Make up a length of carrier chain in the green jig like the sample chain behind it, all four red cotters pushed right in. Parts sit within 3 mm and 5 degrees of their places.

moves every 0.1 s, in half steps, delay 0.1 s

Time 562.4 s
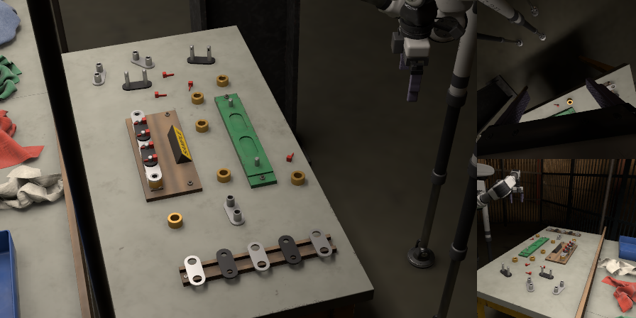C541 R591748591500600500497500400110e543714664

hold
R489504512500504500500
R472510531500510500465
R452518551500516500500
R436524568500524500500e499526599
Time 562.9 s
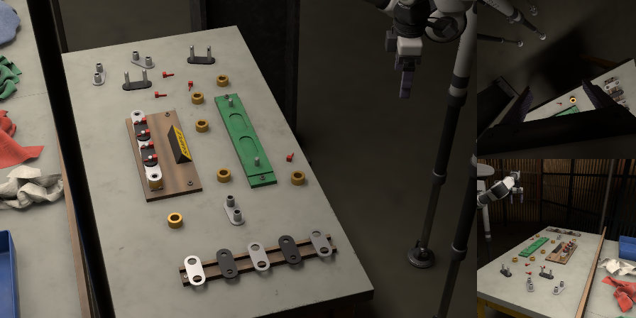C541 R585750598500600499490499400082e542717673

R428526575500528500500e518506623
R427528577500528500500e527508623
R429528578502528501500e537504617
R426526578502530501500e545502610
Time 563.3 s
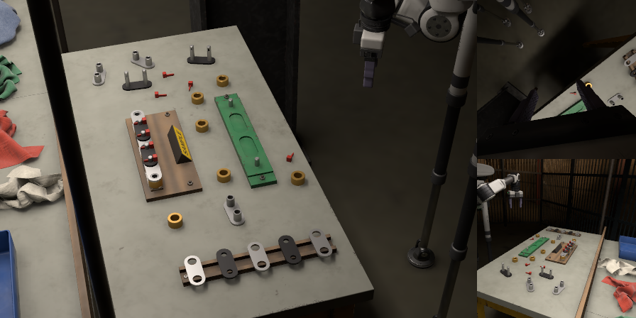C541 R569756614500600499470499405075e547720699

R427526577502530501500e542516600
R427526577500528500500e544522587
R427528577500528500500e557502585
R427526577502528501500e556498573
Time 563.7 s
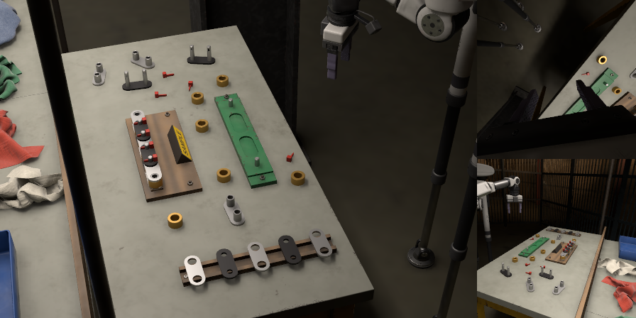C541 R553762631501600499449500414075e558722719

R429526578502528501500
R427528577500528500500
R427526577500528500500
R427526577502528501500e537512538
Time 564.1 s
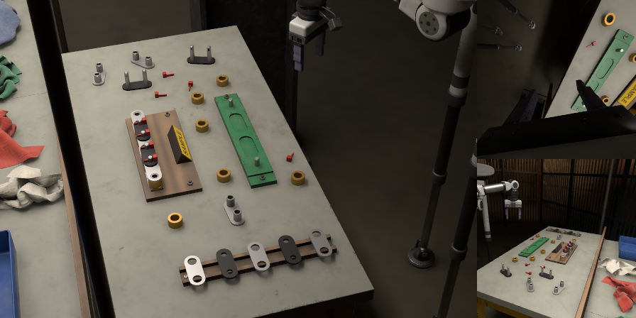C541 R538768648501600499432500426075e567727731

R427526577502528501500e542486532
R427526577501530503500e538488527
R427526577501530503500e525502520
R427528577500528500500
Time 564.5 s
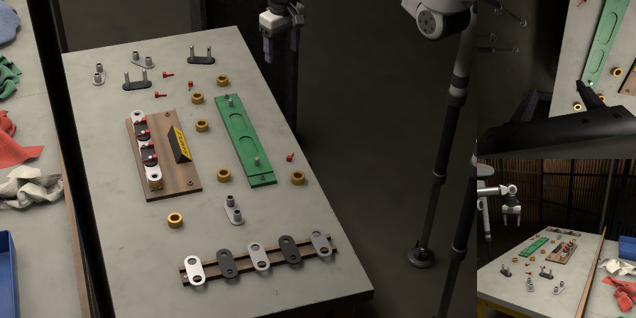C541 R522774665500600500418500443075e574727737

R427528577500528500500
R428526575500528500500
R428526575501528503500
R428526575501528503500
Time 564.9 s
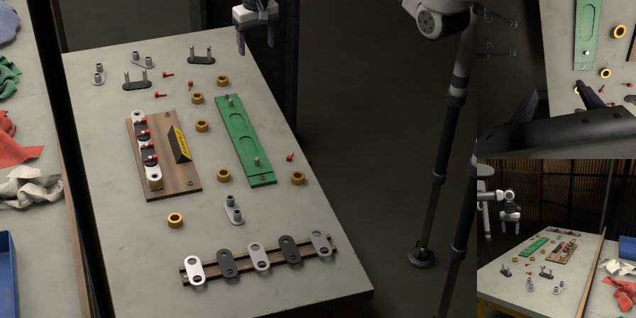C541 R506780682500600500408500461075e575730739

R428526575500528500500
R426526574500528500500
R426528574502528501500
R428528575502530501500
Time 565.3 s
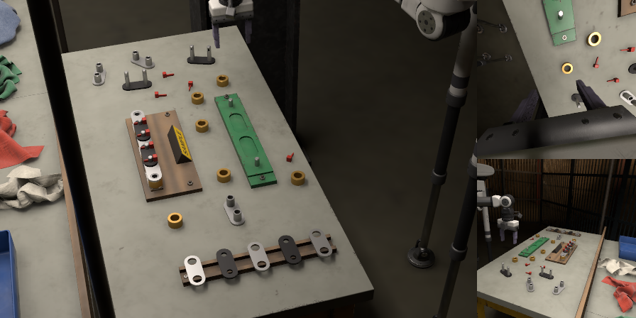C541 R490786699501600500402501482075e571734737

R426526574501530503500
R426526574499528502500
R434526564500528500500
R448526550502528501500
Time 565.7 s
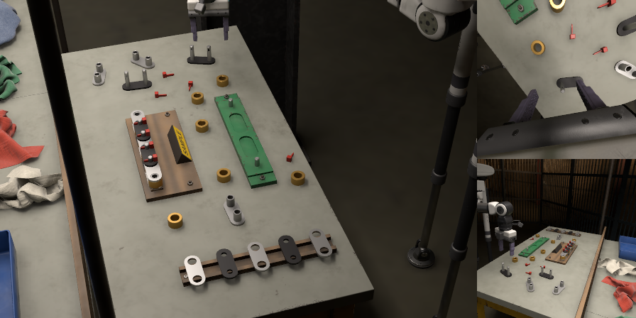C541 R476792715501600500400501504075e563738731

R468518530501520503500
R485508510
hold
hold
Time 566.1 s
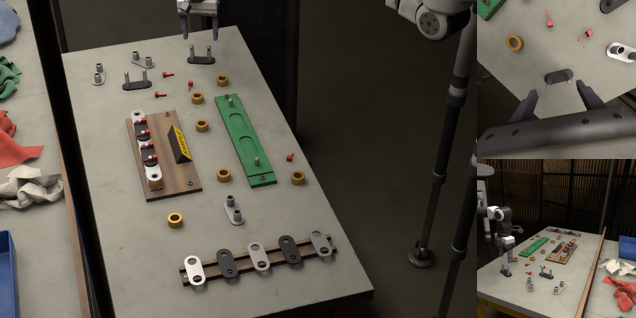C541 R471794719500600500401500513075e561739728

hold
hold
R496512507
R493528512500498500500
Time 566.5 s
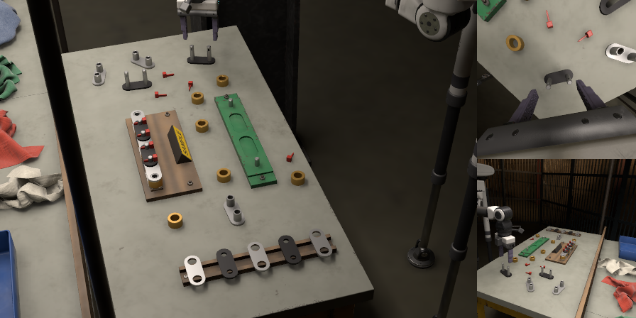C541 R471795720500600500401500513075e561740728

R495548509500496500500
R498560504
R502552501
R500534500
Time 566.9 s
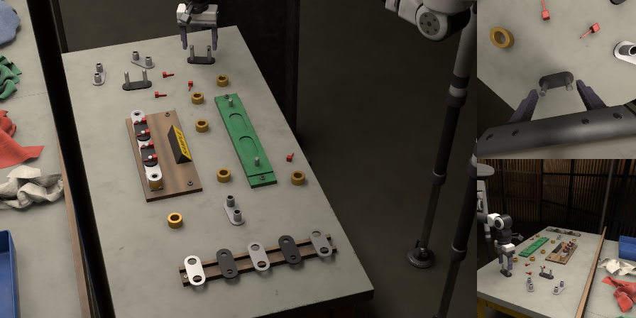C541 R470806721500600500401500511075e560745729

R500516500
hold
hold
R500500500500500500476
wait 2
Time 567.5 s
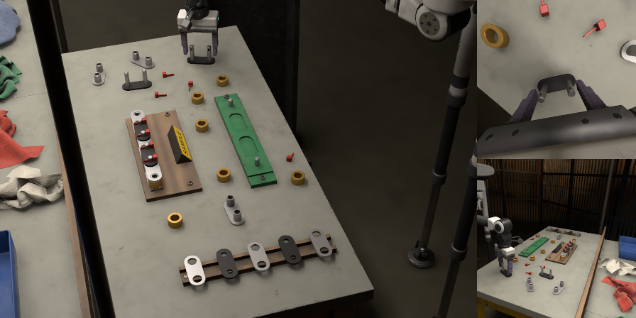C541 R470808721500600500401500511075e560746729

hold
hold
hold
hold
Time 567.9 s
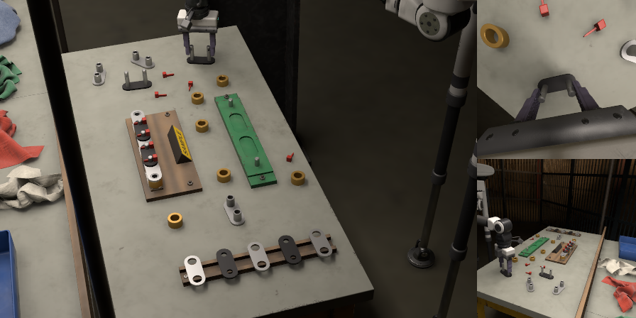C541 R470808721500600500401500511061e560746729

hold
R500474500
R501446498500502500500
R503422490500510500500
R509414480500520500500
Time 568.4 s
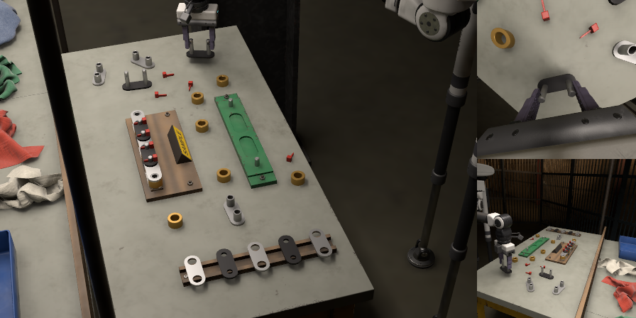C541 R471799720500600500401500514061e560741728

R515428456500530500500
R522450433500534500500
R528476418501534498500
R531492412501536498500
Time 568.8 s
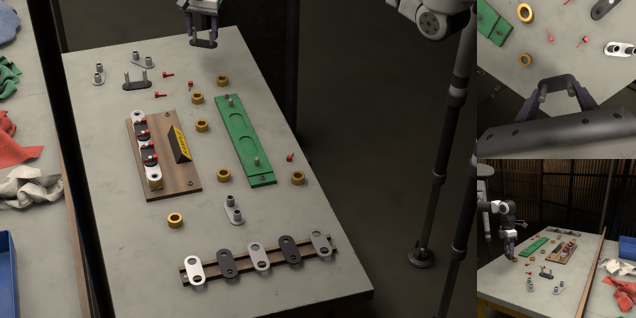C541 R475787707500600500407500537061e562734729

R530500410500536500500
R530500410500536500500
R530500410498536499500
R530500410498534499500
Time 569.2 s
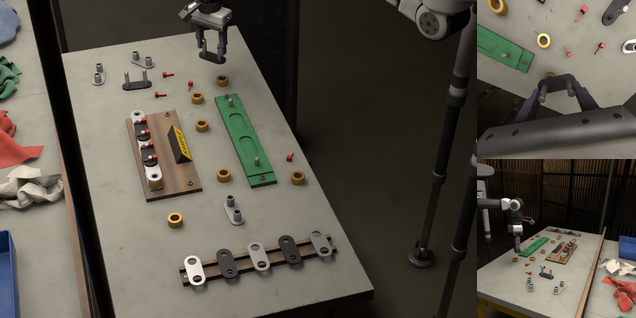C541 R482787687500600500421500561061e562732728

R530500410500534500500
R529500411500536500500
R529500411500536500500
R530500410500536500500
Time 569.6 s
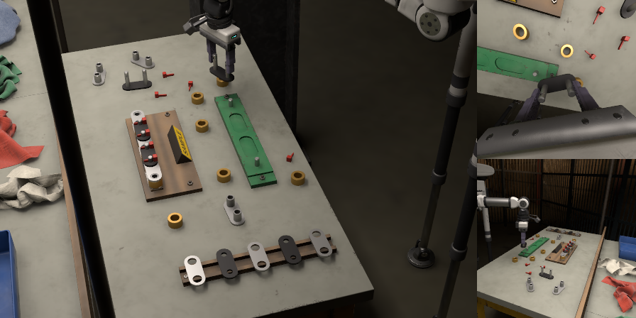C541 R488788668500600500439500579061e559730723

R530500410500536500500e478496470
R530500410500536500500
R529502411500534500500
R528506418500534500500
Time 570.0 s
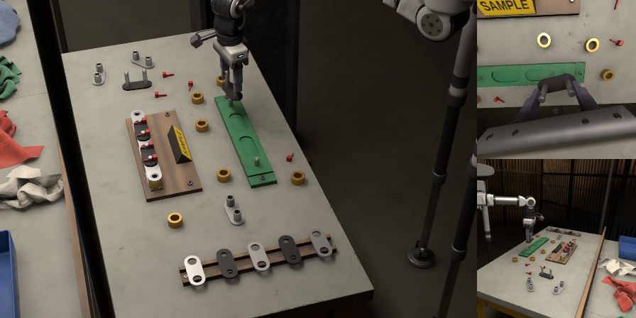C541 R495788648500600500462500592061e553728716

R520526441500526500500
R511546467500516500500
R504552488
R500546496
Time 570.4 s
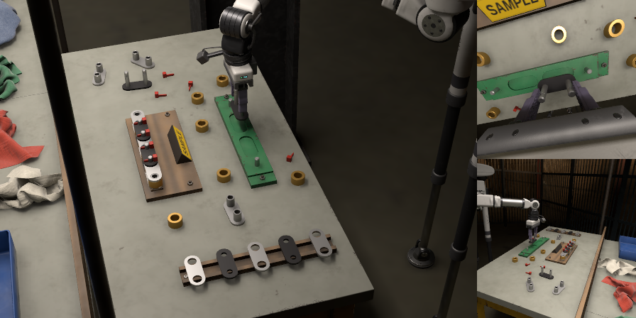C541 R498796639500600501475500597061e550731712

R500526500
R500508500
hold
hold
R497500505492500494500
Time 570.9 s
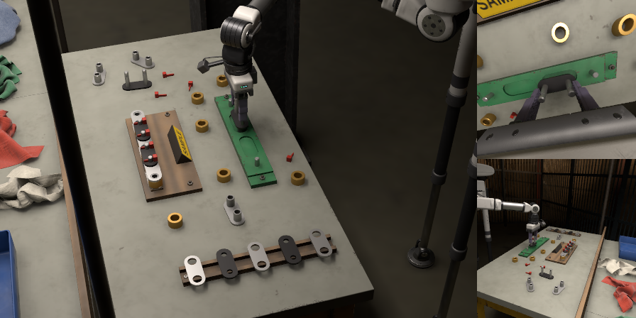C541 R498800639500600500475500597061e550733712

R495504509484500487500
R494508511484500487500
R496512507489500492500
R498512504493500496500
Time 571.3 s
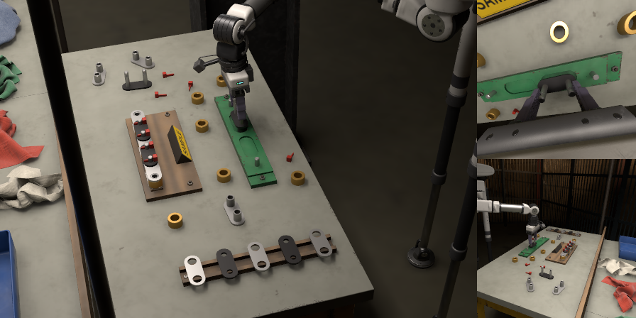C541 R497801641508599491475511596061e550738715

R499510502
R496506503
R495504504502500501500
R496504503506500506500
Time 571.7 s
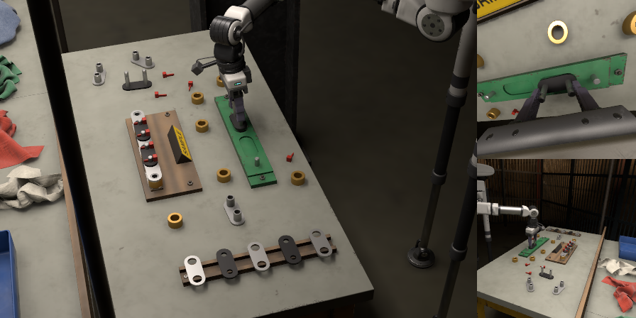C541 R496803641509599489475513596061e550739715

R500506500510500510500
R501508498513500514500
R501508498513500514500
hold
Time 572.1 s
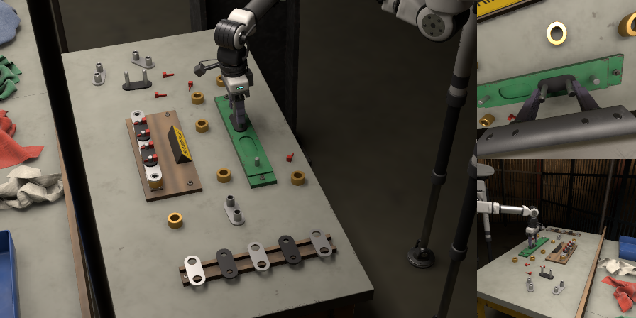C541 R497805641501600497475503597061e550736713

R499502502503500504500
hold
hold
R500500500
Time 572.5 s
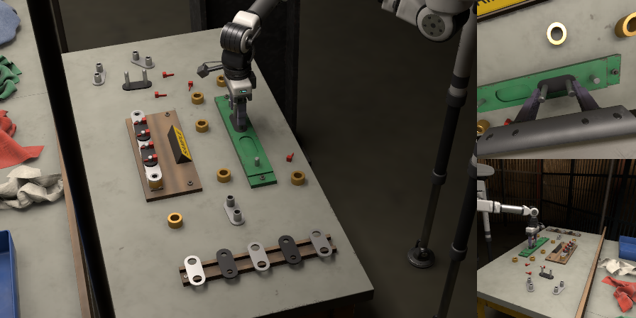C541 R497805641499600499475501597061e550735713

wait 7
R500500500500500500510
hold
R500502500
hold
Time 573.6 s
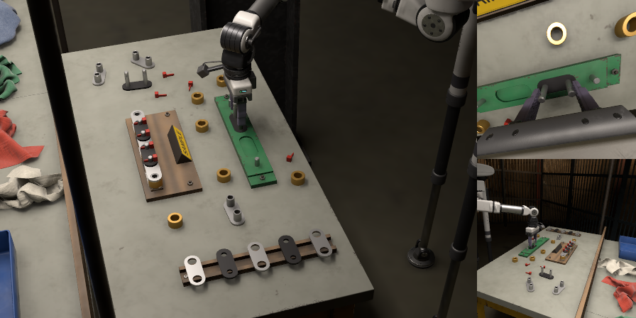C541 R497805641499600499475501597072e550735713

hold
hold
R500472500
R497446501500504500500
R495450502501530498500
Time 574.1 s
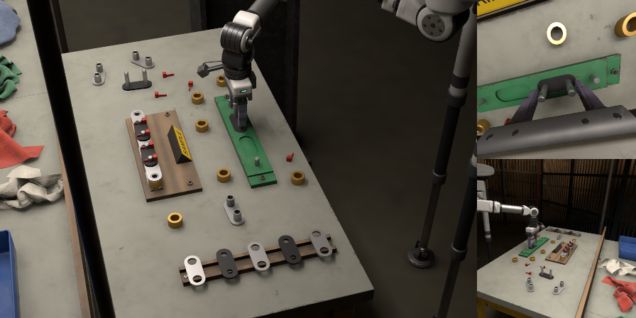C541 R497801641499600499475501597071e551733713

R490468502501558498503
R484482500500570500500
R481486501500574500500
R480488503500576500500
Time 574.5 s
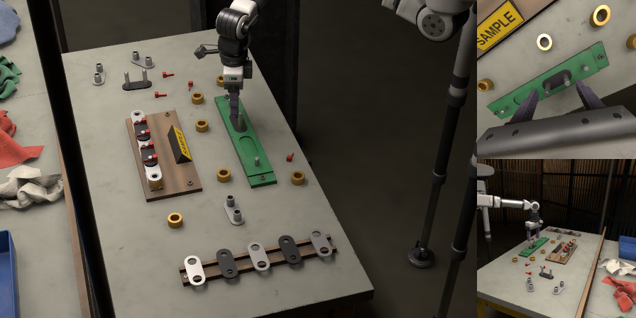C541 R494795641499600500517501599074e550728711

R480492503500576500500
R478496502500576500500
R476496503500576500500
R477498501500576500500
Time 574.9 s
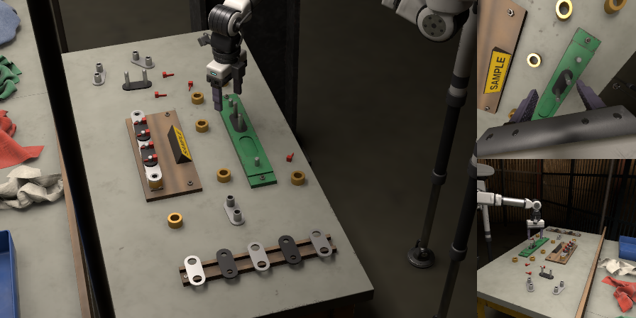C541 R489793642499600500568500574074e550725708

R480500503500570500500
R487500502500544500500
hold
hold
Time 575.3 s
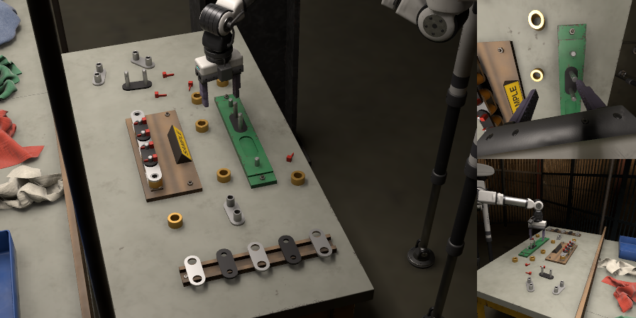C541 R486793642500600500592500540074e549724706

hold
R500500500 B503500498
B512502493
B525503486
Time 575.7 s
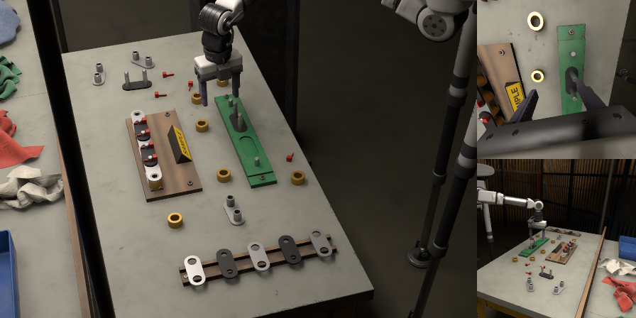C541 R484793644499600500592501540074e547724707

B538505479
B549506473
B557507469
B561507466
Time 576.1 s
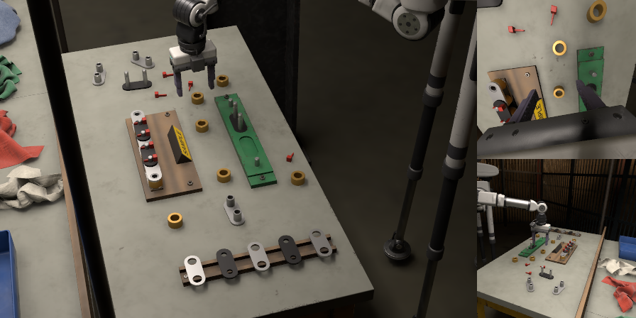C541 R463793658500600500594500533074e531724716

B562506465
B560506466
B555506469
B547506474
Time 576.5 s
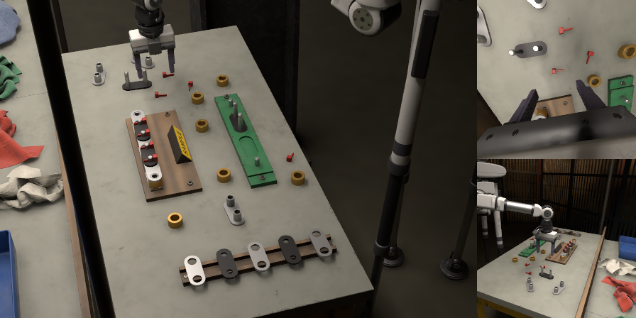C541 R437793679500600500597500523074e511724730

B537505479
B525503485
B512501493
hold
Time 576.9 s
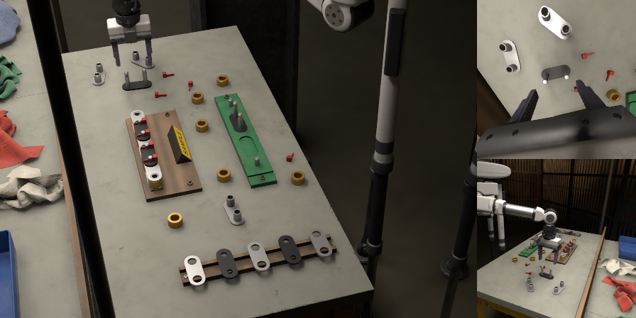C541 R426794690500600500598500518074e502724737

hold
hold
hold
hold
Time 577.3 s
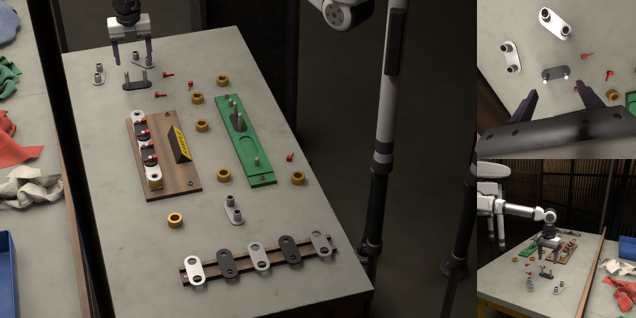C541 R426793690500600500598500519074e502724737

hold
R500514504
R497532510
R496554507
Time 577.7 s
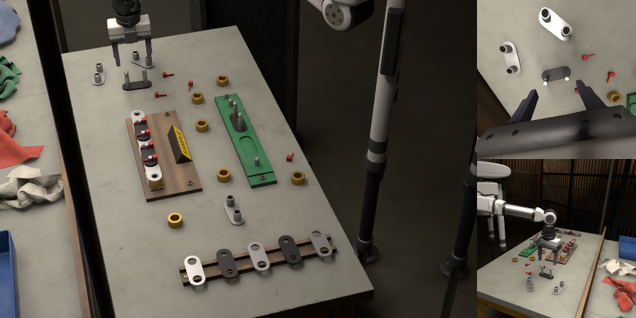C541 R426796691500600500598500519074e502726738

R498564504
R500554500
R500534500
R500516500
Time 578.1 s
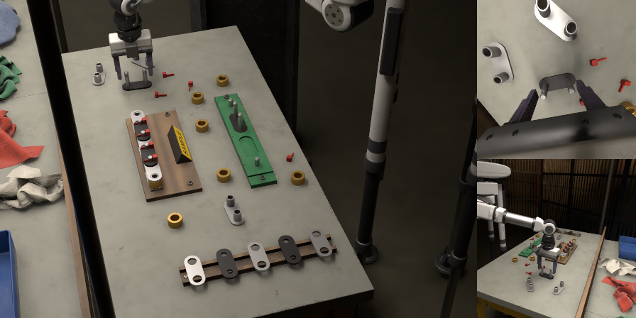C541 R426807691500600500598500519074e501731738

hold
R500500500
R500500500500500500476
hold
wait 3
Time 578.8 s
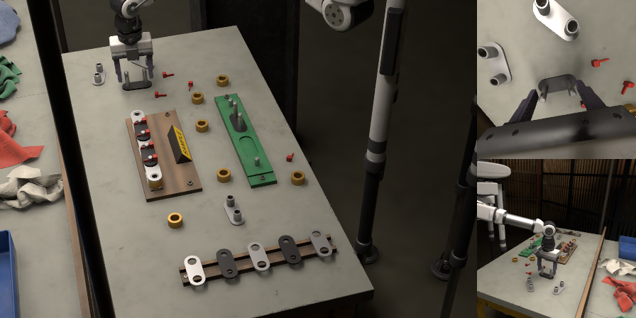C541 R426808691500600500598500519069e501731738

hold
hold
hold
R500474500
R501446498500498500500
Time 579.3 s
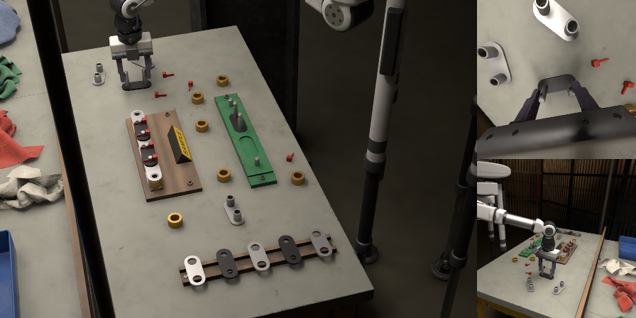C541 R426808691500600500598500519061e501731738

R509420491500486500500
R519410481500474500500
R540426463500464500500
R560452444500460500500
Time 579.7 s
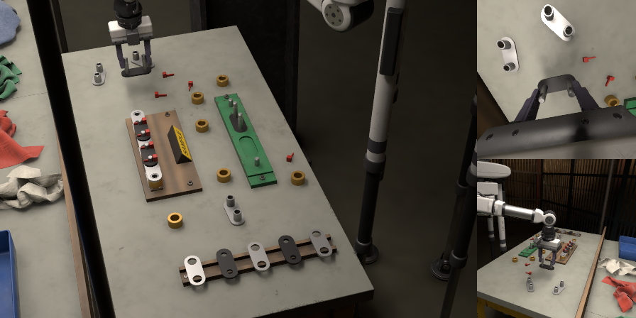C541 R429791688499600500595501531061e504722738

R572478434501458498500
R574494429501456498500
R576502425498456499500e497516505
R575502427498456499500e489530503
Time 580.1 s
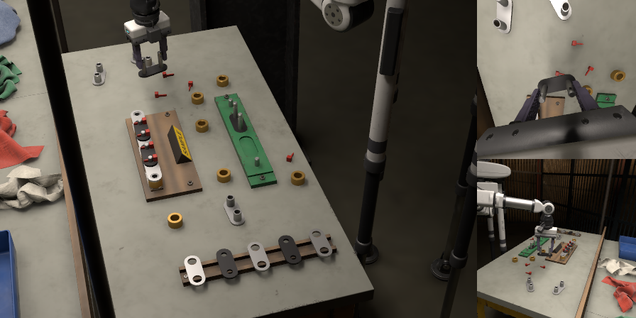C541 R444787673500600501580500560061e505720739

R574500429500456500500e487522495
R575500427500456500500
R578500426501458498500
R577500428501458498500
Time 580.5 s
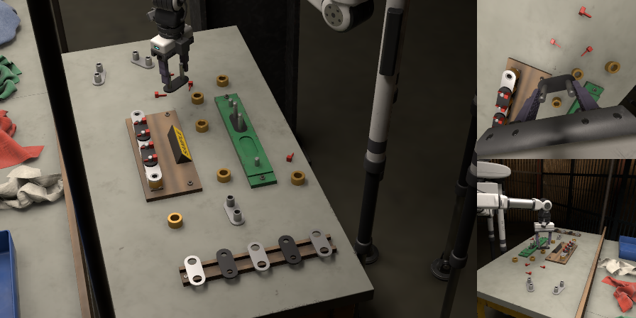C541 R461787657499600500556500583061e502722736

R575500427500458500500
R575500427498456499500
R575500427498456499500
R575500427500456500500
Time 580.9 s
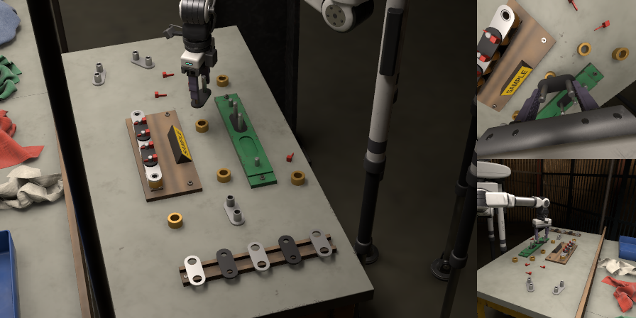C541 R478787641500600500526500597061e496721728

R575500427500458500500e463504437
R575500427501458498500
R574502429499456497500
R570508433498458499500
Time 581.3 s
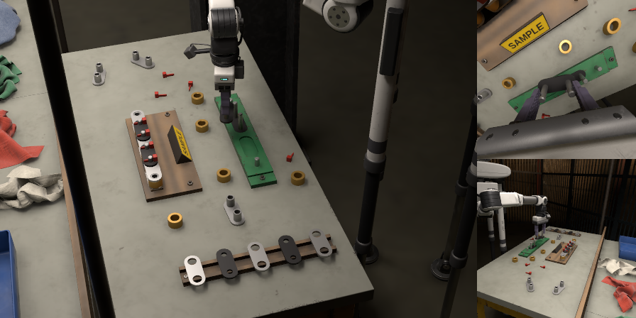C541 R494787626500600501494499600061e489722713

R549526451500470500500
R528544474500482500500
R510552490498492499500
R501546498
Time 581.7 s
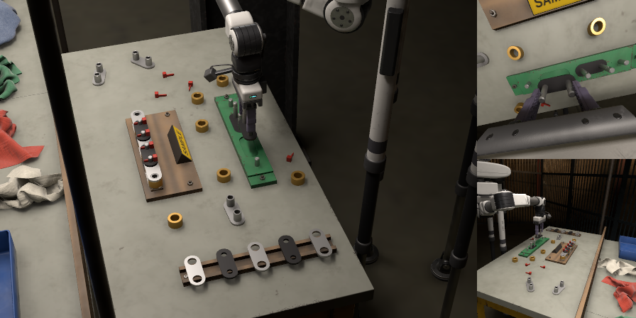C541 R503794617500600500474500597061e485725704

R500526500500500500500
R500508500
hold
hold
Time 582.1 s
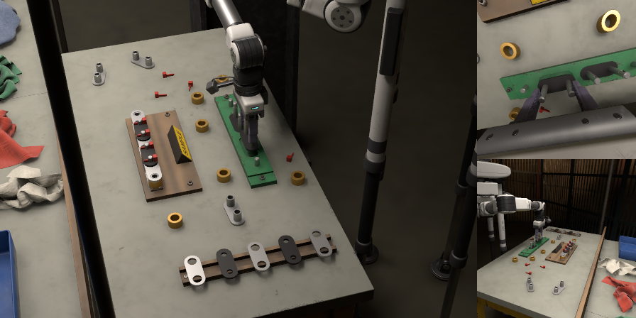C541 R503800616500600500473500596061e484727703

R498502499510500498500
R497504496518500496500
R498508495518500496500
R499510497513500498500
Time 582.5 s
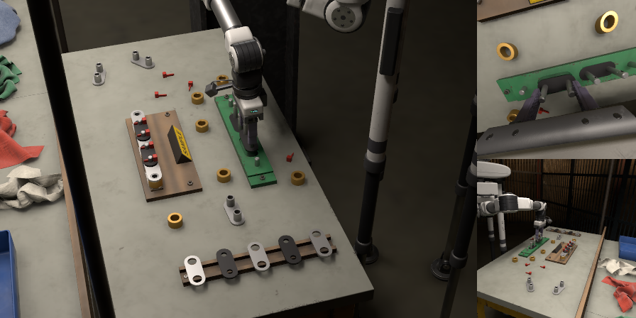C541 R503800616502600508473492596061e483726697

R500512500
R500510500503500499500
R499506497
R498502495498500499500
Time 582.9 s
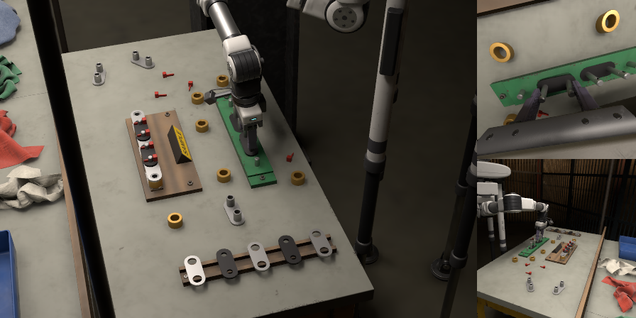C541 R503803616503599513473488596061e482727694

R500504496492500502500
R500506500486500504500
R499508502481500506500
R499508502482500504500
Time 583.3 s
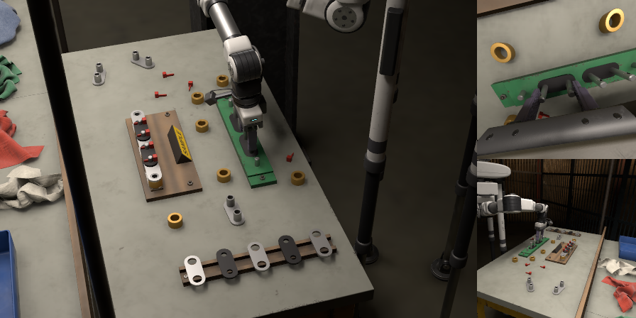C541 R503804616501600506473494596061e483728699

R499506502489500503500
hold
hold
R500500500500500500500
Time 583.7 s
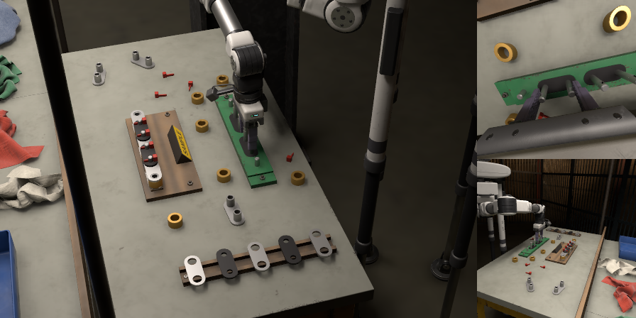C541 R503805616500600499473500596061e483729702

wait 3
R500500500500500500510
hold
hold
R500502500
hold
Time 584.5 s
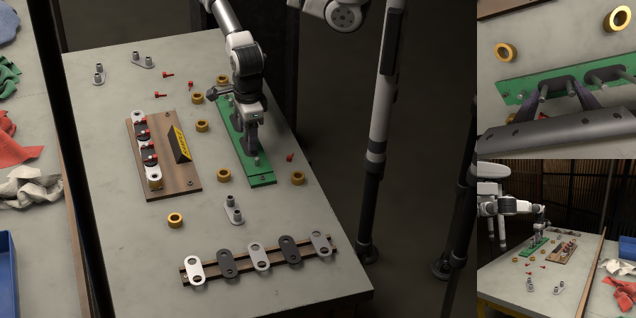C541 R503805616500600499473501596071e483729703

hold
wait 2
R500472500
R495446504
R471442525500502500500
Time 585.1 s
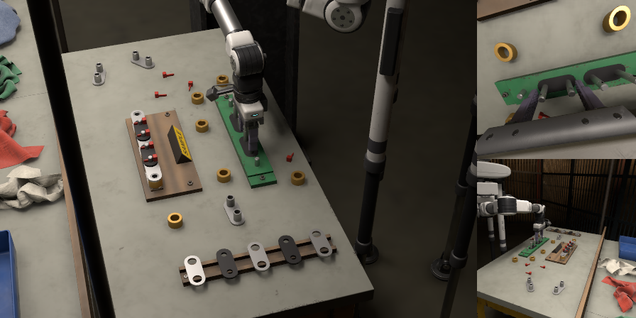C541 R503801616500600499473501596071e484726704

R440454548500506500510
R423474563500506500500
R418490569500506500500
R415500570500506500500
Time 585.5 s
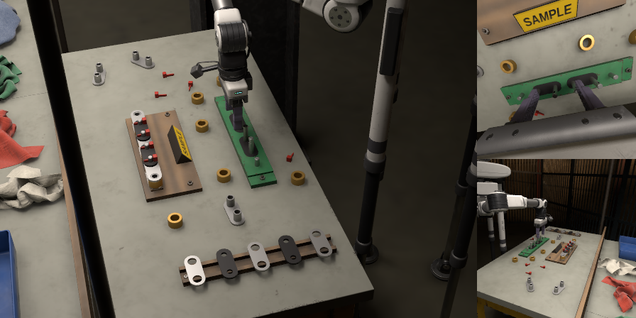C541 R490793627499600499477501597077e490725719

R415502570500506500500
R415502570500506500500
R416500568502506501500
R416500568502504501500e518516535
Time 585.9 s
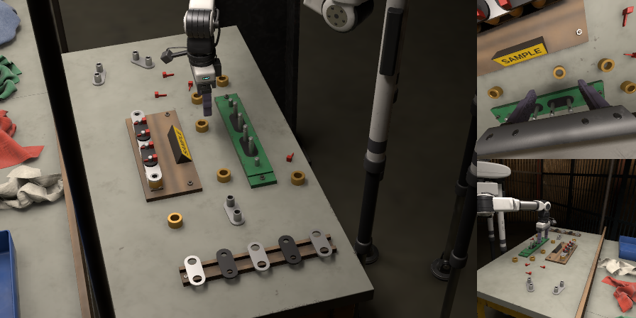C541 R471793642500600499481501598081e496727730

R415500570500504500500
R415500570500506500500
R415500570502506501500
R416500568500506500500
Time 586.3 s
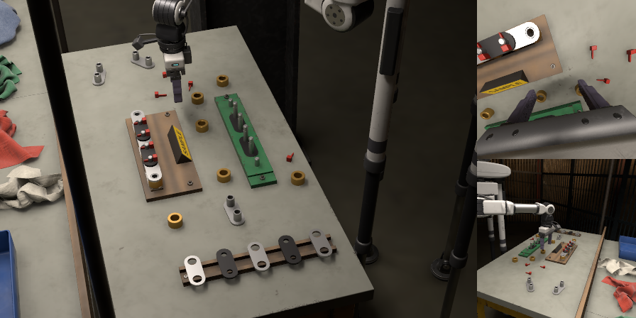C541 R453793657500600499485501599081e499730735

R416500568500506500500
R416500568500506500500
R414500567502506501500
R414500567502506501500
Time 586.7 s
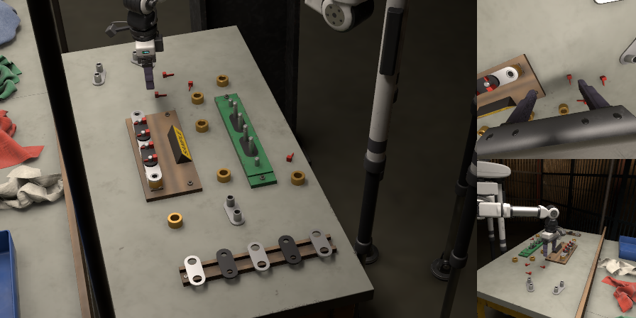C541 R434793672501600499489501599081e498733735

R414500567499506502500
R416502568499506502500
R416502568
R415504566502504501500
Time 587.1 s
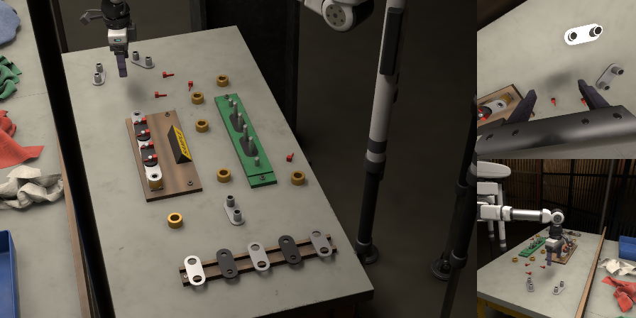C541 R416794688500600499493501600081e494735730

R417510562502506501500
R436524547501506503500
R459534530501506503500
R481524515
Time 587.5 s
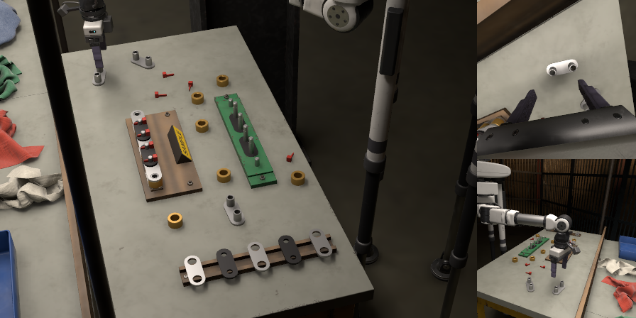C541 R401797700500600500497500600081e488740720

R495510502
hold
R500500500500500500500
hold
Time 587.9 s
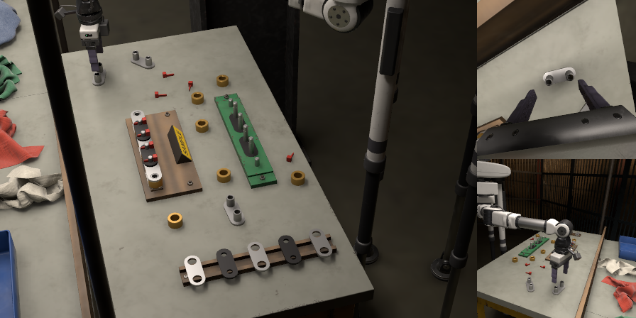C541 R399799701500600500498500600081e487741720

hold
R495524504500498500500
R490548510500496500500
R493560510
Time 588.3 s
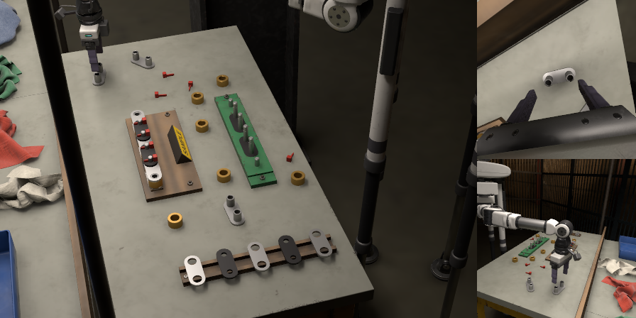C541 R399803702500600500497500600081e487744719

R496552503
R500530500
hold
hold
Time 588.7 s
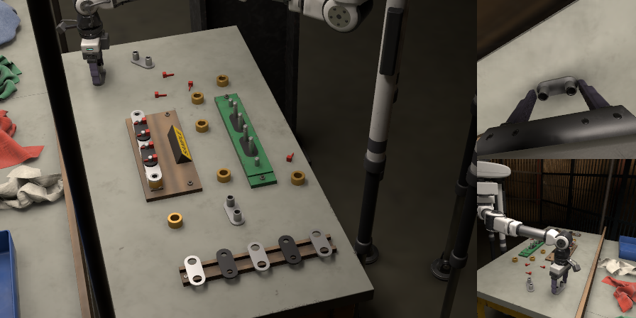C541 R398812703500600500497500600081e486747719

R500498500500500500476
hold
hold
hold
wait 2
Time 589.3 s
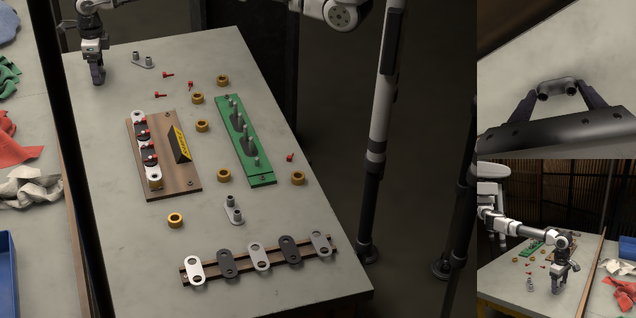C541 R398811703500600500497500600069e486747719

hold
hold
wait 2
R500472500
R503442499
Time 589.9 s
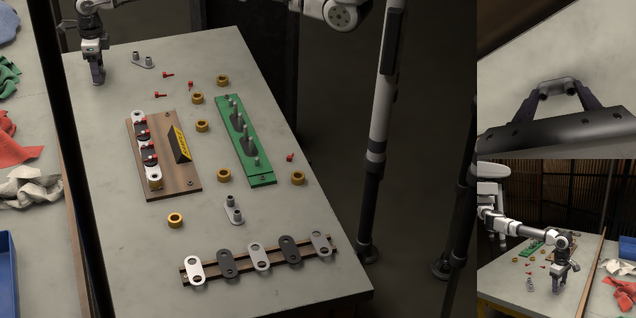C541 R398810703500600500497500600068e486746719

R513414493500498500500
R528406486500494500500
R555426473500494500500
R582456458500494500500
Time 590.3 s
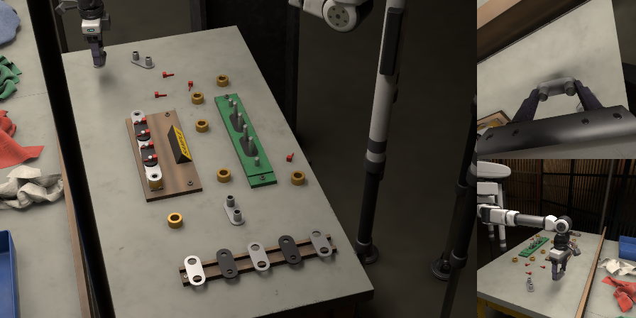C541 R404792699499600500494500600068e491736725

R596482452501494498500
R600496449499494497500
R601502447498494499500
R601502447500494500500e534492539
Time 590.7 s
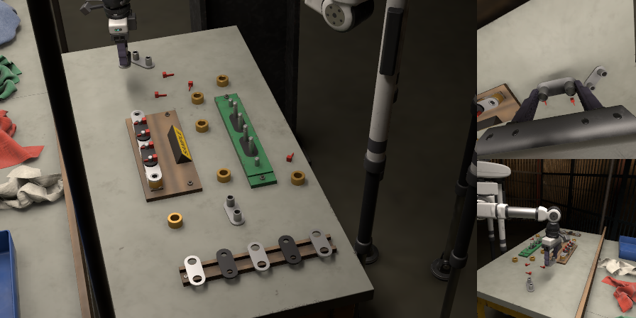C541 R425790688499600500489500599068e501731738

R601500447501494498500e530494532
R599500446499494497500
R599502446498494499500
R599502446498494499500
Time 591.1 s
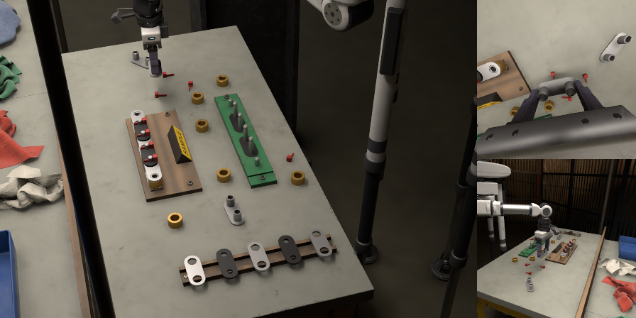C541 R447790677499600500484500599068e507729744

R601502447501494498500
R599500446501492498500
R599500446498492499500
R599502446498494499500
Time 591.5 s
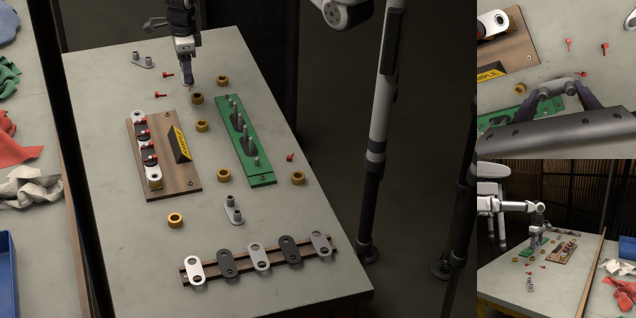C541 R468790666499600500479500598068e509726745

R599502446500494500500
R596500447500494500500
R584500454498496499500e484498483
R564500466e484502483
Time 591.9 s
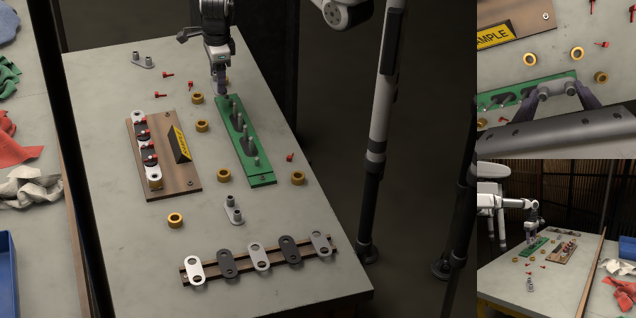C541 R489790655499600500475499597068e508723742

R535500480e490498488
hold
hold
R498500499500498500500
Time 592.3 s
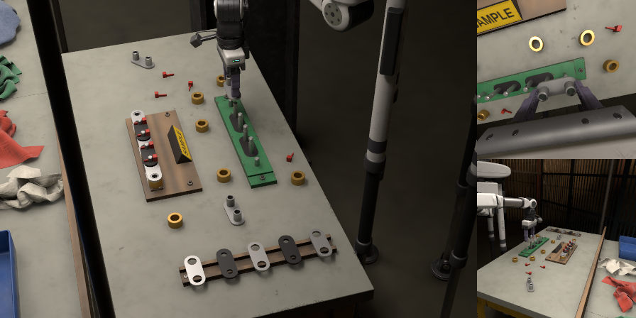C541 R493790652500600500475500597068e506723741

hold
R500498500500500500500
R500502500
R501516498
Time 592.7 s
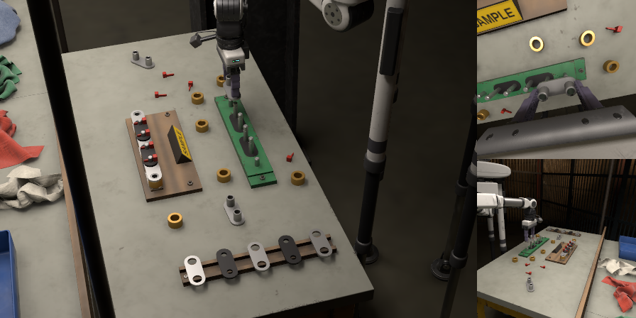C541 R493791652500600500475500597068e506723741

R503532499498500499500
R503540499
R500540500498500499500
R500538500
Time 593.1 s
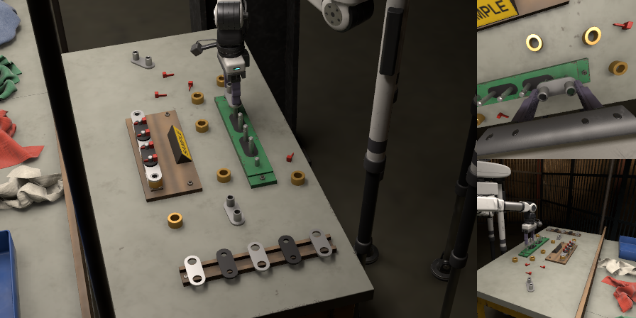C541 R494798652501600499475501597068e505727741

R500536500
R500536500
R500532500
R500518500
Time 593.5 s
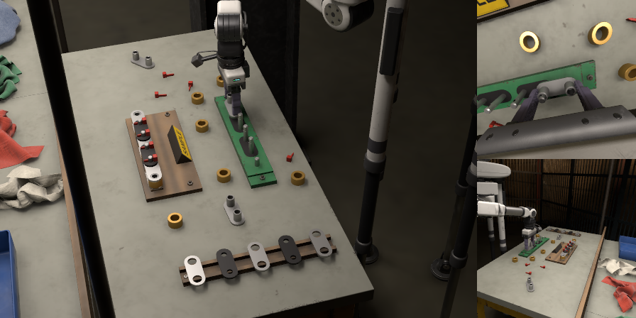C541 R494806652501600499475501597068e503730741

hold
hold
R500500500
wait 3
R500500500500500500511
hold
hold
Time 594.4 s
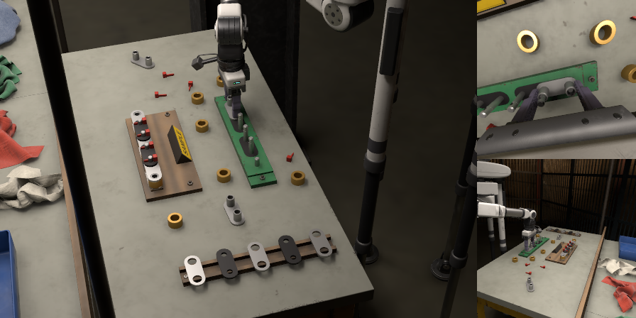C541 R494807652501600499475501597068e503731741

hold
hold
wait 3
R500474500
R496448503
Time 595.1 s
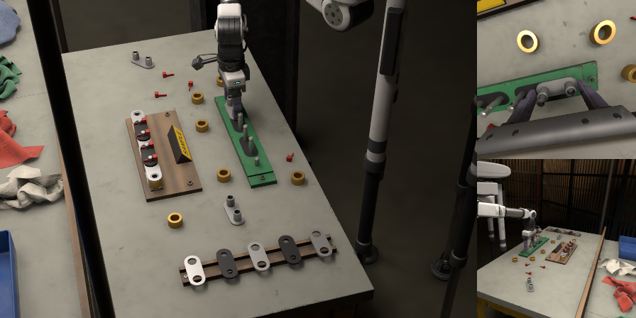C541 R494806652501600499475502597079e504730741

R481436519500494500500
R460438540500488500503
R443460560500482500500
R432484572500480500500
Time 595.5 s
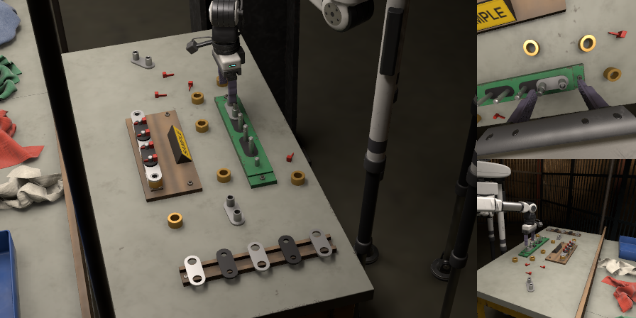C541 R488793658500600498469502595079e511726747

R425498576501480498500
R425502576503480499500
R425502576502480501500
R425500576500480500500
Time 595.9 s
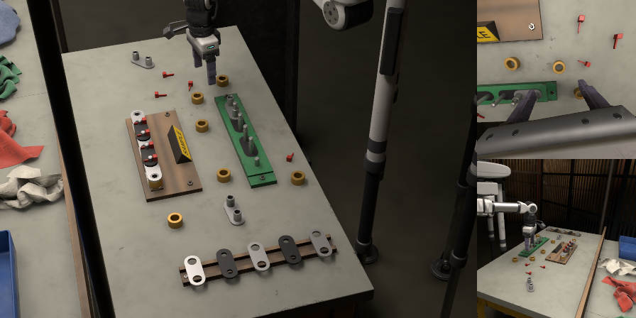C541 R472793674501600499455501589082e517730753

R424500575500480500500
R424502575501480503500
R425502576501480503500
R425500576500480500500
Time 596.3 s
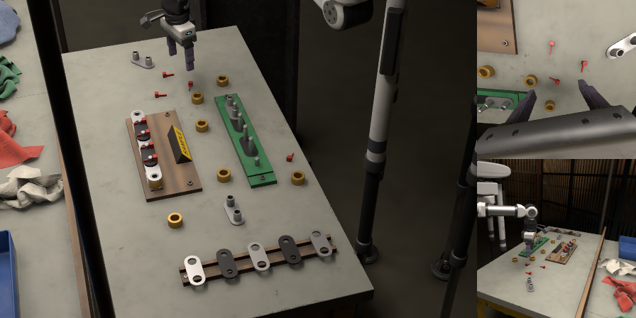C541 R455793691500600499442501581082e519733755

R425500576500480500500
R425502576502480501500
R425506573501480503500
R429512569501480503500
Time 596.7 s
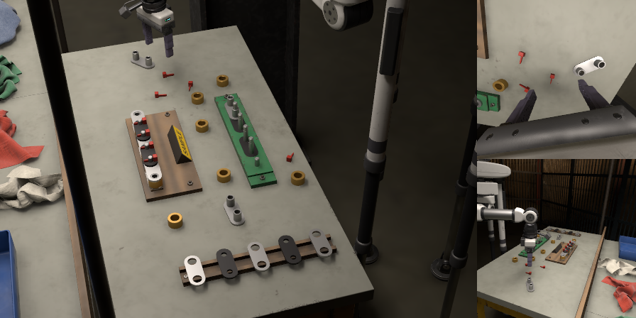C541 R439793708501600499430501572082e515736753

R447526553502480501500
R465534531502480501500
R484526514501486503500
hold
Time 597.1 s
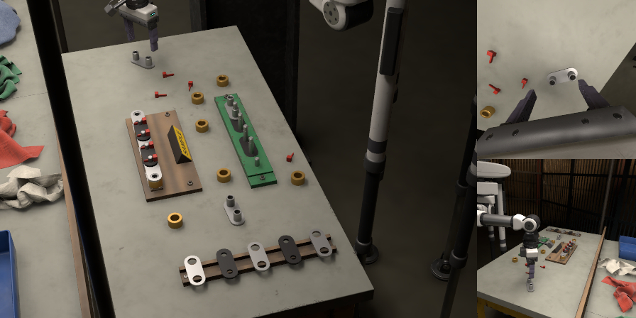C541 R429799718501600500421500561082e512740751

hold
hold
hold
hold
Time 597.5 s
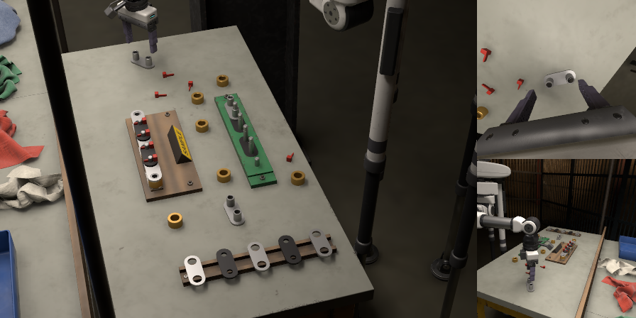C541 R429799718500600500420500560082e512740751

R495524504
R492550511500498500500
R493560510
R498552504
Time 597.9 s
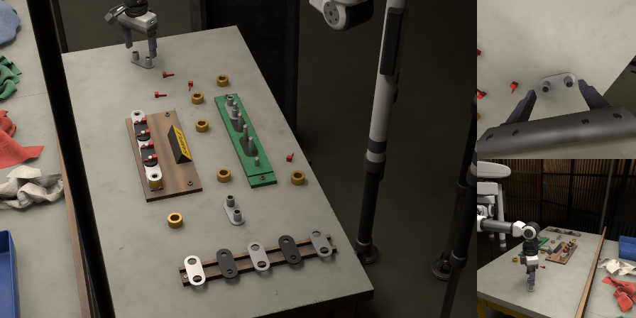C541 R428808719500600500420500560082e512744751

R500528500500500500500
hold
R500500500
R500500500500500500476
hold
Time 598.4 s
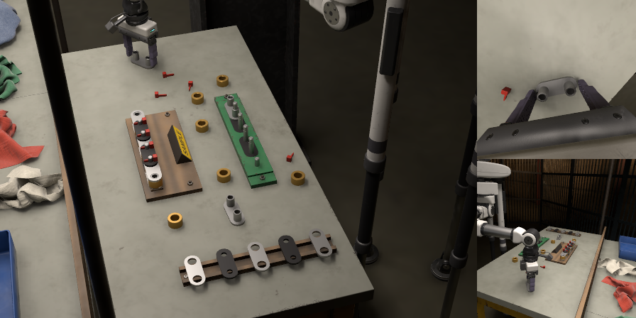C541 R428811719500600500420500559082e511746751

hold
hold
hold
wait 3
R500472500
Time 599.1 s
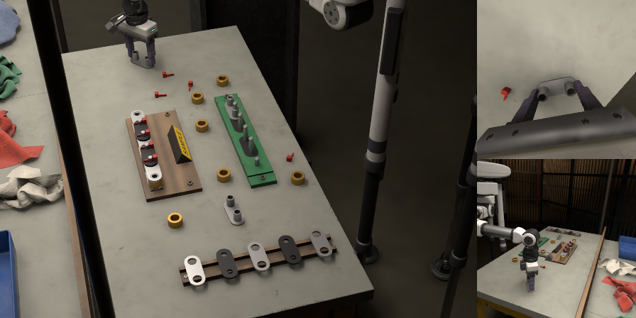C541 R428811719500600500420500560068e511746751

R502442496500502500500
R510416490500506500500e504462500
R519406478500510500500e508462502
R535426455500514500500e513464505
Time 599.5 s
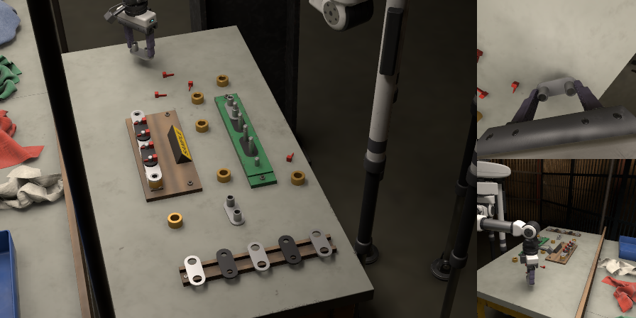C541 R429798718500600500422500562068e513739752

R555454432500516500500
R566480420501518498500
R568494416500518500500
R567502413500518500500
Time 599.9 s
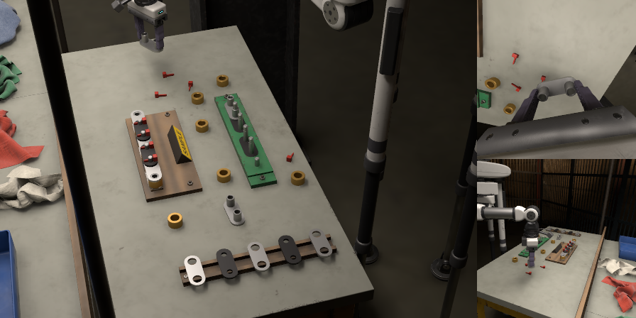C541 R441789703500600500430500571068e516734753

R569500414498518499500
R570500412498518499500
R568500412500516500500
R568500412500516500500
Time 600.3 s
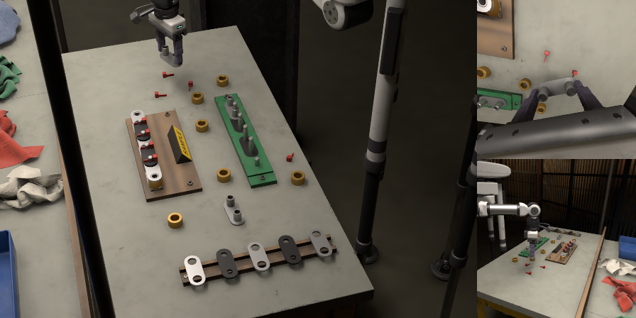C541 R456790684499600500440500580068e515730751

R569500414500518500500
R569500414498518499500
R569500414498518499500
R567500413500516500500
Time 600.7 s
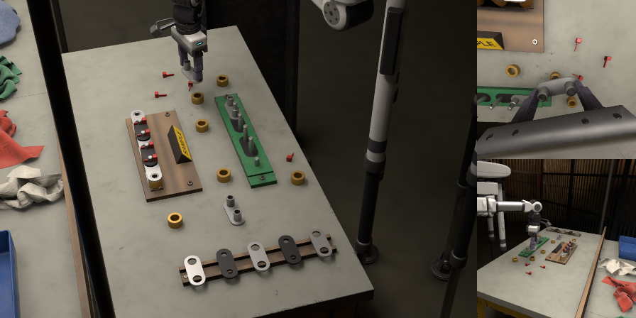C541 R470790666500600500451500587068e509726745

R567500413500516500500e458488452
R567500413500518500500e455486444
R569500414498518499500
R570500412498518499500
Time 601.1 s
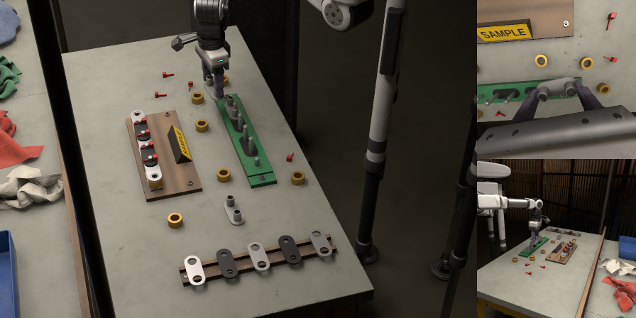C541 R485790647499600500463499593068e500722733

R568500416500516500500
R556498430500512500500e461494429
R543498446498508499500e464524449
R522500471e477530472
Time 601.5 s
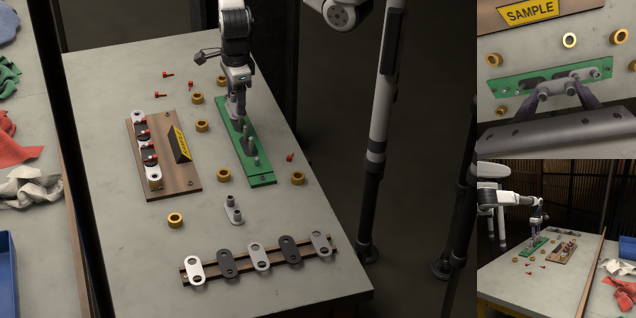C541 R499790630500600500472500596068e491721718

R507500490
hold
hold
R497520501
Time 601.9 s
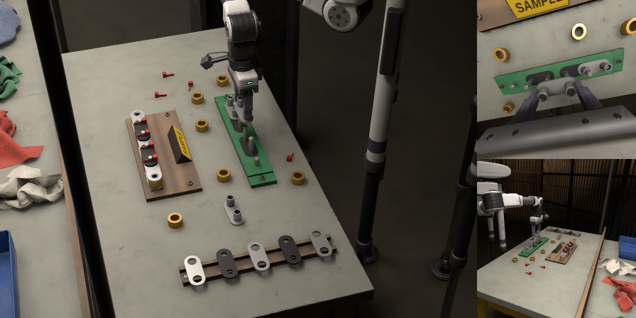C541 R501790628500600500473500596068e490723717

R495538502
R496544500
R498540499
R500538500
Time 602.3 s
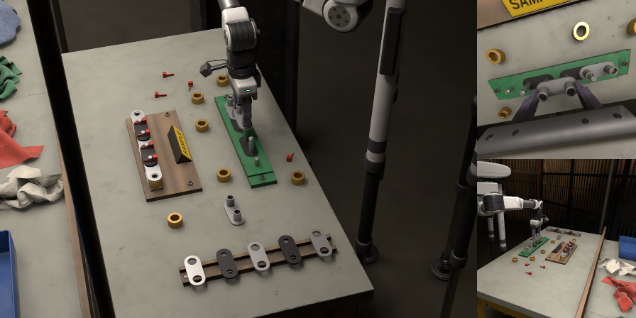C541 R500797628500600500473500596069e489727716

R500538500
R500536500
R498534499
R498520499
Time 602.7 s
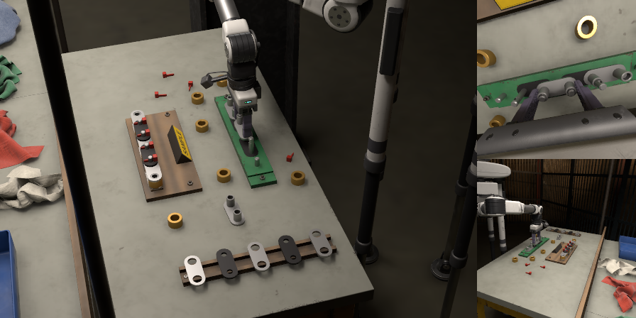C541 R500806628500600500473500596068e487730716

hold
R500502500
R500502500500500500500
R500500500
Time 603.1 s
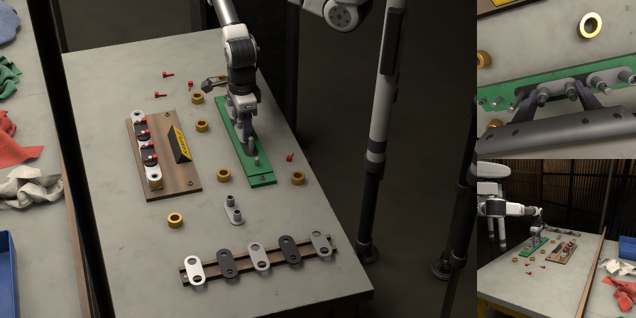C541 R500807628500600499473501596068e487731716

hold
hold
hold
R500500500500500500511
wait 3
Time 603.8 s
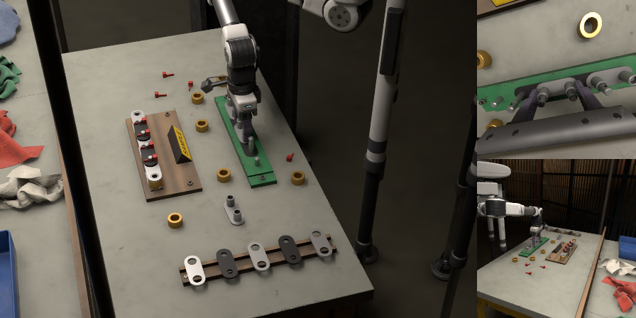C541 R500807628500600499473501596080e487731716

hold
hold
R500476500
R500450496
R499436472
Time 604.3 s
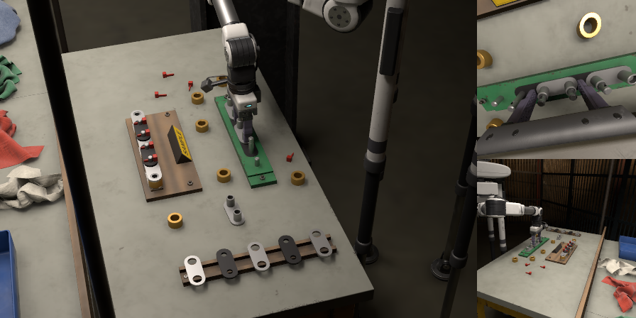C541 R500804628500600499473501596079e488728716

R496438444500498500503
R494460418
R492484400500498500500
R493498394500498500500
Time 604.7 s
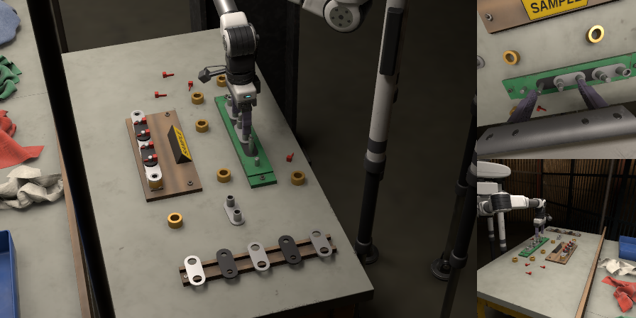C541 R499793614500600499472501596082e484724700

R491500393500498500500
R491500393500498500500
R491502393
R493502394499498502500e501518401
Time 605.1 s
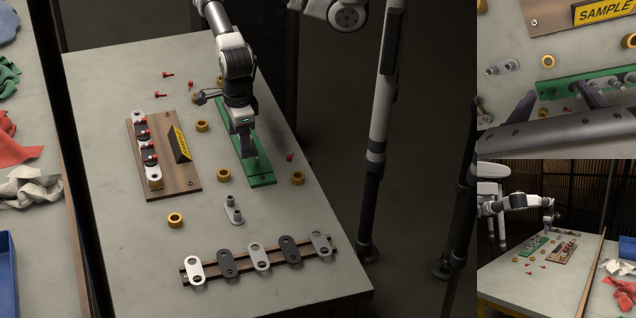C541 R497793591501600500471500596082e482725677

R491502393
R490506395499498502500
R492512400
R494526426498498499500
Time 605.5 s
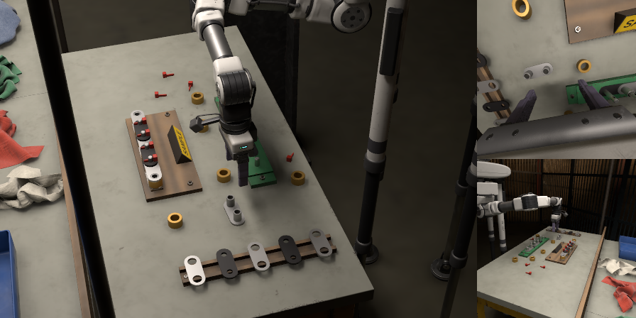C541 R495794568500600500470500595082e485729655

R495538454
R495528479499498502500
hold
hold
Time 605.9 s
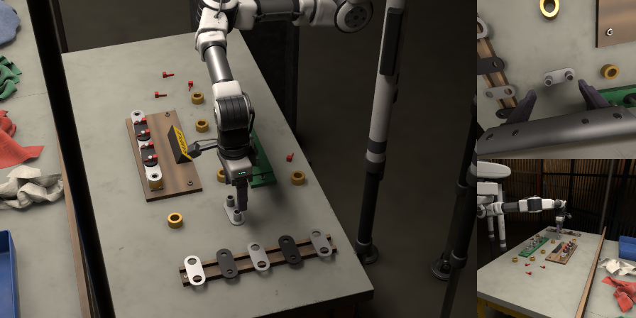C541 R494800560500600501468500595082e486733649

hold
R494524506
R490548510
R493558510
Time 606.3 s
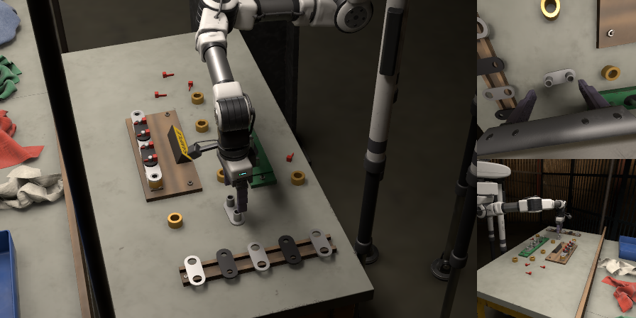C541 R494803561500600500468500595082e485735650

R498550504
R500530500
hold
hold
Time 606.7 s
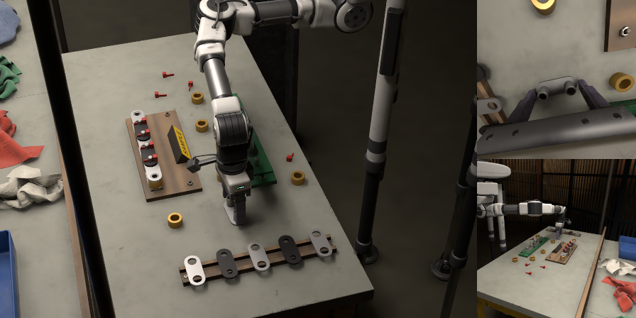C541 R493812561500600500468500595082e485739650

R500498500500500500476
hold
hold
hold
hold
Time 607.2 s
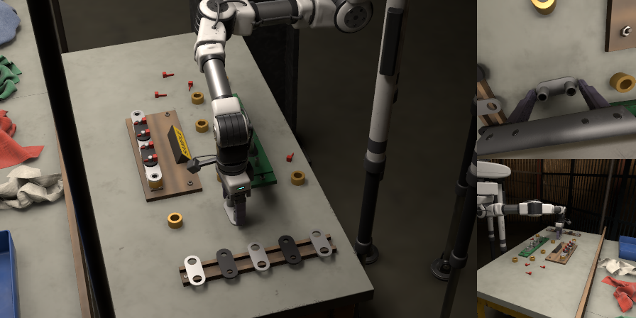C541 R493812561500600500468500595080e485738650

hold
hold
hold
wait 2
R500474500
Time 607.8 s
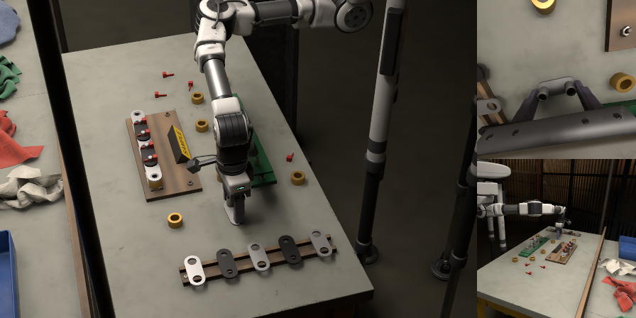C541 R493811561500600500468500595068e485738650

R502444501
R503416511
R508406527500502500500
R517426557
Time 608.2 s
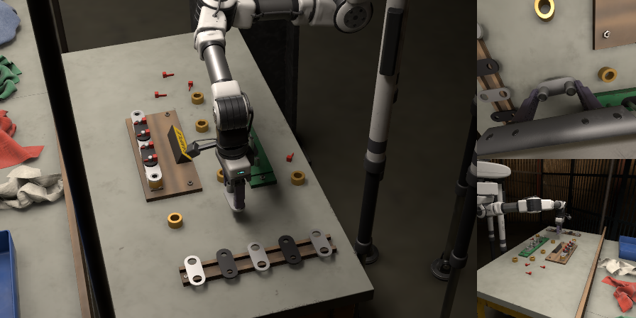C541 R494796564500600500469500595068e485730653

R528456583500502500500
R531482598500504500500
R533496604
R532502606501502498500
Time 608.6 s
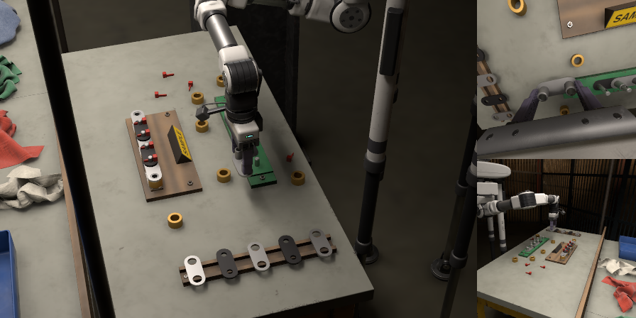C541 R500790584499600499471501596068e483723672

R531500603503502499500e498492592
R528502588
R521502566501502498500
R512502536
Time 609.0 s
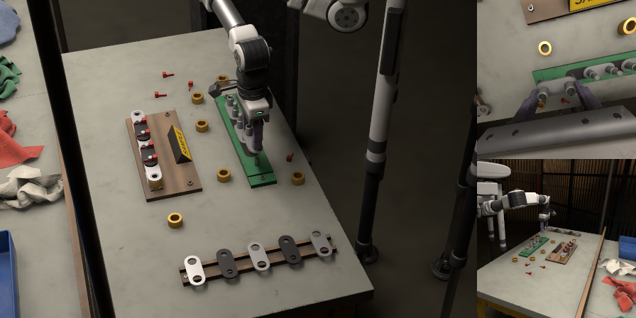C541 R506790602500600500472500596068e483722689

R505500512
hold
hold
R498520499
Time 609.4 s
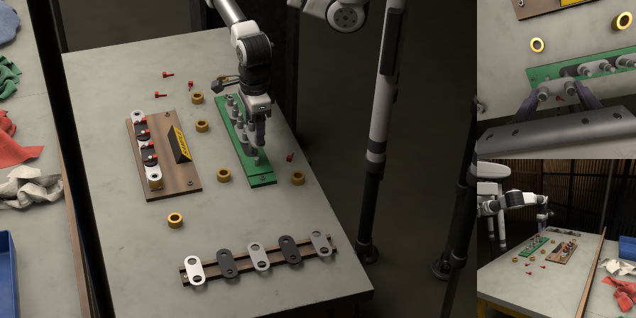C541 R507790604500600500472500596068e483722690

R496538500
R497544501
R497540501499502502500
R500538500
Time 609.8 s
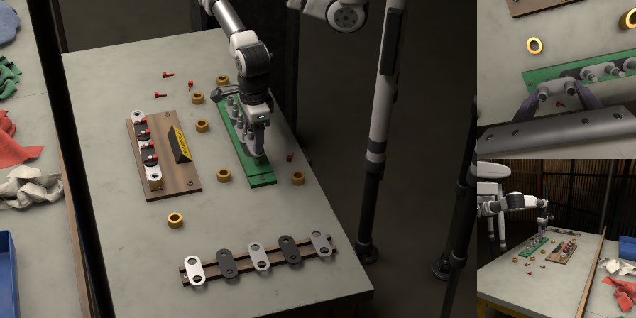C541 R506799604500600500473500596068e482725690

R500538500
R500536500
R500532500
R500520500
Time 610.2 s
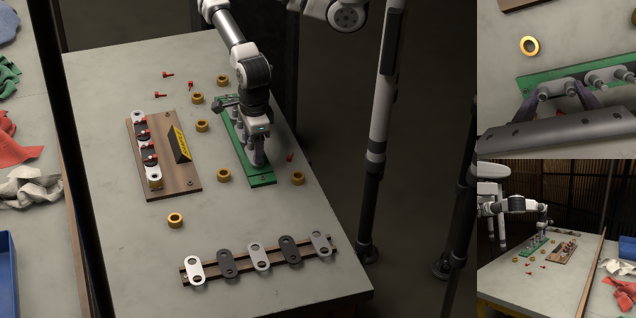C541 R506807604500600500473500596068e481729688

hold
hold
R500500500
hold
hold
hold
R500500500500500500511
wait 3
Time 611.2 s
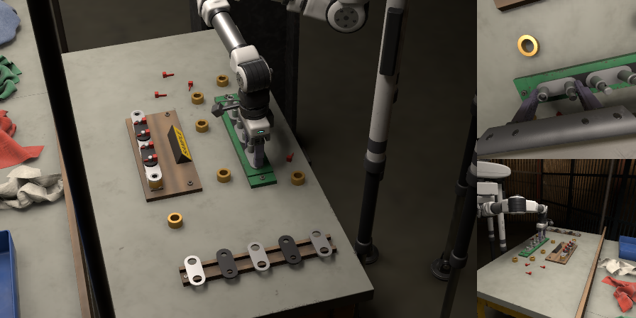C541 R506807604500600500473500596068e481729688

hold
hold
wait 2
R500476500
R497450496500496500500
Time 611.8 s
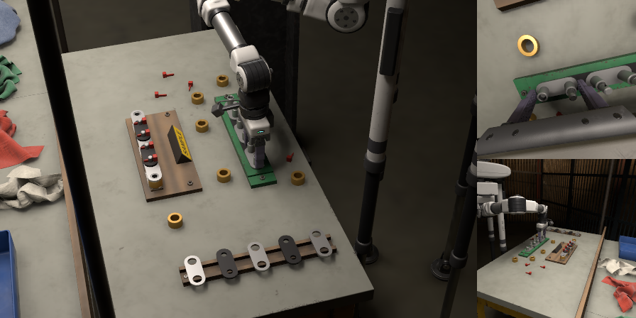C541 R506807604500600500473500596079e481728689

R482436479500480500500
R464438458501464498467
R447460438501450498500
R437486428500442500500
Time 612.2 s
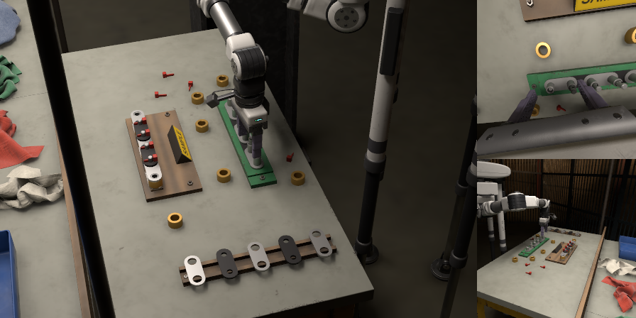C541 R501794598500600500455500589079e482726684

R432498423500438500500
R429500421500438500500
R430502419500438500500
R430502419499438502500
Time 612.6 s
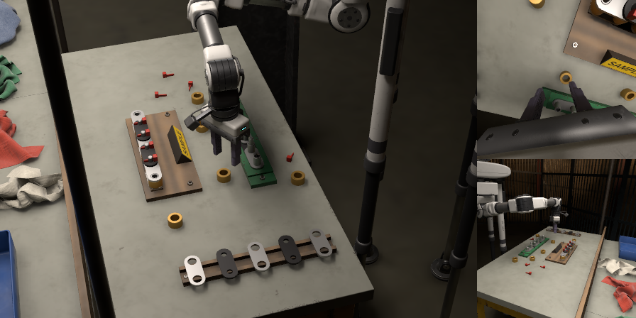C541 R486793581501600500420500560046e481731668

R432502420499438502500
R430504419497438501500
R429508421497438501500
R433514426499438502500
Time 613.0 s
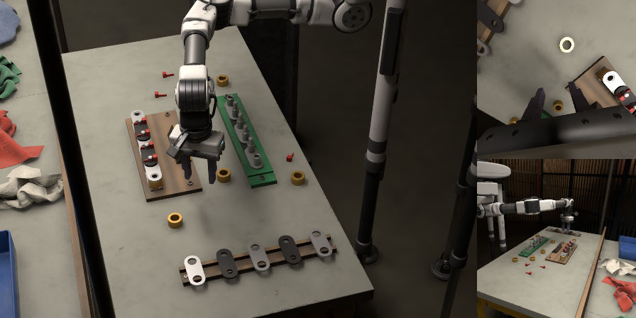C541 R471794564501600500402501518046e485736650

R450526441499438502500
R468534462499444502500
R483524484499464502500
R494510494
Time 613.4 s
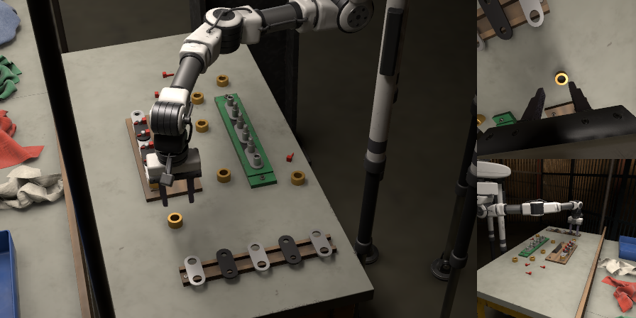C541 R461799553500600500403501476046e490741638

hold
hold
R495514504
R491528509
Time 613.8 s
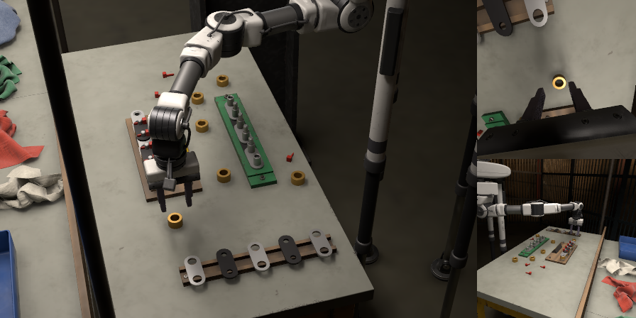C541 R461800553500600500404500474046e490742638

R491548509
R493560505
R497552501
R500534500
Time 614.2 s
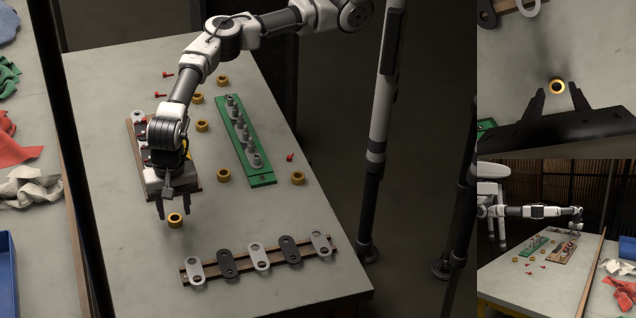C541 R459810554500600500404500474046e489747639

R500516500
hold
R500500500
R500500500500500500477
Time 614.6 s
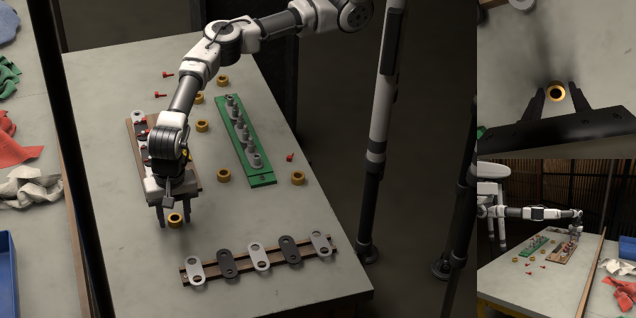C541 R459813554500600500404500474046e489748639

hold
hold
hold
hold
hold
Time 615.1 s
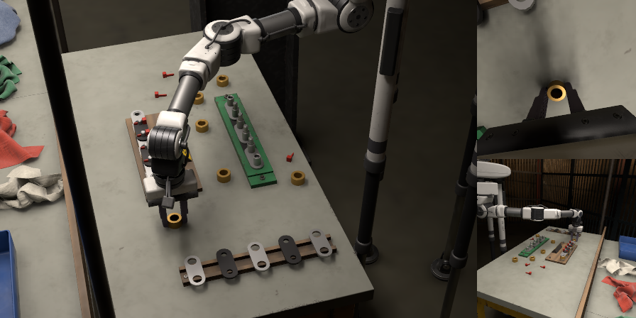C541 R459813554500600500404500474033e489748639

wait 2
R500470500
R502440501
R510414510
R522406527
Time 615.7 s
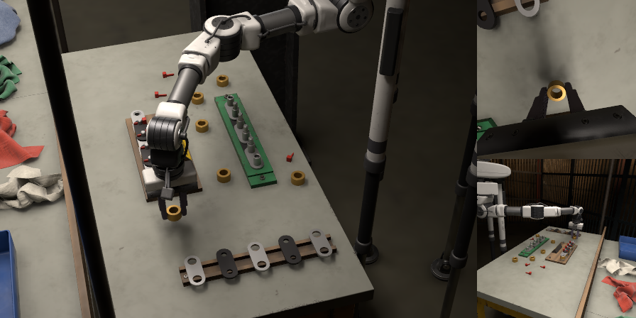C541 R460803555500600500404500474033e488742641

R541426551
R558460574
R567484586
R571496588
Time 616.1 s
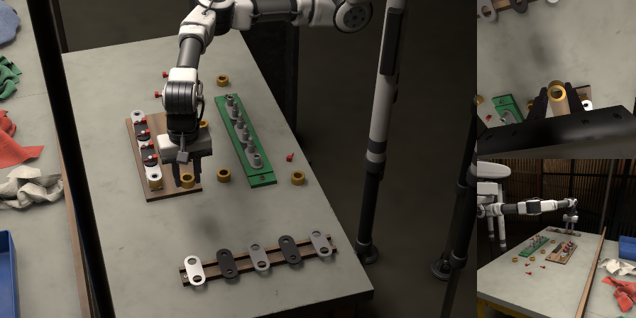C541 R471792569499600500404499474033e482735659

R571500588
R571502588
R573502589
R573500589e499496579
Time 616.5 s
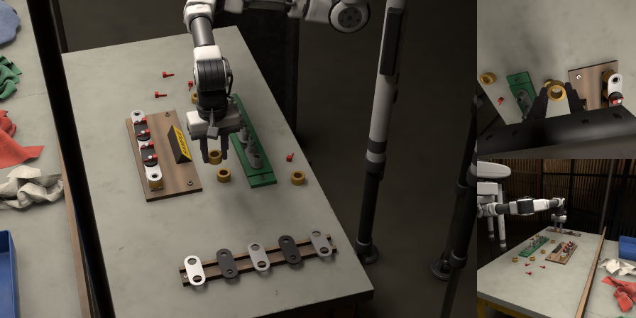C541 R487792588500600499404500474033e480732678

R573500589502500501500e501498578
R569500587e506496574
R559502572501500498500e508494561
R545502556
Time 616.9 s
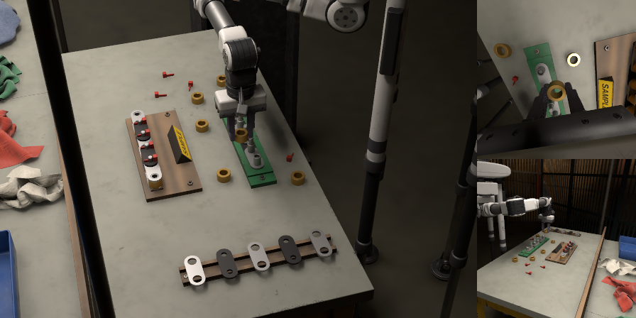C541 R501792606499600500404499474033e481731694

R524500531
R509500509
hold
R500500500
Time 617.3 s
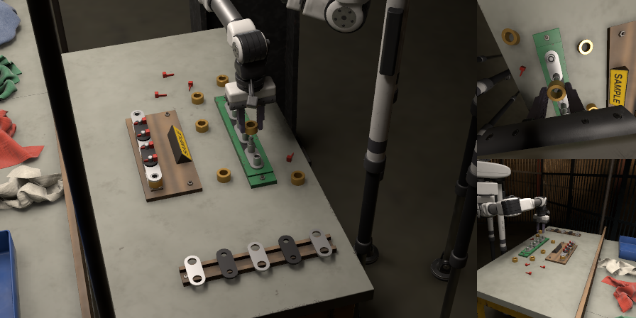C541 R505792610500600500403500474033e482731697

R500502500
R500520500
R501540498
R501548498499500502500
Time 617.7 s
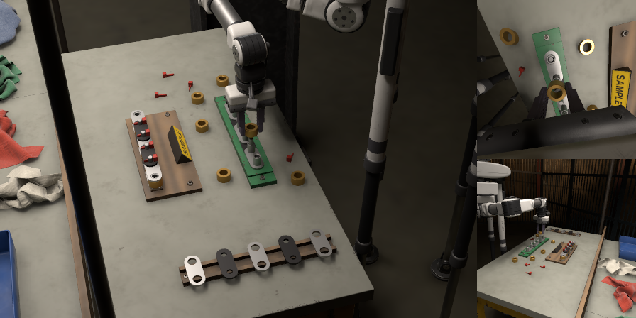C541 R505796610500600500403500474033e481733697

R501546498
R500538500
R500530500
R500526500
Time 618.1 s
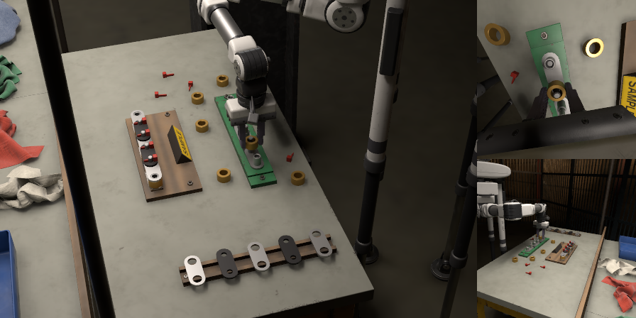C541 R505805610499600500404499474033e481736696

R500522500
R500514500
hold
hold
R498502499500500500511
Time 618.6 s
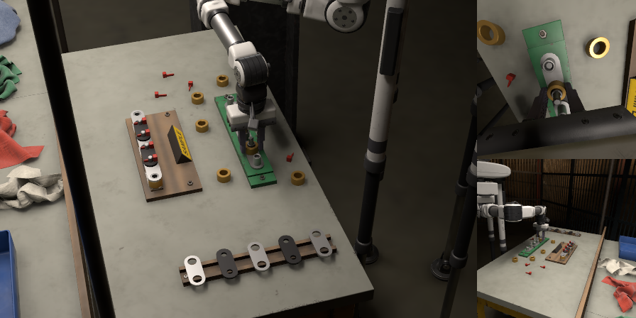C541 R505808610500600500404499474033e480738696

R498500499
hold
hold
hold
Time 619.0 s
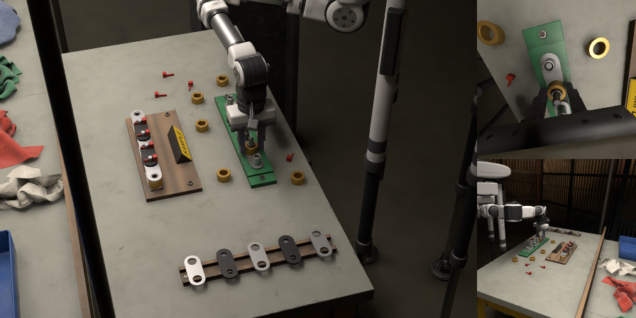C541 R505808610500600500404500474044e480738696

hold
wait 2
R500472500
R497442496
R481432476
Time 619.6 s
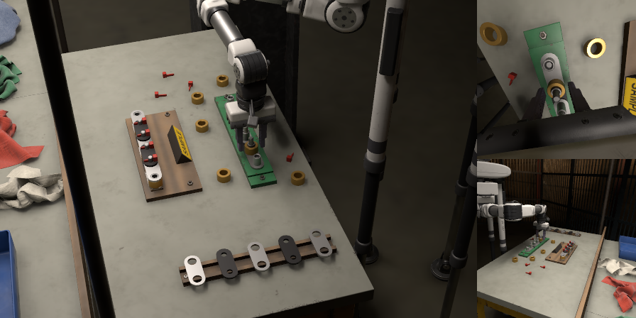C541 R504801610499600499404499474044e481735696

R460442451
R443468429
R436498420501500498500
R448524436
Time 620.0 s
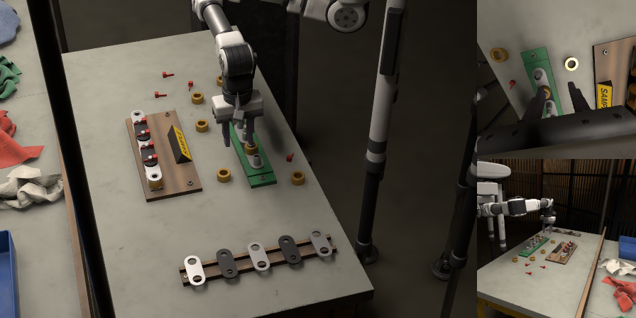C541 R493794596500600500403500474044e480732685

R466536457
R484528480
hold
R500502500
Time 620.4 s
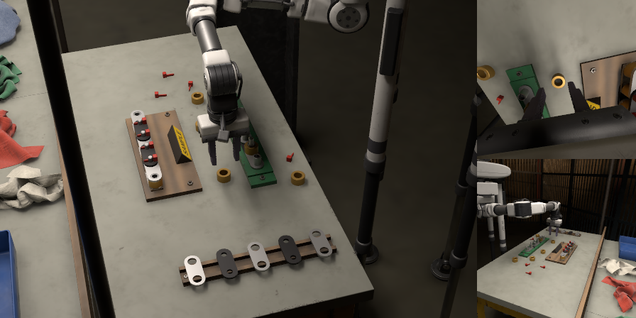C541 R489799590500600500403500474044e479735679

hold
R500502500
R496514503
R494528506
R494548506
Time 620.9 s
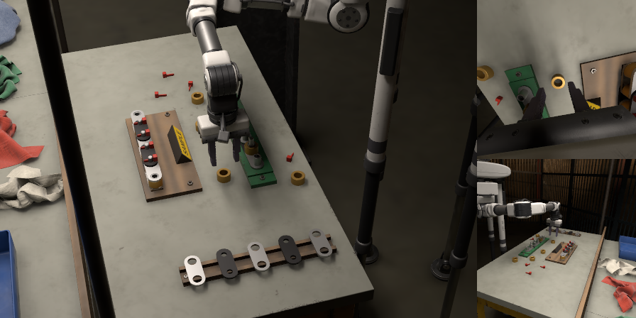C541 R488801591500600500403500474044e479737680

R495560504
R497550501
R500532500
R500516500
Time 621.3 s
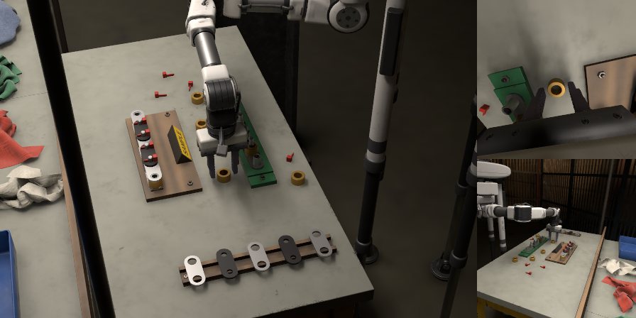C541 R487812591500600500403500474044e479742680

Re499510502
hold
R500500500500500500479
hold
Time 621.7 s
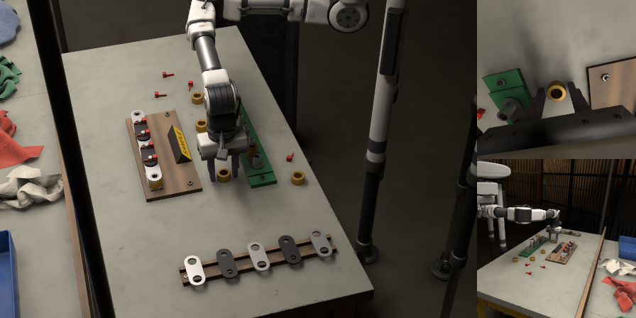C541 R487813591500600500403500474044e479743680

hold
hold
hold
hold
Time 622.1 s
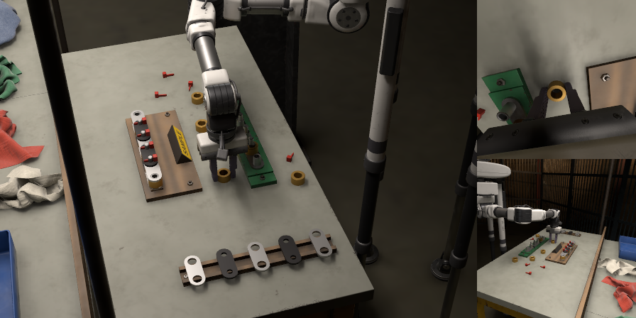C541 R487813591500600500403500474033e479743680

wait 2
R500472500
R501444503
R505420512
R508410527
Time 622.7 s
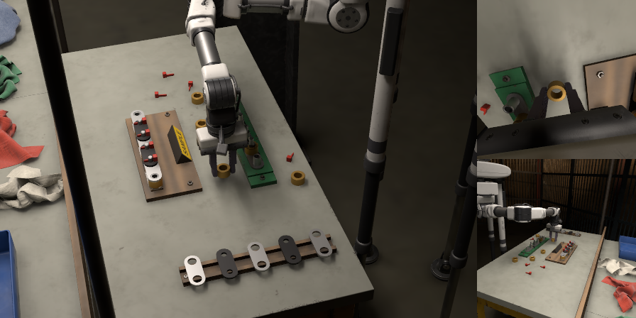C541 R488806592500600500404500474033e479738682

R513426557
R521456584
R524480599
R526494605
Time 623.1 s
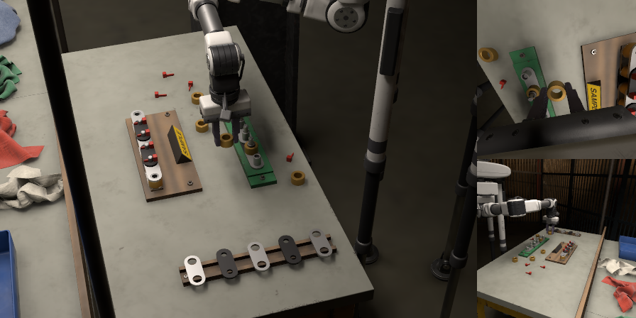C541 R491792606500600499404499474033e482731698

R525500606
R526502605
R523502587e533510586
R517502566
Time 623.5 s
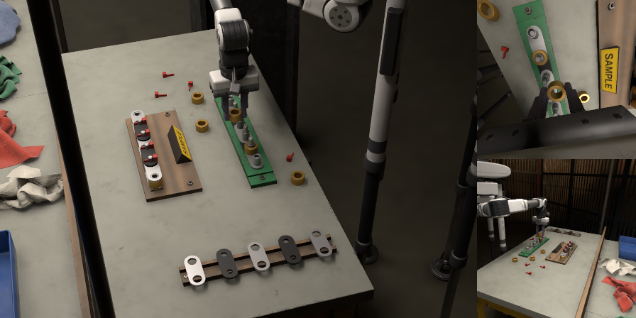C541 R497792628500600499403499474033e489732719

R508500536
hold
hold
hold
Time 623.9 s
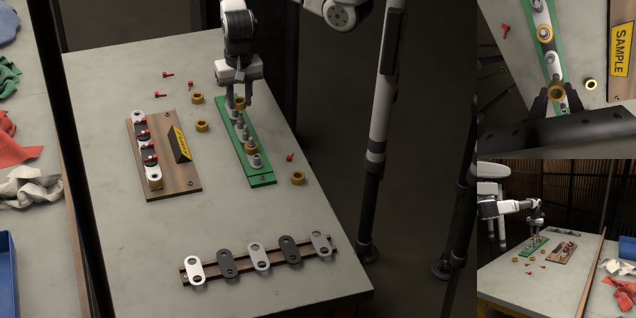C541 R498792634500600500403500474033e491732724

R500522500
R501544498
R501550498
R500544500499500502500
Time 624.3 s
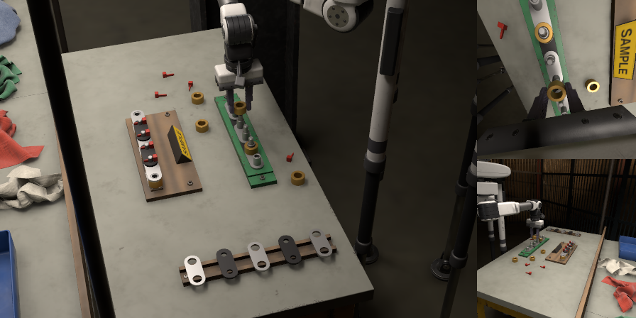C541 R498798634500600500403500474033e490735723

R502536501
R502530501
R500528500
R498522499
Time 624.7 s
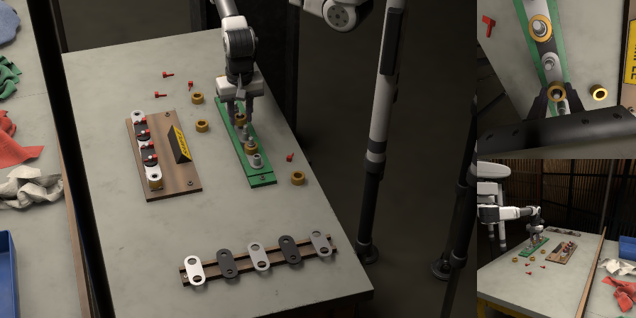C541 R499806634499600499403499474033e489739723

R500512500
R500504500
hold
hold
R500502500500500500511
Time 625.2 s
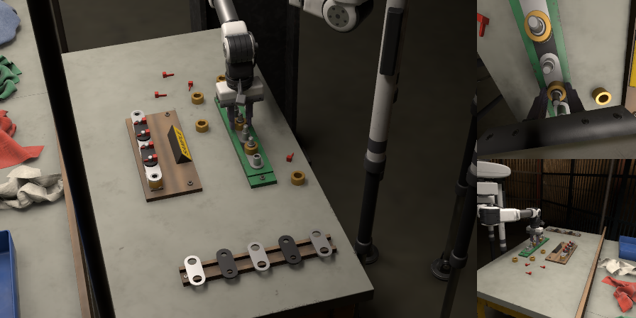C541 R498808634500600499403499474033e489739723

R500500500
hold
hold
hold
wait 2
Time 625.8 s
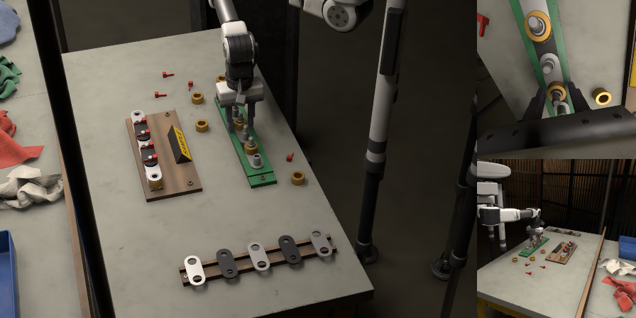C541 R498808634500600499403499474044e489740723

R500474500
R498448504
R485434519
R469436540500500500503
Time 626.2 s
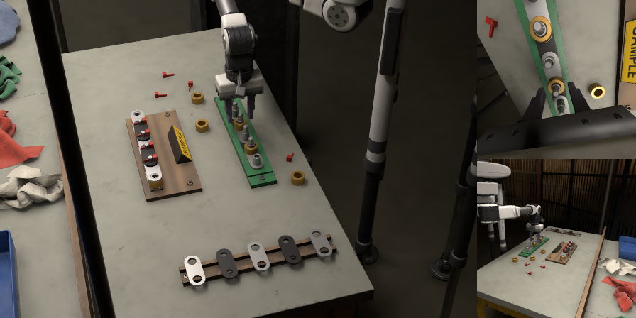C541 R497799636499600499404499474044e491735726

R451458562
R438484578501500498500
R432498584
R432502584500500500503e549518560
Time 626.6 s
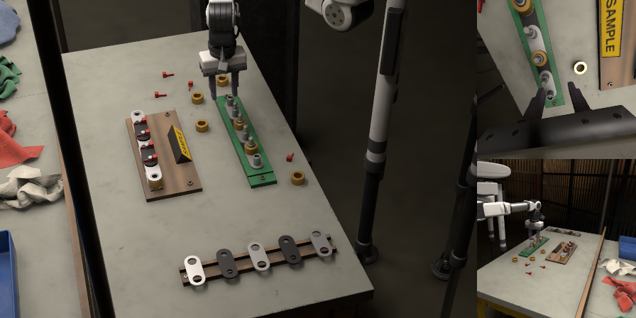C541 R485793651500600499404500474047e501735740

R435506583e545524551
R438512578
R452524560503500499500
R470534539
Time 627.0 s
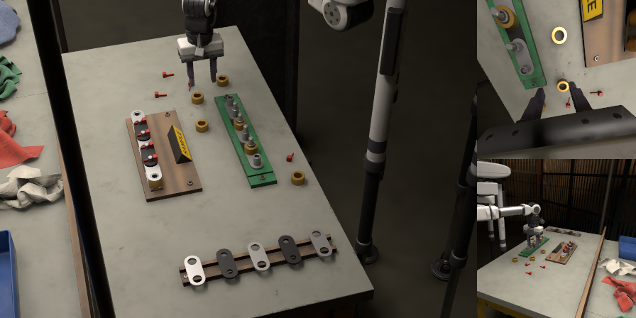C541 R472796667500600499404500474047e510739749

R486524518
hold
hold
hold
hold
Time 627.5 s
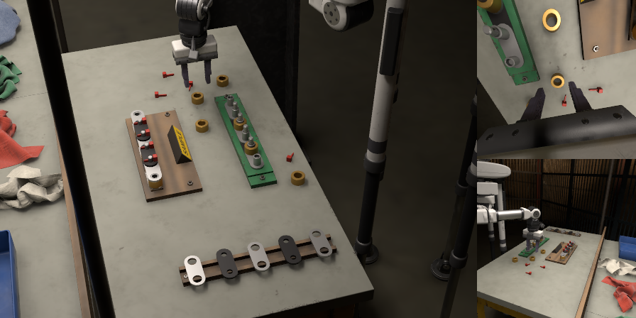C541 R470799670500600500404500474047e510741750

R498514504
R495532504
R495550504
R498560504
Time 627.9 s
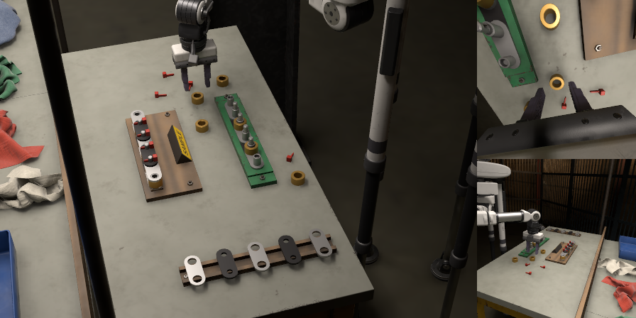C541 R470805670500600500404500474047e510744750

R499550502
R500532500
R500516500
hold
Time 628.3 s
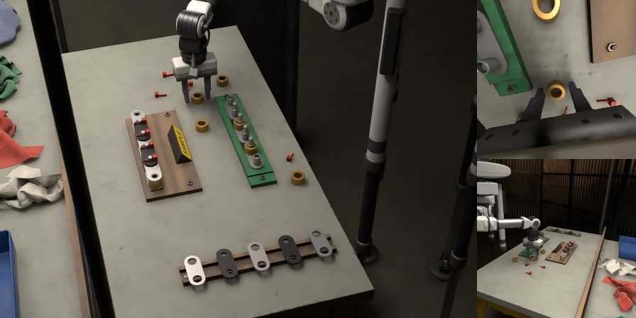C541 R470813670500600500404500474047e510748750

hold
R500500500500500500476
hold
hold
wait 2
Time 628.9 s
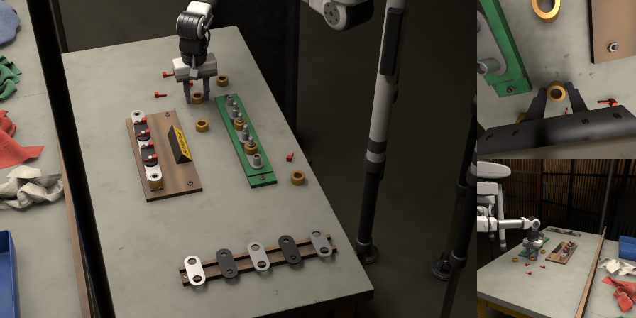C541 R470813670500600500404500474033e510748750

hold
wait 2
R500478500
R502454501
R506430497
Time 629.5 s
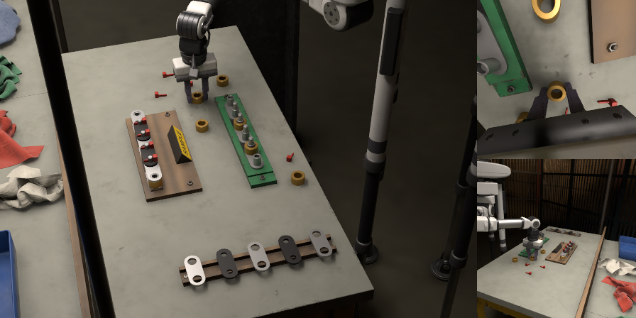C541 R469810670500600500404500474033e510745750

R515416492
R535424480
R557444469500500500500
R574470460
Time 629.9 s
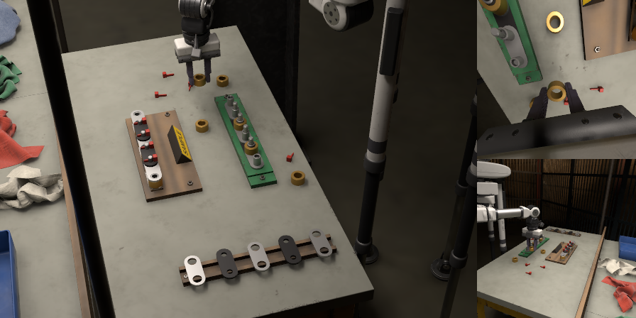C541 R475794668500600500404500474033e511737750

R579490458e488494489
R566498465
R548500474
R525500486
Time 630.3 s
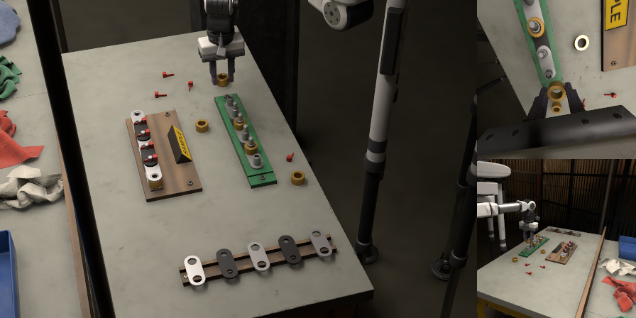C541 R490792660500600500404500474033e508735747

hold
R500500500
hold
R500504500
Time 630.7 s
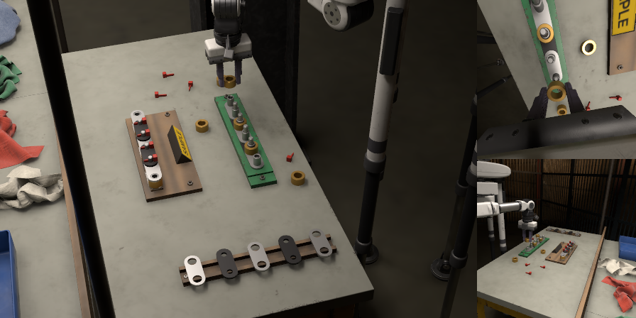C541 R492792658500600500404500474033e508735747

R501522498
R501540498499500502500
R501546498
R500544500
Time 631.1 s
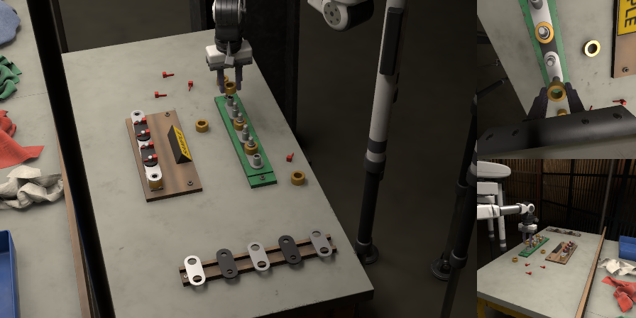C541 R492799658500600500404500474033e508738747

R500536500
R500530500
R500526500
R500522500
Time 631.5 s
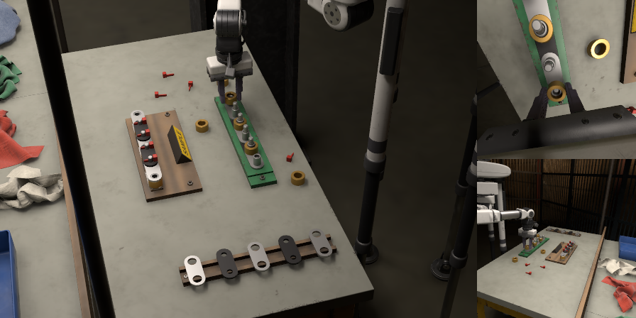C541 R492806658500600500404499474033e507742747

R500512500
R500504500
hold
hold
R500500500
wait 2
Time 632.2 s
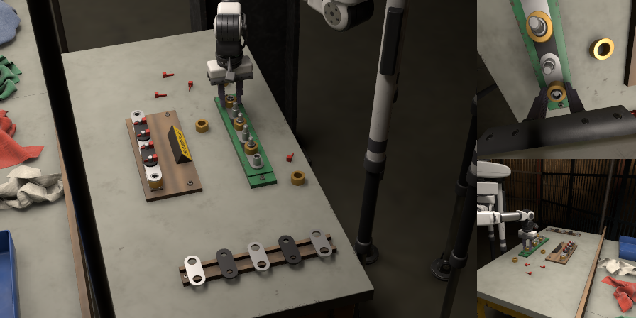C541 R492808658500600500404499474033e507742747

hold
R500500500500500500511
hold
hold
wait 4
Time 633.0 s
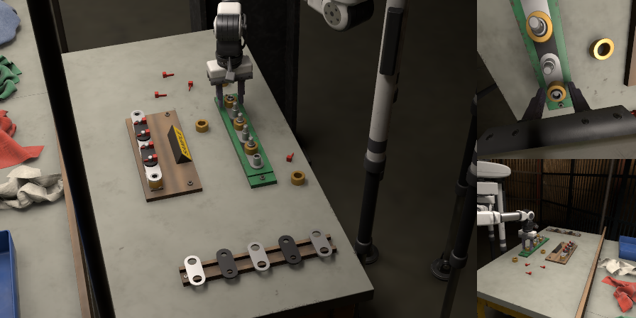C541 R492808658500600500404499474044e507742747

hold
R500476500
R500452504
R497436523
R493434544
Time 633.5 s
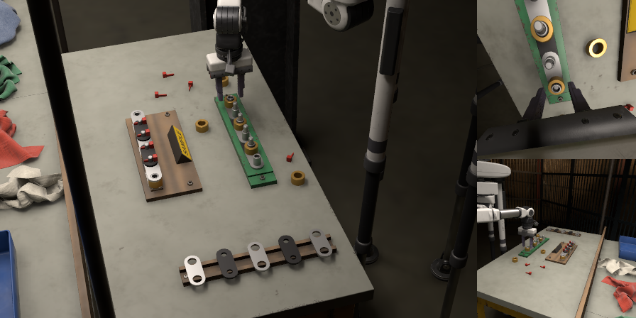C541 R492799660499600500404499474044e509738749

R487454570
R485482592
R485502601501500498500
R483512595
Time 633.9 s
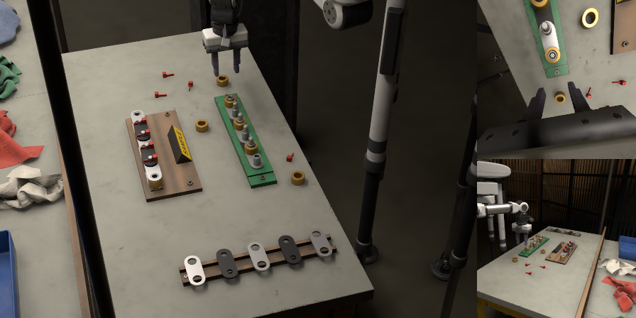C541 R489793678500600499404499474044e526738760

R486526572
R493534546
R498524521
hold
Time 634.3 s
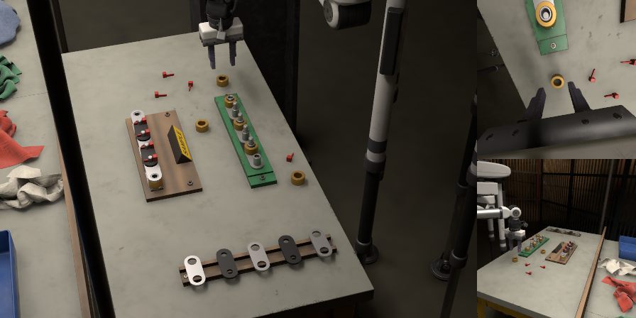C541 R487799689500600500404500474044e536742765

hold
hold
R496514503
R495532504
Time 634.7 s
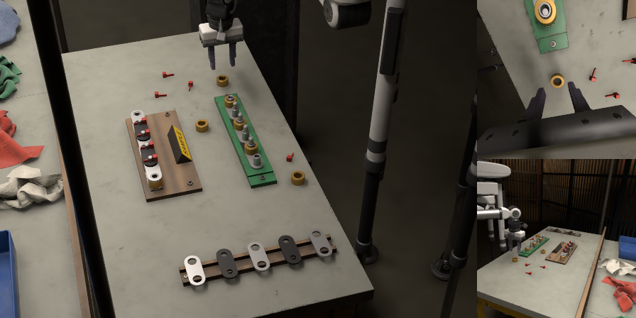C541 R487800689500600500404500474044e536742765

R497550505
R498560504e498536499
R499550502
R500534500
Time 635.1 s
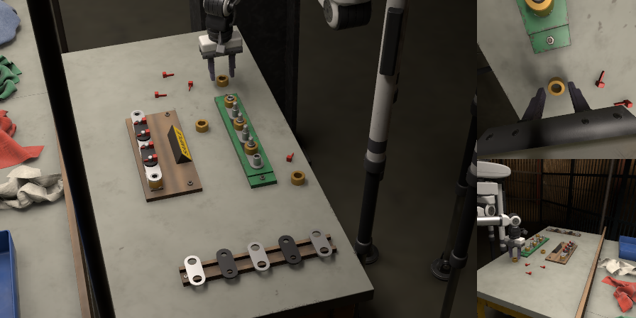C541 R486811690500600500404500474044e536749765

R500516500
hold
hold
R500498500500500500479
hold
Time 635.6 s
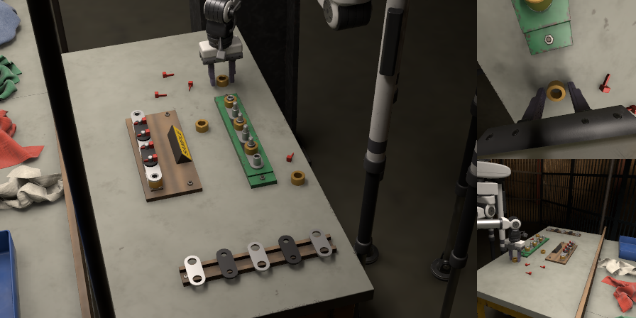C541 R486813690500600500404500474044e536750765

hold
hold
hold
hold
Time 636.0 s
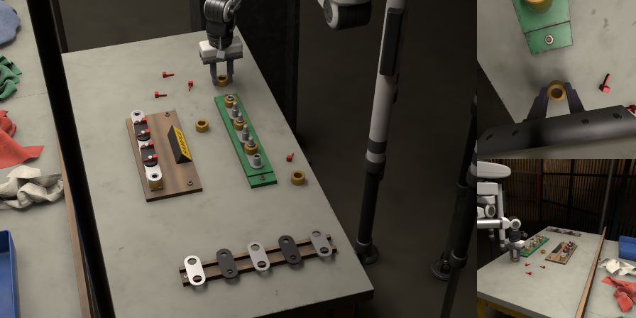C541 R486813690500600500404500474032e536750765

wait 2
R500474500
R501444498
R503418486
R507410470
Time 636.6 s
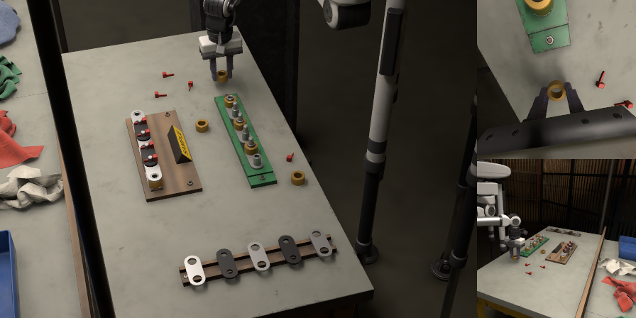C541 R487805690500600500404500474032e535744765

R513428441
R519456415
R520480399
R521494393e405484436
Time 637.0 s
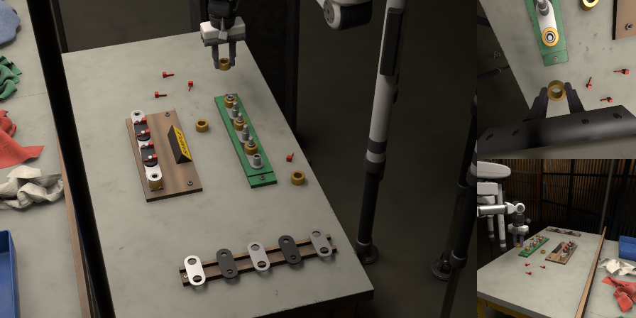C541 R490792675500600500404500474032e521735757

R522500391e404488426
R520502395
R518500412
R515498433
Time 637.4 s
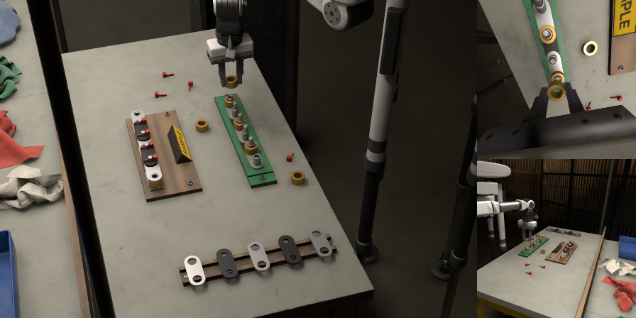C541 R494792653500600500404500474032e502732740

R508498464
hold
hold
hold
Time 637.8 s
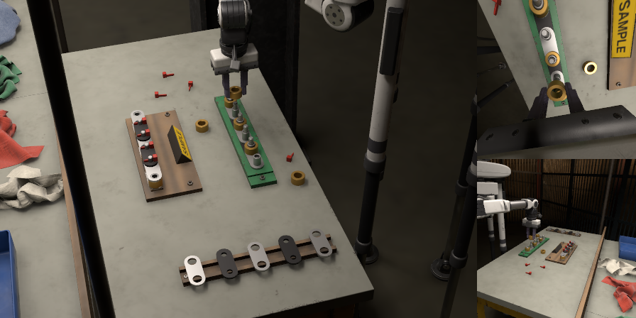C541 R496791646500600500404500474032e499731736

R500522500499500502500
R498544499
R497550501
R499544502
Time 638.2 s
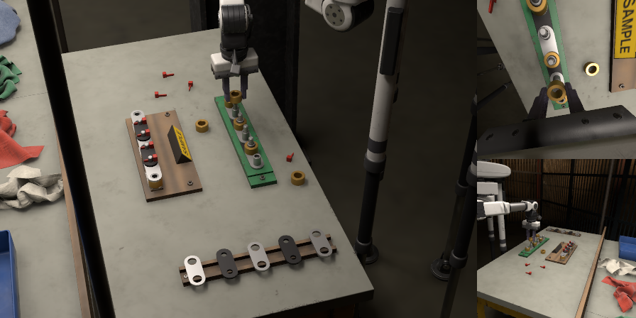C541 R495797646500600500404500474032e498735736

R500536500
R500530500
R500526500
R500524500
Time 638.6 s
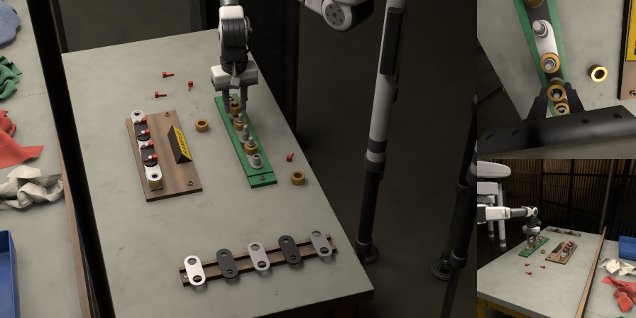C541 R495805646500600500404499474032e498738736

R500514500
R500504500
hold
hold
R500502500500500500512
R500500500
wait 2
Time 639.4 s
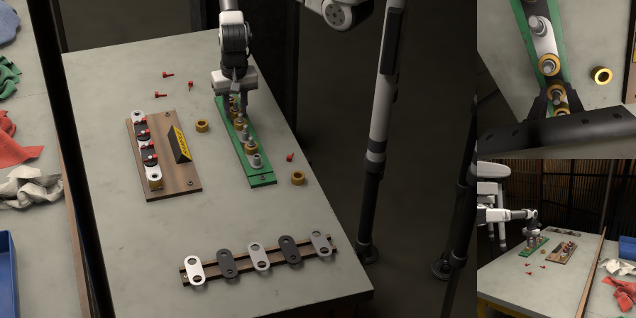C541 R495807646500600500404500474032e497739736

hold
hold
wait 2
R500474500
R496446500
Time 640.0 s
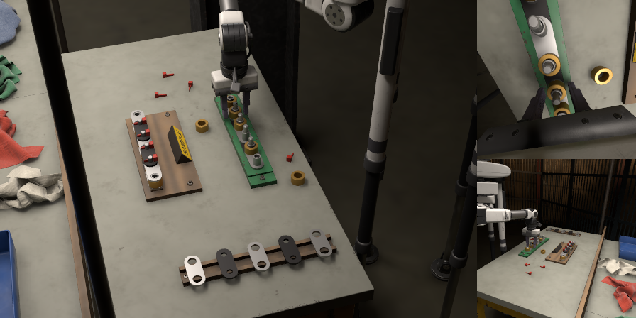C541 R496807646500600500404500474044e498738736

R475432491
R449438482
R424464473
R412496469
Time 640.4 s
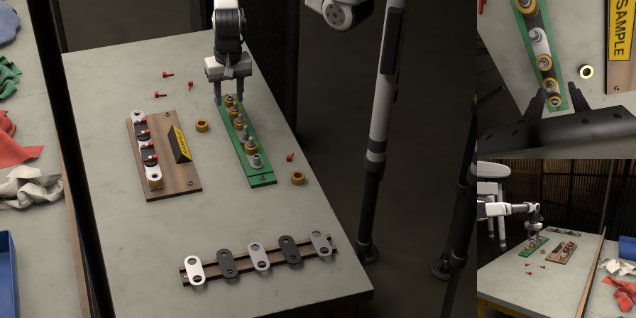C541 R488794644499600500404499474044e496732732

R427524475
R454538484
R479528493500500500500
hold
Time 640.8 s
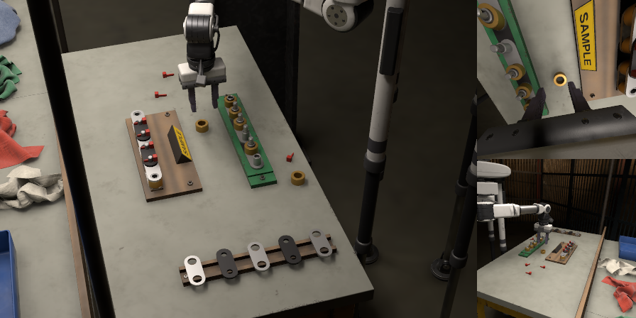C541 R474799639500600500404500474044e492736727

hold
hold
R498514504e500514504
R494530506
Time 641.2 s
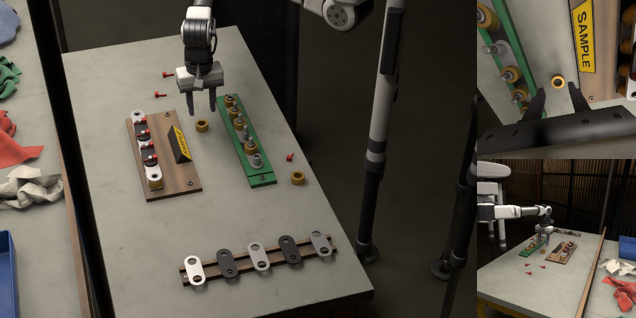C541 R474799639500600500404500474044e492737727

R494550506
R497560505
R499550502
R500532500
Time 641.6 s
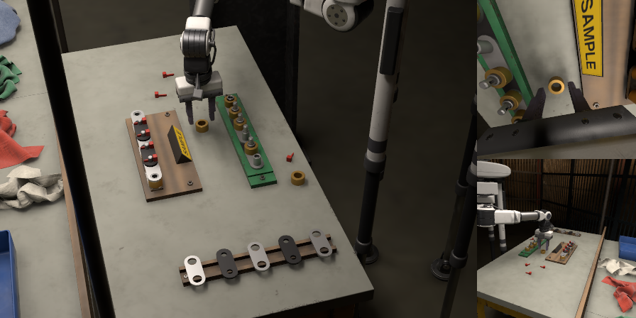C541 R473810640500600500404500474044e491742728

R500516500
hold
hold
R500500500500500500479
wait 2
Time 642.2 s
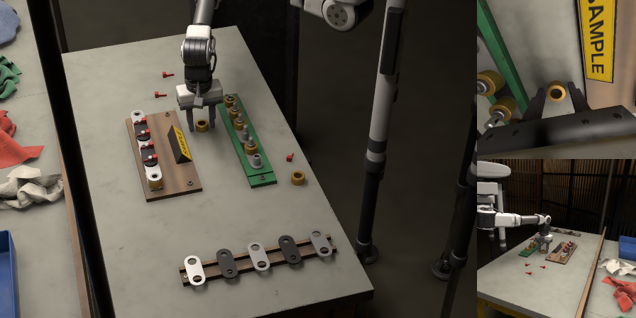C541 R473813640500600500404500474044e491743728

hold
hold
hold
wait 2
R500472500
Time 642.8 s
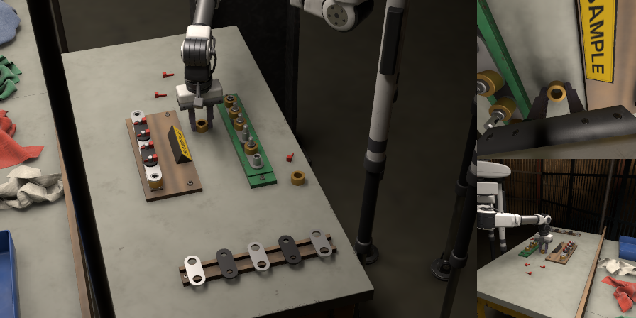C541 R473813640500600500404500474032e491743728

R503442499
R513416493
R527408483
R555428466
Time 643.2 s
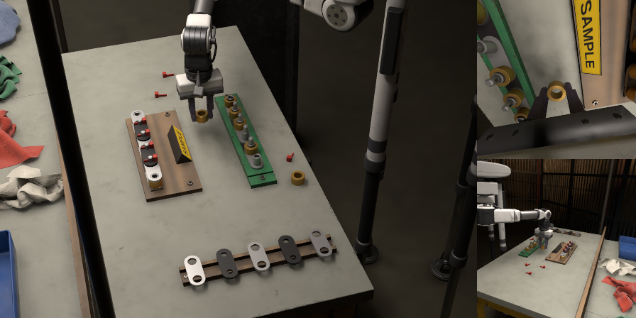C541 R475800639500600500404500474032e492735727

R576456452
R589480443
R589494443500500500500e475490441
R578500451
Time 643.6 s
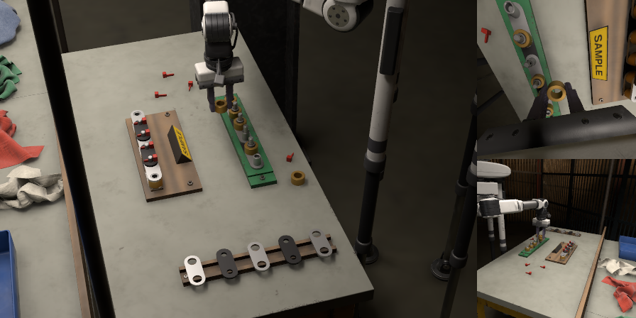C541 R492791629500600500404500474032e488730717

R560500464
R533500481
R511500492
hold
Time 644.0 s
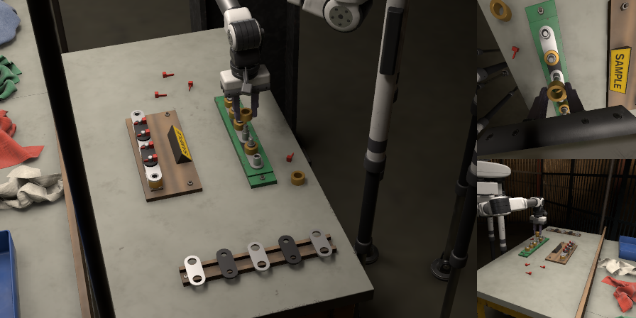C541 R502791622500600500404500474032e486729710

hold
R497522501
R496544500
R497550501497500501500
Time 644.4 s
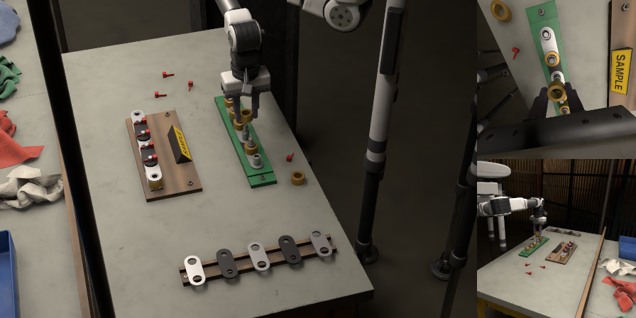C541 R502795622500600500403500474032e485731710

R498544499
R500538500
R500532500
R500526500
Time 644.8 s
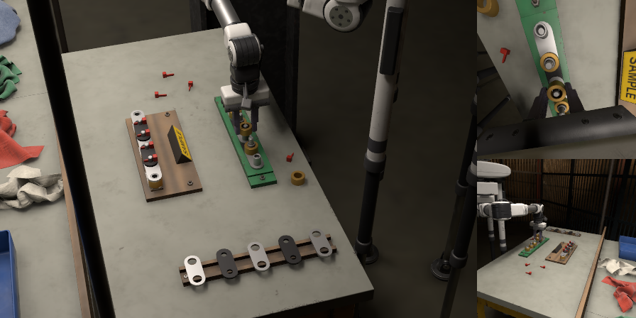C541 R502804622500600499403499474032e484735710

R500522500
R500514500
hold
hold
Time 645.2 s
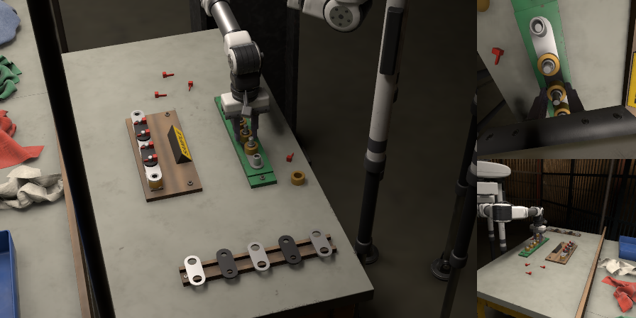C541 R502808622500600499404500474032e484737710

R500502500500500500511
R500500500
hold
hold
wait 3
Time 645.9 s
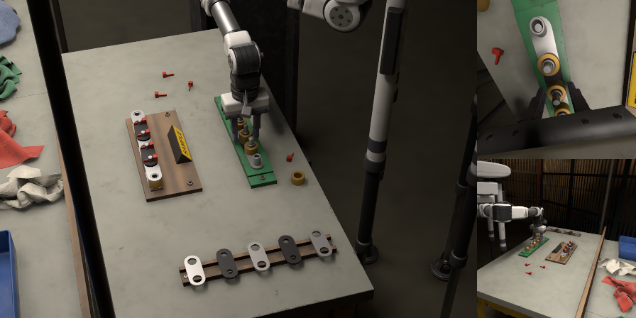C541 R502808622500600499404499474043e484737710

hold
R500472500
R504446497
R518434480
R537436456500500500503
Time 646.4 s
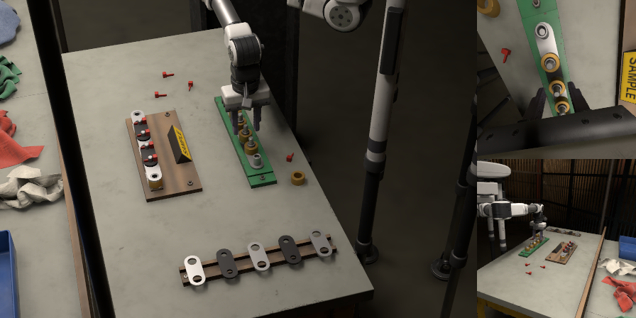C541 R503798620500600499404499474043e484732709

R557460435
R568486423
R571498418
R572502416
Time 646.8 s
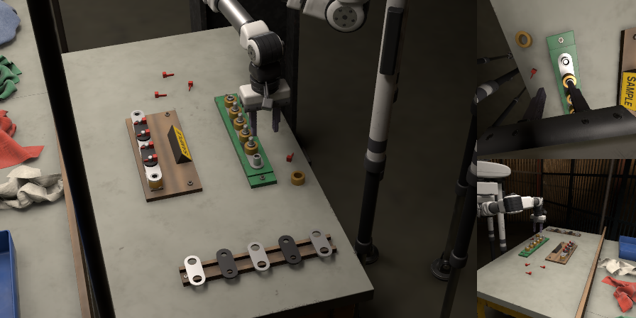C541 R517793605500600499404499474046e481727688

R572506416500500500500e502502378
R569512421
R553526440
R531536462500500500500
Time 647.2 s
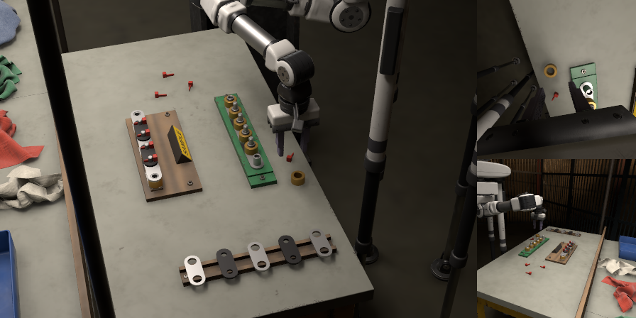C541 R531796589499600500404499474046e483728664

R514526482
hold
hold
hold
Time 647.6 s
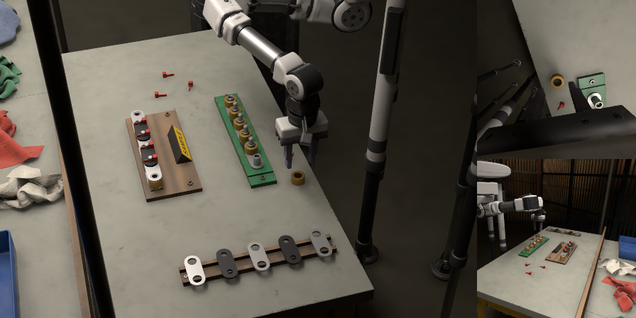C541 R533800586499600500403499474046e483729660

hold
R498514504
R497530505
R495548504
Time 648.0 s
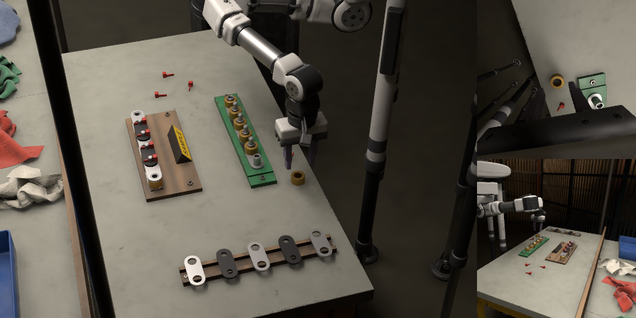C541 R532803587499600500404499474046e483730661

R496558503
R499550502
R500534500
R500516500
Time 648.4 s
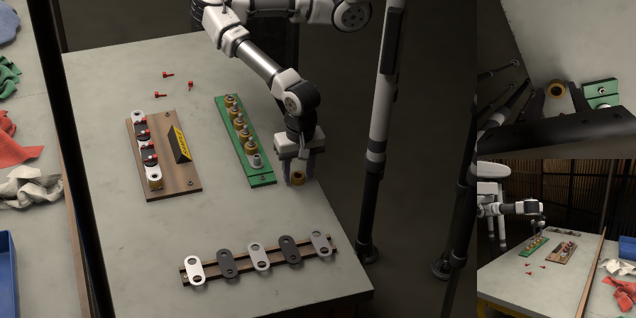C541 R532813587500600500404500474046e482735660

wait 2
R500498500500500500476
hold
R500500500
hold
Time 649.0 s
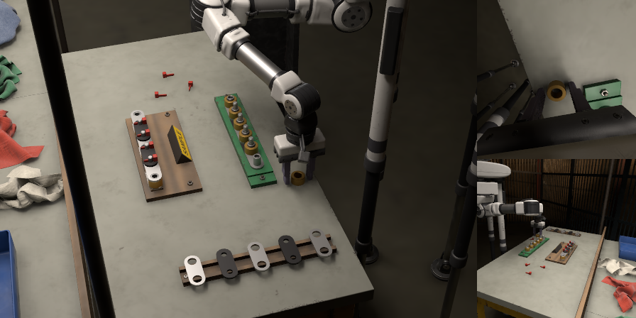C541 R532813587500600500404500474033e482736660

hold
hold
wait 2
R500480500
R499456502
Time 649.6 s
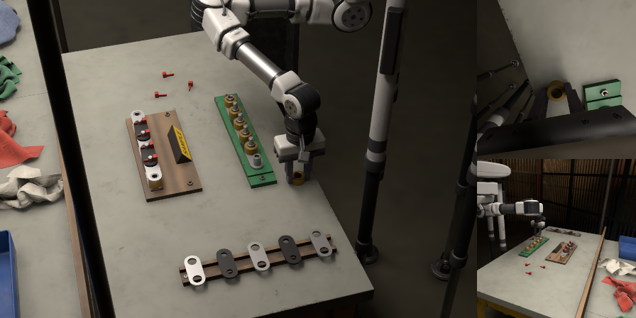C541 R532812587500600500404500474032e482735660

R494430503
R487416507
R464422517
R440442527
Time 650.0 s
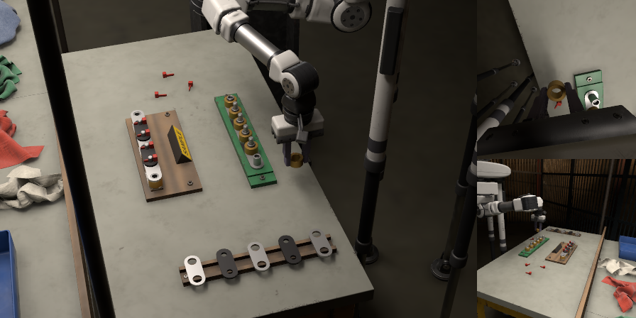C541 R528796589499600500404499474032e482727666

R423468534501500498500
R418488538
R430496533
R449498523
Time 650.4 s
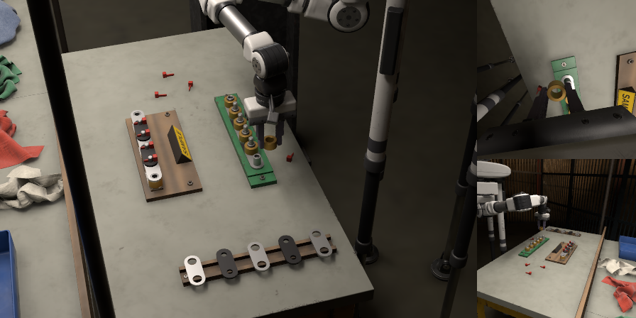C541 R512791597500600500404500474032e481727681

R473500513
hold
hold
hold
R498522499
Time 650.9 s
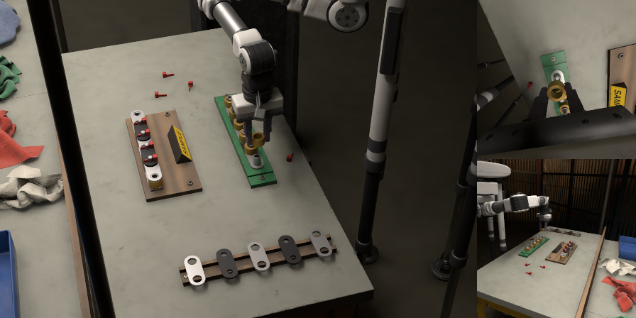C541 R508791598500600500404500474032e481727684

R496544498
R498550499
R498546499499500502500
R500538500e495524502
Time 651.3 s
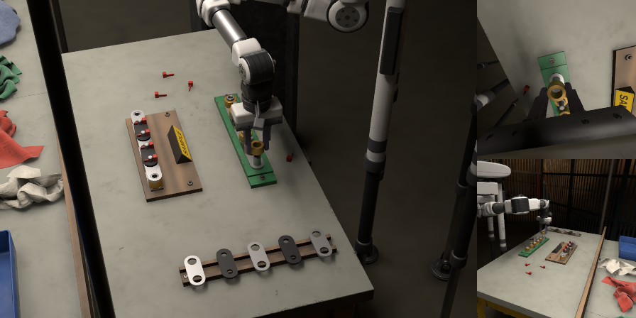C541 R508800598500600500404500474032e480731683

R500530500
R500526500
R500522500
R500514500
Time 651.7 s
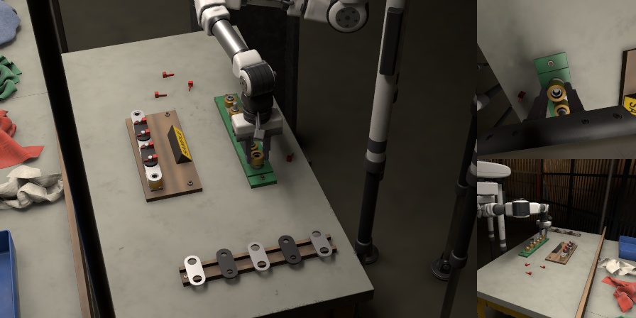C541 R508807598499600500404499474032e479735682

hold
hold
R500502500500500500512
hold
R500500500
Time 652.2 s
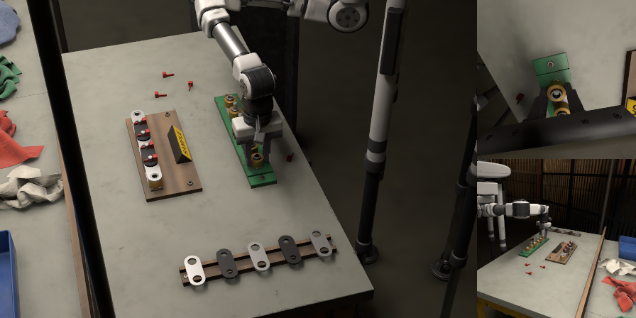C541 R508808598499600500404499474032e479735682

hold
hold
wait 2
R500480500
R502456496
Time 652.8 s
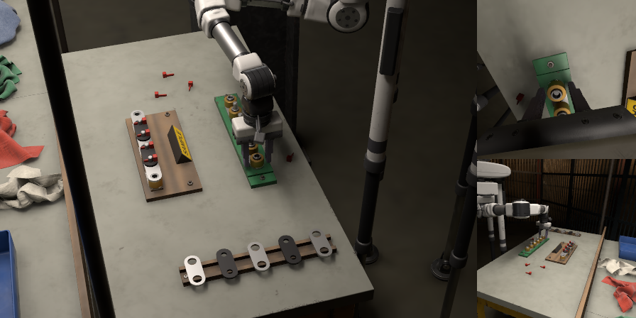C541 R508807598499600500404499474044e480734683

R502438483500504500500
R503434465500510500500
R504452437500514500500
R507478420501516498500
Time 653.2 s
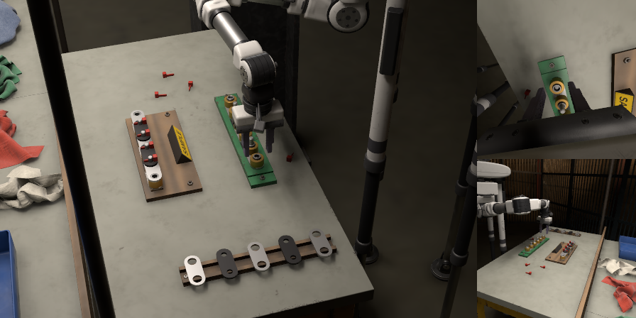C541 R508795593499600500402499479044e481728676

R506494426501518498500
R504498446500518500500
R502500471499512502500
R500500491
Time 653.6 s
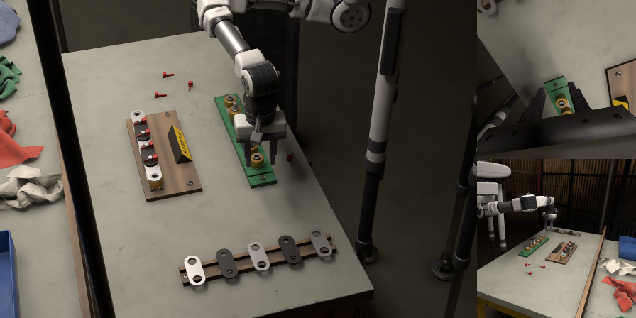C541 R509793579500600500400500491044e483728664

hold
hold
hold
B496505505
B489513514
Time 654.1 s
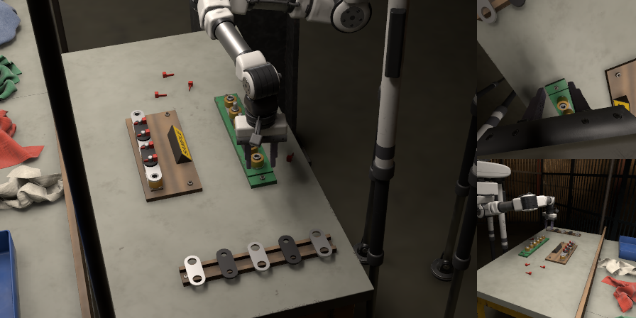C541 R509793578499600500400499492044e483728662

R502502496 B481522523
B475529530
B472533534
B471534534
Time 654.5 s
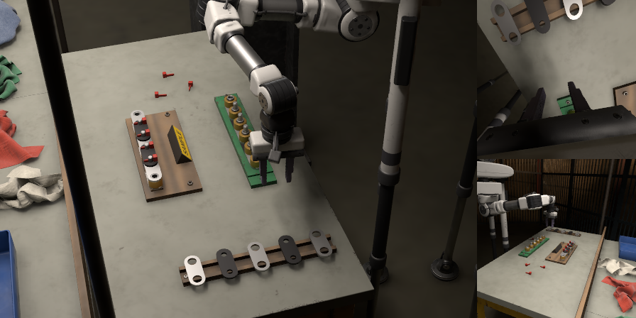C541 R522793558499600500401499484044e490728637

B473532532
B478526527
B485518520
B492509510
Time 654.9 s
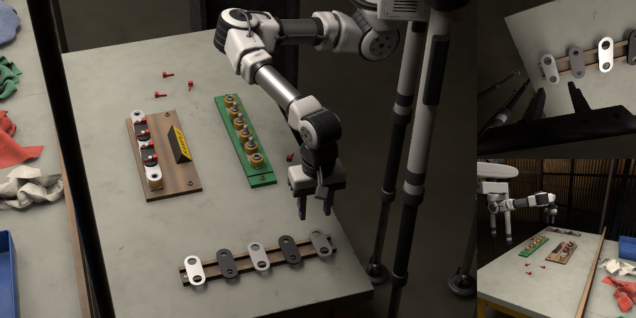C541 R540793533499600500403499475044e500728612

hold
hold
hold
hold
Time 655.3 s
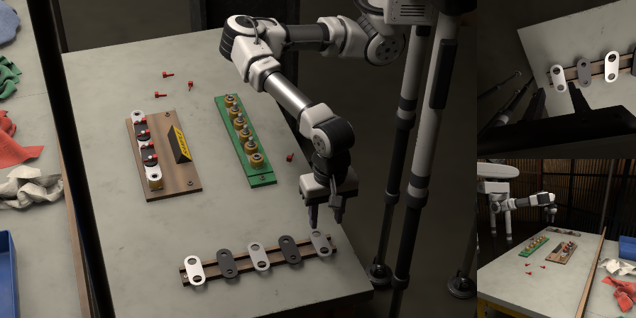C541 R541793531499600500403499474044e501728611

hold
hold
R499504502
R495518504
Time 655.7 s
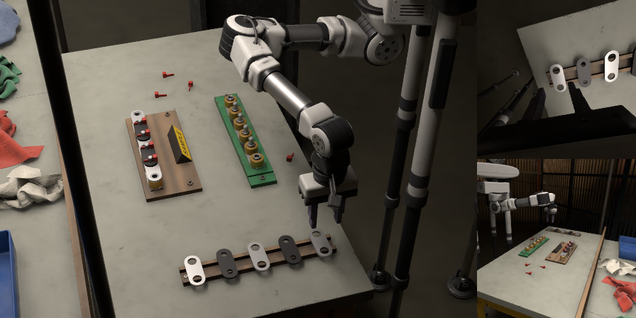C541 R542793531499600500403499474044e500728611

R492538507
R492562507
R494576506
R496566503
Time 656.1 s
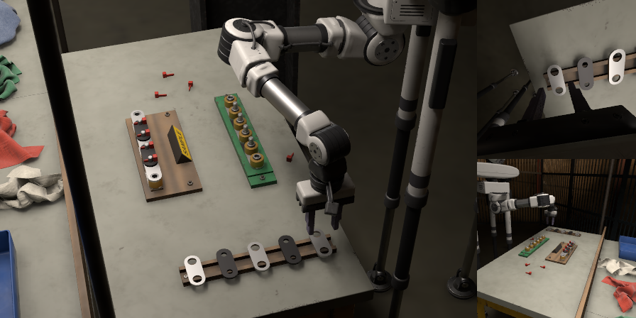C541 R540803533499600500403500474044e499734611

R500544500
R500522500
hold
hold
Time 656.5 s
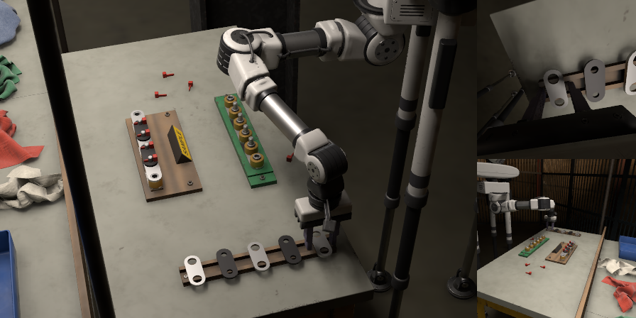C541 R540812533499600500403499474044e499737611

R500498500501500498479
hold
hold
hold
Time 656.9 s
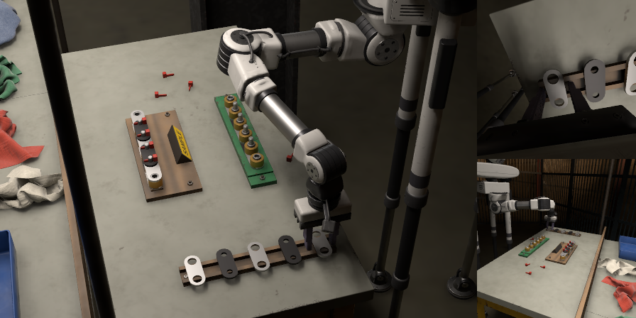C541 R540811533500600501403500474044e499737611

hold
hold
hold
hold
R500474500
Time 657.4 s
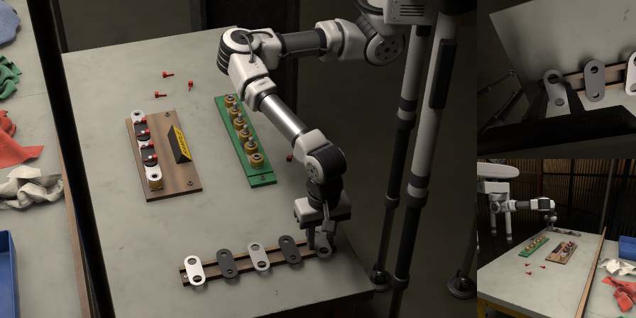C541 R540811533500600500403500474033e499737611

R501444503
R495422518
R486416538
R473440567
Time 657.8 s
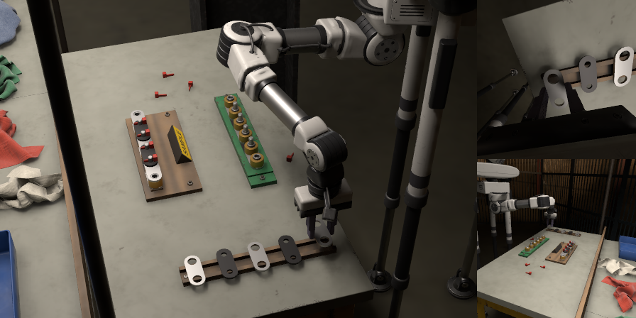C541 R539799535500600500403500474033e498729617

R463472589
R460490601
R460496604
R460500604
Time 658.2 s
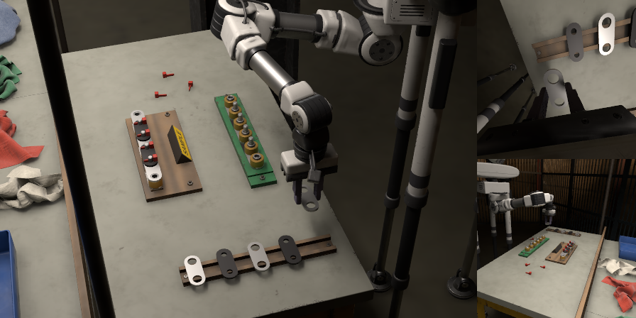C541 R531793555500600500403500474033e495726640

R459500603
R459500603
R460498604
R460498604e531516621
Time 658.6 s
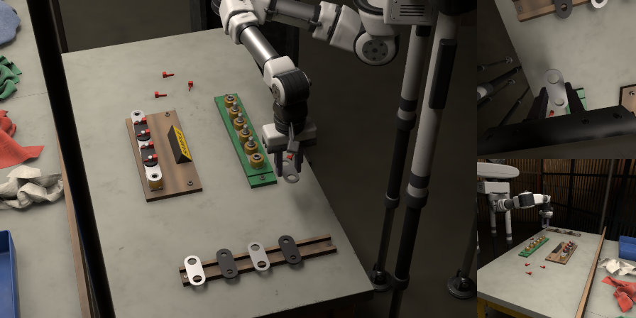C541 R523792577500600500403500474033e498727666

R461498602
R460500604
R460498604
R459498603
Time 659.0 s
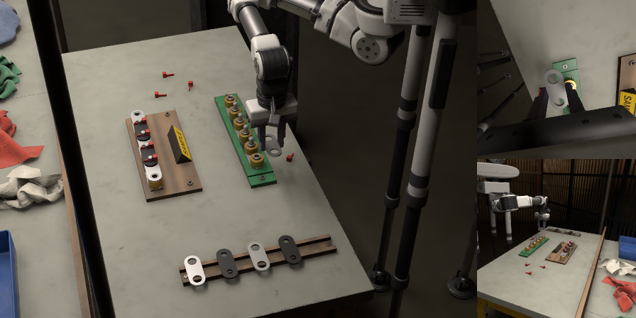C541 R514792599500600500403500474033e509731692

R460498604
R461498602
R461498602
R459498603
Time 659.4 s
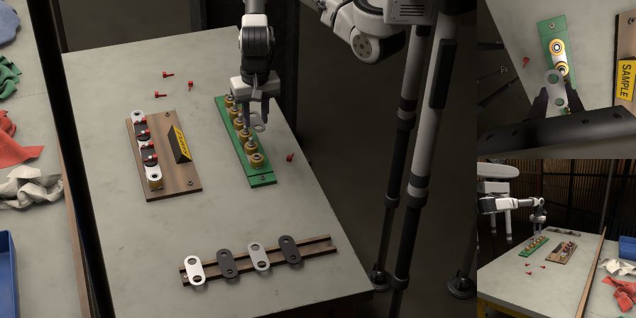C541 R506792622500600500403500474033e526735712

R459498603501502498500
R461498602
R463498598
R468498585
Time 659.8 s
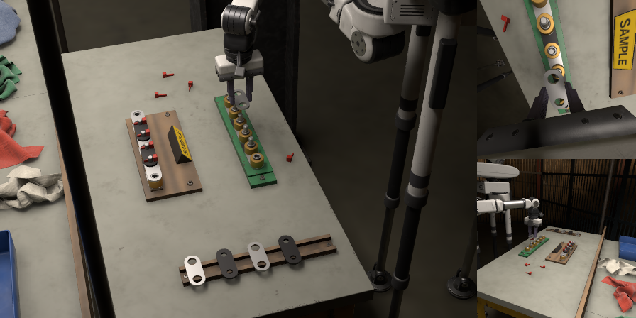C541 R497791644501600500403500475033e542738723

R476498566
R487500534
R495500509
hold
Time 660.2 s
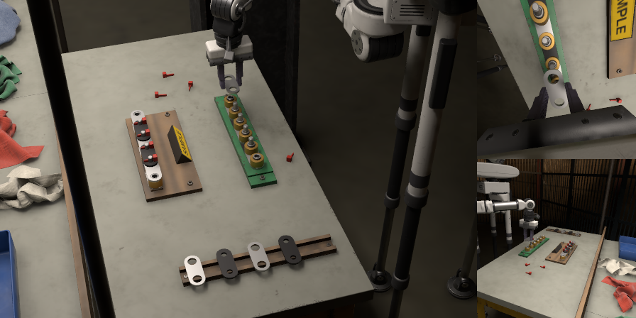C541 R493791655500600500403500475033e548739726

hold
R505522487
R510546478501500503500
R507554483
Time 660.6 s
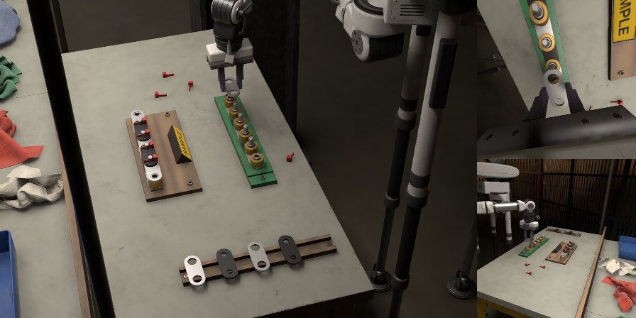C541 R494796653500600500403500475033e546741726

R501550494
R499536497
R500520500
R500508500
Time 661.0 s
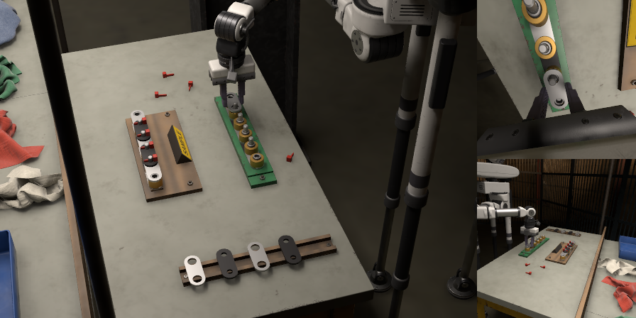C541 R494804652499600500403499475033e546745726

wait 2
R500502500500500500511
hold
R499500502
hold
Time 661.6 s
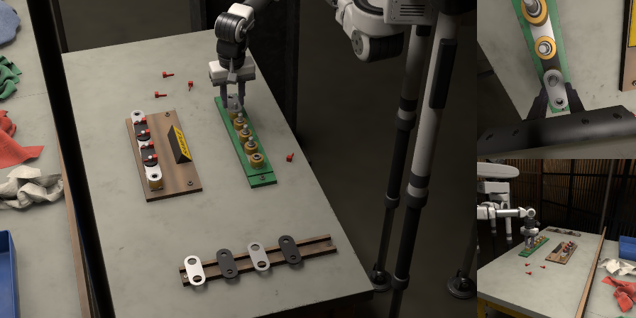C541 R494804652499600500403499475042e546745726

hold
hold
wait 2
R501472498e500492500
R499446488e491480495
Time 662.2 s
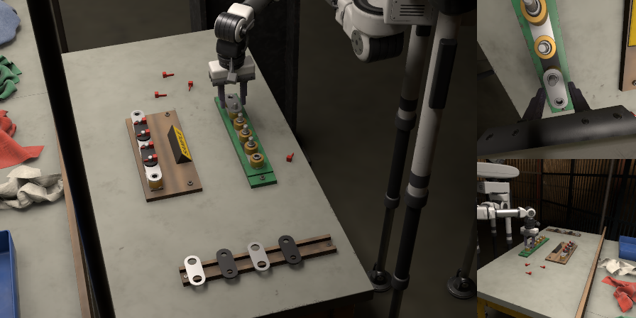C541 R494804652499600500403499475044e546744726

R495444454
R488458416500500500503
R484478394
R484492389500498500500
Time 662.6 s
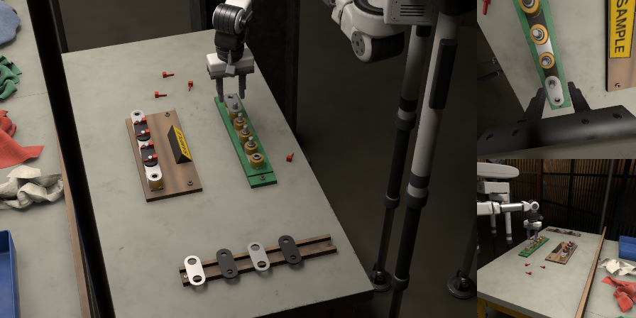C541 R492793640499600500403499475044e532738717

R484500387
R484500387
R484500387
R484500387
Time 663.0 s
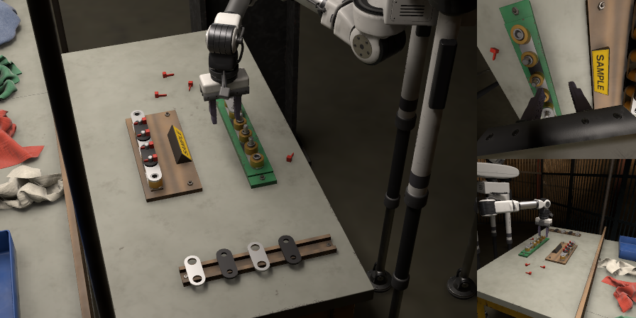C541 R488793615499600501403500474047e512735699

R484502387e434504403
R484500387497498501500
R484500387
R485500388
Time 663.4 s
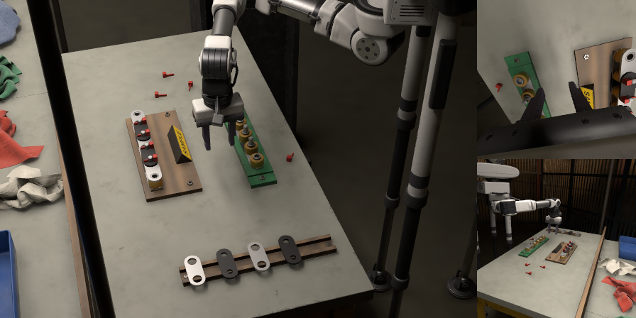C541 R485793591500600500404500474047e499735676

R485500388
R484500387
R484500387500498500500
R484500387
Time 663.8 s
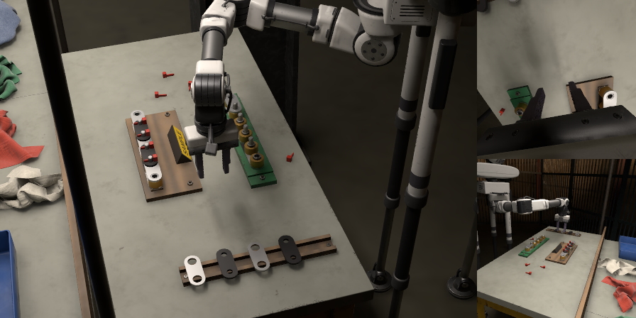C541 R481793566500600501404500473047e493735652

R483500389
R484500389
R485500388497498501500
R484502387
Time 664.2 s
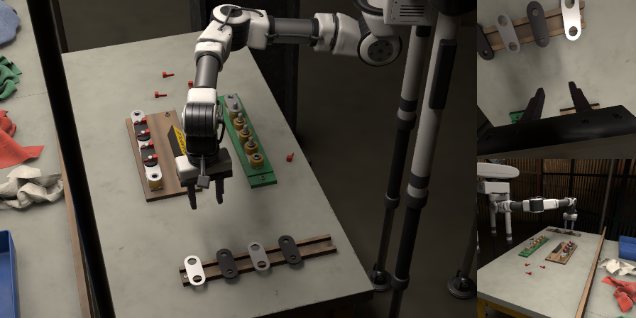C541 R478793542500600501404500473047e494736627

R483506389
R484510394498500499500
R487524418
R489536449
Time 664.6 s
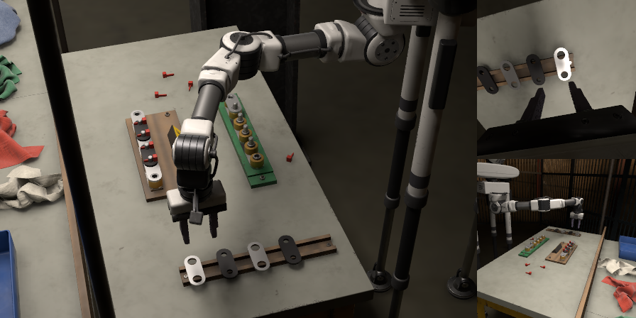C541 R475795518501600500404501472047e502740602

R492528477
R497510494499498502500
hold
hold
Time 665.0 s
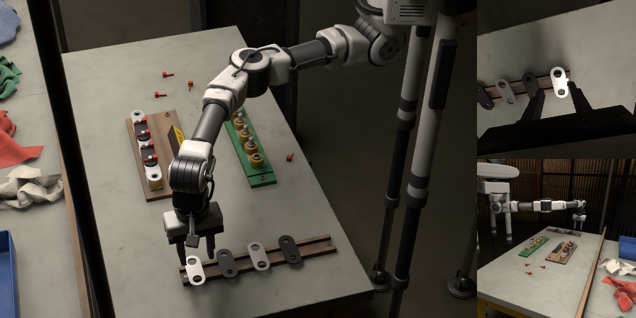C541 R474799514500600500404500471047e504742599

hold
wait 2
R497500501
hold
hold
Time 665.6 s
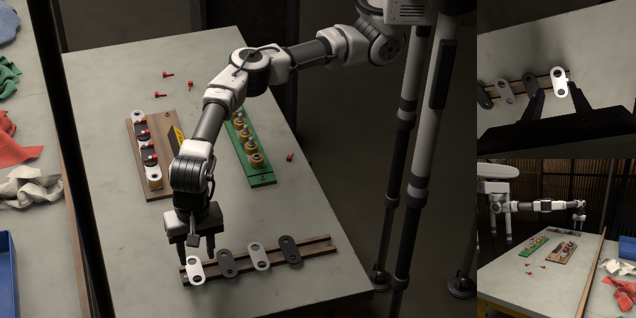C541 R473799514500600500404500471047e504742599

hold
R494524506500504500500
R489548512500506500500
R490558510
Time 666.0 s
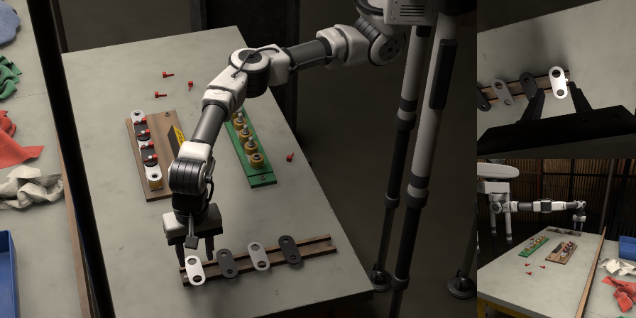C541 R472804515500600500404500473047e503744600

R496552503
R500532500
hold
hold
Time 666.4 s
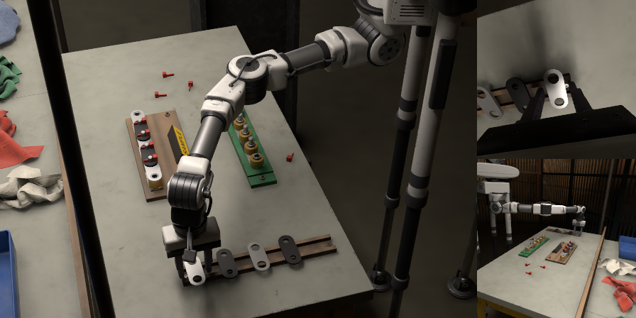C541 R472812516500600500404500474047e503748600

R500500500500500500476
hold
hold
hold
hold
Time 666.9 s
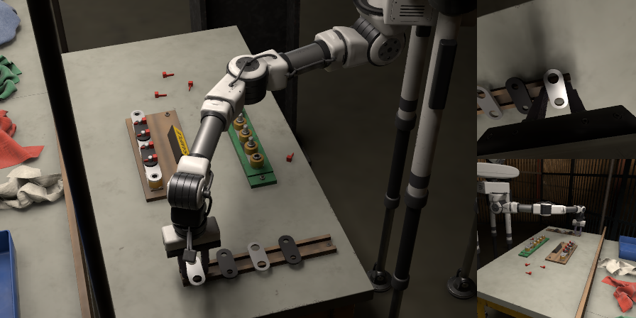C541 R472812516500600500404500474033e503748600

hold
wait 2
R500472500
R501444503
R505420516
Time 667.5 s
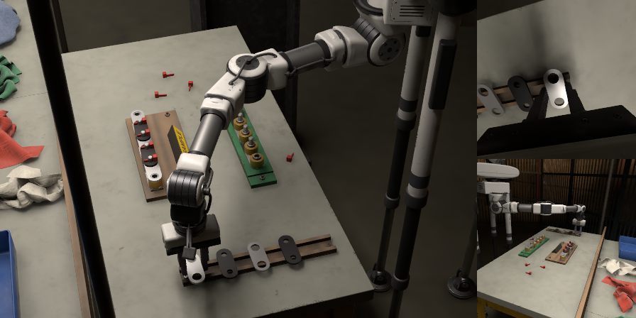C541 R472806516500600500404500474033e502745601

R510414537
R513436568
R521466593
R525488606
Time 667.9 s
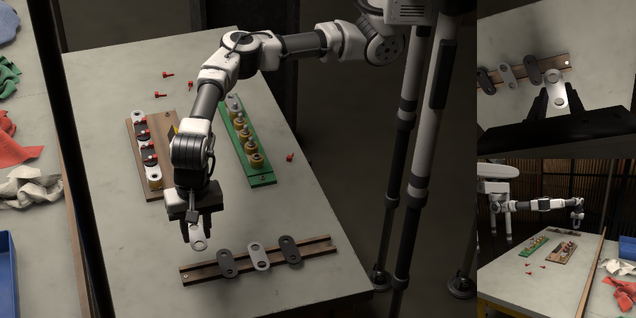C541 R475793529499600500404499474033e497737617

R526496609e474496611
R526500609
R526500609
R526500609
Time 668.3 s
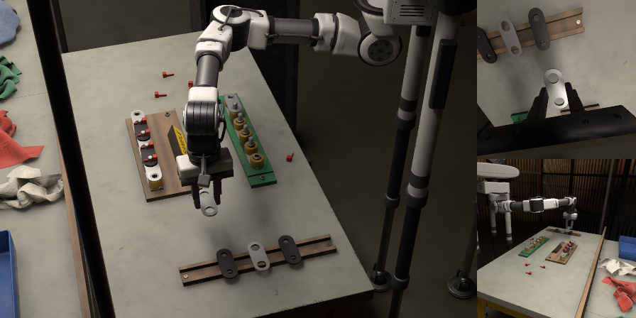C541 R480792552499600499404499474033e493735642

R526500607
R526500607
R524498608
R524498608503500499500
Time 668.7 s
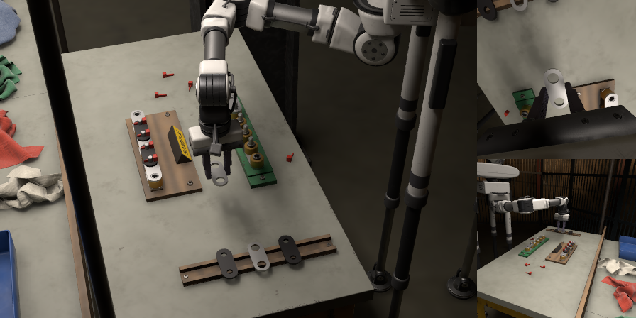C541 R486791576500600499404500474033e496734665

R526498607
R526500607
R526500609e551508604
R526498609e557514601
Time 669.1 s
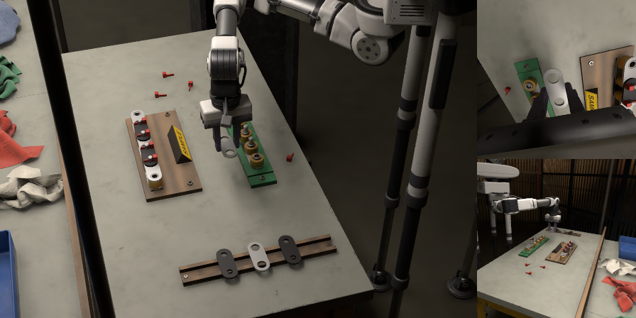C541 R492791599500600500404500474033e505734688

R526498607e565514598
R526498607e576508595
R523500605
R520498590
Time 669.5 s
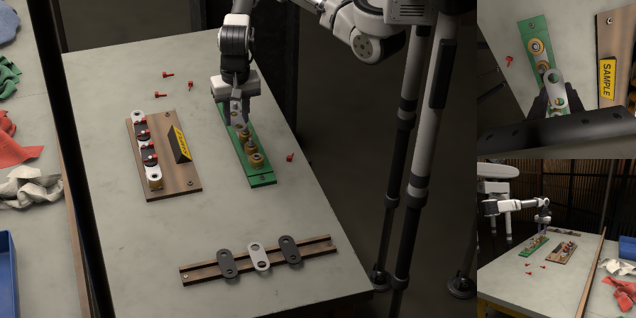C541 R497791622500600500404500474033e521737709

R517498566
R510500537
hold
hold
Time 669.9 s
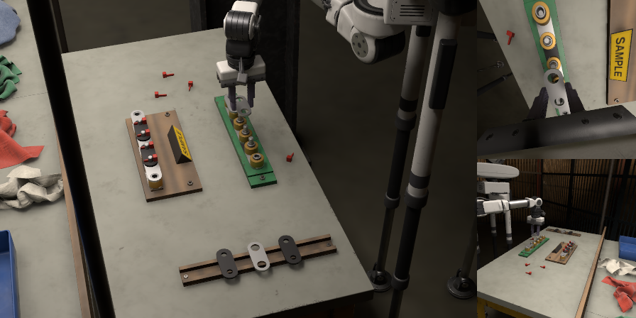C541 R500790631500600500404500474033e530738716

hold
R500524487
R502550479499500502500
R501558485
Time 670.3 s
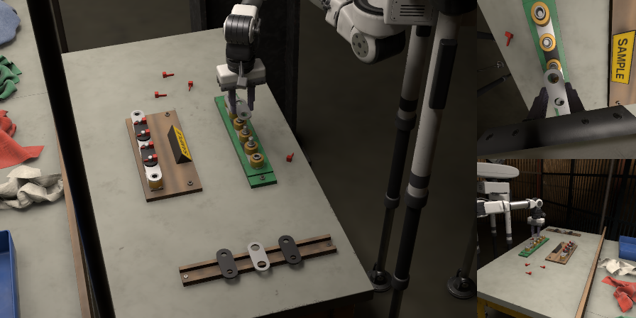C541 R500796629500600500404500474033e527740714

R501552494
R501536498
R498520499
R500508500
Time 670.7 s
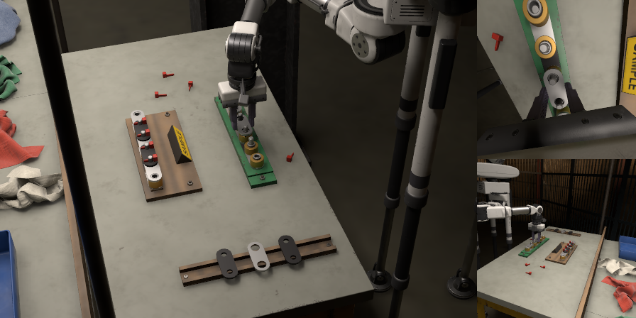C541 R500804628499600500404499474033e526744714

R500502500
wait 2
R500502500500500500511
hold
R500500500
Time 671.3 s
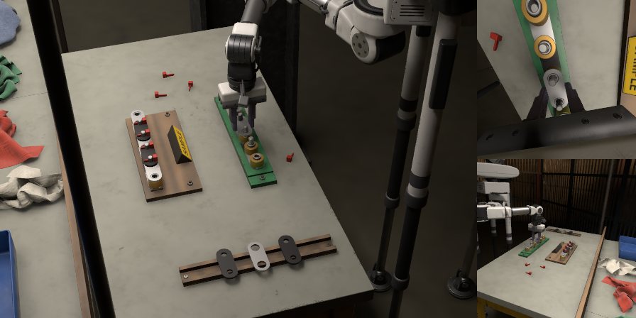C541 R500804628499600500404499474033e526744714

hold
hold
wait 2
R498476499
R500452491
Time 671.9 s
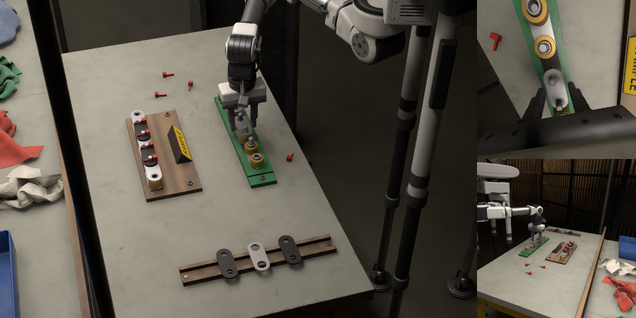C541 R500804628500600500404500474044e526743714

R503446461
R506454426500500500503
R508474404
R507492397e424492414
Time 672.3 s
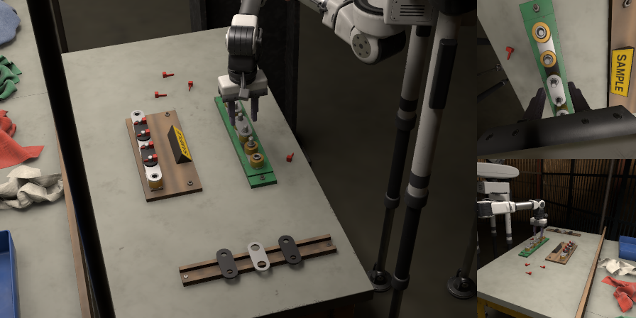C541 R501793617499600500404499474044e516736703

R508500396
R507502395
R508500393
R509500394
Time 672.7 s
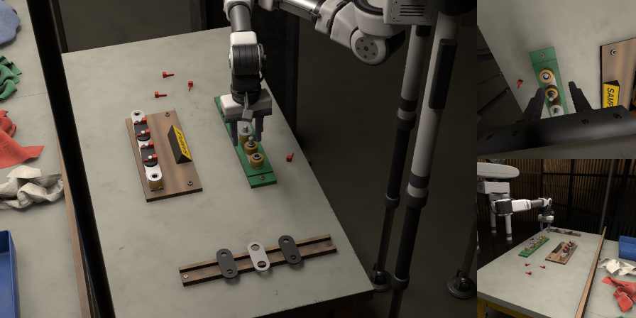C541 R502793594500600500404500474047e501734681

R509500394
R507500395
R507502395
R508500396
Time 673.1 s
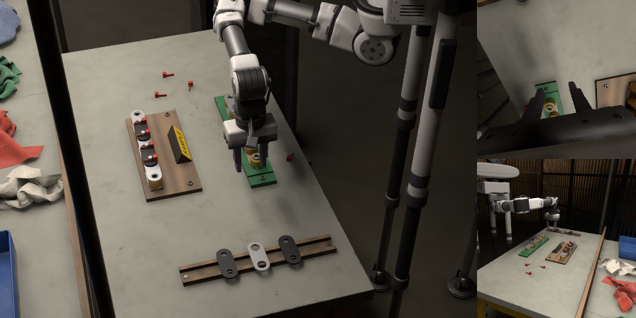C541 R504793571500600501404500474047e494733657

R509500394
R509500394
R508500396
R508502396498502499500
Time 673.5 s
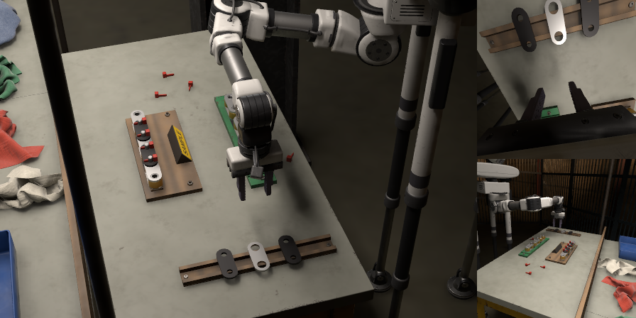C541 R506793548500600501404500474047e494733634

R508506396
R508512400
R506524426
R501534455
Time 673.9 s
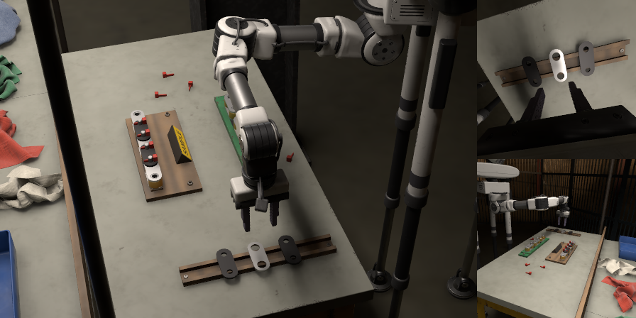C541 R508795526500600501403501475047e498736614

R499526481
R498510495
R498500499
hold
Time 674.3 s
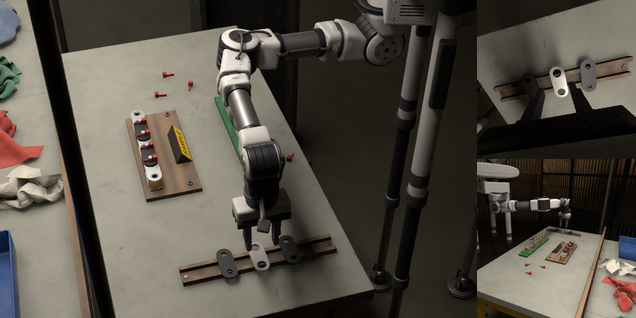C541 R508800522500600500403500475047e498737612

R499504502
R493524505
R488546510500498500500e493532510
R491554509
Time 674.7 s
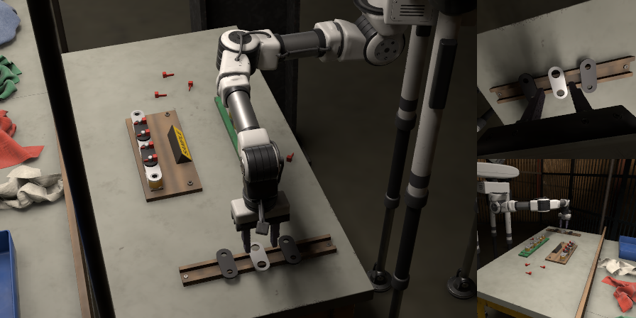C541 R506804524500600500403500474047e497741613

R496550503
R500530500
R500510500
hold
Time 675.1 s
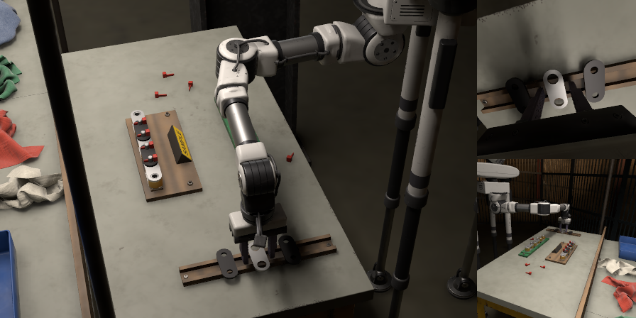C541 R506811524500600500404500474047e497744613

R500500500500500500476
hold
hold
hold
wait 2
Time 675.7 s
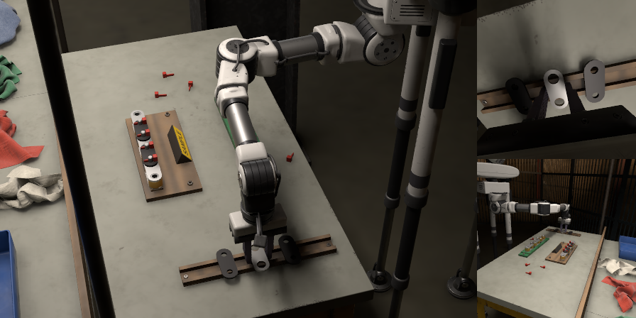C541 R506811524500600500404500474033e497744613

hold
hold
R500474500
R501444503
R501420519
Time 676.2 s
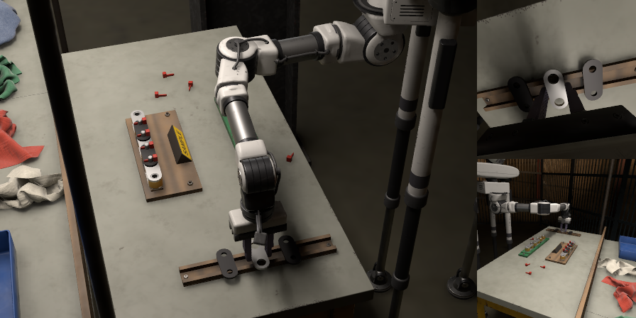C541 R506806524500600500404500474033e497741613

R502416539
R499436570
R499466595
R499488608
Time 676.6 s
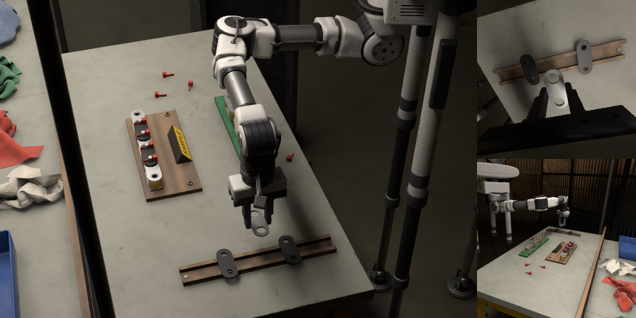C541 R506792538500600500404500474033e495734627

R498496610
R500498611
R500498609
R500498611
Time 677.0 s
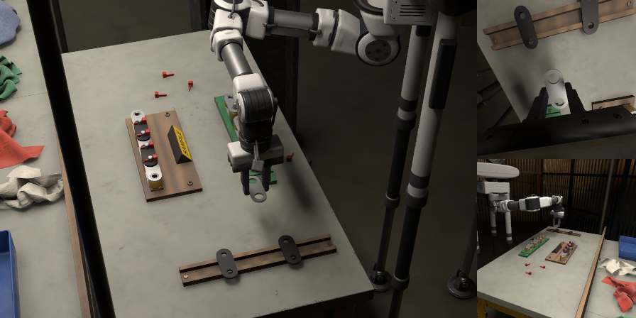C541 R506791562500600500404500474033e494732651

R500498611
R500498611
R500500611
R500498611e542514611
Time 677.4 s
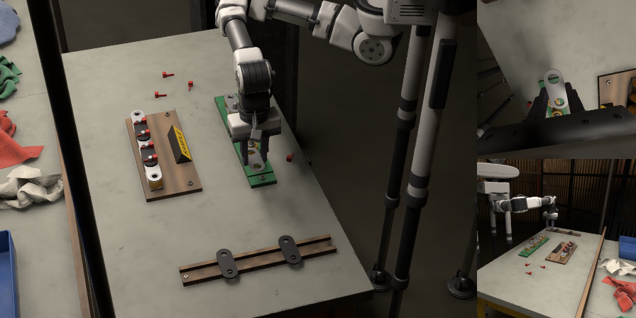C541 R506791586500600499404500474033e500732676

R500498606
R499498590502498501500
R500500568
R501500537
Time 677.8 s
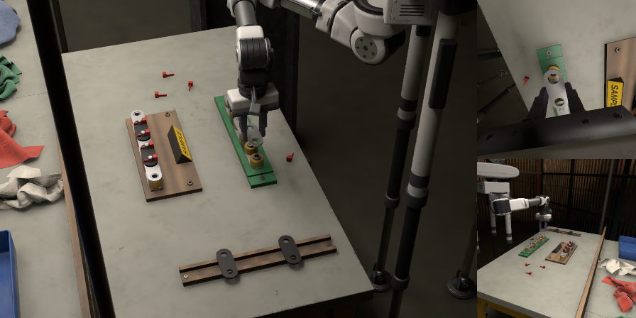C541 R506790605499600500404499473033e510735695

R501500512501500498500
hold
hold
R501524489
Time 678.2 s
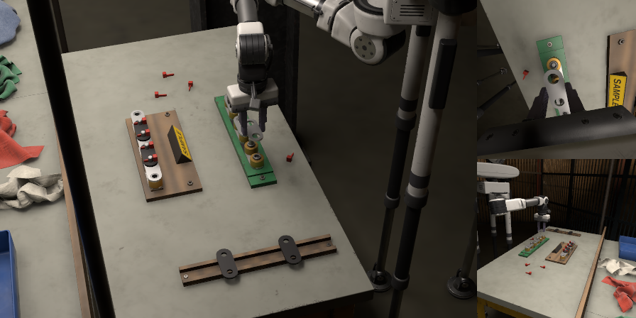C541 R506790606500600500404500473033e510735696

R503550481
R501558485
R501552494
R501538498
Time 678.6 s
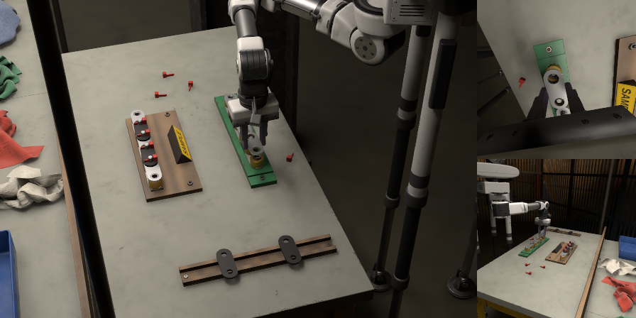C541 R507802604500600500404500473033e508740693

R500522500
hold
hold
R500504500500500500511
hold
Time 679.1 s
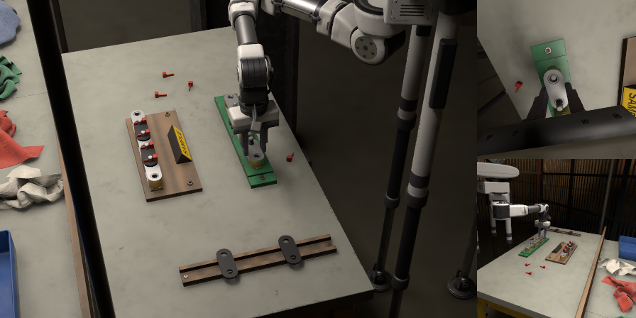C541 R507804604500600500404500473033e508741693

R500502500
hold
hold
hold
R500476500
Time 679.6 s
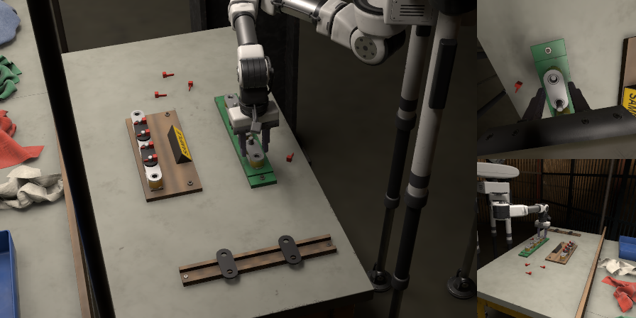C541 R507804604500600500404500473044e508741693

R501454494
R509446466
R515454433500502500503
R519472413
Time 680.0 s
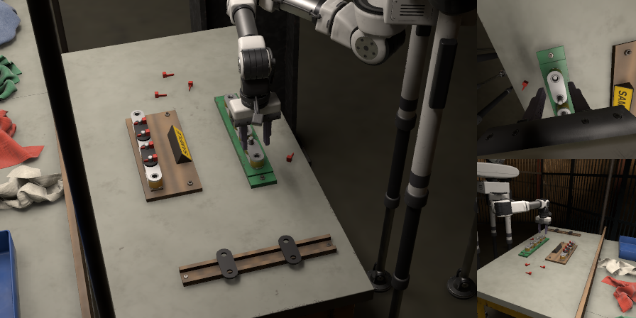C541 R508794596500600500404500473044e504735686

R521490405
R523500401e460498392
R524502400
R523500401
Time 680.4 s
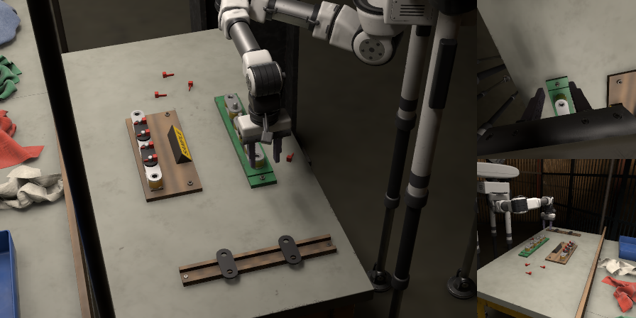C541 R513793575500600501404500474047e495733663

R523500401
R523500401497502501500
R523500401
R523500401
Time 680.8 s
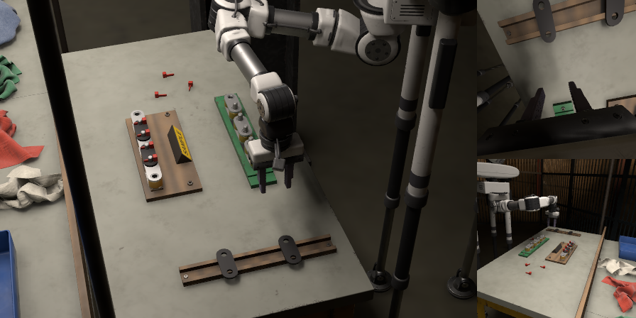C541 R518793554500600500403500475047e493732640

R523502401500502500500
R523506401
R522512408
R517524430
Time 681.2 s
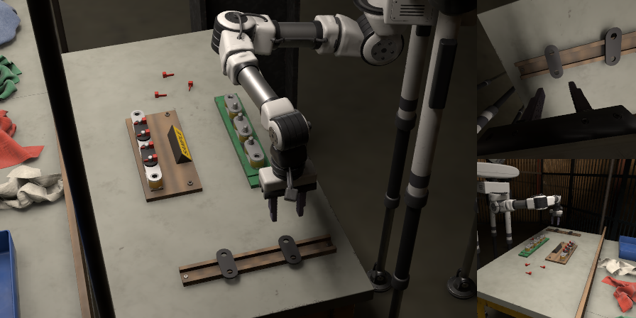C541 R523795533500600501403500475047e497733618

R509532457
R503524481
hold
hold
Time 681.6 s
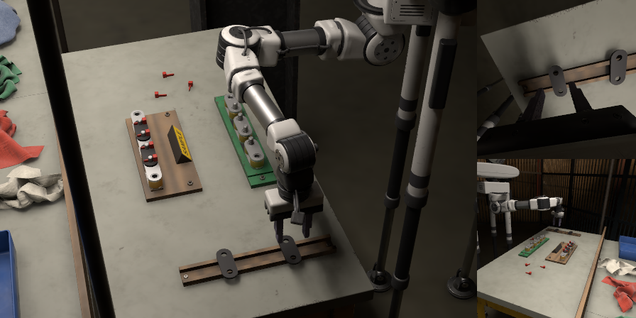C541 R524799527500600501403500475047e498736613

hold
R494526506498498499500
R490550510
R493558510500498500500
R496550503
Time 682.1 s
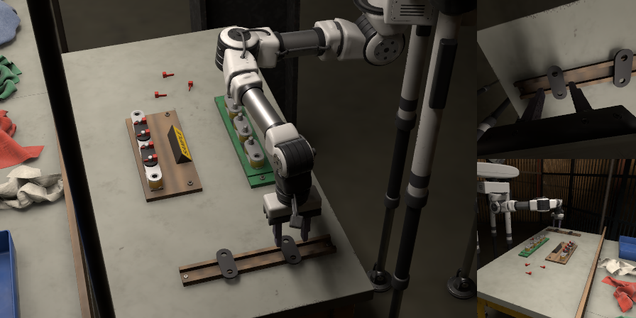C541 R523806529500600500403500474047e497740614

R500532500
hold
hold
R500498500500500500476
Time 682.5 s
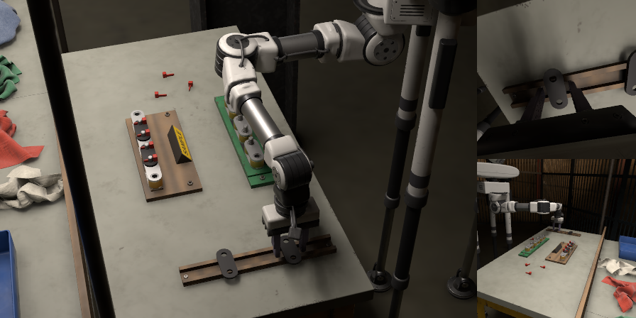C541 R523812529500600500403500474047e497742614

hold
hold
hold
hold
hold
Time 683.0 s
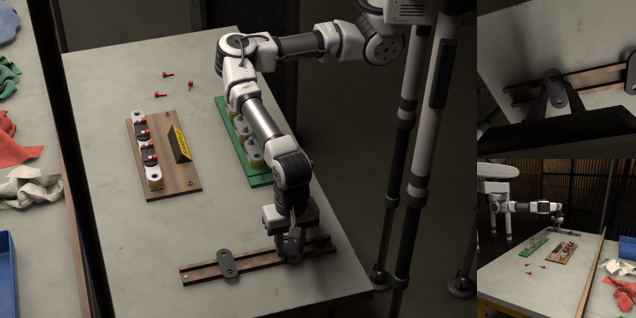C541 R523811529500600500403500474033e497742614

hold
hold
R500474500
R499446502e500478509
R496422516e498466521
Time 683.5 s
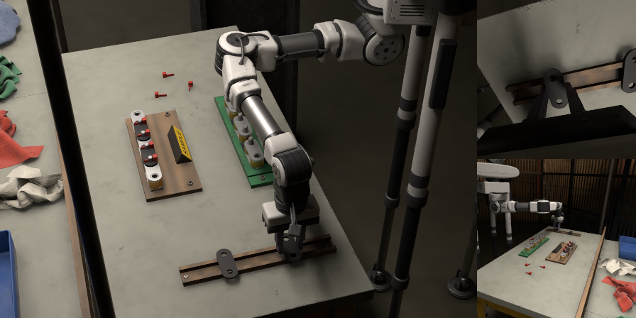C541 R523806529500600500403500474033e497739615

R493414535e495462536
R486434565e489466562
R479466591
R477484603
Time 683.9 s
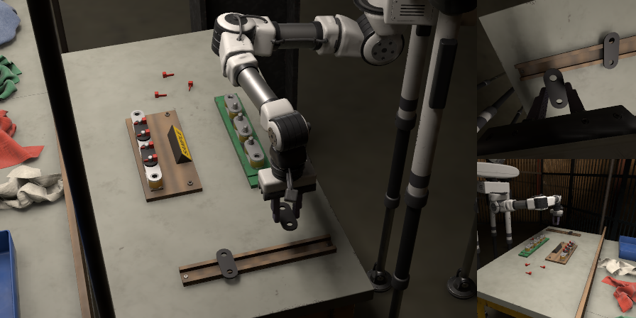C541 R520792542500600500403500474033e495732628

R477492606
R476494605
R475496607
R475496607
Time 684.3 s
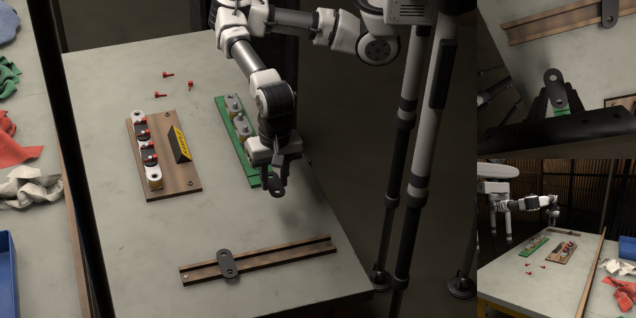C541 R515791564500600499403500474033e494731652

R477494606
R476494605
R475496607
R475494607e544514608
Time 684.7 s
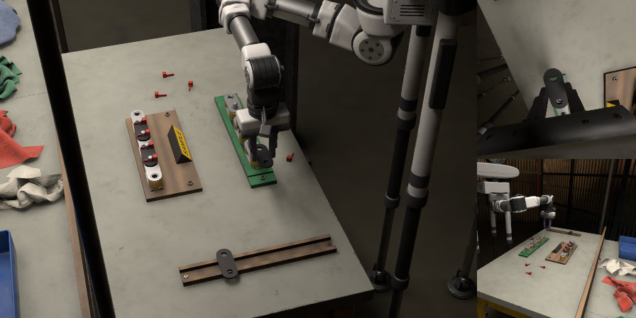C541 R509790587500600499403500474033e500732677

R477494606e552516603
R477494606e561512598
R477494603e565516594
R479494586e560512575
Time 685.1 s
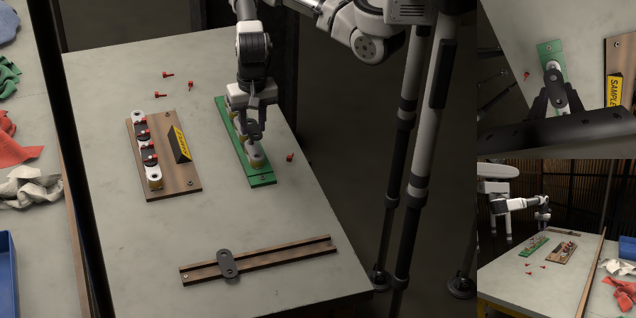C541 R504788610500600499403500474033e513736700

R486496565e547508552
R493498535
hold
hold
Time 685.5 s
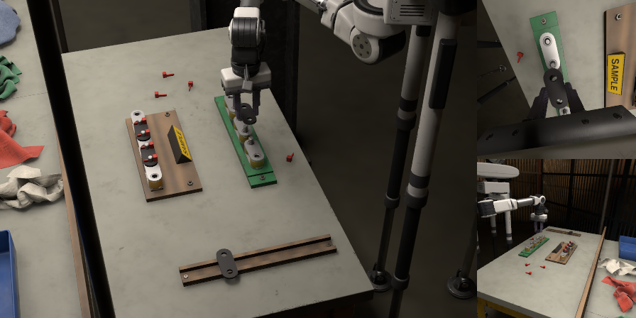C541 R502788619500600499403500474033e520737707

hold
R501516494
R502534488
R504546484
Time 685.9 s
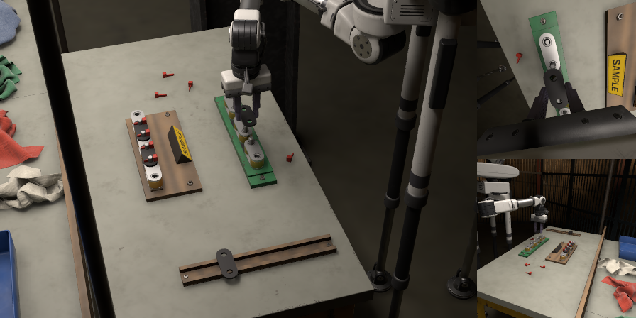C541 R503791618500600500403500474033e518739706

R503546486
R502536492
R501524498
R500516500499498502500
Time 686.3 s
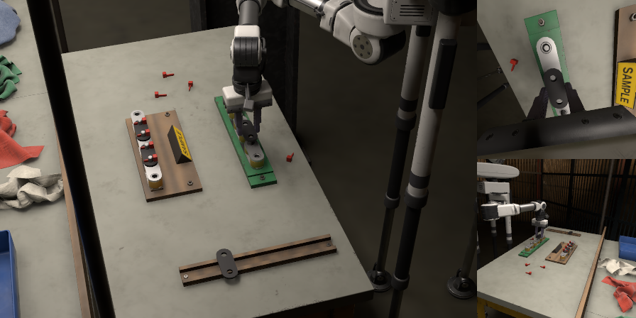C541 R503799616500600500403500474033e517742705

R500512500499496502500
R500512500500502500500
R498516499500508500500
R498512499500504500500
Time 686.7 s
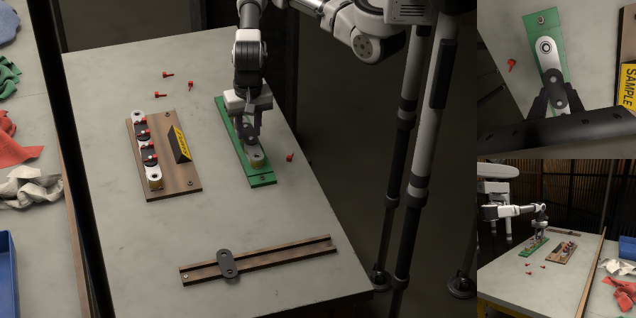C541 R503802616500600500403500475033e517743705

R498506499500498500500
R498504499
hold
R500504500
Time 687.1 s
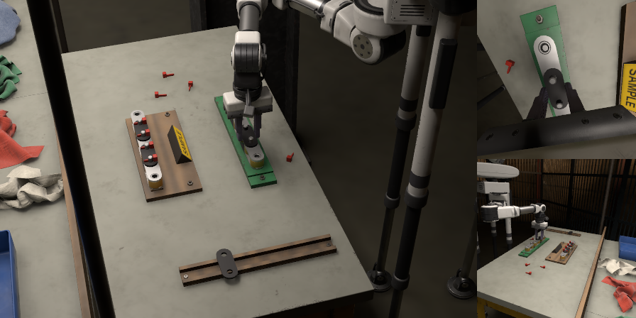C541 R503803616500600499403500474033e517744705

hold
R500502500
R500492500
R500480500
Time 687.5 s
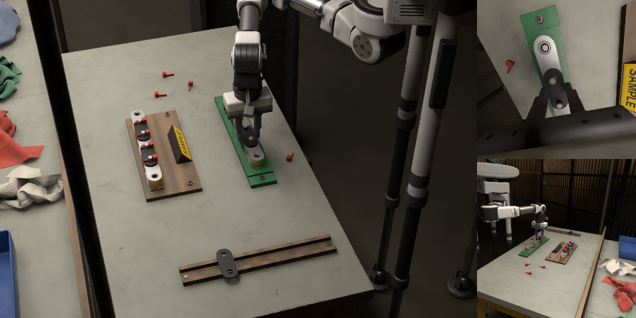C541 R503802616500600500403500474033e517743705

R500474500
R500474500
R500484500
hold
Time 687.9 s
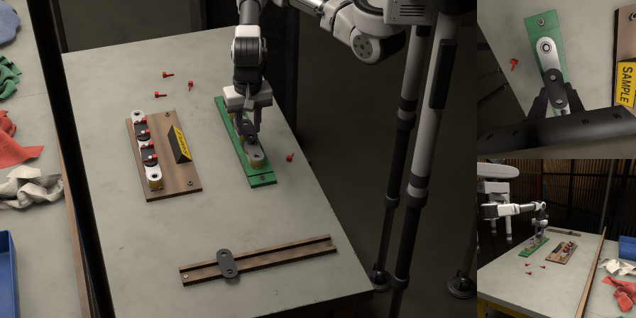C541 R503798616500600500403499474033e517741705

hold
hold
R500508500498500499500
R500516500496498498500
R500518500496496500500
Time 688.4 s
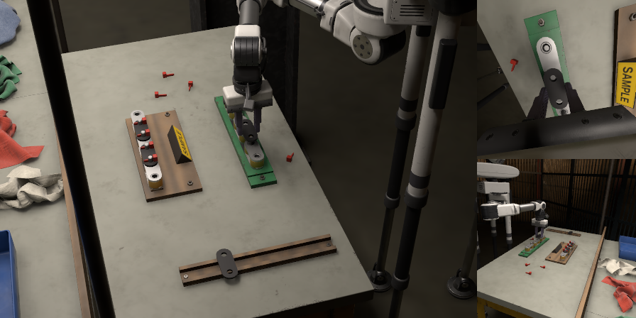C541 R503799616500600499403500474033e517742706

R500514500
R499512502500502500500
R499516502500506500500
R500512500
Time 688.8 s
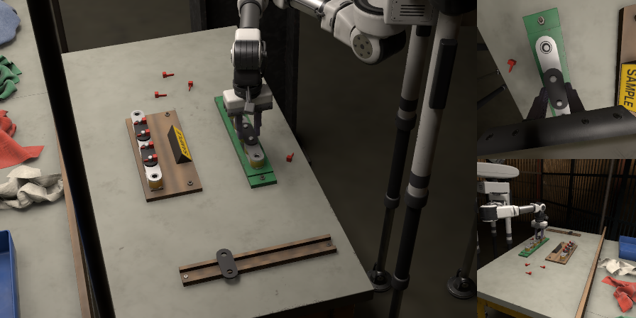C541 R503802616500600498403499475033e518744706

R500508500500500500500
hold
R500506500501498498500
R500504500
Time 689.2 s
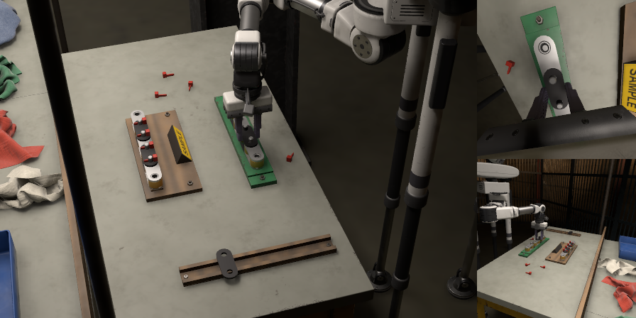C541 R503803616500600497403500474033e518745706

hold
R500502500502500501511
hold
hold
hold
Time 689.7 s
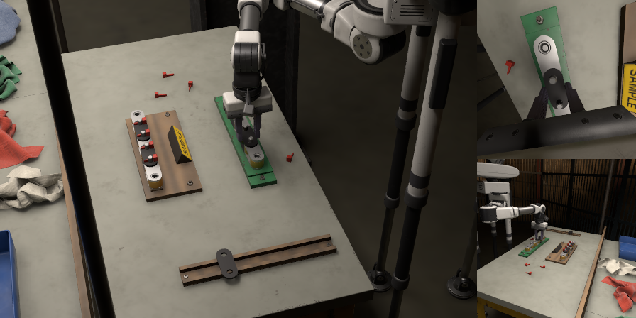C541 R503803616500600497403500474044e518745706

hold
R500498500
hold
hold
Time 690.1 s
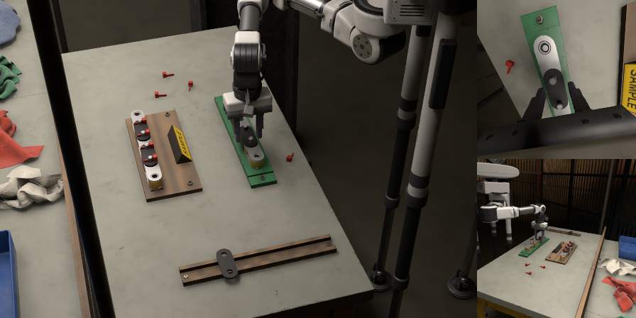C541 R503803616500600498403500474044e518744706

hold
R499474497
R498450487
R493450453
R490464417e438482421
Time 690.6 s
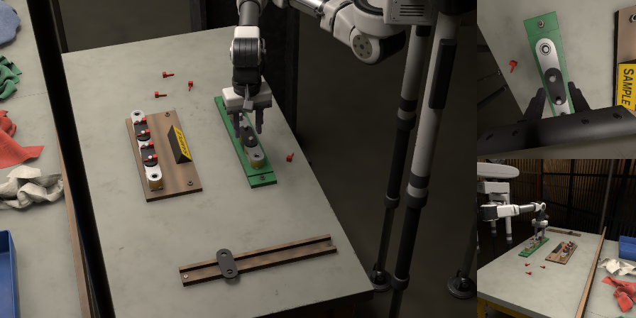C541 R503796614500600498403499475044e514740702

R488480396
R488494391
R487500393
R485500392
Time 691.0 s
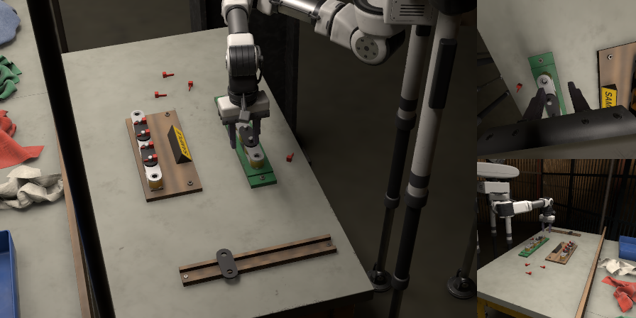C541 R500793592501600498403500474044e500737680

R486502390
R486502390500500500500
R488500391
R487500393
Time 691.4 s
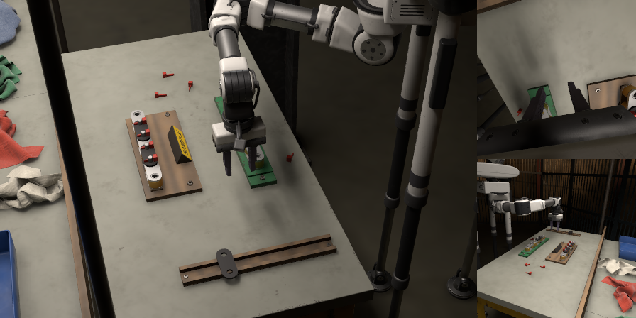C541 R497793568501600499403501474044e494736656

R485500392499500502500
R485500392
R488500391
R488500391500500500500
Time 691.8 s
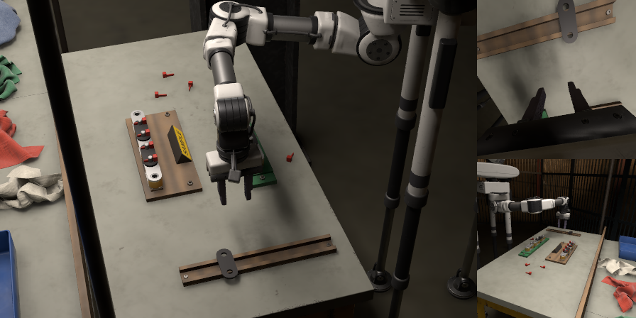C541 R494793545500600499403500475044e493736632

R485504392
R486512399
R489526424
R492536452
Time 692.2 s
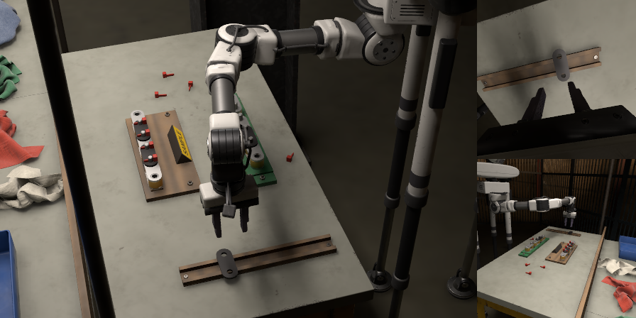C541 R491795522501600500403501475044e498738611

R493526478499500502500
hold
R498500499
hold
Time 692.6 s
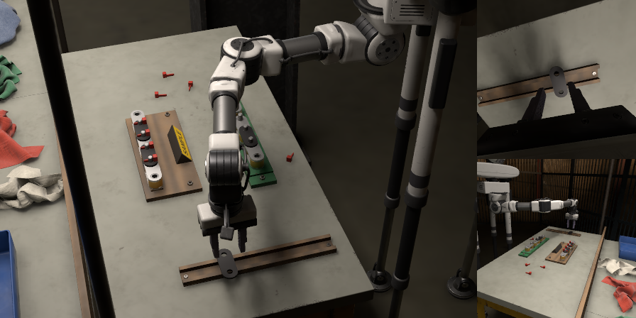C541 R490799518500600500403500475044e499740608

R499504502
R494524508
R489548512500498500500
R491558509
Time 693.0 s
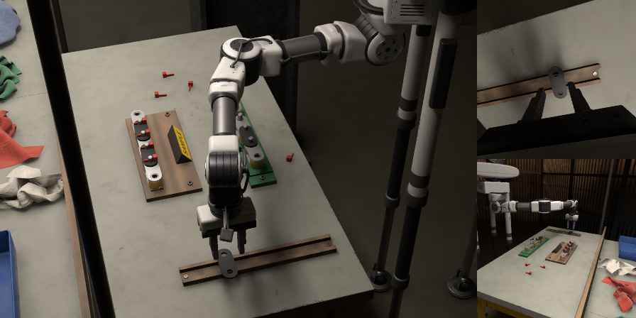C541 R489804519500600500403500474044e499743609

R496552503
R500530500
R500510500
hold
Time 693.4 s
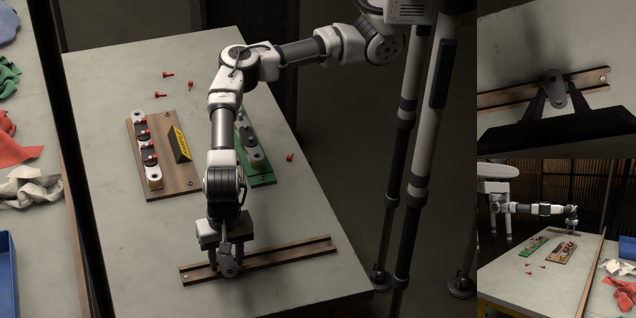C541 R489812520500600500404500474044e498746609

R500500500500500500479
hold
hold
hold
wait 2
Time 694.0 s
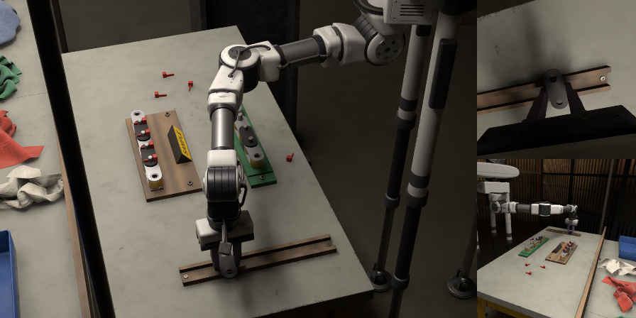C541 R489812520500600500404500474033e498746609

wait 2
R500470500e500494500
R500440504
R502418522
R504414543
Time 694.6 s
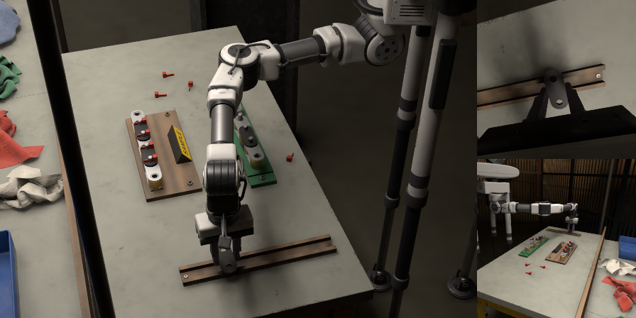C541 R489803521500600500404500474033e498742611

R503438574
R503468599
R506488612
R507494615
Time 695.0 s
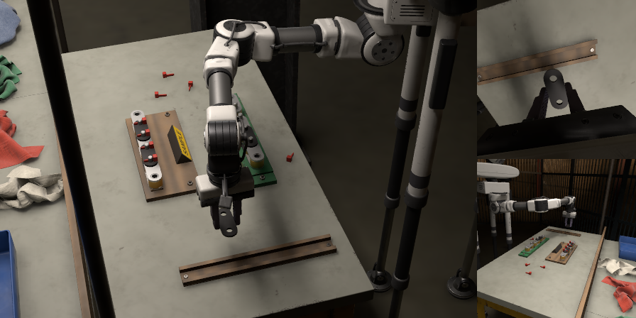C541 R490792538500600499404499474033e494736631

R507496615
R507498615
R507498615
R507498615503500499500
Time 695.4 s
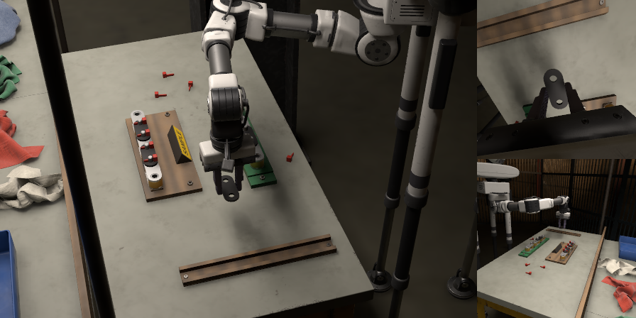C541 R491791562500600499404499474033e494735656

R506496616
R506498616
R507498615e540512612
R507496615
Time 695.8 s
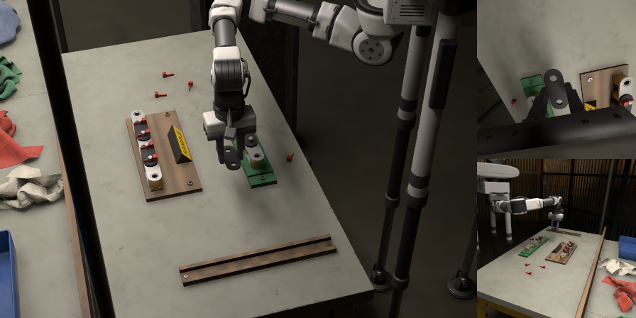C541 R493790587500600500404499474033e501735680

R507496615
R507496615
R507496615
R506496612
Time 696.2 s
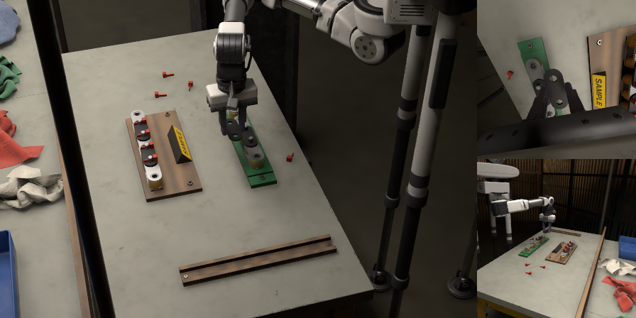C541 R494789612500600500404500474033e515737702

R506498612
R507496610
R505496596
R504498573
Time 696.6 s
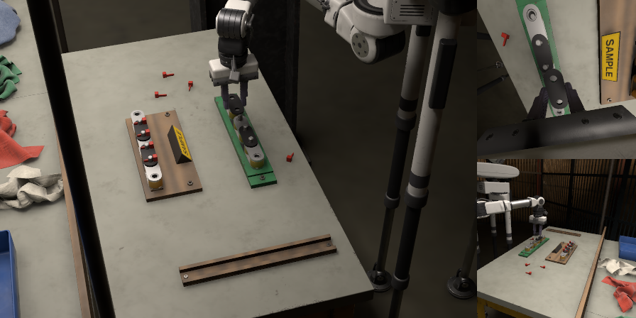C541 R496788636500600500404499474033e534740719

R502498539
hold
hold
hold
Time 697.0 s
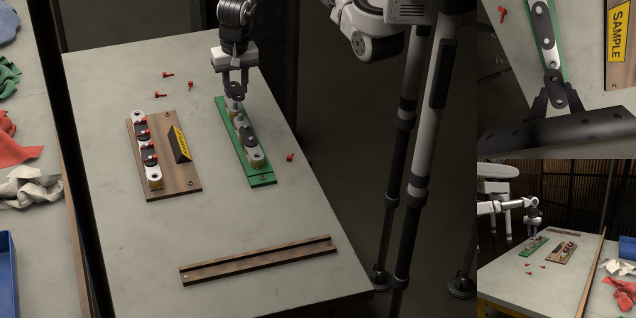C541 R496788643500600500404500474033e538741722

R501516494
R504534488
R504546484
R503546486497502501500
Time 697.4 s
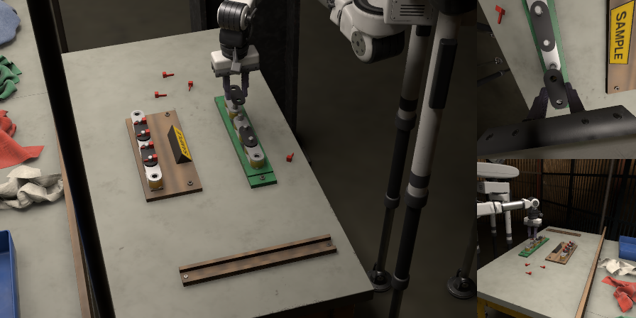C541 R496793641500600500404500474033e537743721

R504536493
R501524498500500500500e499522502
R500516500500498500500e498518499
R500512500500496500500e500510500
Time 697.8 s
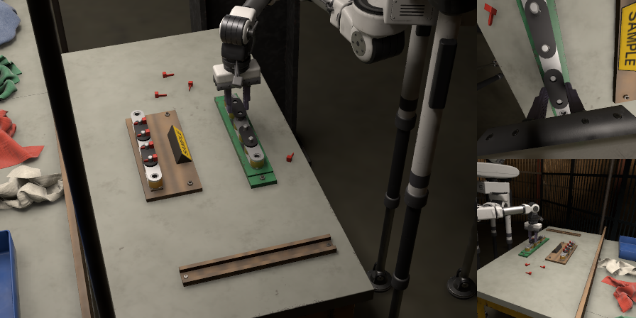C541 R497800640500600499403500474033e536748721

R500510500500502500500e500504500
R500510500500506500500
R500510500
R500508500500498500500
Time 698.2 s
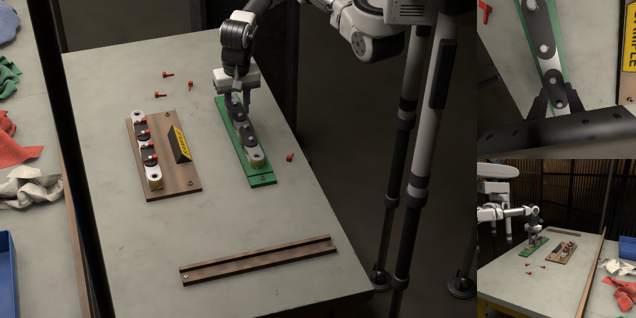C541 R497803640500600499403499475033e537749721

R500504500
hold
hold
R498502499500500500511
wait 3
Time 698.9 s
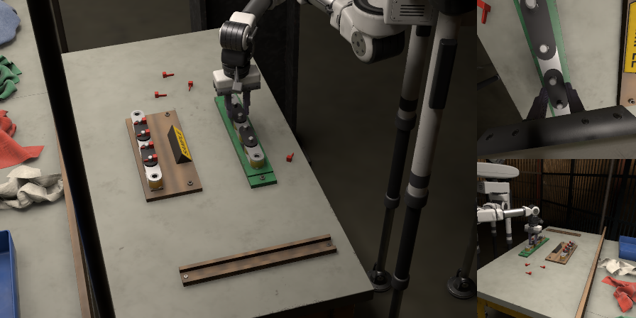C541 R497803640500600499403500474033e536749721

hold
R500500500
hold
hold
R496472503500502500500
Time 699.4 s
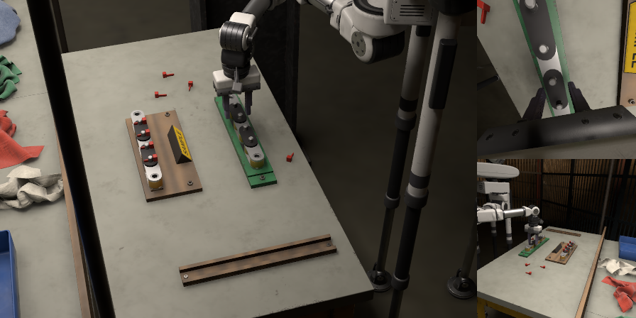C541 R497803640500600499403500474044e536749721

R489448508500506500480
R463448523500516500500
R435464538500528500500
R418482547500534500500
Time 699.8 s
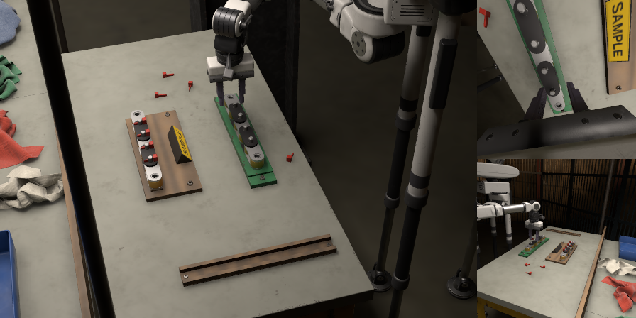C541 R489793644500600499401500486026e536744721

R415496548500534500500
R426502544502534501500
R443502535502532501500
R467500519500520500500
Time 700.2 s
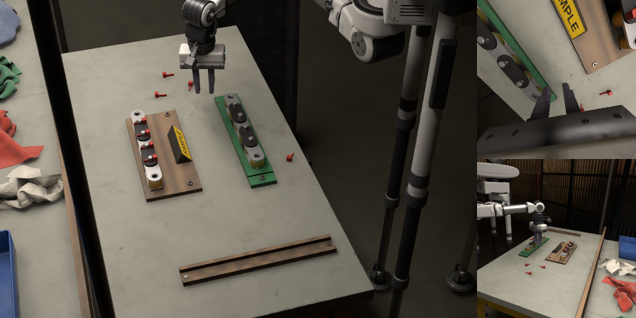C541 R473793654500600500401500511024e534743719

R488500505
hold
R500500500
B500499500
B502495500
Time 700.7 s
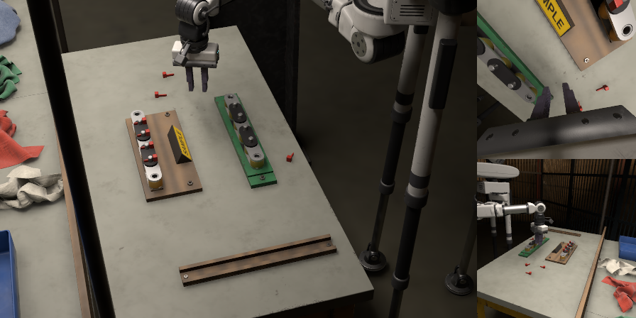C541 R471793655500600499401500514024e534742719

B504488500
B506480500
B508473500
B509467500
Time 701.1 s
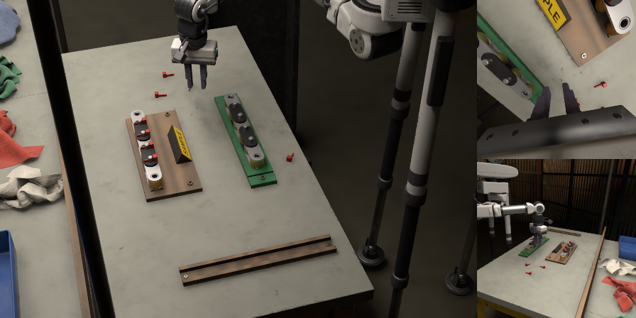C541 R470793661500600500401500514024e532742727

B510463500
B511462501
B511464501
B510467500
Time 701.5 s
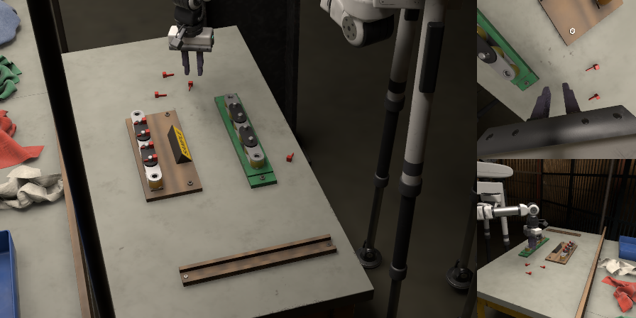C541 R467793677500600499401500514024e529742743

B508472500
B506478500
B504486500
hold
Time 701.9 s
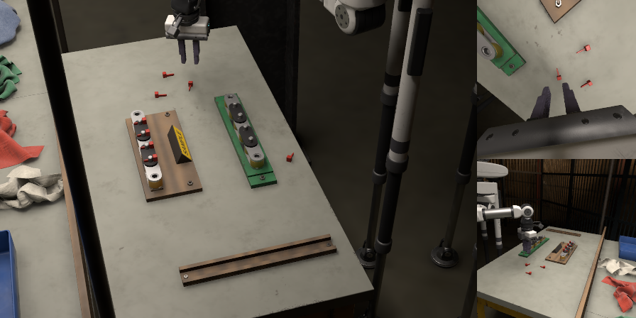C541 R465793689500600499401500514024e527742754

hold
hold
hold
hold
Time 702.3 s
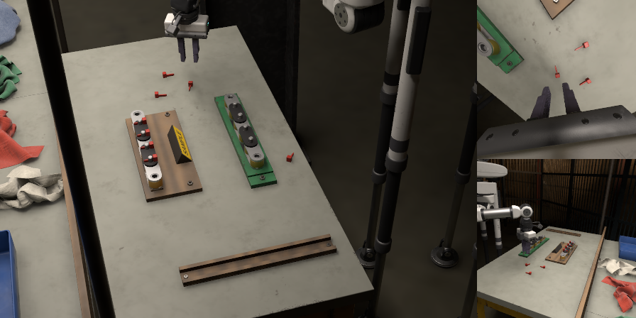C541 R465793689500600500401500514024e527742754

R499522502
R498546504
R496572507
R494584506
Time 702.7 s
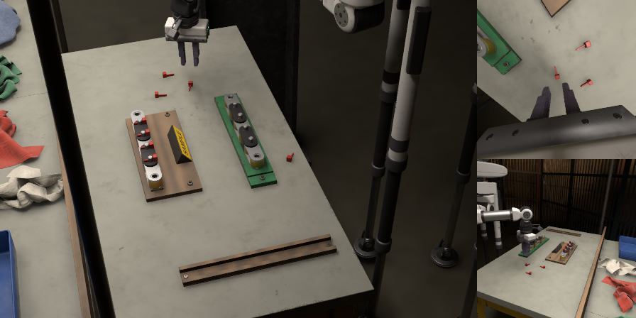C541 R464800689500600499401500514024e527747754

R498572504
R500550500
R500524500
R500506500
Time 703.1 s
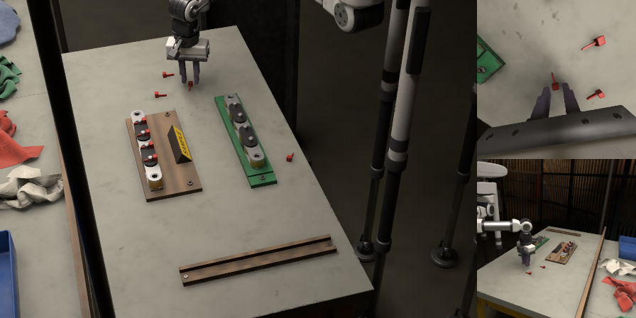C541 R464814690500600499401500514024e527752754

R500500500
R500500500500500500476
hold
hold
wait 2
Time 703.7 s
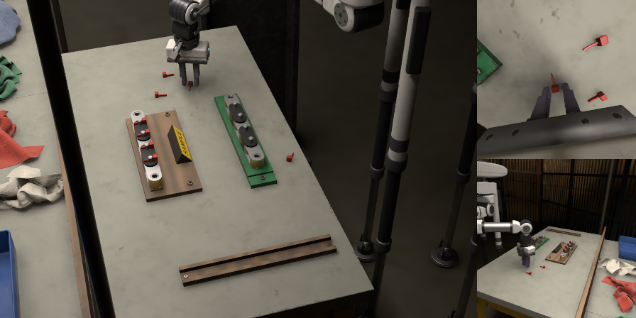C541 R464814690500600499401500514012e527752754

hold
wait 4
R501500498
hold
R501500498
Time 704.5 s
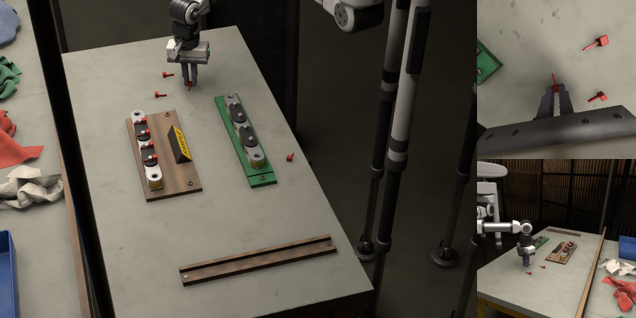C541 R464814690500600499401500514011e527752754

hold
hold
R500474500
R501448498500502500500
R508422493502516501500
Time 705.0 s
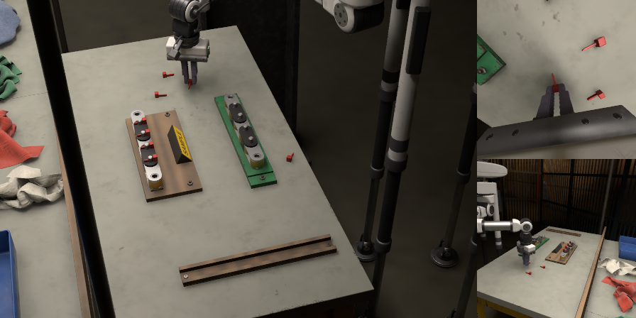C541 R464808690500600500401500515011e527749754

R518412483500534500500
R538426463500546500500
R557452444500552500500e496474495
R568478432500556500500
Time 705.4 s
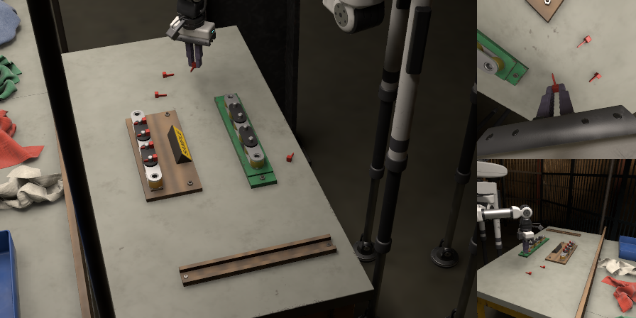C541 R472793682499600500410499544011e527741753

R573496428498558499500
R575502427498558499500
R575502427498558499500
R574502426498556499500
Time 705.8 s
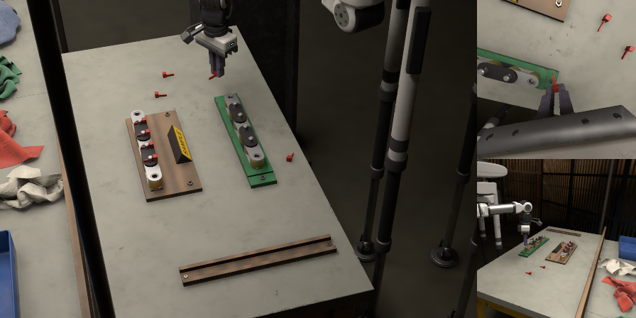C541 R488792666499600499437500578011e523736750

R573504428500556500500
R572508430499552502500
R567516434497544501500e457484454
R544528456498528499500e464506469
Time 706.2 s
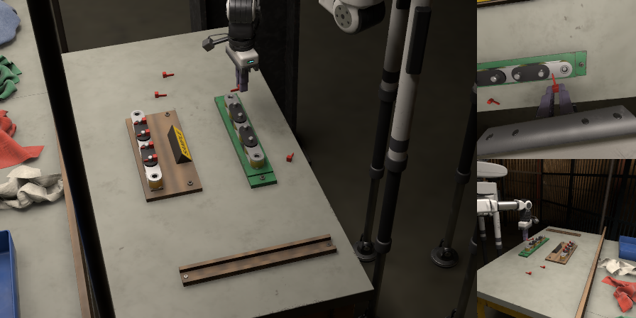C541 R504794651499600499470500595011e514731741

R518536483e480516482
R504524497
R500508500
hold
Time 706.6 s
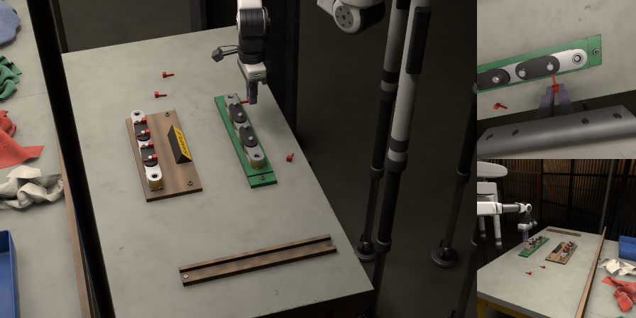C541 R506799649499600499475501597011e511733739

hold
R498500499
R498502499
R498504499501500498500
R498504499
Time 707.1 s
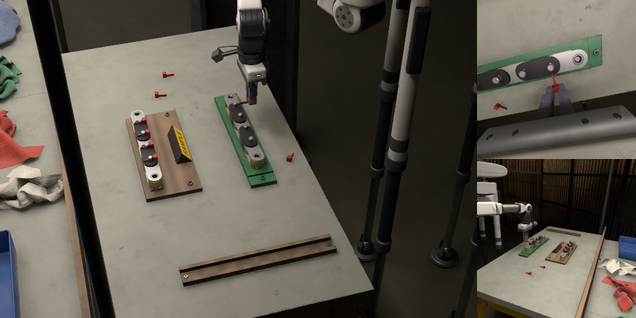C541 R506800649500600499475501597011e511733739

R498504499
R500504500
R500504500
R500504500
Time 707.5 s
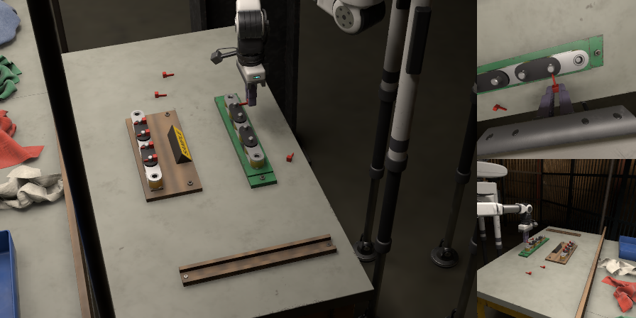C541 R506801649500600499475501597011e511734739

R500500500
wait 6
R498500499
R495500497
R490500497
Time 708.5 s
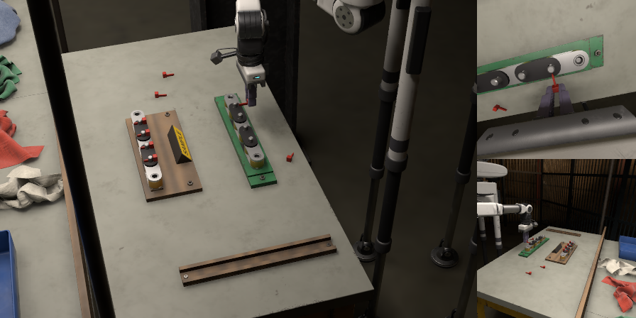C541 R505801648500600499475501597011e510734738

R490500497
R490500497
R490498497
R490496497
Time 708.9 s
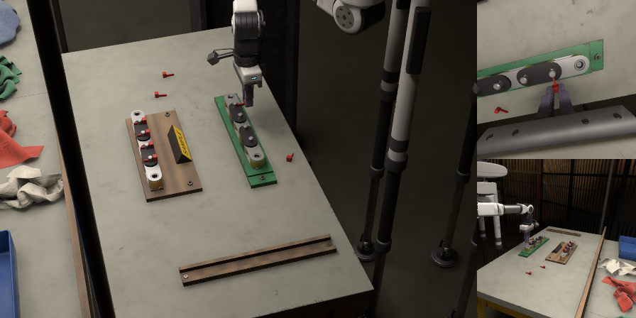C541 R503800648500600499475501597011e510734738

R488498496
R488500496
R488500496
R488500496
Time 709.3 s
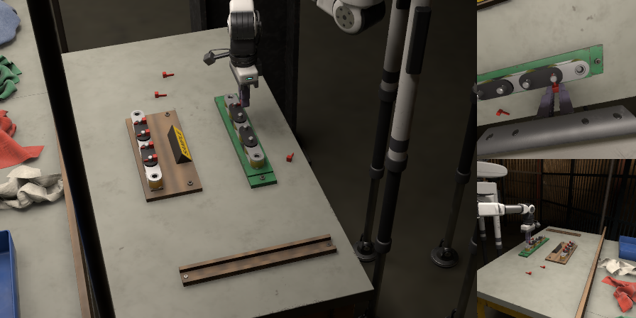C541 R501800647500600499475501597011e509734737

R488500496
R491500495
hold
hold
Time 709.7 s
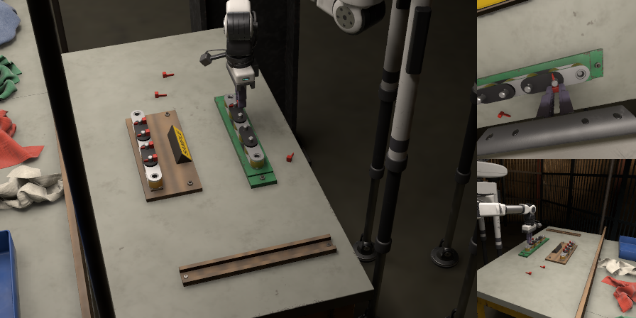C541 R499800647500600500475500597011e508734736

R500500500500500500500
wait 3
R498500499500500500510
hold
R499500497499500502500
hold
hold
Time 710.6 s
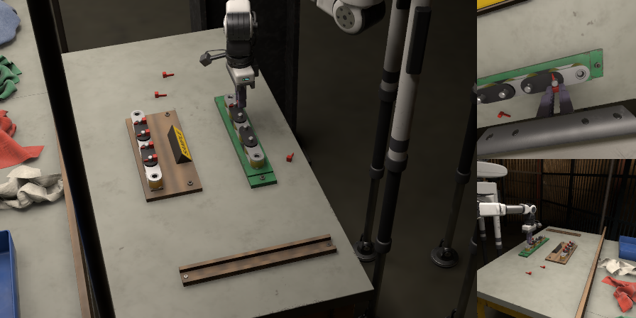C541 R499800647500600500475500597021e508734736

hold
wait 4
R499500502
hold
hold
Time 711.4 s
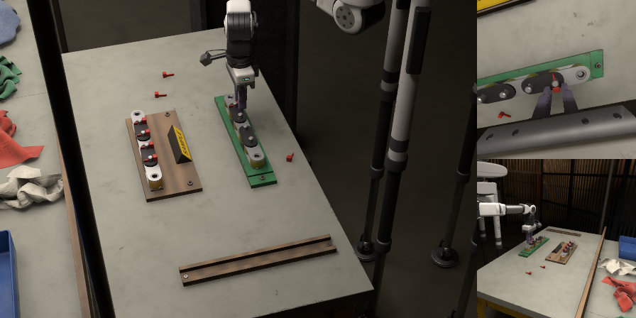C541 R499800647500600499475500597021e509734736

R499496502
R497476505500496500500
R489458512500486500503
R471464530500456500500
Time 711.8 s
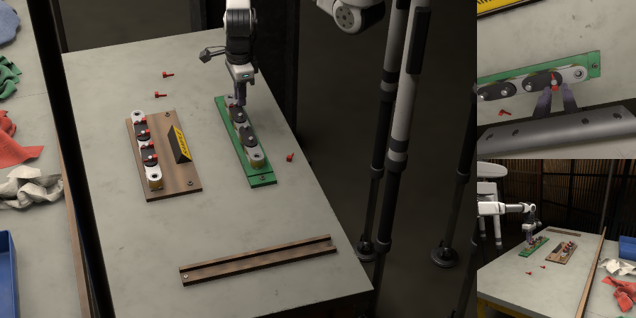C541 R498795648500600499470500595021e510732738

R452480547501426498500
R444492554501412498500
R441498555501410498500
R442500557500408500500
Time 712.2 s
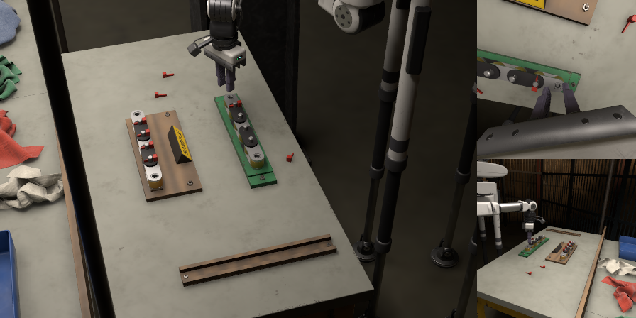C541 R487793659500600500421501562024e516737744

R442500557500408500500
R442500557500408500500
R442500557500408500500
R443502556500408500500
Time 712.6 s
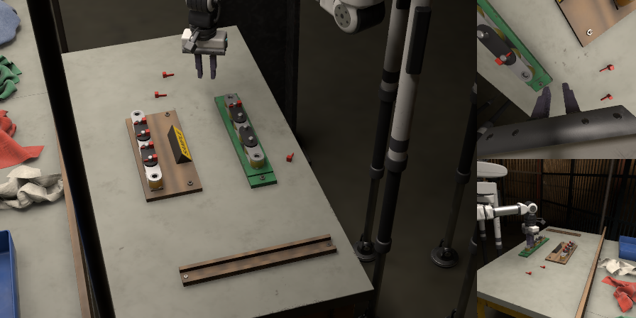C541 R474793672501600499400500498024e520742749

R441502555500410500500
R441500555500410500500
R443500556500408500500
R442500557502408501500
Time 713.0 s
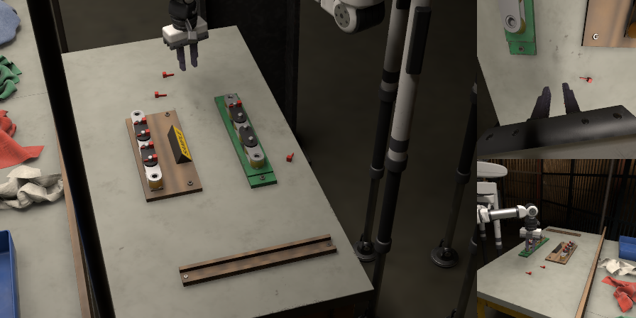C541 R461793684501600499423500436024e521745750

R442502557502408501500
R443506556500408500500
R445512552500408500500
R456524540500410500500e495524497
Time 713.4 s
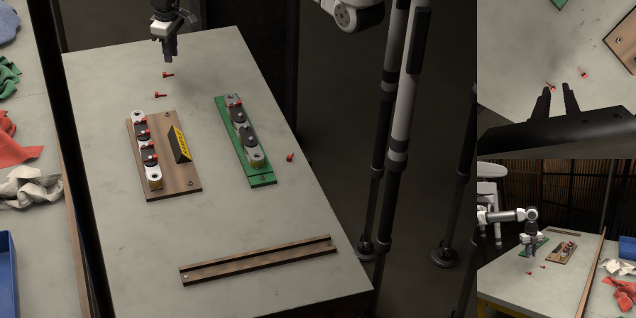C541 R449794696500600500481500402024e520746749

R471534525500416500500
R486526513500446500500
hold
hold
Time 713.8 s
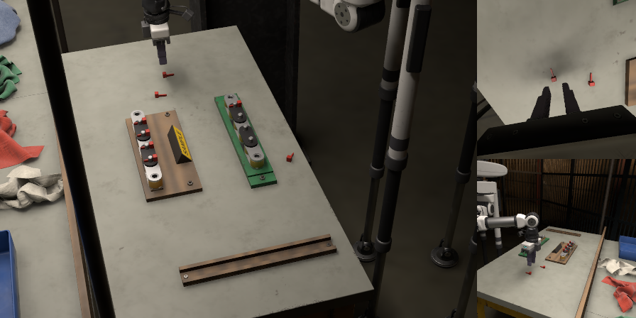C541 R445799700500600500521500402024e519750749

hold
R496514503500498500500
R494532506500496500500
R494550506499496502500
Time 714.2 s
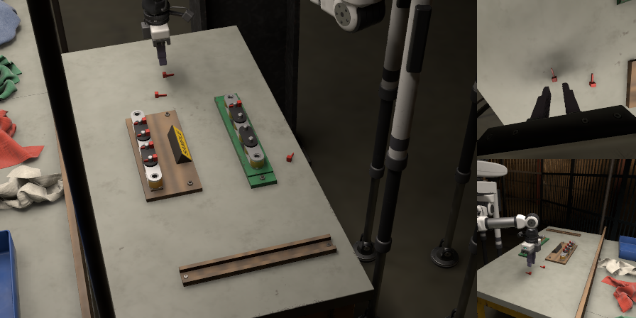C541 R444803700500600500522500403024e519751749

R497560505499496502500
R499552502
R500534500
R500516500
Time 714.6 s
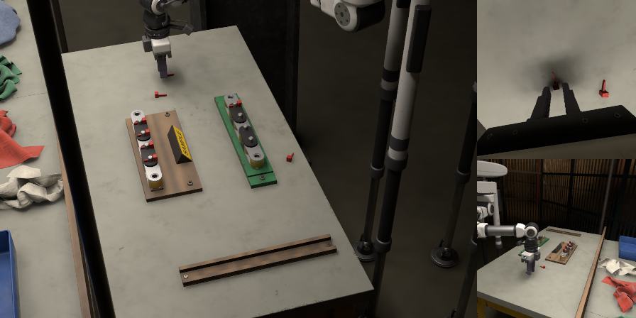C541 R444813701500600500524500403024e520756749

hold
hold
R500500500500500500476
hold
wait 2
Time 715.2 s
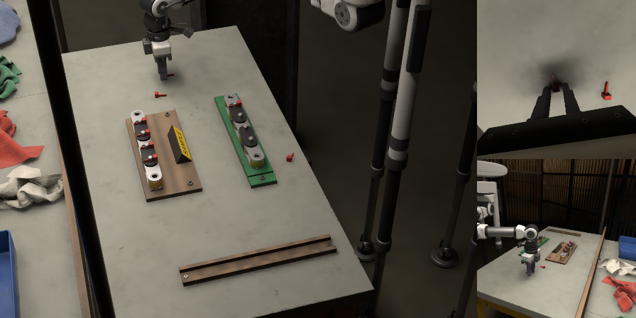C541 R444814701500600500524500403017e520757749

hold
hold
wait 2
R500472500
R501440498500506500500
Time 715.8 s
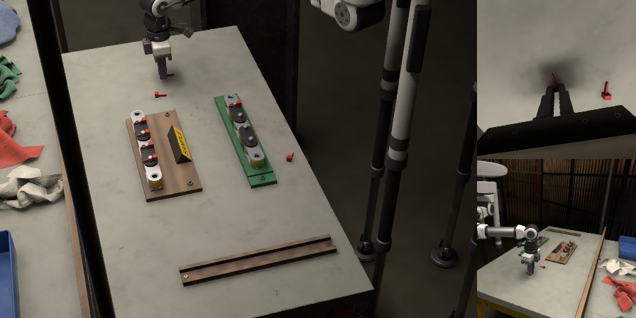C541 R444813701500600500524500403011e520755749

R509418491500532500500
R519412481500562500500
R539430462500582500500e500470500
R557456444500592500500e504484502
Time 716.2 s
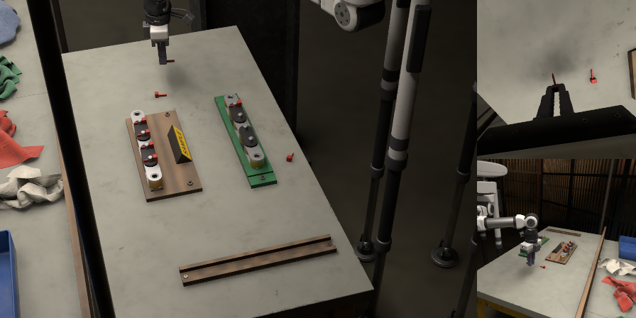C541 R447796698499600500493500400011e520747749

R569482435500596500500e504492502
R573494432500596500500e502494501
R574502430500596500500e498498499
R572504430498596499500
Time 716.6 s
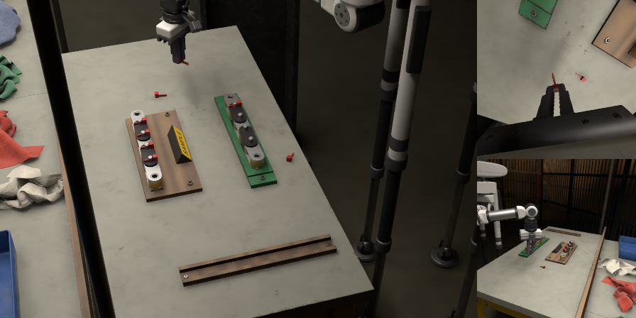C541 R462792684499600501430500429011e521746750

R572502430498596499500
R572502430500598500500
R573502428500598500500
R572502430500596500500
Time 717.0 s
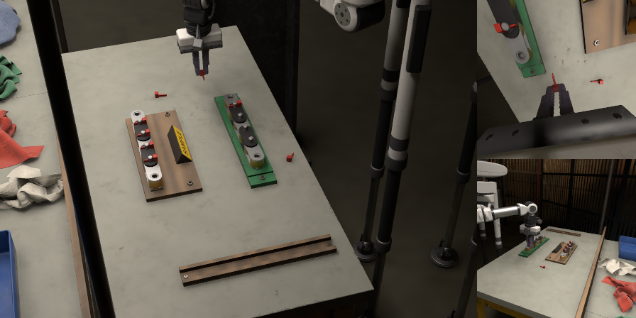C541 R477792668500600501400500493011e518742747

R572502430500596500500
R572502430500598500500e467478469
R572500430497598501500e464480461
R572500430497596501500
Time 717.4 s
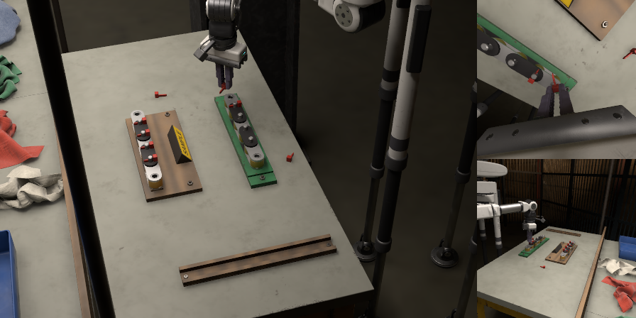C541 R493793653500600501420500561011e510737739

R572506430498592499500
R567512434500580500500
R545526454500550500500
R523538478
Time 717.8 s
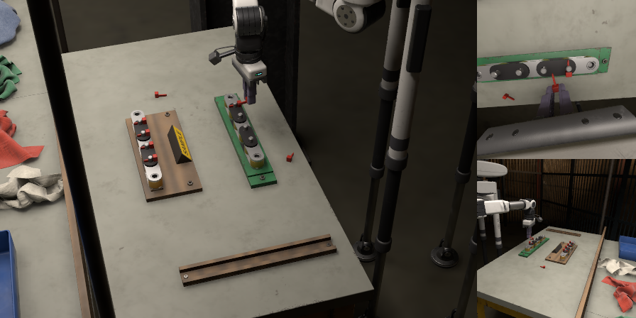C541 R508795639500600500470500595011e502731727

R508528493
hold
hold
hold
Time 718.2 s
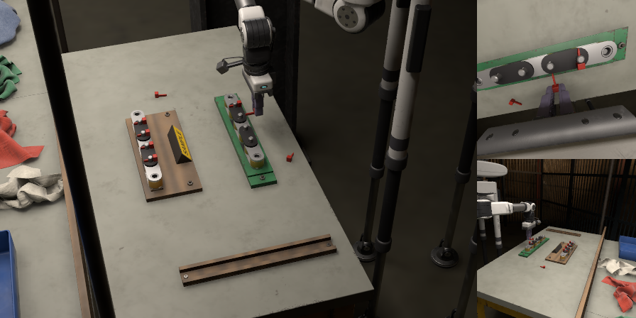C541 R510799637501600500473501596011e501733726

R497500501
R496502500
R496504500
R496504498
R498504499
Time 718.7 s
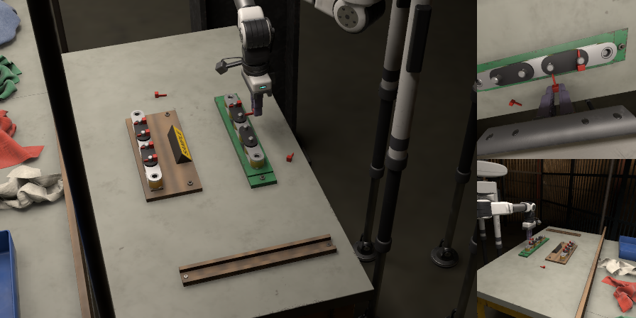C541 R509800637501600500474501596011e501733726

R500504500
R500504500
R500504500
R500500500
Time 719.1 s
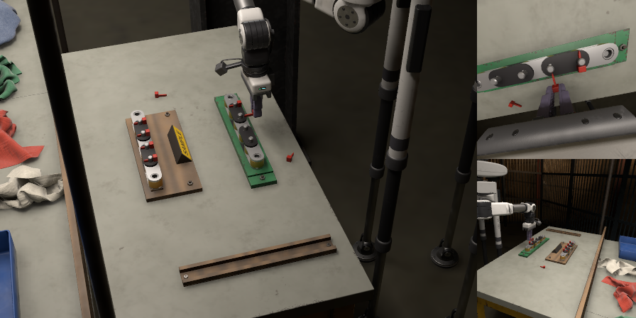C541 R509800637501600500474501596011e501733726

hold
hold
hold
hold
hold
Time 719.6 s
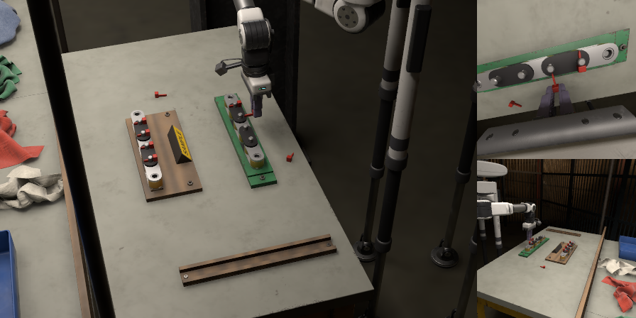C541 R509800637501600500473501596011e501733726

R498500499
R494500499
R492500498
R490500497
R490500497
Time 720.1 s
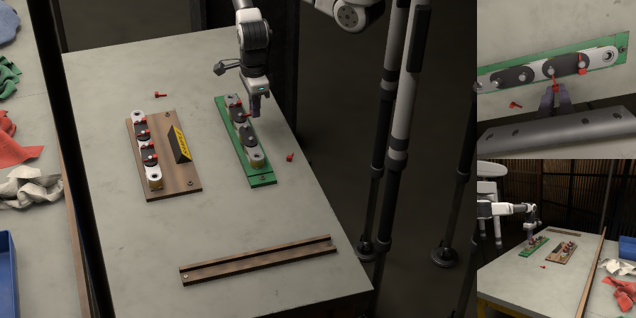C541 R507800636501600500473501596011e500734726

R490498497
R490496497
R490496497
R488498496
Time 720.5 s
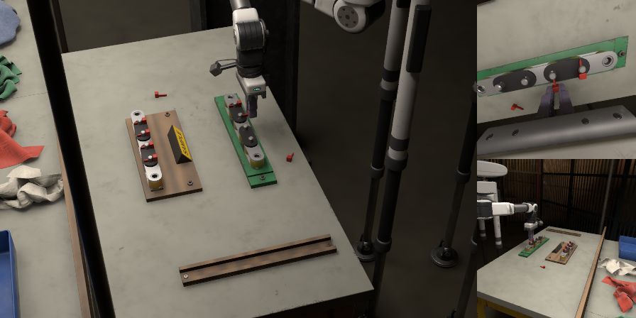C541 R505800636501600500474501596011e500734726

R488498496
R488500496
R488500496
R490500497
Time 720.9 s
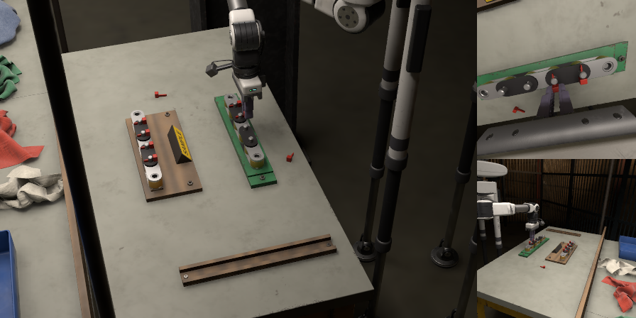C541 R503800635501600500473500596011e500734725

hold
hold
R500500500
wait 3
R500500500500500500510
R498500499
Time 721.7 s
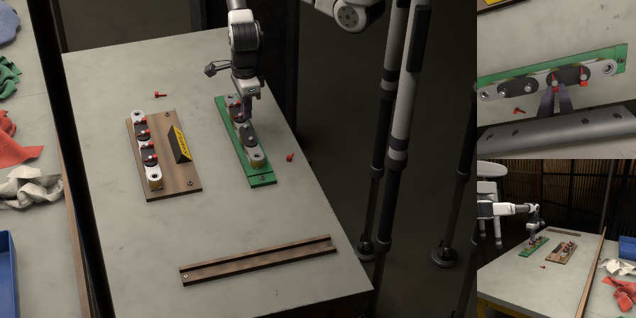C541 R502800635501600500473501596011e500734725

hold
hold
hold
hold
R495478504500496500500
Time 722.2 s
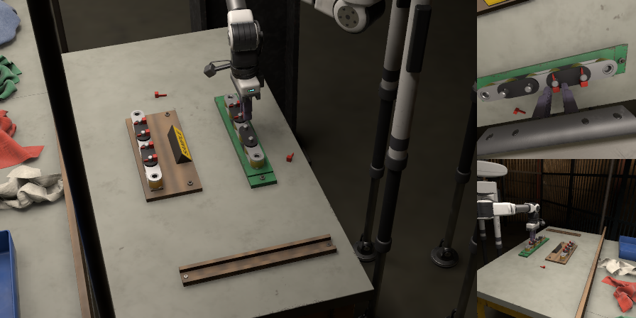C541 R502800635501600500473501596021e500734725

R488458510500488500500
R467462523500460500500
R446478537500430500503
R434492542501416498500
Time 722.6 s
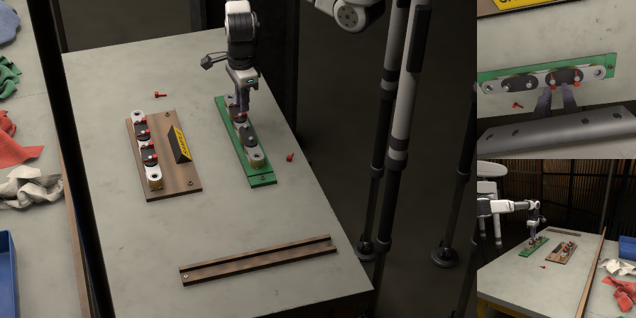C541 R497793638501600500454501589021e503733729

R433498544501414498500
R435500545500414500500
R435500545500414500500
R432500546500414500500
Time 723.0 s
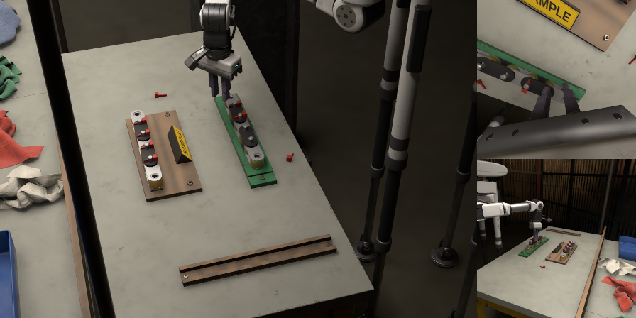C541 R483793648501600500410501544024e506738735

R433502544500414500500
R435502545500414500500
R433500544500412500500
R433500544500412500500
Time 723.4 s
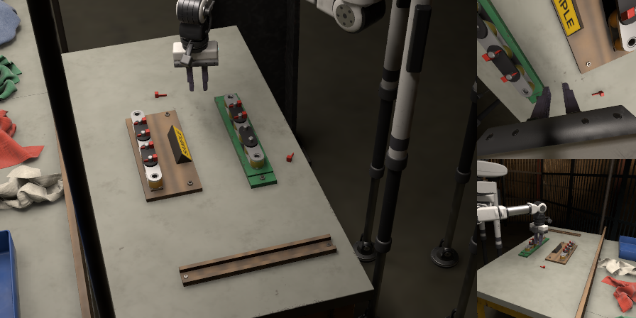C541 R468793658501600500402501481024e508741738

R433500544500414500500
R433500544500414500500
R434502542499414502500
R436506543499414502500
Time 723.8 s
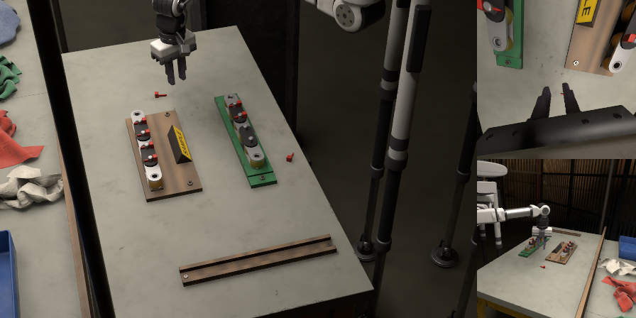C541 R454793667500600500433500426024e508743738

R439512542500412500500
R452524531500412500500
R467534519500420500500e494528494
R484524509500450500500e496520500
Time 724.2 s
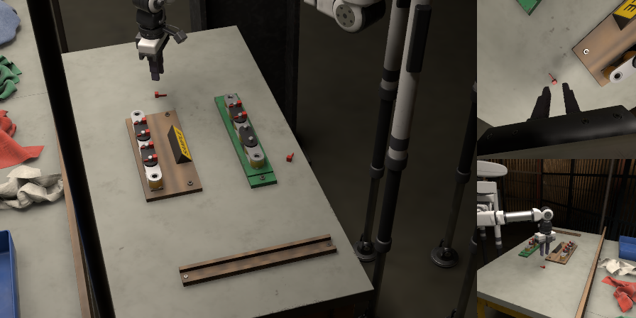C541 R442797675500600500491500400024e507747737

hold
hold
hold
R498516504500498500500
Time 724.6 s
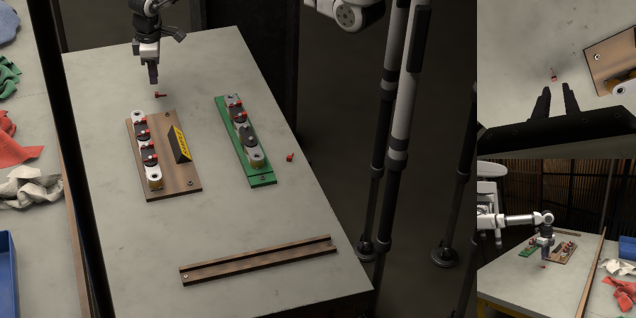C541 R441799676500600500505500400024e507748736

R496532507500496500500
R496552507500496500500
R497562505500496500500
R498552504
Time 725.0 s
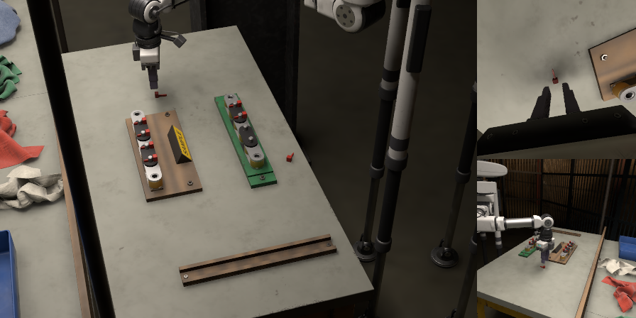C541 R440807677500600500508500400024e507752737

R500534500
R500516500
hold
hold
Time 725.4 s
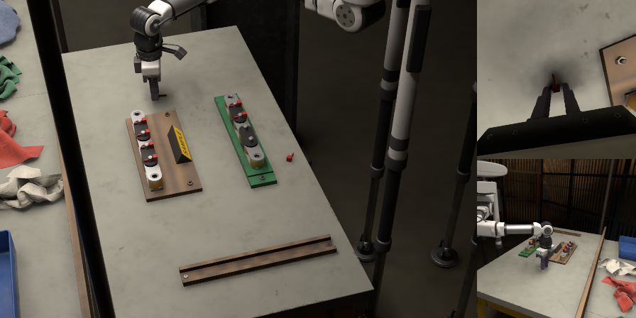C541 R440814677500600500509500400024e507754737

R500500500500500500476
hold
hold
hold
hold
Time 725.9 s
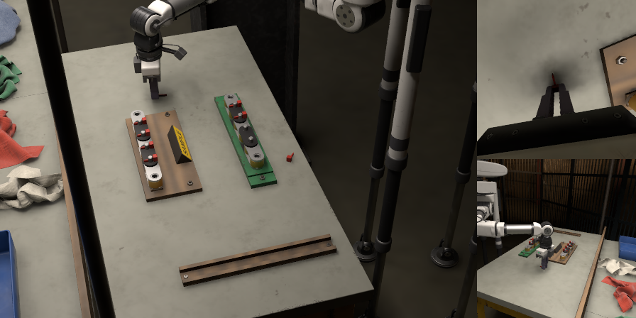C541 R440814677500600500509500400011e507754737

hold
R500474500
R501444498500504500500
R508420493500530500500
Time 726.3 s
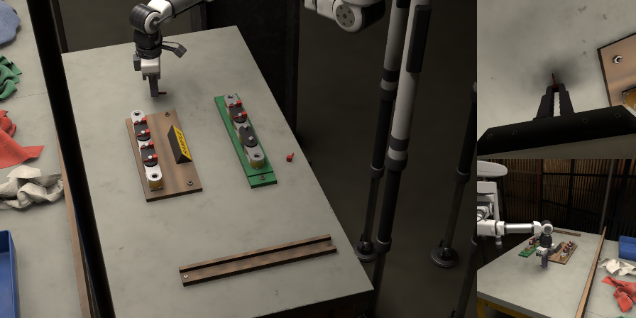C541 R440808677500600500507500400011e507751737

R521414486500558500500
R543428471502578501500e504472505
R562452456500588500500e506480506
R574478447500592500500e506484506
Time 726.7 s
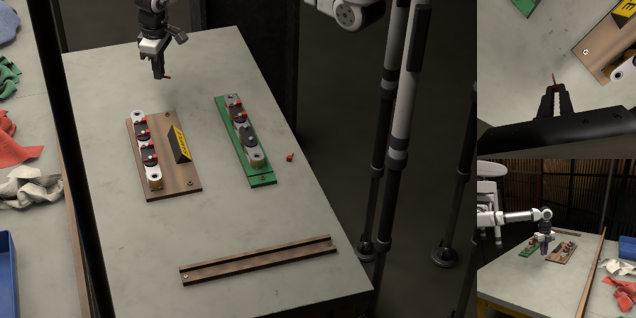C541 R448793671499600500456500410011e508744738

R579496445500592500500e502494501
R581502441500592500500
R581502441500592500500
R580502443498594499500
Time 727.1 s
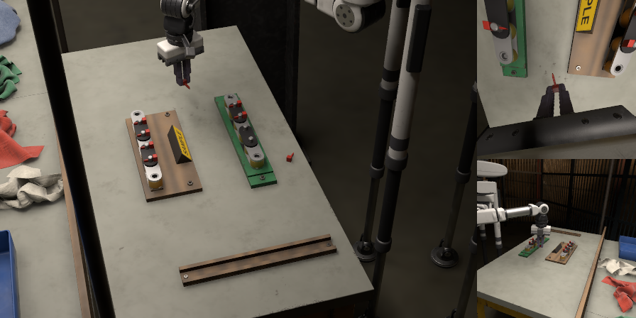C541 R466792659499600501409500459011e508742737

R581502441498594499500
R580502441500592500500
R580502441500592500500
R581502441498594499500
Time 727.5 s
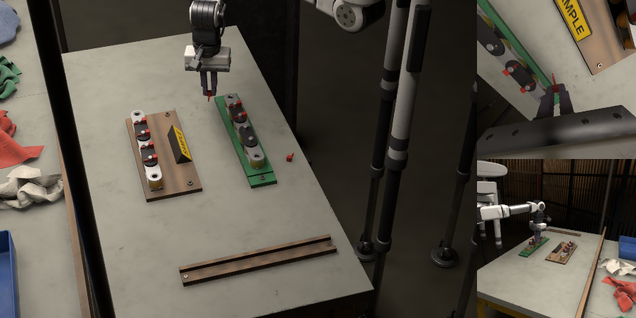C541 R483793646500600500403500526011e505738733

R580502443498594499500e477478463
R580500443500594500500e473480458
R580502441500592500500e470476450
R580506441497586501500
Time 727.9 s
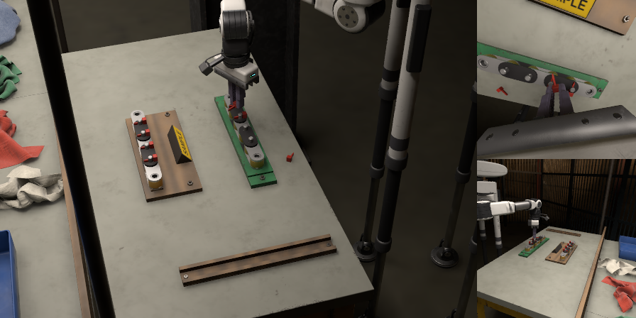C541 R501793633500600500442500582011e499733723

R575512445497574501500
R551526464500546500500
R523536483
R506526494
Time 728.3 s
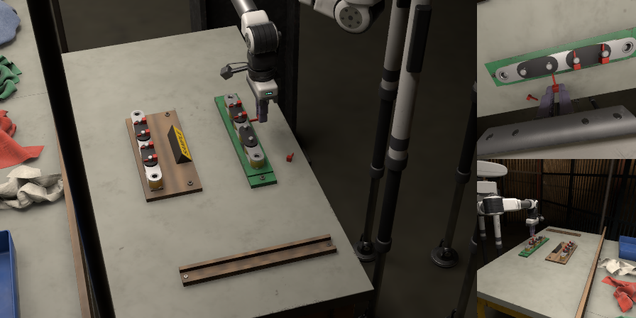C541 R513798625500600500474500597011e494730713

hold
hold
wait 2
R498502499
R496504498
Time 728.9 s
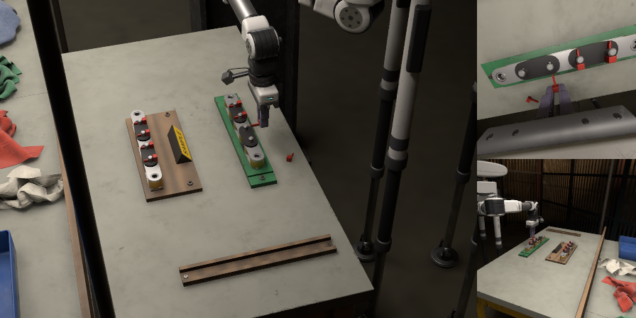C541 R512799625500600500474500597011e494731713

R498504499
R498504499
R500504500
R500504500
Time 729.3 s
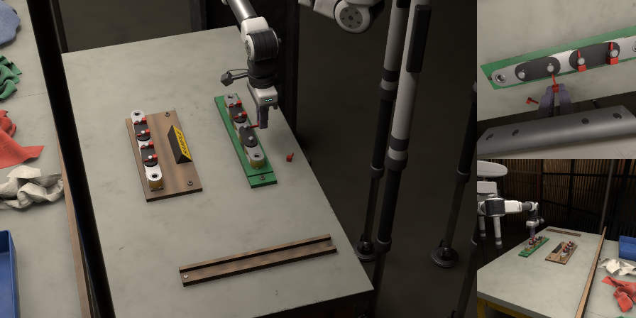C541 R512800625500600500474500597011e494731712

R500504500
R500504500
R500500500
hold
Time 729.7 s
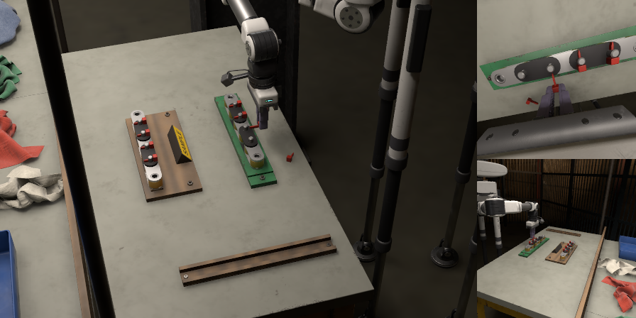C541 R512801625500600500474500597011e494731712

hold
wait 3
R497500501
R494500499498498499500
R492500498
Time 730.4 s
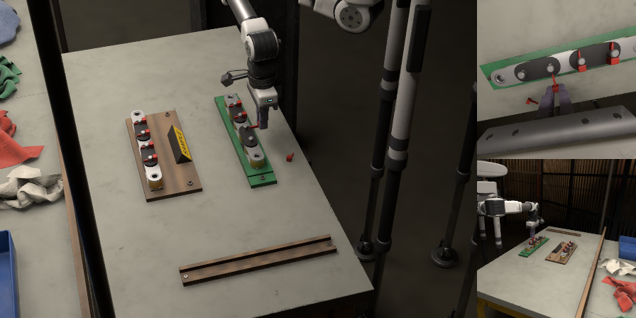C541 R512801625500600500474501597011e494732713

R490500497
R490498497
R490498497
R490496497
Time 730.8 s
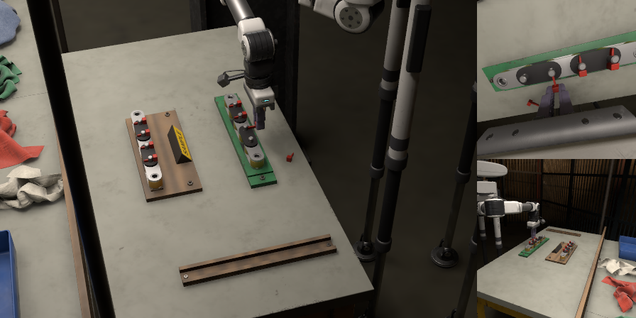C541 R510800624501600499474501596011e494732713

R490498497
R488498496
R488498498
R488500498
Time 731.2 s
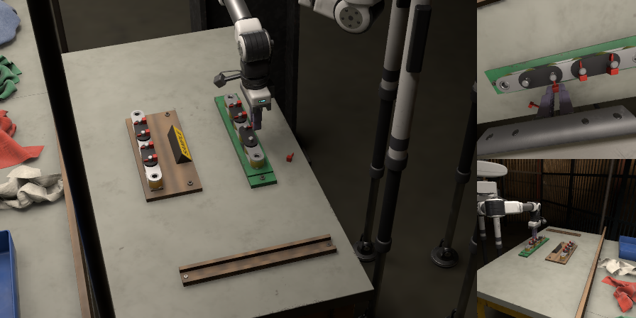C541 R508800624501600499473501596011e494732713

R488500496
R490500497
hold
hold
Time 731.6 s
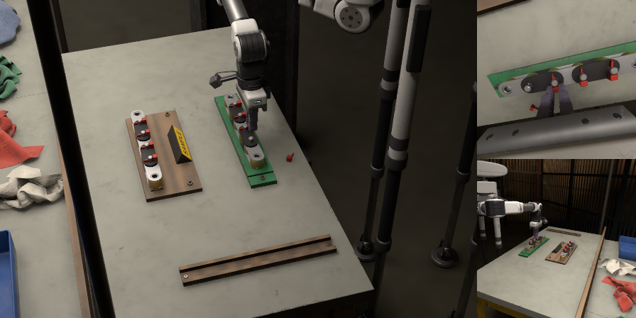C541 R505800623501600499473501596011e494732712

R498500499500500500510
hold
hold
hold
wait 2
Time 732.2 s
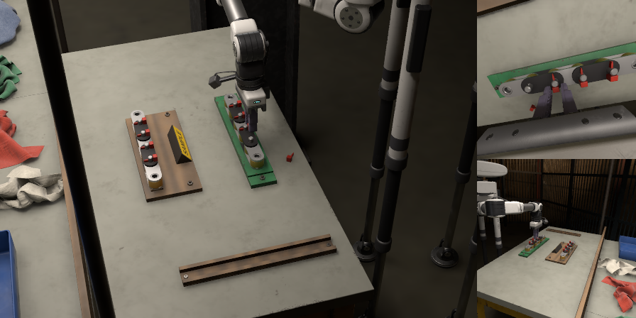C541 R505800623501600499473501596021e493732712

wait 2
R505478498500494500500
R510460494500482500500
R515466490502450501500
R516484486503420499503
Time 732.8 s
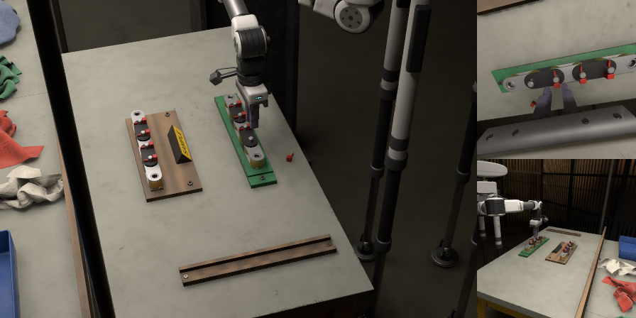C541 R507795622501600499463501593021e493730711

R519492485501406498500
R520496484500404500500
R520498484500404500500e487522477
R520498484500404500500e487526477
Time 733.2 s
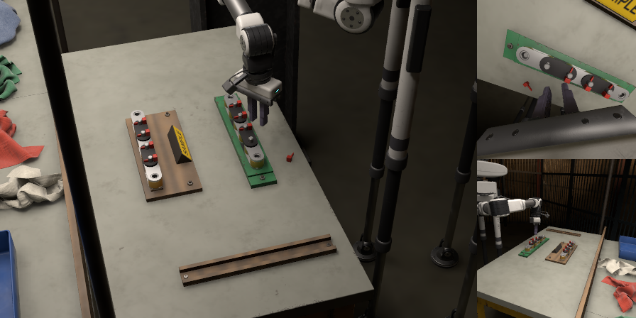C541 R511793619500600500412500548024e491733706

R520500484501404498500
R523500483501404498500
R521500482500404500500
R520500484500404500500
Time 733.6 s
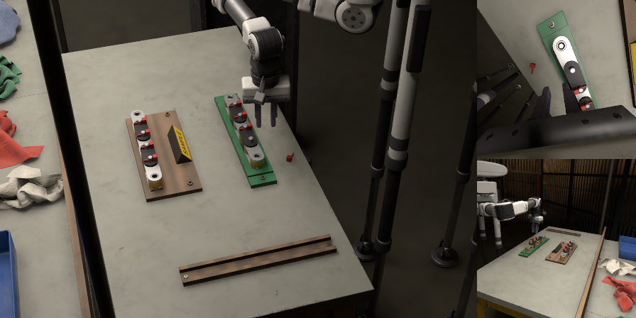C541 R515793615501600501402501478024e488737700

R520500484500404500500
R520502484500404500500
R520502484501404498500
R522502485501404498500
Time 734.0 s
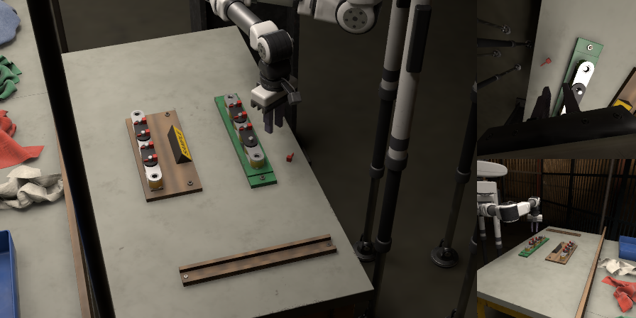C541 R520793611500600500441500419024e487740694

R522502485501404498500e493524471
R520504484500404500500
R520506484500404500500
R520508484501404498500
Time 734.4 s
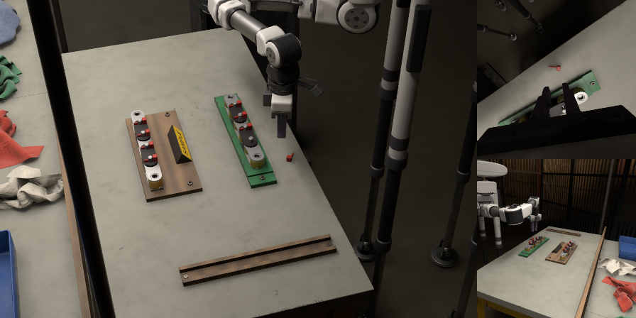C541 R524794608499600500510500400024e486744688

R519512485501404498500
R516516486500404500500
R512520490500404500500
R508520493501412498500
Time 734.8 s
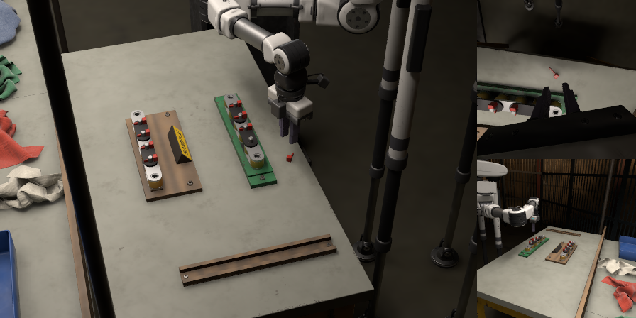C541 R528797605499600500573500432024e485748683

R504512497501444498500
hold
R500500500
hold
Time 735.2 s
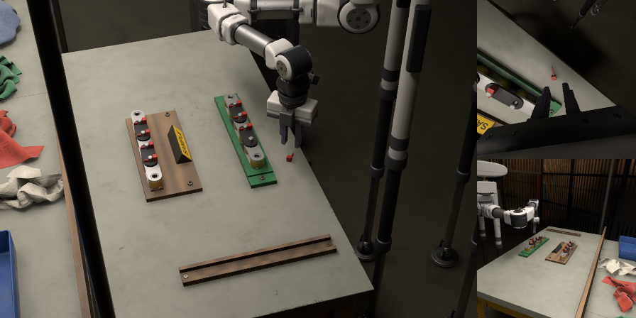C541 R529799604500600500592500460024e485749682

R500504500
R496516503
R494530503500504500500
R494548503e502532510
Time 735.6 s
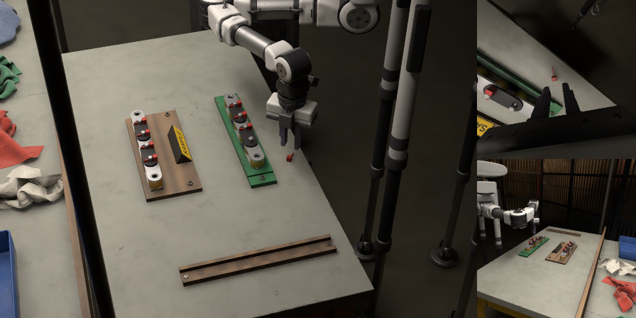C541 R528802605500600500591500458024e485751683

R495562504500502500500
R498552504
R499534502
R500516500
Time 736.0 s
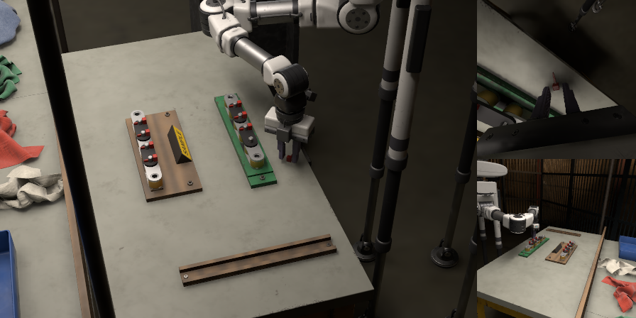C541 R528813605500600500591500458024e486757685

hold
R500500500
R500500500500502500476
hold
hold
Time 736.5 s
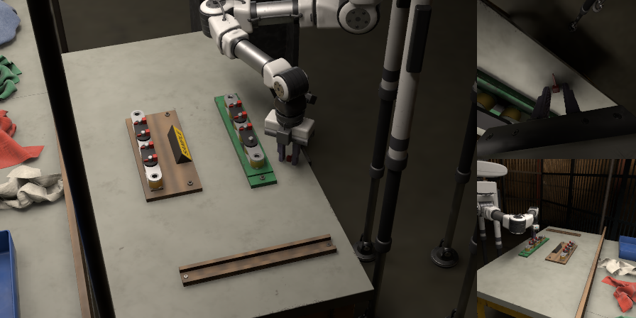C541 R528814605500600500590500457022e486757684

hold
hold
hold
R500474500
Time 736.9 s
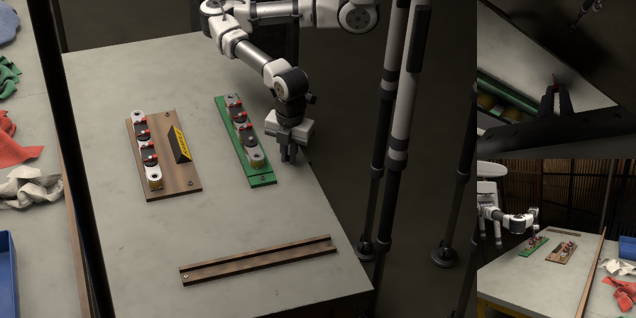C541 R528814605500600500590500457011e486757684

R500450500500504500500
R500446500500528500500
R500458500500556500500
R499472502499576502500e499490502
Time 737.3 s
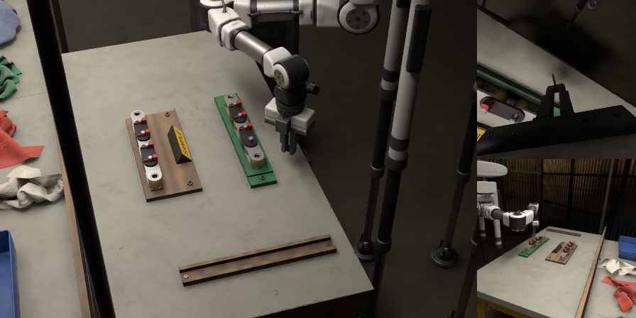C541 R528804605500600500579500439011e485752684

R499480502499586502500
R499484502500590500500
R497486501500592500500
R497486501500592500500
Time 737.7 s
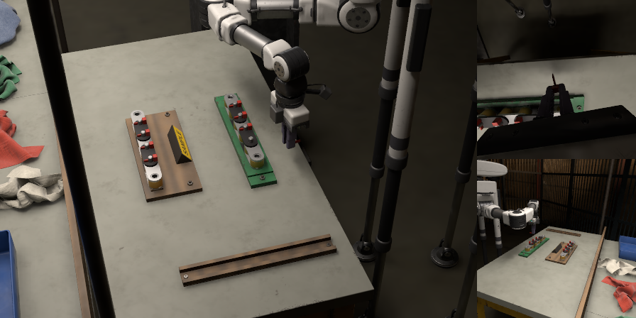C541 R527800606500600500525500403011e485749684

R497486501500592500500e498492504
R496486503499592502500
R495486504499592502500
R495486504498592499500
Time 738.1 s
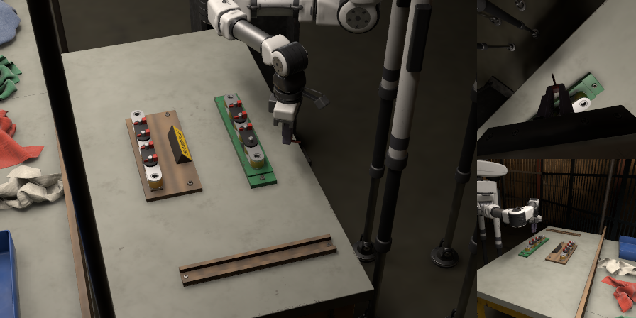C541 R527797606500600500457500410011e485746685

R494486503498592499500
R491488504500592500500
R491488504500592500500
R490490506500592500500e503488511
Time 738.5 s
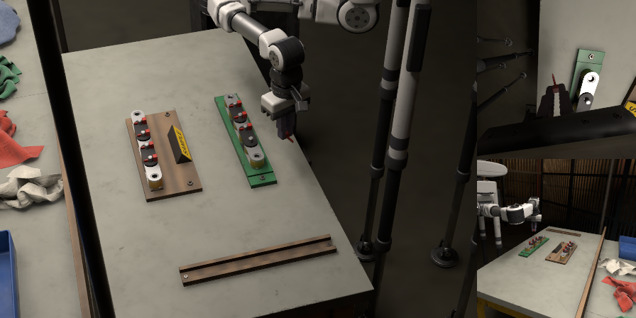C541 R525794607501600500410501457011e486742688

R489492508500590500500
R489496508500590500500
R487498507499592502500
R486500509499592502500
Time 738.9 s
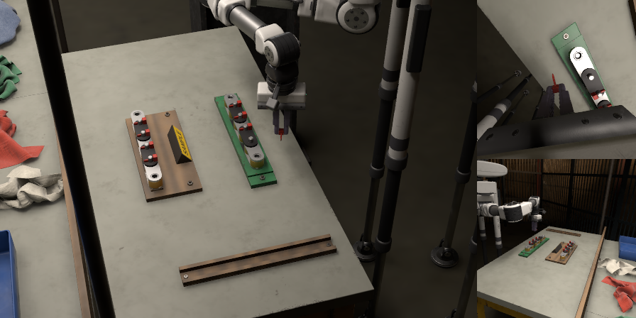C541 R522793609501600499403501524011e487738692

R486500509500592500500
R486500509500592500500e504488518
R486502509500590500500e505488516
R483506511500584500500e506490519
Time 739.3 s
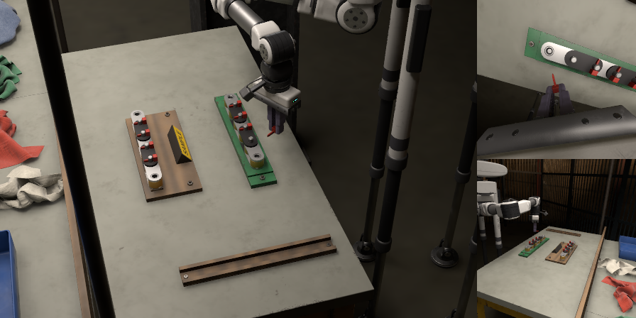C541 R519793610500600499440501580011e488735695

R477512513500572500500
R481526510500544500500
R487536507
R494526506
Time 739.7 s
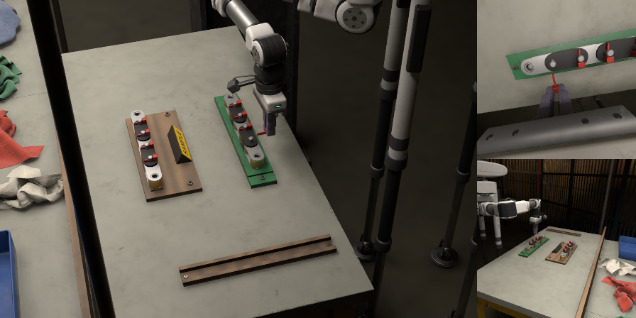C541 R516798613501600499471501596011e488736699

R499508502499500502500
R500500500
hold
hold
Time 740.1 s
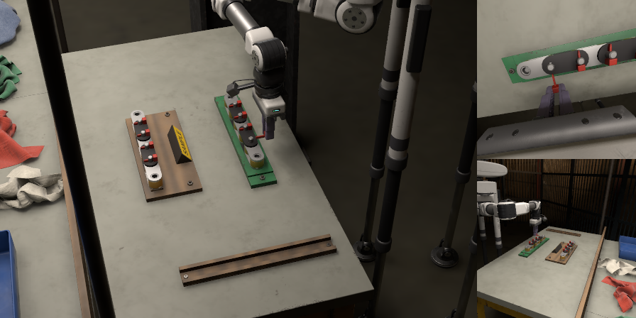C541 R515799613500600499471501596011e489736699

R498502499
R496504498
R498504499
R500504500
R500504500
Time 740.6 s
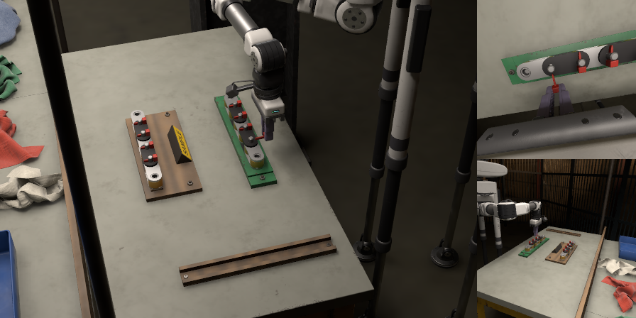C541 R515800613500600499471501596011e488736699

R500504500
hold
R500504500
R500504500
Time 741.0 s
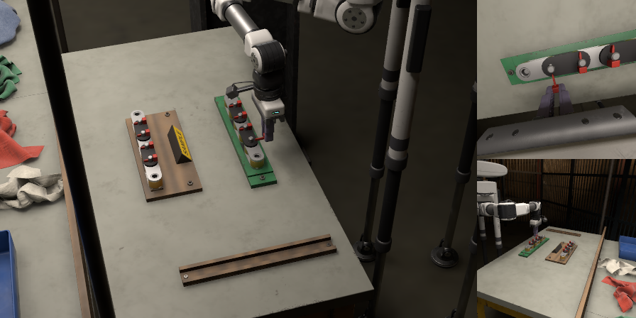C541 R515801613500600499471501596011e488737699

R500500500
hold
hold
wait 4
R496500498501500498500
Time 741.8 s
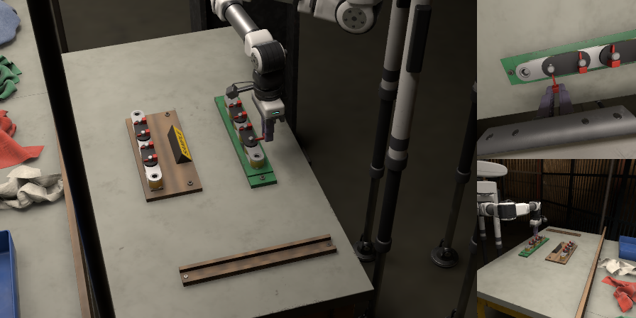C541 R515801613500600499471501596011e488737699

R492500498
R492500498
R492500498
R490500497
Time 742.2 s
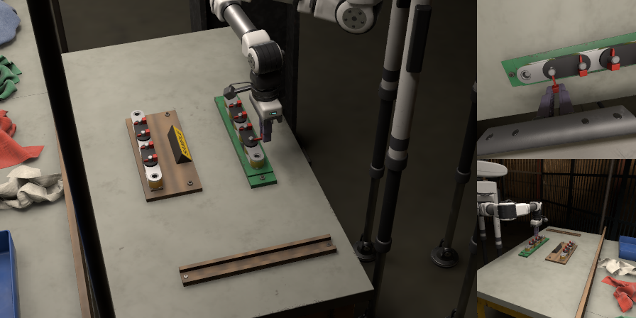C541 R513801612501600499471501596011e488737699

R490498497
R490496497
R488498496
R488500496
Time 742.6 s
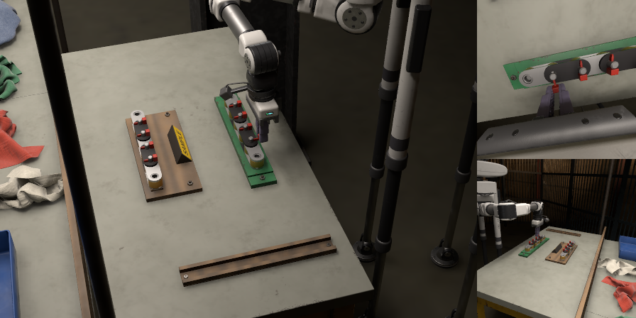C541 R511800612501600500471501596011e488737699

R488500496
R488500496
R488500496
R492500498
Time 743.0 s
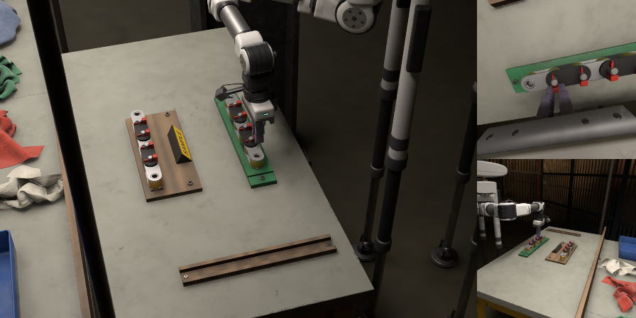C541 R508800611501600500471501596011e488737699

hold
hold
R500500500
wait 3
R500500500500500500510
R498500499
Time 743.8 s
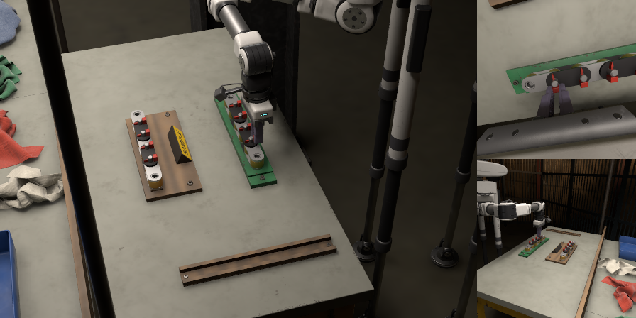C541 R508801611501600499471501596011e488737699

hold
hold
hold
hold
R500482500
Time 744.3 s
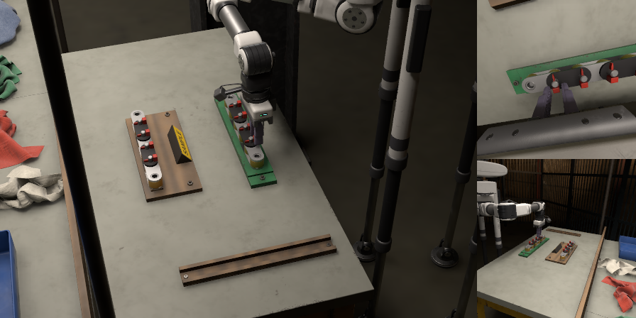C541 R508800611501600499471501596021e488737699

R500462500
R500440500
R500424500500500500540
R500416500500500500540
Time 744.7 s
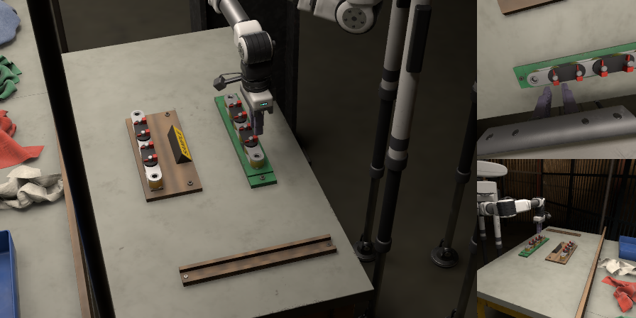C541 R508788611500600499471501596021e489731699

R502418501500500500540
R502432501500500500540
R500452500500500500540
R500476500500500500540
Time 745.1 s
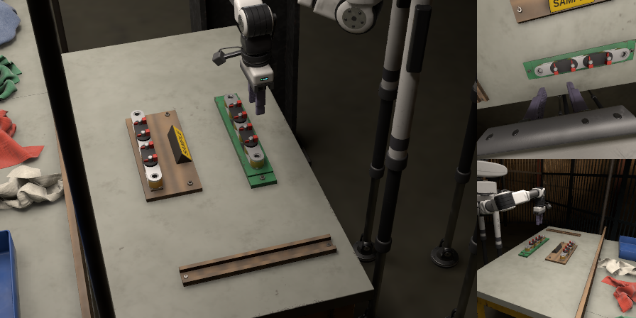C541 R508774611500600499471501596055e491723699

R500494500500500500540
R500500500500500500540
R500502500501500498540
R500500500500500500537
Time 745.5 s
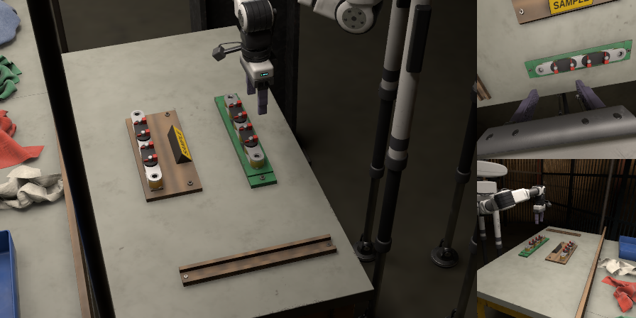C541 R508773611501600499471501596087e491723699

R498500499500500500500e497506496
hold
hold
hold
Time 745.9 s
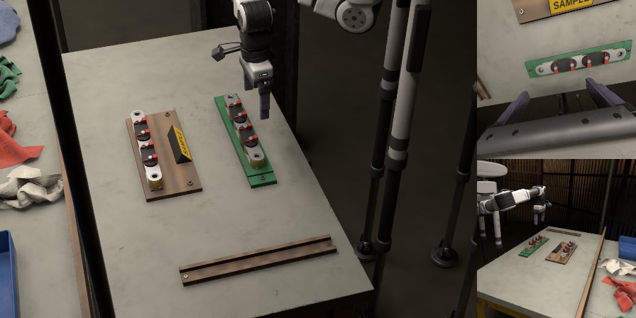C541 R508773611501600499471501596110e491724699

hold
hold
hold
hold
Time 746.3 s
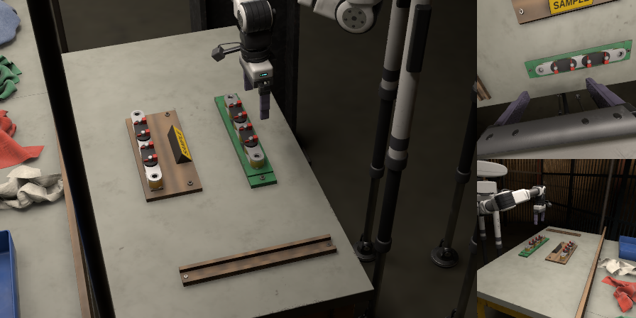C541 R508773611501600499471501596110e491724699

hold
hold
hold
hold
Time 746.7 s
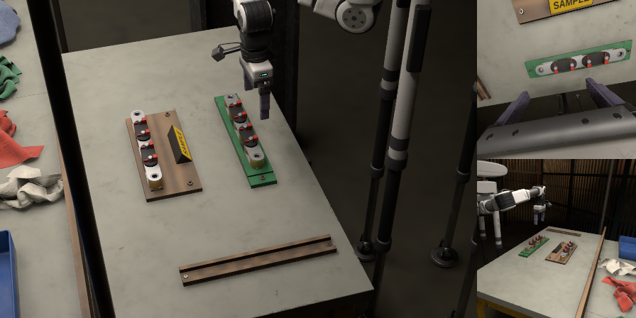C541 R508773611501600499471501596110e491724699

done
